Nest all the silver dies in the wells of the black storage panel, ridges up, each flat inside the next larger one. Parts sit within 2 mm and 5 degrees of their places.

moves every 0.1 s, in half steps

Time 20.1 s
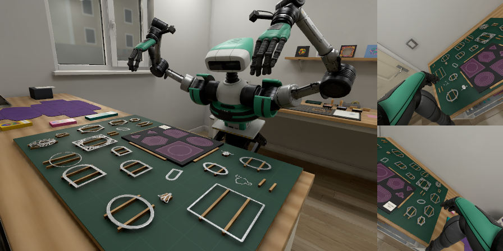C518 R452506486500600499434499425096t515488623i521606624m504606625r487607622l472604602e459507573 L555501399499600499566501575096t515512623i521394624m504394625r487393622l472396602e635509427

hold
Lm500502500
Li498500500m500519499r500511501l500502501
Li496500500m500544485r500542494l502524507
Li495500500m501554462r502563467l506554496
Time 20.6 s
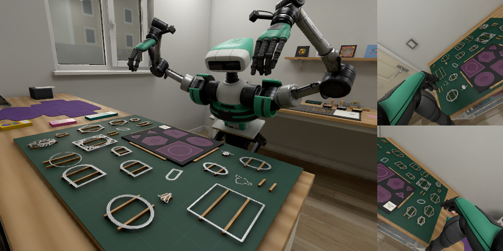C518 R452506486500600499434499425096t515488623i521606624m504606625r487607622l472604602e459507573 L555501399499600499566501575085t515512623i518395624m504430616r487425619l473412608e635509427

Lm502539457r503549448l507560468
Li498500500m502516470l505537455
Lm501504488l501510466
Lm500501494
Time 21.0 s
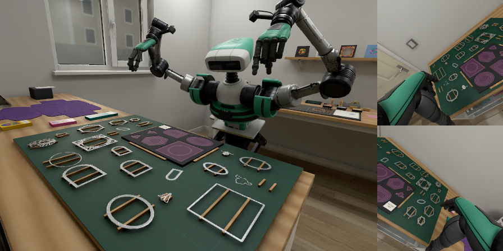C518 R452506486500600499434499425096t515488623i521606624m504606625r487607622l472604602e459507573 L555501399499600499566501575072t515512623i515395624m506456579r490460571l479462566e635509427

Lm500500496r500500498l500498495
Rm500498500 Lr500499496l501499497
Ri498500500m500481499r500489501l500498501
Ri496500500m500456485r500458494l502476507 Lr500500498l500500499
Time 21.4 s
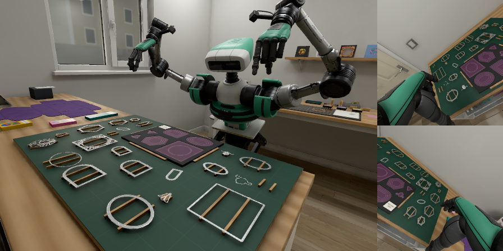C518 R452506486500600499434499425096t515488623i520606624m504593625r487598623l472602604e459507573 L555501399499600499566501575072t515512623i515394624m506456575r490460567l479461560e635509427

Ri495500500m502446462r502437467l506446496 Lr500500499
Rm502461457r503451448l507440468
Ri498500500m502484470l505463455
Rl501490466
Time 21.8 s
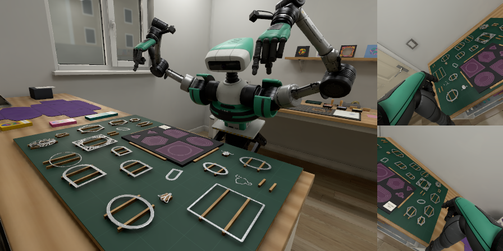C518 R452506486499600499434499425072t515488623i516605624m506544579r490539572l479537569e459507573 L555501399499600499566501575072t515512623i515394624m506456575r490460566l479461560e635509427

Rm500499494
Ri500499500m500500496r500501495l500501494
R499506503t500506501i500494501 L500508500
R495518504499500498500t500511501i500489501 L499522498501502502500
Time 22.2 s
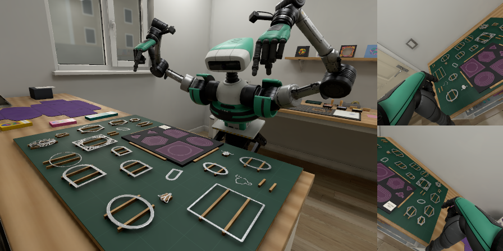C518 R452506486499600499434499425069t515489623i515602624m506544575r490540567l478539560e458507573 L555502399499600499566501575072t515512623i515394624m506456575r490460566l479461560e635509427

R490530506t500512501i500486501 L499536496503504501500
R488534507497498499500t500513500i500486500 L499544496503504501500
R488538507497498497500t500512500i500487500 L499548496503504503500
R486542508497498497500t500513500i500487500 L499552496503504503500
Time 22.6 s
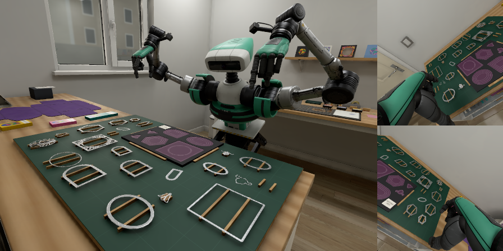C518 R449515487501600498435499424040t515508624i515582625m506544575r490540566l479539560e457512577 L555512398498600502568500573072t515512623i515394624m506456575r490460566l479461560e639514426

R486544508499498496500t500513500i500488500 L499554496501506504500
R487544510499498496500t500511500i500489500 L498554494501506502500
R487544510t500509500i500495500 L498554494503506501500
R484546508497498497500t500503500 L498554494503504503500
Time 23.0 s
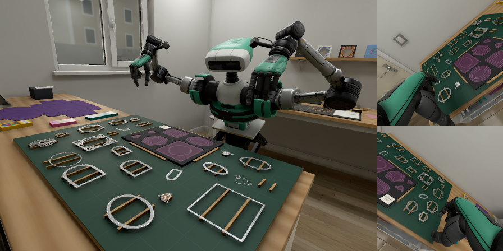C518 R446524489503600497436500423021t515521624i516571625m506544574r490540566l479539560e457518582 L554524397496600503571500570072t515512623i515394624m506456575r490460566l479461560e643520427

R486546508497498497500t501509498i501488497m500500498r500500499l500501499 L499554496503504503500
R487544510497498497500t500501500i500498500m500499500r499500500l500501500 L499554496503506503500
R487544510t500506499i500495499m500499500r500500499 L500552494503506503500
R486544508499498496500t501518495i502485495m500500498r500500498l501500498 L500552494503504503500
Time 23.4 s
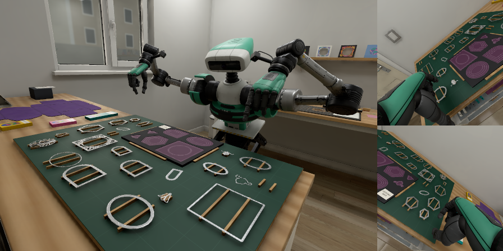C518 R443534491505600495437499423012t515527623i516565624m506543574r490540566l478539559e457524588 L554535396494600506574500568072t515512623i515394624m506456575r490460566l479461560e647526428

R486544508499498496500t500503500i500498500m500501500r501500500l501500500 L498554494503504501500
R486542508497498497500t499494502i498508503r500500501 L498554494503504501500
R488538507t499489503i498512503m500500502 L499550496503504503500
R488534507499500498500i499506501 L499544496501504504500
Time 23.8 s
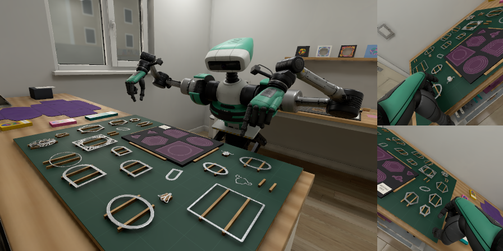C518 R441542492507599493438499422014t515527624i515567625m506544574r490540566l479539559e459528592 L553546395493599508575500566072t515512623i515394624m506456575r490460566l479461560e650530429

R490528506499500498500 L499538496501504502500
R493524505 L499532498503504501500
R493520505497498499500 L499528498
R493518505 L499524498501502502500
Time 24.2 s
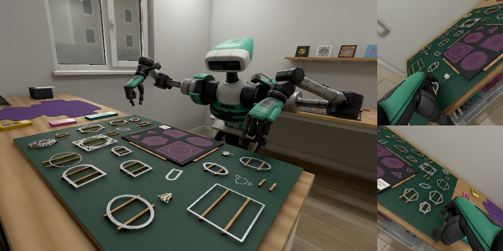C518 R439548493509599492438499421017t515525624i515569625m506543575r490540566l479539559e460530595 L553554394493599509577500564072t515512623i515394624m506456575r490460566l479461560e652532430

R497514503 L499516498
hold
R500500500 L500502500
hold
hold
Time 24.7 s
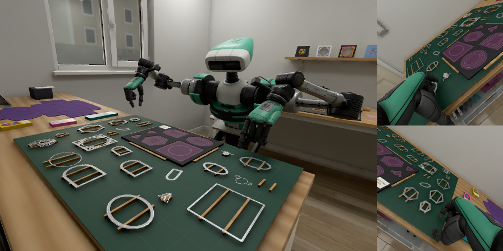C518 R438549493509599492438499421017t515525624i515569625m506543575r490540566l479539559e460531596 L552555394492599509577500563072t515512623i515394624m506456575r490460566l479461560e652532431

R500502500e503494503 L500500500e499494498
R500502500499500498500e504490505 Le501488502
Re505482507 L500500500e503482501
R501502502e507476506 Le504474505
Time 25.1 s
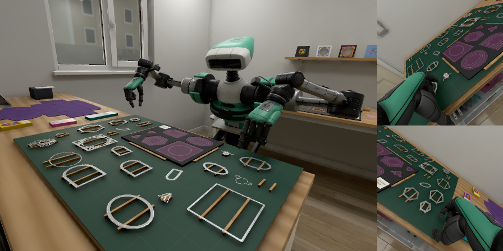C518 R438550493510599492438500421017t515525624i515569625m506543575r490540566l479539559e460529596 L552555394492599509577500563072t515512623i515394624m506456575r490460566l479461560e653530431

Re507470508 L500502500e505466507
Re508464510 Le506460509
Re508460510 L501504502e506458509
Re509456507 Le506456509
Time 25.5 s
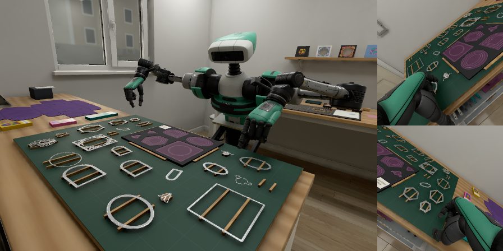C518 R438550493510599492438500421017t515525624i515569625m506543575r490540566l479539559e462521598 L552555394492599509577500563072t515512623i515394624m506456575r490460566l479461560e654522433

Re509454507 Le503452507
R500502500e509452507 Le502450506
Re507454506 L502500499500500500500e502452506
Re506456504 Le500456504
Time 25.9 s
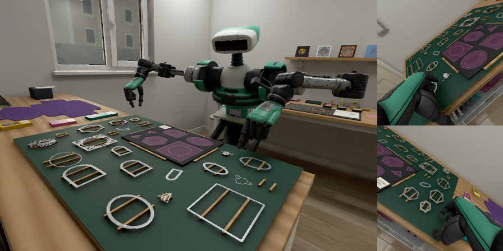C518 R438550493510599492439500421017t515525624i515569625m506543575r490540566l479539559e464511600 L552556394492599509577500563072t515512623i515394624m506456575r490460566l479461560e655512434

R500500500e505460502 L501500502e500458504
Re505462502 Le500462504
R501498502e504468500 Le499466503
Re503474501 L500498500e497472503
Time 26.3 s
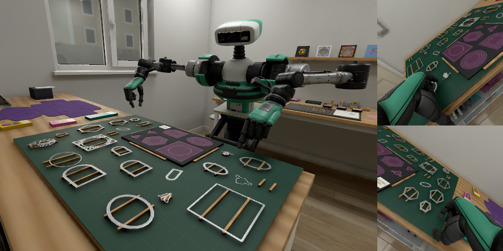C518 R438550493510599492439500421017t515525624i515569625m506543575r490540566l479539559e465503600 L552556394492599509578500563072t515512623i515394624m506456575r490460566l479461560e654504435

R500498500e503480501 Le498480501
R500498500e502488499
hold
hold
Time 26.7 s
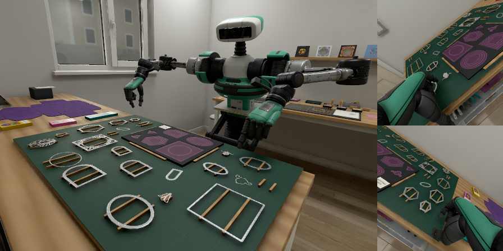C518 R438550493510599492438500421017t515525624i515569625m506543575r490540566l479539559e465500600 L552555394492599509578500563072t515512623i515394624m506456575r490460566l479461560e654500435

hold
hold
hold
B504502500
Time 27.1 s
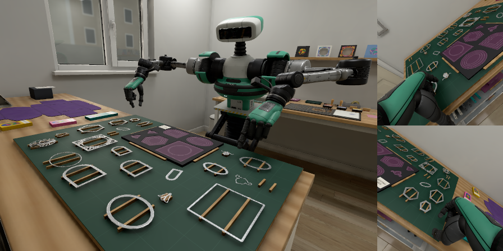C518 R438550493510599492438500421017t515525624i515569625m506543575r490540566l479539559e465500600 L552556394492599509577500563072t515512623i515394624m506456575r490460566l479461560e654501435

B511505499
B519508499
B526511498
B532513498
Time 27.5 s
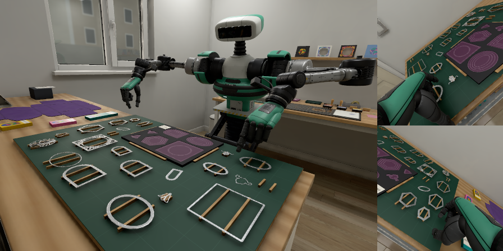C518 R435550485509599492438499421017t515525624i515569625m506543575r490540566l479539559e463501593 L549555385492599509578500563072t515512623i515394624m506456575r490460566l479461560e651501428

L499500498 B535515498
B537516498
B537516498
B535515498
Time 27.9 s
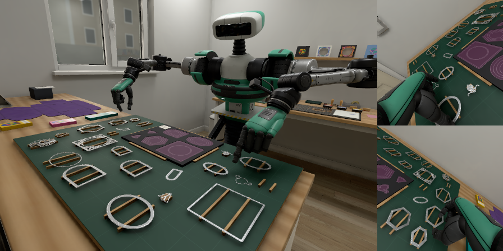C518 R429550469509599492438500422017t515525624i515569625m506543575r490540566l479539559e458500578 L542555369492599509578500562072t515512623i515394624m506456575r490460566l479461560e645501411

B531513498
B526511498
B520509499
B513506499
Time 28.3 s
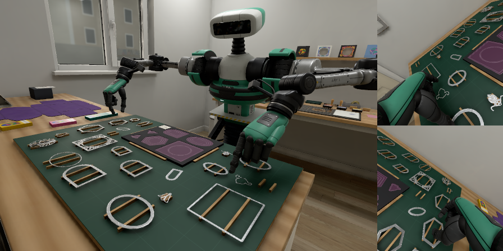C518 R425550459510599492437500422017t515525624i515569625m506543575r490540566l479539559e454500566 L538556358492599510578500562072t515512623i515394624m506456575r490460566l479461560e641501399

hold
hold
hold
hold
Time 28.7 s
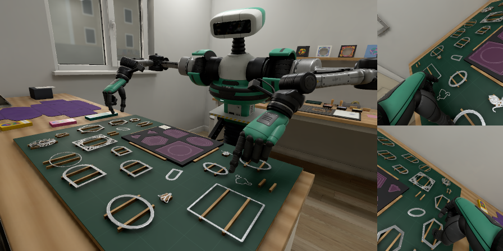C518 R426549459509599492437499422017t515525624i515569625m506543575r490540566l479539559e454500565 L538555359492599509578500562072t515512623i515394624m506456575r490460566l479461560e640501398

hold
hold
hold
Re500514500
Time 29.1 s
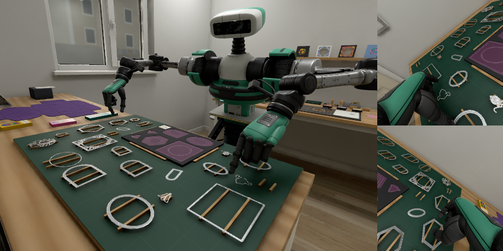C518 R425549459509599492437500422017t515525624i515569625m506543575r490540566l479539559e454500565 L538555358492599509578500562072t515512623i515394624m506456575r490460566l479461560e640501398

Re500522500
Re501522502
Re501520497
Re500520500
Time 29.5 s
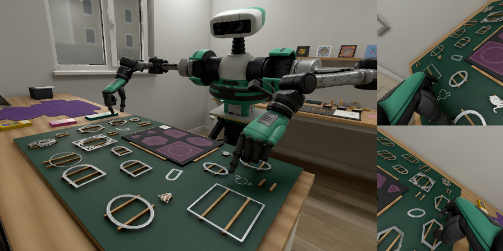C518 R425549459509599492437500422017t515525624i515569625m506543575r490540566l479539559e454505565 L538555358492599509578500562072t515512623i515394624m506456575r490460566l479461560e640500398

Re500520500
Re500524500
Re501524497
Re501526497
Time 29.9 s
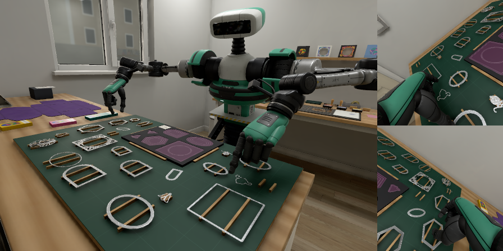C518 R425549459509599492437500422017t515525624i515569625m506543575r490540566l479539559e454510565 L538555358492599509578500562072t515512623i515394624m506456575r490460566l479461560e640501398

Re501526497
R502500499e502532493
Re502532495
Re503536492
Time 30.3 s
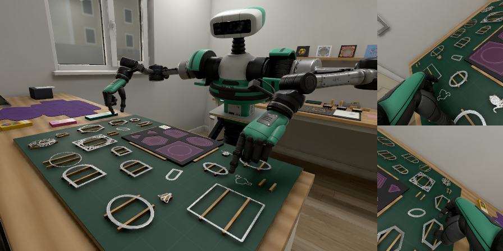C518 R425549459509599492437500422017t515525624i515569625m506543575r490540566l479539559e454516564 L538555358492599509578500562072t515512623i515394624m506456575r490460566l479461560e640500398

Re505542490
Re506546487
Re508554482
Re510560477
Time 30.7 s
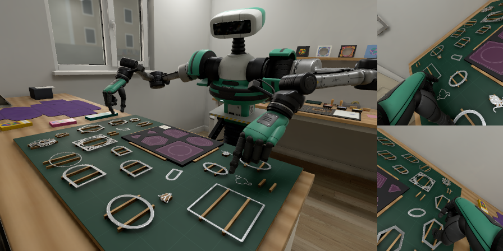C518 R425549459509599492437500422017t515525624i515569625m506543575r490540566l479539559e456526561 L538555358492599509578500562072t515512623i515394624m506456575r490460566l479461560e640501398

Re514564471
Re520570464
Re520562464
hold
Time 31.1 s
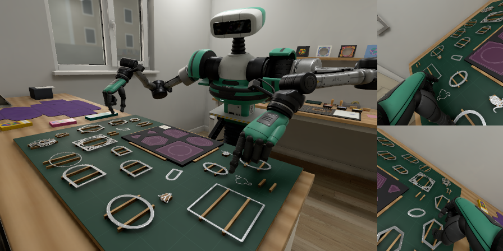C518 R426550459510599492437500422017t515525624i515569625m506543575r490540566l479539559e459539555 L538555358492599509578500562072t515512623i515394624m506456575r490460566l479461560e640500398

R500500500
hold
hold
hold
R504498505 L494498491500498500500t500495501i500505501
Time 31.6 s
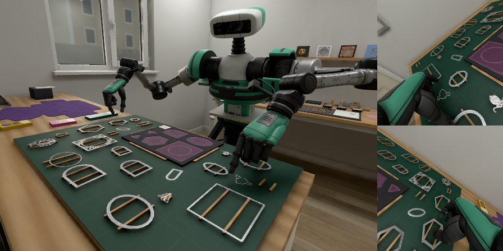C518 R425550459509599492437500422017t515525624i515569625m506543575r490540566l479539559e460540554 L538555358492599509578500562072t515512623i515394624m506456575r490460566l479461560e640500398

R510500509 L488498481500496500500t500489502i500511502
R511500511 L482500475500494500500t500488501i500512501
R511500513 L480500471500494500500t500489499i500513494
R512500515 L479498469498492501500t500490494i500511490
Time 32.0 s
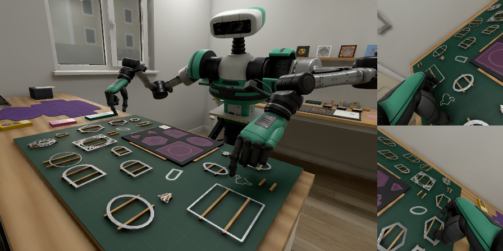C518 R427550461509599492437500422017t515525624i515569625m506543575r490540566l479539559e460540557 L535555354492599509576500564054t515500625i515407625m506456575r490460566l479461560e636499395

R514502514 L480498467498492501500t500489487i501512483
R515500516 L478498466498492501500t501489484i501511488
R516500518 L477498464500492500500t501491488i501510493
R516500519 L477498464500492500500t501489494i501510499
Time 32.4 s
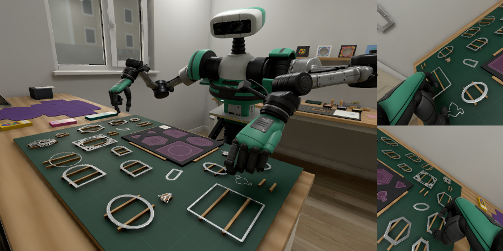C518 R431550464509599492437499422017t515525624i515569625m506543575r490540566l479539559e462540561 L530555346491599508572500569028t517484609i516426608m506456575r490460566l479461560e629498392

R518500519 L477498464498490501500t500490498i501511500
R518500519 L475498465497490499500t501489499i501505500
R516502519 L475498465497492499500i501504500e461492489
R516502519 L477498464498492501500t501495500i500502500e462488491
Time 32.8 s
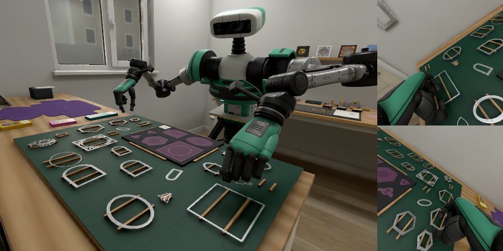C518 R434550468509599492437499422017t515525624i515569625m506543575r490540566l479539559e464539566 L525555338491599507568500574011t517472606i518435608m506456575r490460566l479461560e621497390

R516502519 L477498464498492501500t499504500i500504499m500500499e462496491
R516502518 L477498464498492501500t500496497i502511495m500500497r500500498l500500498e460498492
R515504516 L477502464500492500500t500499500i500501500m500501500r499500500l501500500
R511502513 L477498464498490501500t500496498i500502499m500501500r500500499l500500499
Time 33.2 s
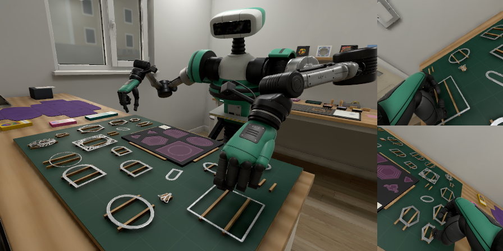C518 R438551472509599492437499422017t515525624i515569625m506543575r490540566l479539559e467540569 L520554330491599506563501577004t517469605i519442605m506457573r490460565l479461559e613497388

R509504512 L478500466498490501500t500500501i499494502m500500502r500500501l500500501
R509506512 L479498468498492501500
R510508509 L480498471500494500500
R507508506 L483498472499494498500t500501501
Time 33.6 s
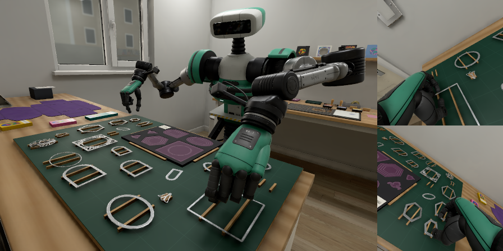C518 R439552474509599492437499422017t515525624i515569625m506543575r490540566l479539559e469542572 L515554323490599506558501581007t517469606i518437607m506457575r490460566l478461560e604498387

R503510503 L483498474497494499500
R501510502 L486500480498494501500
R501510502 L489500483
R500508500 L492498484500496500500
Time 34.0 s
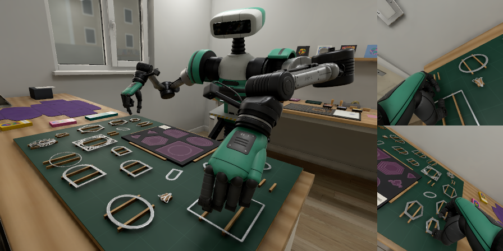C518 R440554475509599492437500422017t515525624i515569625m506543575r490540566l479539559e470543572 L512554318490599505555502583008t517469607i518437607m506457575r490460566l478461560e598499387

R502508499 L492498486
hold
L497500499
hold
hold
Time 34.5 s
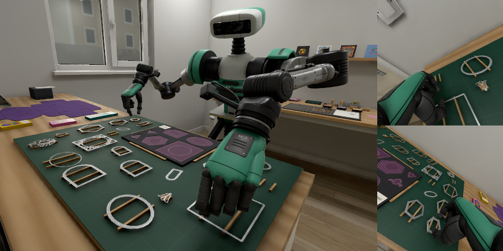C518 R440556475509599492437500422017t515525624i515569625m506543575r490540566l479539559e471543572 L511554316490599505554501584008t517469607i518437607m506457575r490460566l478461560e595499388

hold
R498512501
R498526501
R501528502
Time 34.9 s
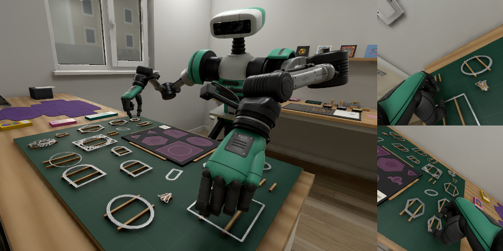C518 R440559475509599492437500422017t515525624i515569625m506543575r490540566l479539559e472544573 L511554316490599504554501584008t517469607i518437607m506457575r490460566l478461560e595499388

R501518502498500501500
R500508500
hold
R500500500
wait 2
R500502500
hold
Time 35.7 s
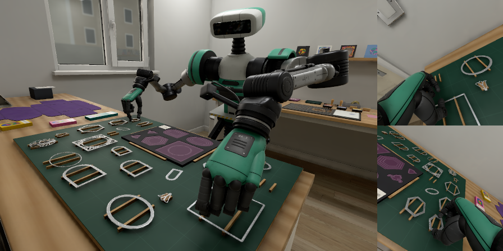C518 R440561475509599491437499422016t515525624i515569625m506543575r490540566l479539559e474545574 L511554316490599504554502584008t517469607i518437607m506457575r490460566l478461560e595499388

hold
Rt500504500i500497500
Rt500506500i500495500
Ri500495500
Rt500502499i500498499
R501504502t501506498i501494498m500500498r500500498l500500499
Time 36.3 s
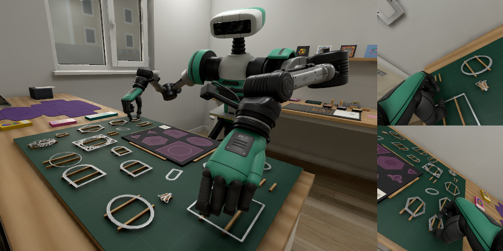C518 R440561475509599491437499422013t515527625i515567626m506543574r490540566l479539559e474545573 L511554316490599504554501584008t517469607i518437607m506457575r490460566l478461560e595499388

Rm500500497r500500497l500500497
Rt500506499m500500497r500500497
Rm500500497r500500497l500500498
Rm500500497r500500497l500500498
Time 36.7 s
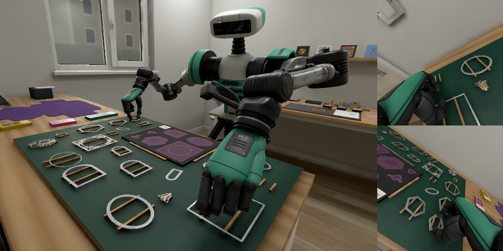C518 R440561475509599491437499422013t515527624i516567625m506544571r490540563l479540557e474545574 L511554316490599504554501584008t517469607i518437607m506457575r490460566l478461560e595499388

hold
Rm500500497r500501498l500501498
hold
hold
R502470495t500505499i500494499 L500504500
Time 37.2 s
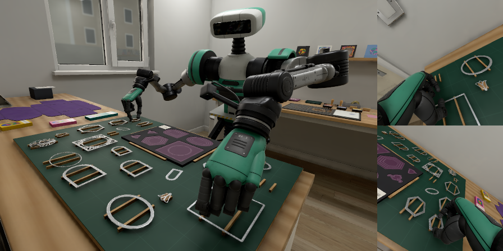C518 R440561475509599491437499422013t515528624i515567625m506544567r490541560l478541554e474545574 L511554316490599504554501584008t517469607i518437607m506457575r490460566l478461560e595499388

R509440484t500504499i500495499 L499508498
R525442454499500496500 L499510498
R541468424496502495500m500500501e455492434 L500510500
R547486406495502493500t500503499r500500501l501500501e464514413 L500512500
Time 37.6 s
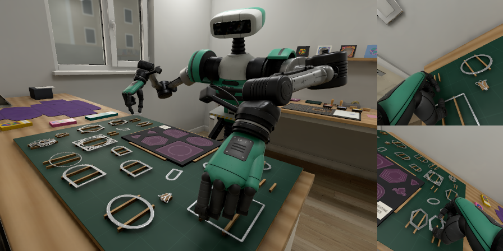C518 R445551466511599490437499423013t515528624i515567625m506543567r490541560l478541554e465541565 L511556316490599504554502584008t517469607i518437607m506457575r490460566l478461560e594500388

R551494400495502493500i500496499e476526402 L500512500500498500500
R551498400493502494500m500500501e487530397 L500510500
R552498402493502494500 L501508502
R552500404493502494500 L503510501
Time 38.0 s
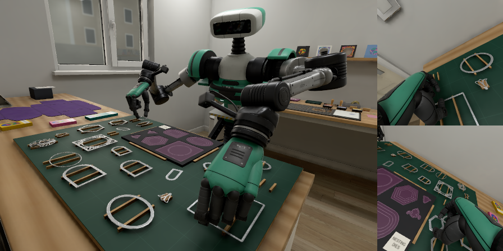C518 R455551444516598487435500424013t515527624i515567625m506543568r490541561l479541555e462547543 L511558316490599504554501584008t517469607i518437607m506457575r490460566l478461560e594501388

R552498402493502494500r500500501l500499501 L502506499
R552498402493502494500 L502506499
R551500405494502496500m500500501 L500506500
R546508411494502496500 L500506500
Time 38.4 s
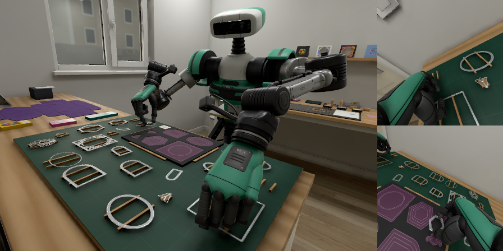C518 R466550423519597483434500424013t515527624i515567625m506543568r490541562l479540556e464550522 L511560316490599504554502584008t517469607i518437607m506457575r490460566l478461560e594502388

R540520422494502496500 L501506502
R525534454496502495500 L501506502
R509540484 L501506502
R500530500
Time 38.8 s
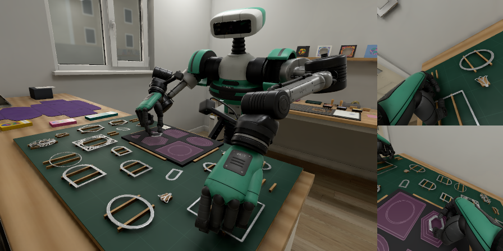C518 R472555412522596481434500425013t515527624i515566625m507543569r490541562l479540556e468552515 L511561316490599504554502584008t517469607i518437607m506457575r490460566l478461560e594502388

hold
hold
hold
hold
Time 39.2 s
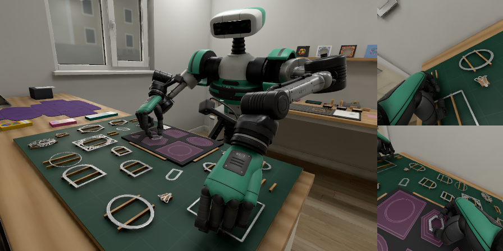C518 R472558412522596480434500425013t515527624i515567625m507543569r490541562l479540556e469553516 L511561316490599504554502584008t517469607i518437607m506457575r490460566l478461560e594502388

hold
hold
hold
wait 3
R500504500501502504500 L501512504
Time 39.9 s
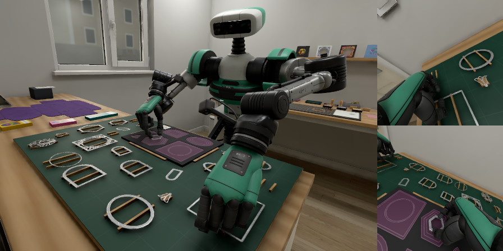C518 R472558412522595480434500425013t515527624i515567625m507543569r490541562l479540556e469553516 L511561316490599504554502584008t517469607i518437607m506457575r490460566l478461560e594502388

R499510498501502508500 L501524504
R499510498 L503528503e500504500
R498508501501500502500 L500518500
R501506502 L500510500
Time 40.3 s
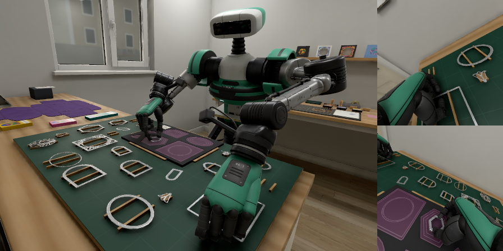C518 R472560412518596481433498426013t515527624i515567625m507543569r490541562l479540556e469553516 L511566317490599504554502584008t517469606i518437607m506457575r490460566l478461560e594503388

hold
hold
hold
Rt500503500i500497500m500501501 L500496500t500495500i500504500
Rt500501500i500499500m500500502r500500502l500500502 L500492500
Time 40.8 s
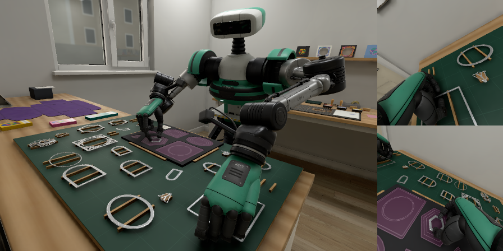C518 R472561412518596481433498426013t515527624i515567625m507543569r490541562l479540556e469553516 L511566317490599504554501584006t517468606i518437607m506457575r490460566l478461560e594504388

R500498500t500498500i500502500m500500505r500499503 L500492500i500505500
R500494500t500497500r500499503 Li500505500
R500492500t500497500i500502500l500500502
R500490500r500500502 Lt500499500i500505500
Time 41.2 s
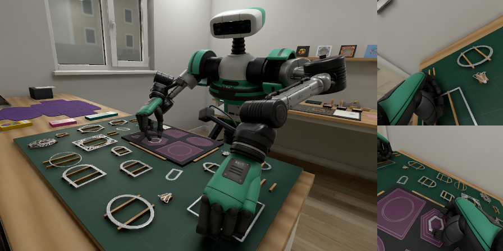C518 R472560412518596481433498426016t515525624i515569625m507543573r490540565l478540558e469553515 L511565317490599504554502584000t517464606i518443608m506457575r490460566l478461560e594503388

R500484500 Lt500498500i500505500
R501480502 Lt500498500i500505500
R501486502 Lt500497500i500503500
Lt500500499i500501499
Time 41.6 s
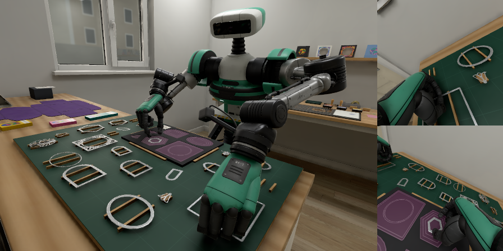C518 R472557412518596481433498426017t515524624i515569625m507543574r490540566l478540559e468552514 L511565317490599504554502584000t517462606i519447608m506457575r490460566l478461560e594503388

Lt501498498i501503497m500500498r500500498l500500499
Lt501498498m500500497r500500497l501500497
Lt501497499i501503499m500500497r500500497
Li500502500m500500497r500500497l501500497
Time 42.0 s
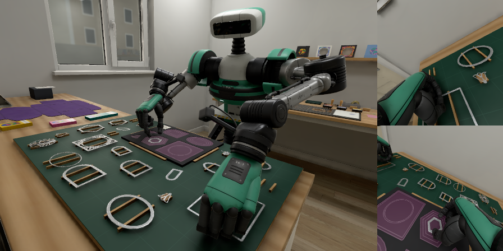C518 R472557412518596481433498426017t515524624i515569625m507543574r490540566l478540559e468552514 L511565317490599504554502584000t518462605i520449607m506457572r490460564l479461557e594503388

Lt500497499m500500497r500500497
Lm500500497l500499498
Li500502499m500500497r500499498
hold
hold
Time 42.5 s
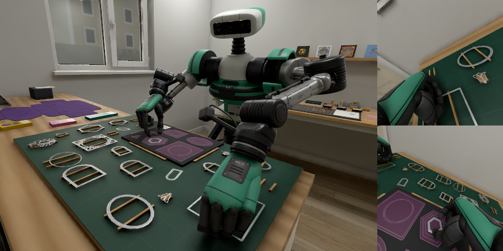C518 R472557412518596481433498426017t515524624i515569625m507543574r490540566l478540559e468552514 L511565317490599504554502584000t517462606i519449607m507457568r490459560l479460555e594503388

R496480501t500505500i500495500 L500468500
R490464508501496502500 L500436504
R475466523501488504500t500502500i500498500 L492416523498500501500
R459480538503480503500t501504499i501495499r500500499 L481424550e520454503
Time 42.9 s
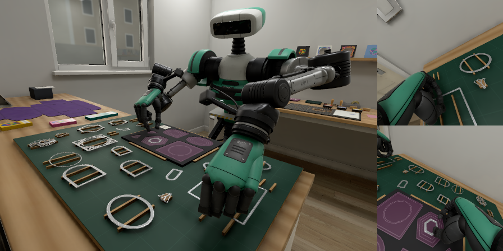C518 R469552414518597482436498423011t515528624i515565626m507543574r490540566l478540559e466550515 L511555318490599504554502584000t517462606i519449607m507457567r490459560l479460555e596499388

R450490543503476503500t500501500i500498500r499500500 L472452576497500499500
R447496545503476503500t500502499i500497499 L466480593496500500500
R447500545504476505500t500505499i500494498m500500498r500501498l501500498 L464498600
R449500544504476505500t500500501i500501500m500500501r501500500l501499500 L462498601497500499500
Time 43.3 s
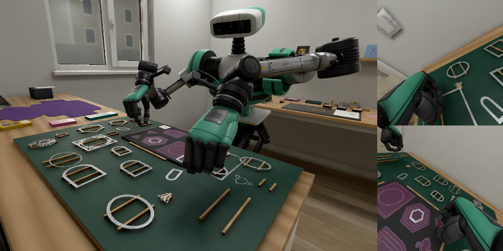C518 R458550424518598488450498413006t515531623i516561624m507543573r490540566l479540559e462547525 L504549337490599501554505584000t517462606i519449607m507457567r490459560l479460555e601492388

R451500545502476506500r500500501 L462498601497500499500e489478504
R449500546502476506500r500500501l500500501 L461498603e485476506
R447498547502476506500t500499500 L463500603497500499500
R449500544502474506500 L462500601497502499500
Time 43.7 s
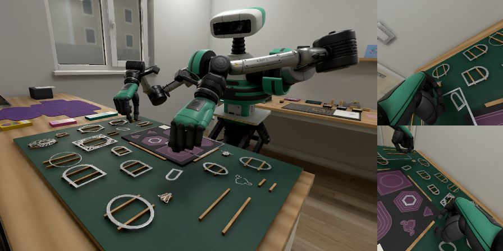C518 R447551434515599493467498406008t515530625i515563625m507543575r490540566l479539559e459544533 L496549358491600499553506584000t517462606i519449607m507457567r490459560l479460555e598488389

R450502543501476504500 L464500600497500499500
R452506542501478504500 L465506598498500501500e456488509
R460514535501482504500 L470526581498500501500
R473522524501486504500 L478546558
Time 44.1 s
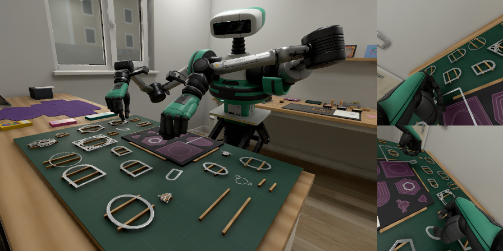C518 R437552443513599496483499402009t515530624i515564625m507543575r490540566l479539559e458542539 L488551378490599496554508584000t517462606i519449607m507457567r490459560l479460555e590486391

R487528511 L490554530
R497526503 L497548510500500500500
R500516500 L503528501
Lt501496498m500499499r500499499l500500499
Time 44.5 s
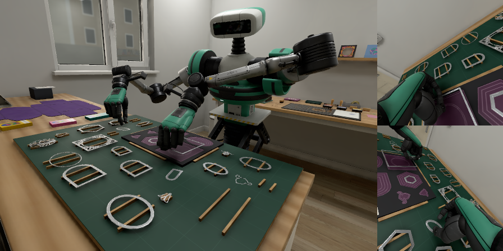C518 R435557444512599497486499401009t515530624i515564625m507543575r490540566l479539559e459543541 L487560382491599496553508584000t517462606i519449607m507457567r490459560l479460555e586490390

hold
L500500500
hold
hold
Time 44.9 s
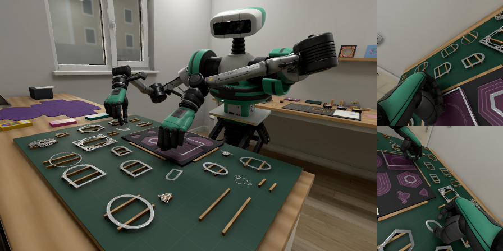C518 R435557444512599497486499401009t515530624i515564625m507543575r490540566l479539559e459543541 L487561382490599496553508584000t517461606i519449607m507456566r490458559l478460554e586491390

hold
hold
hold
R501498502
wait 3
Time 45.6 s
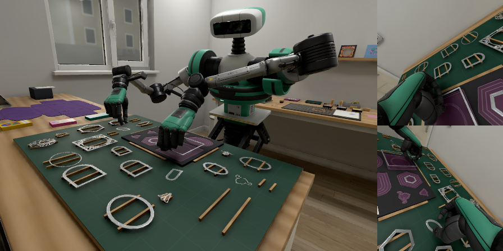C518 R436557444512599497486499401009t515530624i515564625m507543575r490540566l479539559e459543542 L487561382491599496553508584000t517461606i519449607m507456566r490458559l478460554e586491390

R501512502 L499506498498502501500
R501526502 L497514497496504500500
R501528502501500502500 L497518497496504500500e492504501
R501520502 L496514500498504501500e498498501
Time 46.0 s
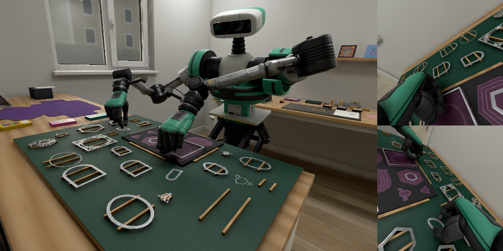C518 R436561445512599498486499401009t515530624i515564625m507543575r490540566l479539559e460544543 L487563381491599494555510583000t517461606i519449607m507456566r490458559l478460554e585491390

R501510502
hold
hold
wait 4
Rt500499500
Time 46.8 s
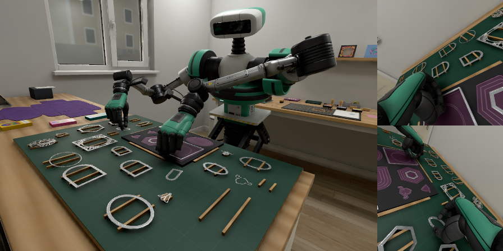C518 R436562445511599498486499401008t515530624i515564625m507543575r490540566l479539559e460545543 L486564381490599494556510582000t517461606i519449607m507456566r490458559l478460554e585491391

L500502500
R500504500 L500506500
L500506500
hold
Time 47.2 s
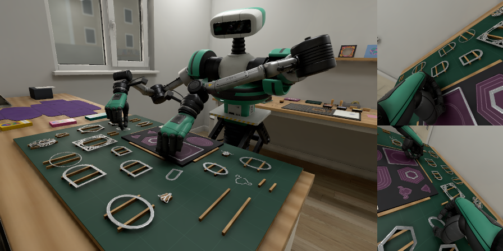C518 R436562445511599498486499401008t515530624i515564625m507543575r490540566l479539559e460545543 L486565381490599494556510582000t517461606i519449607m507456566r490458559l478460554e585492391

L500500500
hold
Rt500499501
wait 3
R500506500502500499500t500503500i500499500 Lt501497499i500502500
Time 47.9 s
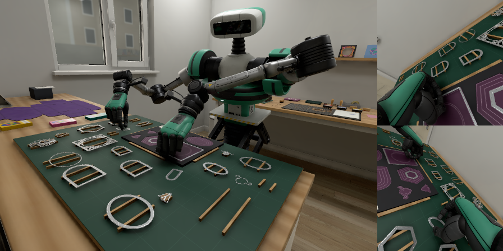C518 R436562445511599498486500401008t515530625i515564625m507543575r490540566l479539559e460545543 L486565381490599494556510582000t517461606i519449607m507456566r490458559l478460554e585492390

R502506499504500499500t500506500i500496501 Lt500499500i500501500
Lt500501500i500499500
R499506498i500495500 Lt500502500i500498500
Rt501506498i501495498m500500499 Lt500503500i500497500
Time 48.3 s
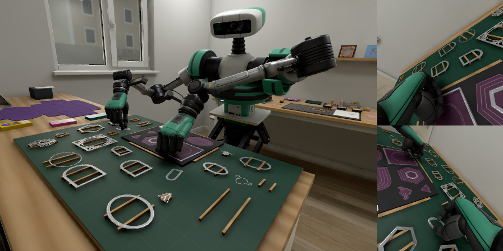C518 R436562445512599499486501401005t515532625i515561626m507543575r490540566l479539559e459544542 L486565381490599494556510582000t517463606i519447608m507456566r490458559l478460554e585492391

Rt501508497i501494497m500500497r500500497l500500498 L500496500t500505500i499494500m500500502r500500501l500500501
L500492500t500508501i498490500r500500502l500500503
Rm500500497r500500497l501500497 L499488498t500505501i499492500m500501505
Rm500500497r500500497 L499482498t500502500m500501505r500500502l500500503
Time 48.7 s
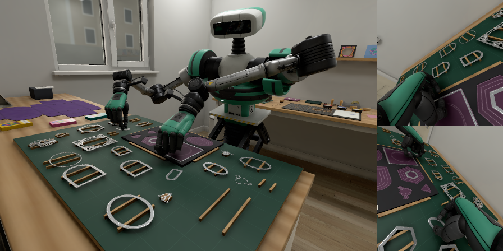C518 R436562445512599499486501401005t515532625i515561625m507543571r490540563l479539557e459544542 L486563381490599494556510582007t517469607i518438608m507456570r490458561l478460556e585491390

Rm500500497r500500497l500500498 L500476500m500500505r500500502
L500468500l500500502
Rm500500497r500501498l500501498 L498464501r499500502
L498472501
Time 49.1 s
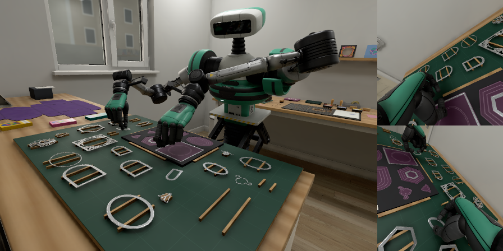C518 R436562445512599499486501401006t515532625i515561625m507544568r491541560l479540554e459544542 L486556381490599494556511582007t517469606i518437608m507456574r490458564l478460559e586489391

L500484500r500500502l501501501
hold
Lr500501501
Lr500501501
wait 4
L497500499
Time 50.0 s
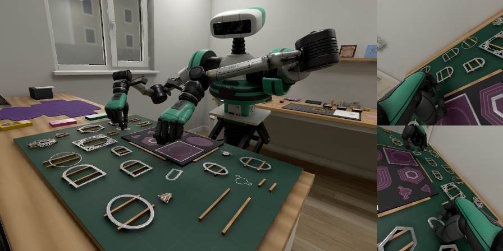C518 R436562445512599499486501401006t515532625i515561625m507544567r491541559l479540554e459544542 L486555381490599494556510582007t517469606i518437608m507456574r490459566l479461559e587488391

hold
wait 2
Lt500501501i499498502
Lt501508509i498490511
Lt501520517i497475517
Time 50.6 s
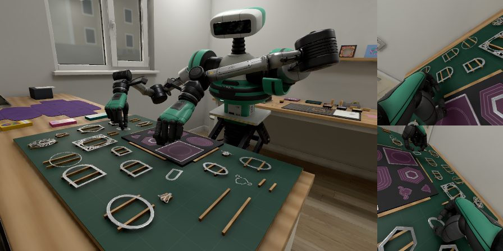C518 R436562445512599499486501401006t515532625i515561625m507544567r491541559l479540554e459544542 L486555381490599494556510582012t518471609i517433612m507456574r490459566l479461559e587488391

Lt499533516i498467513
Lt498532507i500474504
Lt498521500i501484498
Lt498510498
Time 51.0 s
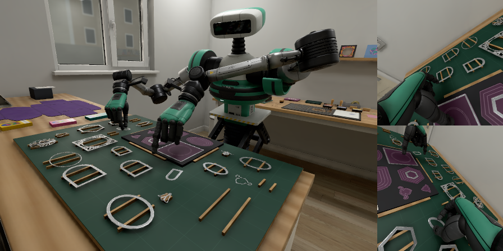C518 R436562445512599499486501401006t515532625i515561625m507544567r491541559l479540554e459544542 L486555381490599494556510582062t517505625i515400625m507456574r490459566l479461559e587488391

hold
hold
Lt500501500
hold
hold
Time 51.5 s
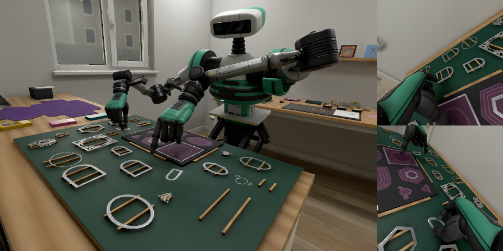C518 R436562445512599499486501401006t515532625i515561625m507544567r491541559l479540554e459544542 L486555381490599494556510582072t515512623i515395624m507456574r490459566l479461559e587488391

hold
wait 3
Re494486511
Re485468521
Re480458525
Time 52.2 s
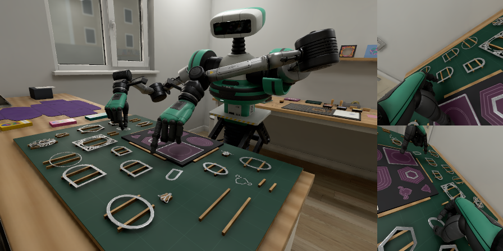C518 R436562445512599499486501401006t515532625i515561625m507544567r491541559l479540554e458541544 L486555381490599494556510582072t515512623i515395624m507456574r490459566l479461559e587488391

Re479456523
Re480454521
Re484456519
hold
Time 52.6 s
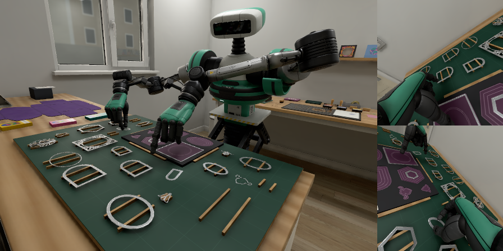C518 R436562444512599499486501401006t515532625i515561625m507544567r491541559l479540554e454532548 L486555381490599494556510582072t515512623i515395624m507456574r490459566l479461559e587488391

L500500500
hold
hold
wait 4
R500476500i501494499r499501500 L502488499t500493502i500512502e505486502
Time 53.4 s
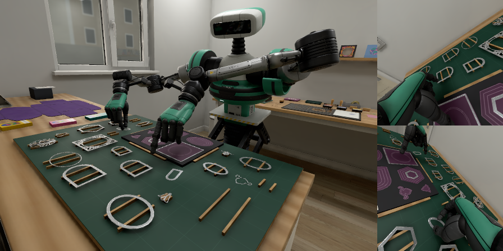C518 R436562445512599499486501401006t515532625i515561625m507544567r491541559l479540554e453531548 L486555381490599494556510582072t515512623i515395624m507456574r490459566l479461559e587488391

R507448497500502500500t501508499 L507478495500502500500t500487502i500517502
R535438486500508500500t501506499i501495499m499500501l500500501 L520478490502504499500t500487501i500516501
R569456473500514500500r500500501e493490483 L533488485504504500500t500491500i500512500
R587476464500518500500m500500502 L541492479506506500500i500511500
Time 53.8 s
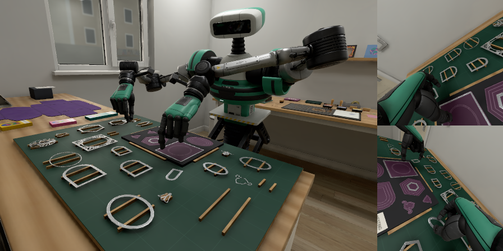C518 R445552441512599498479501402005t515533625i516562626m506543568r490542560l478540555e452528546 L491551379490599496558509581046t515497625i515416625m507456574r490459566l479461559e592486390

R592490461500520500500r500499501 L544498476506506500500t500496499i500512500
R594498461500522500500 L544500476504506500500t500491499i500512500
R594500461500522500500 L545500478504508499500t500490500i500505500
R594498461500520500500 L544498476506508498500t500490500i500504500
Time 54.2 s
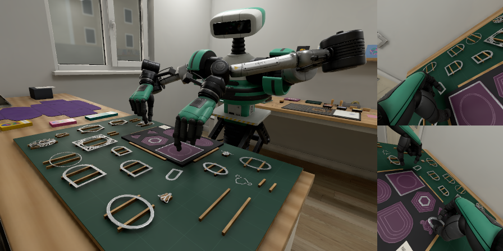C518 R465551432511599496464501407005t515533625i516562626m507543569r490541561l478540555e452531537 L500551374490600500562506578031t515488625i516428626m507456574r490459566l479461559e603488389

R594498461500520500500 L544498476506506500500t500490500e549502500
R592500461500520500500 L546500475506506500500t500490500e548504502
R592500461500520500500 L546500475506506498500t500498499i500504499m500500499r500500499l500500499e548506502
R595500463500520500500 L543500479506506498500t500499500i499500500m500500501r500500501l500500501e542512503
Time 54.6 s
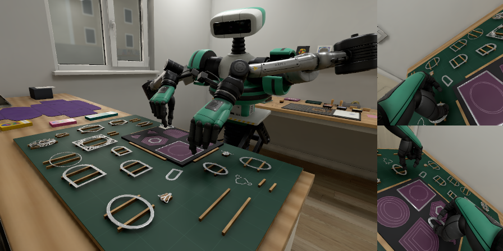C518 R485551423511599494450500413005t515533625i516562626m507543569r490541561l478540555e455535521 L510551369491599505566502575021t515479624i516431625m507456573r490459565l479461559e614489390

R595498463498520501500 L541500479504506500500t500499500i500501500r500500501l500500501e540512504
R594500461500520500500 L538504481504506500500t500496500i500502500m500500499r500500499l500500499e534510504
R592500461500520500500 L530506484504506499500t500499500i500501500m499500500r500501500l500500499
R586510466500520500500 L523510489t500499500i500499500
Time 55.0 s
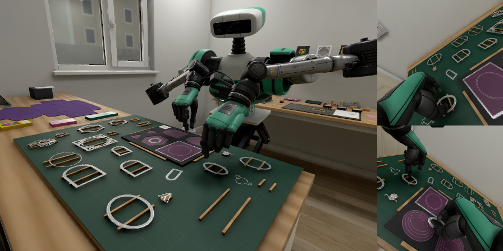C518 R505552415510599492438500422005t515533625i516562626m507543569r490541561l478540555e464537502 L517552365492599509569499572018t515477624i515432625m506456574r490460566l478461559e621491391

R571520472498516501500 L517516493502502499500m500500501r500500501
R541530484500510500500 L507518497
R515536494 L502516499
R502526499 L498510501
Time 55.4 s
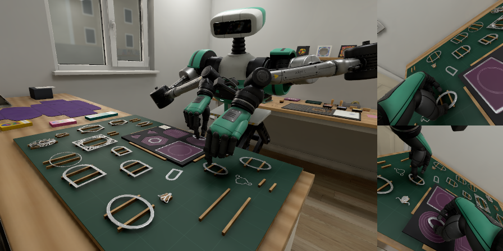C518 R512558412509599492433500426005t515533625i516562626m507543569r490541561l478540555e471540494 L519556365492599509569499572019t515477624i515430625m506456574r490460566l478461559e623493391

hold
hold
hold
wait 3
R501508502 L503512501
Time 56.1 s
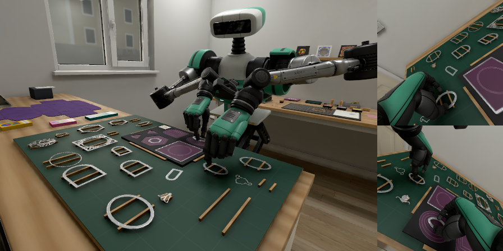C518 R512559412509599492433500426005t515533625i516562626m507543569r490541561l478540555e471541494 L519556365492599509569499572019t515477624i515430625m506456574r490460566l478461559e623493391

R501514502 L503522503
R500510500501502502500 L503524503
R500502500 L501518502
R502500499500500500500
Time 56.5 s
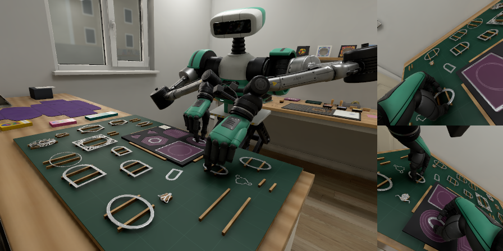C518 R512561412508599492432500426005t515533625i516562626m507543569r490541561l478540555e471541495 L519560365492599509569499572019t515477624i515430625m506456574r490460566l478461559e623495391

L500502500
hold
Li499499500
Rm500500501r500500501l501499501 Lt500497500i500502500
Rt500503499i500497499m500500502r500500502 Lt500495500i500504500
Rt500499499i500500499l501499503 Lt500495500
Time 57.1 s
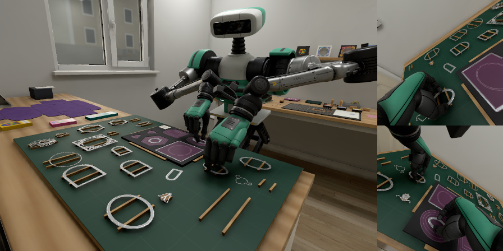C518 R512561412509599492433500426005t515533625i516562626m507543570r490541562l479540556e471541495 L519560365492599509569499572016t515475624i515431625m506456574r490460566l478461559e623495391

Rt500497500i499502500m500499503r500500504l500499503 Lt500498500i500505500
Rt500497500i499502500m500499503r500499503l500500502 Lt500496499i500504499m500500499r500500499
Rm500500502r500500502l500500502 Lt500494498i500505498m500500497r500500497l501500498
Rm499501502r500500501
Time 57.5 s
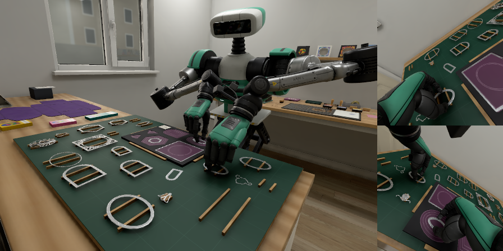C518 R512561412509599492433500426008t515530625i515564626m507542573r490540565l479539559e471541495 L519561365492599509569499572015t515475625i515432625m506456573r490460565l479461559e623495391

R500498500 Lm500500497r500500497l501500497
R500496500 Lm500500497r500500497
R501492502e494492496
R501488502 Lm500500497r500499498l500499498
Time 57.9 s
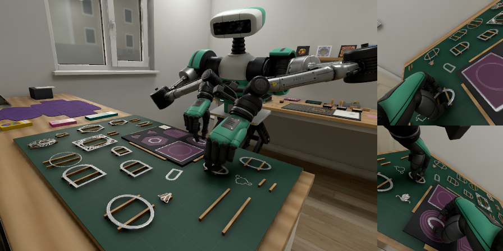C518 R512560412509599492433500426009t515530625i515564626m506543574r490540566l479539560e471541494 L519561365492599509569499572016t515474624i515432625m507456569r490460561l479461556e623495391

R500484500
R499480498
R500488500 Lm500500499r499499498
hold
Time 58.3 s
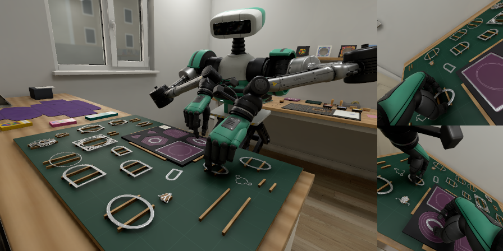C518 R512557412509599492433500426009t515530625i515564626m506543574r490540566l479539560e471539493 L519561365492599509569499572016t515474624i515432625m507456567r490459560l479460554e623495391

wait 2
Lt500492499i501507499m500500499l500499499
Li501508499m500500498r500499499
Lr500499498l500499498
Lm500499498
hold
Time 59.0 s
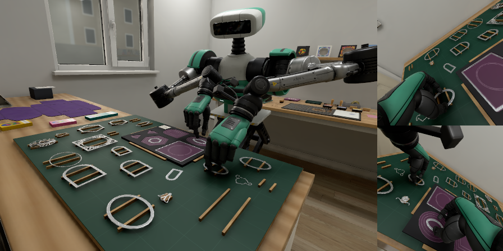C518 R512557412509599492433500426009t515530625i515564626m506543574r490540566l479539560e471539493 L519561365492599509569499572016t515474625i515432625m507455564r490458557l478458552e623495391

hold
R484480513499500498500t500495500i500504500 L501476502t500493498i501506498e501486502
R463462527499500496500t500489500i500510500 L500454506t501494499i501505499m500501501l501500501
R439468546500502494500t500489500i500510500 L495448530503500501500t501495499m500501502r500500501l501501501
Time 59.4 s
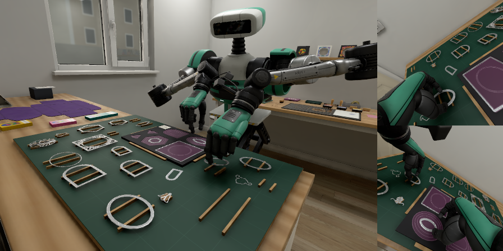C518 R507552416511599491433501426020t515523625i515571626m506543574r490540566l479539560e468538496 L519555366492599509569499572015t515474624i515432625m507456564r490458557l478459552e624493391

R421488561499502492500t500493500i500507500 L492462555504498505500i500504499m500501502r500500502l501501502
R411498569498500490500 L490476573505498507500t500496499m500500502
R410500572498500490500e456498616 L490490579507498506500m500500502r500501502
R411500569499502492500e463488618 L489498582507498506500l500500501
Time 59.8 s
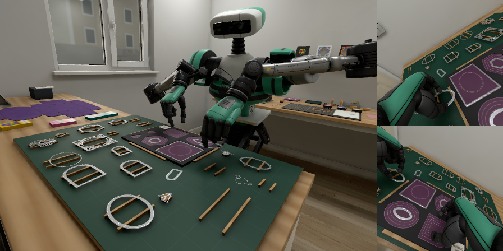C518 R489551430517598490432504427026t515518625i515575626m506543574r490540566l479539560e458540517 L517551382487598513568499573015t515474624i515432625m507456567r490459560l479459554e625492392

R412500567499502492500 L489500582507498506500t500497499m500500502
R413500569498500490500 L490500584507498506500i501503499r500500501
R411500569498500490500 L491500581507500506500i501503500l500501501e487492499
R409500570499502492500 L489502582507500506500
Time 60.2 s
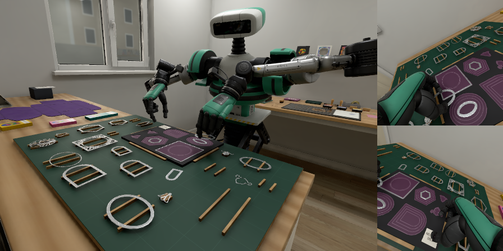C518 R470551445524596488432508427026t515518625i515575626m506543574r490540566l479539560e454535543 L515551399483597517568499574015t515474624i515432625m507456568r490459561l478460555e623491391

R411502568497502493500 L490506579507498506500
R417502563496502491500 L493516563506498504500
R426508557499502492500e514434589 L496528545503500503500m500500501
R449520540500500494500e512450558 L498534522503500503500
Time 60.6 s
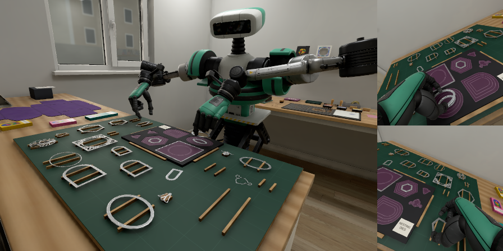C518 R454553458529595486432510428026t515518625i515575626m506543574r490540566l479539560e456523565 L513555411480596520567499574015t515474624i515432626m507456569r490459561l478460555e618491390

R472530522 L500532506
R490524508 L500520500500500500500
L500506500
L500500500
hold
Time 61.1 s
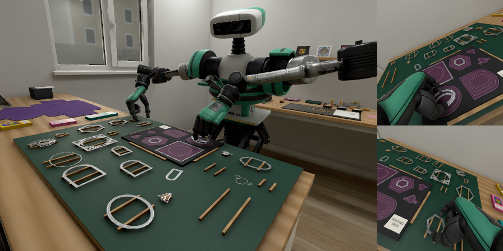C518 R452557460530594487432511427026t515518625i515575626m506543574r490540566l479539560e458520569 L513559412479596520567499574015t515474624i515432626m507456569r490459561l478460555e617493389

hold
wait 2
R500510500 L501508502500498504500
R499520498 L503514503499498509500
R499522498500502500500
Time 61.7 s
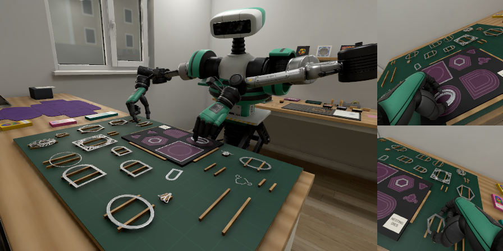C518 R452559459530594487432511427026t515518625i515575626m506543574r490540566l479539560e458521569 L513560412476595520566501575015t515474624i515432626m507456569r490459561l478460555e618495389

R502516499 L502502499499500503500
R503508501 L500500500
hold
hold
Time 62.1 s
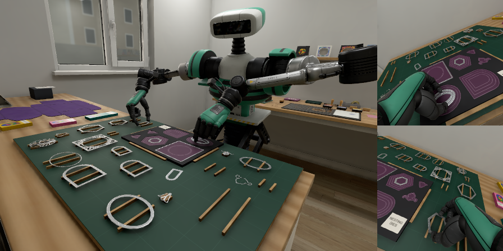C518 R452561459530594486432511428026t515518625i515575626m506543574r490540566l479539560e458521569 L513561412475595519566502575015t515474624i515432626m507456569r490459561l478460555e619495389

R500502500 L500500500t500498500i500503499r500500501l501500501
Lt500499500i500501499m499500502r500500502l501500502
Lt500502500i500498500l501500504
Lt500503500m500500502r500500502l500501503
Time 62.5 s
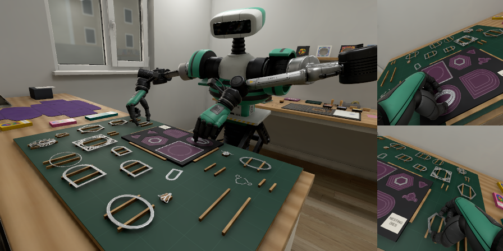C518 R452561459530594486432511428026t515518625i515575626m506543574r490540566l479539560e458521569 L513561412475595519566502575016t515475624i515431625m506456571r490459563l479461558e618495389

Li500498500m500500502r500500502l500500502
L500498500m500500502r500500502l500500501
Ri499501500 L500494500m500500502
Rt500500499 L500490500m500500502r500501501
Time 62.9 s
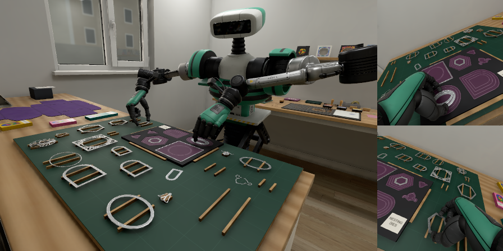C518 R452561459530594486432511428026t515518625i515575626m506543574r490540566l479539560e458521569 L513560412475595519566502575019t515477624i515429625m506457573r490459565l479461560e619495389

L500486500r500501501
L500482500
Ri499501499 L500484500
hold
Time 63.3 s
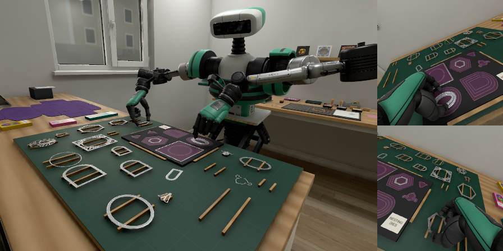C518 R452561459530594486432511428027t515518624i515576625m506543574r490540566l479539560e458521569 L513557412475595519566502575019t515477624i515429625m506457574r490460566l479461560e619494390

Rt500500501
hold
Rt500503500i501498500m500500499
Ri501497501m500500497r500500498l500501498 Lt504498500i499496501m500500501
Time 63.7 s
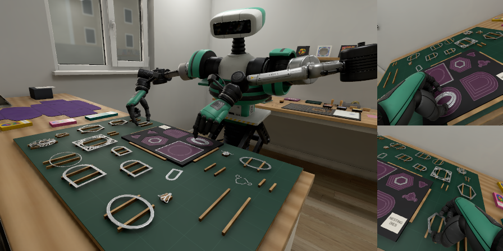C518 R452561459530594486432511428025t515519624i515575625m506543574r490540566l479539559e458521569 L513557412475595519566502575019t515477624i515429625m506457574r490460566l479461560e619494390

Rr500500497 Lt528484498i500481500m499498517r500501505l500500501
Rt500502500m500500497l501500498 Lt548464485i503452491m498473544r498491535l499499516
Ri500498500r500501498l501500498 Lt545447469i505442479m496422544r494448554l493478540
Rt500503500i500497499 Lt518441457i508455476m499395506r492404529l482435535
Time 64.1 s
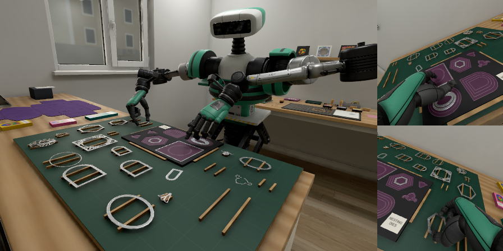C518 R452561459530594486432511428023t515520624i515574626m506544570r490541563l479540557e458521569 L513557412475595519566502575030t569433603i519373612m503403627r486430618l476450593e619494390

Lt492453464i509476481r495413498l481421507
Rr500500499 Lt488474480l486444485
Ri500497500 Lt495492493i503498498m501495495
Rm500500499 Lt497504506i502506506m500520514r501507505l499497497
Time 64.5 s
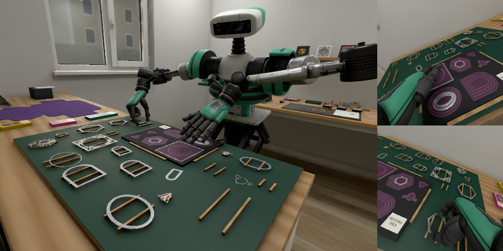C518 R452561459530594486432511428023t515521624i515574625m506543570r490541562l479540556e458521569 L513557412475595519566502575029t560399575i526359600m504350605r483362604l458380588e619494390

Lt492512514i502519516m500576519r503554517l502518512
Lt483517517i502524518m501605481r506594490l512562512
Lt475518512i502518512m501579444r506583449l519579478
Lt482512506i501510505m501533448r503542443l515556453
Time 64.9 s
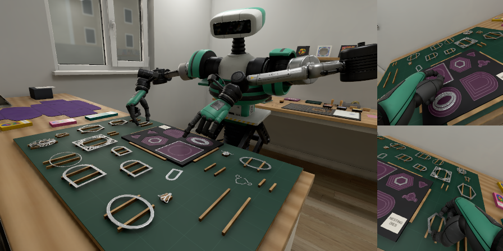C518 R452561459530594486432511428023t515520624i515574625m506543569r490541562l479540556e458521569 L513557412475595519566502575000t541415594i529382618m505457591r489457594l469445597e619494390

Lt490503500i500508503r501507469l509519461
Lt499502500m500500493r501500492l503501485
Lt501502501m500499495r500499495l501499495
Rt500505499i500495499l500500499 L504500500499506498500t501502500i500501501r500498495l500499496
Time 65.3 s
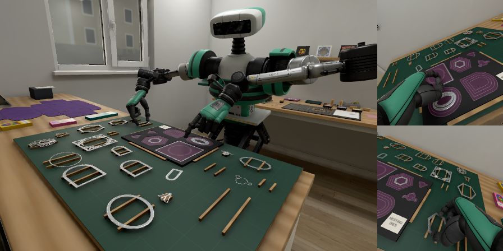C518 R452561459530594486432511428023t515520624i515574625m506543569r490541562l479540556e458521569 L513557412475595519567502575000t533421595i529390621m505460565r490463561l478463556e619494390

Rm500500499r500501498 L513502499495518493500r500500498l500500498e517490504
Ri501495499m501500498l500501498 L519502499493526492500r500500499l500500499
L521502498490530491500
Rm500501498 L523508499490530491500r500499499
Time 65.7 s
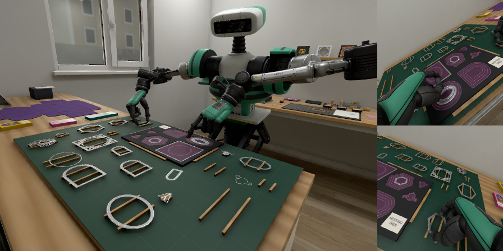C518 R452561459530594486432511428023t515521624i515574625m507544567r490542560l479541554e458520569 L517558412485597517580502560000t533421594i529390621m505460564r490463559l478463555e623493391

Rr500500499 L521504498490530491500
L522504500490530491500
L522504500491528493500
L522506500489528494500
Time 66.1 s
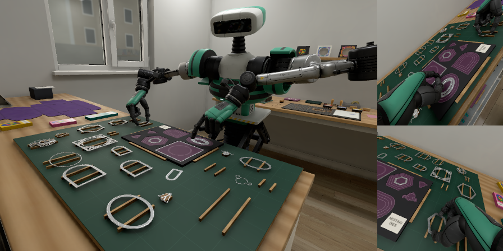C518 R452561459530594486432511428023t515521624i515574625m506545566r490542559l479541554e458520569 L522559411494599512591501542000t533421594i529390621m505460564r490462559l478463555e628493392

L520510501490526495500
L515514500492518497500
L507514502497508497500
L503510501
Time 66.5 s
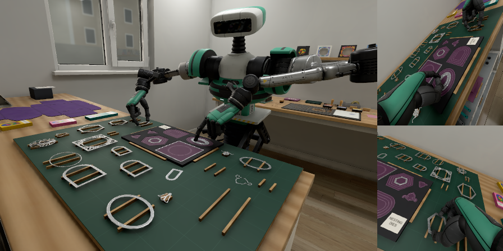C518 R452561459530594486432511428023t515521624i515574625m506545566r490542559l479541554e458520569 L525562411497600508595500532000t533421594i529390621m505460564r490462559l478463555e630495393

L500506500
hold
L500502500
hold
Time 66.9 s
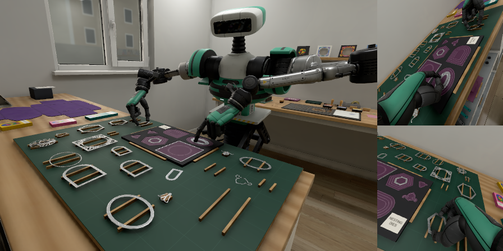C518 R452561459530594486432511428023t515521624i515574625m506545566r490542559l479541554e458520569 L525563411497600508595500532000t533421594i529390621m505460564r490462559l478463555e630495393

hold
hold
L497500499
L497500497
hold
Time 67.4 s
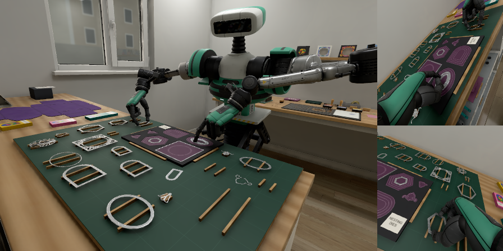C518 R452561459530594486432511428023t515521624i515574625m506545566r490542559l479541554e458520569 L525563411497600508595500532000t533421594i529390621m505460564r490462559l478463555e629495393

hold
hold
hold
Li499501500
hold
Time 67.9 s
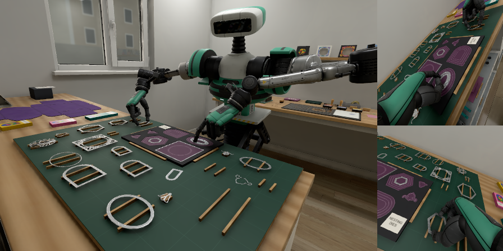C518 R452561459530594486432511428023t515521624i515574625m506545566r490542559l479541554e458520569 L524563411497600508595500532000t533421594i529390621m505460564r490462559l478463555e629495393

hold
hold
hold
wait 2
L500492500i500501501
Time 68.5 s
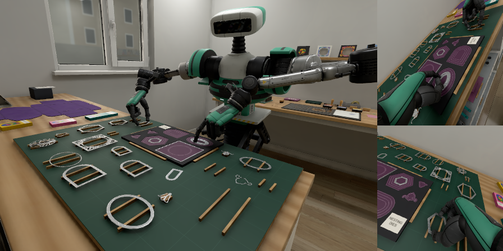C518 R452561459530594486432511428023t515521624i515574625m506545566r490542559l479541554e458520569 L525563411497600508595500532000t533421594i528390621m505460564r490462559l478463555e629495393

L501484497
L503480486
L508482477i501500500
L508488482
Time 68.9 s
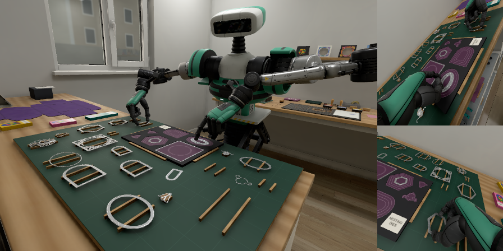C518 R452561459530594486432511428023t515521624i515574625m506545566r490542559l479541554e458520569 L525559408497600508595500532000t533421594i529391622m505460564r490462559l478463555e632494394

L503496492i500499499
hold
hold
L500496500
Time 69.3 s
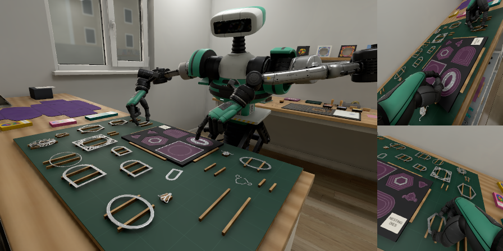C518 R452561459530594486432511428023t515521624i516574625m506545566r490542559l479541554e458520569 L526559407497600508595500532000t533421594i529390621m505460564r490462559l478463555e632495394

L500494500
L500494500
hold
hold
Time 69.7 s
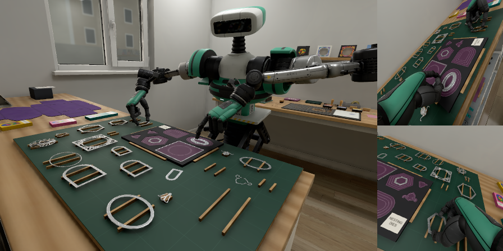C518 R452561459530594486432511428023t515521624i516574625m506545566r490542559l479541554e458520569 L526558407497600508595500532000t533421594i529390621m505460564r490462559l478463555e632494394

hold
Lt499502503
Lt498516517i496501502m500499501r500500501
Lt494543530i491502502m501499505r500500502l500499501
Lt489569527i491504502m501499506r500500503l501500501
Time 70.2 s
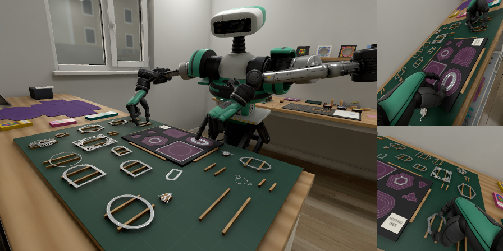C518 R452561459530594486432511428023t515521624i516574625m506545566r490542559l479541554e458520569 L526558407497600508595500532009t530450619i522391623m506459567r490462560l478462555e632494394

Lt486566513i492504501m501498507r500498506l501499504
Lt488550499i495502501m500498505
Lm500498504
Lt497511497
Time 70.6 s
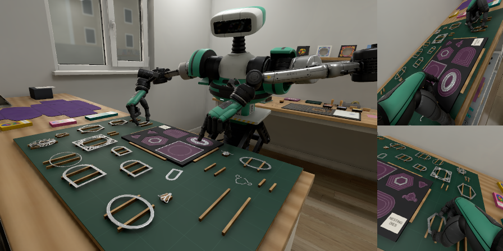C518 R452561459530594486432511428023t515521624i516574625m506545566r490542559l479541554e458520569 L526558407497600508595500532069t516510624i516395624m506457574r490460565l479462559e632494394

Lr500499501l500499501
R500492500 L500492500t499492501i499504501
R500476500 L500476500t499489501i499509501
R502464495 L501468491500504500500t500489501i500512501
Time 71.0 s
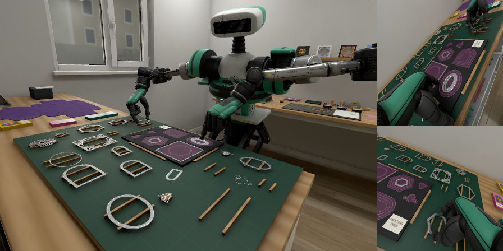C518 R452558459530594486432511428023t515521624i516574625m506545566r490542559l479541554e458520569 L526555407497600508595500532057t515502624i515405627m506457574r490459566l478461560e633494394

R506458487 L504470473500508500500t500489500i500507499
R513464473499498503500 L507480457502510499500t500489500i500504498
R518476458 L508490445503512501500t500489500i500506499
R523488448499498503500 L510496442503514501500t500489500i500511500
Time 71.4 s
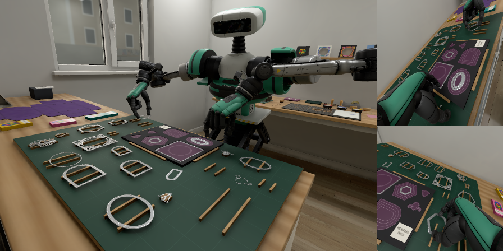C518 R455552453529595486432510427023t515521624i516574625m506545566r490542559l479541554e456525562 L527551398498600510597500524039t515489625i515414625m506457574r490459566l478461560e636494396

R524496446499500503500 L510500442500514500500t500490500i500512500
R524500446498500505500 L510500442500514500500t500491500i500512500
R524500446 L510500442502514499500t500492500i500512500
R524498446497500503500 L510498442502516499500t500491500i500512500
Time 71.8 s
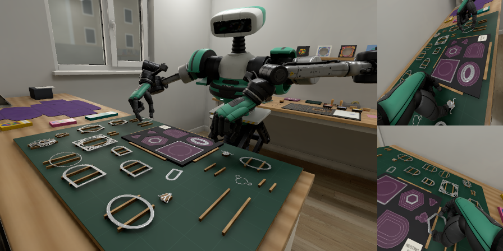C518 R460551441526595485432507427023t515521624i516574625m506545566r490542559l479541554e455532548 L529551386499599511599499514020t515478625i515430626m506457574r490459566l478461560e636496396

R524498447497500503500 L508500443500516500500t500490500i500506500
R524500447497498503500 L508500443500514500500t500496500i500505500
R524500447497498503500 L508500443500514500500t500498500i500501500e484492491
R524500446497500503500 L510500442500514500500t501496499i501506499m500500499r500500499l500500499e481490490
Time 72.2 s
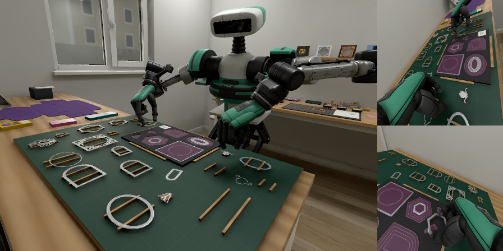C518 R465551429524596483433504426023t515521624i516574625m506545566r490542559l479541554e455536536 L531551373501599511600499503011t515472625i515435626m506457574r490459566l478461560e634496395

R524500446497500503500 L510498442500514500500t500498500i500502500m499500500r500501500l501500500
R524500446497500503500 L510500442502514499500t500497499i500504499m500500499r500500499l501500500
R524498447498500505500 L508500443502514499500t499500500i500499500m500500501r500500501
R522504453 L507504448500514500500i500499500
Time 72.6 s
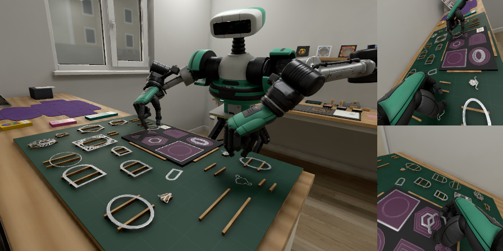C518 R469552418522596482433502426023t515521624i516574625m506545566r490542559l479541554e457539523 L533551361502599512600499493006t515469624i516438625m506457574r490460566l479461560e628495392

R520512458497498503500 L507508452500512500500t500501500
R515518468 L506512461500510500500
R508526482 L504520477
R503526492 L502524488500502500500m500500499
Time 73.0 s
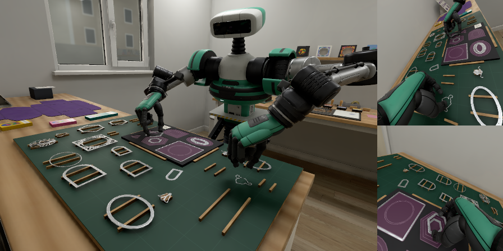C518 R472556412521596481433500425023t515521624i516574625m506545566r490542559l479541554e459540517 L534555354503599512599499487007t515469624i516437625m506457575r490460566l479461560e623497390

R502524499e500504506 L501522497
R501516502 L502516499
hold
R501502502 L500502500
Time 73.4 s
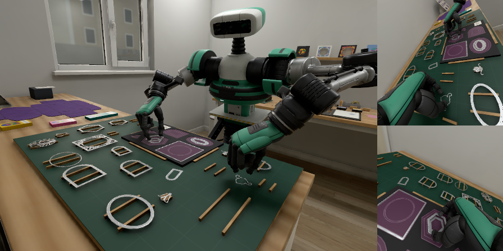C518 R472559412521596481433500425023t515521624i516574625m506545566r490542559l479541554e459541518 L534558354503599512599499486007t515469624i516437625m506457574r490460566l479461560e623498390

R500500500
hold
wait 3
R502504499503502503500 L500512500
R502508499506504504500 L502524499498500501500
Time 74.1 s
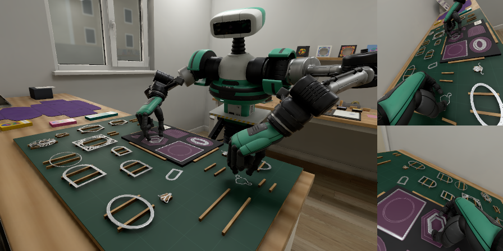C518 R472560412519597482433500426023t515521624i516574625m506545566r490542559l479541554e459541518 L534559354503599512599499487007t515469624i516437625m506457574r490460566l479461560e622498390

R502508499 L502526499e500502500
R502502499 L502518499
L500508500
hold
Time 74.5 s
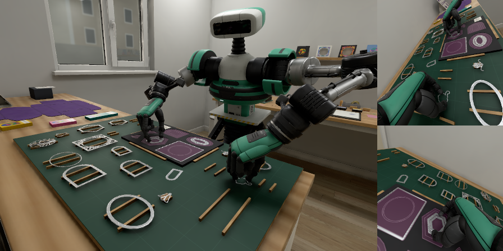C518 R472560411519597483432501427023t515521624i516574625m506545566r490542559l479541554e460541517 L534562353502599511599499487007t515469624i516438625m506457574r490460566l479461560e622499390

hold
Li499499500
hold
Lt500498501i499501501
L503502501500500500500t500496501i500503501
L503504501501500502500t500495500i500504500
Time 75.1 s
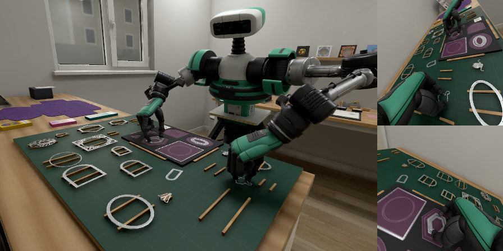C518 R472560411519597483432501427023t515521624i516574625m506545566r490542559l479541554e460541517 L534562353502599511599500487004t515467625i515439626m506457574r490460566l479461560e622499390

R499500498 Lt500497499
Lt500493498i501508498m500500499r500500498l500500499
Lm500500497r500500497l500500497
hold
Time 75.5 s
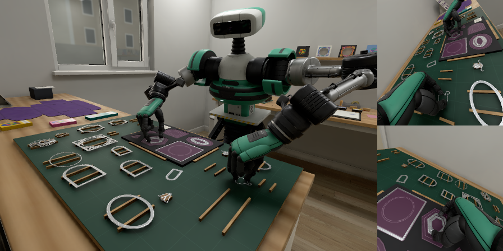C518 R472560411519597483432501427023t515521624i516574625m506545566r490542559l479541554e460541516 L534562353501599512599501487003t515467625i515440626m506457573r490460565l479461558e623499390

Lm500500497r500500497l500500497
Lm500500497r500500497
hold
Ri500496500 Li501507498m500500497r499499498l500499498
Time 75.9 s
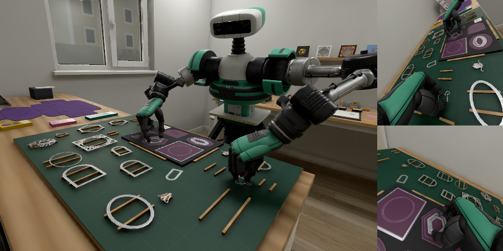C518 R472560411519597483432501427023t515521624i516574625m506545566r490542559l479541554e460541516 L534562353501599512599501487004t515467625i515440626m506456569r491460561l479461555e623499390

R502500499500502500500t500504500m500499501 Lt500494498l500499499
Rt500503500r500500501l500500501 Li501506498m500500499
Rm500500501
Ri500497499m500500501 Lt501495499m500500501
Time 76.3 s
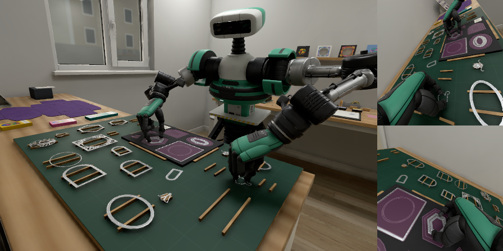C518 R472561411519597483431501427023t515521624i515573625m506544567r490542560l478541554e460541516 L534562353501599512599501487004t515467624i515440626m506456567r490459560l478460554e623499390

Rm500500501 Lr500500501l501500501
Rm500500501r500500501l501499501
Rt500502500i500498500m500500502r500500502l500499501 Lm500500501
Rt500499500i500501500m500500504r500498503l500500502
R500498500t500498500i500502500m500500505r500498504l500500502
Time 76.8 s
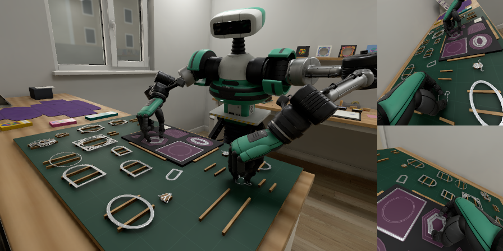C518 R472561411519597483431501427023t515520625i515574625m506544570r491541562l478540556e460541516 L534562353501599511599501487004t515466625i516439626m507456569r490459561l479460555e623499390

R500496500t500497500m500500504
R500492500l500500502
R500488500t500499500r500501501
R500484500
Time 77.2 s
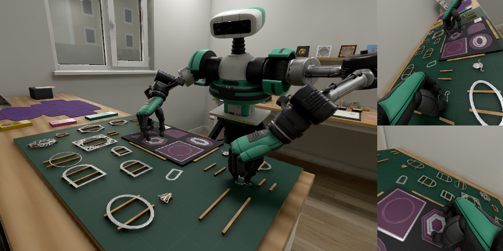C518 R472559411519597483431501427027t515518625i515576625m506544574r491540565l478540558e460541516 L534562353501599511599501487004t515466625i516439626m507456569r490459561l479460555e623499390

R502482499l501499501
R502488499
hold
hold
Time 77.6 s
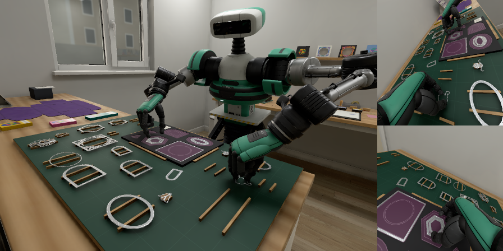C518 R472557411519597483431501427027t515518625i515576625m506544574r491540566l479539559e459540515 L534562353501599511599501487004t515466625i516439626m507456569r490459561l479460555e623499390

R496484506t500497500i500503500 L501470502
R488468513503500501500t500494500i500506500 L495440509
R472470528i500506500 L470436533500496500500
R457484545501500504500 L448458564499490498500e496474501
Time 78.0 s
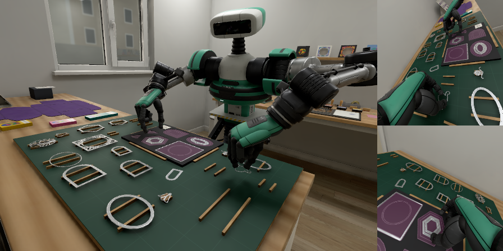C518 R470552414518597484431501427034t515513625i515581625m506544574r491540566l479539559e458538517 L532553356501599512599500488004t515467625i516440626m507456569r490459561l479460555e624497391

R450496554501502504500 L433478580499488498500e489476500
R449498555503502503500 L428492584500488500500e480478497
R449500555 L428500584500488500500e471478497
R450500554503500503500 L430500584500488500500e459474495
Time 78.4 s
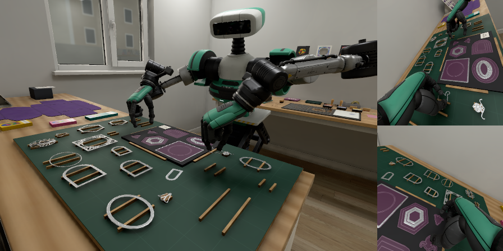C518 R459552426516598485431500428036t514512624i515582625m506544574r491540566l479539559e455536529 L517551373501599511600499496004t515467625i516440626m507456569r490459561l479460555e619492390

R450500554503502503500 L431500585500488500500e454468499
R449500555503502503500 L429500586500488500500e442466499
R448500553 L428500584500488500500e436468502
R448500553503502503500 L429500582500488500500e429464506
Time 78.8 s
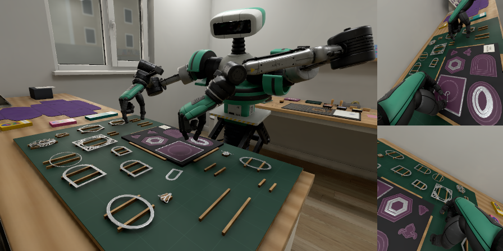C518 R449552436514598487430500429036t514512624i515582625m506544574r491540566l479539559e453533542 L504551389501599511600499504004t515467625i516440626m507456569r490459561l479460555e607485390

R450498554 L430498584501488502500e423460513
R451498556503502503500 L431498585501488502500e418454522
R449502557503502503500 L431502585502488499500e410458529
R448498553 L427498582500488500500
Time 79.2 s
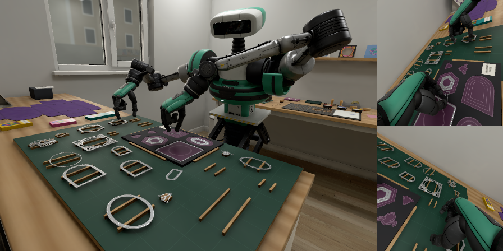C518 R437551449511599489429500430036t514512624i515582625m506544574r491540566l479539559e454528554 L487551409500599512599499513004t515467625i516440626m507456569r490459561l479460555e590476394

R450500552503500503500 L428500584500488500500
R453502551503502503500 L430500584501488502500
R461506543 L436508577501488502500e417482550
R468512534501502502500 L445518567500490500500e428498541
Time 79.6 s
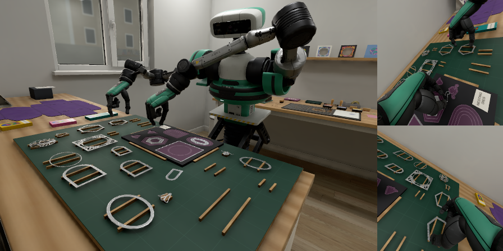C518 R428552459509599491428500430036t514512624i515582625m506544574r491540566l479539559e456522564 L473551425499599512598499520004t515467625i516440626m507456569r490459561l479460555e571471404

R482520520501500502500 L467530541500494500500e452526515
R494524507 L487538516e480536493
R500516500 L500528500501498502500e492528490
hold
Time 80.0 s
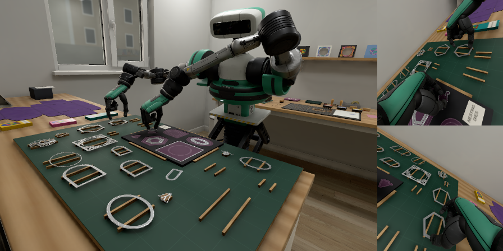C518 R424556462509599491428500430036t514512624i515582625m506544574r491540566l479539559e457520567 L467558432499599512597498524004t515467625i516440626m507456569r490459561l479460555e564476405

R501500502
hold
L500500500
hold
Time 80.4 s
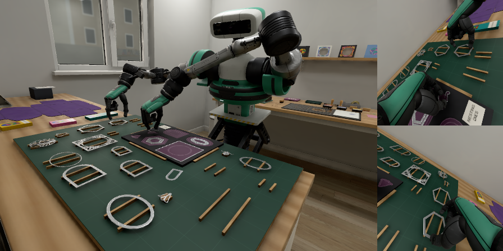C518 R424556463509599491428500430036t514512624i515582625m506544574r491540566l479539559e457520567 L467558432498599512597499524004t515467625i516440626m507456569r490459561l479460555e565476405

hold
hold
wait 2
R501510497 L499506498500498500500
R501520497501500502500 L499510496501496502500e499518492
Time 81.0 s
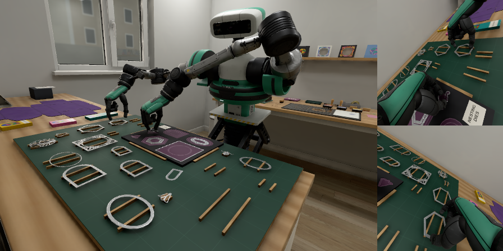C518 R425557462509599491428500430036t514512624i515582625m506544574r491540566l479539559e457521567 L467559432498599512597499525004t515467625i516440626m507456569r490459561l479460555e564477405

R502522499 L499508496
R502516499
L500500500
hold
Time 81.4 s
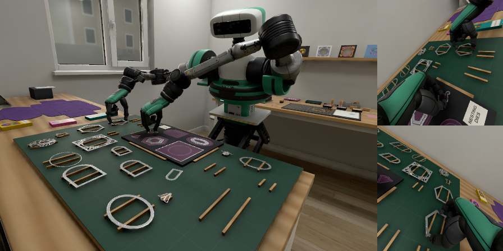C518 R425561462508599491428500430036t514512624i515582625m506544574r491540566l479539559e457521567 L467560432497599512597500526004t515467625i516440626m507456569r490459561l479460555e565479403

hold
R500500500t501499500
hold
Rt501501500i500499501
Rt500505500i500495500
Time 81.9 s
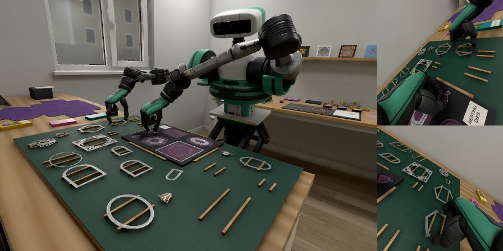C518 R425561462508599491428500430036t515512624i515582625m506544574r491540566l479539559e457521567 L467560432497599512597500526004t515467625i516440626m507456569r490459561l479460555e564479403

L500500500500498500500
Rt500504500i500495500 Lt501494498
Rt500503500i500496500 Lm500500499
Rt500504500m500500497r499500498l500500498
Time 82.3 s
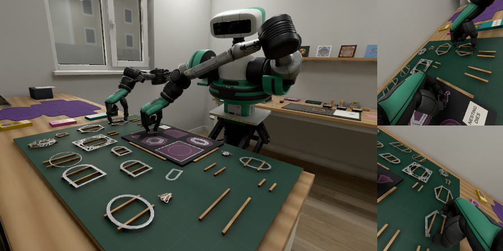C518 R425561462508599491428499430033t515514625i515580626m506544574r491540566l479539559e457521567 L466560431497599512596500527004t515467625i516440626m507456569r490459561l479460555e564479403

Rr499500497 L500498500
Rm500500497l500500497
Rm500500497r500501497
Lt500494499
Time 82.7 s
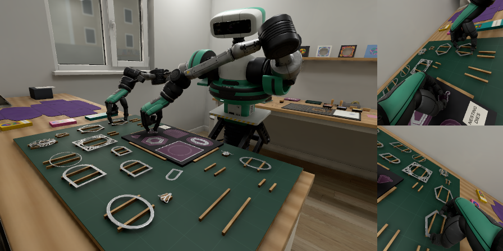C518 R425561462508599491428499430033t515514625i515580626m506544569r490541562l479539556e457521567 L466560431497599512596500527004t515467625i516440626m507456568r490459561l479460555e564479404

Rt500505499i501494499m500500498r500501498l500501499 Lt500495499i501505499m500500501
Rm500500498r500501498l500501499 Lt500498499i500502499m500500502r500500502l500500502
Rt500506499l500501498 Lt500502500i500498500m500501504
Li499497500m500501504r500500502
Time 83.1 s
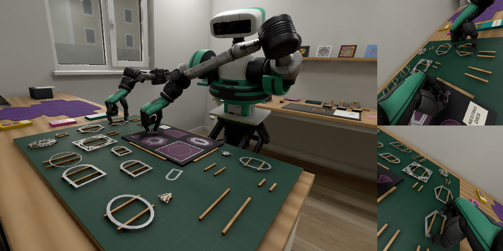C518 R425561462508599491428500430033t515513624i515579625m506544567r490542560l478540554e457521567 L466560431497599512596500527005t515468624i516439626m507457571r490459563l479460557e564479404

Rm500500499r500500499 Lt500503500r500500502l500500502
Lt500502500m500500502r500500502
Lt500501500m500499502r500500502
Ll500501501
hold
L500498500
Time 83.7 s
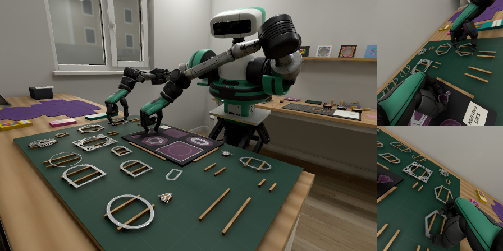C518 R425561462508599491428500430033t515513624i515579625m506544567r490542559l478540554e457521567 L466560431497599512596500527008t515470625i515437626m507456575r490459566l478461559e564479403

L500494500l501500500
L500490500
L502486499
L502482499
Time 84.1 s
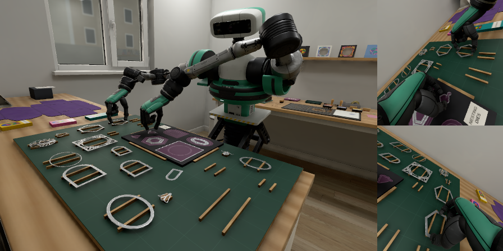C518 R425561462508599491428500430033t515513624i515579625m506544567r490542559l478540554e457521567 L467558431497599512596500527008t515470625i515437626m507456575r490459566l479461559e565478403

L500484500
hold
hold
hold
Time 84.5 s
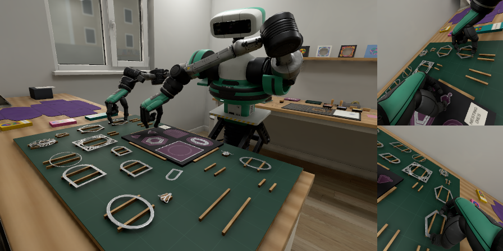C518 R425561462508599491428499430033t515513624i515579625m506544567r490542559l478540554e457521567 L466556431497599512596500527008t515470625i515437626m507456575r490459566l479461559e565477403

R503472497 L513480490500498500500t500498500i500501500
R509448490 L531462479500492500500
R531448469497500499500 L554468463500484500500e555466487
R552468447497498497500e486524454 L575486451500480500500
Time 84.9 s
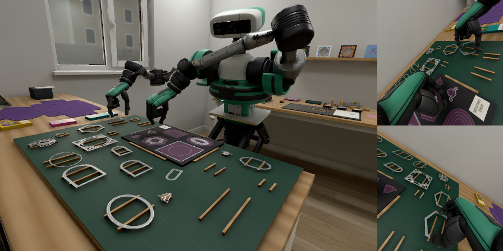C518 R429552458509599490428499430033t515514624i515579625m506544567r490542559l478540554e456522564 L475551426496599512594500535006t515468625i515438626m507456575r490459566l479461559e572473401

R564486434496496495500e487532441 L585496443499478498500
R565496429496496495500e491538433 L585500443499478498500
R566500429496498495500e494536429 L585500443499478498500
R567500430496498495500 L585500443499476498500e590520473
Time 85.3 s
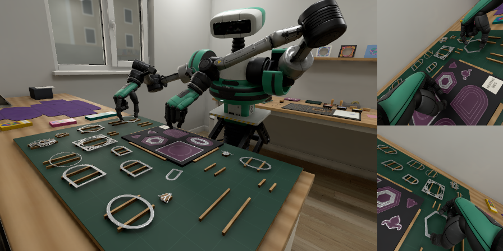C518 R443551443512598487430500429033t515514624i515579625m506544567r490542559l478540554e453530550 L493551414494599511587500550006t515468625i515438626m507456575r490459566l479461559e590470397

R567498430497496497500 L585498443499476498500e597534473
R567500430497496497500 L585500443499478498500e598548476
R565500429494498496500 L585500443499478498500e598544487
R565498429494498496500 L585500443499476498500e597552494
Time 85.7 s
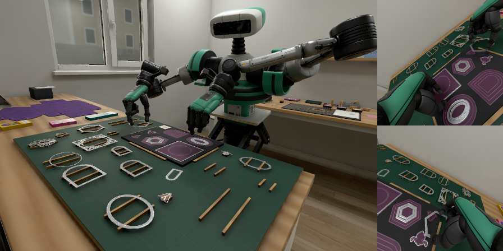C518 R455551429515598485431500427033t515514624i515579625m506544567r490542559l478540554e454535534 L508551403492599510579500562006t515468625i515438626m507456575r490459566l479461559e611479392

R565498431496498495500 L583500444499476498500e596548503
R564502434496498495500 L584500445501478497500e592556511
R556512441497498497500 L578504448499480498500
R546526454497498497500 L568510454499482498500
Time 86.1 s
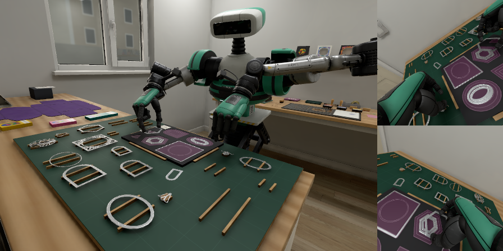C518 R470553414519597483433500426033t515514624i515579625m506544567r490542559l478540554e457538519 L528551390491599509566499575006t515468625i515438626m507456575r490459566l479461559e631490394

R526534474 L543520472499488498500
R510536492 L521530487499494498500
R500524500 L506522498
hold
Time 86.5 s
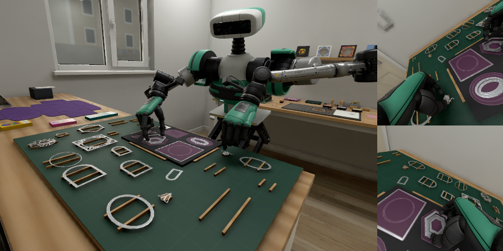C518 R472559411519596482433500426033t515514624i515579625m506544567r490542559l478540554e460542517 L532556388491599508563499578006t515468625i515438626m507456575r490459566l479461559e636495396

L500500500500500500500
hold
hold
hold
hold
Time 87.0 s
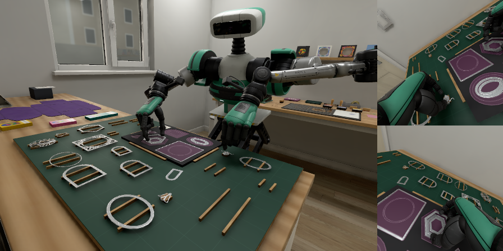C518 R472559411519596482433500426033t515514624i515579625m506544567r490542559l478540554e460542517 L532556388491599508563499578006t515468625i515438626m507456575r490459566l479461559e636495396

R500504500 L501512502
R502508499499502503500 L501522502
L499524503
R502502499 L498518501
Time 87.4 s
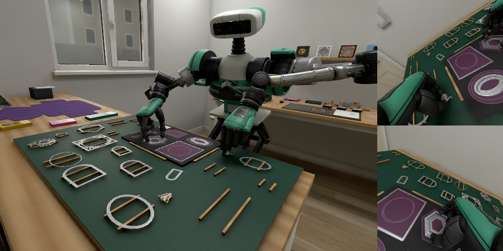C518 R472560411518597481432499427033t515514624i515579625m506544567r490542559l478540554e460542517 L532560388491599509563499578006t515468625i515438626m507456575r490459566l479461559e636496396

L500510500
hold
hold
R503500501 Lt500495500i501507500
hold
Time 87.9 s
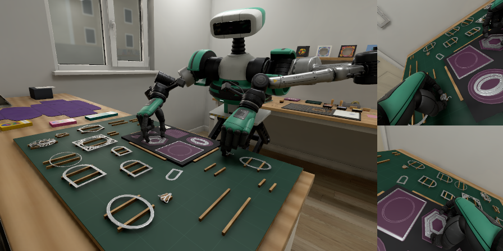C518 R472560411518597481432499427033t515514624i515579625m506544567r490542559l478540554e460542517 L532561388491599508563499578005t515467625i515439626m507456575r490459566l479461559e636496395

Lt500494500i501508500
Lt500498499i501505499
Lt500494498i501507497m500500498r500500499l500500499
Li501508497m500500497r500500497l500500497
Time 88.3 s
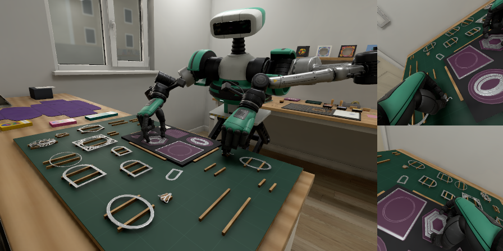C518 R472560411518597481432499427033t515514624i515579625m506544567r490542559l478540554e460542517 L532561388491599508563499578001t515466625i516443626m507456574r490459566l479461559e636496395

Lt501493498m500500497
Lm500500497r500500497l500500498
Li501507498m500500497r500500497l500499498
Rt500504500i500496500m500500502r500500501l501500501 Li501506498m500500497
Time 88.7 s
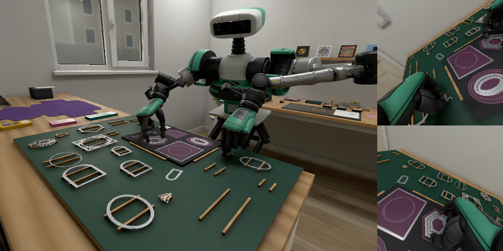C518 R472560411518597481432499427033t515514624i515579625m506544567r490542559l478540554e460542517 L532561388491599508563499578001t515465625i516444626m507456570r490459562l478460556e636496395

Rt500501500i499500500m500500505r500500502l500500502 Lt500494498m500500497r500499498
Rt500498500i500502500m500500506r500497504l501498503 Lm500500499
Ri500503500m500500505r500497504l501498503
Rm500500503r500499503l501499503 Li501505498r500500501
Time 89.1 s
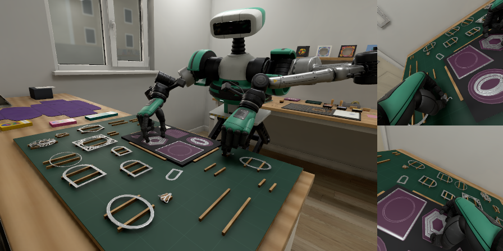C518 R472560411518597481432499427035t515512624i515581625m506544573r490539563l479539557e460542517 L532561388491599508563499578001t515466625i516444626m507456568r490459560l478459555e636496395

Ri500501500l500500502
R500498500r500501501 Lt501495499m500500501
R500496500r500501501l500500501
R500492500r500501501
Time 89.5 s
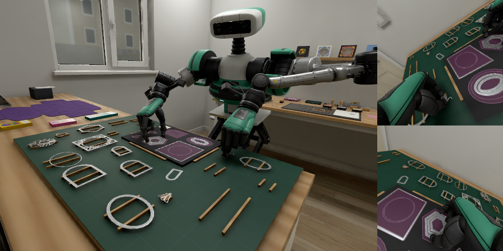C518 R472560411518597481432499427036t515512624i515582625m506544574r490540565l479539559e460542517 L532561388491599508563499578001t515466625i516443626m507456569r490459561l478459555e636496395

R500488500 L501500502l501501501
R500484500
R501482502
R501486502
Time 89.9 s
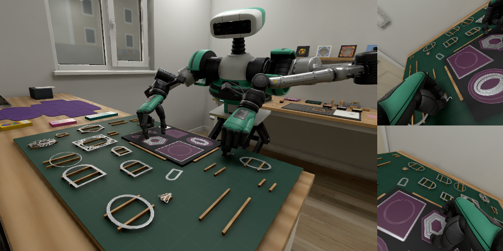C518 R473557411518597481432499427036t515512624i515582625m506544574r490540566l479539559e460541516 L532561388491599508563499578001t515465625i516443626m507456569r490459561l479460556e636496395

hold
hold
hold
R487482505t500494500i500505500 L497470503
R470466512t500493500i500506500 L487442510
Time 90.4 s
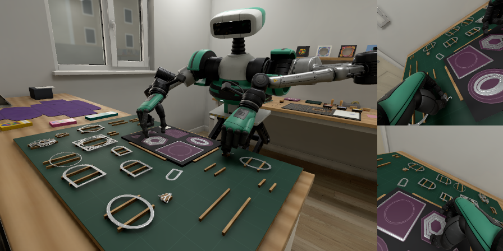C518 R472555412518597482432499427038t515510624i515583625m506544574r490540566l479539559e459541516 L532559388491599509563499578001t515465625i516443626m507456569r490459561l479460556e636496396

R444470522503500501500i500505500 L459444527
R424488530503500503500e480478536 L430468547
R411498535504500505500e481478544 L412488556
R411500535504500505500e485482543 L407496558500498500500
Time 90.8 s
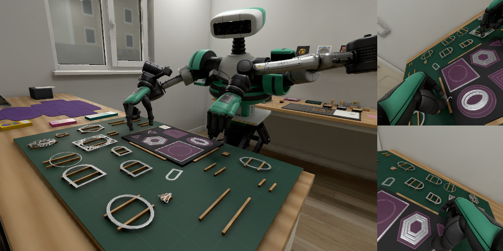C518 R457552418516597484432499426046t515505624i515588625m506544574r490540566l479539559e455536523 L519551396492599508563499578001t515465625i516443626m507456569r490459561l479460556e621488391

R413500535503500503500 L409498559
R415500536503500503500 L414500560e386474500
R414498534503500503500 L414498560501500502500
R413498535504500505500 L411498559
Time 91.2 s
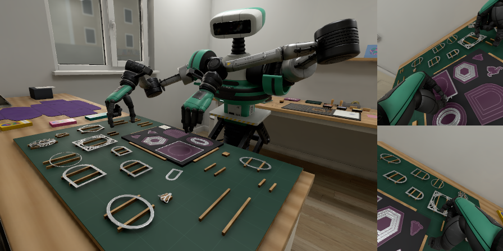C518 R439552425514598486432500426046t515505624i515588625m506544574r490540566l479539559e453533530 L500551409492599508562499578001t515465625i516443626m507456569r490459561l479460556e596482391

R413498535504500505500 L411500559e395494522
R415500536504502505500 L412500561e396498530
R415500536503502503500 L411498559e401500537
R414502534503500503500 L413502558e405504542
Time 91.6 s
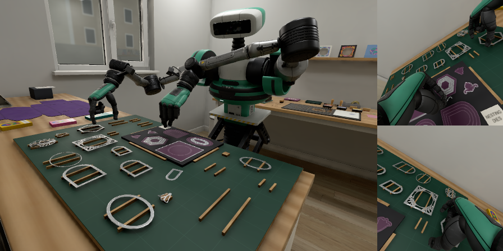C518 R420552433511599489432500427046t515505624i515588625m506544574r490540566l479539559e452530534 L481551421492599508562498579001t515465625i516443626m507456569r490459561l479460556e573481397

R422502531504500505500 L422510552501498502500
R435508526 L434522545
R459518516 L461532526
R481528507501500502500 L487538510
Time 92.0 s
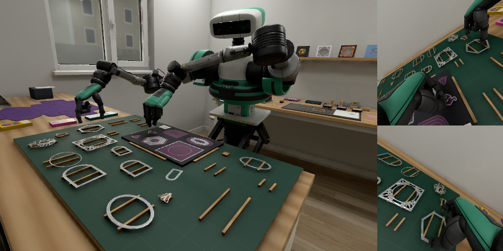C518 R406554438510599491432500427046t515505624i515588625m506544574r490540566l479539559e451529535 L467555431492599509561498579001t515465625i516443626m507456569r490459561l479460556e559485405

R497520503 L500526500
R500506500 L504510499
hold
hold
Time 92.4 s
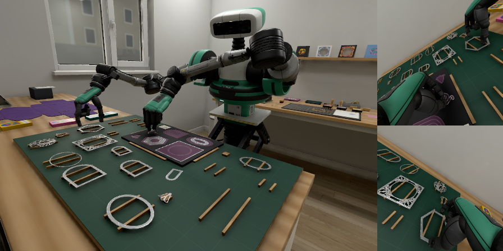C518 R405556439509599492432500427046t515505624i515588625m506544574r490540566l479539559e452530536 L467559431491599509561499579001t515465625i516443626m507456569r490459561l479460556e558487405

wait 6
L500498500
hold
hold
hold
R503510501 L500504500497500497500
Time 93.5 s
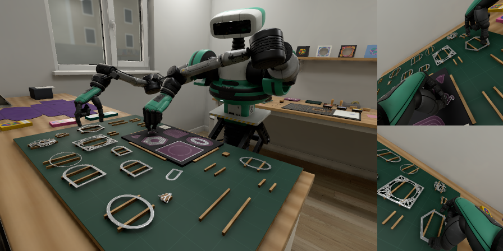C518 R405557439509599492432500427046t515505624i515588625m506544574r490540566l479539559e452530536 L467559430491599508561499579001t515465625i516443626m507456569r490459561l479460556e558487405

R503520501 L497510499496498495500
R503522501 L497508499497498497500
R501514502
R500506500
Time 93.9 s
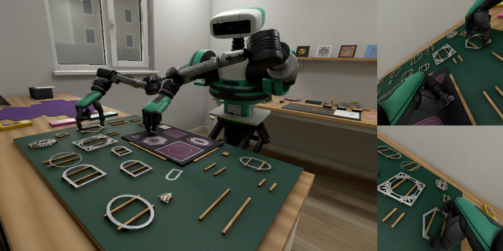C518 R406561439509599492432500427046t515505624i515588625m506544574r490540566l479539559e452531536 L467560430493600506561499580001t515465625i516443626m507456569r490459561l479460556e556488406

R500502500
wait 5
Ri500501500
R500502500
hold
hold
Rt500503500i500497500
Rt500505500i500495500 Lt500497499i500503499m500500502r500500501l500500501
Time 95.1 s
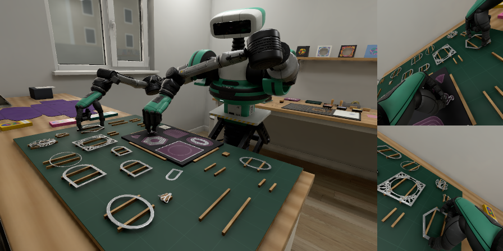C518 R405561439509599491432500427045t515506624i515588625m506544574r490540566l479539559e452531536 L467560430493600506561499580001t515465625i516443626m507456569r490459561l479460556e556487406

Rt500505500i500494500 Lt500500499i500499499m500501503r500500502l500500502
Rt500505500i500494500 Lt500503500i499495500m499501504l500500503
Rt500503500i500497500 Lt500503500r500500502l500500502
Rt500506500i500493500m500500498r500500498l500501498 Lm500500502r500500502l500500502
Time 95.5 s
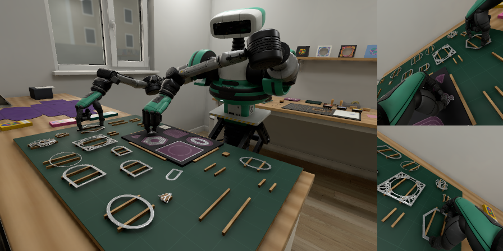C518 R405561439509599491432500427042t515507624i515586625m506544574r490540566l479539559e452531536 L467560430493600506561499580005t515468625i515439626m506457573r490459564l479460559e556487406

Rm500500497r500500497l501500497
Rm500500497l501500497 L500498500i500499500r500501502
Rm500500497r500500497l500500498 L500496500
L500492500e501492502
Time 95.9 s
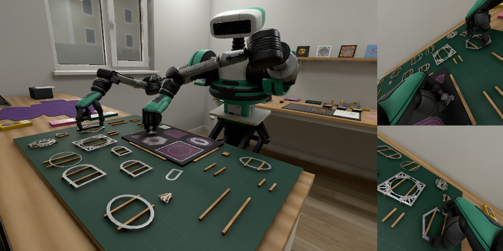C518 R405561439509599491432500427042t515507624i515586625m506544570r490540562l479539556e452531536 L467559430493600506561499580006t515468625i515438626m507457574r490460566l479460560e557487406

Rm500500497r500501497l500501498 L500490500e501486504
L501486502e500488504
L501482502
Rm500500498l500501499 L500488500
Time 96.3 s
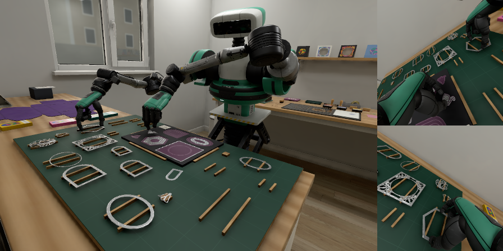C518 R405561439509599491432500427042t515507624i515586625m506544568r490541560l479540554e452531536 L467556430493600506561499580006t515468625i515438626m507457574r490460566l479460560e557485407

hold
hold
hold
L506478483t500505500i499495500
L514460458500496500500t500510500i499489500
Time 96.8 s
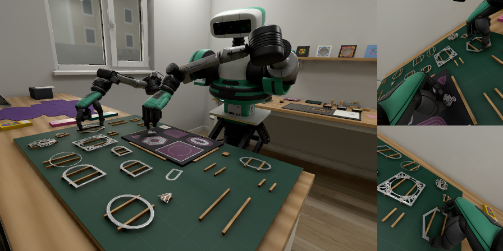C518 R405561439509599491432500427042t515507624i515586625m506544566r490541559l478541553e452531536 L467555429493600506561499580008t515470625i515437626m507457574r490460566l479460560e558484406

R501500502501502502500 L525466428500492500500t500511500i500489500
R503496501 L533488405500490500500
R509470496500500500500 L537498393501490502500e561500463
R520444490 L537500393503490501500e558500468
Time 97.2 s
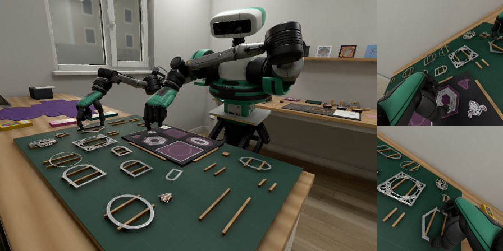C518 R406559439508599492432500427042t515507624i515586625m506544566r490541559l478541553e452531536 L473551411492599506555499583023t515480625i515427626m507457574r490460566l479460560e569483399

R553448477497500497500 L538498395500490500500e555506472
R586472466496498495500 L538500395500490500500e554510474
R600490460496498495500e503506490 L537500393500490500500e550508480
R604496459496500495500 L537500393500488500500e547506483
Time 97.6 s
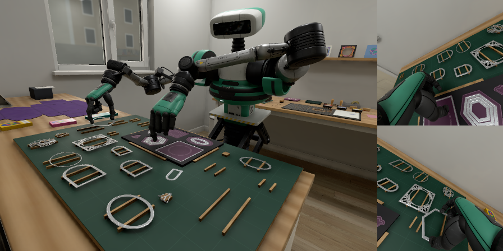C518 R422552432511599489432499427042t515507624i514586625m506544566r490541559l478541553e452531535 L481551388491599506549499587024t515480625i515426626m507457574r490460566l479460560e581485393

R603498457495500493500 L536498395501488502500e542510486
R604500459495498493500 L537502397501490502500e538512487
R604498459496498495500 L534508401500490500500
R602500460498498494500 L532518412500490500500
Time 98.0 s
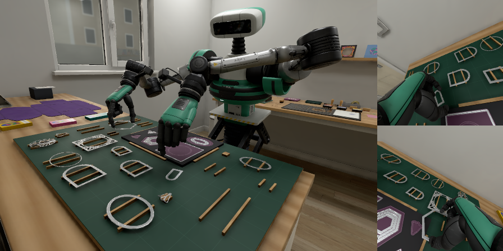C518 R444552423514598486432499426042t515507624i514586625m506544566r490541559l478541553e454534529 L489551366490599506542498591024t515480625i515426626m507457574r490460566l479460560e588487391

R602498458496498495500 L519528445
R602500460496498495500 L508538477
R595508463496500495500 L501528497
R582518468496500495500
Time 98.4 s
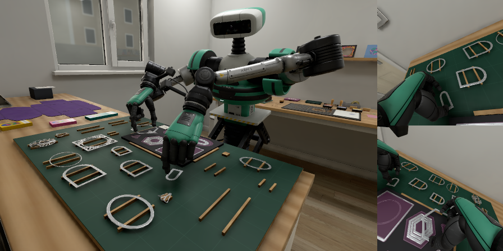C518 R463552415517597484433499426042t515507624i514586625m506544566r490541559l478541553e457538519 L492557358490599506540498592024t515480625i515426626m507457574r490460566l479460560e590491389

R552534479
R520540492499500498500
R503530501
Re497498508
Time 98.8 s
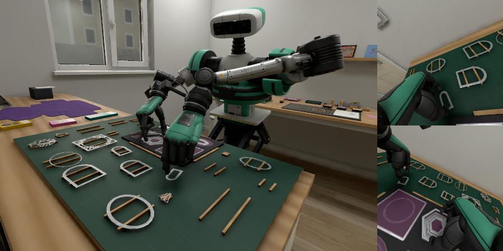C518 R472559411519597482433500426042t515507624i514586625m506544566r490541559l478541553e460542517 L492558358490599506540499592024t515480625i515426626m507457574r490460566l479460560e590491389

hold
hold
hold
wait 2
R502502499497498499500 L501510502
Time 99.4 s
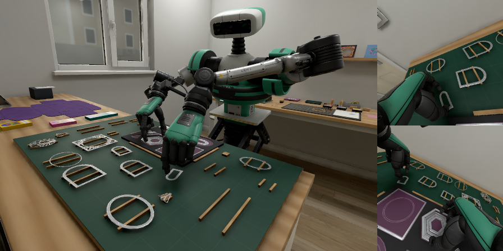C518 R472559412519596482433500426042t515507624i514586625m506544566r490541559l478541553e459541517 L492558358490599506540499592024t515480625i515426626m507457574r490460566l479460560e590491390

R504504499496498500500 L503522501498498501500
R502504499 L503524501
L502516499e498500501
L501510502
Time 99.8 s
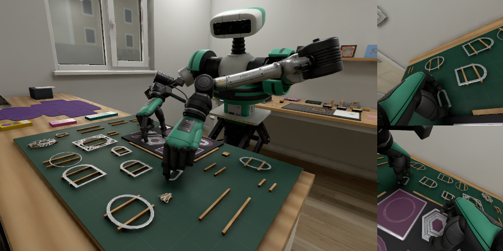C518 R472560411520596480434498425042t515507624i514586625m506544566r490541559l478541553e460542518 L492562358489599505539499592024t515480625i515427626m507457574r490460566l479460560e589493389

R501500502 L501504502
hold
hold
Ri501494500 Lt500496500i499503500
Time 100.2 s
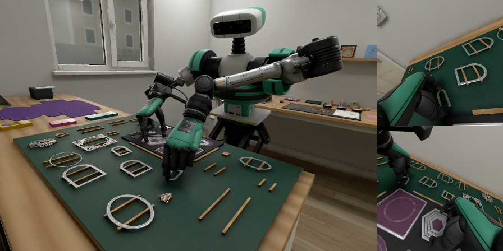C518 R472560411520596480434498425042t515507624i514586625m506544566r490541559l478541553e460542518 L492562359489599505539500592024t515480625i515426625m507457574r490460566l479460560e589492389

Rt500504500i501496500m500500502r499500501l500499501 L500504500500500500500t500494500i500505500
R500498500t500501500i501500500m500500506r500500502 Lt500494500i500505500
R500496500t500498500i500503500m500500507r500497504l501498504 L503504501t500498500i500502500
R500492500m500500506r500498504l501498503 Lt501494499i501507499m500500499r500500498l500500499
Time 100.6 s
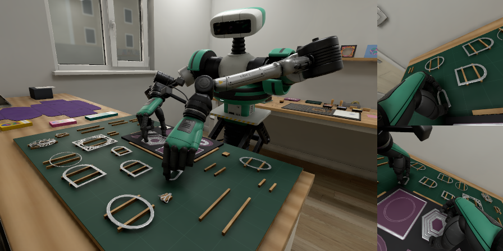C518 R472560412520596480434498425044t515507624i515587625m506543572r490539563l479539556e460542518 L492562359489599504539500592020t515477625i515427626m507457574r490460566l479460560e589492389

R499490498l501499503 Lm500500497r500500497l500500497
R501484497 Lr500500497
R500482500r500501501 Lm500500497r500500497l501500498
R500486500r500501501l500501501 Lm500500497r500500497l501499498
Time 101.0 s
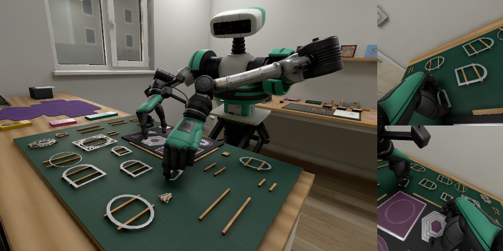C518 R472557411520596480434498425045t515505624i515588625m506543574r490539565l479538558e459541518 L492562359489599504539500592020t515477625i515427626m507457570r490460562l479460556e589492389

Rr500501501
Lm500500497r500499498l500500498
R500500500r500500501l500500501
R500498500t500501500i500498500 L501498502
R500490500i500499500 L501472502500502500500
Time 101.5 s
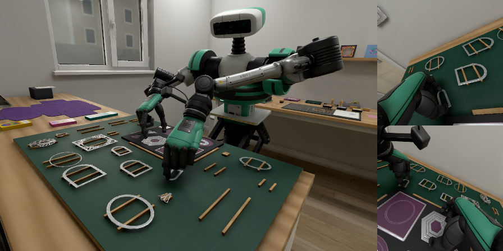C518 R472556411520596481434499425045t515506624i515588625m506543574r490540566l479539560e459541517 L492561359489599505539500592020t515478625i515427626m507457567r491459560l479460554e589492389

R497482499 L500444506500506500500
R491478499 L500440522500516500500
R482482498 L500458539500528500500
R473490498503498501500 L498476548500536500500e523488499
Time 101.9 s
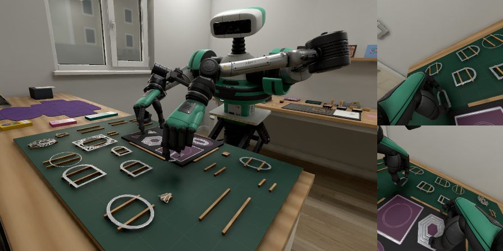C518 R470552411520596481434499425044t515506624i515587625m506543574r490540566l479539560e459539516 L492551365489599506552501585021t515478625i515427626m507457567r491459560l479460554e593489389

R465494494503498503500 L498490548502536499500m500499499r499499499l500499499e522490500
R463496493 L498496548502536499500
R461498494501498504500 L498498548500536500500
R462500496 L500500549500536500500
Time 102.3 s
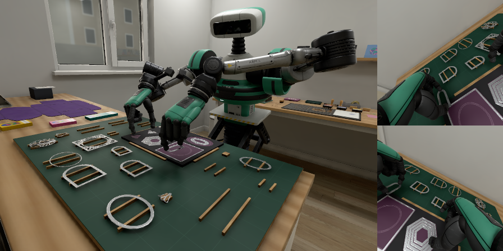C518 R461552410518597483435499424044t515506624i515587625m506543574r490540566l479539560e458537516 L491550375492599508573500568021t515478625i515427626m507456566r490458559l478459553e597488389

R462498496503500503500 L500500549503538501500
R461498494503500503500 L499500548503538501500
R463500493503498503500 L499500548502536499500
R463500493501498504500 L498498548500536500500
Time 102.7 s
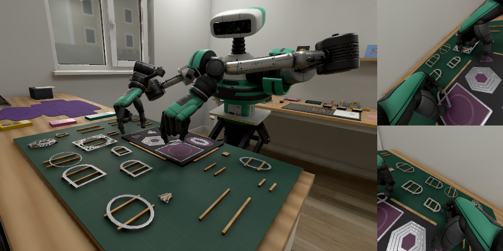C518 R453552409516598486436499423044t515506624i515587625m506543574r490540566l479539560e457535515 L491550385495599511589500546021t515478625i515427626m507456566r490458559l478459553e600490389

R462500496 L498498548500536500500e500500500
R462500496501500504500 L498500550502536499500
R462500496503498503500 L498498550502536499500
R463500493503498503500 L499500548502536499500
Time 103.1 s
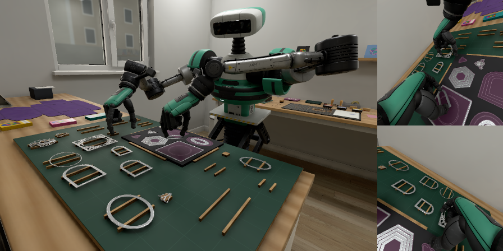C518 R446552408515598487436499423044t515506624i515587625m506543574r490540566l479539560e456533514 L491550395498599512597499524021t515478625i515427626m507456566r490458559l478459553e599491389

R461498494 L499498548501536502500
R462500496501500504500 L498500550501536502500
R462500496501498504500 L498498550500536500500
R463498493501498504500 L498498550502536499500
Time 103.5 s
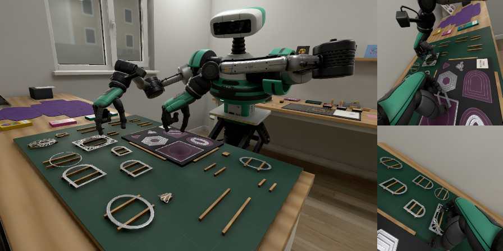C518 R437552406513599489437499422044t515506624i515587625m506543574r490540566l479539560e456531512 L491550406501599512600499494021t515478625i515427626m507456566r490458559l478459553e598493388

R463498493 L498500550502536499500e483506500
R464500495503500503500 L499500548502536499500
R464500495503500503500 L499498548500536500500
R468500495501498504500 L498498548500536500500
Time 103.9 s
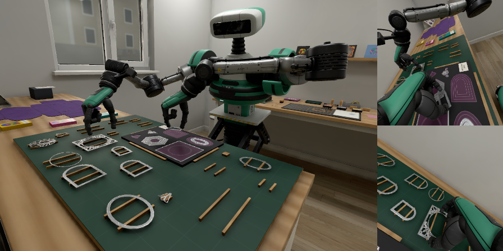C518 R429552405511599491438500422044t515506624i515587625m506543574r490540566l479539560e456529509 L490550416505599511595499468021t515478625i515427626m507456566r490458559l478459553e593495388

R471504497 L498498550500536500500
R475506497501500502500 L498500550502536499500
R480508497501500502500 L498502550502536499500
R488512498501500502500 L499510548500536500500e468512506
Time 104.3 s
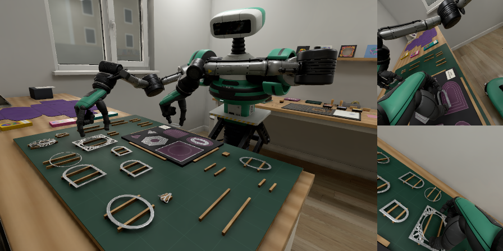C518 R424553405510599492438500421044t515506624i515587625m506543574r490540566l479539560e457528507 L490551427508599510583499444021t515478625i515427626m507456566r490458559l478459553e587498389

R494514500 L499518546501534502500e466514507
R498516501 L499530530502522499500e476516505
R500514500 L501538513500508500500
L501526504500502500500
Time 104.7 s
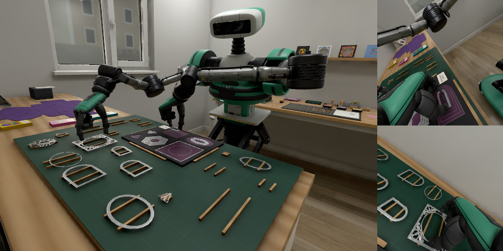C518 R423556405510599492438500421044t515506624i515587625m506543574r490540566l479539560e457529507 L490556432509599508575499434021t515478625i515427626m507456566r490458559l478459553e582502390

hold
hold
R501500502
L500500500
hold
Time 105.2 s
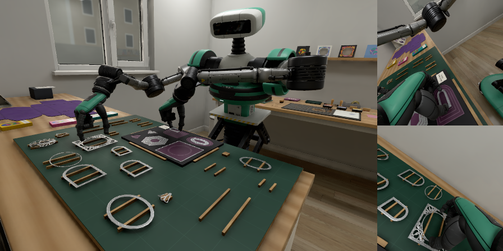C518 R423557405510599492438500421044t515506624i515587625m506543574r490540566l479539560e457529507 L490558432509599509574499433021t515478625i515427626m507456566r490458559l478459553e582502390

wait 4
R500498500
hold
R500498500
hold
hold
R503510501 L499506498501498502500
R503520501e500502504 L500512496
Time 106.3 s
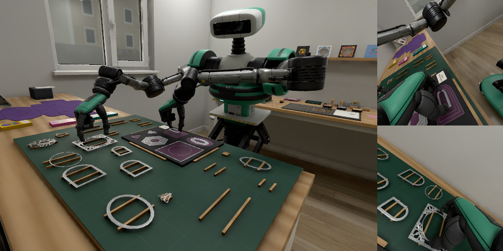C518 R424558405510599492438500421044t515506624i515587625m506543574r490540566l479539560e457529507 L490559432509599509575499434021t515478625i515427626m507456566r490458559l478459553e582503390

R501522502 L501514497
R500516500 L499510498
L500506500500498500500
L500502500
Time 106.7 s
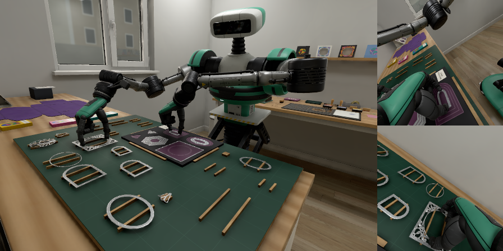C518 R423561404509599492438499421044t515506624i515587625m506543574r490540566l479539560e457530508 L490561432508599509576500434021t515478625i515427626m507456566r490458559l478459553e583504390

R501502502
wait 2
Rt500503500i500496500
Rt500505500i500494500 Lt500496499i500505499m500500502r500500502l501501501
Lt500500499i500501499m500501505r500501505l501502503
Rt500501500i500498500 Lt500502500i500499500m500500506l500501503
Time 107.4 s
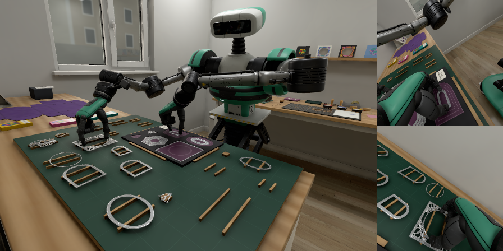C518 R424561405509599492438499421040t515509624i515585625m506543574r490540566l479539560e457530508 L490561432508599509576500435021t515478625i515428626m507456567r490459560l479460554e583504390

Rt500504500i500494500m500500499r500500499l500500499 Lt500502500i500498500m500500506r500499503
Rt500508500i501490500m500500497r500500497l501500497 Lt500502500r500500502l500500502
Lr500500502
Rm500500497r500500497l501500497 L500498500l501500502
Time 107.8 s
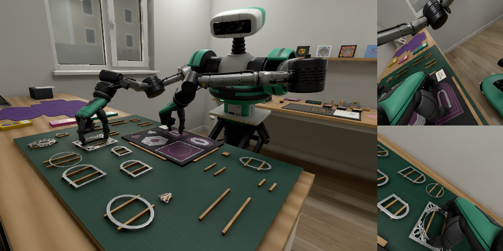C518 R423561405509599492438499421039t515509624i516583625m506543572r490540564l479539557e457530508 L490561432508599509576500435024t515480624i515426626m507456574r490459565l478461558e583504390

Rm500500497r500500497l501500497 L500496500r500501501
Rm500500497r500500497 L500492500
Rm500500497r500500497l500500498 L500490500l500500501
L500484500
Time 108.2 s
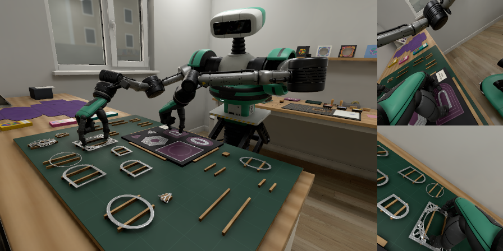C518 R423561405509599492438499421039t515509624i516583625m506544568r490540560l479539554e457530508 L490559432508599509576500434024t515480624i515426626m507456574r490460566l479461559e583503390

Rm500500497r500501497l500501498 L500482500
L500486500
Rm500500497
Rr499501499l500501499
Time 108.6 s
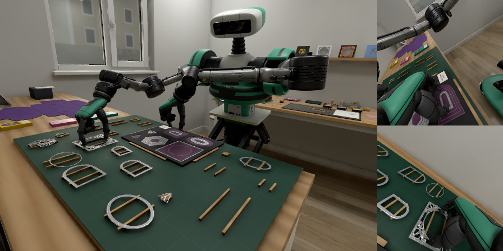C518 R423561405509599492438499421039t515509624i516583625m506544565r490541558l479540552e457530508 L490557432508599509576500435024t515480624i515426626m507456574r490460566l478461560e583502390

hold
Rm500501499r500501499
Le502526499
Rm500501499r500501499l500501499 Le502554499
Le501570504
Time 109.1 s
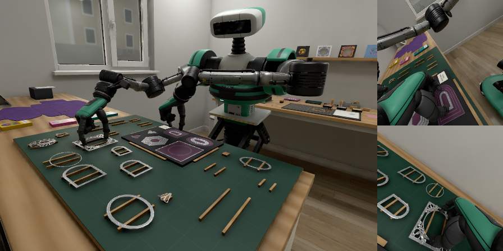C518 R423561405509599492438499421040t515509624i516583625m506545563r490542557l479541551e457530508 L490557432508599509576500434024t515480624i515426626m507456574r490460566l478461560e583508390

Le499572509
Le496572512
L500500500e494572517
Le492572523
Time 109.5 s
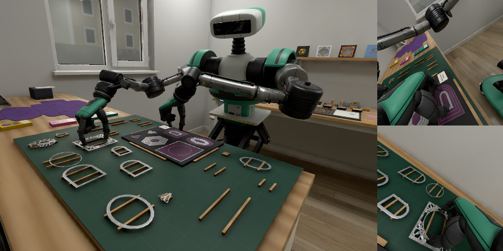C518 R423561405509599492438499421040t515509624i516583625m506545563r490542556l478542551e457530508 L490557432508599509576500434024t515480624i515426626m507456574r490460566l478461560e583523392

Le488570529
L500502500e485570534
Le483568539
Le480562542
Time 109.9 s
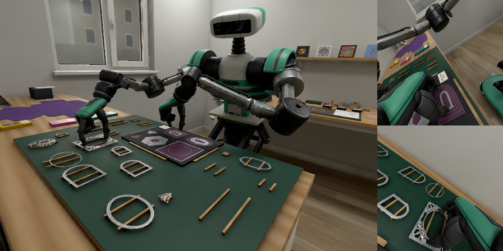C518 R423561405509599492438499421040t515509624i516583625m506545563r490542556l478542551e457530508 L490557432508599509575500434024t515480624i515426626m507456574r490460566l478461560e580538399

L500500500e486540529
L500500500498500501500e494516513
hold
L500498500
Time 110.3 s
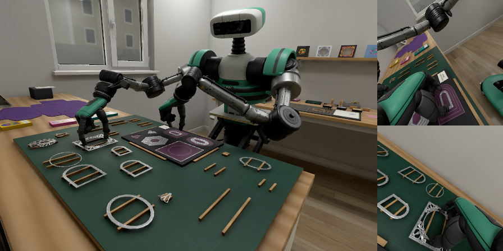C518 R423561405509599492438499421040t515509624i516583625m506545563r490542556l478542551e457530508 L490557432508599509576500434024t515480624i515426626m507456574r490460566l478461560e578543403

hold
R500498500 L501494497500498500500t500503500i500497500
R500490500 L509476490500492500500
R502476499 L521462481500486500500i500498500
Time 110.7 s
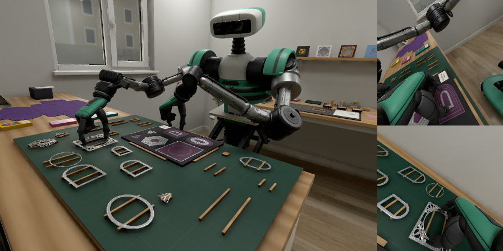C518 R423560405510599492438500421040t515509624i516583625m506545563r490542556l478542551e457530508 L490555431508599509577500436028t515482624i515423626m507456574r490460566l478461560e579543403

R506462498 L533470470500476500500
R514456497 L542486460500468500500
R533462496 L545496456499466498500
R551474493499500498500 L545498456499466498500
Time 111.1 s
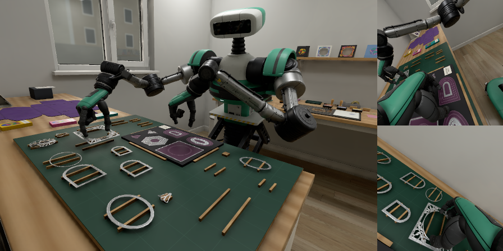C518 R427552404510599492438499421040t515509624i516583625m506545563r490542556l478542551e457528507 L498551423506599510589500454029t515483624i515423626m507456574r490460566l478461560e589543399

R561488491499502496500 L543500457500466500500
R563496490499502496500 L544500459500466500500
R565498491499502496500 L546500458499466498500
R565498491497500497500 L545500456499466498500
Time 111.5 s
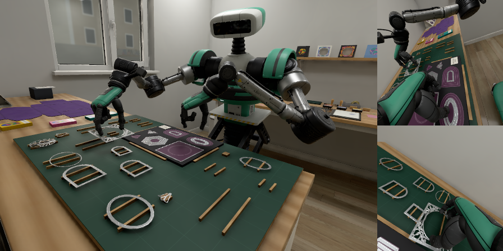C518 R440551402512599490437500422040t515509624i516583625m506545563r490542556l478542551e458530507 L508551414503599511597500478029t515483624i515423626m507456574r490460566l478461560e603543398

R565500490497500497500e505508496 L545500456500466500500
R565500490499502496500 L544500459502466499500
R565498490499502496500 L543500457501466497500
R565500491499502496500 L543500457499466498500
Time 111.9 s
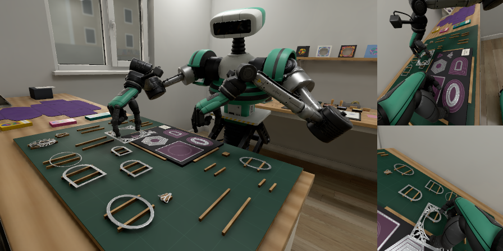C518 R454551400514598488436499423040t515509624i516583625m506545563r490542556l478542551e459532505 L517551405500599513600499503029t515483624i515423626m507456574r490460566l478461560e616541398

R565500491499502496500 L546500458499466498500
R565498491499500496500 L546500458500466500500
R564500492499500496500 L543498457500466500500
R563500490497502497500 L543500457499464498500
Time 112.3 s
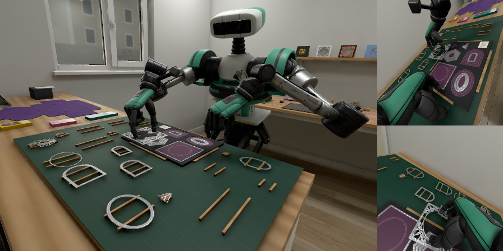C518 R468551398516598487436500423040t515509624i516583625m506545563r490542556l478542551e462534502 L526551396497599512596499528029t515483624i515423626m507456574r490460566l478461560e629537400

R563500490497502497500 L544500459499464498500
R565498490497502497500 L546500458499466498500
R565500491499502496500e513502480 L546500458500466500500
R565502491499500496500 L545500456500466500500e550454512
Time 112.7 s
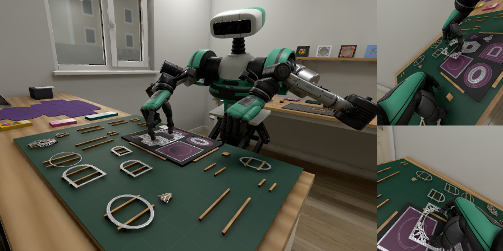C518 R482551395518597484434500425040t515509624i516583625m506545563r490542556l478542551e465536498 L536551386494599511585499552029t515483624i515423626m507456574r490460566l478461560e640530403

R563504490499500496500 L544500459499466498500
R557510492497502497500 L544500459499466498500
R543524494 L546504458500466500500
R525532497 L540510460500468500500
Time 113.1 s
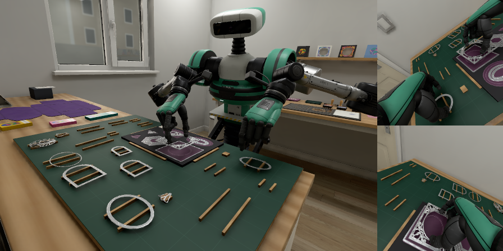C518 R493554393519596482434500425040t515509624i516583625m506545563r490542556l478542551e469538495 L545551377492599510570499572029t515483624i515423626m507456574r490460566l478461560e649519406

R511530500 L526522474499478498500
R503524501 L515528488499490498500
R498514501 L507518495500496500500
hold
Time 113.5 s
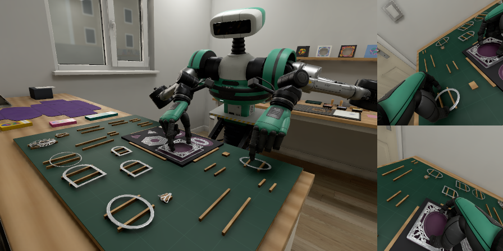C518 R495559393520596482434500425040t515509624i516583625m506545563r490542556l478542551e470541495 L549556373491599509562498579029t515483624i515423626m507456574r490460566l478461560e652518408

hold
hold
hold
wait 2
R499506498501504502500 L497512503497502499500
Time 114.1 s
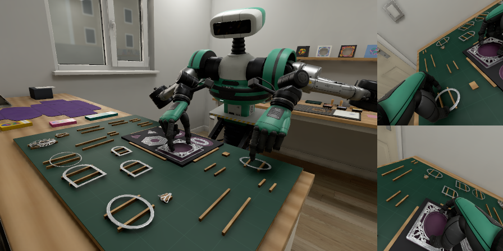C518 R495559393520596482434500425040t515509624i516583625m506545563r490542556l478542551e470541495 L549556373491599509561499579029t515483624i515423626m507456574r490460566l478461560e652518408

R499510498501506502500 L495526504
R499508498501504502500 L497526503
L498520501
L501510502
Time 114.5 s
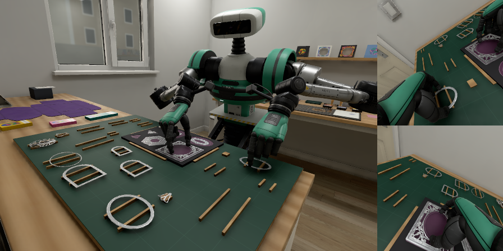C518 R494561393518597482432499427040t515509624i516583625m506545563r490542556l478542551e471541495 L548561374492599508562499578029t515483624i515423626m507456574r490460566l478461560e652520408

hold
hold
L500502500
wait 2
Rr500501500 Lt500496500i500503500
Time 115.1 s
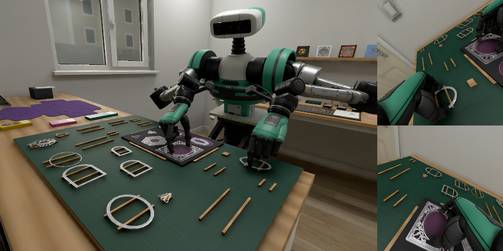C518 R494561393518597482432499427040t515509624i516583625m506545563r490542556l478542551e471541495 L548561374491599508562499578029t515483624i515423626m507456574r490460566l478461560e652520408

Rt500505500i500495500m500500502r500500501l500499501 Lt500494500i500505500
Rt500501500i499500500m500500506r500499506l501498505 Li500505500
Rt500497500i499504500m500497509l500499506 Lt500499500i500501500
Ri500504500m500499508l500498507 Lt501495499i501505499m500500499r500500499l500500499
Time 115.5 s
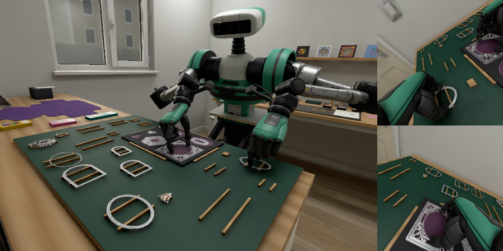C518 R494561393518597482432499427040t515509625i515584626m506544569r490541561l479540555e471541495 L548561374491599508562500578025t515481625i515425626m507456574r490460566l478461560e652520408

Rt500497500m500500505r500498504l500499504 Lt501494499i501507499m500500497r500500497l501500497
hold
Rm500500501r500500502l501500501 Lt500494499m500500497r500500497l501500497
R500496500r500501502 Lm500500497r500500497
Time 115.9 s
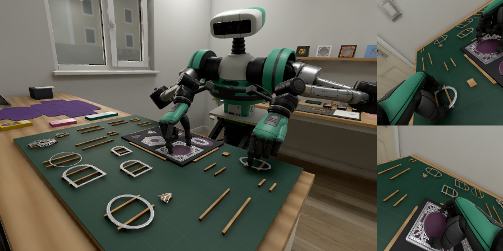C518 R494561393518597482432499427044t515506625i515587626m506544574r490540565l479539559e471541495 L548561374491599508562499578025t515481625i515425625m507456571r490460563l479461556e652520408

R500492500 L500500500
R502488499 Lm500500497r500499498l500499498
R500484500
R500482500
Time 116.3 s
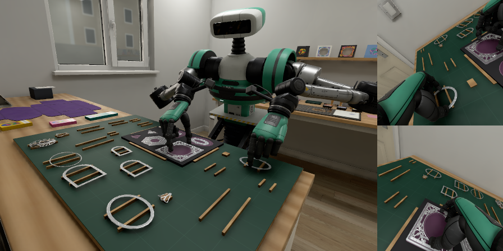C518 R494558393518597482432499427044t515506624i515587626m506543574r490540566l479539560e471540494 L548561374491599508562499578025t515481624i515425625m507456567r490460560l479460554e652520408

R500488500 Lm500500499r500499499
hold
hold
Rt500501500i500501500
Rt515509501i501510499m500500506r500500501
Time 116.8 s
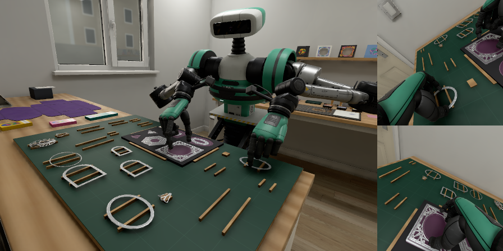C518 R494557393518597482432499427044t516506625i515588626m506543574r490540566l479539560e470540494 L548561374491599508562499578025t515481624i515425625m507456566r490459559l479460554e652520408

Rt543531494i504530492m498510531r499500517l500499504
Rt554555478i507540484m497553550r496527548l496507529
Rt536571460i509541475m498597528r492578545l487541544
Rt501567455i507525481m500595493r494597513l479577522
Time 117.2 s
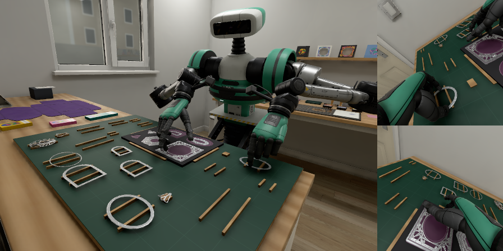C518 R494557393518597482432499427040t576572595i524635605m503619625r484593621l468561602e470540494 L548561374491599508562499578025t515481624i515425625m507456566r490459559l479460554e652520408

Rt484544470i504512489r496573482l483571497
Rt489517488i502505495m501511492r500522488l496540483
Rt494502501i501498502m501491507r500503498l500511491
Rt495492511i502487512m500448521r502472516l502495503
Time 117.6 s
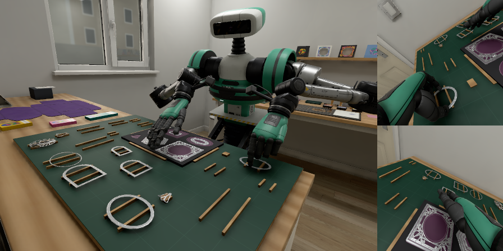C518 R494557393518597482432499427025t560600577i527640600m504640614r483636606l459619589e470540494 L548561374491599508562499578025t515481624i515425625m507456566r490459559l479460554e652520408

Rt488486516i503480517m501405496r505423507l508456516
Rt479482515i502477516m501410454r507405466l516423493
Rt478486508m500449442r505436441l516432461
Rt485493503i500490505m500488464r502480451l515469455
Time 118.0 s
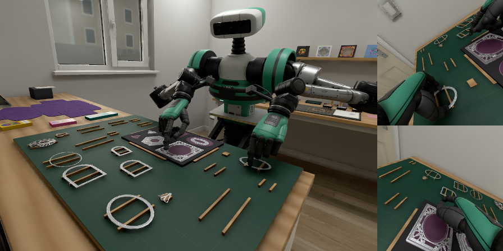C518 R494557393518597482432499427000t539583594i529617618m505540579r490538580l474541583e470540494 L548561374491599508562499578025t515481624i515425625m507456566r490459559l479460554e652520408

Rt495497501i500493503l505496472
Rt499497500m500501494r500501495l500500491
R503500503r500500498l500500497
R522502513504490505500m500501497r500501498l500500498
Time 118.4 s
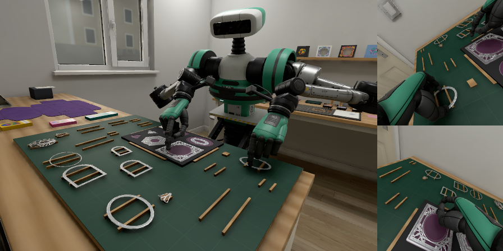C518 R495557393518597483432499427000t533578594i529610621m505540565r490537560l478537556e470540494 L548561374491599508562499578025t515481624i515425625m507456566r490459559l479460554e652520408

R541506522511478511500
R552508527511474513500
R553510526511474513500e500492494
R546512523509476512500
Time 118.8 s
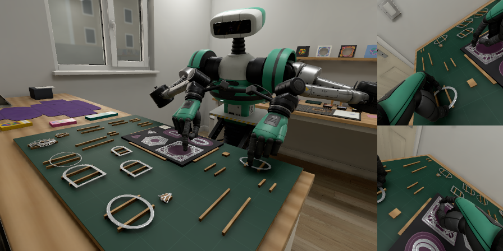C518 R505559399511599493447500415000t533578594i529610621m505540564r490538558l478537554e471539493 L548561374491599508562499578025t515481624i515425625m507456566r490459559l479460554e652520408

R533514517506482510500
R517514510
R505510502
R500508500
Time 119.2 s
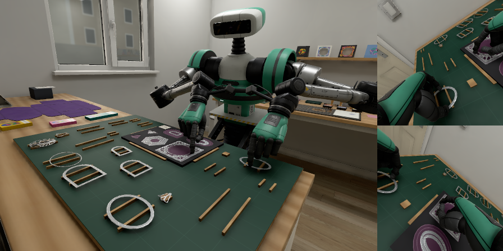C518 R508562401508600496452500412000t533578594i529610621m505540564r490538558l478537554e471539493 L548561374491599508562499578025t515481624i515425625m507456566r490459559l479460554e652520408

R500506500
hold
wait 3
R500502500
hold
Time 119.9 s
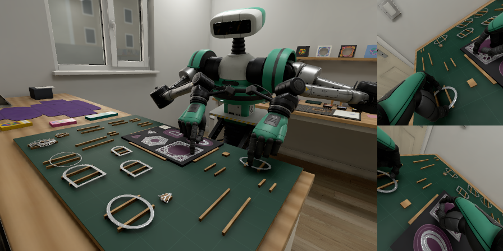C518 R508563401508600495452500412000t533578594i529610621m505540564r490538558l478537554e471540493 L548561374491599508562499578025t515481624i515425625m507456566r490459559l479460554e652520408

hold
hold
hold
R502500499i499500500
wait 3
R503500501
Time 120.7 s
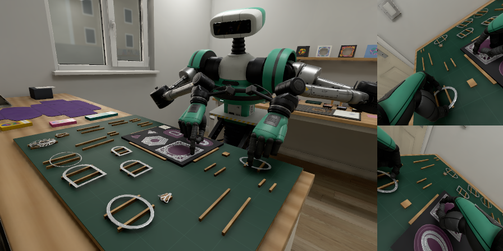C518 R509563401508600495452500412000t533578594i528610621m505540564r490538558l478537554e471540493 L548561374491599508562499578025t515481624i515425625m507456566r490459559l479460554e652520408

Ri500500501
R502502499
Ri501499501
R500502500502498499500
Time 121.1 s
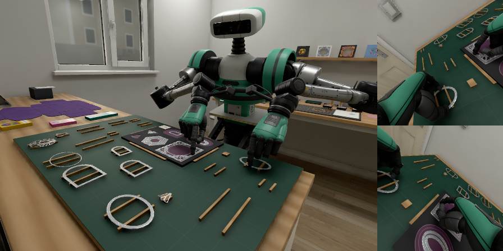C518 R509563400508600495452499412000t533578594i528611622m505540564r490538558l478537554e472540493 L548561374491599508562499578025t515481624i515425625m507456566r490459559l479460554e652520408

Ri501498500
hold
Ri501499500
R502500499
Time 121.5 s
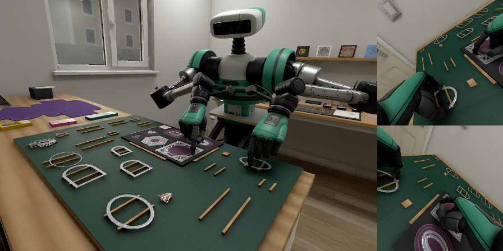C518 R509563401508600496452500412000t533578594i529611621m505540564r490538558l478537554e471540493 L548561374491599508562499578025t515481624i515425625m507456566r490459559l479460554e652520408

R502492499
R498486501
R488480507i500499500
R477482513i499500500
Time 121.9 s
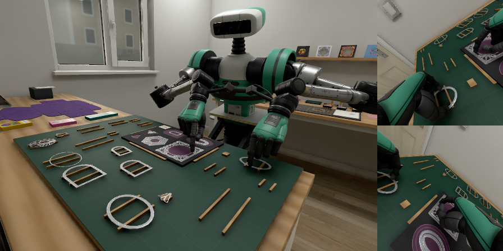C518 R508560401508600496452500412000t533578594i530610622m505540564r490538558l478537554e471539493 L548561374491599508562499578025t515481624i515425626m507456566r490459559l479460554e652520408

R470488516
R470494516
R480498510
hold
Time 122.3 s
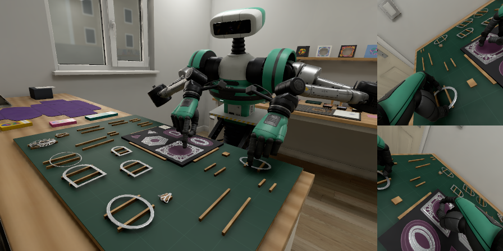C518 R503559404508600496452500412000t533578594i529610621m505540564r490538558l478537554e468539497 L548561374491599508562499578025t515481624i515425626m507456566r490459559l479460554e652520408

hold
hold
hold
R472500511
R442502523
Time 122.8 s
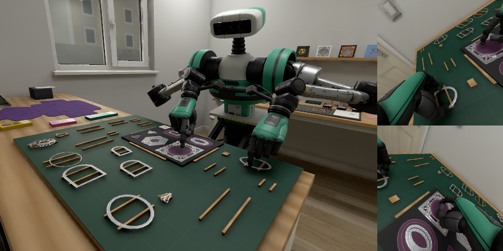C518 R499559405508600496452500412000t533578594i529610621m505540564r490538558l478537554e467539498 L549561374491599508562499578025t515481624i515425626m507456566r490459559l479460554e652520408

R426504529500502500500e466496554
R428504531e467494554
R442506523
R459510516
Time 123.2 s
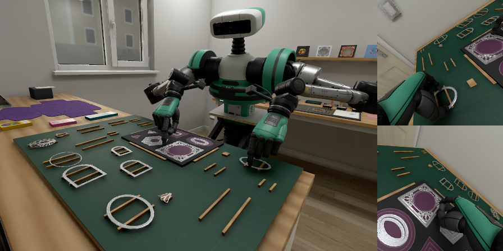C518 R485560411508600496452500412000t533578594i529610621m505540564r490538558l478537554e461538509 L548561374491599508562499578025t515481624i515425626m507456566r490459559l479460554e652520408

R478510509
R493510503
R500510500
hold
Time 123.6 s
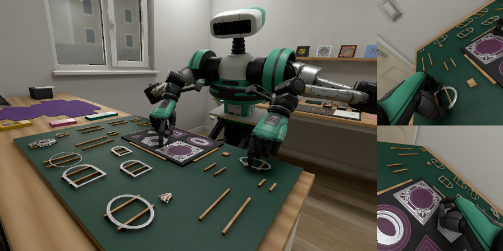C518 R483562412508600496452500412000t533578594i529610621m505540564r490538558l478537554e460539511 L548561374491599508562499578025t515481624i515425626m507456566r490459559l479460554e652520408

hold
R500502500
hold
hold
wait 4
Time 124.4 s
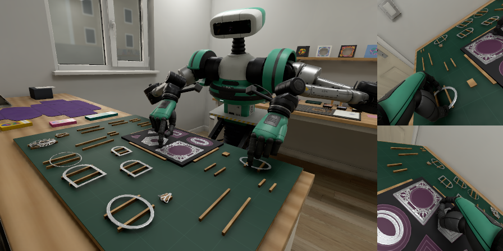C518 R483562412508600496452500412000t533578594i529610621m505540564r490538558l478537554e460539511 L548561374491599508562499578025t515481624i515425626m507456566r490459559l479460554e652520408

hold
hold
R503502501i500499500
hold
hold
R500500500
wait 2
R499500503
hold
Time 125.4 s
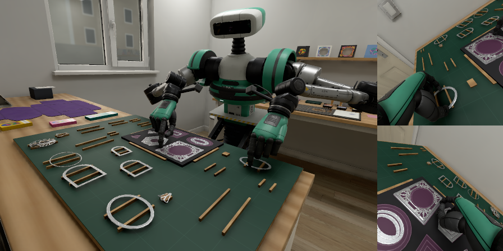C518 R484563412508600496452500412000t533578594i529610621m505540564r490538558l478537554e460539511 L548561374491599508562499578025t515481624i515425626m507456566r490459559l479460554e652520408

Ri500498501
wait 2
R498492501
R498484501
R500480500
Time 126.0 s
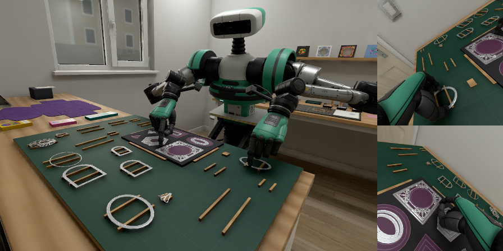C518 R483562412508600496452500412000t533578594i529609622m505540564r490538558l478537554e460539511 L548561374491599508562499578025t515481624i515425626m507456566r490459559l479460554e652520408

R502482499i500501500
R502488499
hold
hold
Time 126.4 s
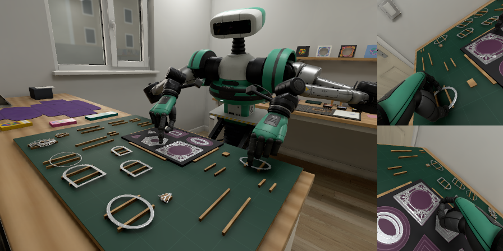C518 R483559412508600496452500412000t533578594i529610622m505540564r490538558l478537554e460538511 L548561374491599508562499578025t515481624i515425626m507456566r490459559l479460554e652520408

hold
Rt500498503i499500500
Rt498485516i495499501m500500501r500500501
Rt493456530i491498502m501501505r500500502l500501501
Rt487430527i490496502m501501506r500501505l501500501
Rt486430512i492496501m501502507l501501504
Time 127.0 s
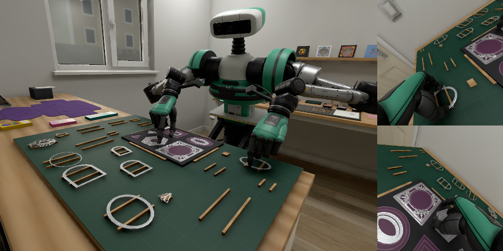C518 R483559412508600496452500412023t527536624i520608623m506541569r490538561l478538555e460538511 L548561374491599508562499578025t515481624i515425626m507456566r490459559l479460554e652520408

Rt488452499i495497501m500502505
Rt494477495m500502504r500500502
Ri499500500r500501502
Rt499497499l500501501
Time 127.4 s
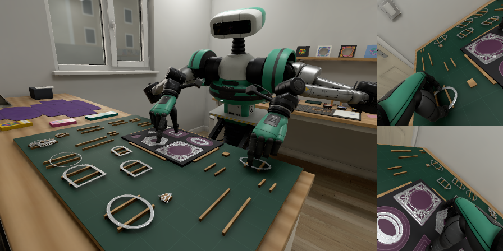C518 R483559412508600496452500412070t516489623i515605624m506543574r490539564l479538558e460538511 L548561374491599508562499578025t515481624i515425626m507456566r490459559l479460554e652520408

hold
Rr500501501
R500496500t500509502i500497501 L501496502
R500480500t500514502i500492502 L501476502
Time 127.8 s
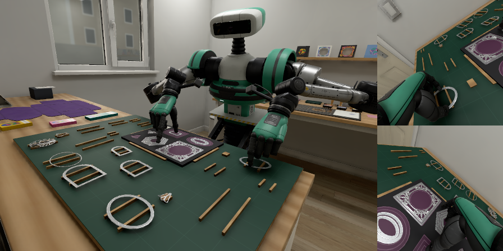C518 R483558412508600496452500412069t515490624i515605624m506543574r490540566l478539559e460538510 L548561374491599508562499578025t515481624i515426626m507456566r490459559l479460554e652520408

R495466498t500515501i500489502 L495458504
R480466487500504500500t500510500i500487501 L481452518501502504500
R465476477500508500500t500509500i500489500 L467460537504502505500
R453486469499512498500t500511499i500491499 L454478548507502506500
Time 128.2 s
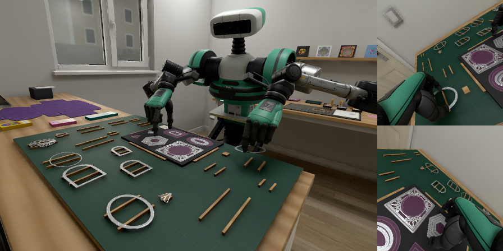C518 R478552409508600496448501414043t515508625i515588626m506543574r490540566l478539559e459535508 L544551379489599510563499578025t515481624i515426626m507456566r490459559l479460554e649519405

R450494466497512499500t500511499i500491499 L446490554507502506500
R447498465498512501500t500510500i500489500 L445498556505502507500
R447500465498512501500t500509500i500488500e502484482 L446498558505504507500
R447500465497512499500t500499500i500499500 L446500558505504507500
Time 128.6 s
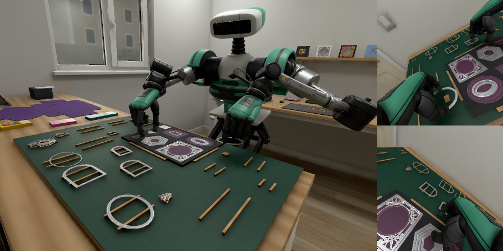C518 R469552402508600495442500419025t515519624i515576625m506543574r490540566l478539559e460532503 L533551390486598513564499577025t515481624i515426626m507456566r490459559l479460554e637532402

R447498465497512499500t500504499i500495499m500500498r500500498l501500499 L446500558505502507500
R448500467500512500500t500501500i500497500m500501500r500500501l501500500 L446500558507502506500
R448500467498512501500t500503500m500500501r500500501 L447500555507502506500
R451502468498512501500t500500501m500500501l500500501 L449502555506502509500
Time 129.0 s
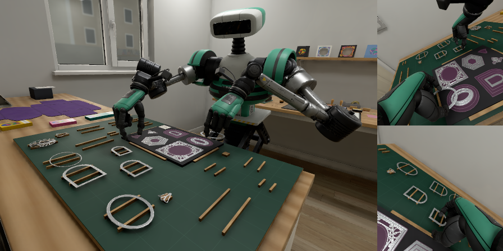C518 R456552394509599493434500425021t515522624i515572625m506544574r490540566l479539559e462529498 L520551404481596518566499575025t515481624i515426626m507456566r490459559l479460554e624541400

R457504472498512501500t500504500i500496500m500500499r500500499l500500499 L451506551505502507500
R467508476498508501500t500502500i500498500m500500499r499500500l500500501 L462518541504502505500
R474514484498506501500t500503499i500497499r500500499l501500500 L474530527503502503500
R486518493t500506499i500495499m500500498r500500498l500500498 L489534515
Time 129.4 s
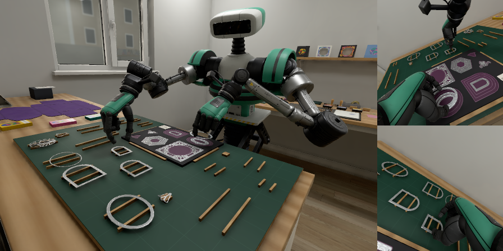C518 R449554389508599492430500429016t515525624i516569625m506544573r490540566l479539559e464528494 L513556411479595521567499574025t515481624i515426626m507456566r490459559l479460554e615547402

R497520497t499500500i499500500m500500501r500500501l501500500 L498528505
R502512499t500498501r500500501l500500501 L500516500
hold
R501500502
hold
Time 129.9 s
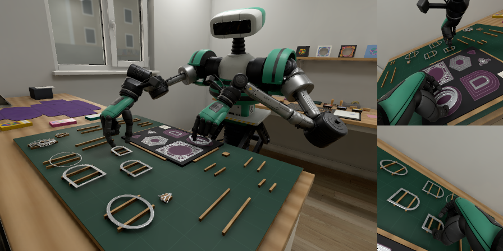C518 R449556389508599492430500429018t515524625i515570625m506543574r490540566l479539560e464529494 L512559412478595521567499574025t515481624i515426626m507456566r490459559l479460554e616548403

hold
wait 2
R500510500500502500500 L501508502499500503500
R501520502 L499514503497500503500
R501522502
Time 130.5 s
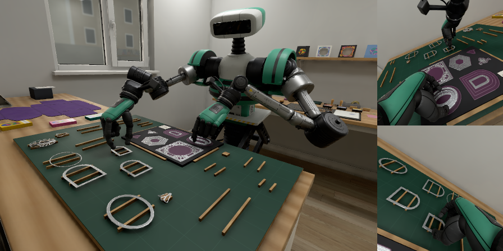C518 R449559389508599492429500429018t515524625i515570625m506543574r490540566l479539560e464530495 L512560412477595520567500574025t515481624i515426626m507456566r490459559l479460554e618549404

R500516500 L501502502498500501500
hold
R502502499499500498500
hold
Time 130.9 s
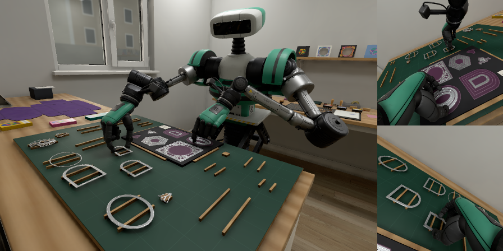C518 R449561389508599491429500429018t515524625i515570625m506543574r490540566l479539560e465531495 L512561412477595520567501574025t515481624i515426626m507456566r490459559l479460554e618549404

hold
hold
Rt500503499 L499500498
Rt500506499i500496500
Rt500506500
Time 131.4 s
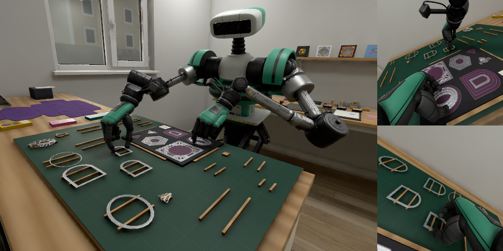C518 R449561389509599491429500429015t515526624i515569625m506543574r490540566l479539560e465531495 L512561412477595520567501574025t515481624i515426626m507456566r490459559l479460554e618549404

Rt500499500i500495500
Rt500501499i501497499
Rt500505499i501495499m500500497r500500497l500500498
hold
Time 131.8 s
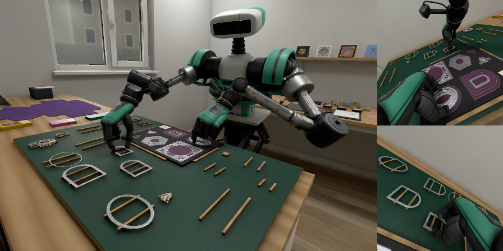C518 R449561389509599491429500429015t515526624i515567625m506544573r490540564l479539559e465531495 L512561412477595520567501574025t515481624i515426626m507456566r490459559l479460554e618549404

Rm500500497r500500497l501500497
Rm500500497r500500497
Rt500504499i500496499m500500497l501501498 Lt500496499i500504499m500500502r500500501l500500501
Ri500497499m500500497r500501498l500501498 Lt500499500i500500499m500500505r500500502l500500502
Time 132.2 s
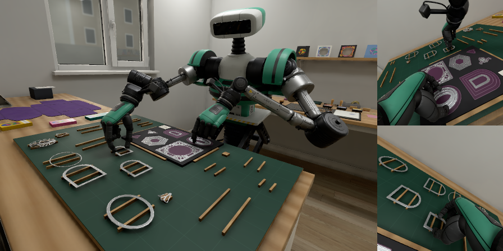C518 R449561389509599491429500429014t515526625i515567625m507544569r490540562l479539556e465531495 L512561412477595520567501574025t515481624i515426625m507456567r490459560l479460554e618549404

Lt500502500i500498500m500500506r500503504l501502503
Rt500503499 Lt500503500i500497500m500500506r500502504l501502503
Rm500500501 Ll500501503
Lt500501500l500500502
Rl500500501 L500498500r500499501
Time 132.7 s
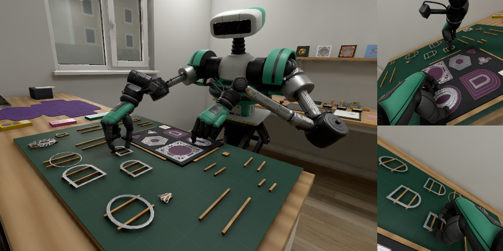C518 R449561389509599491429500429014t515526624i515567625m507544568r490541560l479540555e465531495 L512561412477595520567501574029t515483624i515423625m507456575r490461564l479461558e618549404

L500496500r500499501l500500501
Ri500498500r500500501 L500492500r500499501
L500490500
L500484500
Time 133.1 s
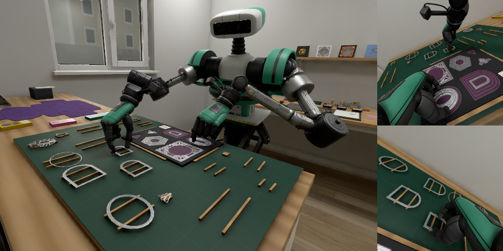C518 R449561389509599491429500429014t515526624i515567625m507544568r490541561l478540556e465531495 L512560412477595520567501574029t515483624i515423625m507456575r490460565l479461559e617548403

Rm500500501 L500482500
L500486500
hold
hold
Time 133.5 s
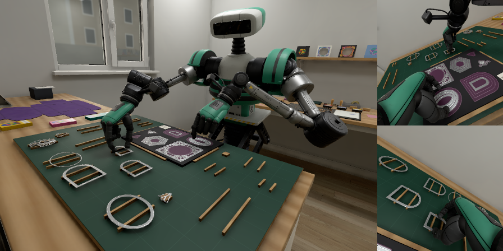C518 R449561389509599491429500429014t515526624i515568625m507543569r490541561l478540556e465531495 L512557412477595520567501574029t515483624i515423625m507456575r490460566l479461559e616548403

hold
R505470507e491484504 Lt500498500i500501500m500500499
R513442516 Lt500496500i500503500m500500498r500500499l500499499
R534444542497500499500 Lt500498500i500502500m499500500r499500500l500499500
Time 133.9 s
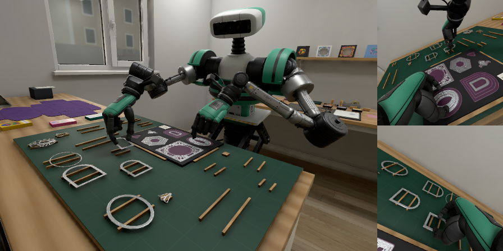C518 R450555391508599491429500429014t515527624i515568625m507543569r490541561l478540556e463528496 L512557412477595520567501574027t515482624i515424625m507456574r490460565l478461559e616548403

R557470568496498495500 L501500502t500501500i500500501
R567488583496496495500 Li500499500m500500501r500500501
R569494587496496495500
R571498586497498493500e483522567 Ll501501500
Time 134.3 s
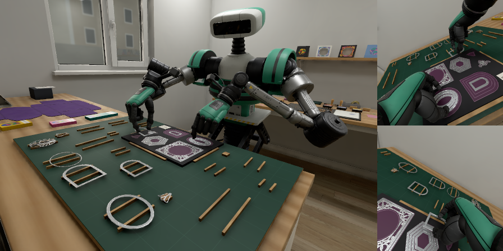C518 R465551409512598487431499428014t515527624i515568625m507543569r490541561l478540556e459534509 L512557412477595520567501574027t515483624i515424625m506456574r490460566l478460559e616548403

R571498586497498493500
R571496586498496494500
R570498584498496494500
R568498581497496493500
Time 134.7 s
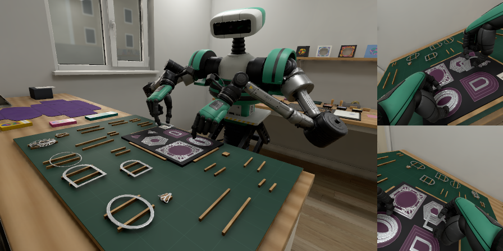C518 R480550426515597484432499427014t515527624i515568625m507543569r490541561l478540556e456538522 L512557412477595520567501574027t515483624i515424625m506456574r490460566l479461559e616548403

R562498575
R550498562498498494500e496502538
R537498545e497498529 L499496498
R520500524 L487478490499500498500
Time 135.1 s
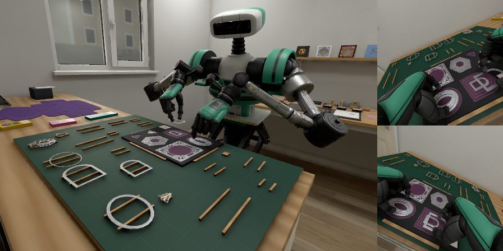C518 R490550438518597482433499426014t515527624i515568625m507543569r490541561l478540556e456539531 L512556411477595520567501574027t515483624i515424625m506456574r490460566l479461559e616548403

R507498508 L474462478
L453470458496500495500
R499500498 L435484440495500493500
L426494432495500493500
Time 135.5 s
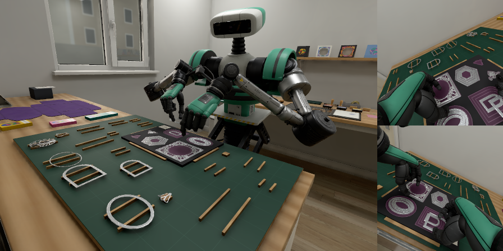C518 R490550438519597483433500426014t515527624i515568625m507543569r490541561l478540556e456539531 L501551401481597517567500574027t515483624i515424625m506456574r490460566l479461559e604546400

L425498431495500493500
L423498431493500494500
L423498431493498494500
L425498431493498494500
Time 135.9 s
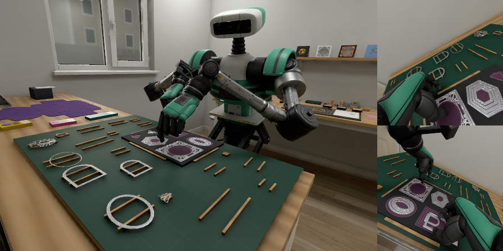C518 R490550438519597483433500426014t515527624i515568625m507543569r490541561l478540556e456539531 L485550387486598514567499575027t515483624i515424625m506456574r490460566l479461559e588541399

L425498431493498494500
L429500435493498494500
L437500443494498496500
L449500453495500498500
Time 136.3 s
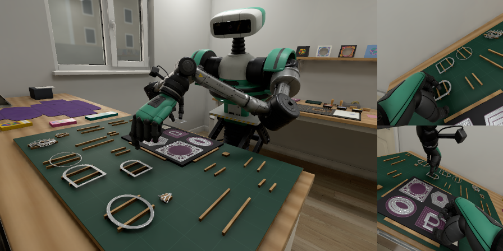C518 R490550438519597483433500426014t515527624i515568625m507543569r490541561l478540556e456539531 L471550373491599511566498575027t515483624i515424625m506456574r490460566l479461559e573533400

L463498465495500498500
L479498480
hold
hold
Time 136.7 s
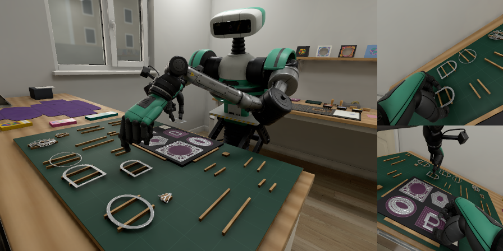C518 R490550438519597483433500426014t515527624i515568625m507543569r490541561l478540556e456539531 L467550370492599509566499575027t515483624i515424625m506456574r490460566l479461559e567529402

hold
hold
hold
B504501501
B511503502
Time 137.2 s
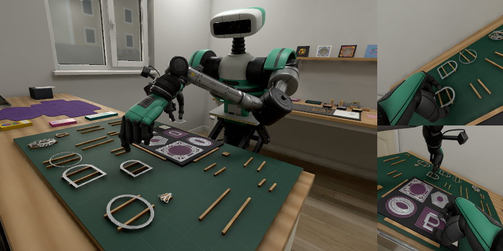C518 R490550438519597483433500426014t515527624i515568625m507543569r490541561l478540556e456539530 L467549369491599509566499575027t515483624i515424625m506456574r490460566l479461559e567530401

B516505503
B513504502
L500504496
hold
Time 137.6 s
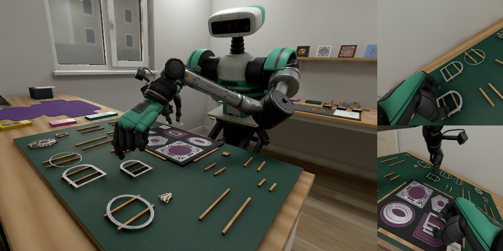C518 R488551431519597484433501425014t515527624i515568625m507543569r490541561l478540556e453539525 L466551363492599509566498575027t515483624i515424625m506456574r490460566l479461559e565530396

hold
hold
hold
hold
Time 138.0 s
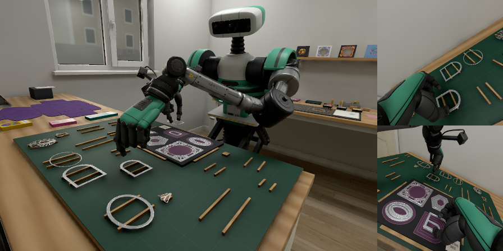C518 R489550433519597483433500425014t515527624i515568625m507543569r490541561l478540556e454539526 L466550364491599509566499575027t515483624i515424625m506456574r490460566l479461559e566530397

hold
hold
hold
hold
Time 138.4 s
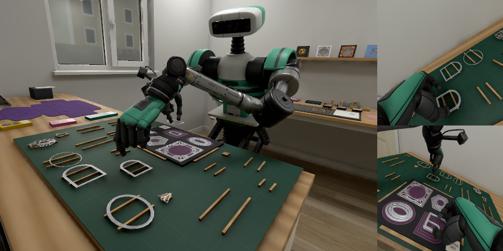C518 R489550433519597483433500425014t515527624i515568625m507543569r490541561l478540556e454539525 L466550364491599509566499575027t515483624i515424625m506456574r490460566l479461559e566530397

R499520498 L499514498
R501538497 L501526497
R502542499497500499500 L502528499
R500532500 L500520500
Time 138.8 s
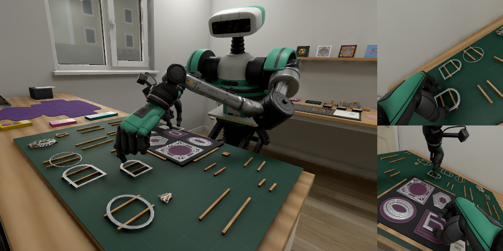C518 R489556432519597482433500425014t515527624i515568625m507543569r490541561l478540556e455541528 L466554364491599509566499575027t515483624i515424625m506456574r490460566l479461559e566532397

R500518500 L500514500
R500506500
hold
hold
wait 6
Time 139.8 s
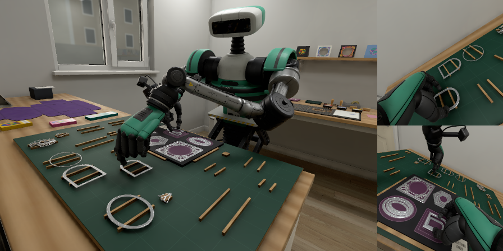C518 R489558432519596482433499425014t515527624i515568625m507543569r490541561l478540556e455542529 L466556364491599509566499575027t515483624i515424625m506456574r490460566l479461559e567532397

R502498499
hold
hold
hold
R502508499 L501510502
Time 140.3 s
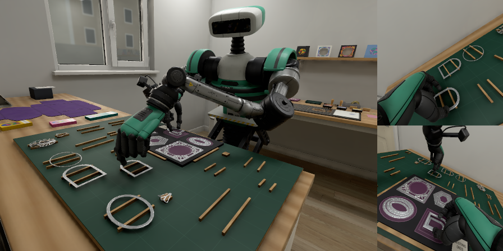C518 R489558432519596482433499425014t515527624i515568625m507543569r490541561l478540556e455542529 L466556364491599509566499575027t515483624i515424625m506456574r490460566l479461559e567532397

R504514499498502501500 L501520502497500499500
R502512499 L501522502
L501516502
L502510499
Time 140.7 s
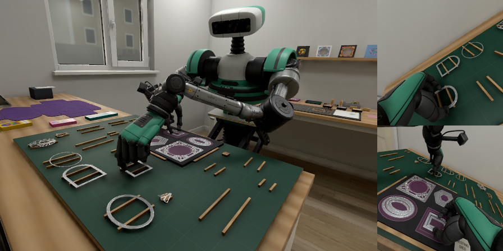C518 R489560432519596481433499426014t515527624i515568625m507543569r490541561l478540556e456543530 L466560364492599508566500575027t515483624i515424625m506456574r490460566l479461559e567534398

L502504499
hold
hold
Lt500497500i500502500
Ri500497499 L500500500t500495500i500504500
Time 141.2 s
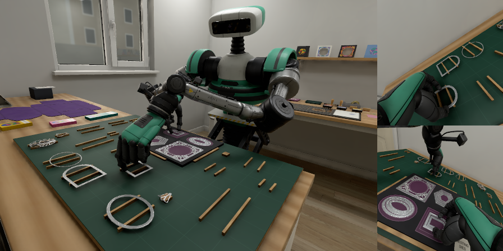C518 R489560432519596481433499426014t515527624i515568625m507543569r490541561l478540556e456543530 L466560364492599507566500575026t515481624i515425625m506456574r490460566l479461559e567534398

Rm500500499 Lt500495500
Ri501497499r500500499 Lt501500500i500499500
Rl501500499 Lt500496499i500503500m500500499r500500499l500499499
Lm500500497r500500497l500499498
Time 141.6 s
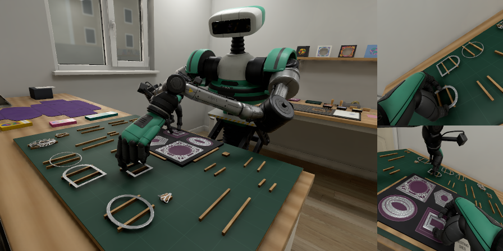C518 R489560432519596481433499426014t515527624i516567625m507543568r490541561l479540555e456543530 L466560364492599508566500575024t515480624i515425625m506456574r490460565l479461559e567534398

Ll500500498
Lm500500497r500500497l500500498
Lt500495499i500504499m500500497r500499498l500500498
Rt500502500i500498500m500500501r500500501l500500501 Li501505499m500500497r500499498l500499498
Rt500499500i499500500m500500502r500500503l500499502 Lm500500497r500499498l500499498
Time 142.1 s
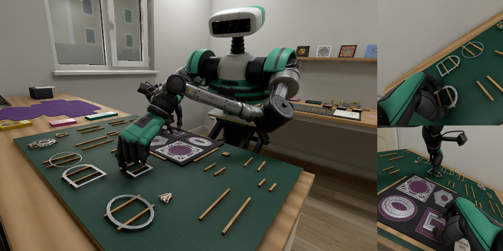C518 R489560432519596481433499426014t515527624i515567625m507543569r490541561l479540555e456543530 L466560364492599508566500575024t515480624i515425625m506456569r490459561l478460555e567534398

R503498501t500498500i499502500m499501504r499500504l500499504 Lr500499498
R503496501t500497500l500499504 Ll500500499
R500492500m500500502r500500502l500500502
R500488500t500499500m500500502r500500502
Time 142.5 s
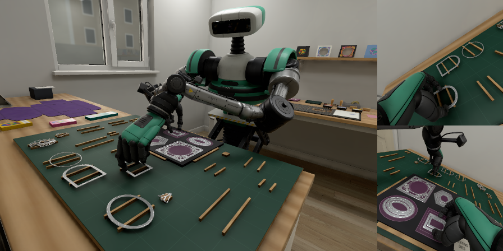C518 R489559432519596481433498426018t515524624i515570625m506544572r490541565l478539559e456543529 L466560364492599508566500575024t515480624i516425625m506456567r490458560l478460554e567534398

R500484500m500500502
R500482500m500500502
R500488500
hold
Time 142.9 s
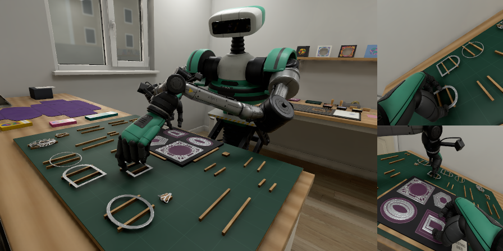C518 R489557432519596481433499426018t515524624i515570625m506543574r490541566l478539559e455542528 L466560364492599508566500575024t515480624i516425625m506456567r490458560l478460554e567534398

hold
Ri500501500
Rt515505501i500509501m500499504r500499501
Rt540525492i501535497m498509530r500500517l501498505
Rt550545477i506557484m496551551r497527548l497507528
Rt534558461i510554476m498596530r493579545l487542544
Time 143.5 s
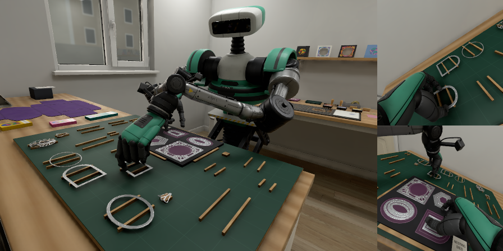C518 R489557432519596481433499426019t555546617i516606622m504556610r489542590l481539570e455542528 L466560364492599508566500575024t515480624i516425625m506456567r490458560l478460554e567534398

Rt500558456i509536476m500592498r493597513l477574524
Rt487537471i506516486r496573482l483571498
Rt491515488i503505496r500522488l496537486
Rt496501501i502496504m501499501r501502498l501510492
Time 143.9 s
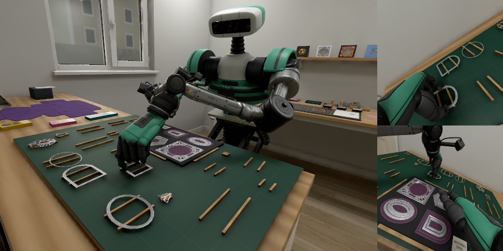C518 R489557432519596481433499426027t559601575i526641599m504646609r482639604l458614594e455542528 L466560364492599508566500575024t515480624i516425625m506456567r490458560l478460554e567534398

Rt495492511i502486513m501451519r502472516l502497502
Rt488485516i503482515m501404497r505423507l507459513
Rt480480515i502479514m501407455r506405466l516425492
Rt481485508i501486508m500448442r505436441l517432460
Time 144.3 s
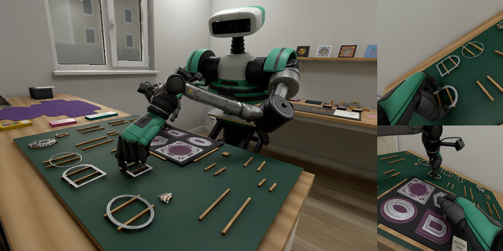C518 R489557432519596481433499426000t546587592i529622615m505551604r488557609l462568603e455542528 L466560364492599508566500575024t515480624i516425625m506456567r490458560l478460554e567534398

Rt488492502i500489505m500488464r502481451l516469453
Rt495497501i500493503l504496472
Rt498498501m500500494l500499493
R503500501501504502500m500501495r500500498l500500497
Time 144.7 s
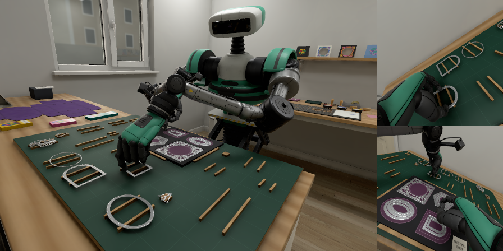C518 R489557432519596481433499426000t533580594i529611621m505539567r490538560l478537556e455542528 L466560364492599508566500575024t515480624i516425625m506456567r490458560l478460554e567534398

R512500504503514503500
R524502506506526504500t500499500r500500499
R528502506506534504500
R529502508506534504500
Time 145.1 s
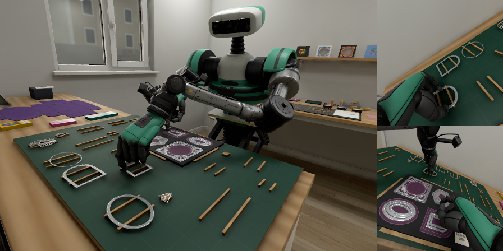C518 R493557433514597481421499438000t533578594i529610621m505540564r490538559l478537555e458545520 L466560364492599508566500575024t515480624i516425625m506456567r490458560l478460554e567534398

R527502509506530504500e520508441
R527502504505526502500e491460439
R527502504507526502500e459392434
R524502508508530503500e458350426
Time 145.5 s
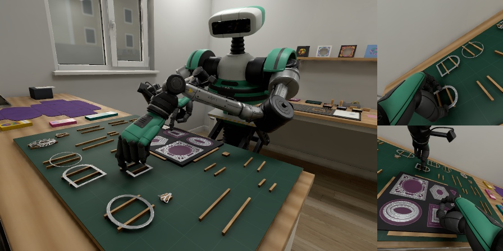C518 R498558434509598482411499454000t533578594i529610621m505540564r490538559l478537554e456536507 L466560364492599508566500575024t515480624i516425625m506456567r490458560l478460554e567535398

R523504510510534503500e483352423
R525504509509536501500e506378427
R527502509509536501500e524402430
R529502508509536501500e534424435
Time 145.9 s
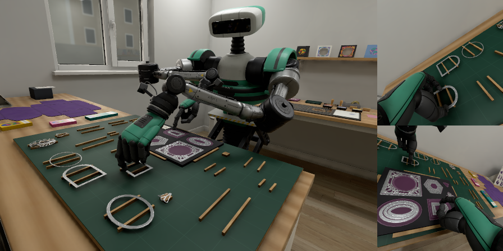C518 R504559436502599486402499480000t533578594i529610621m505540564r490538559l478537554e456510491 L466560364492599508566500575024t515480624i516425625m506456567r490458560l478460554e567534398

R529504508508534499500e536444445
R526508507508532499500e533462457
R519510505506524500500e528476467
R510510503504512499500e517482483
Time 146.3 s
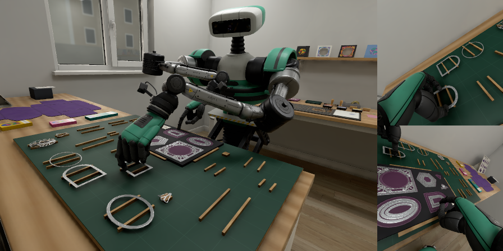C518 R509560438499600491400500503000t533578594i529610621m505540564r490538559l478537554e463501481 L466560364492599508566500575024t515480624i516426625m506456567r490458560l478460554e567534398

R503510501502504499500e506486493
R500508500e505486496
Re504486499
R500502500
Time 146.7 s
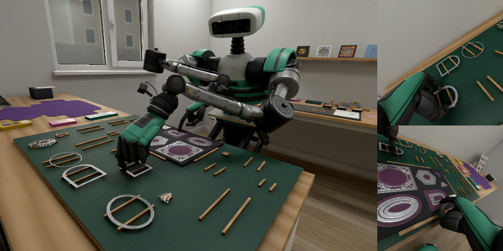C518 R510562438499600492400500505000t533578594i529610621m505540564r490538559l478537554e464498480 L466560364492599508566500575024t515480624i516425625m506456567r490458560l478460554e567534398

R500500500
hold
hold
R500500500e500492500
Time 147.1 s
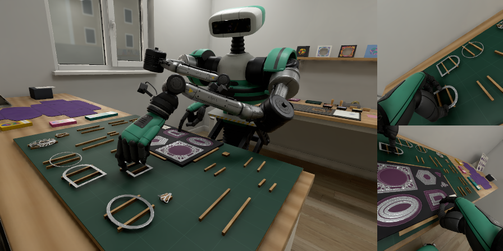C518 R510562438500600492400500504000t533578594i529610621m505540564r490538559l478537554e464497480 L466560364492599508566500575024t515480624i516426625m506456567r490458560l478460554e567534398

Re502486499
R500500500
hold
hold
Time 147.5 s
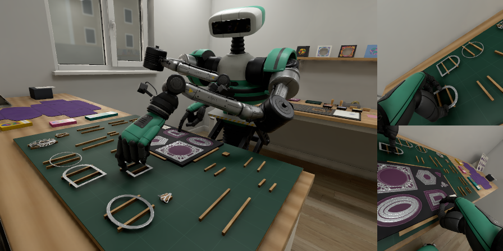C518 R510563438499600491400500504000t533578594i529610621m505540564r490538559l478537554e464496480 L466560364492599508566500575024t515480624i516426625m506456567r490458560l478460554e567534398

Re504492499
Ri499500500e504484499
R500500500
hold
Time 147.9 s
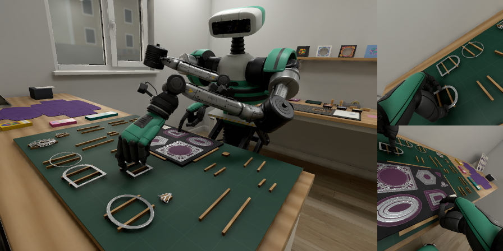C518 R510563438499600492400500504000t533578594i529610621m505540564r490538559l478537554e465494480 L466560364492599508566500575024t515480624i516425625m506456567r490458560l478460554e567535398

hold
R498500501e501490502
R496500500e500480504
Ri500499501
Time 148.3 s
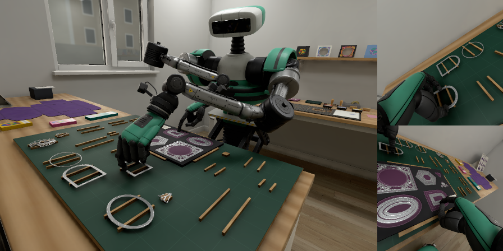C518 R509563438499600491400500504000t533578594i528610621m505540564r490538559l478537554e465492480 L466560364492599508566500575024t515480624i516426625m506456567r490458560l478460554e567534398

hold
hold
hold
R500492500i501500500e501490502
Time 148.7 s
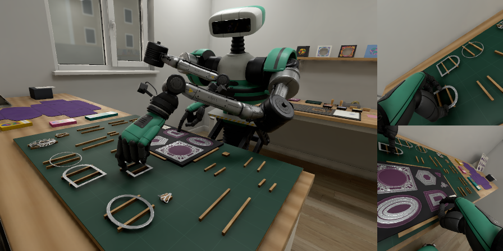C518 R509562438499600492400500504000t533578594i529610622m505540564r490538559l478537554e465491480 L466560364492599508566500575024t515480624i516426625m506456567r490458560l478460554e567534398

R500486500e501478504
R500482500e504470505
R501482502e504472505
Ri499500500
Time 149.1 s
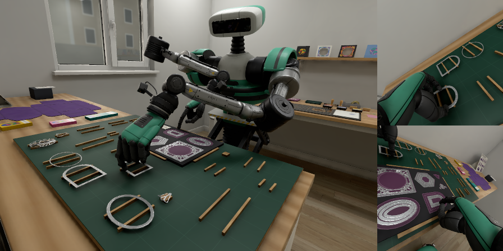C518 R509559438499600491400500504000t533578594i529610622m505540564r490538559l478537554e466486481 L466560364492599508566500575024t515480624i516426625m506456567r490458560l478460554e567534398

R502496499
hold
hold
R500494500
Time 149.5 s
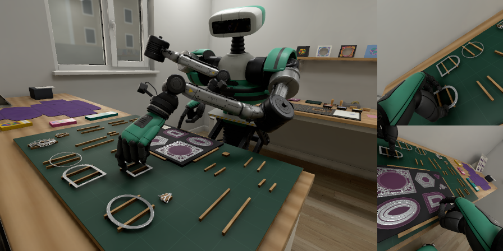C518 R509559438500600492400500504000t533578594i528610622m505540564r490538559l478537554e466485481 L466560364492599508566500575024t515480624i516426625m506456567r490458560l478460554e567534398

R500490500
hold
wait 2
Rt500498502
Rt499485516i496499501m501501502
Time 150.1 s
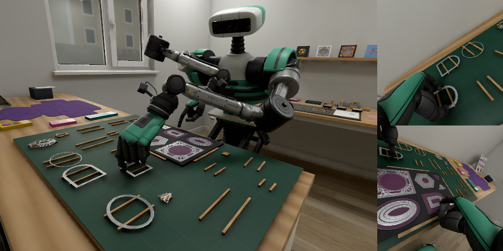C518 R509557438500600492400500504000t533578595i528610622m505540564r490538559l478537554e466485481 L466560364492599508566500575024t515480624i516426625m506456567r490458560l478460554e567534398

Rt493453531i491498502m501501505r500500501l501501501
Rt488427527i490496502m501503508r500501503l501501503
R500498500t486430511i492496501m500502507r500502506
Rt488454498i495498501m500502505l500501504
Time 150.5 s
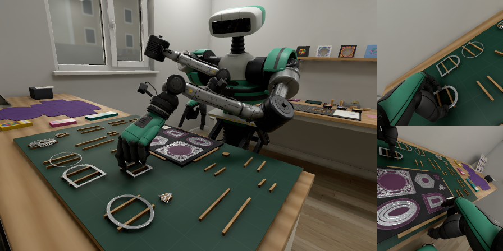C518 R509557438500600492400500504050t522509627i518606624m506542571r490538562l479538557e466485481 L466560364492599508566500575024t515480624i516426625m506456567r490458560l478460554e567534398

Rm500501503
Rt497492498
Rr500501501
Le503492492
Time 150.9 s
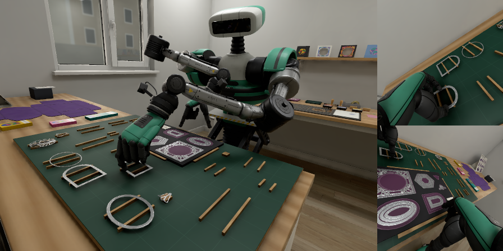C518 R509557438500600492400500504071t515488623i515604624m506543574r490540565l478539560e466485481 L466560364492599508566500575024t515480624i516426625m506456567r490458560l478460554e567534398

Le509480484
L500500500e512472480
Le510466481
Le509468484
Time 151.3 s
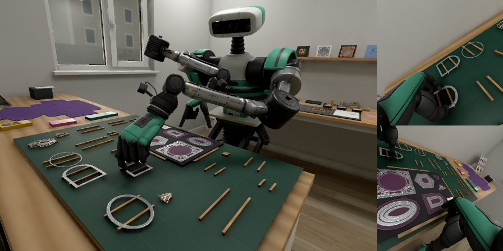C518 R509557438500600492400500504071t515488623i515604624m506543574r490540566l478539560e466485481 L466560364492599507566500575024t515480624i516426625m506456567r490458560l478460554e569529394

hold
hold
hold
hold
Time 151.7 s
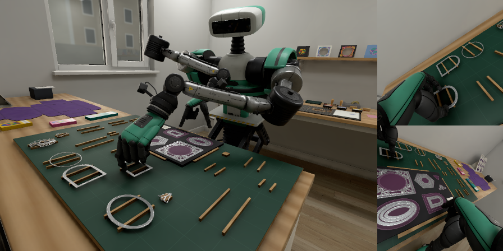C518 R509557438500600492400500504071t515488623i515604624m506543574r490540566l478539560e466485481 L466560364492599508566500575024t515480624i516426625m506456567r490458560l478460554e570527393

hold
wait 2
R496496501t500504501i500499500
R482476498500496500500t500510501i500494501e491474521
R464458495500492500500t500515501i500489501e485448543
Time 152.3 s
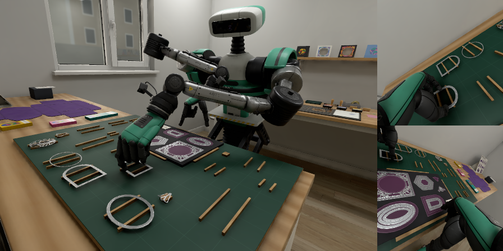C518 R507554437500600491400500502060t515495624i515597626m506543574r490540566l478539560e466483483 L466560364492599508566500575024t515480624i516426625m506456567r490458560l478460554e570527393

R432464490499486498500t500513500i500491499e471458563
R405486488499480498500t500512500i500494499e451484582
R390496483498476501500t500513500i500493499e446502588
R388500484498474501500t500513500i500489500e453512587
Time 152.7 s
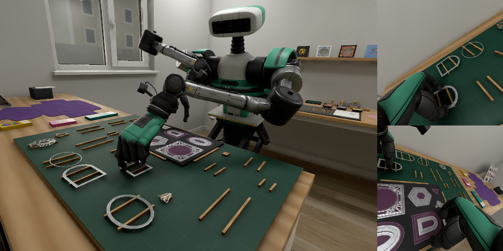C518 R487551435502600491401500487038t515512624i515586625m506543574r490540566l478539560e457478499 L466560364492599508566500575024t515480624i516426625m506456567r490458560l478460554e570527393

R391500485498474501500t500511500i500488500e455524589
R390498483498476501500t500509500i500488500e464524583 L501494502
R388502484498476501500t500508500i500488500e474524575 L503468507
R388500484498476501500t500508500i500489500e480518570 L507442519501500502500
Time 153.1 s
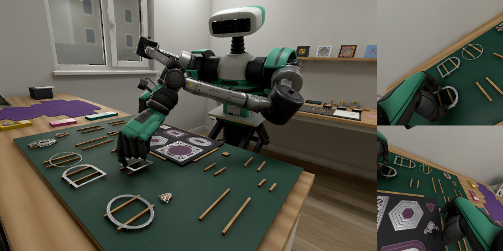C518 R463551431503600491405501469018t515524625i515571626m506543574r490540566l478539560e449482516 L467556365492599508566500576024t514480624i516426625m506456567r490458560l478460554e570526393

R389502486498476501500t500502499i500496499m500500499r500500499l501500499e486520562 L521448552503500503500
R390500483496474500500t500499500i500498500m500501500r500500501l501500500e490520551 L530466583506500504500
R390502483496474500500t500499500i500499500m500501500e493522537 L538490601507500506500
R388498482498476501500t500505499i500494499m500500499r500500499l500500499 L539494605507502506500
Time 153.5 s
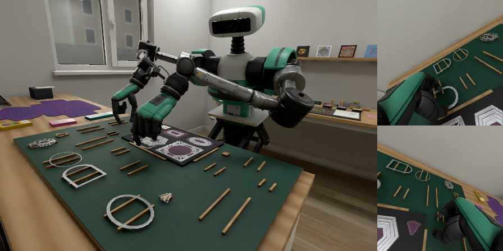C518 R440551428505599491412500452015t515525624i516567625m506544574r490540566l479539560e447486527 L473550383487599511565500576024t514480624i516426625m506456567r490458560l478460554e576527391

R388500484498476501500t500501500i500498500m500499500r499500500l500501500 L542502606509502505500
R390500483496476500500t500501500i500499500 L539500605509500505500e525520499
R388500484496476500500t500504499i500497499m500500498r500500498l500500499 L537500606507500506500e519516499
R388500482498476501500t500499500i499500500m500501500r501500500l500499500 L539500605506502504500
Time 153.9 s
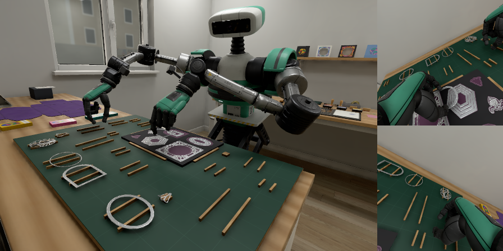C518 R419551425507599491421500439011t515528624i516564625m506543573r490540565l479539559e446490529 L480550402483597515566500575024t514480624i516426625m506456567r490458560l478460554e582532390

R389500481498476501500t500503499i500497499m500500499r500500499l500500499 L539498605509502505500
R391500481498476501500t500503500i500497500m500500497r500500497l501501498e500520451 L539500603509502505500
R396502481498476501500l501500497 L534510598507500506500
R407506483496480501500m500500497r500500497l501500498 L529522585506500504500
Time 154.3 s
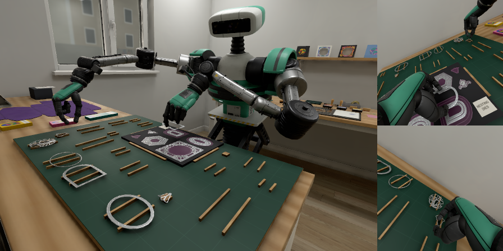C518 R393551422509599493434500425005t515532623i516561625m506544570r490540562l479539556e446495519 L489552426478596520566500575024t514480624i516426625m506456567r490458560l478460554e583537392

R437524488497486499500t499497501i499505501m500499503r500500502l500500502 L519536555
R467532492497492499500m500500505r500501503 L508540520
R489524494t500497501r500501503l500500502 L503528503
Ri500501500r500500502l500500501 L503512501
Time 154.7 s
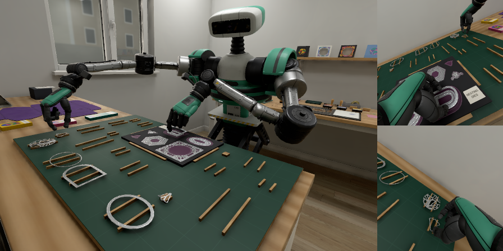C518 R386556421510599492438500421011t515529624i515565626m507543574r490541565l479539559e447502511 L490558431478595521566499575024t514480624i516426625m506456567r490458560l478460554e585541395

hold
Rl500500501
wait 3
L500498500
hold
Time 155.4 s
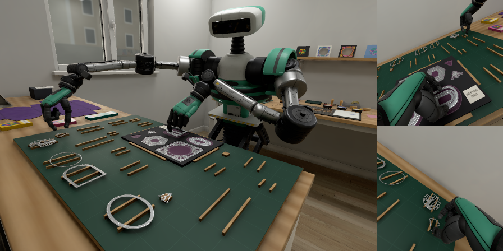C518 R387556420510599492438500421011t515528625i515565625m507543574r490540566l478539560e447502511 L490558431478595521567499575024t514480624i516426625m506456567r490458560l478460554e585542395

hold
R502512499501500502500 L496504501495500498500
R502522499 L495508504489498494500
R503524501 L497510503489498494500
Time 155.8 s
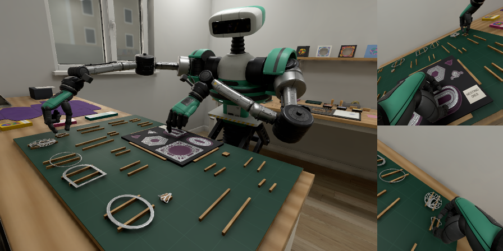C518 R387559420509599492438499421011t515528625i515565625m507543574r490540566l479539560e447503511 L490560431481597516566500575024t514480624i516426625m506456567r490458560l478460554e583541395

R500516500 L500510504
R500508500
R502502499
hold
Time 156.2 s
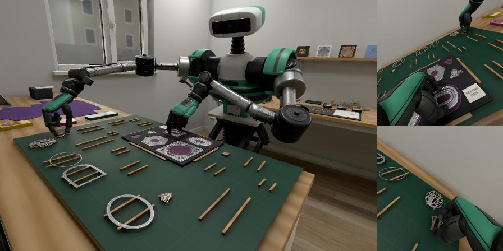C518 R387561420509599492438499421011t515528625i515565625m507543574r490540566l479539560e447504510 L490561431482597515566501575024t514480624i516426625m506456567r490458560l478460554e582541395

L500500500
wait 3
Rt500504500i500497500
Rt500506500i500495500
Rt500506500
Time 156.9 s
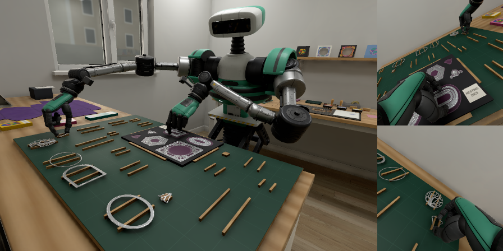C518 R387560420509599492438499421007t515531625i515563626m507543574r490540566l479539560e447504510 L490561431482597515566501575024t514480624i516426625m506456567r490458560l478460554e582541395

Rt500502499i500498499
Rt500506498i501494498m500500498r500500498l500500499
Rm500500497r500500497l501500497
Rt500505499i501495499m500500497r500500497
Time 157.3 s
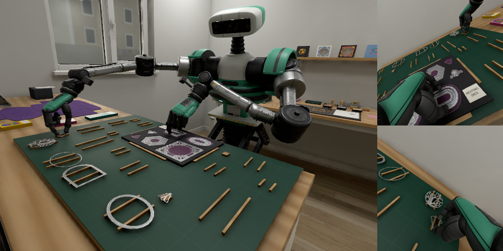C518 R387561420509599492438499421006t515532624i515562625m507544573r490540564l479539558e447504510 L490561431482597515566501575024t514480624i516426625m506456567r490458560l478460554e582541395

Rm500500497r500500497l500500497
Rm500500497 Lt501495500m500500499r499500499
R500498500m500500497r500501498l500501498 Lt501497500i500503500m500500501r500500501l501500501
R500494500 Lt501500500i499500500m500500505r500502503l501501503
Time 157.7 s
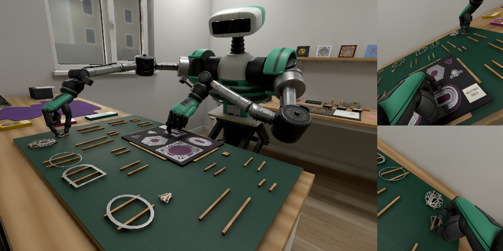C518 R387560420509599492438499421006t515532625i516562625m507544569r490540561l478540555e447504510 L490561431482597515566501575024t515480624i516426625m506456567r490458560l478460554e582541395

R500490500 L500498500t500503500i499498500m500500506r500502504l501502503
R500488500 L500496500t500503500m500500506r500502504l500502503
R500488500 L502492499r500500502l500500502
R500488500 L502490499r500500502e494490496
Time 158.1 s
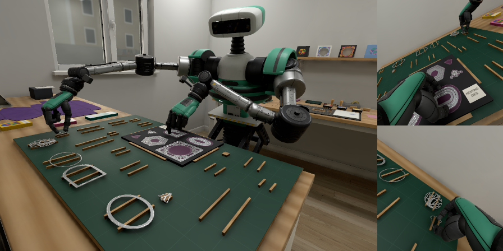C518 R387559420509599492438499421005t515533624i516562625m507544568r490541561l479541555e447503511 L490560431482597515566501575027t515482624i515424625m506456574r490461564l479462558e582541395

L500484500l500499501e491488495
L500482500r500499501e490490497
L501486502r500499501l500500501e494494500
hold
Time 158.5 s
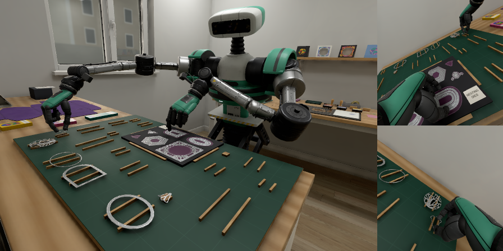C518 R387558420509599492438499421005t515533624i516562625m507544568r490541561l479541555e447503511 L490557431482597515566501575027t515482624i515424625m506456575r490460565l479461559e580539394

hold
hold
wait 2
Lt505498501i500496500m500500501
Lt529483498i501481499m499501515r500501505l500500501
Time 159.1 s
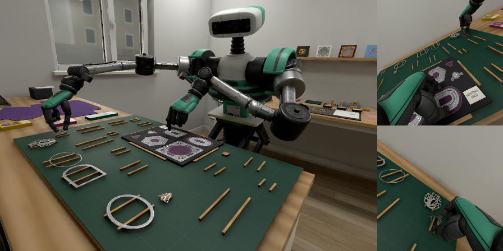C518 R387558420509599492438499421005t515533624i516562625m507544568r490541561l479541555e447503511 L490557431482597515566501575028t516482625i515423625m506456575r490460566l478461560e580539394

Lt549462486i504458491m497471545r498491534l500500514
Lt546443468i507449481m497418543r494449553l493477540
Lt518437457i509457475m499399511r493405530l481434535
Lt490449463i508477483m501427484r495413499l481421508
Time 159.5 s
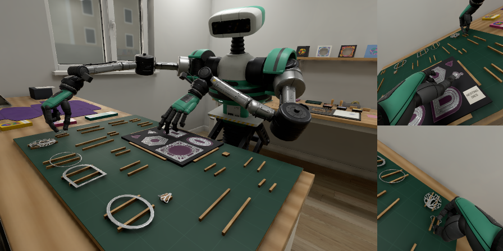C518 R387558420509599492438499421005t515533624i516562625m507544568r490541561l479541555e447503511 L490557431482597515566501575035t573425595i522368608m503381624r484408622l471435602e580539394

Lt485471478i505490491l488447489
Lt494492493i502498498m500495496l498485492
Lt498504506i502508507m500520512r500505503l500500499
Lt493512514i502517514m500576514r503554517l503523512
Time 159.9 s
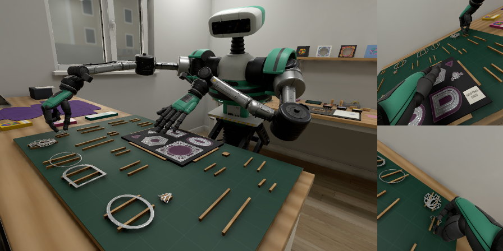C518 R387558420509599492438499421005t515533624i516562625m507544568r490541561l479541555e447503511 L490557431482597515566501575025t560399576i527361602m504358613r483363606l460385593e580539394

Lt484517517i503521516m501602475r506594490l512563503
Lt476518512i501522514m501575441r506584450l517574471
Lt481512507r503542443l512548452
Lt491506502i500509504r501507469l507514464
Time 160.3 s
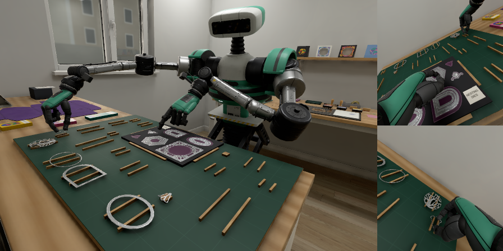C518 R387558420509599492438499421005t515533624i516562625m507544568r490541561l479541555e447503511 L490557431482597515566501575000t535419594i529387620m505460570r490463571l476463570e580539394

Lt497503501m500500494r501500492l502500485
Lr500499494l501499495
L505504513496500495500
L516510535489500487500t500501500m500500499
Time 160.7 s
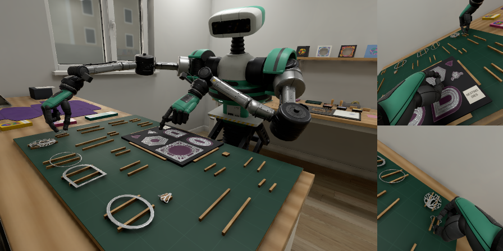C518 R387558420509599492438499421005t515533624i516562625m507544568r490541561l479541555e447503511 L490557432483598514566501575000t532421595i529390621m505460565r490463559l478463555e579539395

L520514546487500484500
L517518543490500485500
L511518528494500490500
Rt500503499i500497499l500500501 L506514510
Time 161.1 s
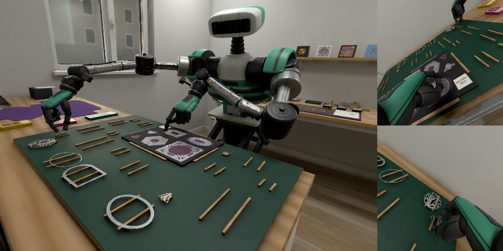C518 R387558420509599492438499421005t515533624i516562625m507544568r490541561l479541555e447503511 L494561440493600506566500575000t533422595i529390621m505460564r490462559l478462555e572540398

Rm500500501 L503510501499500498500
L500508500
Rr500500501 L501504502
hold
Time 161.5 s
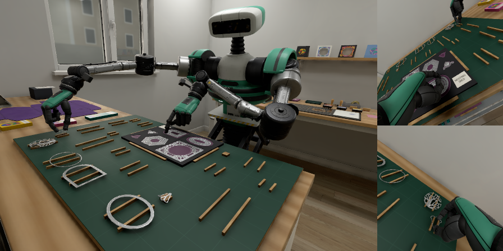C518 R387558420509599492438499421005t515532624i515561625m507544569r490541561l478541555e447503511 L494563440493600506566500575000t533422595i529390621m505460564r490462559l478462555e572540399

hold
Li499500500
L500500500
hold
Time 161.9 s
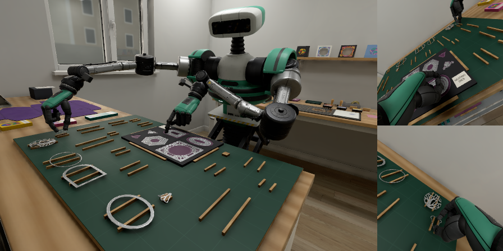C518 R387558420509599492438499421005t515532624i515561625m507544569r490541562l478541556e447503511 L494563440493600506566500575000t533422595i529390621m505460564r490462559l478462555e572540399

hold
L501500502
L503500501
L503500501
Li500501501
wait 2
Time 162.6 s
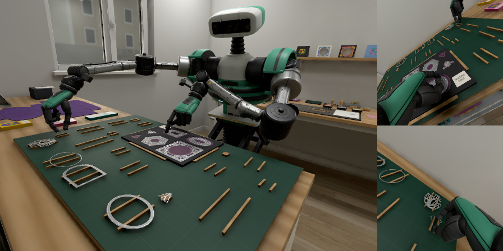C518 R387558420509599492438499421005t515532624i515561625m507544569r490541562l478541556e447503511 L495563440493600506566500575000t533422595i529390621m505460564r490462559l478462555e572541399

L501492502
L504484499i501500500
L516480485i500501500
L530482473
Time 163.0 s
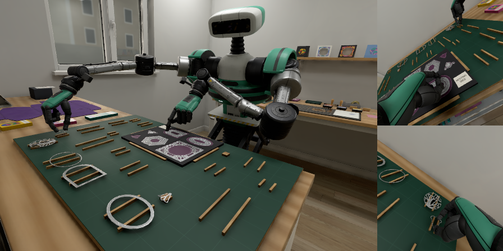C518 R387558420509599492438499421005t515532624i515561625m507544569r490541562l478541556e447503511 L496560439493600506566500575000t533422595i529390622m505460564r490462559l478462555e573540398

L540488465i500500499e546490475
L539496467e549490478
L524498480i500499500
L509500494
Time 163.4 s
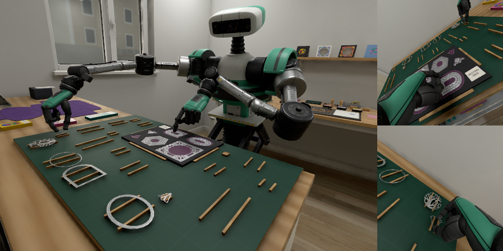C518 R387558420509599492438499421005t515532624i515561625m507544569r490541562l478541556e447503511 L503559433493600506566500575000t533422595i529390621m505460564r490462559l478462555e582538394

hold
hold
hold
hold
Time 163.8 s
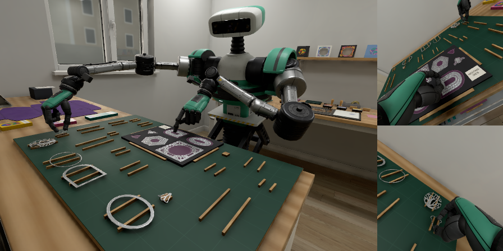C518 R387558420509599492438499421005t515532624i515561625m507544569r490541562l478541556e447503511 L503559433493600506566500575000t533422595i529390622m505460564r490462559l478462555e582538394

L500494500
L500490500
hold
hold
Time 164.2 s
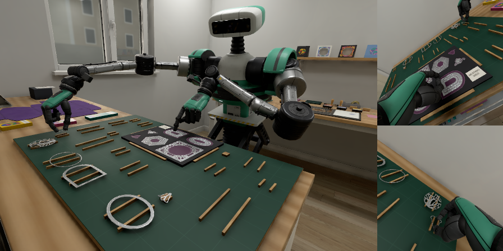C518 R387558420509599492438499421005t515532624i515561625m507544569r490541562l478541556e447503511 L503558433493600506566500575000t533422595i529390622m505460564r490462559l478462555e582538394

hold
Lt500502502i499500500
Lt499515515i496501501m500500502
Lt493547531i491503502m501499505r500500502l500500501
Lt488573527i490504502m501498507r500499505l501500502
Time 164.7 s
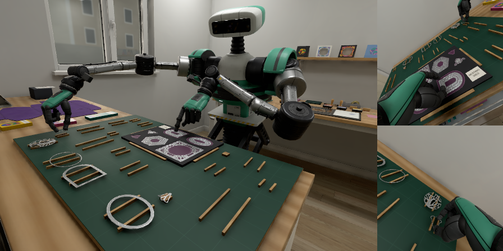C518 R387558420509599492438499421005t515532624i515561625m507544569r490541562l478541556e447503511 L503558433493600506566500575011t529452620i522391623m506459567r490463560l478462555e582538394

Lt486570511i492504501m501499506
Lt488546498i495502500m500498505l501499503
Lm500498504
Lt497508498i499500500m500498502r500499501l500499502
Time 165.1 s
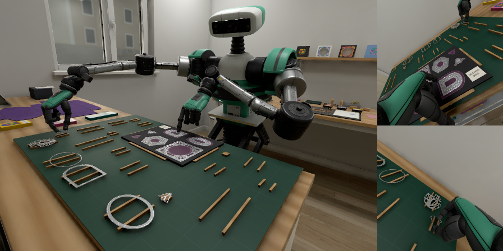C518 R387558420509599492438499421005t515532624i515561625m507544569r490541562l478541556e447503511 L503558433493600506566500575070t515511623i515394623m506457574r490461564l479462558e582538394

Lr500499501
Lr500499501
Lr500499501
Lr500499501
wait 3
L491474488t500496501i500511502e493480492
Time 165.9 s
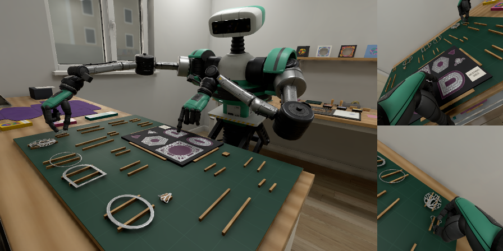C518 R387558420509599492438499421005t515532624i515561625m507544569r490541562l478541556e447503511 L503557433494600506566500575071t515512623i515395624m506456574r490460566l478461559e582538394

R504494500 L479454474t500490501i500516502e486454482
R516474502 L460462449500498500500t500489501i500516501e493454481
R533454506502502499500 L444484430t500487500i500512500e499472487
R565460511 L436494420501498502500t500488500i500504500e498484494
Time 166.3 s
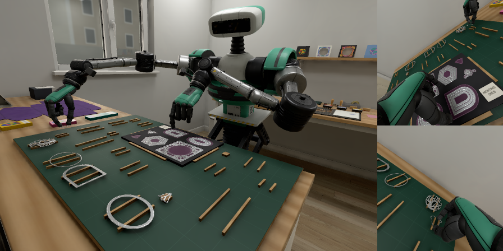C518 R392551421509599492437500422005t515532624i515562625m507544569r490541562l478541556e447499514 L493551421494600506565499576047t515497624i515415625m506456574r490460566l478461559e580530391

R596480514e492462568 L435496418501498502500t500496500e492488497
R610494517500502500500e496468566 L435498416501498502500t500497500i500505500m500500499r500500499l501500499e487490499
R612496518e500476556 L435500416501498502500t500498500i500502500m500500501r500500501l501500500e482488503
R612498516499502498500e501482547 L435500416t500496500i500502500m500500501r500500501e476486505
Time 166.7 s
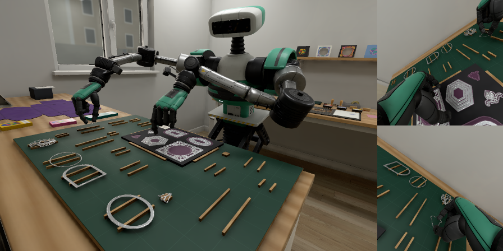C518 R412550424508599492436499423005t515532624i515561625m507544569r490541562l478541556e446493528 L481550406493600507564498577041t515493624i515418626m506456574r490460565l479461559e577527390

R612496516 L435498416501498502500t500499500i500502500e471486507
R612500518501502497500 L433500417501496504500t500498500i500504500m500500498r500500498l500499499e465486509
R610498517 L433500417t500499500i500501500m500500499r500500499l500500501
R610498517502502499500 L435500416t500498500i500498500r500500501l500500501
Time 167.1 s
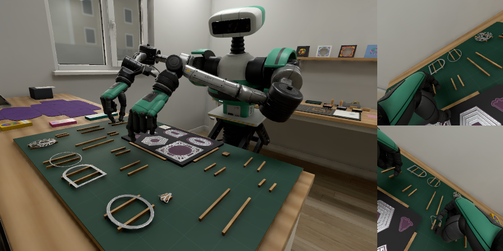C518 R438550428508599491435499424005t515532624i515561625m507544569r490541562l478541556e446490535 L465550386492599509563498578037t515490624i515420626m506456573r490460565l479461559e569524393

R609498515502502499500 L435502418499498503500m500500501r500500501
R605498515501502497500 L438502424
R598496513501502497500e502488488 L442500428499498503500
R580496512e503482486 L451500442
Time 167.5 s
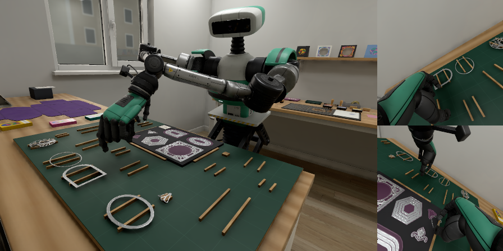C518 R457549430509599491434499425005t515533624i515561625m507544569r490541562l478541556e447489535 L454550371492599509562498578037t515489624i515418626m506456574r490460566l479461560e557518399

R560498511 L465500456498498501500
R533500506500500500500 L480500476498498501500
L493502492
hold
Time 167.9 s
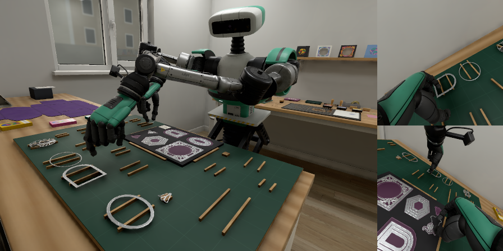C518 R465549432509599491434499425005t515532624i515561625m507544569r490541562l478541556e447487533 L449550365491599509561498579037t515489624i515418626m506456574r490460566l479461560e550514404

hold
R500498500
hold
B502500500
B509499500
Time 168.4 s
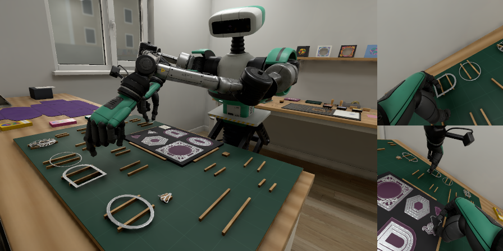C518 R465549432509599491434499425005t515532624i515561625m507544569r490541562l478541556e447487533 L449550365491599509561499579037t515489624i515418626m506456574r490460566l479461560e550514404

B517498500
B524498499
B528498499
B527498499
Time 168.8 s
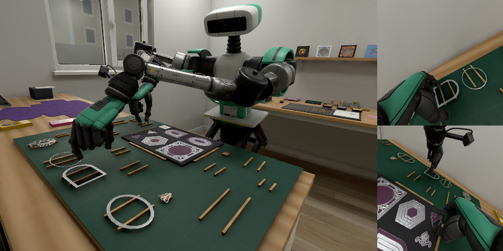C518 R458549425509599491433499425005t515532624i515561625m507544569r490541562l478541556e440487527 L442550359491599509561499579037t515489624i515418626m506456574r490460566l479461560e543514397

R502498499 B522498500
B514498500
B506499500
hold
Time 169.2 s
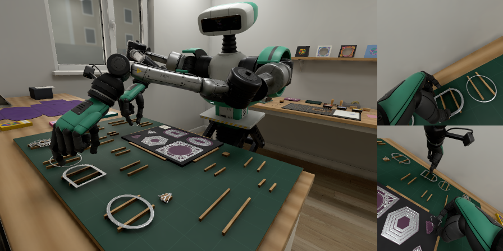C518 R453550420509599492433500425005t515532624i515561625m507544569r490541562l478541556e435487522 L437550354491599509561498579037t515489624i515418626m506456574r490460566l479461560e538514393

hold
hold
hold
hold
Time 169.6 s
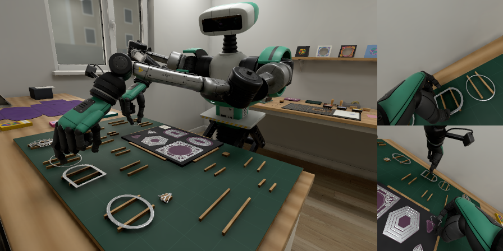C518 R454549421509599491433499425005t515532624i515561625m507544569r490541562l478541556e435487523 L437550355491599509561499579037t515489624i515418626m506456574r490460566l479461560e538514393

hold
hold
R503520501 L503510501
R503540501 L503522501
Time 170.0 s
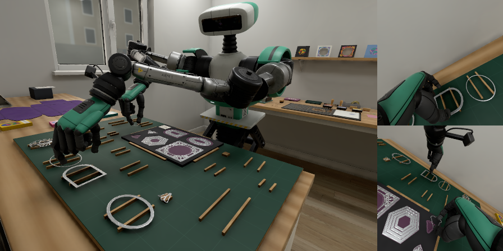C518 R454551421509599491433499425005t515532624i515561625m507544569r490541562l478541556e435488522 L437551355491599509561499579037t515489624i515418626m506456574r490460566l479461560e538515393

R503544501 L502528499
R502536499 L500522500
R503520501
R501506502 L501502502
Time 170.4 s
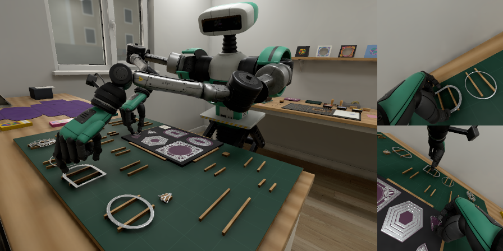C518 R454558421509599491433500425005t515532624i515561625m507544569r490541562l478541556e434491521 L437555355491599509561498579037t515489624i515418626m506456574r490460566l479461560e539517393

hold
hold
hold
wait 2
R502498499504510505500 L502512499498500501500
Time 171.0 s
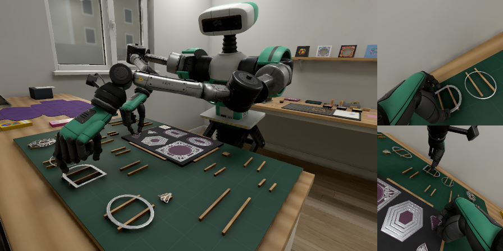C518 R454558421509599491433499425005t515532624i515561625m507544569r490541562l478541556e434491521 L437555355491599509561499579037t515489624i515418626m506456574r490460566l479461560e539517393

R501498497509518512500 L501522497
R501500497510522513500 L501526497497500499500
R502500499509520512500e508480454 L502520499
R500500500507512508500
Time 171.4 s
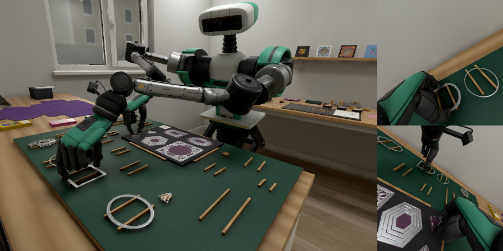C518 R454559421500600497424498436005t515533624i515561625m507544569r490541562l478541556e435488512 L437560354492599507561500579037t515489624i515418625m506456574r490460566l479461560e539519393

R500498500
L500502500
hold
R500500500 L500502500
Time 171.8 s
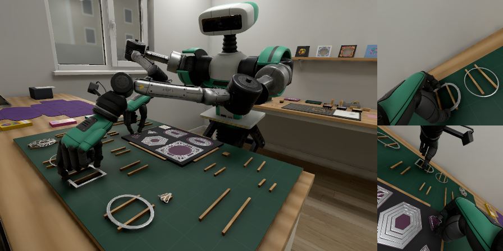C518 R454558421499600498423498437005t515532624i515561625m507544569r490541562l478541556e436487511 L437560354491599507561500579037t515489624i515418625m506456574r490460566l479461560e539519393

hold
hold
R500506500499500498500t501504499 Lt500495500i500505500
R500510500497500497500
R500508500r499500499 Lt500495500
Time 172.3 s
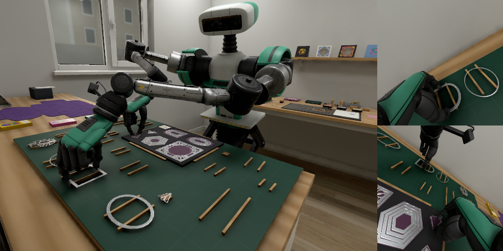C518 R454560421500600497423498437005t515533624i515562625m507544569r490541562l478541556e435488511 L437560354491599507561500579034t515487624i515420625m506456574r490460566l479461560e539519393

Rm500500499 Lt500498500i500502500
Lt500496500i500505500m500500498r500500498l500500498
Rl501500499 Lm500500497r500500497
Lm500500497r500500497l501500497
Lm500500497r500500497
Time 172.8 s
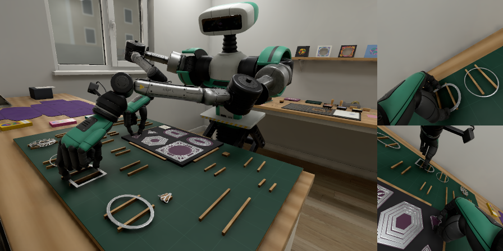C518 R454560421500600497423498437005t515533624i515562625m507544568r490541561l479541555e435488511 L437560354491599507561500579034t515487625i515420626m506456572r490460563l479461558e539519393

Lt500495499m500500497r500499498l500499498
Rt500502499i500498499m500500501r500500501l501499501 Li500506499m500500497r500499498l500499498
Rt500498500i500501500m499500502r500499503l500500502 Lt500494499r500499498
Rt500496500i500504500r500499505l500500502 Lm500500498l500499498
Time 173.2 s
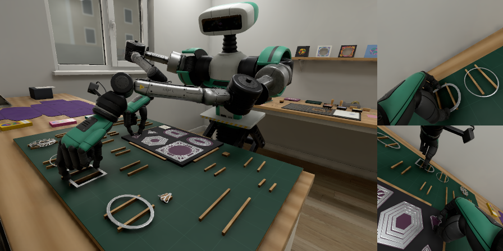C518 R454560421500600497423498437006t515532624i515562625m507544569r490540562l479540556e435488511 L437560354491599507561500579034t515487624i515420625m506456568r490459561l479460555e539519393

Rt500496500m500500502l500500502 Lr500499498
Rm500500502l500500502
Rm500500502
R500498500m500500502l500500501
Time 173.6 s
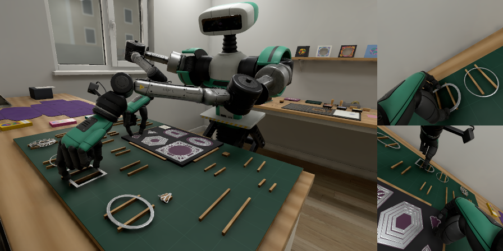C518 R454560421500600497423498437011t515528624i516566625m506544572r490540566l478540558e435488511 L437560354491599507561500579034t515487624i515420625m506456567r490458559l478459554e539519393

R500496500m500500502
R500492500m500500502
R500490500l501499501
R500486500
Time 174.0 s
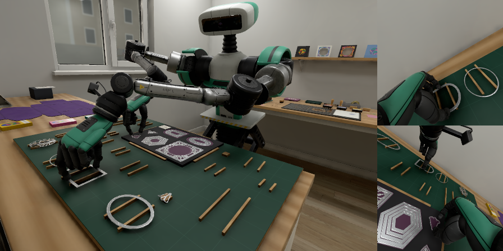C518 R454558421500600497423498437011t515528624i515566625m506544574r490540566l479539559e435488512 L437560354491599507561500579034t515487624i515420625m506456567r490458559l478459554e539519393

R502482499
R502486499
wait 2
L500500500
R497496497t500496500i499504500
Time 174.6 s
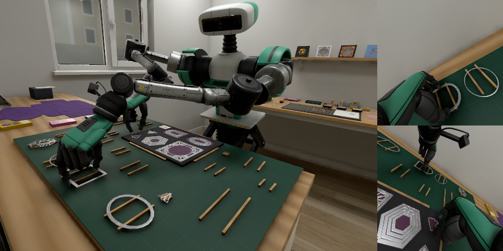C518 R454556421500600497423498437011t515528624i515566625m506544574r490540566l479539560e436487512 L437560354491599507561500579034t515487624i515420625m506456567r490458559l478459554e539519393

R484478491502494499500t500490500i499509500
R466462484502488499500t500485500i500514500
R440468472502478499500t500485500i500514500
R417484460503468501500e499502513
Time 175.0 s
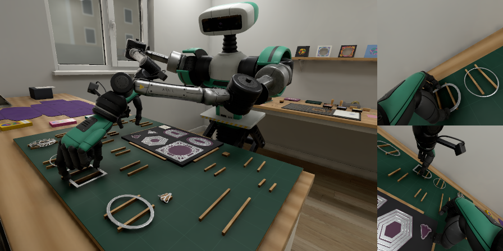C518 R447551417500600498428499430033t515514624i515580625m506544574r490540566l479539560e435486515 L437560354491599507561500579034t515487624i515420625m506456567r490458559l478459554e539519393

R407496455503464501500e498506501
R404498454503464501500e498510490
R404498454501464502500e498514479
R404498454501464504500e499518470 L501494502
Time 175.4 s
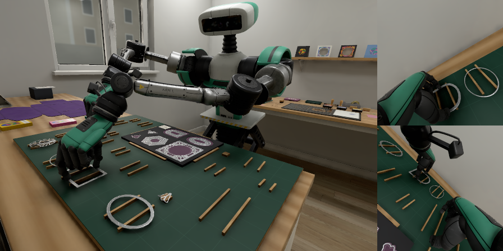C518 R429550409500600501446501416039t515509624i515584625m506544574r490540566l479539560e435488513 L437560354491599507561500579034t515487624i515420625m506456567r490458559l478459554e539519393

R404496454501464504500e501520459 L503468507
R407498455501464504500 L507442517501500502500
R412498457500464504500 L515446550501502504500
R418498461500468504500 L529466583503502503500
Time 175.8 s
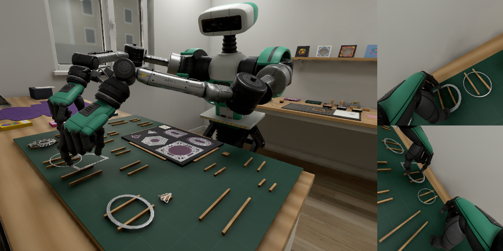C518 R407549399497600503473502404039t515509624i515584625m506544574r490540566l479539560e436494502 L439551359490599507562501579034t515487624i514420625m506456567r490458559l478459554e542519390

R434500468501474502500 L535486605503502503500e542524475
R452500476501480502500 L536492606503502503500
R475500486 L536498608505504502500
L536498608505504502500
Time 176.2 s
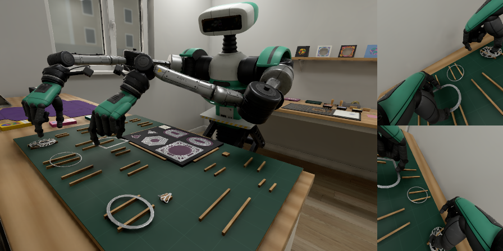C518 R396549394496600503488503401039t515509624i515584625m506544574r490540566l479539560e439499489 L446550381487599509563501578034t515487624i514420625m506456567r490458559l478459554e550524386

L534498609505502502500
L534498609505502502500e505516502
L534498609505502502500
L534498607505502502500
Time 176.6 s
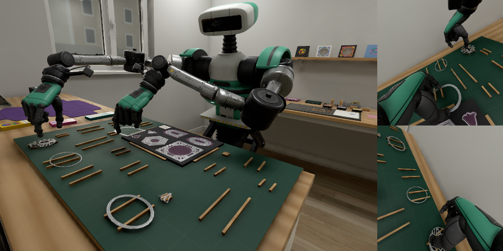C518 R396549394495600503488502401039t515509624i515584625m506544574r490540566l479539560e439499490 L452549402485598512564500577034t515487624i514420625m506456567r490458559l478459554e552529386

L532498608505502502500
L533498610503504503500
L534498609503504503500e479496513
L534498607505502502500e475468503
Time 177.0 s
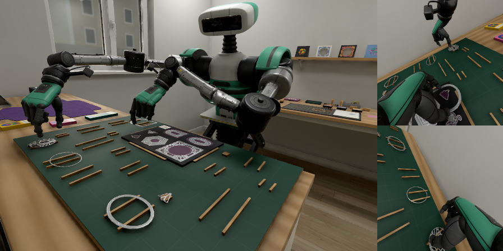C518 R396549394495600503487502401039t515509624i515584625m506544574r490540566l479539560e439499490 L460549427482597515565500576034t515487624i514420625m506456567r490458559l478459554e549531389

L534498603505502502500e470458505
L531498595e466458511
L525498580503502501500e468464512
L518496562503502501500e474464510
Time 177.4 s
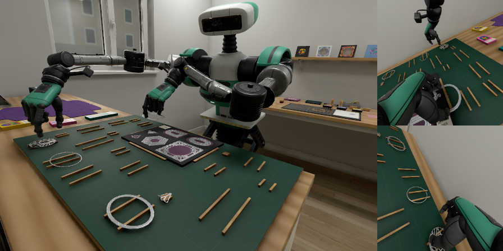C518 R396549394495600503487502401039t515509624i515584625m506544574r490540566l479539560e439499490 L467549447481597517566500575034t515487624i514420625m506456567r490458559l478459554e543523391

L511498534e485476506
L504498511e496490500
hold
hold
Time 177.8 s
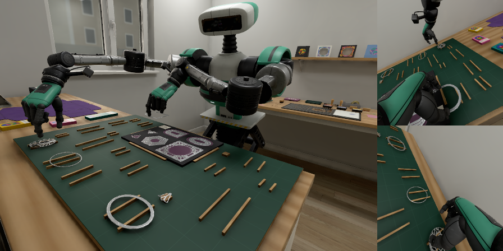C518 R396549394495600503487502401039t515509624i515584625m506544574r490540566l479539560e439499489 L468549452481596518566499575034t515487624i514420625m506456567r490458559l478459554e541520392

hold
hold
B500504500
B500516500
B501532500
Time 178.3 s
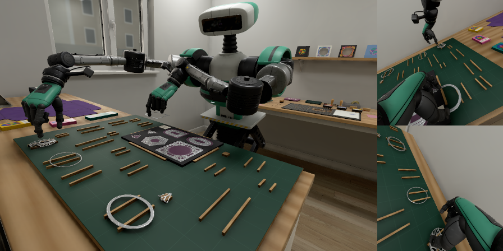C518 R397550393496600503487502401039t515509624i515584625m506544574r490540566l479539560e441499488 L469549451481597518567499575034t515487624i515420625m506456567r490458559l478459554e542520390

B501546500
B501552500
B501551500
B501542500
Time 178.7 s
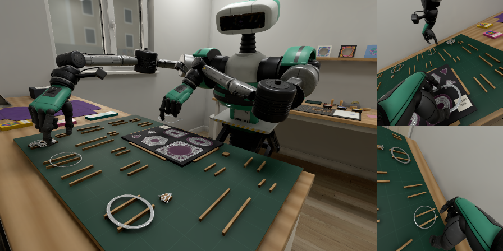C518 R414549377495600503488503401039t515509624i515584625m506544574r490540566l479539560e456499474 L486549435481596519567499575034t515487624i514420625m506456567r490458559l478459554e558520376

B500527500
B500511500
hold
hold
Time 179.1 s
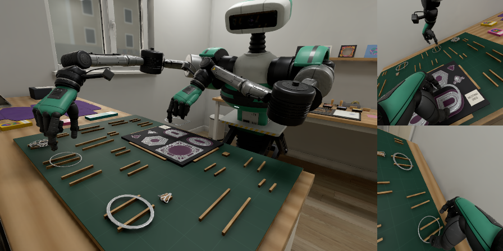C518 R418549373495600503487502401039t515509624i515584625m506544574r490540566l479539560e462499469 L491549431481596519567499575034t515487624i514420625m506456567r490458559l478459554e563520371

hold
hold
hold
hold
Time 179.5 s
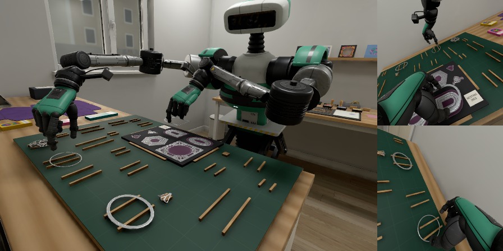C518 R418549373495600503487502401039t515509624i515584625m506544574r490540566l479539560e461499469 L490549431481596518567499575034t515487624i514420625m506456567r490458559l478459554e563520371

hold
hold
hold
L502502499
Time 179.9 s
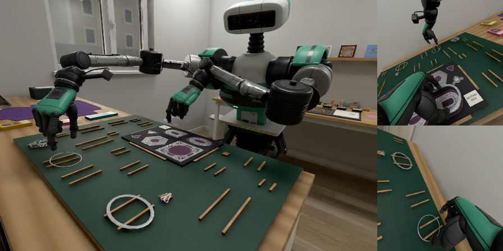C518 R418549373495600503487502401039t515509624i515584625m506544574r490540566l479539560e461499469 L490549431481596518567499575034t515487624i514420625m506456567r490458559l478459554e563520371

L502522499
L501542502
L501546502
R500502500 L500536500
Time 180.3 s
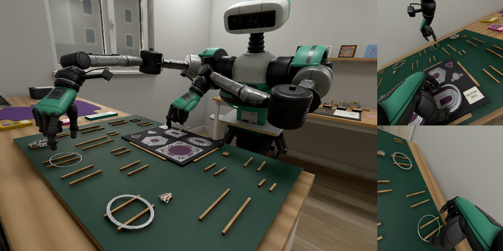C518 R418549373495600503487502401039t515509624i515584625m506544574r490540566l479539560e461499469 L490556431481596518567499575034t515487624i514420625m506456567r490458559l478459554e564523371

R500514500 L500520500
R502526499
R500530500 L500500500
R501524502
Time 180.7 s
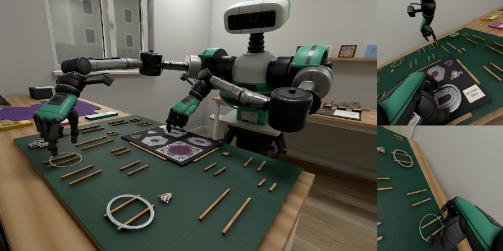C518 R418553373495600503487502401039t515509624i515584625m506544574r490540566l479539560e461501469 L490559431481596518567499575034t515487624i514420625m506456567r490458559l478459554e564524371

R501514502
hold
hold
hold
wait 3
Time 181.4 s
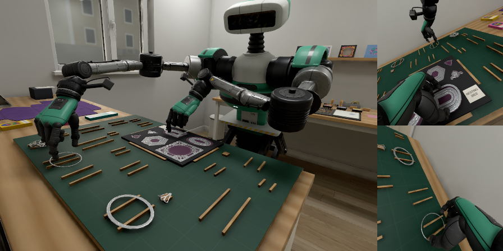C518 R418556373495600503487502401039t515509624i515584625m506544574r490540566l479539560e461502469 L490559431481596518567499575034t515487624i514420625m506456567r490458559l478459554e564524371

R501512502 L500508500498500501500
R503524501 L500514500496500501500
R501526502502498499500 L498510501496500501500
R499518503
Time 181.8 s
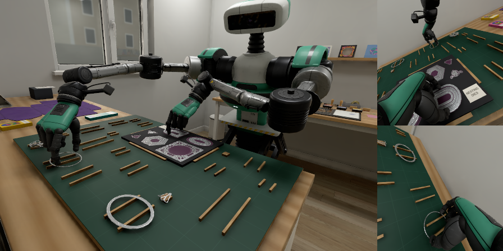C518 R418560373495600504488503401039t515509624i515584625m506544574r490540566l479539560e461504469 L490561431480597517567501575034t515487624i515420625m506456567r490458559l478459554e564525372

R500508500
hold
hold
hold
R500502500
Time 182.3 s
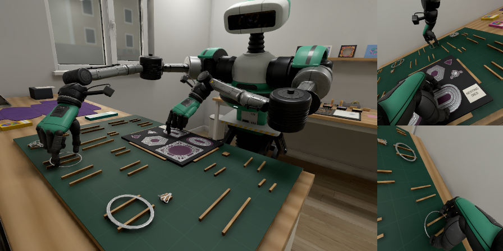C518 R418561373495600504488503401039t515509624i515584625m506544574r490540566l479539560e461505468 L490561431480597516567501575034t515487624i515420625m506456567r490458559l478459554e564525372

L501500502
hold
R501502502
hold
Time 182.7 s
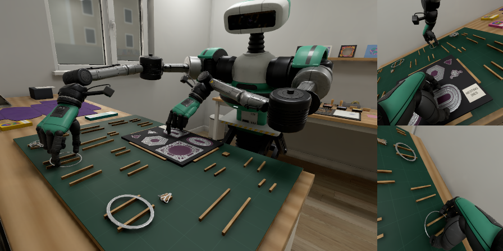C518 R418561373495600504488503401040t515509624i515584625m506544574r490540566l479539560e461505469 L490561431480597516567501575034t515487624i514420625m506456567r490458559l478459554e564525372

hold
R500500500t500505500i500497500
Rt500507500i500495500 L499500498
Ri500494500 L499500498500498500500
Rt500501500i500499500
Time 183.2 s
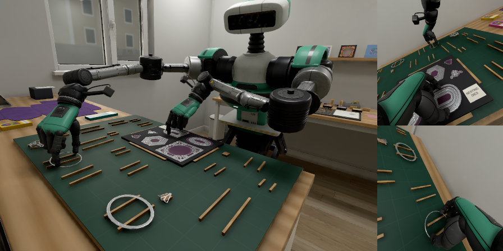C518 R418561373495600504488503401036t515512624i515582625m506544574r490540566l479539560e461505469 L490561431480597516566501575034t515487624i514420625m506456567r490458559l478459554e564525372

Rt501505500i501494500m500500499r500501499l500500499
Rt501506500m500500497r500500497l500500497
hold
Rm500500497r500500497l501500497
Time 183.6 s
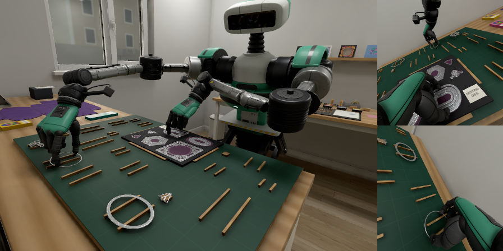C518 R418561373495600504488503401036t515512624i515582625m506544571r490540563l479539557e461505469 L490561431480597516566501575034t515487624i515420625m506456567r490458559l478459554e564525372

Ri500494500m500500497r500500497
Rm500500497l500501498 Lt501496500i501504500m500500501r500500502l500501501
Lt501499500i501500500m500500505r500501505
Rm500500497r500501498l500501499 Lt500502500i500498500m500500506l501502504
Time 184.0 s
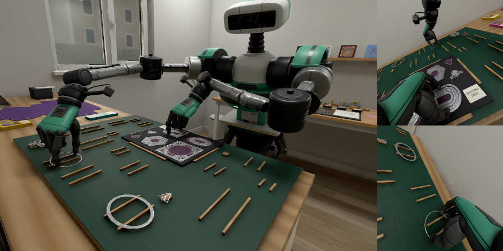C518 R418561373495600504488503401036t515512624i515582625m506544568r490540561l478540555e461505469 L490561431480597516566501575034t515487624i515420625m506456570r490459562l478460555e564525372

Li500497500m500500506r499500503
Lr500500502
Lr500500502l500500502
L500498500
L500496500r500501501
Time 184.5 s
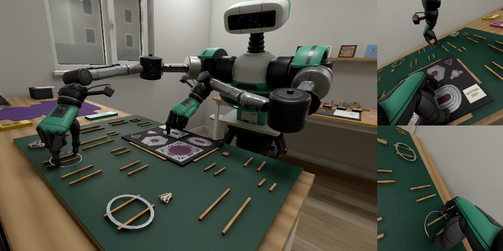C518 R418561373495600504488503401036t515512624i515582625m506544566r490540559l478541554e461505469 L490561431480597516566501575037t515489624i515417625m506456574r490459566l479461559e564525372

L500492500
L500490500
L500484500
L503482501e497486497
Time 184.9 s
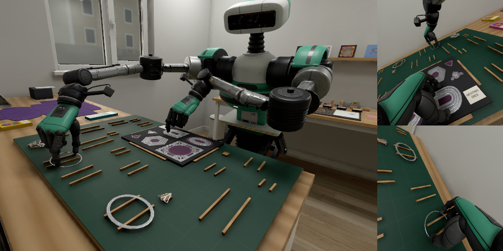C518 R418561373495600504488503401036t515512624i515582625m506544566r490540559l478541554e461505469 L490558431480597516566501575037t515489624i515417625m506456574r490460566l479461559e564524372

L503488501
L500496500
hold
hold
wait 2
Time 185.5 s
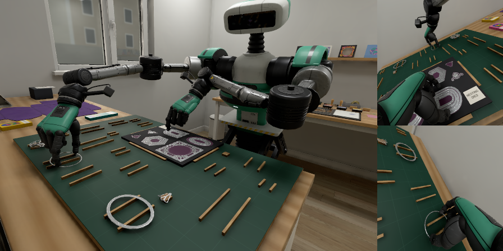C518 R418561373495600504488503401036t515512624i515582625m506544566r490540559l478541554e461505469 L490557431480597516566501575037t515489624i515417625m506456574r490460566l479461559e563523372

L500478483t500494500i500506500
L499460460499500498500t500489500i500512500
L500468429t500488500i500512500
R500496500 L499488406499502496500t500490500i500512500
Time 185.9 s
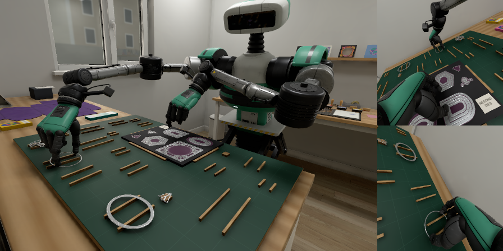C518 R418561374495600504488503401036t515512625i515582625m506544566r490540559l478541554e461505469 L490551420481597516566501575020t515478624i515429625m506456574r490460566l479461559e567520367

R504468500 L499498393497500497500t500491500i500510500e562488456
R514440503499500498500 L500500392496500495500t500492500i500505500e562486461
R546442514498500494500 L501498394t500497500i500504500e560490468
R580466524498500490500 L499500395497500497500t500497500i500502500e556492474
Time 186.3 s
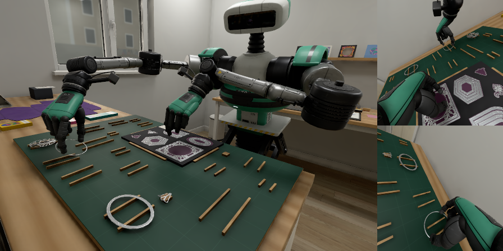C518 R425552375498600503488502401036t515512625i515582625m506544566r490540559l478541554e460500473 L490551397484598514566500575009t515470624i515437625m506456574r490460566l479461559e581518359

R599486528497500488500 L499500395497500497500t500498499i500505499m500500499r500500499e551492478
R603496528497500486500e487480561 L499500393497500497500t500499500i500501500m500500499r499500500e547492482
R605500527499500486500 L500500392499500496500i500499500m499500500e541494484
R605498527499500486500 L500500392499500496500m500500501e534492489
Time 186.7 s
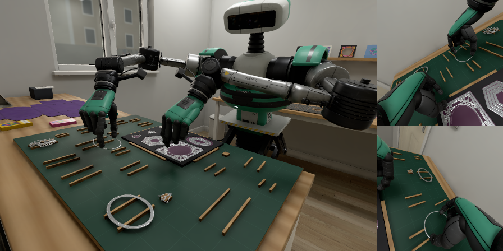C518 R447551381507600501488501401036t515512625i515582625m506544566r490540559l478541554e457496486 L490551374487598513567499575007t515469624i516438625m506456574r489460566l479461559e591517355

R603500528499500486500 L501502394497500497500e529492491
R603498528499500486500 L499498395497500497500t500499500r501500500
R606500529499500486500 L499500395497500497500
R603500528497500488500 L499500395497500497500
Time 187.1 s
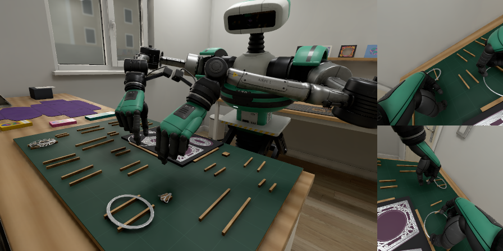C518 R469550386516599499488500401036t515512625i515582625m506544566r490540559l478541554e456494494 L490551351490599511567499574006t515469624i516438625m506456575r490460566l479461559e596515353

R603500528497500488500e500494522 L500502401497500497500
R601502527499500486500e500492517 L500506412497500497500
R594510525499500487500e500498506 L500518440
R582520522498500490500e500504500 L500526468
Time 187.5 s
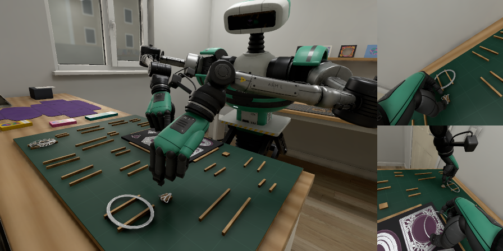C518 R490552392524597497488500401036t515512625i515582625m506544566r490540559l478541554e456493498 L490554335492599509567499574006t515468624i516438625m506456575r490460566l479461559e596515353

R551534514e499512496 L500522489
R519538505e497512499
R503528501
R500510500499500498500
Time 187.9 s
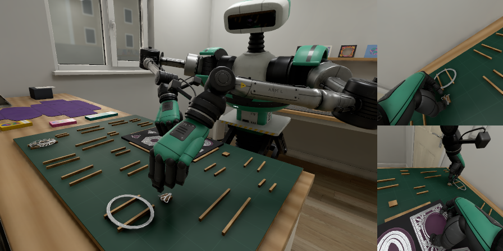C518 R495558393526597496488499401036t515512625i515582625m506544566r490540559l478541554e456496497 L490555334491599509567499574006t515468624i516438625m506456575r490460566l479461559e596516354

hold
hold
hold
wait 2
R499506498500500496500 L500512500
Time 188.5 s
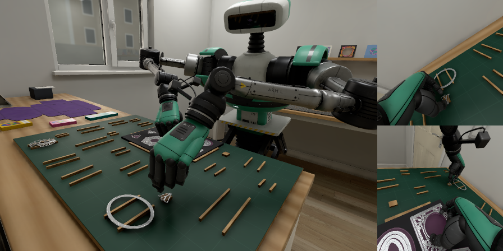C518 R495558393526596496488499401036t515512625i515582625m506544566r490540559l478541554e456496497 L490555335491599509567499574006t515468624i516438625m506456575r490460566l479461559e596516354

R499512496501500491500 L500522500
R499510498 L501524502499500498500
L500516500
L501510502
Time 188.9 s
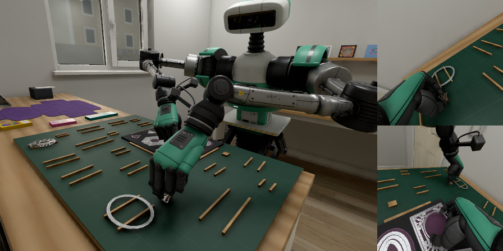C518 R495560392530595497488500401036t515512625i515582625m506544566r490540559l478541554e456497497 L490560334492599509567499574006t515468624i516438625m506456575r490460566l479461559e596517354

hold
hold
hold
hold
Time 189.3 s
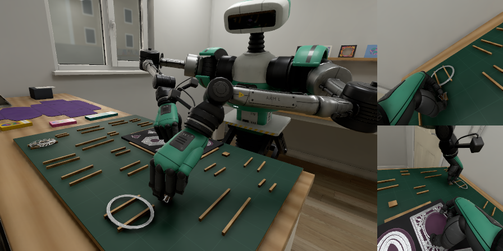C518 R495560392530595496488500401036t515512625i515582625m506544566r490540559l478541554e456497497 L490560335492599509567499574006t515468624i516438625m506456575r490460566l479461559e596518354

L500500500
L500502500
hold
hold
Rt500505500m500500501r500501500 Lt500495500i500504500
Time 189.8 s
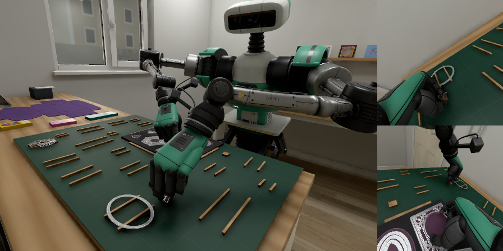C518 R495560392530595496488500401036t515512625i515582625m506544566r490540559l478541554e456497497 L490560335492599509567499574006t515468624i516438625m506456575r490460566l479461559e596518354

Rt500502500i500498500m500500504r500500502l500500502
Rt500498500i500501500m500500506r500500504l501498503 L500500500i500504500
Rt500497500i500502500m500500506l500499503 Lt500499500i500501500
Ri500503500m500500504r500500502 Lt500495498i501505498m500500498r500500498l500499499
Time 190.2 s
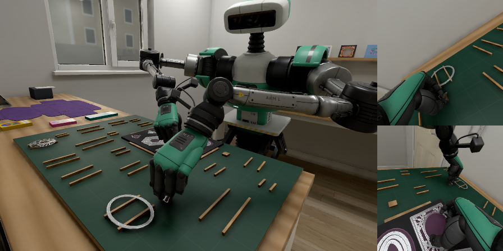C518 R495560392530595496488500401038t515510625i515583625m506544573r490541563l478539557e456497497 L490560334492599509567499574001t515465624i516440626m506456575r490460566l479461559e596518354

Ri500502500r500500502l500500502 Lm500500497r500500497l501500497
Rm500500501r500500502 Lm500500497l501500497
R502498499r500500502 Lt500497499i500503499m500500497r500500497
R502494499l501500501 Lm500500497l500499498
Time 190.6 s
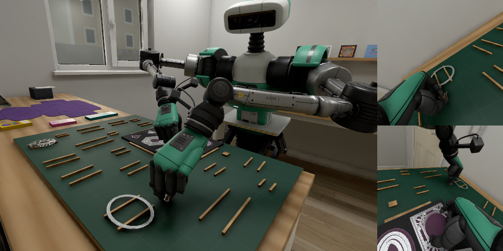C518 R495560392530595496488500401040t515509625i515584625m506544574r490540565l478539559e456497497 L490560335492599509567499574001t515465624i516441625m506456571r491460563l479461556e596518354

R500490500 Lm500500497r499499498
R500486500
R500482500
R501484502
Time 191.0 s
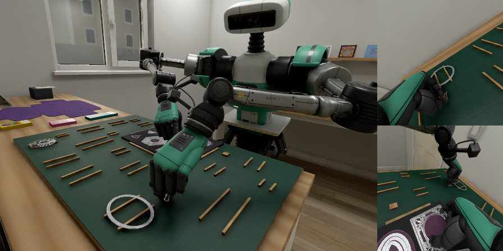C518 R495557392530595496488500401040t515509625i515584625m506544574r490540566l479539559e456496497 L490560335492599509567499574001t515465624i516441625m507456569r490459561l479460555e596518354

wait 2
R500500500
hold
Rt504503500i500503500m500500501
Rt530519499i502519497m499499515r500499507l500500501
Rt551543486i506537489m497529545r498507532l500499513
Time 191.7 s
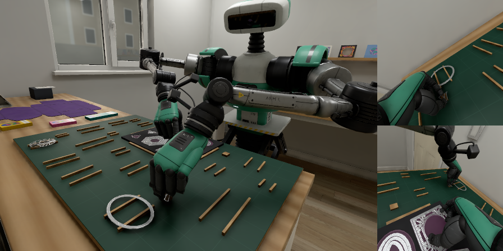C518 R495556392530595496488500401039t519511625i515587625m506543575r490540566l479539560e456496497 L490560335492599509567499574001t515465624i516441625m507456569r490459561l479460555e596518354

Rt548563468i509546478m497581543r494547553l492520539
Rt517570455i509534480m499601512r490592532l481562537
Rt490553463m501573485r491588500l480581508
Rt483528481i503508492r500551481l488556489
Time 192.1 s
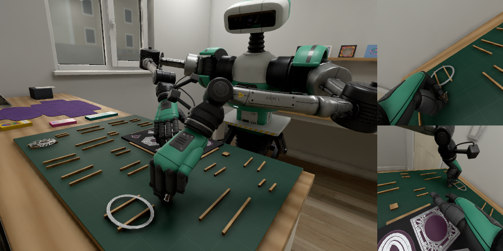C518 R495556392530595496488500401032t569592581i525638603m504641613r480623615l461597602e456496497 L490560335492599509567499574001t515465624i516441625m507456569r490459561l479460555e596518354

Rt492507497i501503497m501506495r503515489l498520488
Rt496497506i502494505m500477514r503494504l501501499
Rt492489513i502482515m500420512r504447517l503481511
Rt482484515i502477517m501398472r506407490l512437507
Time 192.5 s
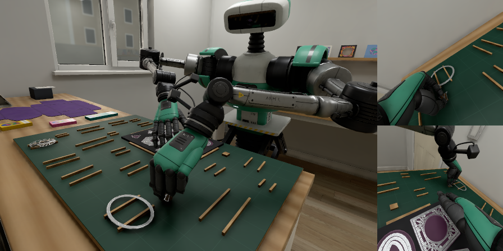C518 R495556392530595496488500401011t557596583i528633608m504612626r484619616l461612595e456496497 L490560335492599509567499574001t515465624i516441625m507456569r490459561l479460555e596518354

Rt477484511i502482511m501427444r506417450l517424473
Rt483489505m501474451r503458444l513448452
Rt491496500i500492504m500497480
Rt497498500m500500493l503500487
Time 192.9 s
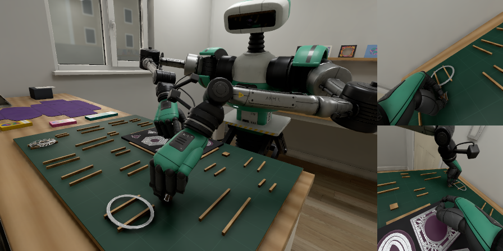C518 R495556392530595496488500401000t534581594i530614619m505539569r490537565l478537559e456496497 L490560335492599509567499574001t515465624i516441625m507456569r490459561l479460555e596518354

Rt499497501m500501495r500501494l501501496
R507502512500500504500t500497501m500501496r500500498
R518506536501500514500r500500498l500500498
R526508556502500521500r500501498l500500499
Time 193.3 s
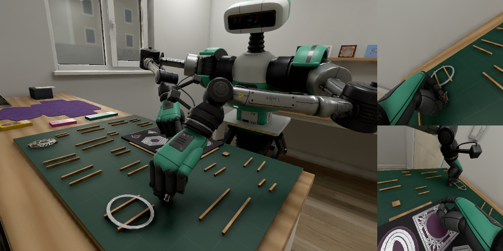C518 R496557396526597497488500401000t533578595i529610621m505540564r490537561l478537555e456496499 L490560334492599509567499574001t515465624i516441625m507456569r490459561l479460555e596518354

R529510564503500525500r500501498e502492527
R526514556504500522500e501494519
R521514541504500516500e502498510 Lt500498499e502496499
R514512525502498510500e501500504
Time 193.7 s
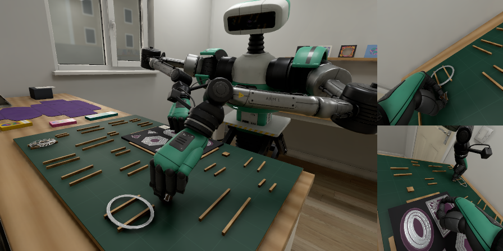C518 R501560407511599499488500401000t533578595i529610621m505540564r490538559l478537554e456495504 L490560335492599509567499574001t515465624i516441625m507456569r490459561l479460555e596518354

R507512512 Li500502500l500500501
R501512504
R500510500
hold
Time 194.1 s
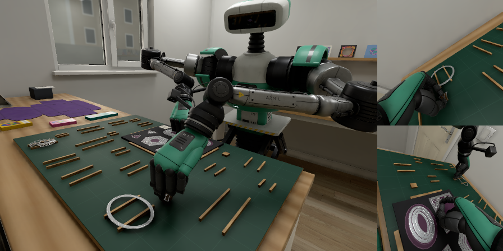C518 R502562409509600499488500401000t533578595i529610621m505540564r490538559l478537554e456496504 L490560335492599509567499574001t515465624i516441625m507456568r490459561l478460556e596517354

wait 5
L500502500
hold
hold
Ri499499500
R502500499
hold
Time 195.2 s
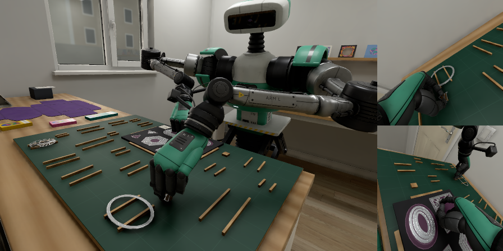C518 R502562409509600499488500401000t533578595i528610621m505540564r490538559l478537554e456496504 L490560335492599509567499574001t515465624i516442625m507456568r490459561l478460556e596517354

Lm500500501r500500501
hold
Ri501500500
hold
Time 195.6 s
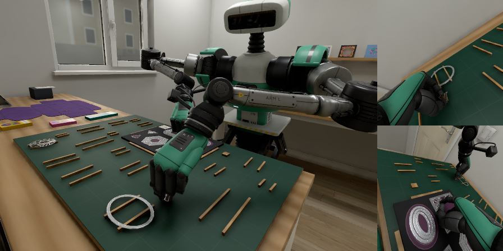C518 R502562409509600499488500401000t533578595i529610621m505540564r490538559l478537554e456496504 L490560335492599509567499574001t515465624i516442625m507456569r490459562l478460556e596517354

hold
hold
hold
R498500501
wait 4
R501502502
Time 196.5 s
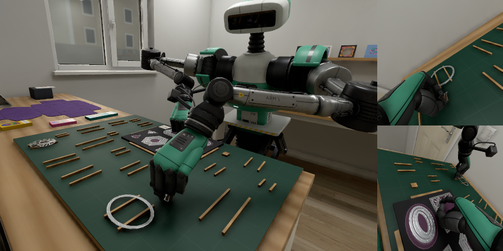C518 R502562409509600499488500401000t533578595i529610621m505540564r490538559l478537554e456496504 L490560335492599509567499574001t515465624i516442625m507456569r490459562l478460556e596517354

hold
Ri499500501
R498500501
Ri499499501
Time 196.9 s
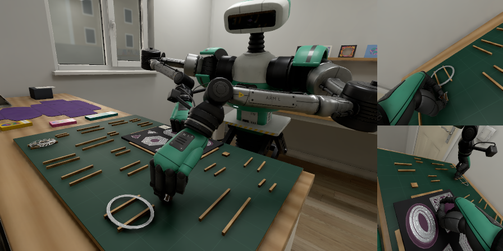C518 R502563409509600499488500401000t533578595i529611621m505540564r490538559l478537554e456496505 L490560335492599509567499574001t515465624i516442625m507456569r490459562l478460556e596517354

Ri500501500
hold
R499500498i500499500
R499492498
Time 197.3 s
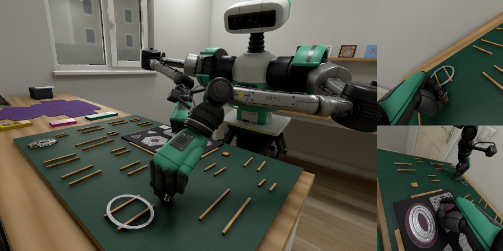C518 R502563409509600499488500401000t533578595i529612621m505540564r490538559l478537554e456496505 L490560335492599509567499574001t515465624i516442625m507456569r490459562l478460556e596517354

R497484499
R480480504i500498500
R459482505i500499500
R448488505
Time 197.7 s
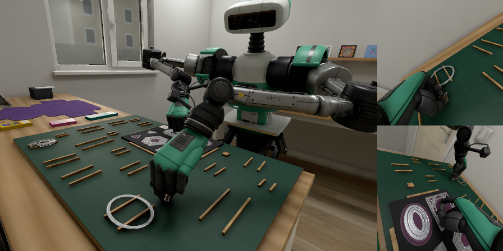C518 R499560409509600499488500401000t533578595i529609622m505540564r490538559l478537554e457495509 L490560334492599509567499574001t515465624i516442625m507456569r490459562l478460556e596517354

R450496505i500501500
R469500504
hold
hold
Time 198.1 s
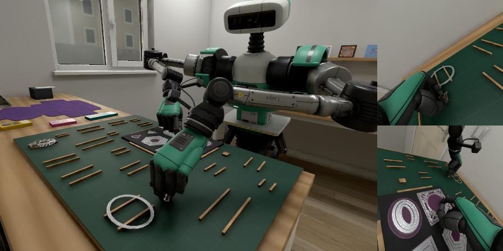C518 R491559410509600499488500401000t533578595i529610622m505540564r490538559l478537554e457496513 L490560335492599509567499574001t515465624i516442625m507456569r490459562l478460556e596517354

hold
R489502521
R479504545
R476508548
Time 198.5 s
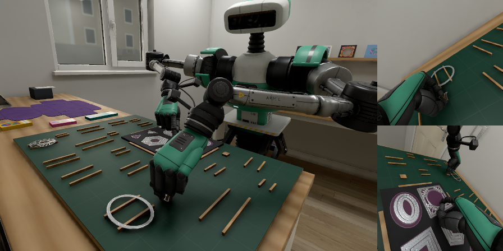C518 R488559416509600499488500401000t533578595i529610622m505540564r490538559l478537554e459498519 L490560334492599509567499574001t515465624i516442625m507456569r490459562l478460556e596517354

R484512536
R492514518
R498512505
R497508499
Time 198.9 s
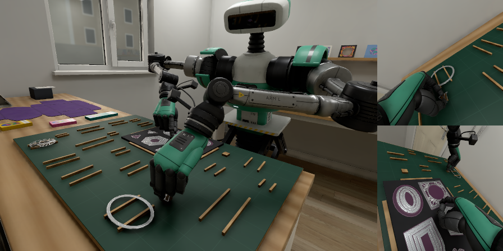C518 R487562420509600499488500401000t533578595i529610622m505540564r490538559l478537554e460500525 L490560335492599509567499574001t515465624i516442625m507456569r490459562l478460556e596517354

R499506498
hold
hold
hold
R499500503
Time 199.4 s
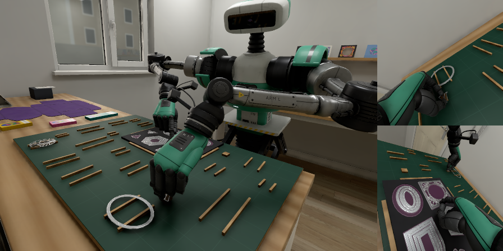C518 R486562420509600499488500401000t533578595i529610622m505540564r490538559l478537554e460500525 L490560335492599509567499574001t515465624i516442625m507456569r490459562l478460556e596517354

Ri500500499
hold
hold
hold
R500492500i500500501
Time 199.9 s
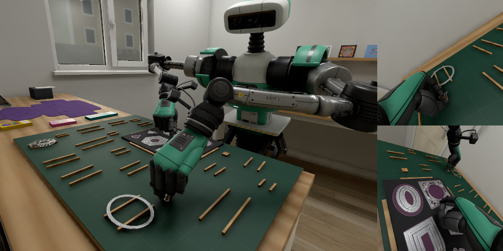C518 R486562420509600499488500401000t533578595i529610621m505540564r490538559l478537554e460501525 L490560335492599509567499574001t515465624i516442625m507456569r490459562l478460556e596517354

R500484500
R499480498
R499482498
R500488500
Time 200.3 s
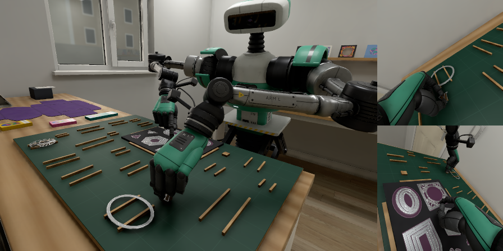C518 R486559420509600499488500401000t533578595i529610622m505540564r490538559l478537554e461500525 L490560335492599509567499574001t515465624i516442625m507456569r490459562l478460556e596517354

hold
hold
hold
R499496498
R499492498
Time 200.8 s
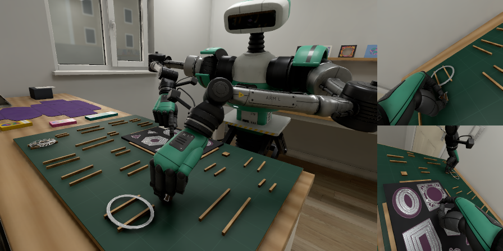C518 R486558420509600499488500401000t533578595i529610622m505540564r490538559l478537554e461500525 L490560335492599509567499574001t515465624i516442625m507456569r490459562l478460556e596517354

hold
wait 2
Rt500498502
Rt499485515i496499501m500500501
Rt493453531i491497502m501501505r500500502l500500501
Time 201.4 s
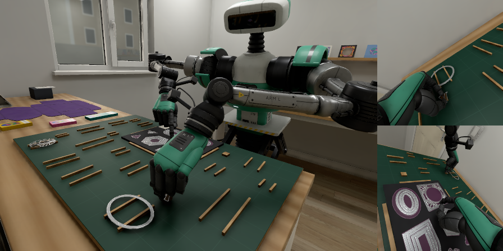C518 R486558420509600499488500401000t533574599i528610622m505540564r490538559l478537554e461500525 L490560335492599509567499574001t515465624i516442625m507456569r490459562l478460556e596517354

Rt486427527i489496502m501501506r500502505l500501503
Rt486430512i492496501m501502507r500501504l501500503
Rt488454498i495498500m500502505r500501503l501501504
Ri498499500m500502504r500500502
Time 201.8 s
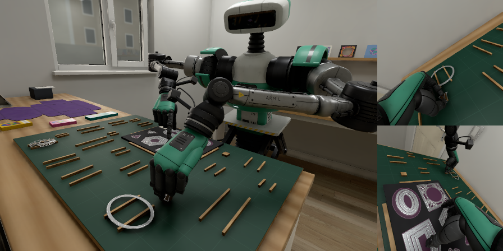C518 R486558420509600499488500401063t518496625i516606624m506542572r490539563l479538558e461500525 L490560335492599509567499574001t515465624i516442625m507456569r490459562l478460556e596517354

Rl500501501
Rr500501501l500501501
Rt500499500r500501501
Rr500501501
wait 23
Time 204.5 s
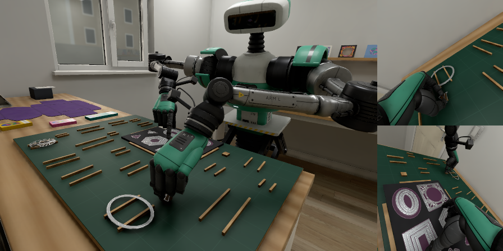C518 R486558420509600499488500401071t515488623i515605624m506543574r490540566l478539560e461500525 L490560335492599509567499574001t515465624i516442625m507456569r490459562l478460556e596517354

R487474494500504500500t500504501i500491502e499484498 L500476500
R468454485500506500500t500509502i500485502 L498452507
R441460470500512500500t500512501i500484501 L493446531
R417482460500518500500t500512500i500488500 L489458560t500499500
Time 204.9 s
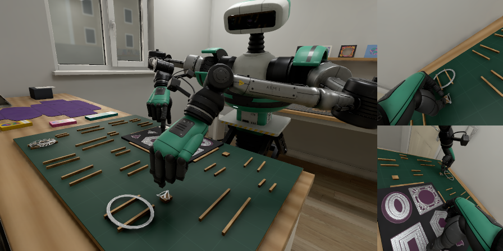C518 R480551416509600499484500401055t515497625i515591626m506543574r490540566l478539560e460496524 L489553337492599509567499575000t515463623i516443625m507456569r490459562l478460556e595515353

R407496455499518498500t500509500i500491500 L484476575t500502501m500500505r500500504l501501504
R439498470499512498500t500510500 L488490550t500499501i500502500
R479500489t500503500m500500499l501500499 L497500519t500500501i500501500l500501502
Rt500498500i499500500m499500500 Lt500501501i500499501r500500501l500500501
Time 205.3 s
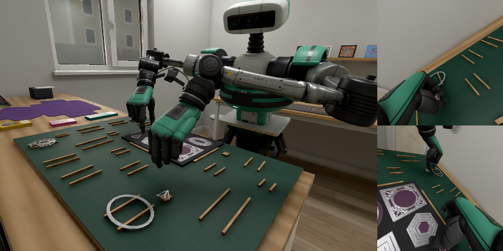C518 R467550410510599498475500403040t515508625i516582626m506543574r490540566l479539560e459496519 L487550348492599508567499574000t515463624i516444625m507456574r490460566l479461559e592514354

Rt500502500i500499500 Lt500499500i500499500
Lt500496499i500503499m500500499r500500499l500500499
Rt500503500m501500500 Lt500499500i500501500m499500500r500500501l501500500
Rt500503500m501500500 Lt500497499i500503499m500500499r500500499l501500499
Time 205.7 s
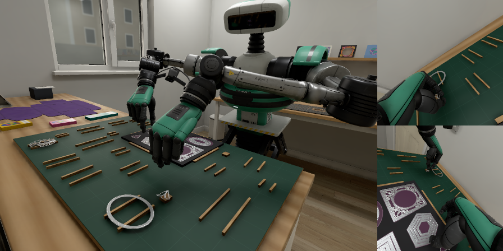C518 R467550410510600498475500403038t515509625i515581626m506543574r490540566l479539559e459496519 L487550348492599509567499574000t515462624i516445625m506456574r490460565l479461559e592514354

Ri500496500m500500499 Lm500500498r500500498l500499498 B500498500
Ri499500500m500501500 Lm500500497r500500497l500500498 B500490500
Rm500500501 Li500501500m500500497l500500498 B500476500
Ri500502500m500500501 Lr500499498 B501462500
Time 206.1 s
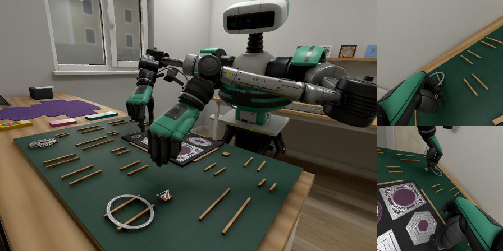C518 R465550412509600498475500403036t515511625i515581626m506544574r490540566l479539559e456496522 L485550349492599509567499574000t515460623i517447624m506456571r490460563l479461557e589514357

B501454500
B501452500
B500456501
Ll500499499 B500466501
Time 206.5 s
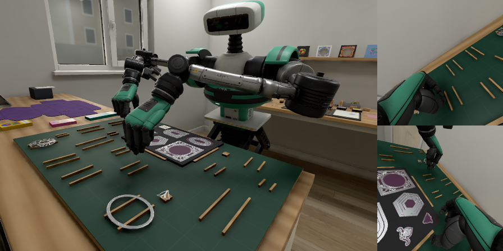C518 R448551426510599497475500403036t515512625i515581626m506543575r490540566l479539559e441496535 L468550364492599508567499574000t515460623i516447625m506456570r490459562l479461556e574514370

Lm500500499 B500481500
hold
Ll501500500
hold
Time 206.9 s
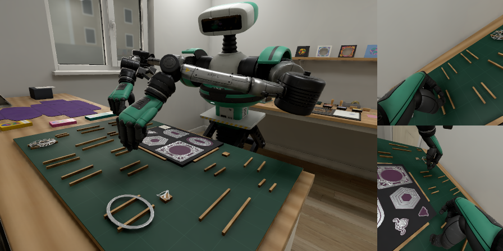C518 R445550429510599498475500403036t515512625i515581626m506543575r490540566l479539559e437496538 L465550366492599509567499574000t515460623i517447625m506456569r490459562l478460556e571514373

hold
hold
hold
hold
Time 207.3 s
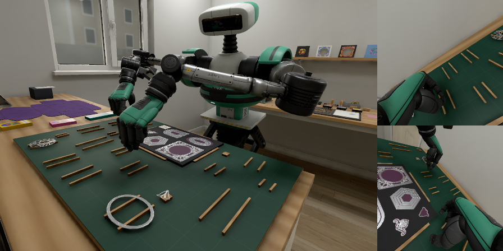C518 R445550429510600498475500403036t515512625i515581626m506543575r490540566l479539559e437496538 L465550367492599509567499574000t515460623i517447625m506456569r490459562l479460556e571514373

hold
hold
hold
R469500486500506500500
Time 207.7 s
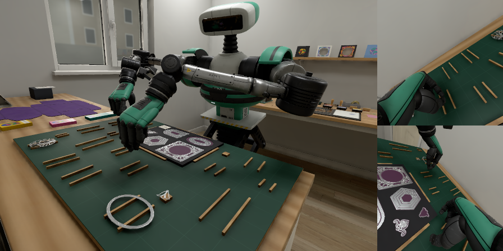C518 R445550429510600498475500403036t515512625i515581626m506543575r490540566l479539559e437496538 L465550366492599509567499574000t515460623i517447625m506456569r490459562l479460556e571514373

R436500469500512500500
R415500458499518498500
R404500454499520498500
R402500453498520501500e492490447
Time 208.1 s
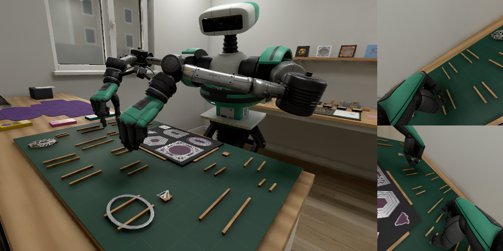C518 R429550421511599497464501407036t515512625i515581626m506543575r490540566l479539559e435495530 L465550366492599509567499575000t515460623i517447625m506456569r490459562l479460556e571514373

R402500453498520501500e494488440
R400498453498520501500
R400500453498520501500
R400500453498520501500
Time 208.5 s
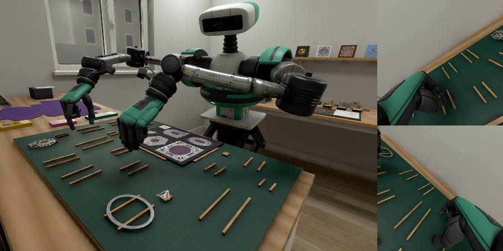C518 R408551411511599494451500413036t515512625i515581626m506544575r490540566l479539559e434494517 L465550366492599509567499574000t515460623i517447625m506456569r490459562l479460556e571515373

R402502453498520501500
R407502455499520503500
R417506460499518503500e513512419
R441518472499512503500
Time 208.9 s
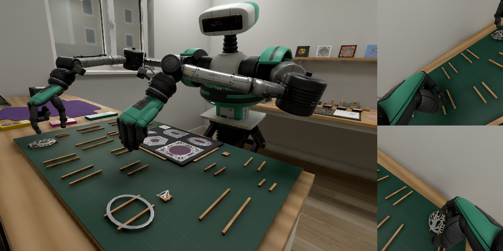C518 R390551403510599493441500419036t515512625i515581626m506544575r490540566l479539559e436497500 L465550366492599509567499575000t515460623i517447625m506456569r490459562l479460556e571514373

R468528485499508503500
R488522496
R496506500
hold
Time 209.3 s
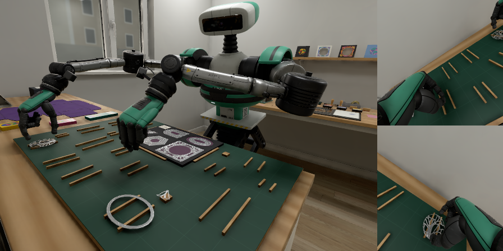C518 R384555400509599492437500422036t515512625i515581626m506544575r490540566l479539559e437500495 L465551366492599509567499574000t515460623i517447625m506456569r490459562l479460556e571514373

hold
hold
R500514500
R500526500
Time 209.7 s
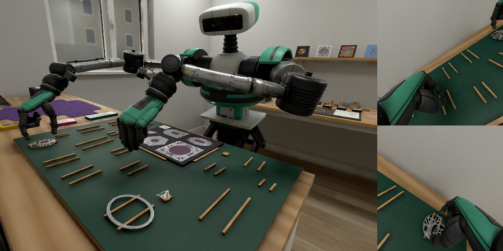C518 R384555400509599492437499422036t515512625i515581626m506544575r490540566l479539559e437500495 L465550366492599509567499574000t515460623i517447625m506456569r490459562l479460556e571514373

R502528499
R502518499
hold
R500502500
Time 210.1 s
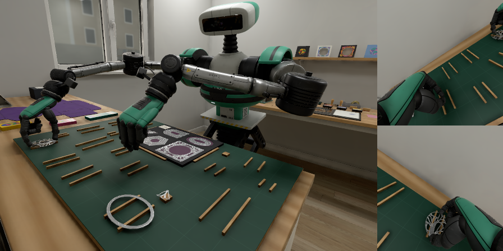C518 R384561400509599492437499422036t515512625i515581626m506544575r490540566l479539559e437502495 L465550366492599509567499574000t515460623i517447625m506456569r490459562l479460556e571514373

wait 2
Rt500502500i500497500
Rt500504500i500495500
hold
Rt500504500i500495500
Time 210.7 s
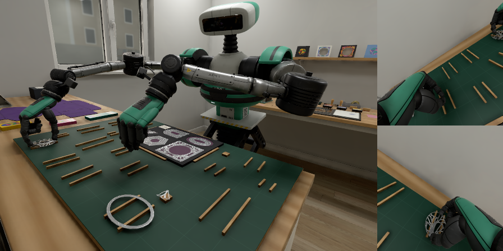C518 R384561400509599492437499422032t515514625i515579626m506544575r490540566l479539559e437502495 L466550366492599509567499574000t515460623i517447625m506456569r490459562l479460556e571514373

Rt500499500i500500499
Rt500504499i500495499m500500499
Rt500506499i500493499m500500497r500500497l500500498
hold
Rm500500497r500500497l500500497
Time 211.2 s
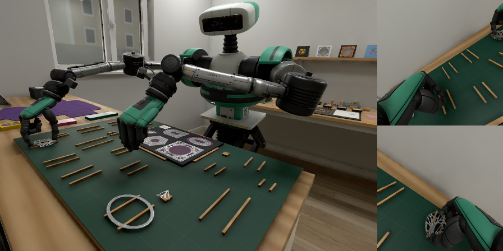C518 R384561400509599492437499422033t515513624i515578625m506544572r490540563l479539557e437502495 L465550366492599509567499574000t515460623i517447625m506456569r490459562l479460556e571514373

Rm500500497r500500497
hold
Rm500500497r500501498l500501498
hold
R503496501 L502500499
R506468500m500500498r499501499l500500499 L513498489t500507501i499493501m500500501r500501501l500500501
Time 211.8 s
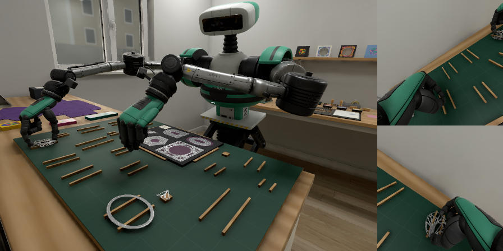C518 R384561400509599492437499422033t515513624i515578625m506544568r490541560l479540554e437502495 L466550366492599509567499574000t515460623i517447625m506456569r490459562l479460556e571514373

R518440497 L524498480t500520502i499480502m500500502r500501503l500501502
R552444490499500498500e497460520 L536496471t500527501i499472501m500500502r500501503l500501503
R587466481497500497500e497462525 L542496464t500522500i499478500m500500502r500500502
R605486478496502495500e498470522 L545496461500498500500m500500502r500500502l500500502
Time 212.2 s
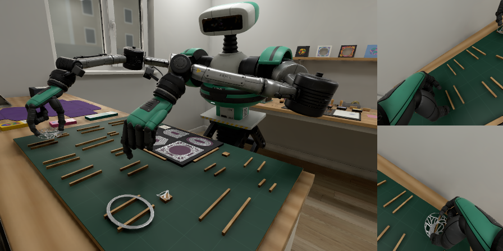C518 R394551397510599491437499422032t515513624i514578625m506544566r490541559l478540554e436495499 L472550360492599509567499574032t515485625i515420626m506456571r490460565l478461559e578515372

R609494476498502494500e501478513 L545498461m500500503
R610498478498502494500e503476503 L545498461
R608498479498502494500 L545498461
R609498476496500495500 L543496462
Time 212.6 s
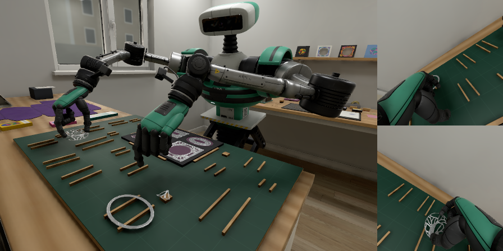C518 R414550393512599489436499423032t515513624i514578625m506544566r490541559l478540554e437490501 L481550353492599509566499575038t515490625i515417626m506456574r490460566l478461560e587514371

R609498476496500495500 L538498466501498502500
R609498476498502494500e510484477 L534498472
R607498477498502494500e513478473 L527498476
R607498477496500495500 L522496480
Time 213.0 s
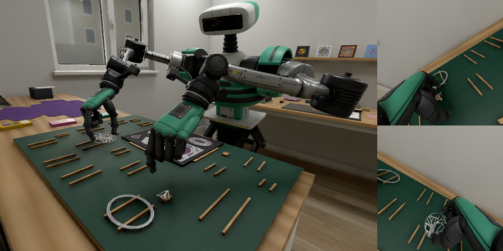C518 R441550387516598485435499424032t515513624i514578625m506544566r490541559l478540554e439487496 L489549346491599509565499576039t515490625i515417626m506456574r490460566l478461560e594514371

R608500479498500494500 L519500484
R609496476498502494500 L510498492
R608498479498502494500e523486454
R603498479497502497500
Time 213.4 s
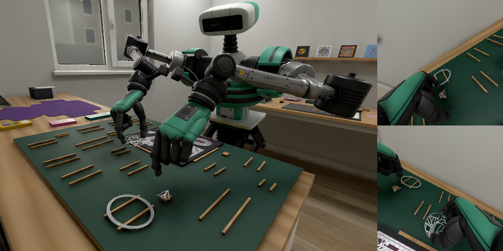C518 R464550382519597483434500425032t515513624i514578625m506544566r490541559l478540554e442485488 L491549344491599509565499576039t515490625i515417626m506456574r490460566l478461560e596514371

R595498480497500497500 L500498500
R581498483497500497500
R562498488
R534498493499500498500
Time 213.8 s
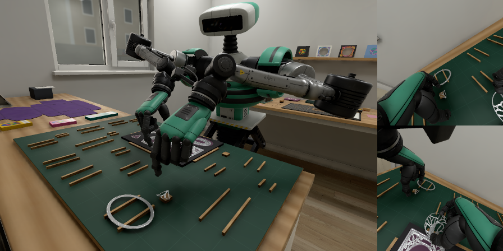C518 R480549378520596481434499425032t515513624i514578625m506544566r490541559l478540554e447484479 L491549343491599509565499576039t515490625i515417626m506456574r490460566l478461560e596514371

R512500497499500498500
R500500500
hold
hold
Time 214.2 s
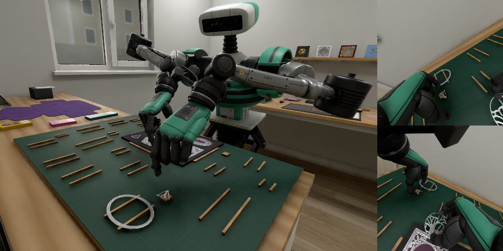C518 R483549378521596481434500425032t515513624i514578625m506544566r490541559l478540554e448484478 L491549343491599509565499576039t515490625i515417626m506456574r490460566l478461560e595514371

hold
R500500500 L502502499e500492500
Re504490499 Le501488502
R500502500e508484499 L500500500e500484506
Re508482499 Le499480509
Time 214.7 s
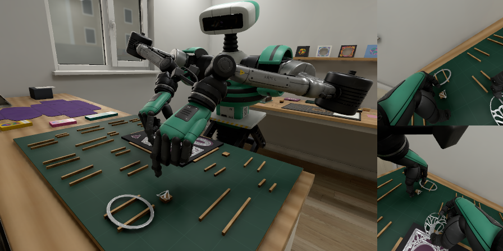C518 R483550378521596481434500425032t515513624i514578625m506544566r490541559l478540554e448483478 L491549343491599509565499576039t515490625i515417626m506456574r490460566l478461560e596512371

Re510482498 L501502502e499474509
R501502502e510480498 Le500472511
Re512478497 Le500472511
Re512478497 Le498470512
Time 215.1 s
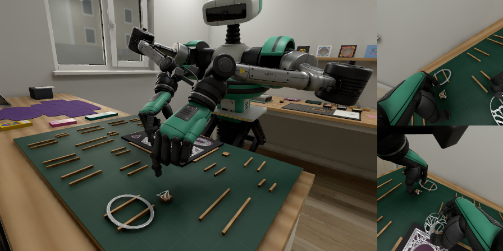C518 R483549378521596481434500425032t515513624i514578625m506544566r490541559l478540554e451478478 L491549343491599509565499576039t515490625i515417626m506456574r490460566l478461560e596506373

R501502502e512480497 L501502502e497474510
Re510480498 Le499474509
R501500502e508486499 L501500502e498480507
R500498500e506490500 Le498486505
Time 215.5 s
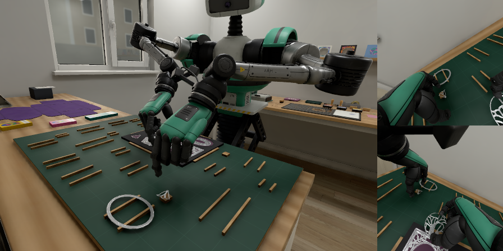C518 R483549378521596481434500425032t515513624i514578625m506544566r490541559l478540554e453474477 L491549343491599509565499576039t515490625i515417626m506456574r490460566l478461560e596501375

R500498500 L500498500
hold
hold
hold
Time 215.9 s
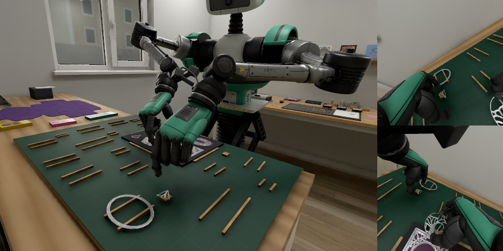C518 R483550378521596481434500425032t515513624i514578625m506544566r490541559l478540554e453474477 L491549343491599509565499576039t515490625i515417626m506456574r490460566l478461560e595500376

hold
L501498502
R509498512 L490500491
R523500530 L471502471
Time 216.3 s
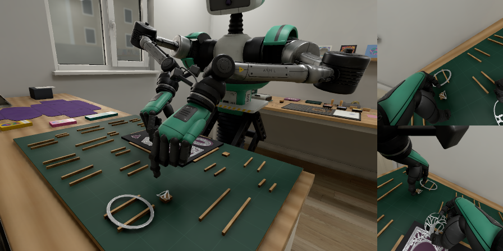C518 R484549379521596481434500425032t515513624i514578625m506544566r490541559l478540554e453473478 L490550342491599509565499576039t515490625i515417626m506456574r490460566l478461560e595500376

R535504546500502500500 L452502454
R542506558e490492517 L440502442
R542514557e494494511 L438504441
R533524545e497504503 L444508445
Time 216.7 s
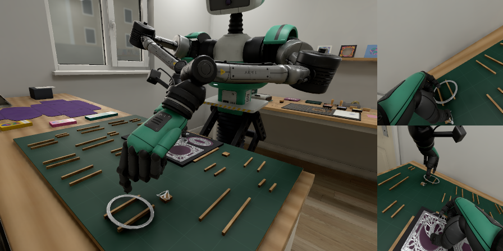C518 R492552391521596480433499426032t515513624i514578625m506544566r490541559l478540554e451472481 L478550330492599510566498575039t515490625i515417626m506456574r490460566l478461560e579501377

R522532528 L458518459
R510536513 L476528477
R503526503 L489526489
R502512499
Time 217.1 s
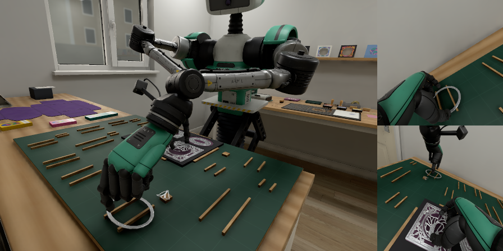C518 R494558393521596481433500426032t515513624i514578625m506544566r490541559l478540554e451476480 L473555325492599509565499576039t515490625i515417626m506456574r490460566l478461560e568502381

hold
hold
hold
hold
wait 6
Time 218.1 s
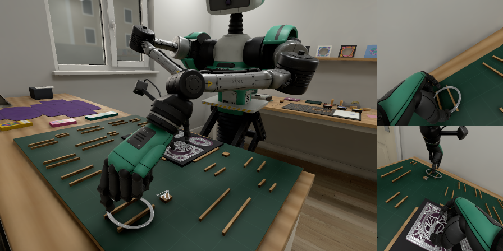C518 R494558393521596481433500426032t515513624i514578625m506544566r490541559l478540554e451476480 L473555325491599509565499576039t515490625i515417626m506456574r490460566l478461560e568502381

R497502499494500496500 L502510499499500498500
R497506499490498491500 L502522499
R498508501493498492500 L501524502
R500508500496500495500 L499518503
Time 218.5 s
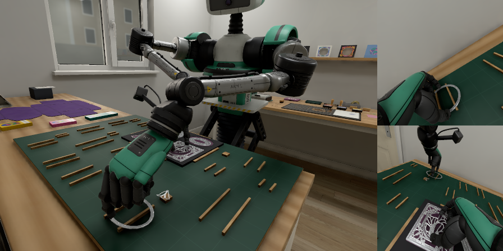C518 R494559393525594477434499425032t515513624i514578625m506544566r490541559l478540554e449479482 L473559325492599508565499576039t515490625i515417626m506456574r490460566l478461560e567503381

R500506500 L500510500
hold
hold
hold
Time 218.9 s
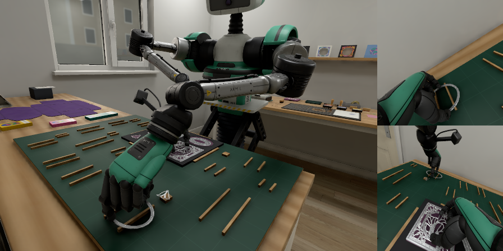C518 R494560393526594476434499425032t515513624i514578625m506544566r490541559l478540554e449480482 L473560325492599508565499576039t515490625i515417626m506456574r490460566l478461560e567504382

hold
Lt500496500i500502500
R499498498 Lt500494500i500504500
hold
Lt500501500i500500499
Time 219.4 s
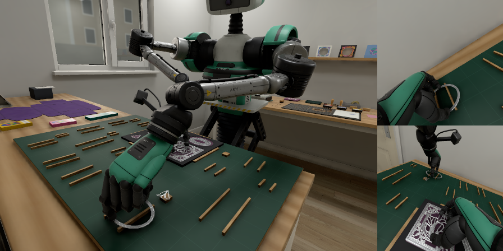C518 R494560392526594476434499425032t515513624i514578625m506544566r490541559l478540554e449480482 L473560325492599508565499576035t515487625i515418625m506456574r490460566l478461560e567504382

Lt500496500i500504500m500500499r500500499l501500499
Lt501494500i501506500m500500497r500500497l501500497
hold
Lt500494499m500500497r500500497l500500497
Lm500500497r500500497
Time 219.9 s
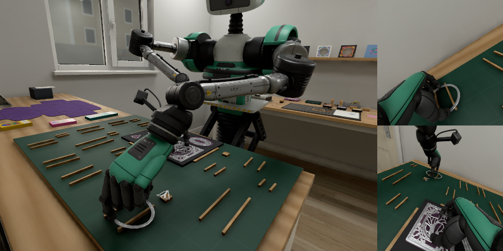C518 R494560392526594476434499425032t515513624i514578625m506544566r490541559l478540554e449480482 L473560325492599508565499576035t515487625i515418626m506456571r490460562l479461556e567504382

Lm500500497l500500498
Lm500500497r500499498l500499498
hold
R503500501
Lm500500499r500499499
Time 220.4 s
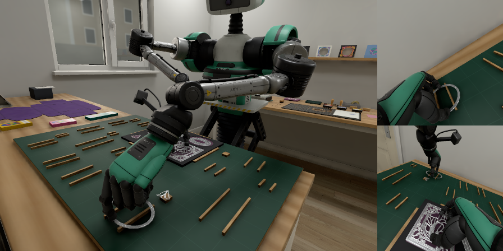C518 R494560392526594476434499425032t515513624i514578625m506544566r490541559l478540554e449480482 L473560325492599508565499576035t515487624i515418626m506456567r490459560l478460554e567504382

hold
hold
Rt500505500i501495500m500500501
Rt500503500i501498500m500500504r500500502l501500502
Rt500499500i500502500m500500506r500500504l500500503
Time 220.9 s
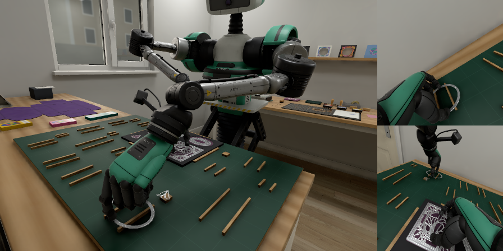C518 R494560393526594476434499425032t515513624i515578625m506543569r490541560l478540555e449480482 L473560325492599508565499576035t515487624i515418626m506456567r490458559l478460554e567504382

Ri500504500m500500506r500500504l500500503
Rt500498500i500504500m500500505r500501503l500500503
Rt500499500i500502500r500500502
Rm500500501
R498498501r500499501l501499501
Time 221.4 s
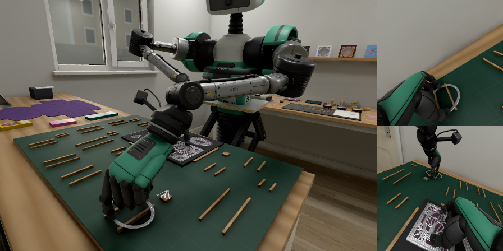C518 R494560393526594476434499425035t515512624i515582625m506543575r490541565l478540558e449480482 L473560325492599508565499576035t515487624i515418626m506456567r490458559l478460554e567504382

R498494501r500499501
R500490500
R500486500l500500501e501484502
R500482500r500500501
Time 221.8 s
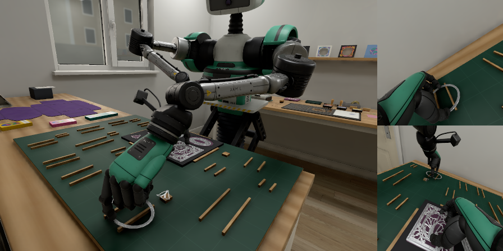C518 R494558393526593476433499425036t515512624i515582625m506543574r490540565l479539559e449478482 L473560325492599508565499576035t515487624i515418626m506456567r490458559l478460554e567504382

R502484499
hold
hold
hold
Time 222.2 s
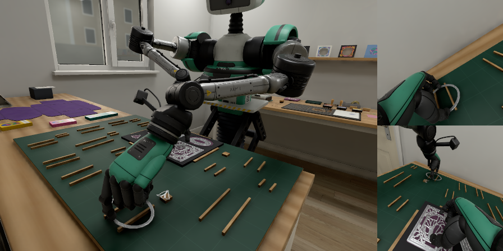C518 R494556393526593476433499425036t515512624i515582625m506543574r490541566l478539560e449477483 L473560325492599508565499576035t515487624i515418626m506456567r490458559l478460554e567504382

R486478508500498500500 L501470504
R470458516501498502500 L504444511
R446464532501496504500e476466554 L517440538501500502500e553478477
R425484545504494505500e473474569 L532462571503500503500e580488475
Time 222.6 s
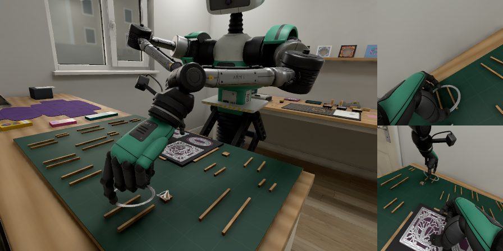C518 R490551395525594476434498425036t515512624i515582625m506543574r490541566l478539560e446472489 L474553327492599508565499576035t515487624i515418626m506456567r490458559l478460554e572501379

R413494552506494504500e474482575 L541480587503502503500
R413498552506496504500e476486576 L543492593503502503500
R412498550505496507500 L543498593503500503500
R413500552505494507500e480510581 L544502595505500502500
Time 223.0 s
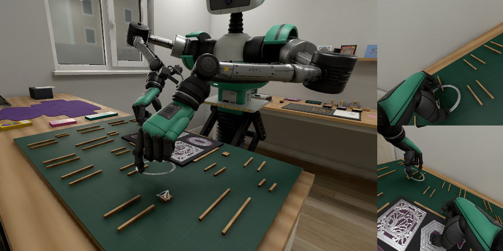C518 R469550407522596481438499422036t515512624i515582625m506543574r490541566l478539560e441469506 L483549348489599510566500575035t515487624i515418626m506456567r490458559l478460554e590501376

R412498550507494506500e482524585 L541498593505500502500
R413498552506496504500e488526580 L541498593505500502500
R412498550504496505500e494526578 L541498593505502502500
R414496549505494507500e499520569 L541496593506502504500
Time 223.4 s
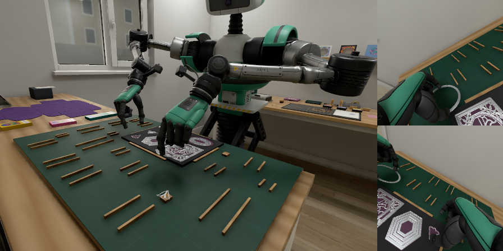C518 R451550418519597485441499420036t515512624i515582625m506543574r490541566l478539560e438475523 L492549367486598512566500575035t515487624i515418626m506456567r490458559l478460554e601501376

R415498551505494507500 L544500595
R413498552505494507500 L543500593503500503500
R412500550505494507500e507518551 L541500593505500502500
R414498549505494507500 L540498592505500502500
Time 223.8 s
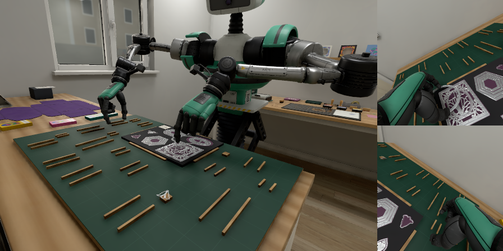C518 R434550428516598489444500417036t515512624i515582625m506543574r490541566l478539560e439478536 L500549385484598514566500575035t515487624i515418626m506456567r490458559l478460554e609502378

R418498548505496507500 L538500586503500503500
R426498542503496507500 L535500579503500503500
R439498535502496506500 L528498564
R453498527503496503500 L522498549503502501500e504498499
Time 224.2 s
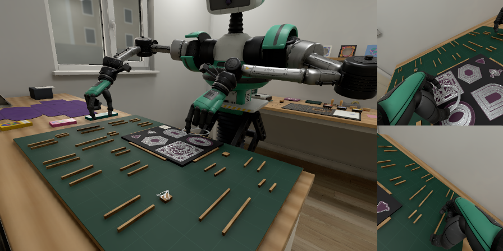C518 R416549438511599492447499415036t515512624i515582625m506543574r490541566l478539560e441480543 L508548404481597517566500575035t515487624i515418626m506456567r490458559l478460554e612503379

R474500515 L513500527
R491500504501500502500
L500498500
hold
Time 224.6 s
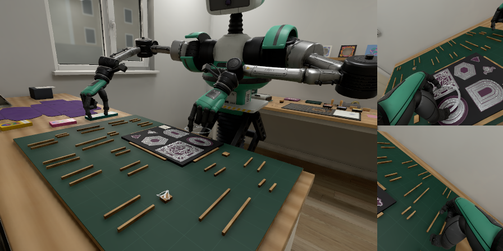C518 R413549440510599493447500415036t515512624i515582625m506543574r490541566l478539560e441481544 L510548407481597518566499575035t515487624i515418626m506456567r490458559l478460554e613503379

B499500500
B493499499
B485497499
B482496499
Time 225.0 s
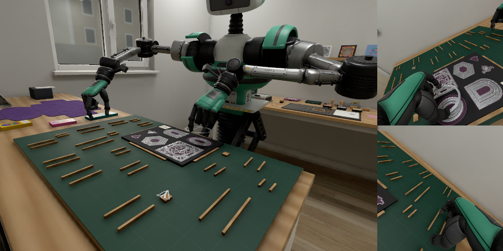C518 R413550441510599494447500415036t515512624i515582625m506543574r490541566l478539560e443481546 L510549408481597518566499575035t515487624i515418626m506456567r490458559l478460554e614503381

hold
hold
hold
hold
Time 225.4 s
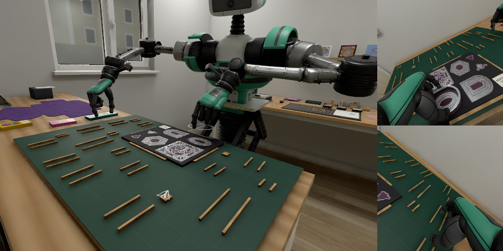C518 R415549446510599493447500415036t515512624i515582625m506543574r490541566l478539560e444481549 L513548413481597517566499575035t515487624i515418626m506456567r490458559l478460554e615503384

hold
R503494507
hold
hold
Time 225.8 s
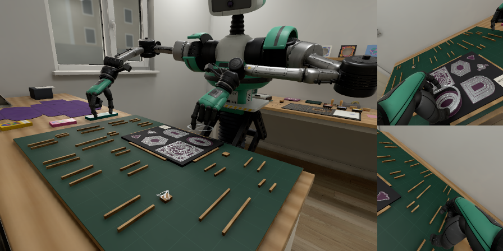C518 R415549446510599493447500415036t515512624i515582625m506543574r490541566l478539560e444481549 L512548412481597518567499575035t515487624i515418626m506456567r490458559l478460554e615503384

hold
hold
hold
R501490502 L501522502
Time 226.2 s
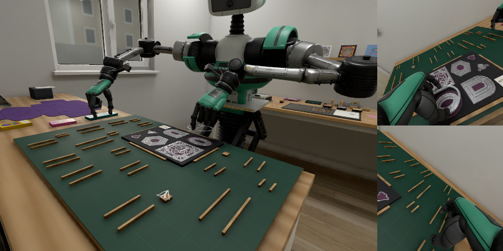C518 R415549445510599493447500415036t515512624i515582625m506543574r490541566l478539560e444481549 L512548412481597518567499575035t515487624i515418626m506456567r490458559l478460554e615503384

R501482502 L501546502
R501482502 L502552499
R499484503 L502540499
L502522499
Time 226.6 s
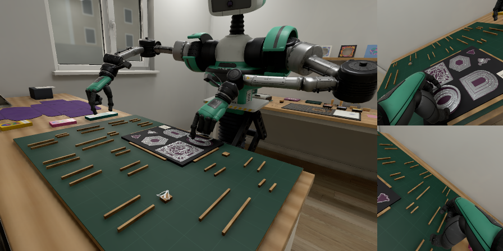C518 R415546446510599493447500415036t515512624i515582625m506543574r490541566l478539560e444480550 L512558412481597518567499575035t515487624i515418626m506456567r490458559l478460554e616506385

R500496500 L500508500
hold
hold
hold
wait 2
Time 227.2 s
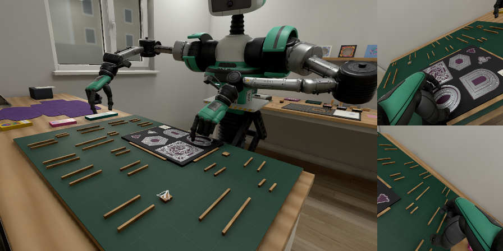C518 R415546446510599493447500415036t515512624i515582625m506543574r490541566l478539560e444480550 L512559412481597518567499575035t515487624i515418626m506456567r490458559l478460554e616507385

L503500497507500506500
L504500494513498512500
L505500496510498509500
hold
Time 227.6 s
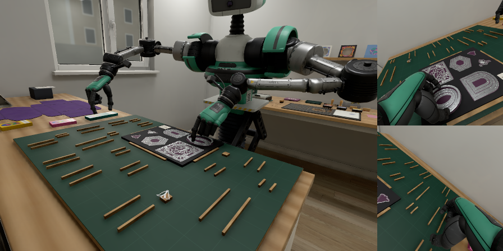C518 R415545446510599493447500415036t515512624i515582625m506543574r490541566l478539560e444480550 L513559412476594523566498575035t515487624i515418626m506456567r490458559l478460554e620506386

hold
hold
hold
hold
hold
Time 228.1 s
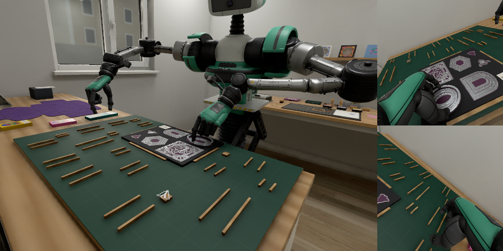C518 R415546446510599493447500415036t515512624i515582625m506543574r490541566l478539560e444480550 L513559412476594523566498575035t515487624i515418626m506456567r490458559l478460554e620506386

L500506500
L500510500499500503500
L500508500
hold
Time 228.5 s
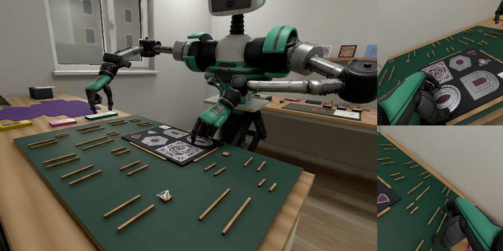C518 R415546446510599493447500415036t515512624i515582625m506543574r490541566l478539560e444480550 L513560411475594523566499575035t515487624i515418626m506456567r490458559l478460554e620506386

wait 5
Lt501495500i500505500
Lt501498500i500502500m500500503r500500502l500500502
Lt500502500i499499500m500500506r500502504
Lt500503500i500498500m500500506l501502503
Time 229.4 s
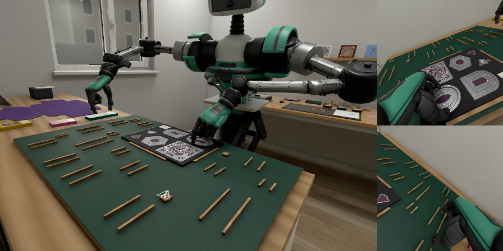C518 R415546446510599493447500415036t515512624i515582625m506543574r490541566l478539560e444480550 L513560412475594523566499575035t515487624i515418626m506456570r490459561l478460556e620506386

Lt500503500m500500505r500502503l501502503
Lr500500502
Lr500500502
L499498503l500499501
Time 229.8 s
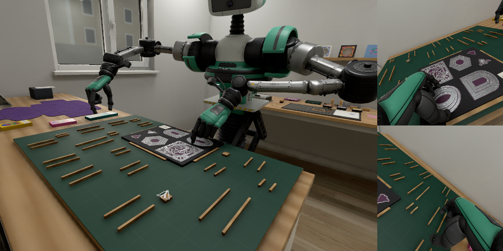C518 R415546446510599493447500415036t515512624i515582625m506543574r490541566l478539560e444480550 L513560412475594523566499575039t515490624i515417626m506456575r490461565l479462558e620506386

L499494503r500499501
L500490500
L500486500l500500501
L500482500
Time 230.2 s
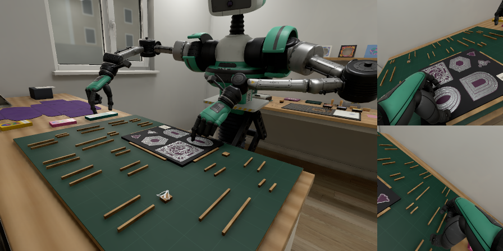C518 R415546446510599493447500415036t515512624i515582625m506543574r490541566l478539560e444480550 L513558412475594523566499575039t515490624i515417626m506456575r490460566l479461560e620506386

L500484500
hold
hold
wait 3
Lt515493501i500491499m500500505r500500501
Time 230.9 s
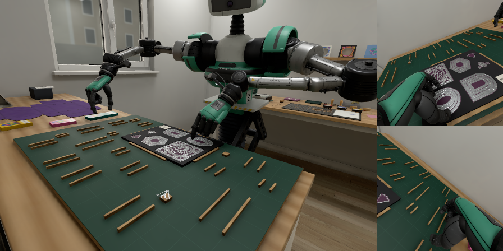C518 R415546446510599493447500415036t515512624i515582625m506543574r490541566l478539560e444480550 L513557412475594523566499575039t515490624i515417626m506456575r490460566l479461560e620505386

Lt542470494i503470493m498492529r499500517l500500504
Lt553446477i507453482m497449550r496474548l496492529
Lt536431460i508460480m498405529r493422545l487458544
Lt500434455i508474481m500407497r493403513l477426523
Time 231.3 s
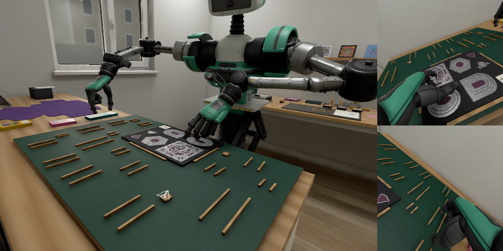C518 R415546446510599493447500415036t515512624i515582625m506543574r490541566l478539560e444480550 L513557412475594523566499575036t574439603i522371610m503405627r486430617l474451593e620505386

Li505487488r496427483l485431497
Lt488485490i503494495m501484489r500475487l494467488
Lt496499502i501502503m501501501r501497498l499489492
Lt496508511i502510510m500549520r502528516l500505504
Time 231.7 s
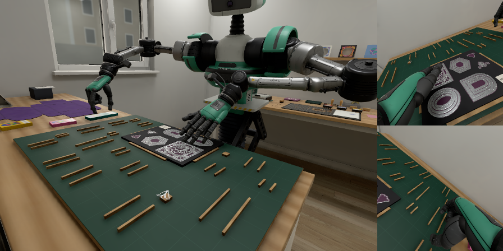C518 R415546446510599493447500415036t515512624i515582625m506543574r490541566l478539560e444480550 L513557412475594523566499575029t561399575i527358599m504352608r483361604l458386593e620505386

Lt487514516i502521516m501596498r505579508l508542513
Lt478518515i502523515m501594456r506595466l518575491
Lt479514508i501515509m500553442r505564441l517566458
Lt485506501i500509505r502519451l516530455
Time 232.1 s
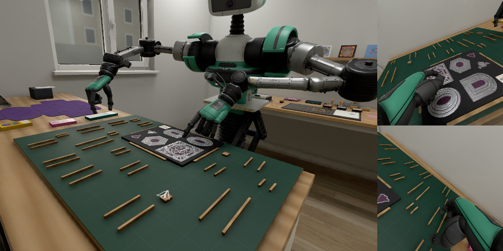C518 R415546446510599493447500415036t515512624i515582625m506543574r490541566l478539560e444480550 L513557412475594523566499575000t539417594i529384618m505460579r490462580l475460582e620505386

Lt494503500i500506503m500501489l504503473
Lt499503501i500505502m500500494l500498493
L500500500500502500500m500499495r500500498l500500497
L503500501497514497500t500502501l500500498
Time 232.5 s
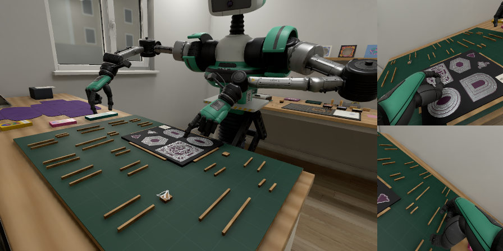C518 R415546446510599493447500415036t515512624i515582625m506543574r490541566l478539560e444480550 L513557412475594523566499575000t533421595i529390621m505461565r490463560l478463556e620505386

L505502502493528494500t500501500r500500499
L506502504493534494500t499500500
L506502504493534494500
L506504504491534495500e503482497
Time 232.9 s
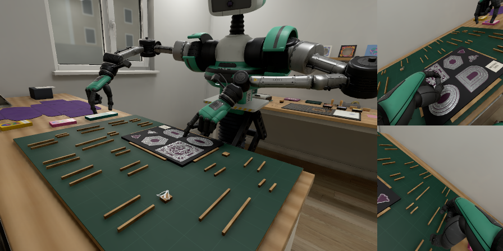C518 R415546446510599493447500415036t515512624i515582625m506543574r490541566l478539560e444480550 L514557412484596523581499558000t533422595i529390621m505460564r490463559l478463555e622503386

L506504504491536495500
L506504504492536497500
L507504506492534497500
L507504506490534497500
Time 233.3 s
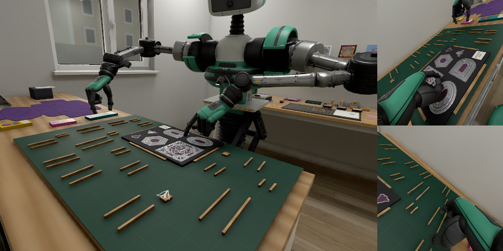C518 R415546446510599493447500415036t515512624i515582625m506543574r490541566l478539560e444480550 L516559413493598519593500536000t532422595i529390621m505460564r490463559l478463555e623500386

L507504506490534497500
L507504506491534499500
L506504504491534499500
L506508504491532499500
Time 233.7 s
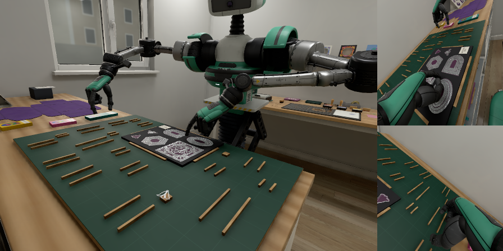C518 R415546446510599493447500415036t515512624i515582625m506543574r490541566l478539560e444480550 L517560414498599513599500511000t532422595i529390621m505460564r490463559l478463555e623499385

L507512506491528499500
L503512503494518500500
L501510502
L501508502
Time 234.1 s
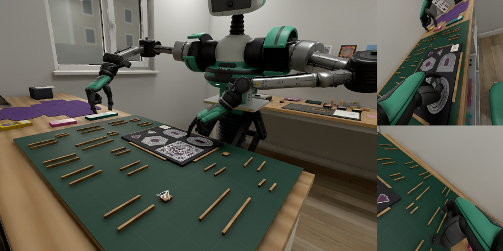C518 R415546446510599493447500415036t515512624i515582625m506543574r490541566l478539560e444480550 L518562414500600509600500497000t532422595i529390621m505460564r490463559l478463555e622499385

L500506500
hold
hold
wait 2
L501500502i499500500
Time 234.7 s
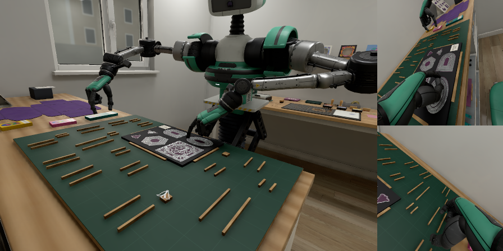C518 R415546446510599493447500415036t515512624i515582625m506543574r490541566l478539560e444480550 L518563415500600509600500497000t532422595i529390621m505460564r490463559l478463555e622500385

L501500504
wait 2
Li500501501
hold
Li501501501
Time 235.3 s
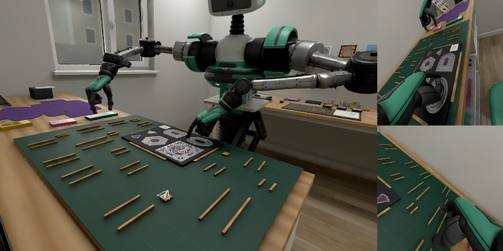C518 R415546446510599493447500415036t515512624i515582625m506543574r490541566l478539560e444480550 L518563415500600509600500498000t532422595i528390622m505460564r490463559l478463555e622500385

Li501500500
hold
Li501499499
Li501500499
Li501501500
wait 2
Li500502500
hold
L501502502
Li499502501
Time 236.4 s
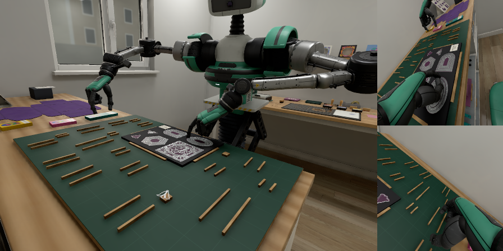C518 R415546446510599493447500415036t515512624i515582625m506543574r490541566l478539560e444480550 L518563415500600509600500498000t532422595i529391621m505460564r490463559l478463555e622500385

Li499503501
L500502500
hold
Li500503502
hold
L499502498i500502501
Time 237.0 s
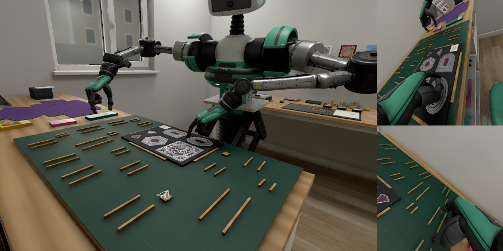C518 R415545446510599493447500415036t515512624i515582625m506543574r490541566l478539560e444480550 L518563415499600509600501497000t532422595i529391622m505460564r490463559l478463555e622500385

Li500500501
hold
R500500500
hold
Li500499499
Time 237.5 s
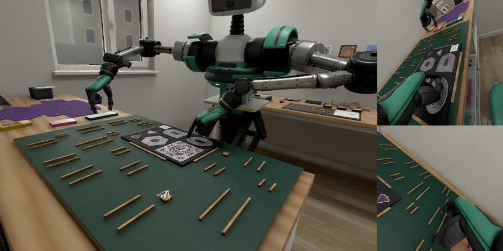C518 R415545446510599493447500415036t515512624i515582625m506543574r490541566l478539560e444480550 L518563415499600509600501497000t532422595i529391623m505460564r490463559l478463555e622500385

hold
Li500497498
Li499498499
L500502500i499499499
L501502502
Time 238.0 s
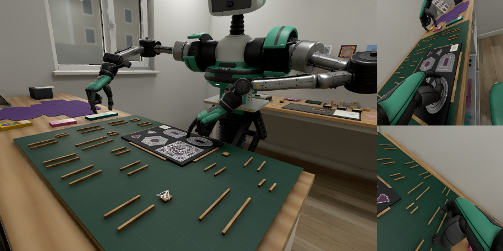C518 R415546446510599493447500415036t515512624i515582625m506543574r490541566l478539560e444480550 L518563415499600509600501497000t532422595i529390621m505460564r490463559l478463555e622500385

hold
Li500501500
hold
Li500502501
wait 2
L501494502
L501486502
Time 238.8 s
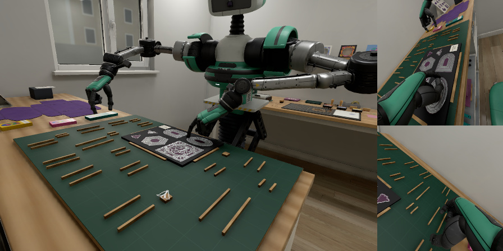C518 R415546446510599493447500415036t515512624i515582625m506543574r490541566l478539560e444480550 L518562415500600509600500498000t532422595i528391621m505460564r490463559l478463555e622500385

L500480500
L499482498i500499500
L500488500
hold
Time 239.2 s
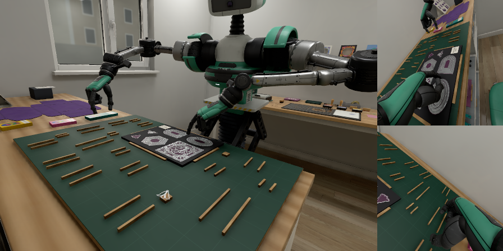C518 R415546446510599493447500415036t515512624i515582625m506543574r490541566l478539560e444480550 L518559415500600509600500497000t532422595i528390621m505460564r490463559l478463555e622499385

hold
hold
L516502476
L532502451
L540504439
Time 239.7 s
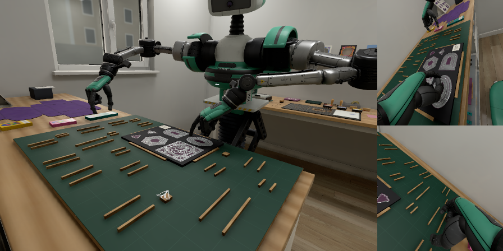C518 R415546446510599493447500415036t515512624i515582625m506543574r490541566l478539560e444480550 L521559410500600509600500498000t532422595i528390621m505460564r490463559l478463555e627497387

L540504439
L532506451
L521510466
L510512483
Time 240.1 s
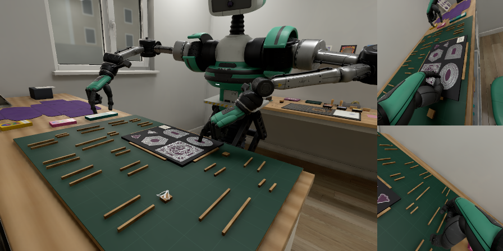C518 R415545446510599493447500415036t515512624i515582625m506543574r490541566l478539560e444480550 L528561401500600509600500498000t532422595i528390621m505460564r490463559l478463555e634494390

L504512494
L503508501
L501506502
hold
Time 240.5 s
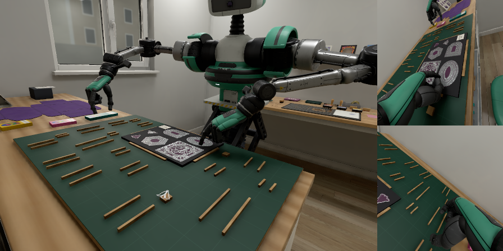C518 R415546446510599493447500415036t515512624i515582625m506543574r490541566l478539560e444480550 L529563399500600509600500498000t532422595i528390621m505460564r490463559l478463555e634494390

hold
Li501501500
hold
hold
L499500498
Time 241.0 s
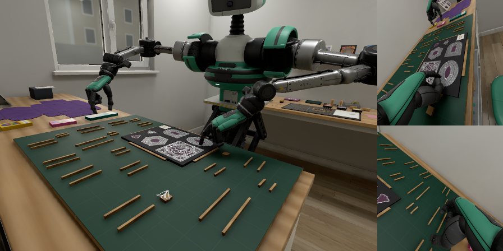C518 R415546446510599493447500415036t515512624i515582625m506543574r490541566l478539560e444480550 L529563399500600509600501498000t532422595i529390621m505460564r490463559l478463555e634494390

L499500496
hold
Li499501501
hold
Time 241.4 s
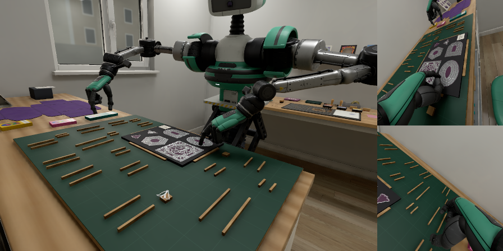C518 R415546446510599493447500415036t515512624i515582625m506543574r490541566l478539560e444480550 L528563399500600509600500498000t532422595i530390621m505460564r490463559l478463555e634494390

hold
hold
L500492500i499501500
L500484500
L499480498
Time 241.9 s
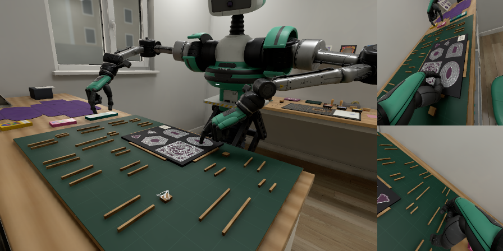C518 R415546446510599493447500415036t515512624i515582625m506543574r490541566l478539560e444480550 L528561399500600509600500498000t532422595i528391622m505460564r490463559l478463555e634494390

L500482500i500499500
hold
L500496500
hold
hold
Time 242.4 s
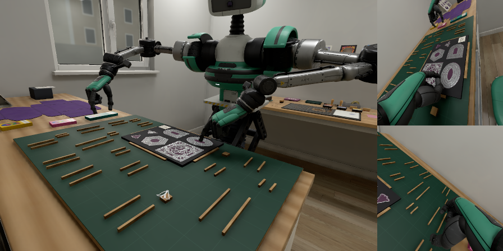C518 R415546446510599493447500415036t515512624i515582625m506543574r490541566l478539560e444480550 L528559399500600509600500498000t532422595i529390622m505460564r490463559l478463555e635494391

L500496500
L501494502
hold
L500498500
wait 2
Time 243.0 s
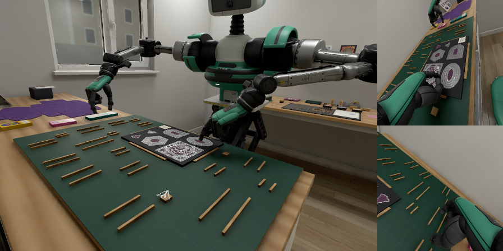C518 R415546446510599493447500415036t515512624i515582625m506543574r490541566l478539560e444480550 L528558399500600509600500498000t532422595i529390622m505460564r490463559l478463555e635493391

hold
Lt500507507i498501500
Lt497528523i493502501m500499503r500499501
Lt490562531i490503502m501499505r500500502l501500501
Lt487570522i491503502m501497508r500499505l501500502
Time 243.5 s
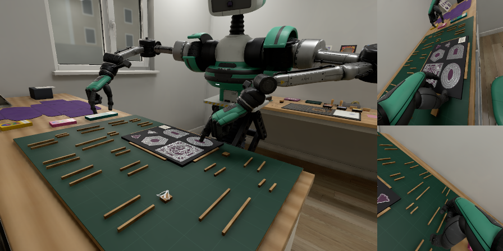C518 R415546446510599493447500415036t515512624i515582625m506543574r490541566l478539560e444480550 L528558399500600509600500498010t529450619i522391623m506459567r490462560l478463555e635493391

Lt486562504i494503501m501498506r500499504l501499504
Lm500498505
Li498501500r500499501l500499502
Li499500500r500499501
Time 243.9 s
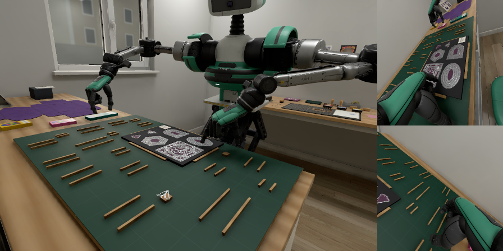C518 R415546446510599493447500415036t515512624i515582625m506543574r490541566l478539560e444480550 L528558399500600509600500498071t516511623i515394624m506457574r490461564l479462559e635493391

Lr500499501l500499501
Lr500499501
Lt499498501r500499501
L499484496500496500500t500489502i500506502
L494464490500488500500t500483502i500511502r500500501
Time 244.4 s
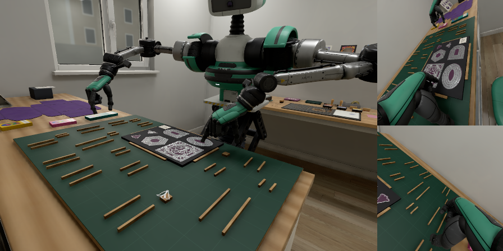C518 R415546446510599493447500415036t515512624i515582625m506543574r490541566l478539560e444480550 L528556398500600509600500500063t515505625i515398625m506457574r490460566l478461560e635493391

L487462479500478500500t500487500i500512501
L482476471502470499500t500491500i500511500
L480488465502464499500t500491500i500510500e486496491
L480496465500462500500t500487500i500511500e483496490
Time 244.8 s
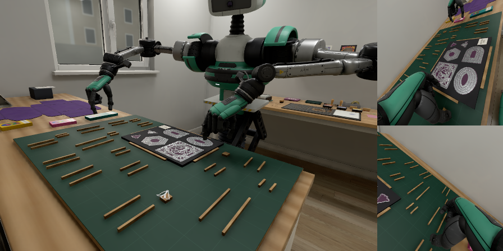C518 R415546446510599493447500415036t515512624i515582625m506543574r490541566l478539560e444480550 L524551392498600510597500523040t515490625i515414626m506457574r490460566l478461560e633492390

L478498466498462501500t500489500i500511500
L478500466500464500500t500491500i500511500
L480500465500464500500t500492500i500512500
L480500465500462500500t500491500i500513500
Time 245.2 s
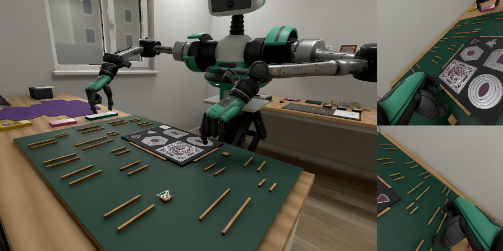C518 R415546446510599493447500415036t515512624i515582625m506543574r490541566l478539560e444480550 L520551384495599509588500548021t515478625i515428626m506457574r490460566l478461560e629493387

L479500468500462500500t500490500i500512500
L480500465500462500500t500496500i500507500
L480500465500464500500t500495499
L478498466500464500500t500496499i501505499m500500499r500500499l500500499
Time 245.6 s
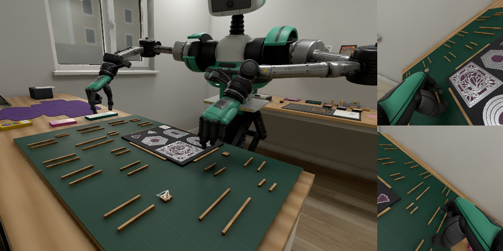C518 R415546446510599493447500415036t515512624i515582625m506543574r490541566l478539560e444480550 L515551377493599508572499570008t515470624i515437626m506457574r490460566l478461560e622495385

L479498468500462500500t500494498i501507498m500500497r500500497l501500497
L480500467498462501500t500501500i500501500m500500501r499500500l501500500
L480500465497462499500t499501501i499497501m500500501r500500501l500500501
L478500466500464500500i499496501
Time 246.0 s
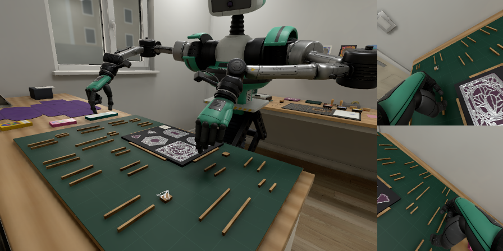C518 R415546446510599493447500415036t515512624i515582625m506543574r490541566l478539560e444480550 L510551369491599506549500587006t515469624i516439626m506457574r490460566l479461559e614497382

L479500468500464500500
L479500468500464500500t500499500e454502492
L478500466500462500500
L478500466500462500500
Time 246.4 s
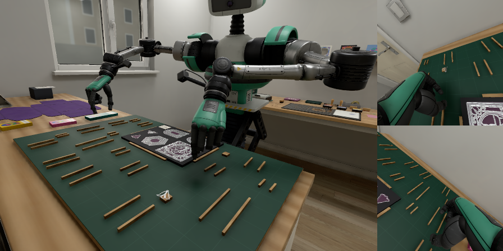C518 R415545446510599493447500415036t515512624i515582625m506543574r490541566l478539560e444480550 L506551362489599504524499597006t515468625i515439626m506457574r490460566l478461559e604498381

L480502467500464500500
L480500467500464500500
L480498467500462500500
L478498466498462501500
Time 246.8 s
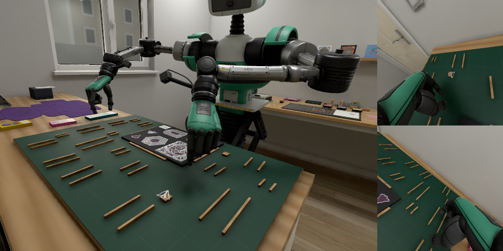C518 R415546446510599493447500415036t515512624i515582625m506543574r490541566l478539560e444480550 L502551356488599502500498600006t515468625i515439626m506457574r490460566l478461559e593500381

L478500466497464499500
L478500466499464498500e440498506
L478500466500462500500e439494509
L478500466500462500500
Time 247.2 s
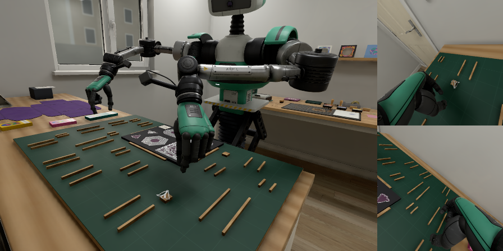C518 R415546446510599493447500415036t515512624i515582625m506543574r490541566l478539560e444480550 L497551347489599498469499595006t515468625i515439626m506457574r490460566l478461559e581500382

L479500468498464501500
L479500468498464501500
L478502466498464501500
L478504466500462500500
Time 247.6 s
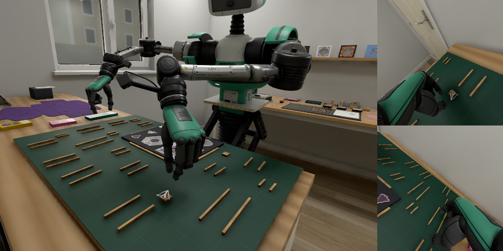C518 R415546446510599493447500415036t515512624i515582625m506543574r490541566l478539560e444480550 L492552339489599494445499583006t515468625i515439626m506457574r490460566l478461559e567500386

L483514472500468500500
L488524481498478501500
L494524490498488501500
hold
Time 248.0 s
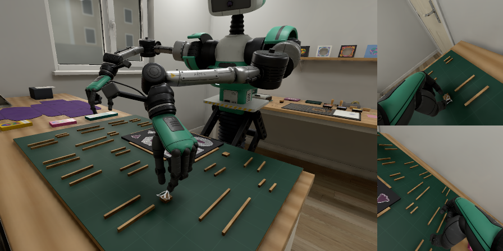C518 R415546446510599493447500415036t515512624i515582625m506543574r490541566l478539560e444480550 L489556336490599493433499575006t515468625i515439626m506457574r490460566l478461559e556501393

hold
hold
hold
L499512498
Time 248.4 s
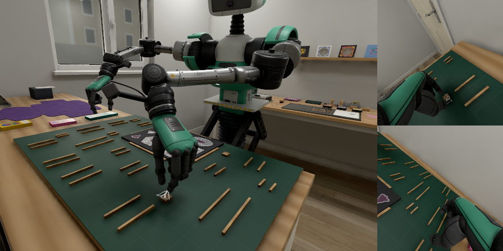C518 R415546446510599493447500415036t515512624i515582625m506543574r490541566l478539560e444480550 L489556336490599493434499575006t515468625i515439626m506457574r490460566l478461559e555501393

L501522497499498498500
L499522498
L500516500
L500510500
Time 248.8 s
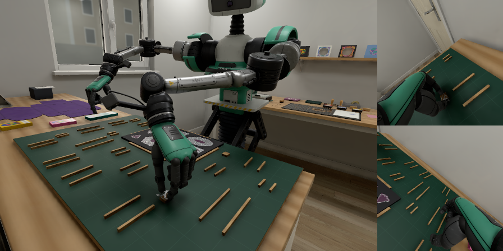C518 R415546446510599493447500415036t515512624i515582625m506543574r490541566l478539560e444480550 L489560335491599492433500574005t515468625i515439626m506457574r490460566l478461559e553502395

hold
hold
hold
Lt500496500i500503500
Lt500494500i500505500
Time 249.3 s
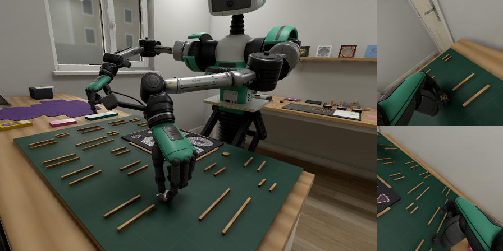C518 R415546446510599493447500415036t515512624i515582625m506543574r490541566l478539560e444480550 L489560335491599492433500574003t515467625i515440626m506457574r490460566l478461559e553503395

Lt500494500i501506500
Lt500494500i501506500
Lt500497499i500503499
Lt501493497i501507497m500500498r500500498l501500498
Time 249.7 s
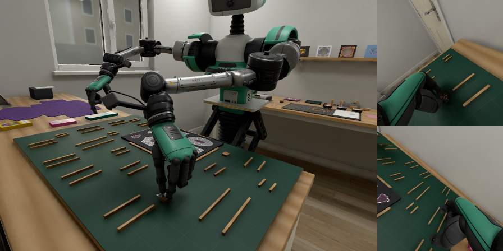C518 R415546446510599493447500415036t515512624i515582625m506543574r490541566l478539560e444480550 L489560335491599492433500574000t515464625i516442626m506457574r490460566l478461559e553502395

Lm500500497r500500497
Lm500500497l501500497
Lm500500497r500500497
Lm500500497r500500497l500500498
hold
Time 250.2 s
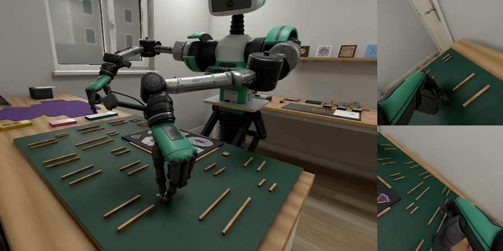C518 R415546446510599493447500415036t515512624i515582625m506543574r490541566l478539560e444480550 L489560335491599492433500574000t515465625i516443626m506456569r491460561l479461556e553502395

Lm500500497r499499498l500499498
hold
L501498502
R500502500 L498474505t501493498i501506498r500499499
R500504500 L494448511501504502500t501494498i501505498r500499500
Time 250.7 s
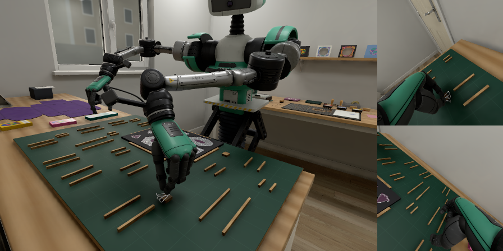C518 R415546446510599493447500415036t515512624i515582625m506543574r490541566l478539560e444480550 L489557336491599492433499574000t515460623i517447624m506456567r490459559l479460554e554502394

R500506500 L481448540500508500500t500498500i500501500m500500501
R500506500 L471466569502514499500r500500501l500500501e507488491
L469484568502514499500t500499501i500501501m500500507r500501507l500501506
L484494534t500498501i500502501m500500507
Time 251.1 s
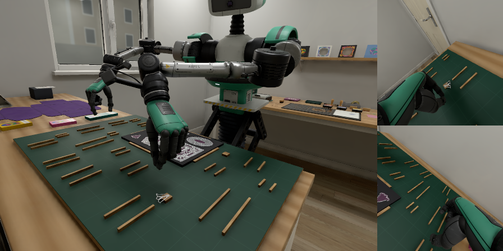C518 R415547446510599493447500415036t515512624i515582625m506543574r490541566l478539560e444480550 L483550348490599494440499580000t515460624i516446625m506457571r490460564l478461558e556499392

Lt500497500i500503500
R502500499 L502500499t500495499i501504499m500500501r500499500l501500500
Li501505498m500500497r500500497l501500498
Lr500500497l500500497
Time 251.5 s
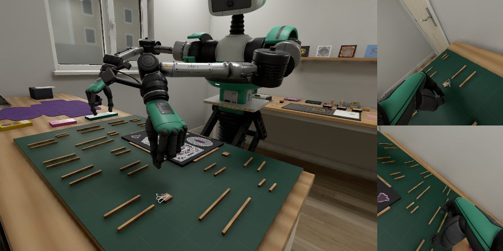C518 R415547446510599493447500415036t515512624i515582625m506543574r490541566l478539560e444480550 L483550348490599494440499580000t515459625i517448626m506456572r490459564l479461558e556500393

Lm500500497r500500497
Lm500500498l500499498 B498497500
B494490500
B488480501
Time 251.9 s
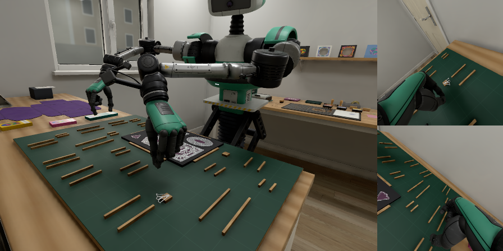C518 R415547448510599494447500415036t515512624i515582625m506543574r490541566l478539560e444481552 L483551350490599495440498580000t515459625i517448625m506456570r490459562l479460556e555500394

B484471501
Li500503499 B480465501
B478463501
Li501503499 B478463501
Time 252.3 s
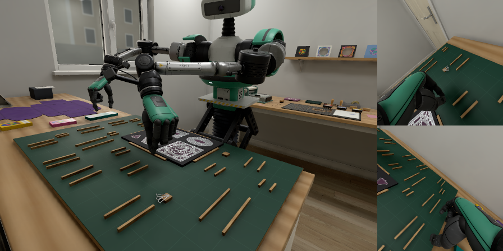C518 R410547463510599493447500415036t515512624i515582625m506543574r490541566l478539560e439480566 L478550365490599494440499580000t515459625i516447625m506456570r490459562l479460556e551500410

B480465501
B482470501
B486477501
B492486500
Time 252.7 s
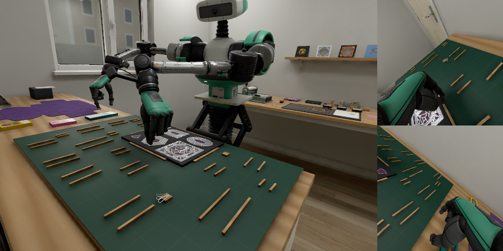C518 R405547478510599493448499415036t515512624i515582625m506543574r490541566l478539560e434481580 L474550381490599493439499579000t515459625i517447626m506456570r490459562l479460556e546500424

Lt500497499
hold
hold
hold
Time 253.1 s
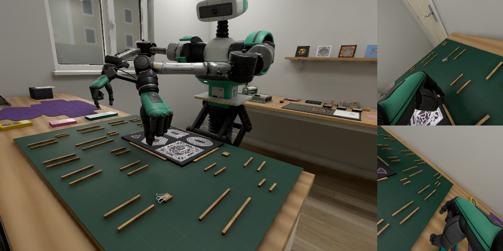C518 R405547477510599494448500415036t515512624i515582625m506543574r490541566l478539560e433481582 L474551379490599494439499579000t515459625i517447626m506456570r490459562l479460556e546500425

hold
hold
hold
hold
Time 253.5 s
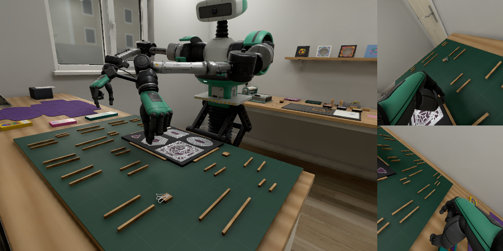C518 R405547478510599493448500415036t515512624i515582625m506543574r490541566l478539560e433480582 L474550380490599494439499579000t515459625i517447626m506456570r490459562l479460556e546500425

R500500500 L512500471500512500500
R499502503 L524498446500526500500t500499499i500501500
R500504504 L530498430501534502500t500504499i499496500m500500502r500500502l500500501
R501504502 L530498428501536502500t500509500i499492500m500500504r500501503l500501503
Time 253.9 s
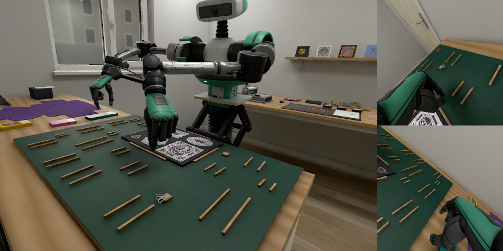C518 R405548478510599493448500415036t515512624i515582625m506543574r490541566l478539560e433481582 L478550369489599496455499589000t515461624i517445626m506456571r490459563l478460557e552499421

R501504502 L532498427498534501500t500509500i499491500m500500504r500501503
R499502503 L530498428498534501500r500500502l501501502
R499502503 L530498428501534502500i499497500
R499502503 L530498428501534502500e533492487
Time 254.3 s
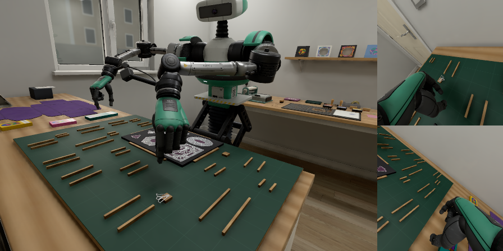C518 R404548479510599493448500415036t515512624i515582625m506543574r490541566l478539560e433481582 L485550354488599499479498598006t515469624i515438626m506456574r490460566l479461559e561499417

R499504503 L530500430499534503500e530492488
R499504503 L529498433499534503500
R499502503 L524498441499528503500
R499502503 L518500454498522501500
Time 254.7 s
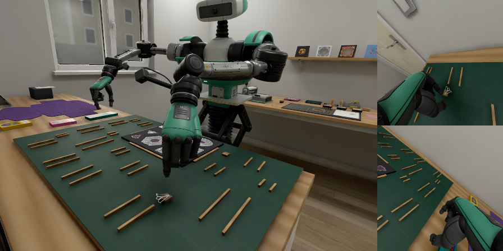C518 R404549479510599493448500415036t515512624i515582625m506543574r490541566l478539560e434481582 L490550340488599502502499600007t515469624i515438626m506456574r490460566l479461559e566498416

L509500475
R501500502 L503498492500504500500
hold
hold
hold
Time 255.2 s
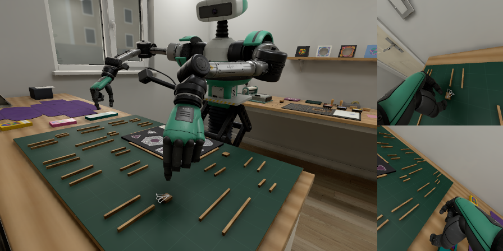C518 R404549479510599493448500415036t515512624i515582625m506543574r490541566l478539560e434481583 L491550338488599502505499600007t515469624i515438626m506456574r490460566l479461559e565498416

B505500500
L500500500 B513501501
B518502501
R495504493502502499500 B516502501
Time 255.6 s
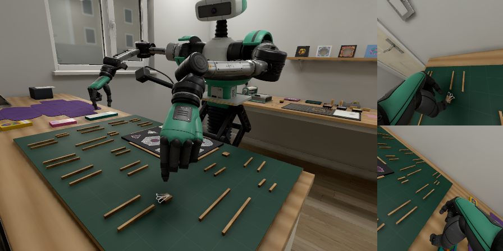C518 R402549476510599493448499415036t515512624i515582625m506543574r490541566l478539560e431481579 L489549335488599501505499600007t515469624i515438626m506456574r490460566l479461559e563498412

R499502496 B509501500
hold
hold
hold
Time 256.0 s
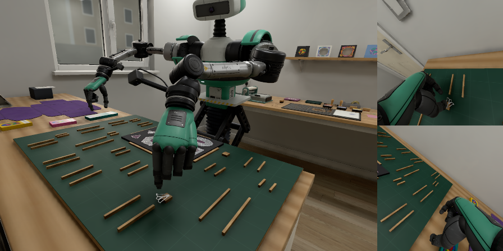C518 R400549474510599494447500415036t515512624i515582625m506543574r490541566l478539560e429481577 L487550333488599502505499600007t515469624i515438626m506456574r490460566l479461559e562498410

hold
hold
hold
hold
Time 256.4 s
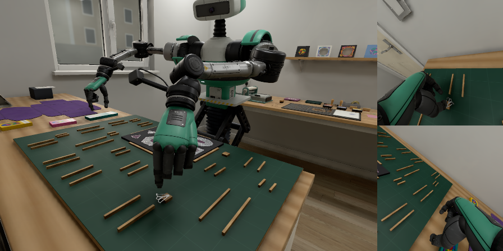C518 R400550473510599494447500415036t515512624i515582625m506543574r490541566l478539560e430481577 L487550333488599502505499600007t515469624i515438626m506456574r490460566l479461559e562498410

hold
hold
hold
R501492497 L500514500
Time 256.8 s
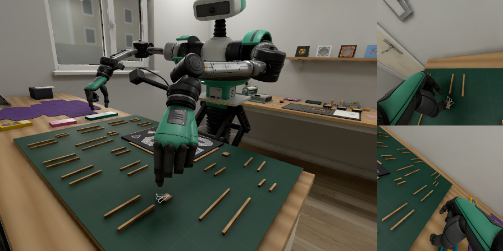C518 R400549474510599494447500415036t515512624i515582625m506543574r490541566l478539560e430481577 L488550333488599502505499600007t515469624i515438626m506456574r490460566l479461559e562498410

R503484497 L500526500
R504480499 L501528502
R504484499 L501522502
R502490499500498500500
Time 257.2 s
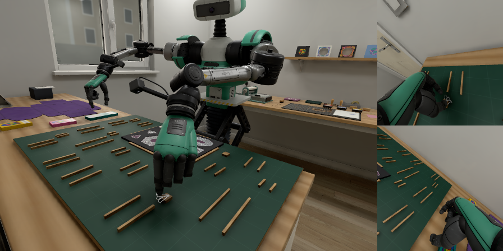C518 R401546473510599494447500415036t515512624i515582625m506543574r490541566l478539560e430481577 L487555333488599502505499600007t515469624i515438626m506456574r490460566l479461559e561500411

L500504500
L500500500
hold
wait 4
L502498499
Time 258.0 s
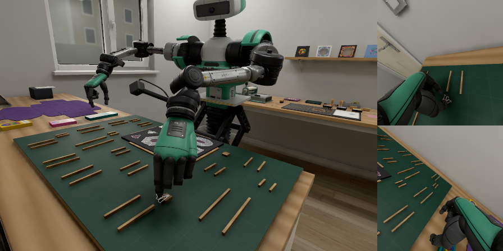C518 R401546473510599494448500415036t515512624i515582625m506543574r490541566l478539560e430481577 L487556333488599502505499600007t515469624i515438626m506456574r490460566l479461559e561500411

hold
L500498500
hold
L500500500
L500510500
L500520500
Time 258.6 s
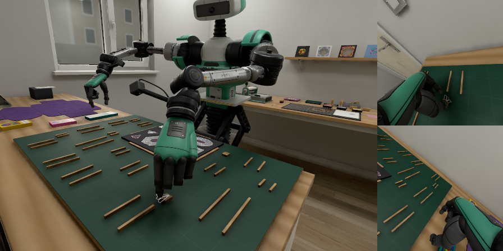C518 R401546473510599494448500415036t515512624i515582625m506543574r490541566l478539560e430481577 L488556333488599502505499600007t515469624i515438626m506456574r490460566l479461559e561500411

L500520500
L500516500
hold
hold
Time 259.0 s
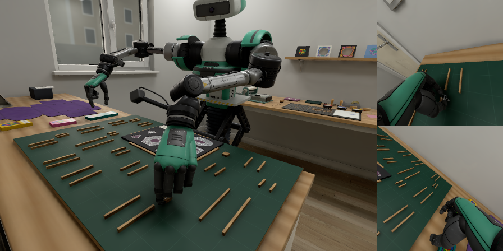C518 R401546473510599494448500415036t515512624i515582625m506543574r490541566l478539560e430481577 L488560333488599502505499600007t515469624i515438626m506456574r490460566l479461559e560502412

hold
hold
L500500500
L500502500
L501502502
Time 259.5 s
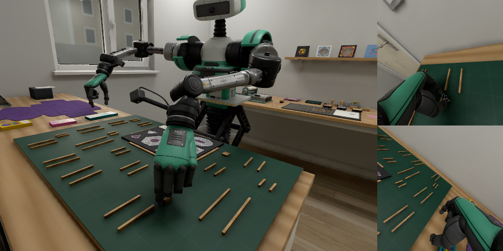C518 R401546473510599494448500415036t515512624i515582625m506543574r490541566l478539560e430481577 L487560333488599502505499600007t515469624i515438626m506456574r490460566l479461559e560502412

hold
hold
hold
L500502500
hold
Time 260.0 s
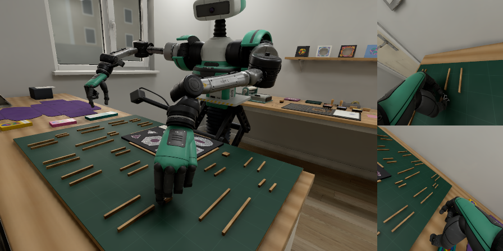C518 R401546473510599494448500415036t515512624i515582625m506543574r490541566l478539560e430481577 L488560333488599502505499600007t515469624i515438626m506456574r490460566l479461559e560502412

L500502500
Lt500499501
hold
hold
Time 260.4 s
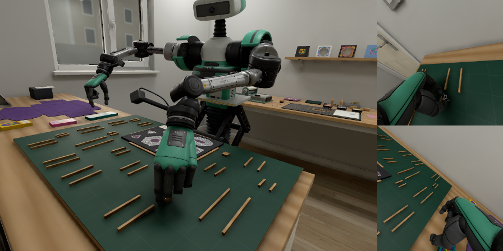C518 R401546473510599494448500415036t515512624i515582625m506543574r490541566l478539560e430481577 L487560333488599502505499600007t515468625i515438626m506456574r490460566l479461559e560502412

hold
Lt500495500i500503500
Lt500493499i501506500
Lt500493499
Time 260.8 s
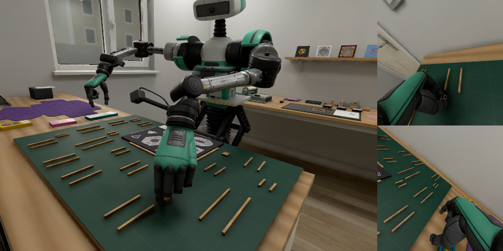C518 R401546473510599494448500415036t515512624i515582625m506543574r490541566l478539560e430481577 L487560333488599502505499600003t515466625i515440626m506456574r490460566l479461559e560502412

Lt500498499i501506500
Lt500495498i501504498
Lt500493498i501505498m500500497r500500497l500500498
hold
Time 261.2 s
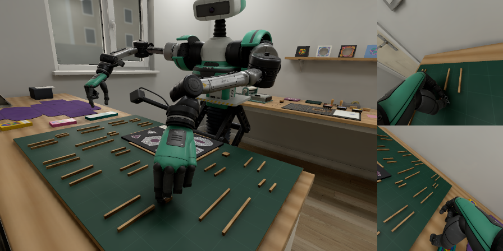C518 R401546473510599494448500415036t515512624i515582625m506543574r490541566l478539560e430481577 L487560333488599502505499600000t516464625i517444625m506456573r490460565l479461559e560502412

Li500503499m500500497r500500497l500500497
Lm500500497r500500497
Lm500500497l500499498
Lm500500497r500499498l500499498
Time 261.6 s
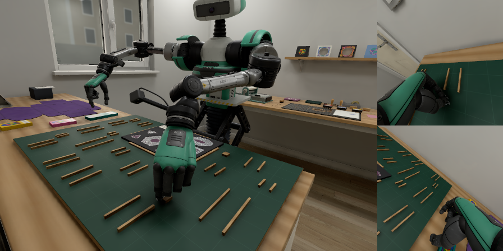C518 R401546473510599494448500415036t515512624i515582625m506543574r490541566l478539560e430481577 L487560333488599502505499600000t517462624i517447624m507456569r490460561l479461556e560502412

Lm500500497
Lr500499499l500499499
Lr499499499
L503498497
L503494497
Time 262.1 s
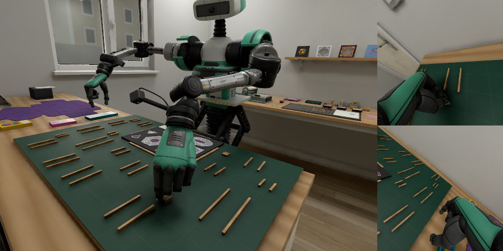C518 R401546473510599494448500415036t515512624i515582625m506543574r490541566l478539560e430481577 L487560333488599502505499600000t517462624i517447624m507456566r490459559l478459554e560502412

L503490497
L503486497497500499500
L500486500t499496499i500501500
L501490502500500500500
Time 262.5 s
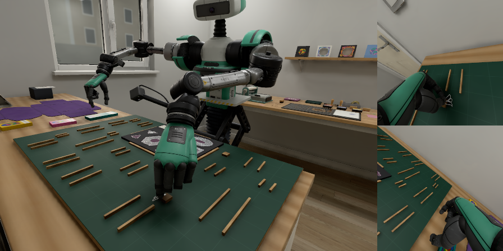C518 R401546473510599494448500415036t515512624i515582625m506543574r490541566l478539560e430481577 L488558333488599501505500600000t516459624i516446624m507456566r490458559l478459554e560501412

L500494500t499498501i500501501m500500508r500501507l501502506
Li500502501
Li500503500
Lt500497499r500500501l500500501
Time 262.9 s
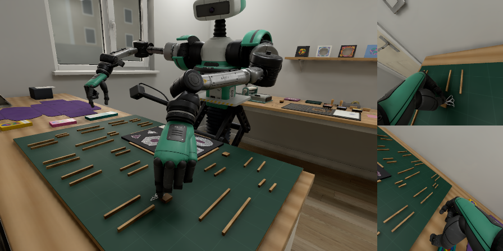C518 R401546473510599494448500415036t515512624i515582625m506543574r490541566l478539560e430481577 L488557333488599501505499600000t515459625i516447626m507456574r490459566l479461560e560501412

Lt500498499i500501499
L501500502t500503499i500496499
L501496502t500508500i499492500
L501492502t500509500i499492500
L500488500
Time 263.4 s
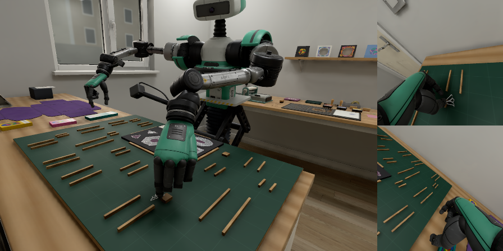C518 R401546473510599494448500415036t515512624i515582625m506543574r490541566l478539560e430481577 L487557333488599501505499600002t515465624i516440625m507456574r490460566l478461560e561501411

L500486500
L500488500
hold
hold
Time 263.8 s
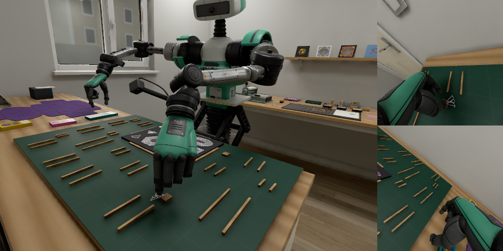C518 R401546473510599494448500415036t515512624i515582625m506543574r490541566l478539560e430481577 L487555333488599501505499600006t515468624i515438625m507456574r490460566l478461560e561500411

L502502499
L502504499
hold
hold
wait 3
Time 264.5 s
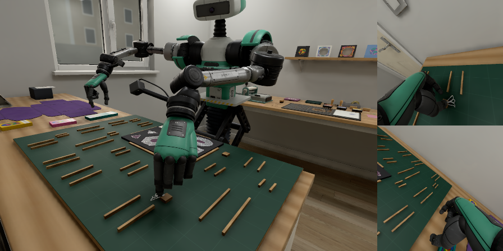C518 R401546473510599494448500415036t515512624i515582625m506543574r490541566l478539560e430481577 L488555333488599501505499600006t515468624i515438625m507456574r490460566l478461560e561500411

R518500469499502496500t500505500i500494500 L506482509500506500500
R537502436497504493500t500511500i500489500 L514468518500512500500
R551504416496504491500t500512500i500488500 L523472530501518502500
R554506408496504491500t500511500i500488500 L529486540501524502500
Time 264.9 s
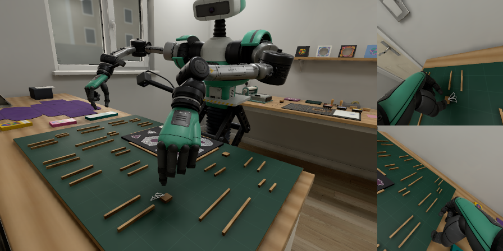C518 R407546462515599492446501416021t515521625i515572625m506543574r490541566l478539560e427479568 L490551337488599502513499599006t515468624i515438625m507456574r490460566l478461560e570500409

R555504405494504491500t500510500e490488414 L531492546500528500500
R555504405494504491500t500503500i500494500e495488412 L532494548500530500500
R553504406494506490500t500504500i500496500e500494414 L531498550502530499500
R555504405494506490500t500502499i500496499m500500499r500500499l501500499 L530496548503530501500
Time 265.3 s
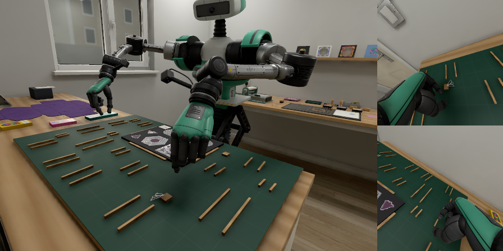C518 R419547441522597488443502418010t515529625i515563626m506543574r490541566l478539560e426478549 L497550347489599504533500594006t515468624i515438625m507456574r490460566l478461560e586500408

R555504405494506490500t500504499i500496499m500500498r500500498l501500498 L530498548501530502500
R555504405494504491500t500501500i500499500m500501500r500499500l501500500 L532498548500530500500
R555504405493504492500t500502500i500498500m500500499r500500499l500500499e522508414 L532498550502528499500
R555504405492506490500m500500498r500500498l500500498 L532496548502528499500
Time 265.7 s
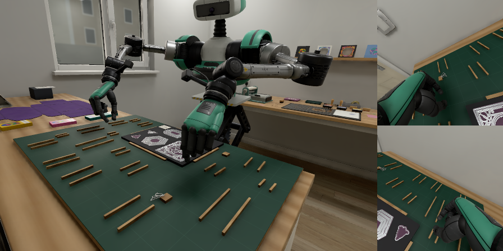C518 R431548421528594483441503419005t515532624i516560625m506544573r490540565l479539559e429480531 L503550357490599506552500585006t515468624i515438625m507456574r490460566l478461560e599499410

R553504406494506490500t500500501i500502500m500500501r500500501l500500501 L532496548501530502500
R554504408494506491500t500499500 L532498548501530502500
R552504408493504492500e545520422 L529498547500528500500
R548504414493504492500e549518427 L528498545502526499500
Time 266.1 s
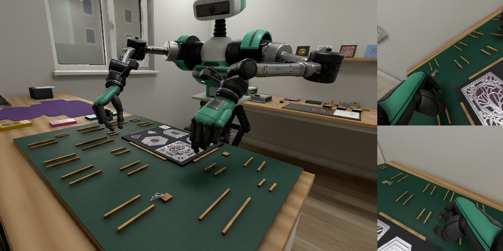C518 R443549400535591478438505421006t515532624i516562625m506544574r490540566l479539560e437484513 L510549367491599508569500572006t515468624i515438625m507456574r490460566l478461560e610497413

R539502429493504494500 L524498538502524499500
R530500445496504495500 L520496529500518500500
R516502470 L511498517501510502500
hold
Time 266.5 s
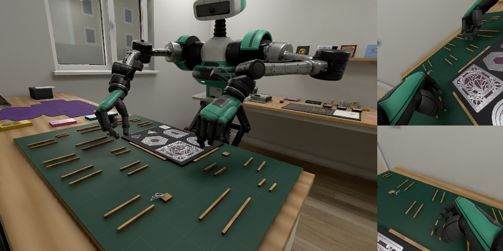C518 R450550389538589476437505422006t515531624i516562625m506544574r490540566l479539560e446488503 L514549373492599509578501563006t515468624i515438625m507456574r490460566l478461560e616495416

hold
hold
hold
B500501500
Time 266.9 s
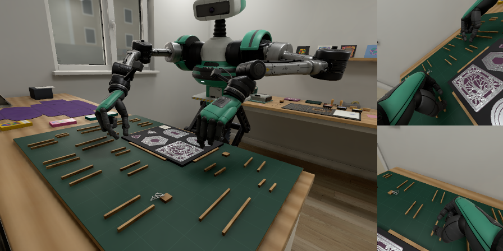C518 R450550388538589475437505423006t515531624i516562625m506544574r490540566l479539560e446488503 L514549374492599509578500563006t515468624i515438625m507456574r490460566l478461560e616495416

R500498500 B502507500
B505518500
L503502497 B509531500
L506504493502500499500 B512542500
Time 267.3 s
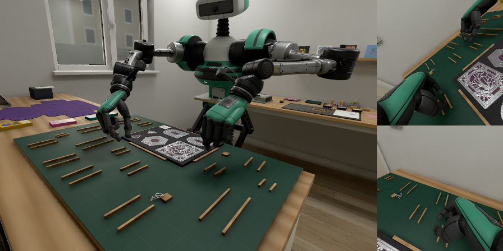C518 R453549383538589475437505423006t515531624i516562625m506544574r490540566l479539560e449488497 L517548369492599509578501563006t515468624i515438625m507456574r490460566l478461560e620495410

B515551500
B517558500
B518561500
B517561500
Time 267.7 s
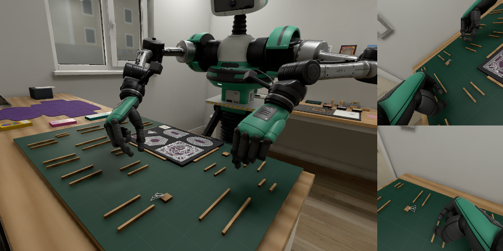C518 R469550358538589475437505423006t515531624i516562625m506544574r490540566l479539560e463488476 L533549344493599510578500563006t515468624i515438625m507456574r490460566l478461560e633495389

B516558500
B515553500
L499498503 B513546500
B510535500
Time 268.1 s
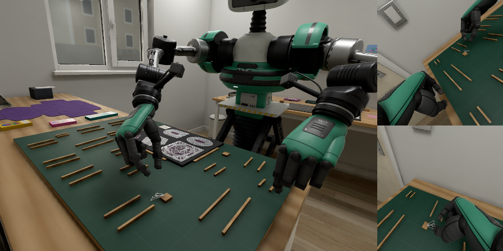C518 R481550339537589475437505423006t515531624i516562625m506544574r490540566l479539560e476488456 L546549325492599510578500563006t515468624i515438625m507456574r490460566l478461560e646495369

B507523500
B503510500
hold
hold
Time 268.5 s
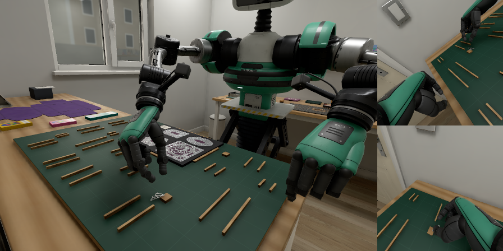C518 R483550336537589475437505423006t515531624i516562625m506544574r490540566l479539560e479488451 L547549322492599510578500563006t515468624i515438625m507456574r490460566l478461560e649495363

hold
hold
hold
R499516498 L500494496
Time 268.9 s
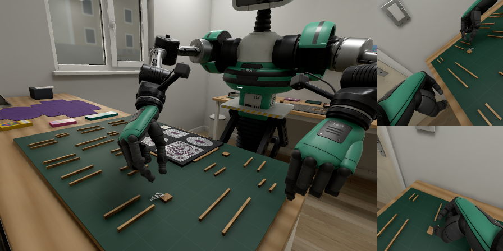C518 R483550336537589475437505423006t515531624i516562625m506544574r490540566l479539560e479488451 L547549321493599510578500563006t515468624i515438625m507456574r490460566l478461560e649495363

R496530500500502500500 L500484494
R496534500 L499482492500502500500
R497528499 L499486492
R499516498 L500492494
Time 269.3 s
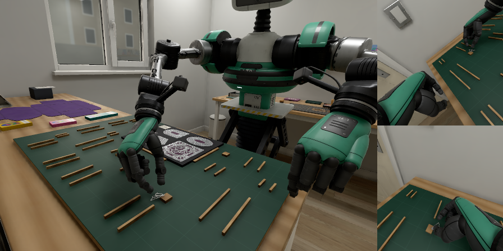C518 R482557336537589475436505423006t515531624i516562625m506544574r490540566l479539560e480492450 L547546320493599510579500562006t515468624i515438625m507456574r490460566l478461560e648495363

R500504500
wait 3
R500500500
hold
hold
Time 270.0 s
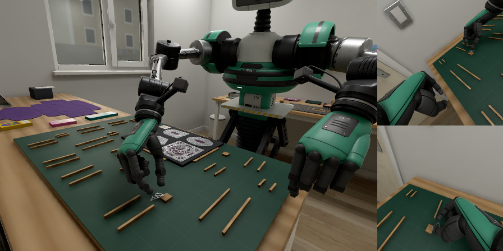C518 R482557336537589475436505423006t515531624i516562625m506544574r490540566l479539560e480492450 L547546320493599510579500562006t515468624i515438625m507456574r490460566l478461560e648495363

hold
hold
hold
L499500503
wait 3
R497510503497502499500
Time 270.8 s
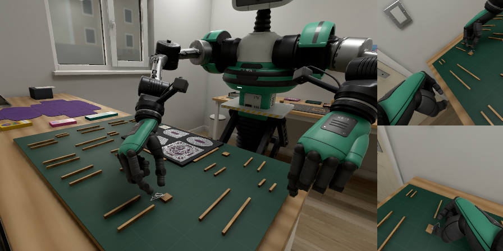C518 R482557336537589475436505423006t515531624i516562625m506544574r490540566l479539560e480492449 L547546320493599510579500562006t515468624i515438625m507456574r490460566l478461560e648495363

R496520506
R498524505497500499500
R501516502
R502508499
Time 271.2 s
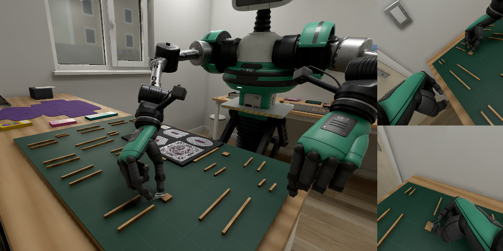C518 R482561336538589473436504423006t515531624i516562625m506544574r490540566l479539560e480495450 L547546320493599510579500562006t515468624i515438625m507456574r490460566l478461560e648495363

hold
R500500500
hold
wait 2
R500502500
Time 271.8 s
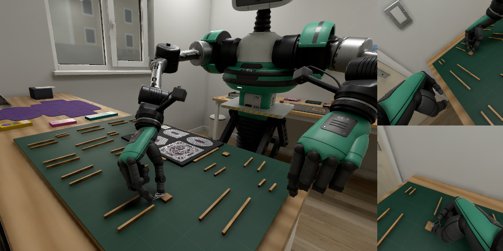C518 R482562336538589473436504423006t515531624i516562625m506544574r490540566l479539560e480495450 L547546320493599510579500562006t515468624i515438625m507456574r490460566l478461560e648495363

hold
hold
Rt500503500i500498500m500500499r500500499l500500499
Rm500500498r500500498l500500498
Ri500497499m500500497r500500497l500500497
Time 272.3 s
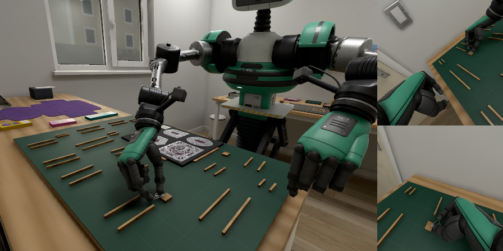C518 R482562336538589473436504423003t515534624i516560625m506544573r490540565l478539558e480495450 L547546320493599510579500562006t515468624i515438625m507456574r490460566l478461560e648495363

Rm500500497
R500502500i500499500r500501498
hold
Rt500499500i500501501
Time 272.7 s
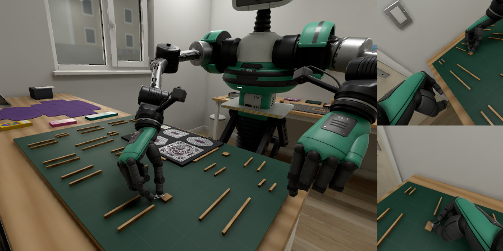C518 R482562336538589473436504423002t516534624i516559625m506544570r490541562l478539557e480495450 L547546320493599510579500562006t515468624i515438625m507456574r490460566l478461560e648495363

Rm500500501r500500501l501500501
hold
Rt500502500i500498500
Rt500504499i500496499m500500499r500500499l500500499
Rt500505499m500500497r500500498l500501498
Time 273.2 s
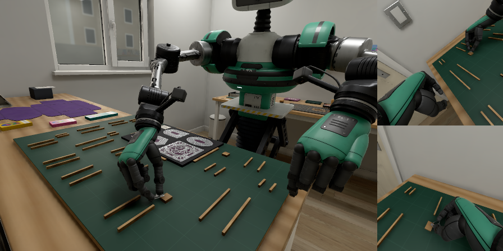C518 R482562336538589473436504423001t516535624i516558625m506544571r490541563l479539557e480495450 L547546320493599510579500562006t515468624i515438625m507456574r490460566l478461560e648495363

Ri501496499r500500497l500500498
Rm500500497l500501498
Rr500501498l500501498
Rm500500498
hold
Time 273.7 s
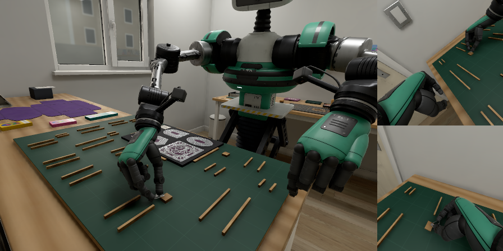C518 R482562336538589473436504423001t516535624i516558625m507544567r490542560l478541554e480495450 L547546320493599510579500562006t515468624i515438625m507456574r490460566l478461560e648495363

hold
R501470502
R497442510501496502500t500503499i500498499e481462516
R487440537502486506500t500503499i500498499m500500501e463456536
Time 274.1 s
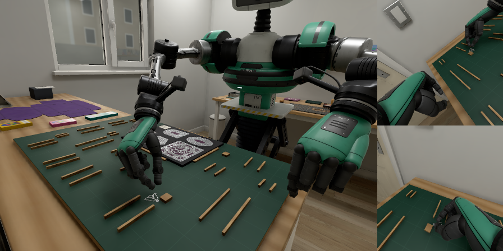C518 R482554338537589474438504422000t516538623i517555624m507544566r490542560l478541554e478491451 L547546320493599510579500562006t515468624i515438625m507456574r490460566l478461560e648495363

R479460566506474509500l501499501e451470560
R473478579506468509500t499498501i499502501m500499508r500499506l501498506e450484569 L499498503
R480492553504478505500t499500501i499500501
R493500520i500498501r500499505
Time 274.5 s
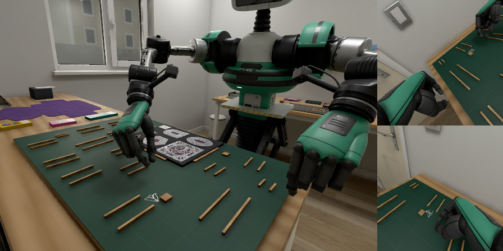C518 R477551351536592483451503413000t515538624i516556625m507543574r490541565l479539559e470487463 L547546320493599510579500562006t515468624i515438625m507456574r490460566l478461560e648495363

Rt500503501i501496501l500500501
Rt500503501i501495500
Rt500504500
Rt500504499i500494498m500500499r500500499l500500499
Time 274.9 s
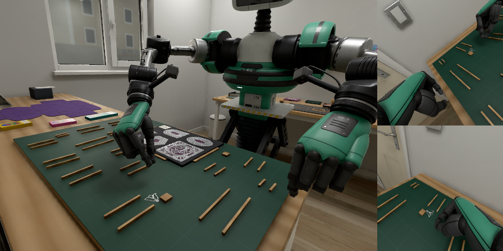C518 R477551351536592483451504413000t515540625i517553626m507543574r490540566l479539560e470487463 L547546320493599510579500562006t515468624i515438625m507456574r490460566l478461560e648495363

R501498497501496502500t500504498
R509498479504486511500t500500499i500499499
R516498466505478519500t500495500i499506500 L499498503
R521498460505474524500t500493500i499509500m500500501r500500501l500500501
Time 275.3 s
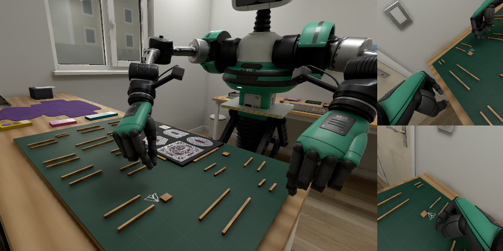C518 R479551346529595490461502408000t515538624i516555625m507543574r490540565l479539559e473488458 L547546321493599510579500562006t515468624i515438625m507456574r490460566l478461560e648495363

R519500460505474524500i499508500 L499498503
R519500460502474523500
R518508463502476521500 L500498504
R511522474502484516500
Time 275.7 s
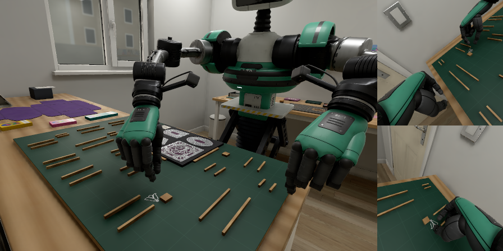C518 R482552339516599496477500403004t515533624i516561625m507543575r490540566l478539560e482490448 L547546321493599510579500562006t515468624i515438625m507456574r490460566l478461560e648495363

R507528486499490509500 L501498502
R502518495t500499500
hold
hold
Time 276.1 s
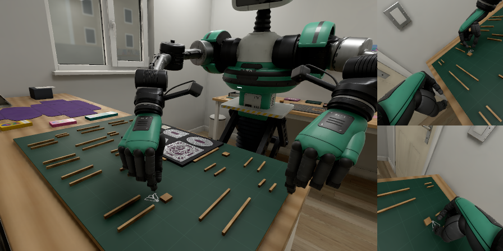C518 R483556337512599497481499402005t515532624i516561625m507543575r490540566l479539560e485493445 L547545321493599510579500562006t515468624i515438625m507456574r490460566l478461560e648495363

hold
R500498500501500502500 L500500500
hold
hold
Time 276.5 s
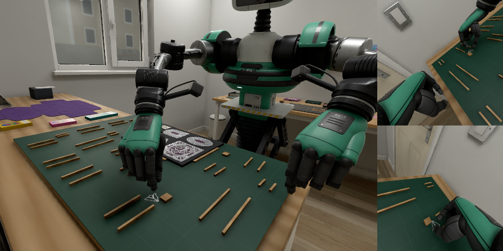C518 R483556337512599497481499402005t515532624i516561625m507543575r490540566l479539560e485493445 L547546321493599510579500562006t515468624i515438625m507456574r490460566l478461560e648495363

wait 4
R502500499
hold
hold
hold
R496510501
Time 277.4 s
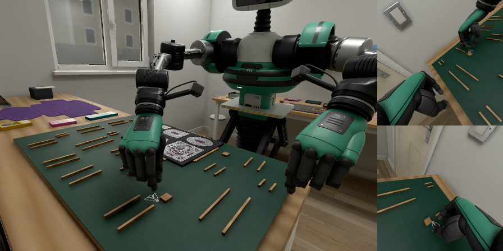C518 R483556337512599497481499402005t515532624i516561625m507543575r490540566l479539560e485493445 L547546321493599510579500562006t515468624i515438625m507456574r490460566l478461560e648495363

R494522502499502498500
R496526501
R498522501
R500516500
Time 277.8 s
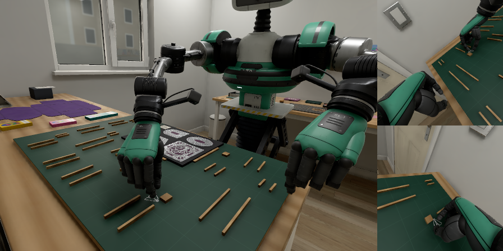C518 R482560337513599497480499402005t515532624i516561625m507543575r490540566l479539560e486496445 L546546321493599510579500562006t515468624i515438625m507456574r490460566l478461560e648495363

R500512500 L502500499
R501508502
hold
hold
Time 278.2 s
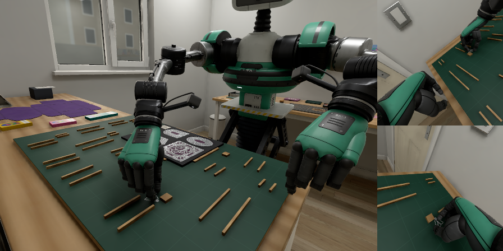C518 R482562337512599497480499402005t515532624i516561625m507543575r490540566l479539560e486497445 L547546321493599510579500562006t515468624i515438625m507456574r490460566l478461560e648495363

hold
R500502500
hold
R500504500
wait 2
R500504500502500499500t500505500i500496500
R500504500504500499500
Rt500505500i500495500
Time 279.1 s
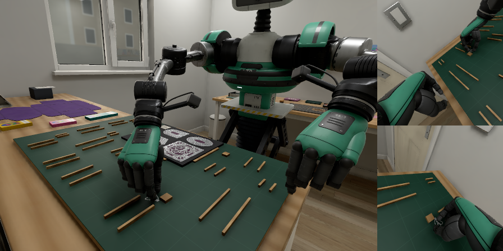C518 R482562337513599498480501402001t515535625i516558626m507543575r490540566l479539560e487497444 L547546321493599510579500562006t515468624i515438625m507456574r490460566l478461560e648495363

Rt500505500i501495500
Rt500505500i500499500
Rt500505500
Rt500502499i500496499
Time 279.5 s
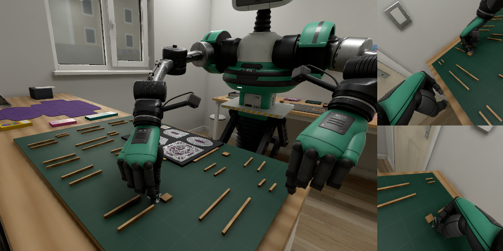C518 R482562337513599498480501402000t515540625i516557626m507543575r490540566l479539560e487497444 L547546321493599510579500562006t515468624i515438625m507456574r490460566l478461560e648495363

Rt501505498i502491498m500500498r500500498l500501498
R500500500500500500500m500500497r500500497l501500497
Rm500500497r500500497l501500497
Rm500500497r500500497l501500497
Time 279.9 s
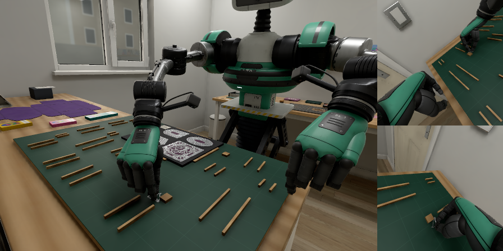C518 R482562337513599498480500402000t514539624i517555626m507543572r490540563l479539557e487497444 L547546321493599510579500562006t515468624i515438625m507456574r490460566l478461560e648495363

Rm500500497r500500497
Rm500500497l500501498
R500498500
Rm500501498r499501499l500501499
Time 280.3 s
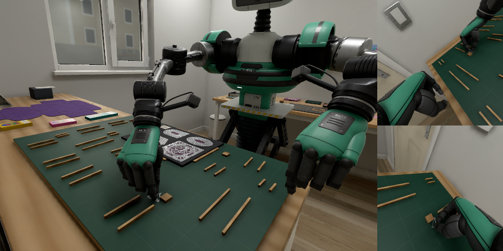C518 R482562337513599498480501402000t514539624i517555626m507543568r490540561l479540555e487497444 L547546321493599510579500562006t515468624i515438625m507456574r490460566l478461560e648495363

hold
Rm500501498r500501499
Rt501504498i500495498m499500500
Rt501500499i499500499m500499503r500500502l500500502
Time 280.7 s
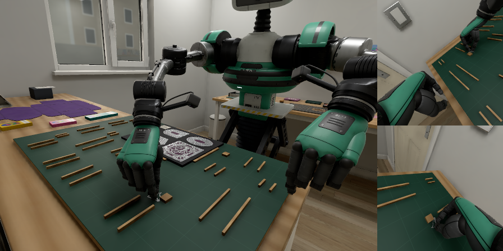C518 R482562337513599498480501402000t514539624i517553625m506544567r490541560l479540554e487497444 L547546321493599510579500562006t515468624i515438625m507456574r490460566l478461560e648495363

Rt501495500i499505500m500500506r500499505l501498503
Rt501493501i499509501m500501504r500500504l501498503
R500500500m500500502r500501503l500499504
Rt500497500i499503500m500500502r500500502l500500502
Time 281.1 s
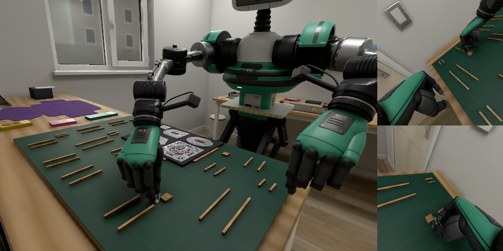C518 R482562337513599498480501402004t515533625i516561626m506544572r490541565l479539559e488497444 L547546321493599510579500562006t515468624i515438625m507456574r490460566l478461560e648495363

hold
Rl500500501
Rm500499501
R501498502
R501494502
R501490502
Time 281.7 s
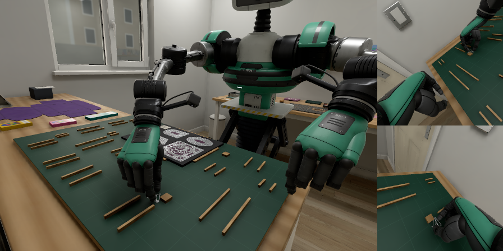C518 R482561337513599498480501402005t515532624i515561626m506543574r490540566l478539560e487497444 L547546321493599510579500562006t515468624i515438625m507456574r490460566l478461560e648495363

R501484502
R500480500
R500476500502498499500
R500472500
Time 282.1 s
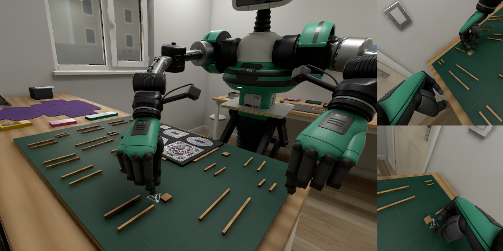C518 R482557337513599499481501402005t515532624i515561626m506543574r490540566l478539560e486495445 L547546321493599510579500562006t515468624i515438625m507456574r490460566l478461560e648495363

R500476500500500500500
R501488502
hold
hold
hold
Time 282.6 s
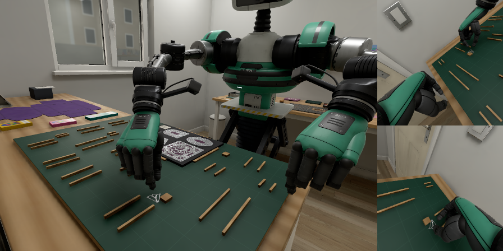C518 R482555337513599498481501402005t515532624i515561626m506543574r490540566l478539560e485493445 L547546321493599510579500562006t515468624i515438625m507456574r490460566l478461560e648495363

R500508500498500501500
R503516501497500503500
R503514501
hold
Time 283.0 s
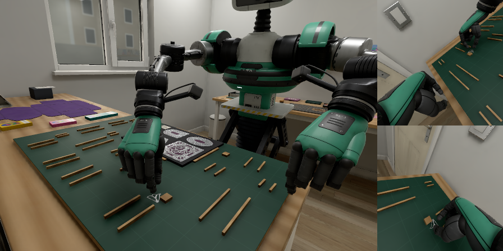C518 R483557337512599497481500402005t515532624i515561626m506543574r490540566l478539560e485494445 L547546321493599510579500562006t515468624i515438625m507456574r490460566l478461560e648495363

R500500500
hold
hold
R501504502500514500500
R501508502499528498500
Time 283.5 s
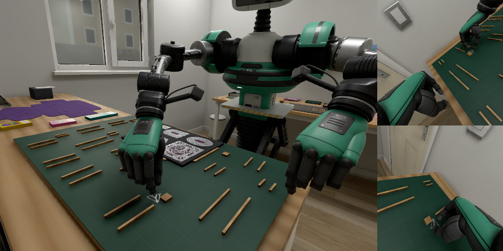C518 R483558337512599496474500403005t515532624i515561626m506543574r490540566l478539560e485494445 L547546321493599510579500562006t515468624i515438625m507456574r490460566l478461560e648495363

R501510502499532498500
R503510501500532500500e504480494
R504510500500534500500
R503512501500532500500 L500498500
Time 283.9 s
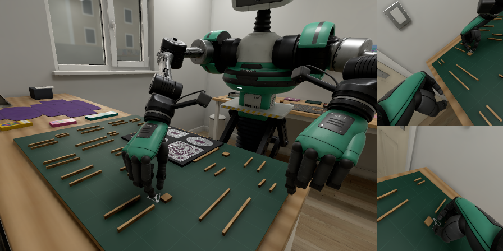C518 R483560337511599493451499413005t515532624i515561626m506543574r490540566l478539560e485490445 L547546321493599510579500562006t515468624i515438625m507456574r490460566l478461560e648495363

R503512501500524500500
R503514501500514500500
hold
R501504502500502500500
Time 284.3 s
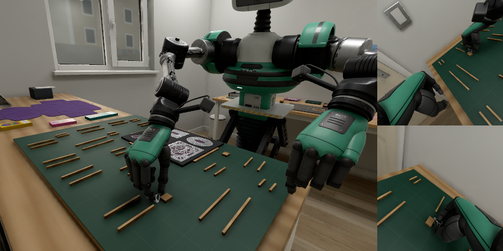C518 R483562337511599492444499417005t515532624i515561626m506543574r490540566l478539560e487491443 L547545321493599510579500562006t515468624i515438625m507456574r490460566l478461560e648495363

hold
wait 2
Rt500502500i500497500
Rt500504500i501494500
hold
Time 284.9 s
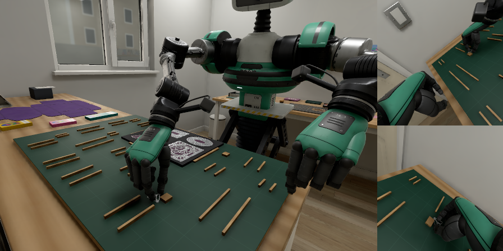C518 R483562337510599491444499417001t515535624i516559626m506543574r490540566l478539560e487490444 L547546321493599510579500562006t515468624i515438625m507456574r490460566l478461560e648495363

Rt500504500i501492499
R501504502t500499500i501493499
Rt500504499i501493498m500500499r500500499l500501499
Rt500506498i501493497m500500497r500500497l501500497
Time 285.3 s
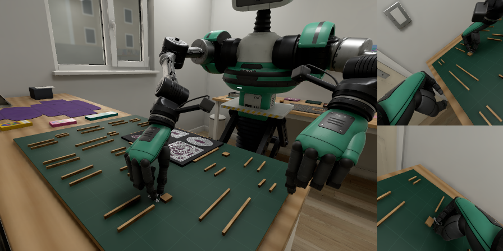C518 R483562337510599491443499418000t515535625i516556626m506543574r490540566l478539560e487490444 L547546321493599510579500562006t515468624i515438625m507456574r490460566l478461560e648495363

Rl501500497
Rm500500497r500500497l501500497
Rm500500497r500500497l500500497
hold
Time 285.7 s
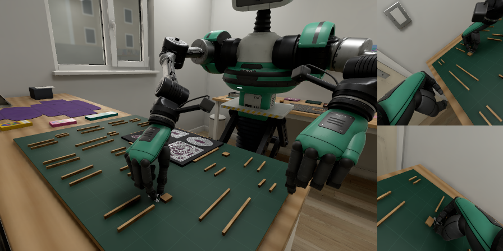C518 R483562337510599491443499418000t515535624i516557626m506544569r490540561l479539555e487490444 L547545321493599510579500562006t515468624i515438625m507456574r490460566l478461560e648495363

Rm500500497r500501498l500501498
hold
R501498502
R499470503502498499500t500505499i501494498
R497442508500494500500t500504499
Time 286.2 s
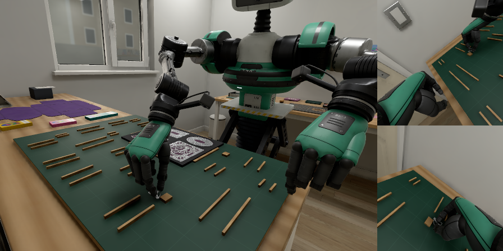C518 R483560338511599492444499417000t515535625i516556626m507544567r491541560l479540554e486489444 L547546321493599510579500562006t515468624i515438625m507456574r490460566l478461560e648495363

R491440525500482500500t500504499i501496499m500500501r499500501l500500501
R485458545500470500500t500504499
R478478554500464500500e447484557
R479490556500462500500m500500501r500500501l500500501e452494558
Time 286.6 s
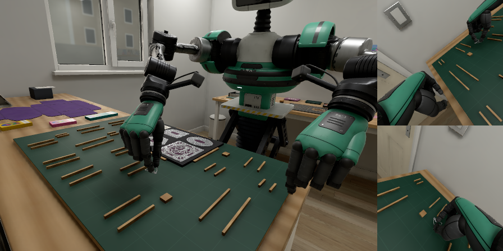C518 R480551347511599494463499407000t515535625i516556626m507544568r490541561l478540555e476484453 L547545321493599510579500562006t515468624i515438625m507456574r490460566l478461560e648495363

R481498555501462497500e458504557
R481502555501462497500
R480498553500462500500
R481500555500462500500
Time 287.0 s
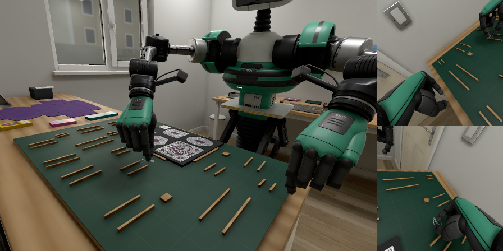C518 R476551359512599498490499400000t515535625i516556626m507544569r490541561l478540555e468486465 L547546321493599510579500562006t515468624i515438625m507456574r490460566l478461560e648495363

R481500555500462500500
R479500556500462500500
R481500555502462499500
R481500555502462499500
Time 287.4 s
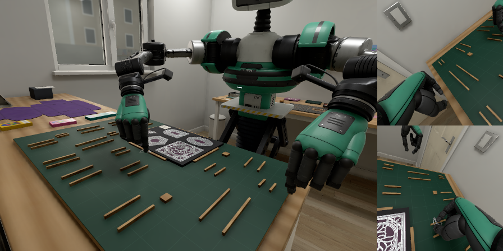C518 R472551369512599501514499401000t515535625i516556626m507544569r490541561l478540556e464490475 L547546321493599510579500562006t515468624i515438625m507456574r490460566l478461560e648495363

R480498553500462500500e490512534
R480498553499462498500e492510529
R481498555499462498500e493510526
R481500555500462500500e495510521
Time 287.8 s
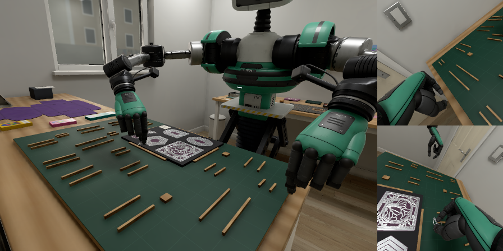C518 R467550382512599504544499410000t515535625i516556626m507544569r490541561l478540556e462493481 L547545321493599510579500562006t515468624i515438625m507456574r490460566l478461560e648495363

R480500553500462500500e496508517
R480500553500462500500e497506514
R481502555500462500500
R481498555500462500500
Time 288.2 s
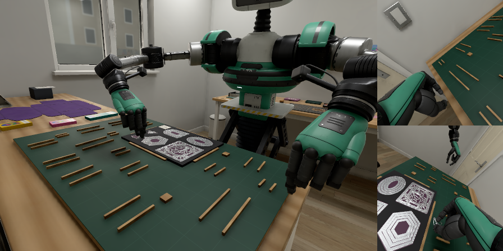C518 R463551394510599507567499426000t515535625i516556626m507544569r490541561l478540556e461494486 L547545321493599510579500562006t515468624i515438625m507456574r490460566l478461560e648495363

R481500555502462499500
R481500555500462500500
R480500553500462500500
R483500554500462500500
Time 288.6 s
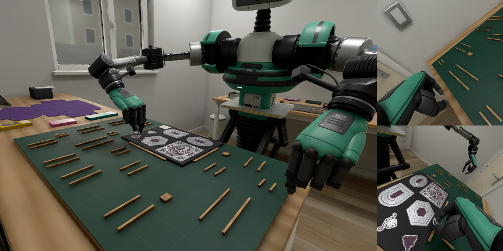C518 R459551406507599509585499447000t515535625i516556626m507544569r490541561l478540556e461495488 L547546321493599510579500562006t515468624i515438625m507456574r490460566l478461560e648495363

R483500554502462499500
R481502555503464501500e498492505
R480508553501464502500e498494507
R481516550500466500500e498500507
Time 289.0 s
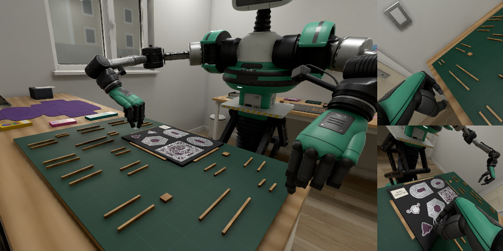C518 R455552417504599511596499472000t515535625i516556626m507544569r490541561l478540556e460494490 L547545321493599510579500562006t515468624i515438625m507456574r490460566l478461560e648495363

R490530534500476500500
R495538515
R500526504
R500510500502500499500
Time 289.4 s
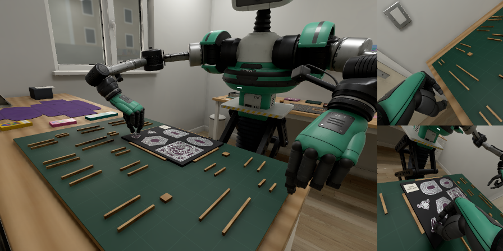C518 R454558421503599511598499479000t515535625i516556626m507544569r490541561l478540556e460497490 L547546321493599510579500562006t515468624i515438625m507456574r490460566l478461560e648495363

hold
hold
hold
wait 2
R500502500500494500500
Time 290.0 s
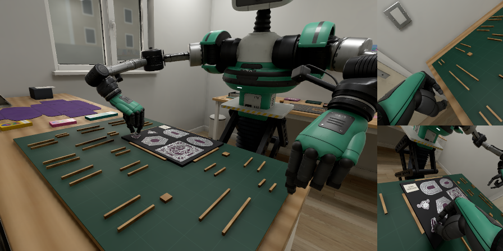C518 R454558420503599512598499480000t515535625i516556626m507544569r490541561l478540556e461497490 L547546321493599510579500562006t515468624i515438625m507456574r490460566l478461560e648495363

R500504500502486499500
R499506498502484499500
R500506496502486499500
hold
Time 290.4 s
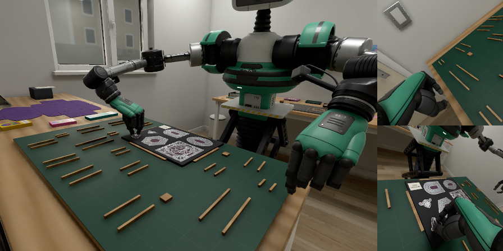C518 R454559420503599513599499490000t515535625i516556626m507544569r490541561l478540556e461497486 L547546321493599510579500562006t515468624i515438625m507456574r490460566l478461560e648495363

R500500500500496500500
hold
R500498500500500500500
hold
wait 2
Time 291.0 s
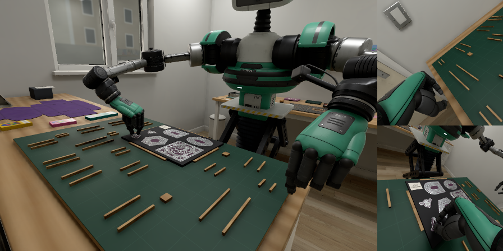C518 R454559420503599513600499491000t515535625i516556626m507544569r490541561l478540556e462498485 L547546321493599510579500562006t515468624i515438625m507456574r490460566l478461560e648495363

R501504502
R500508500499500498500
hold
hold
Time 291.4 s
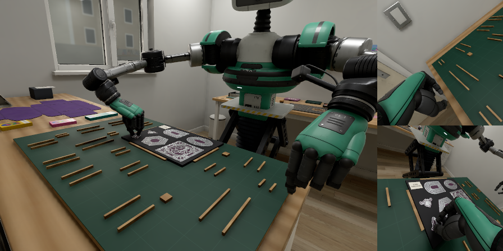C518 R454560420503599513600498491000t515535625i516556626m507544569r490541561l478540556e462498484 L547546321493599510579500562006t515468624i515438625m507456574r490460566l478461560e648495363

hold
Rl501500500
Rt500502499i500498499m500500502r500500501l501500501
Rt500500499i499502499r500500502l501499503
Rt500498500i499505500m500500502r500499504
Rt500498500i499505500m500500502l500499502
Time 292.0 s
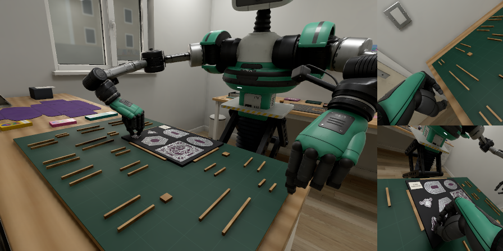C518 R454560420503599513600498491002t515534624i516558625m507544571r490540564l479539558e462498484 L547546321493599510579500562006t515468624i515438625m507456574r490460566l478461560e648495363

Rm500500502r500500502l500500502
Rm500500502
Rm500500502
R501496502
R501492502
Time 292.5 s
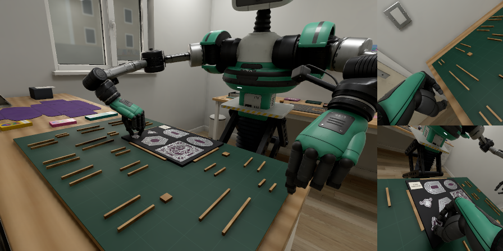C518 R454560420503599513600498491005t515533624i515561625m507544574r490540566l479539560e462498485 L547546321493599510579500562006t515468624i515438625m507456574r490460566l478461560e648495363

R500488500
R500484500
R500482500
R500488500
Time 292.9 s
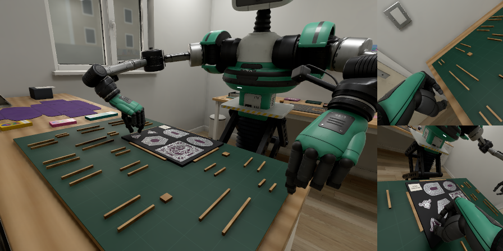C518 R453557420503599513600498491005t515533624i515561625m507544574r490540566l479539560e461497485 L547546321493599510579500562006t515468624i515438625m507456574r490460566l478461560e648495363

hold
hold
R495482498500510500500t500497500i500503500 Lt500503500i500497500
R490466495500520500500t500491500i500508500 Lt500508500i500491500
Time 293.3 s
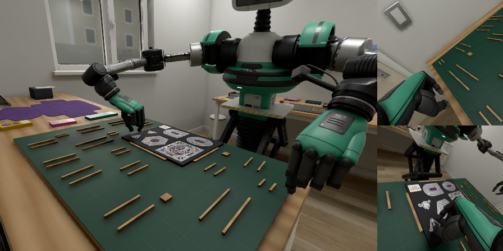C518 R453555420504599513599498488006t515532624i515562625m507544574r490540566l479539560e461497486 L547546321493599510579500562007t515469624i515438625m507456574r490460566l478461560e648495363

R483468494500528500500t500486500i500513500 Lt500513500i500486500
R480482493500534500500t500483500i500516500e497488519 Lt500517500i499484500
R479490491500538500500t500483500i500517500 Lt500518500i499483500
R477492492498538501500t500483500i500517500 Lt500518500i500483500
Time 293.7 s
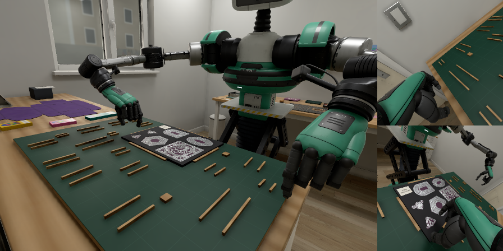C518 R449551418507599512594498465034t515513624i515580626m507544574r490540566l479539560e460494489 L547545321493599510579500562035t515487625i515419625m507456574r490460566l478461560e648495363

R477496492500538500500t500482500i500517500 Lt500518500i500483500
R479496491501536502500t500482499i500517499 Lt500517499i500484499
R479496491501536502500t500486498i500514498 Lt500513498i500488498
R479496491498538501500
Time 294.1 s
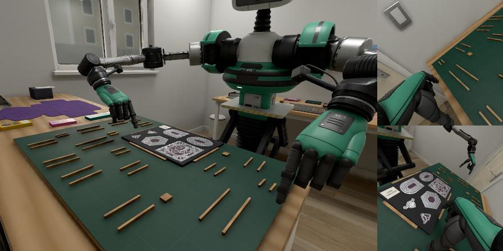C518 R445550416509599510581499441067t515491624i515603625m507544574r490540566l479539560e460494493 L547546321493599510579500562067t515509624i515397624m507456574r490460566l478461560e648495363

R480496493498538501500
R480496493500538500500e497490525
R480496493500538500500
R479496491501536502500
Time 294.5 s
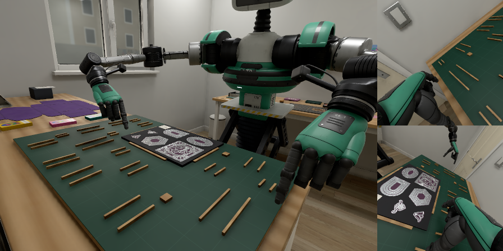C518 R441549414511599507564498423071t515488623i515606624m507544574r490540566l479539560e459493499 L547546321493599510579500562071t515512623i515395624m507456574r490460566l478461560e648495363

R479496491501536502500
R477496492500538500500
R480496493500538500500
R480498493501538502500
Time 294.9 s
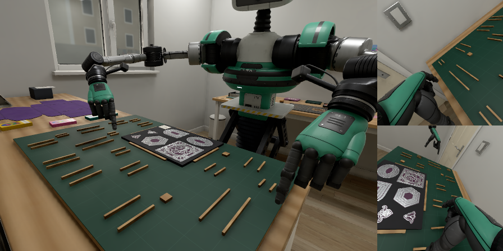C518 R436548412513599504537499407071t515488623i515606624m507544574r490540566l479539560e459493503 L547546321493599510579500562071t515512623i515395624m507456574r490460566l478461560e648495363

R479496491501536502500
R479496491500536500500
R479496491500538500500
R480496493501538502500
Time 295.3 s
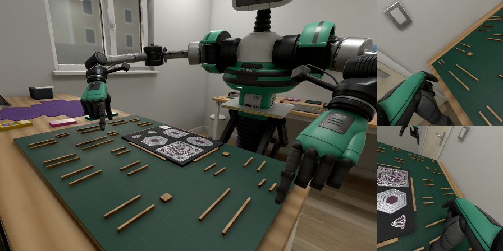C518 R431548410513599501510499401071t515488623i515606624m507544574r490540566l479539560e459492506 L547546321493599510579500562071t515512623i515395624m507456574r490460566l478461560e648495363

R480496493501538502500e501484513
R480496493500536500500
R481496490500536500500
R479498491501538502500
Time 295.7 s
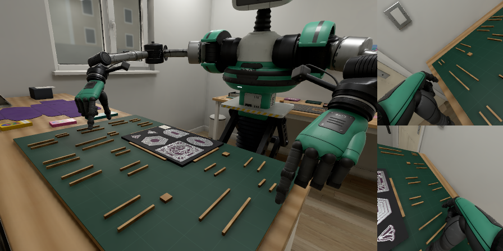C518 R427547408513599498483500402071t515488623i515606624m507544574r490540566l479539560e459489508 L547546321493599510579500562071t515512623i515395624m507456574r490460566l478461560e648494363

R479494491501538502500
R480496493500538500500
R480496493500538500500
R482496492500534500500
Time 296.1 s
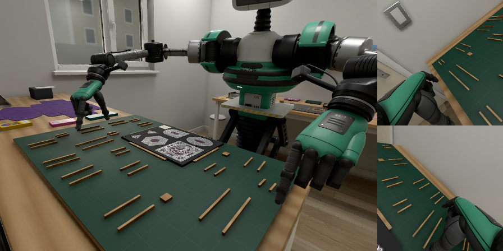C518 R422546407511599494456500410071t515488623i515606624m507544574r490540566l479539560e459487508 L547546321493599510579500562071t515512623i515395624m507456574r490460566l478461560e648494363

R489498494500522500500
hold
hold
R500498500
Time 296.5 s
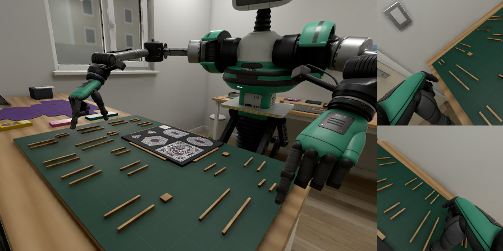C518 R421546406511599493447500415071t515488623i515606624m507544574r490540566l479539560e459487508 L547546321493599510579500562071t515512623i515395624m507456574r490460566l478461560e648494363

hold
hold
hold
hold
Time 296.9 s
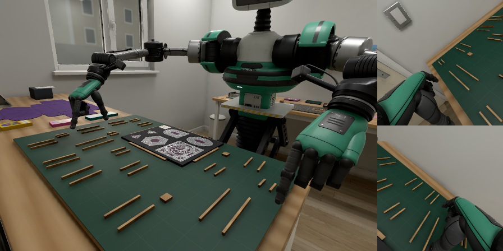C518 R421546406511599493448500415071t515488623i515606624m507544574r490540566l479539560e459487508 L547546321493599510579500562071t515512623i515395624m507456574r490460566l478461560e648494363

hold
hold
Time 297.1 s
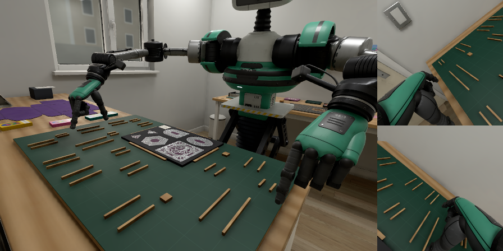C518 R421546406511599493448500415071t515488623i515606624m507544574r490540566l479539560e459487508 L547546321493599510579500562071t515512623i515395624m507456574r490460566l478461560e648494363

hold
hold
hold
hold
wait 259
done
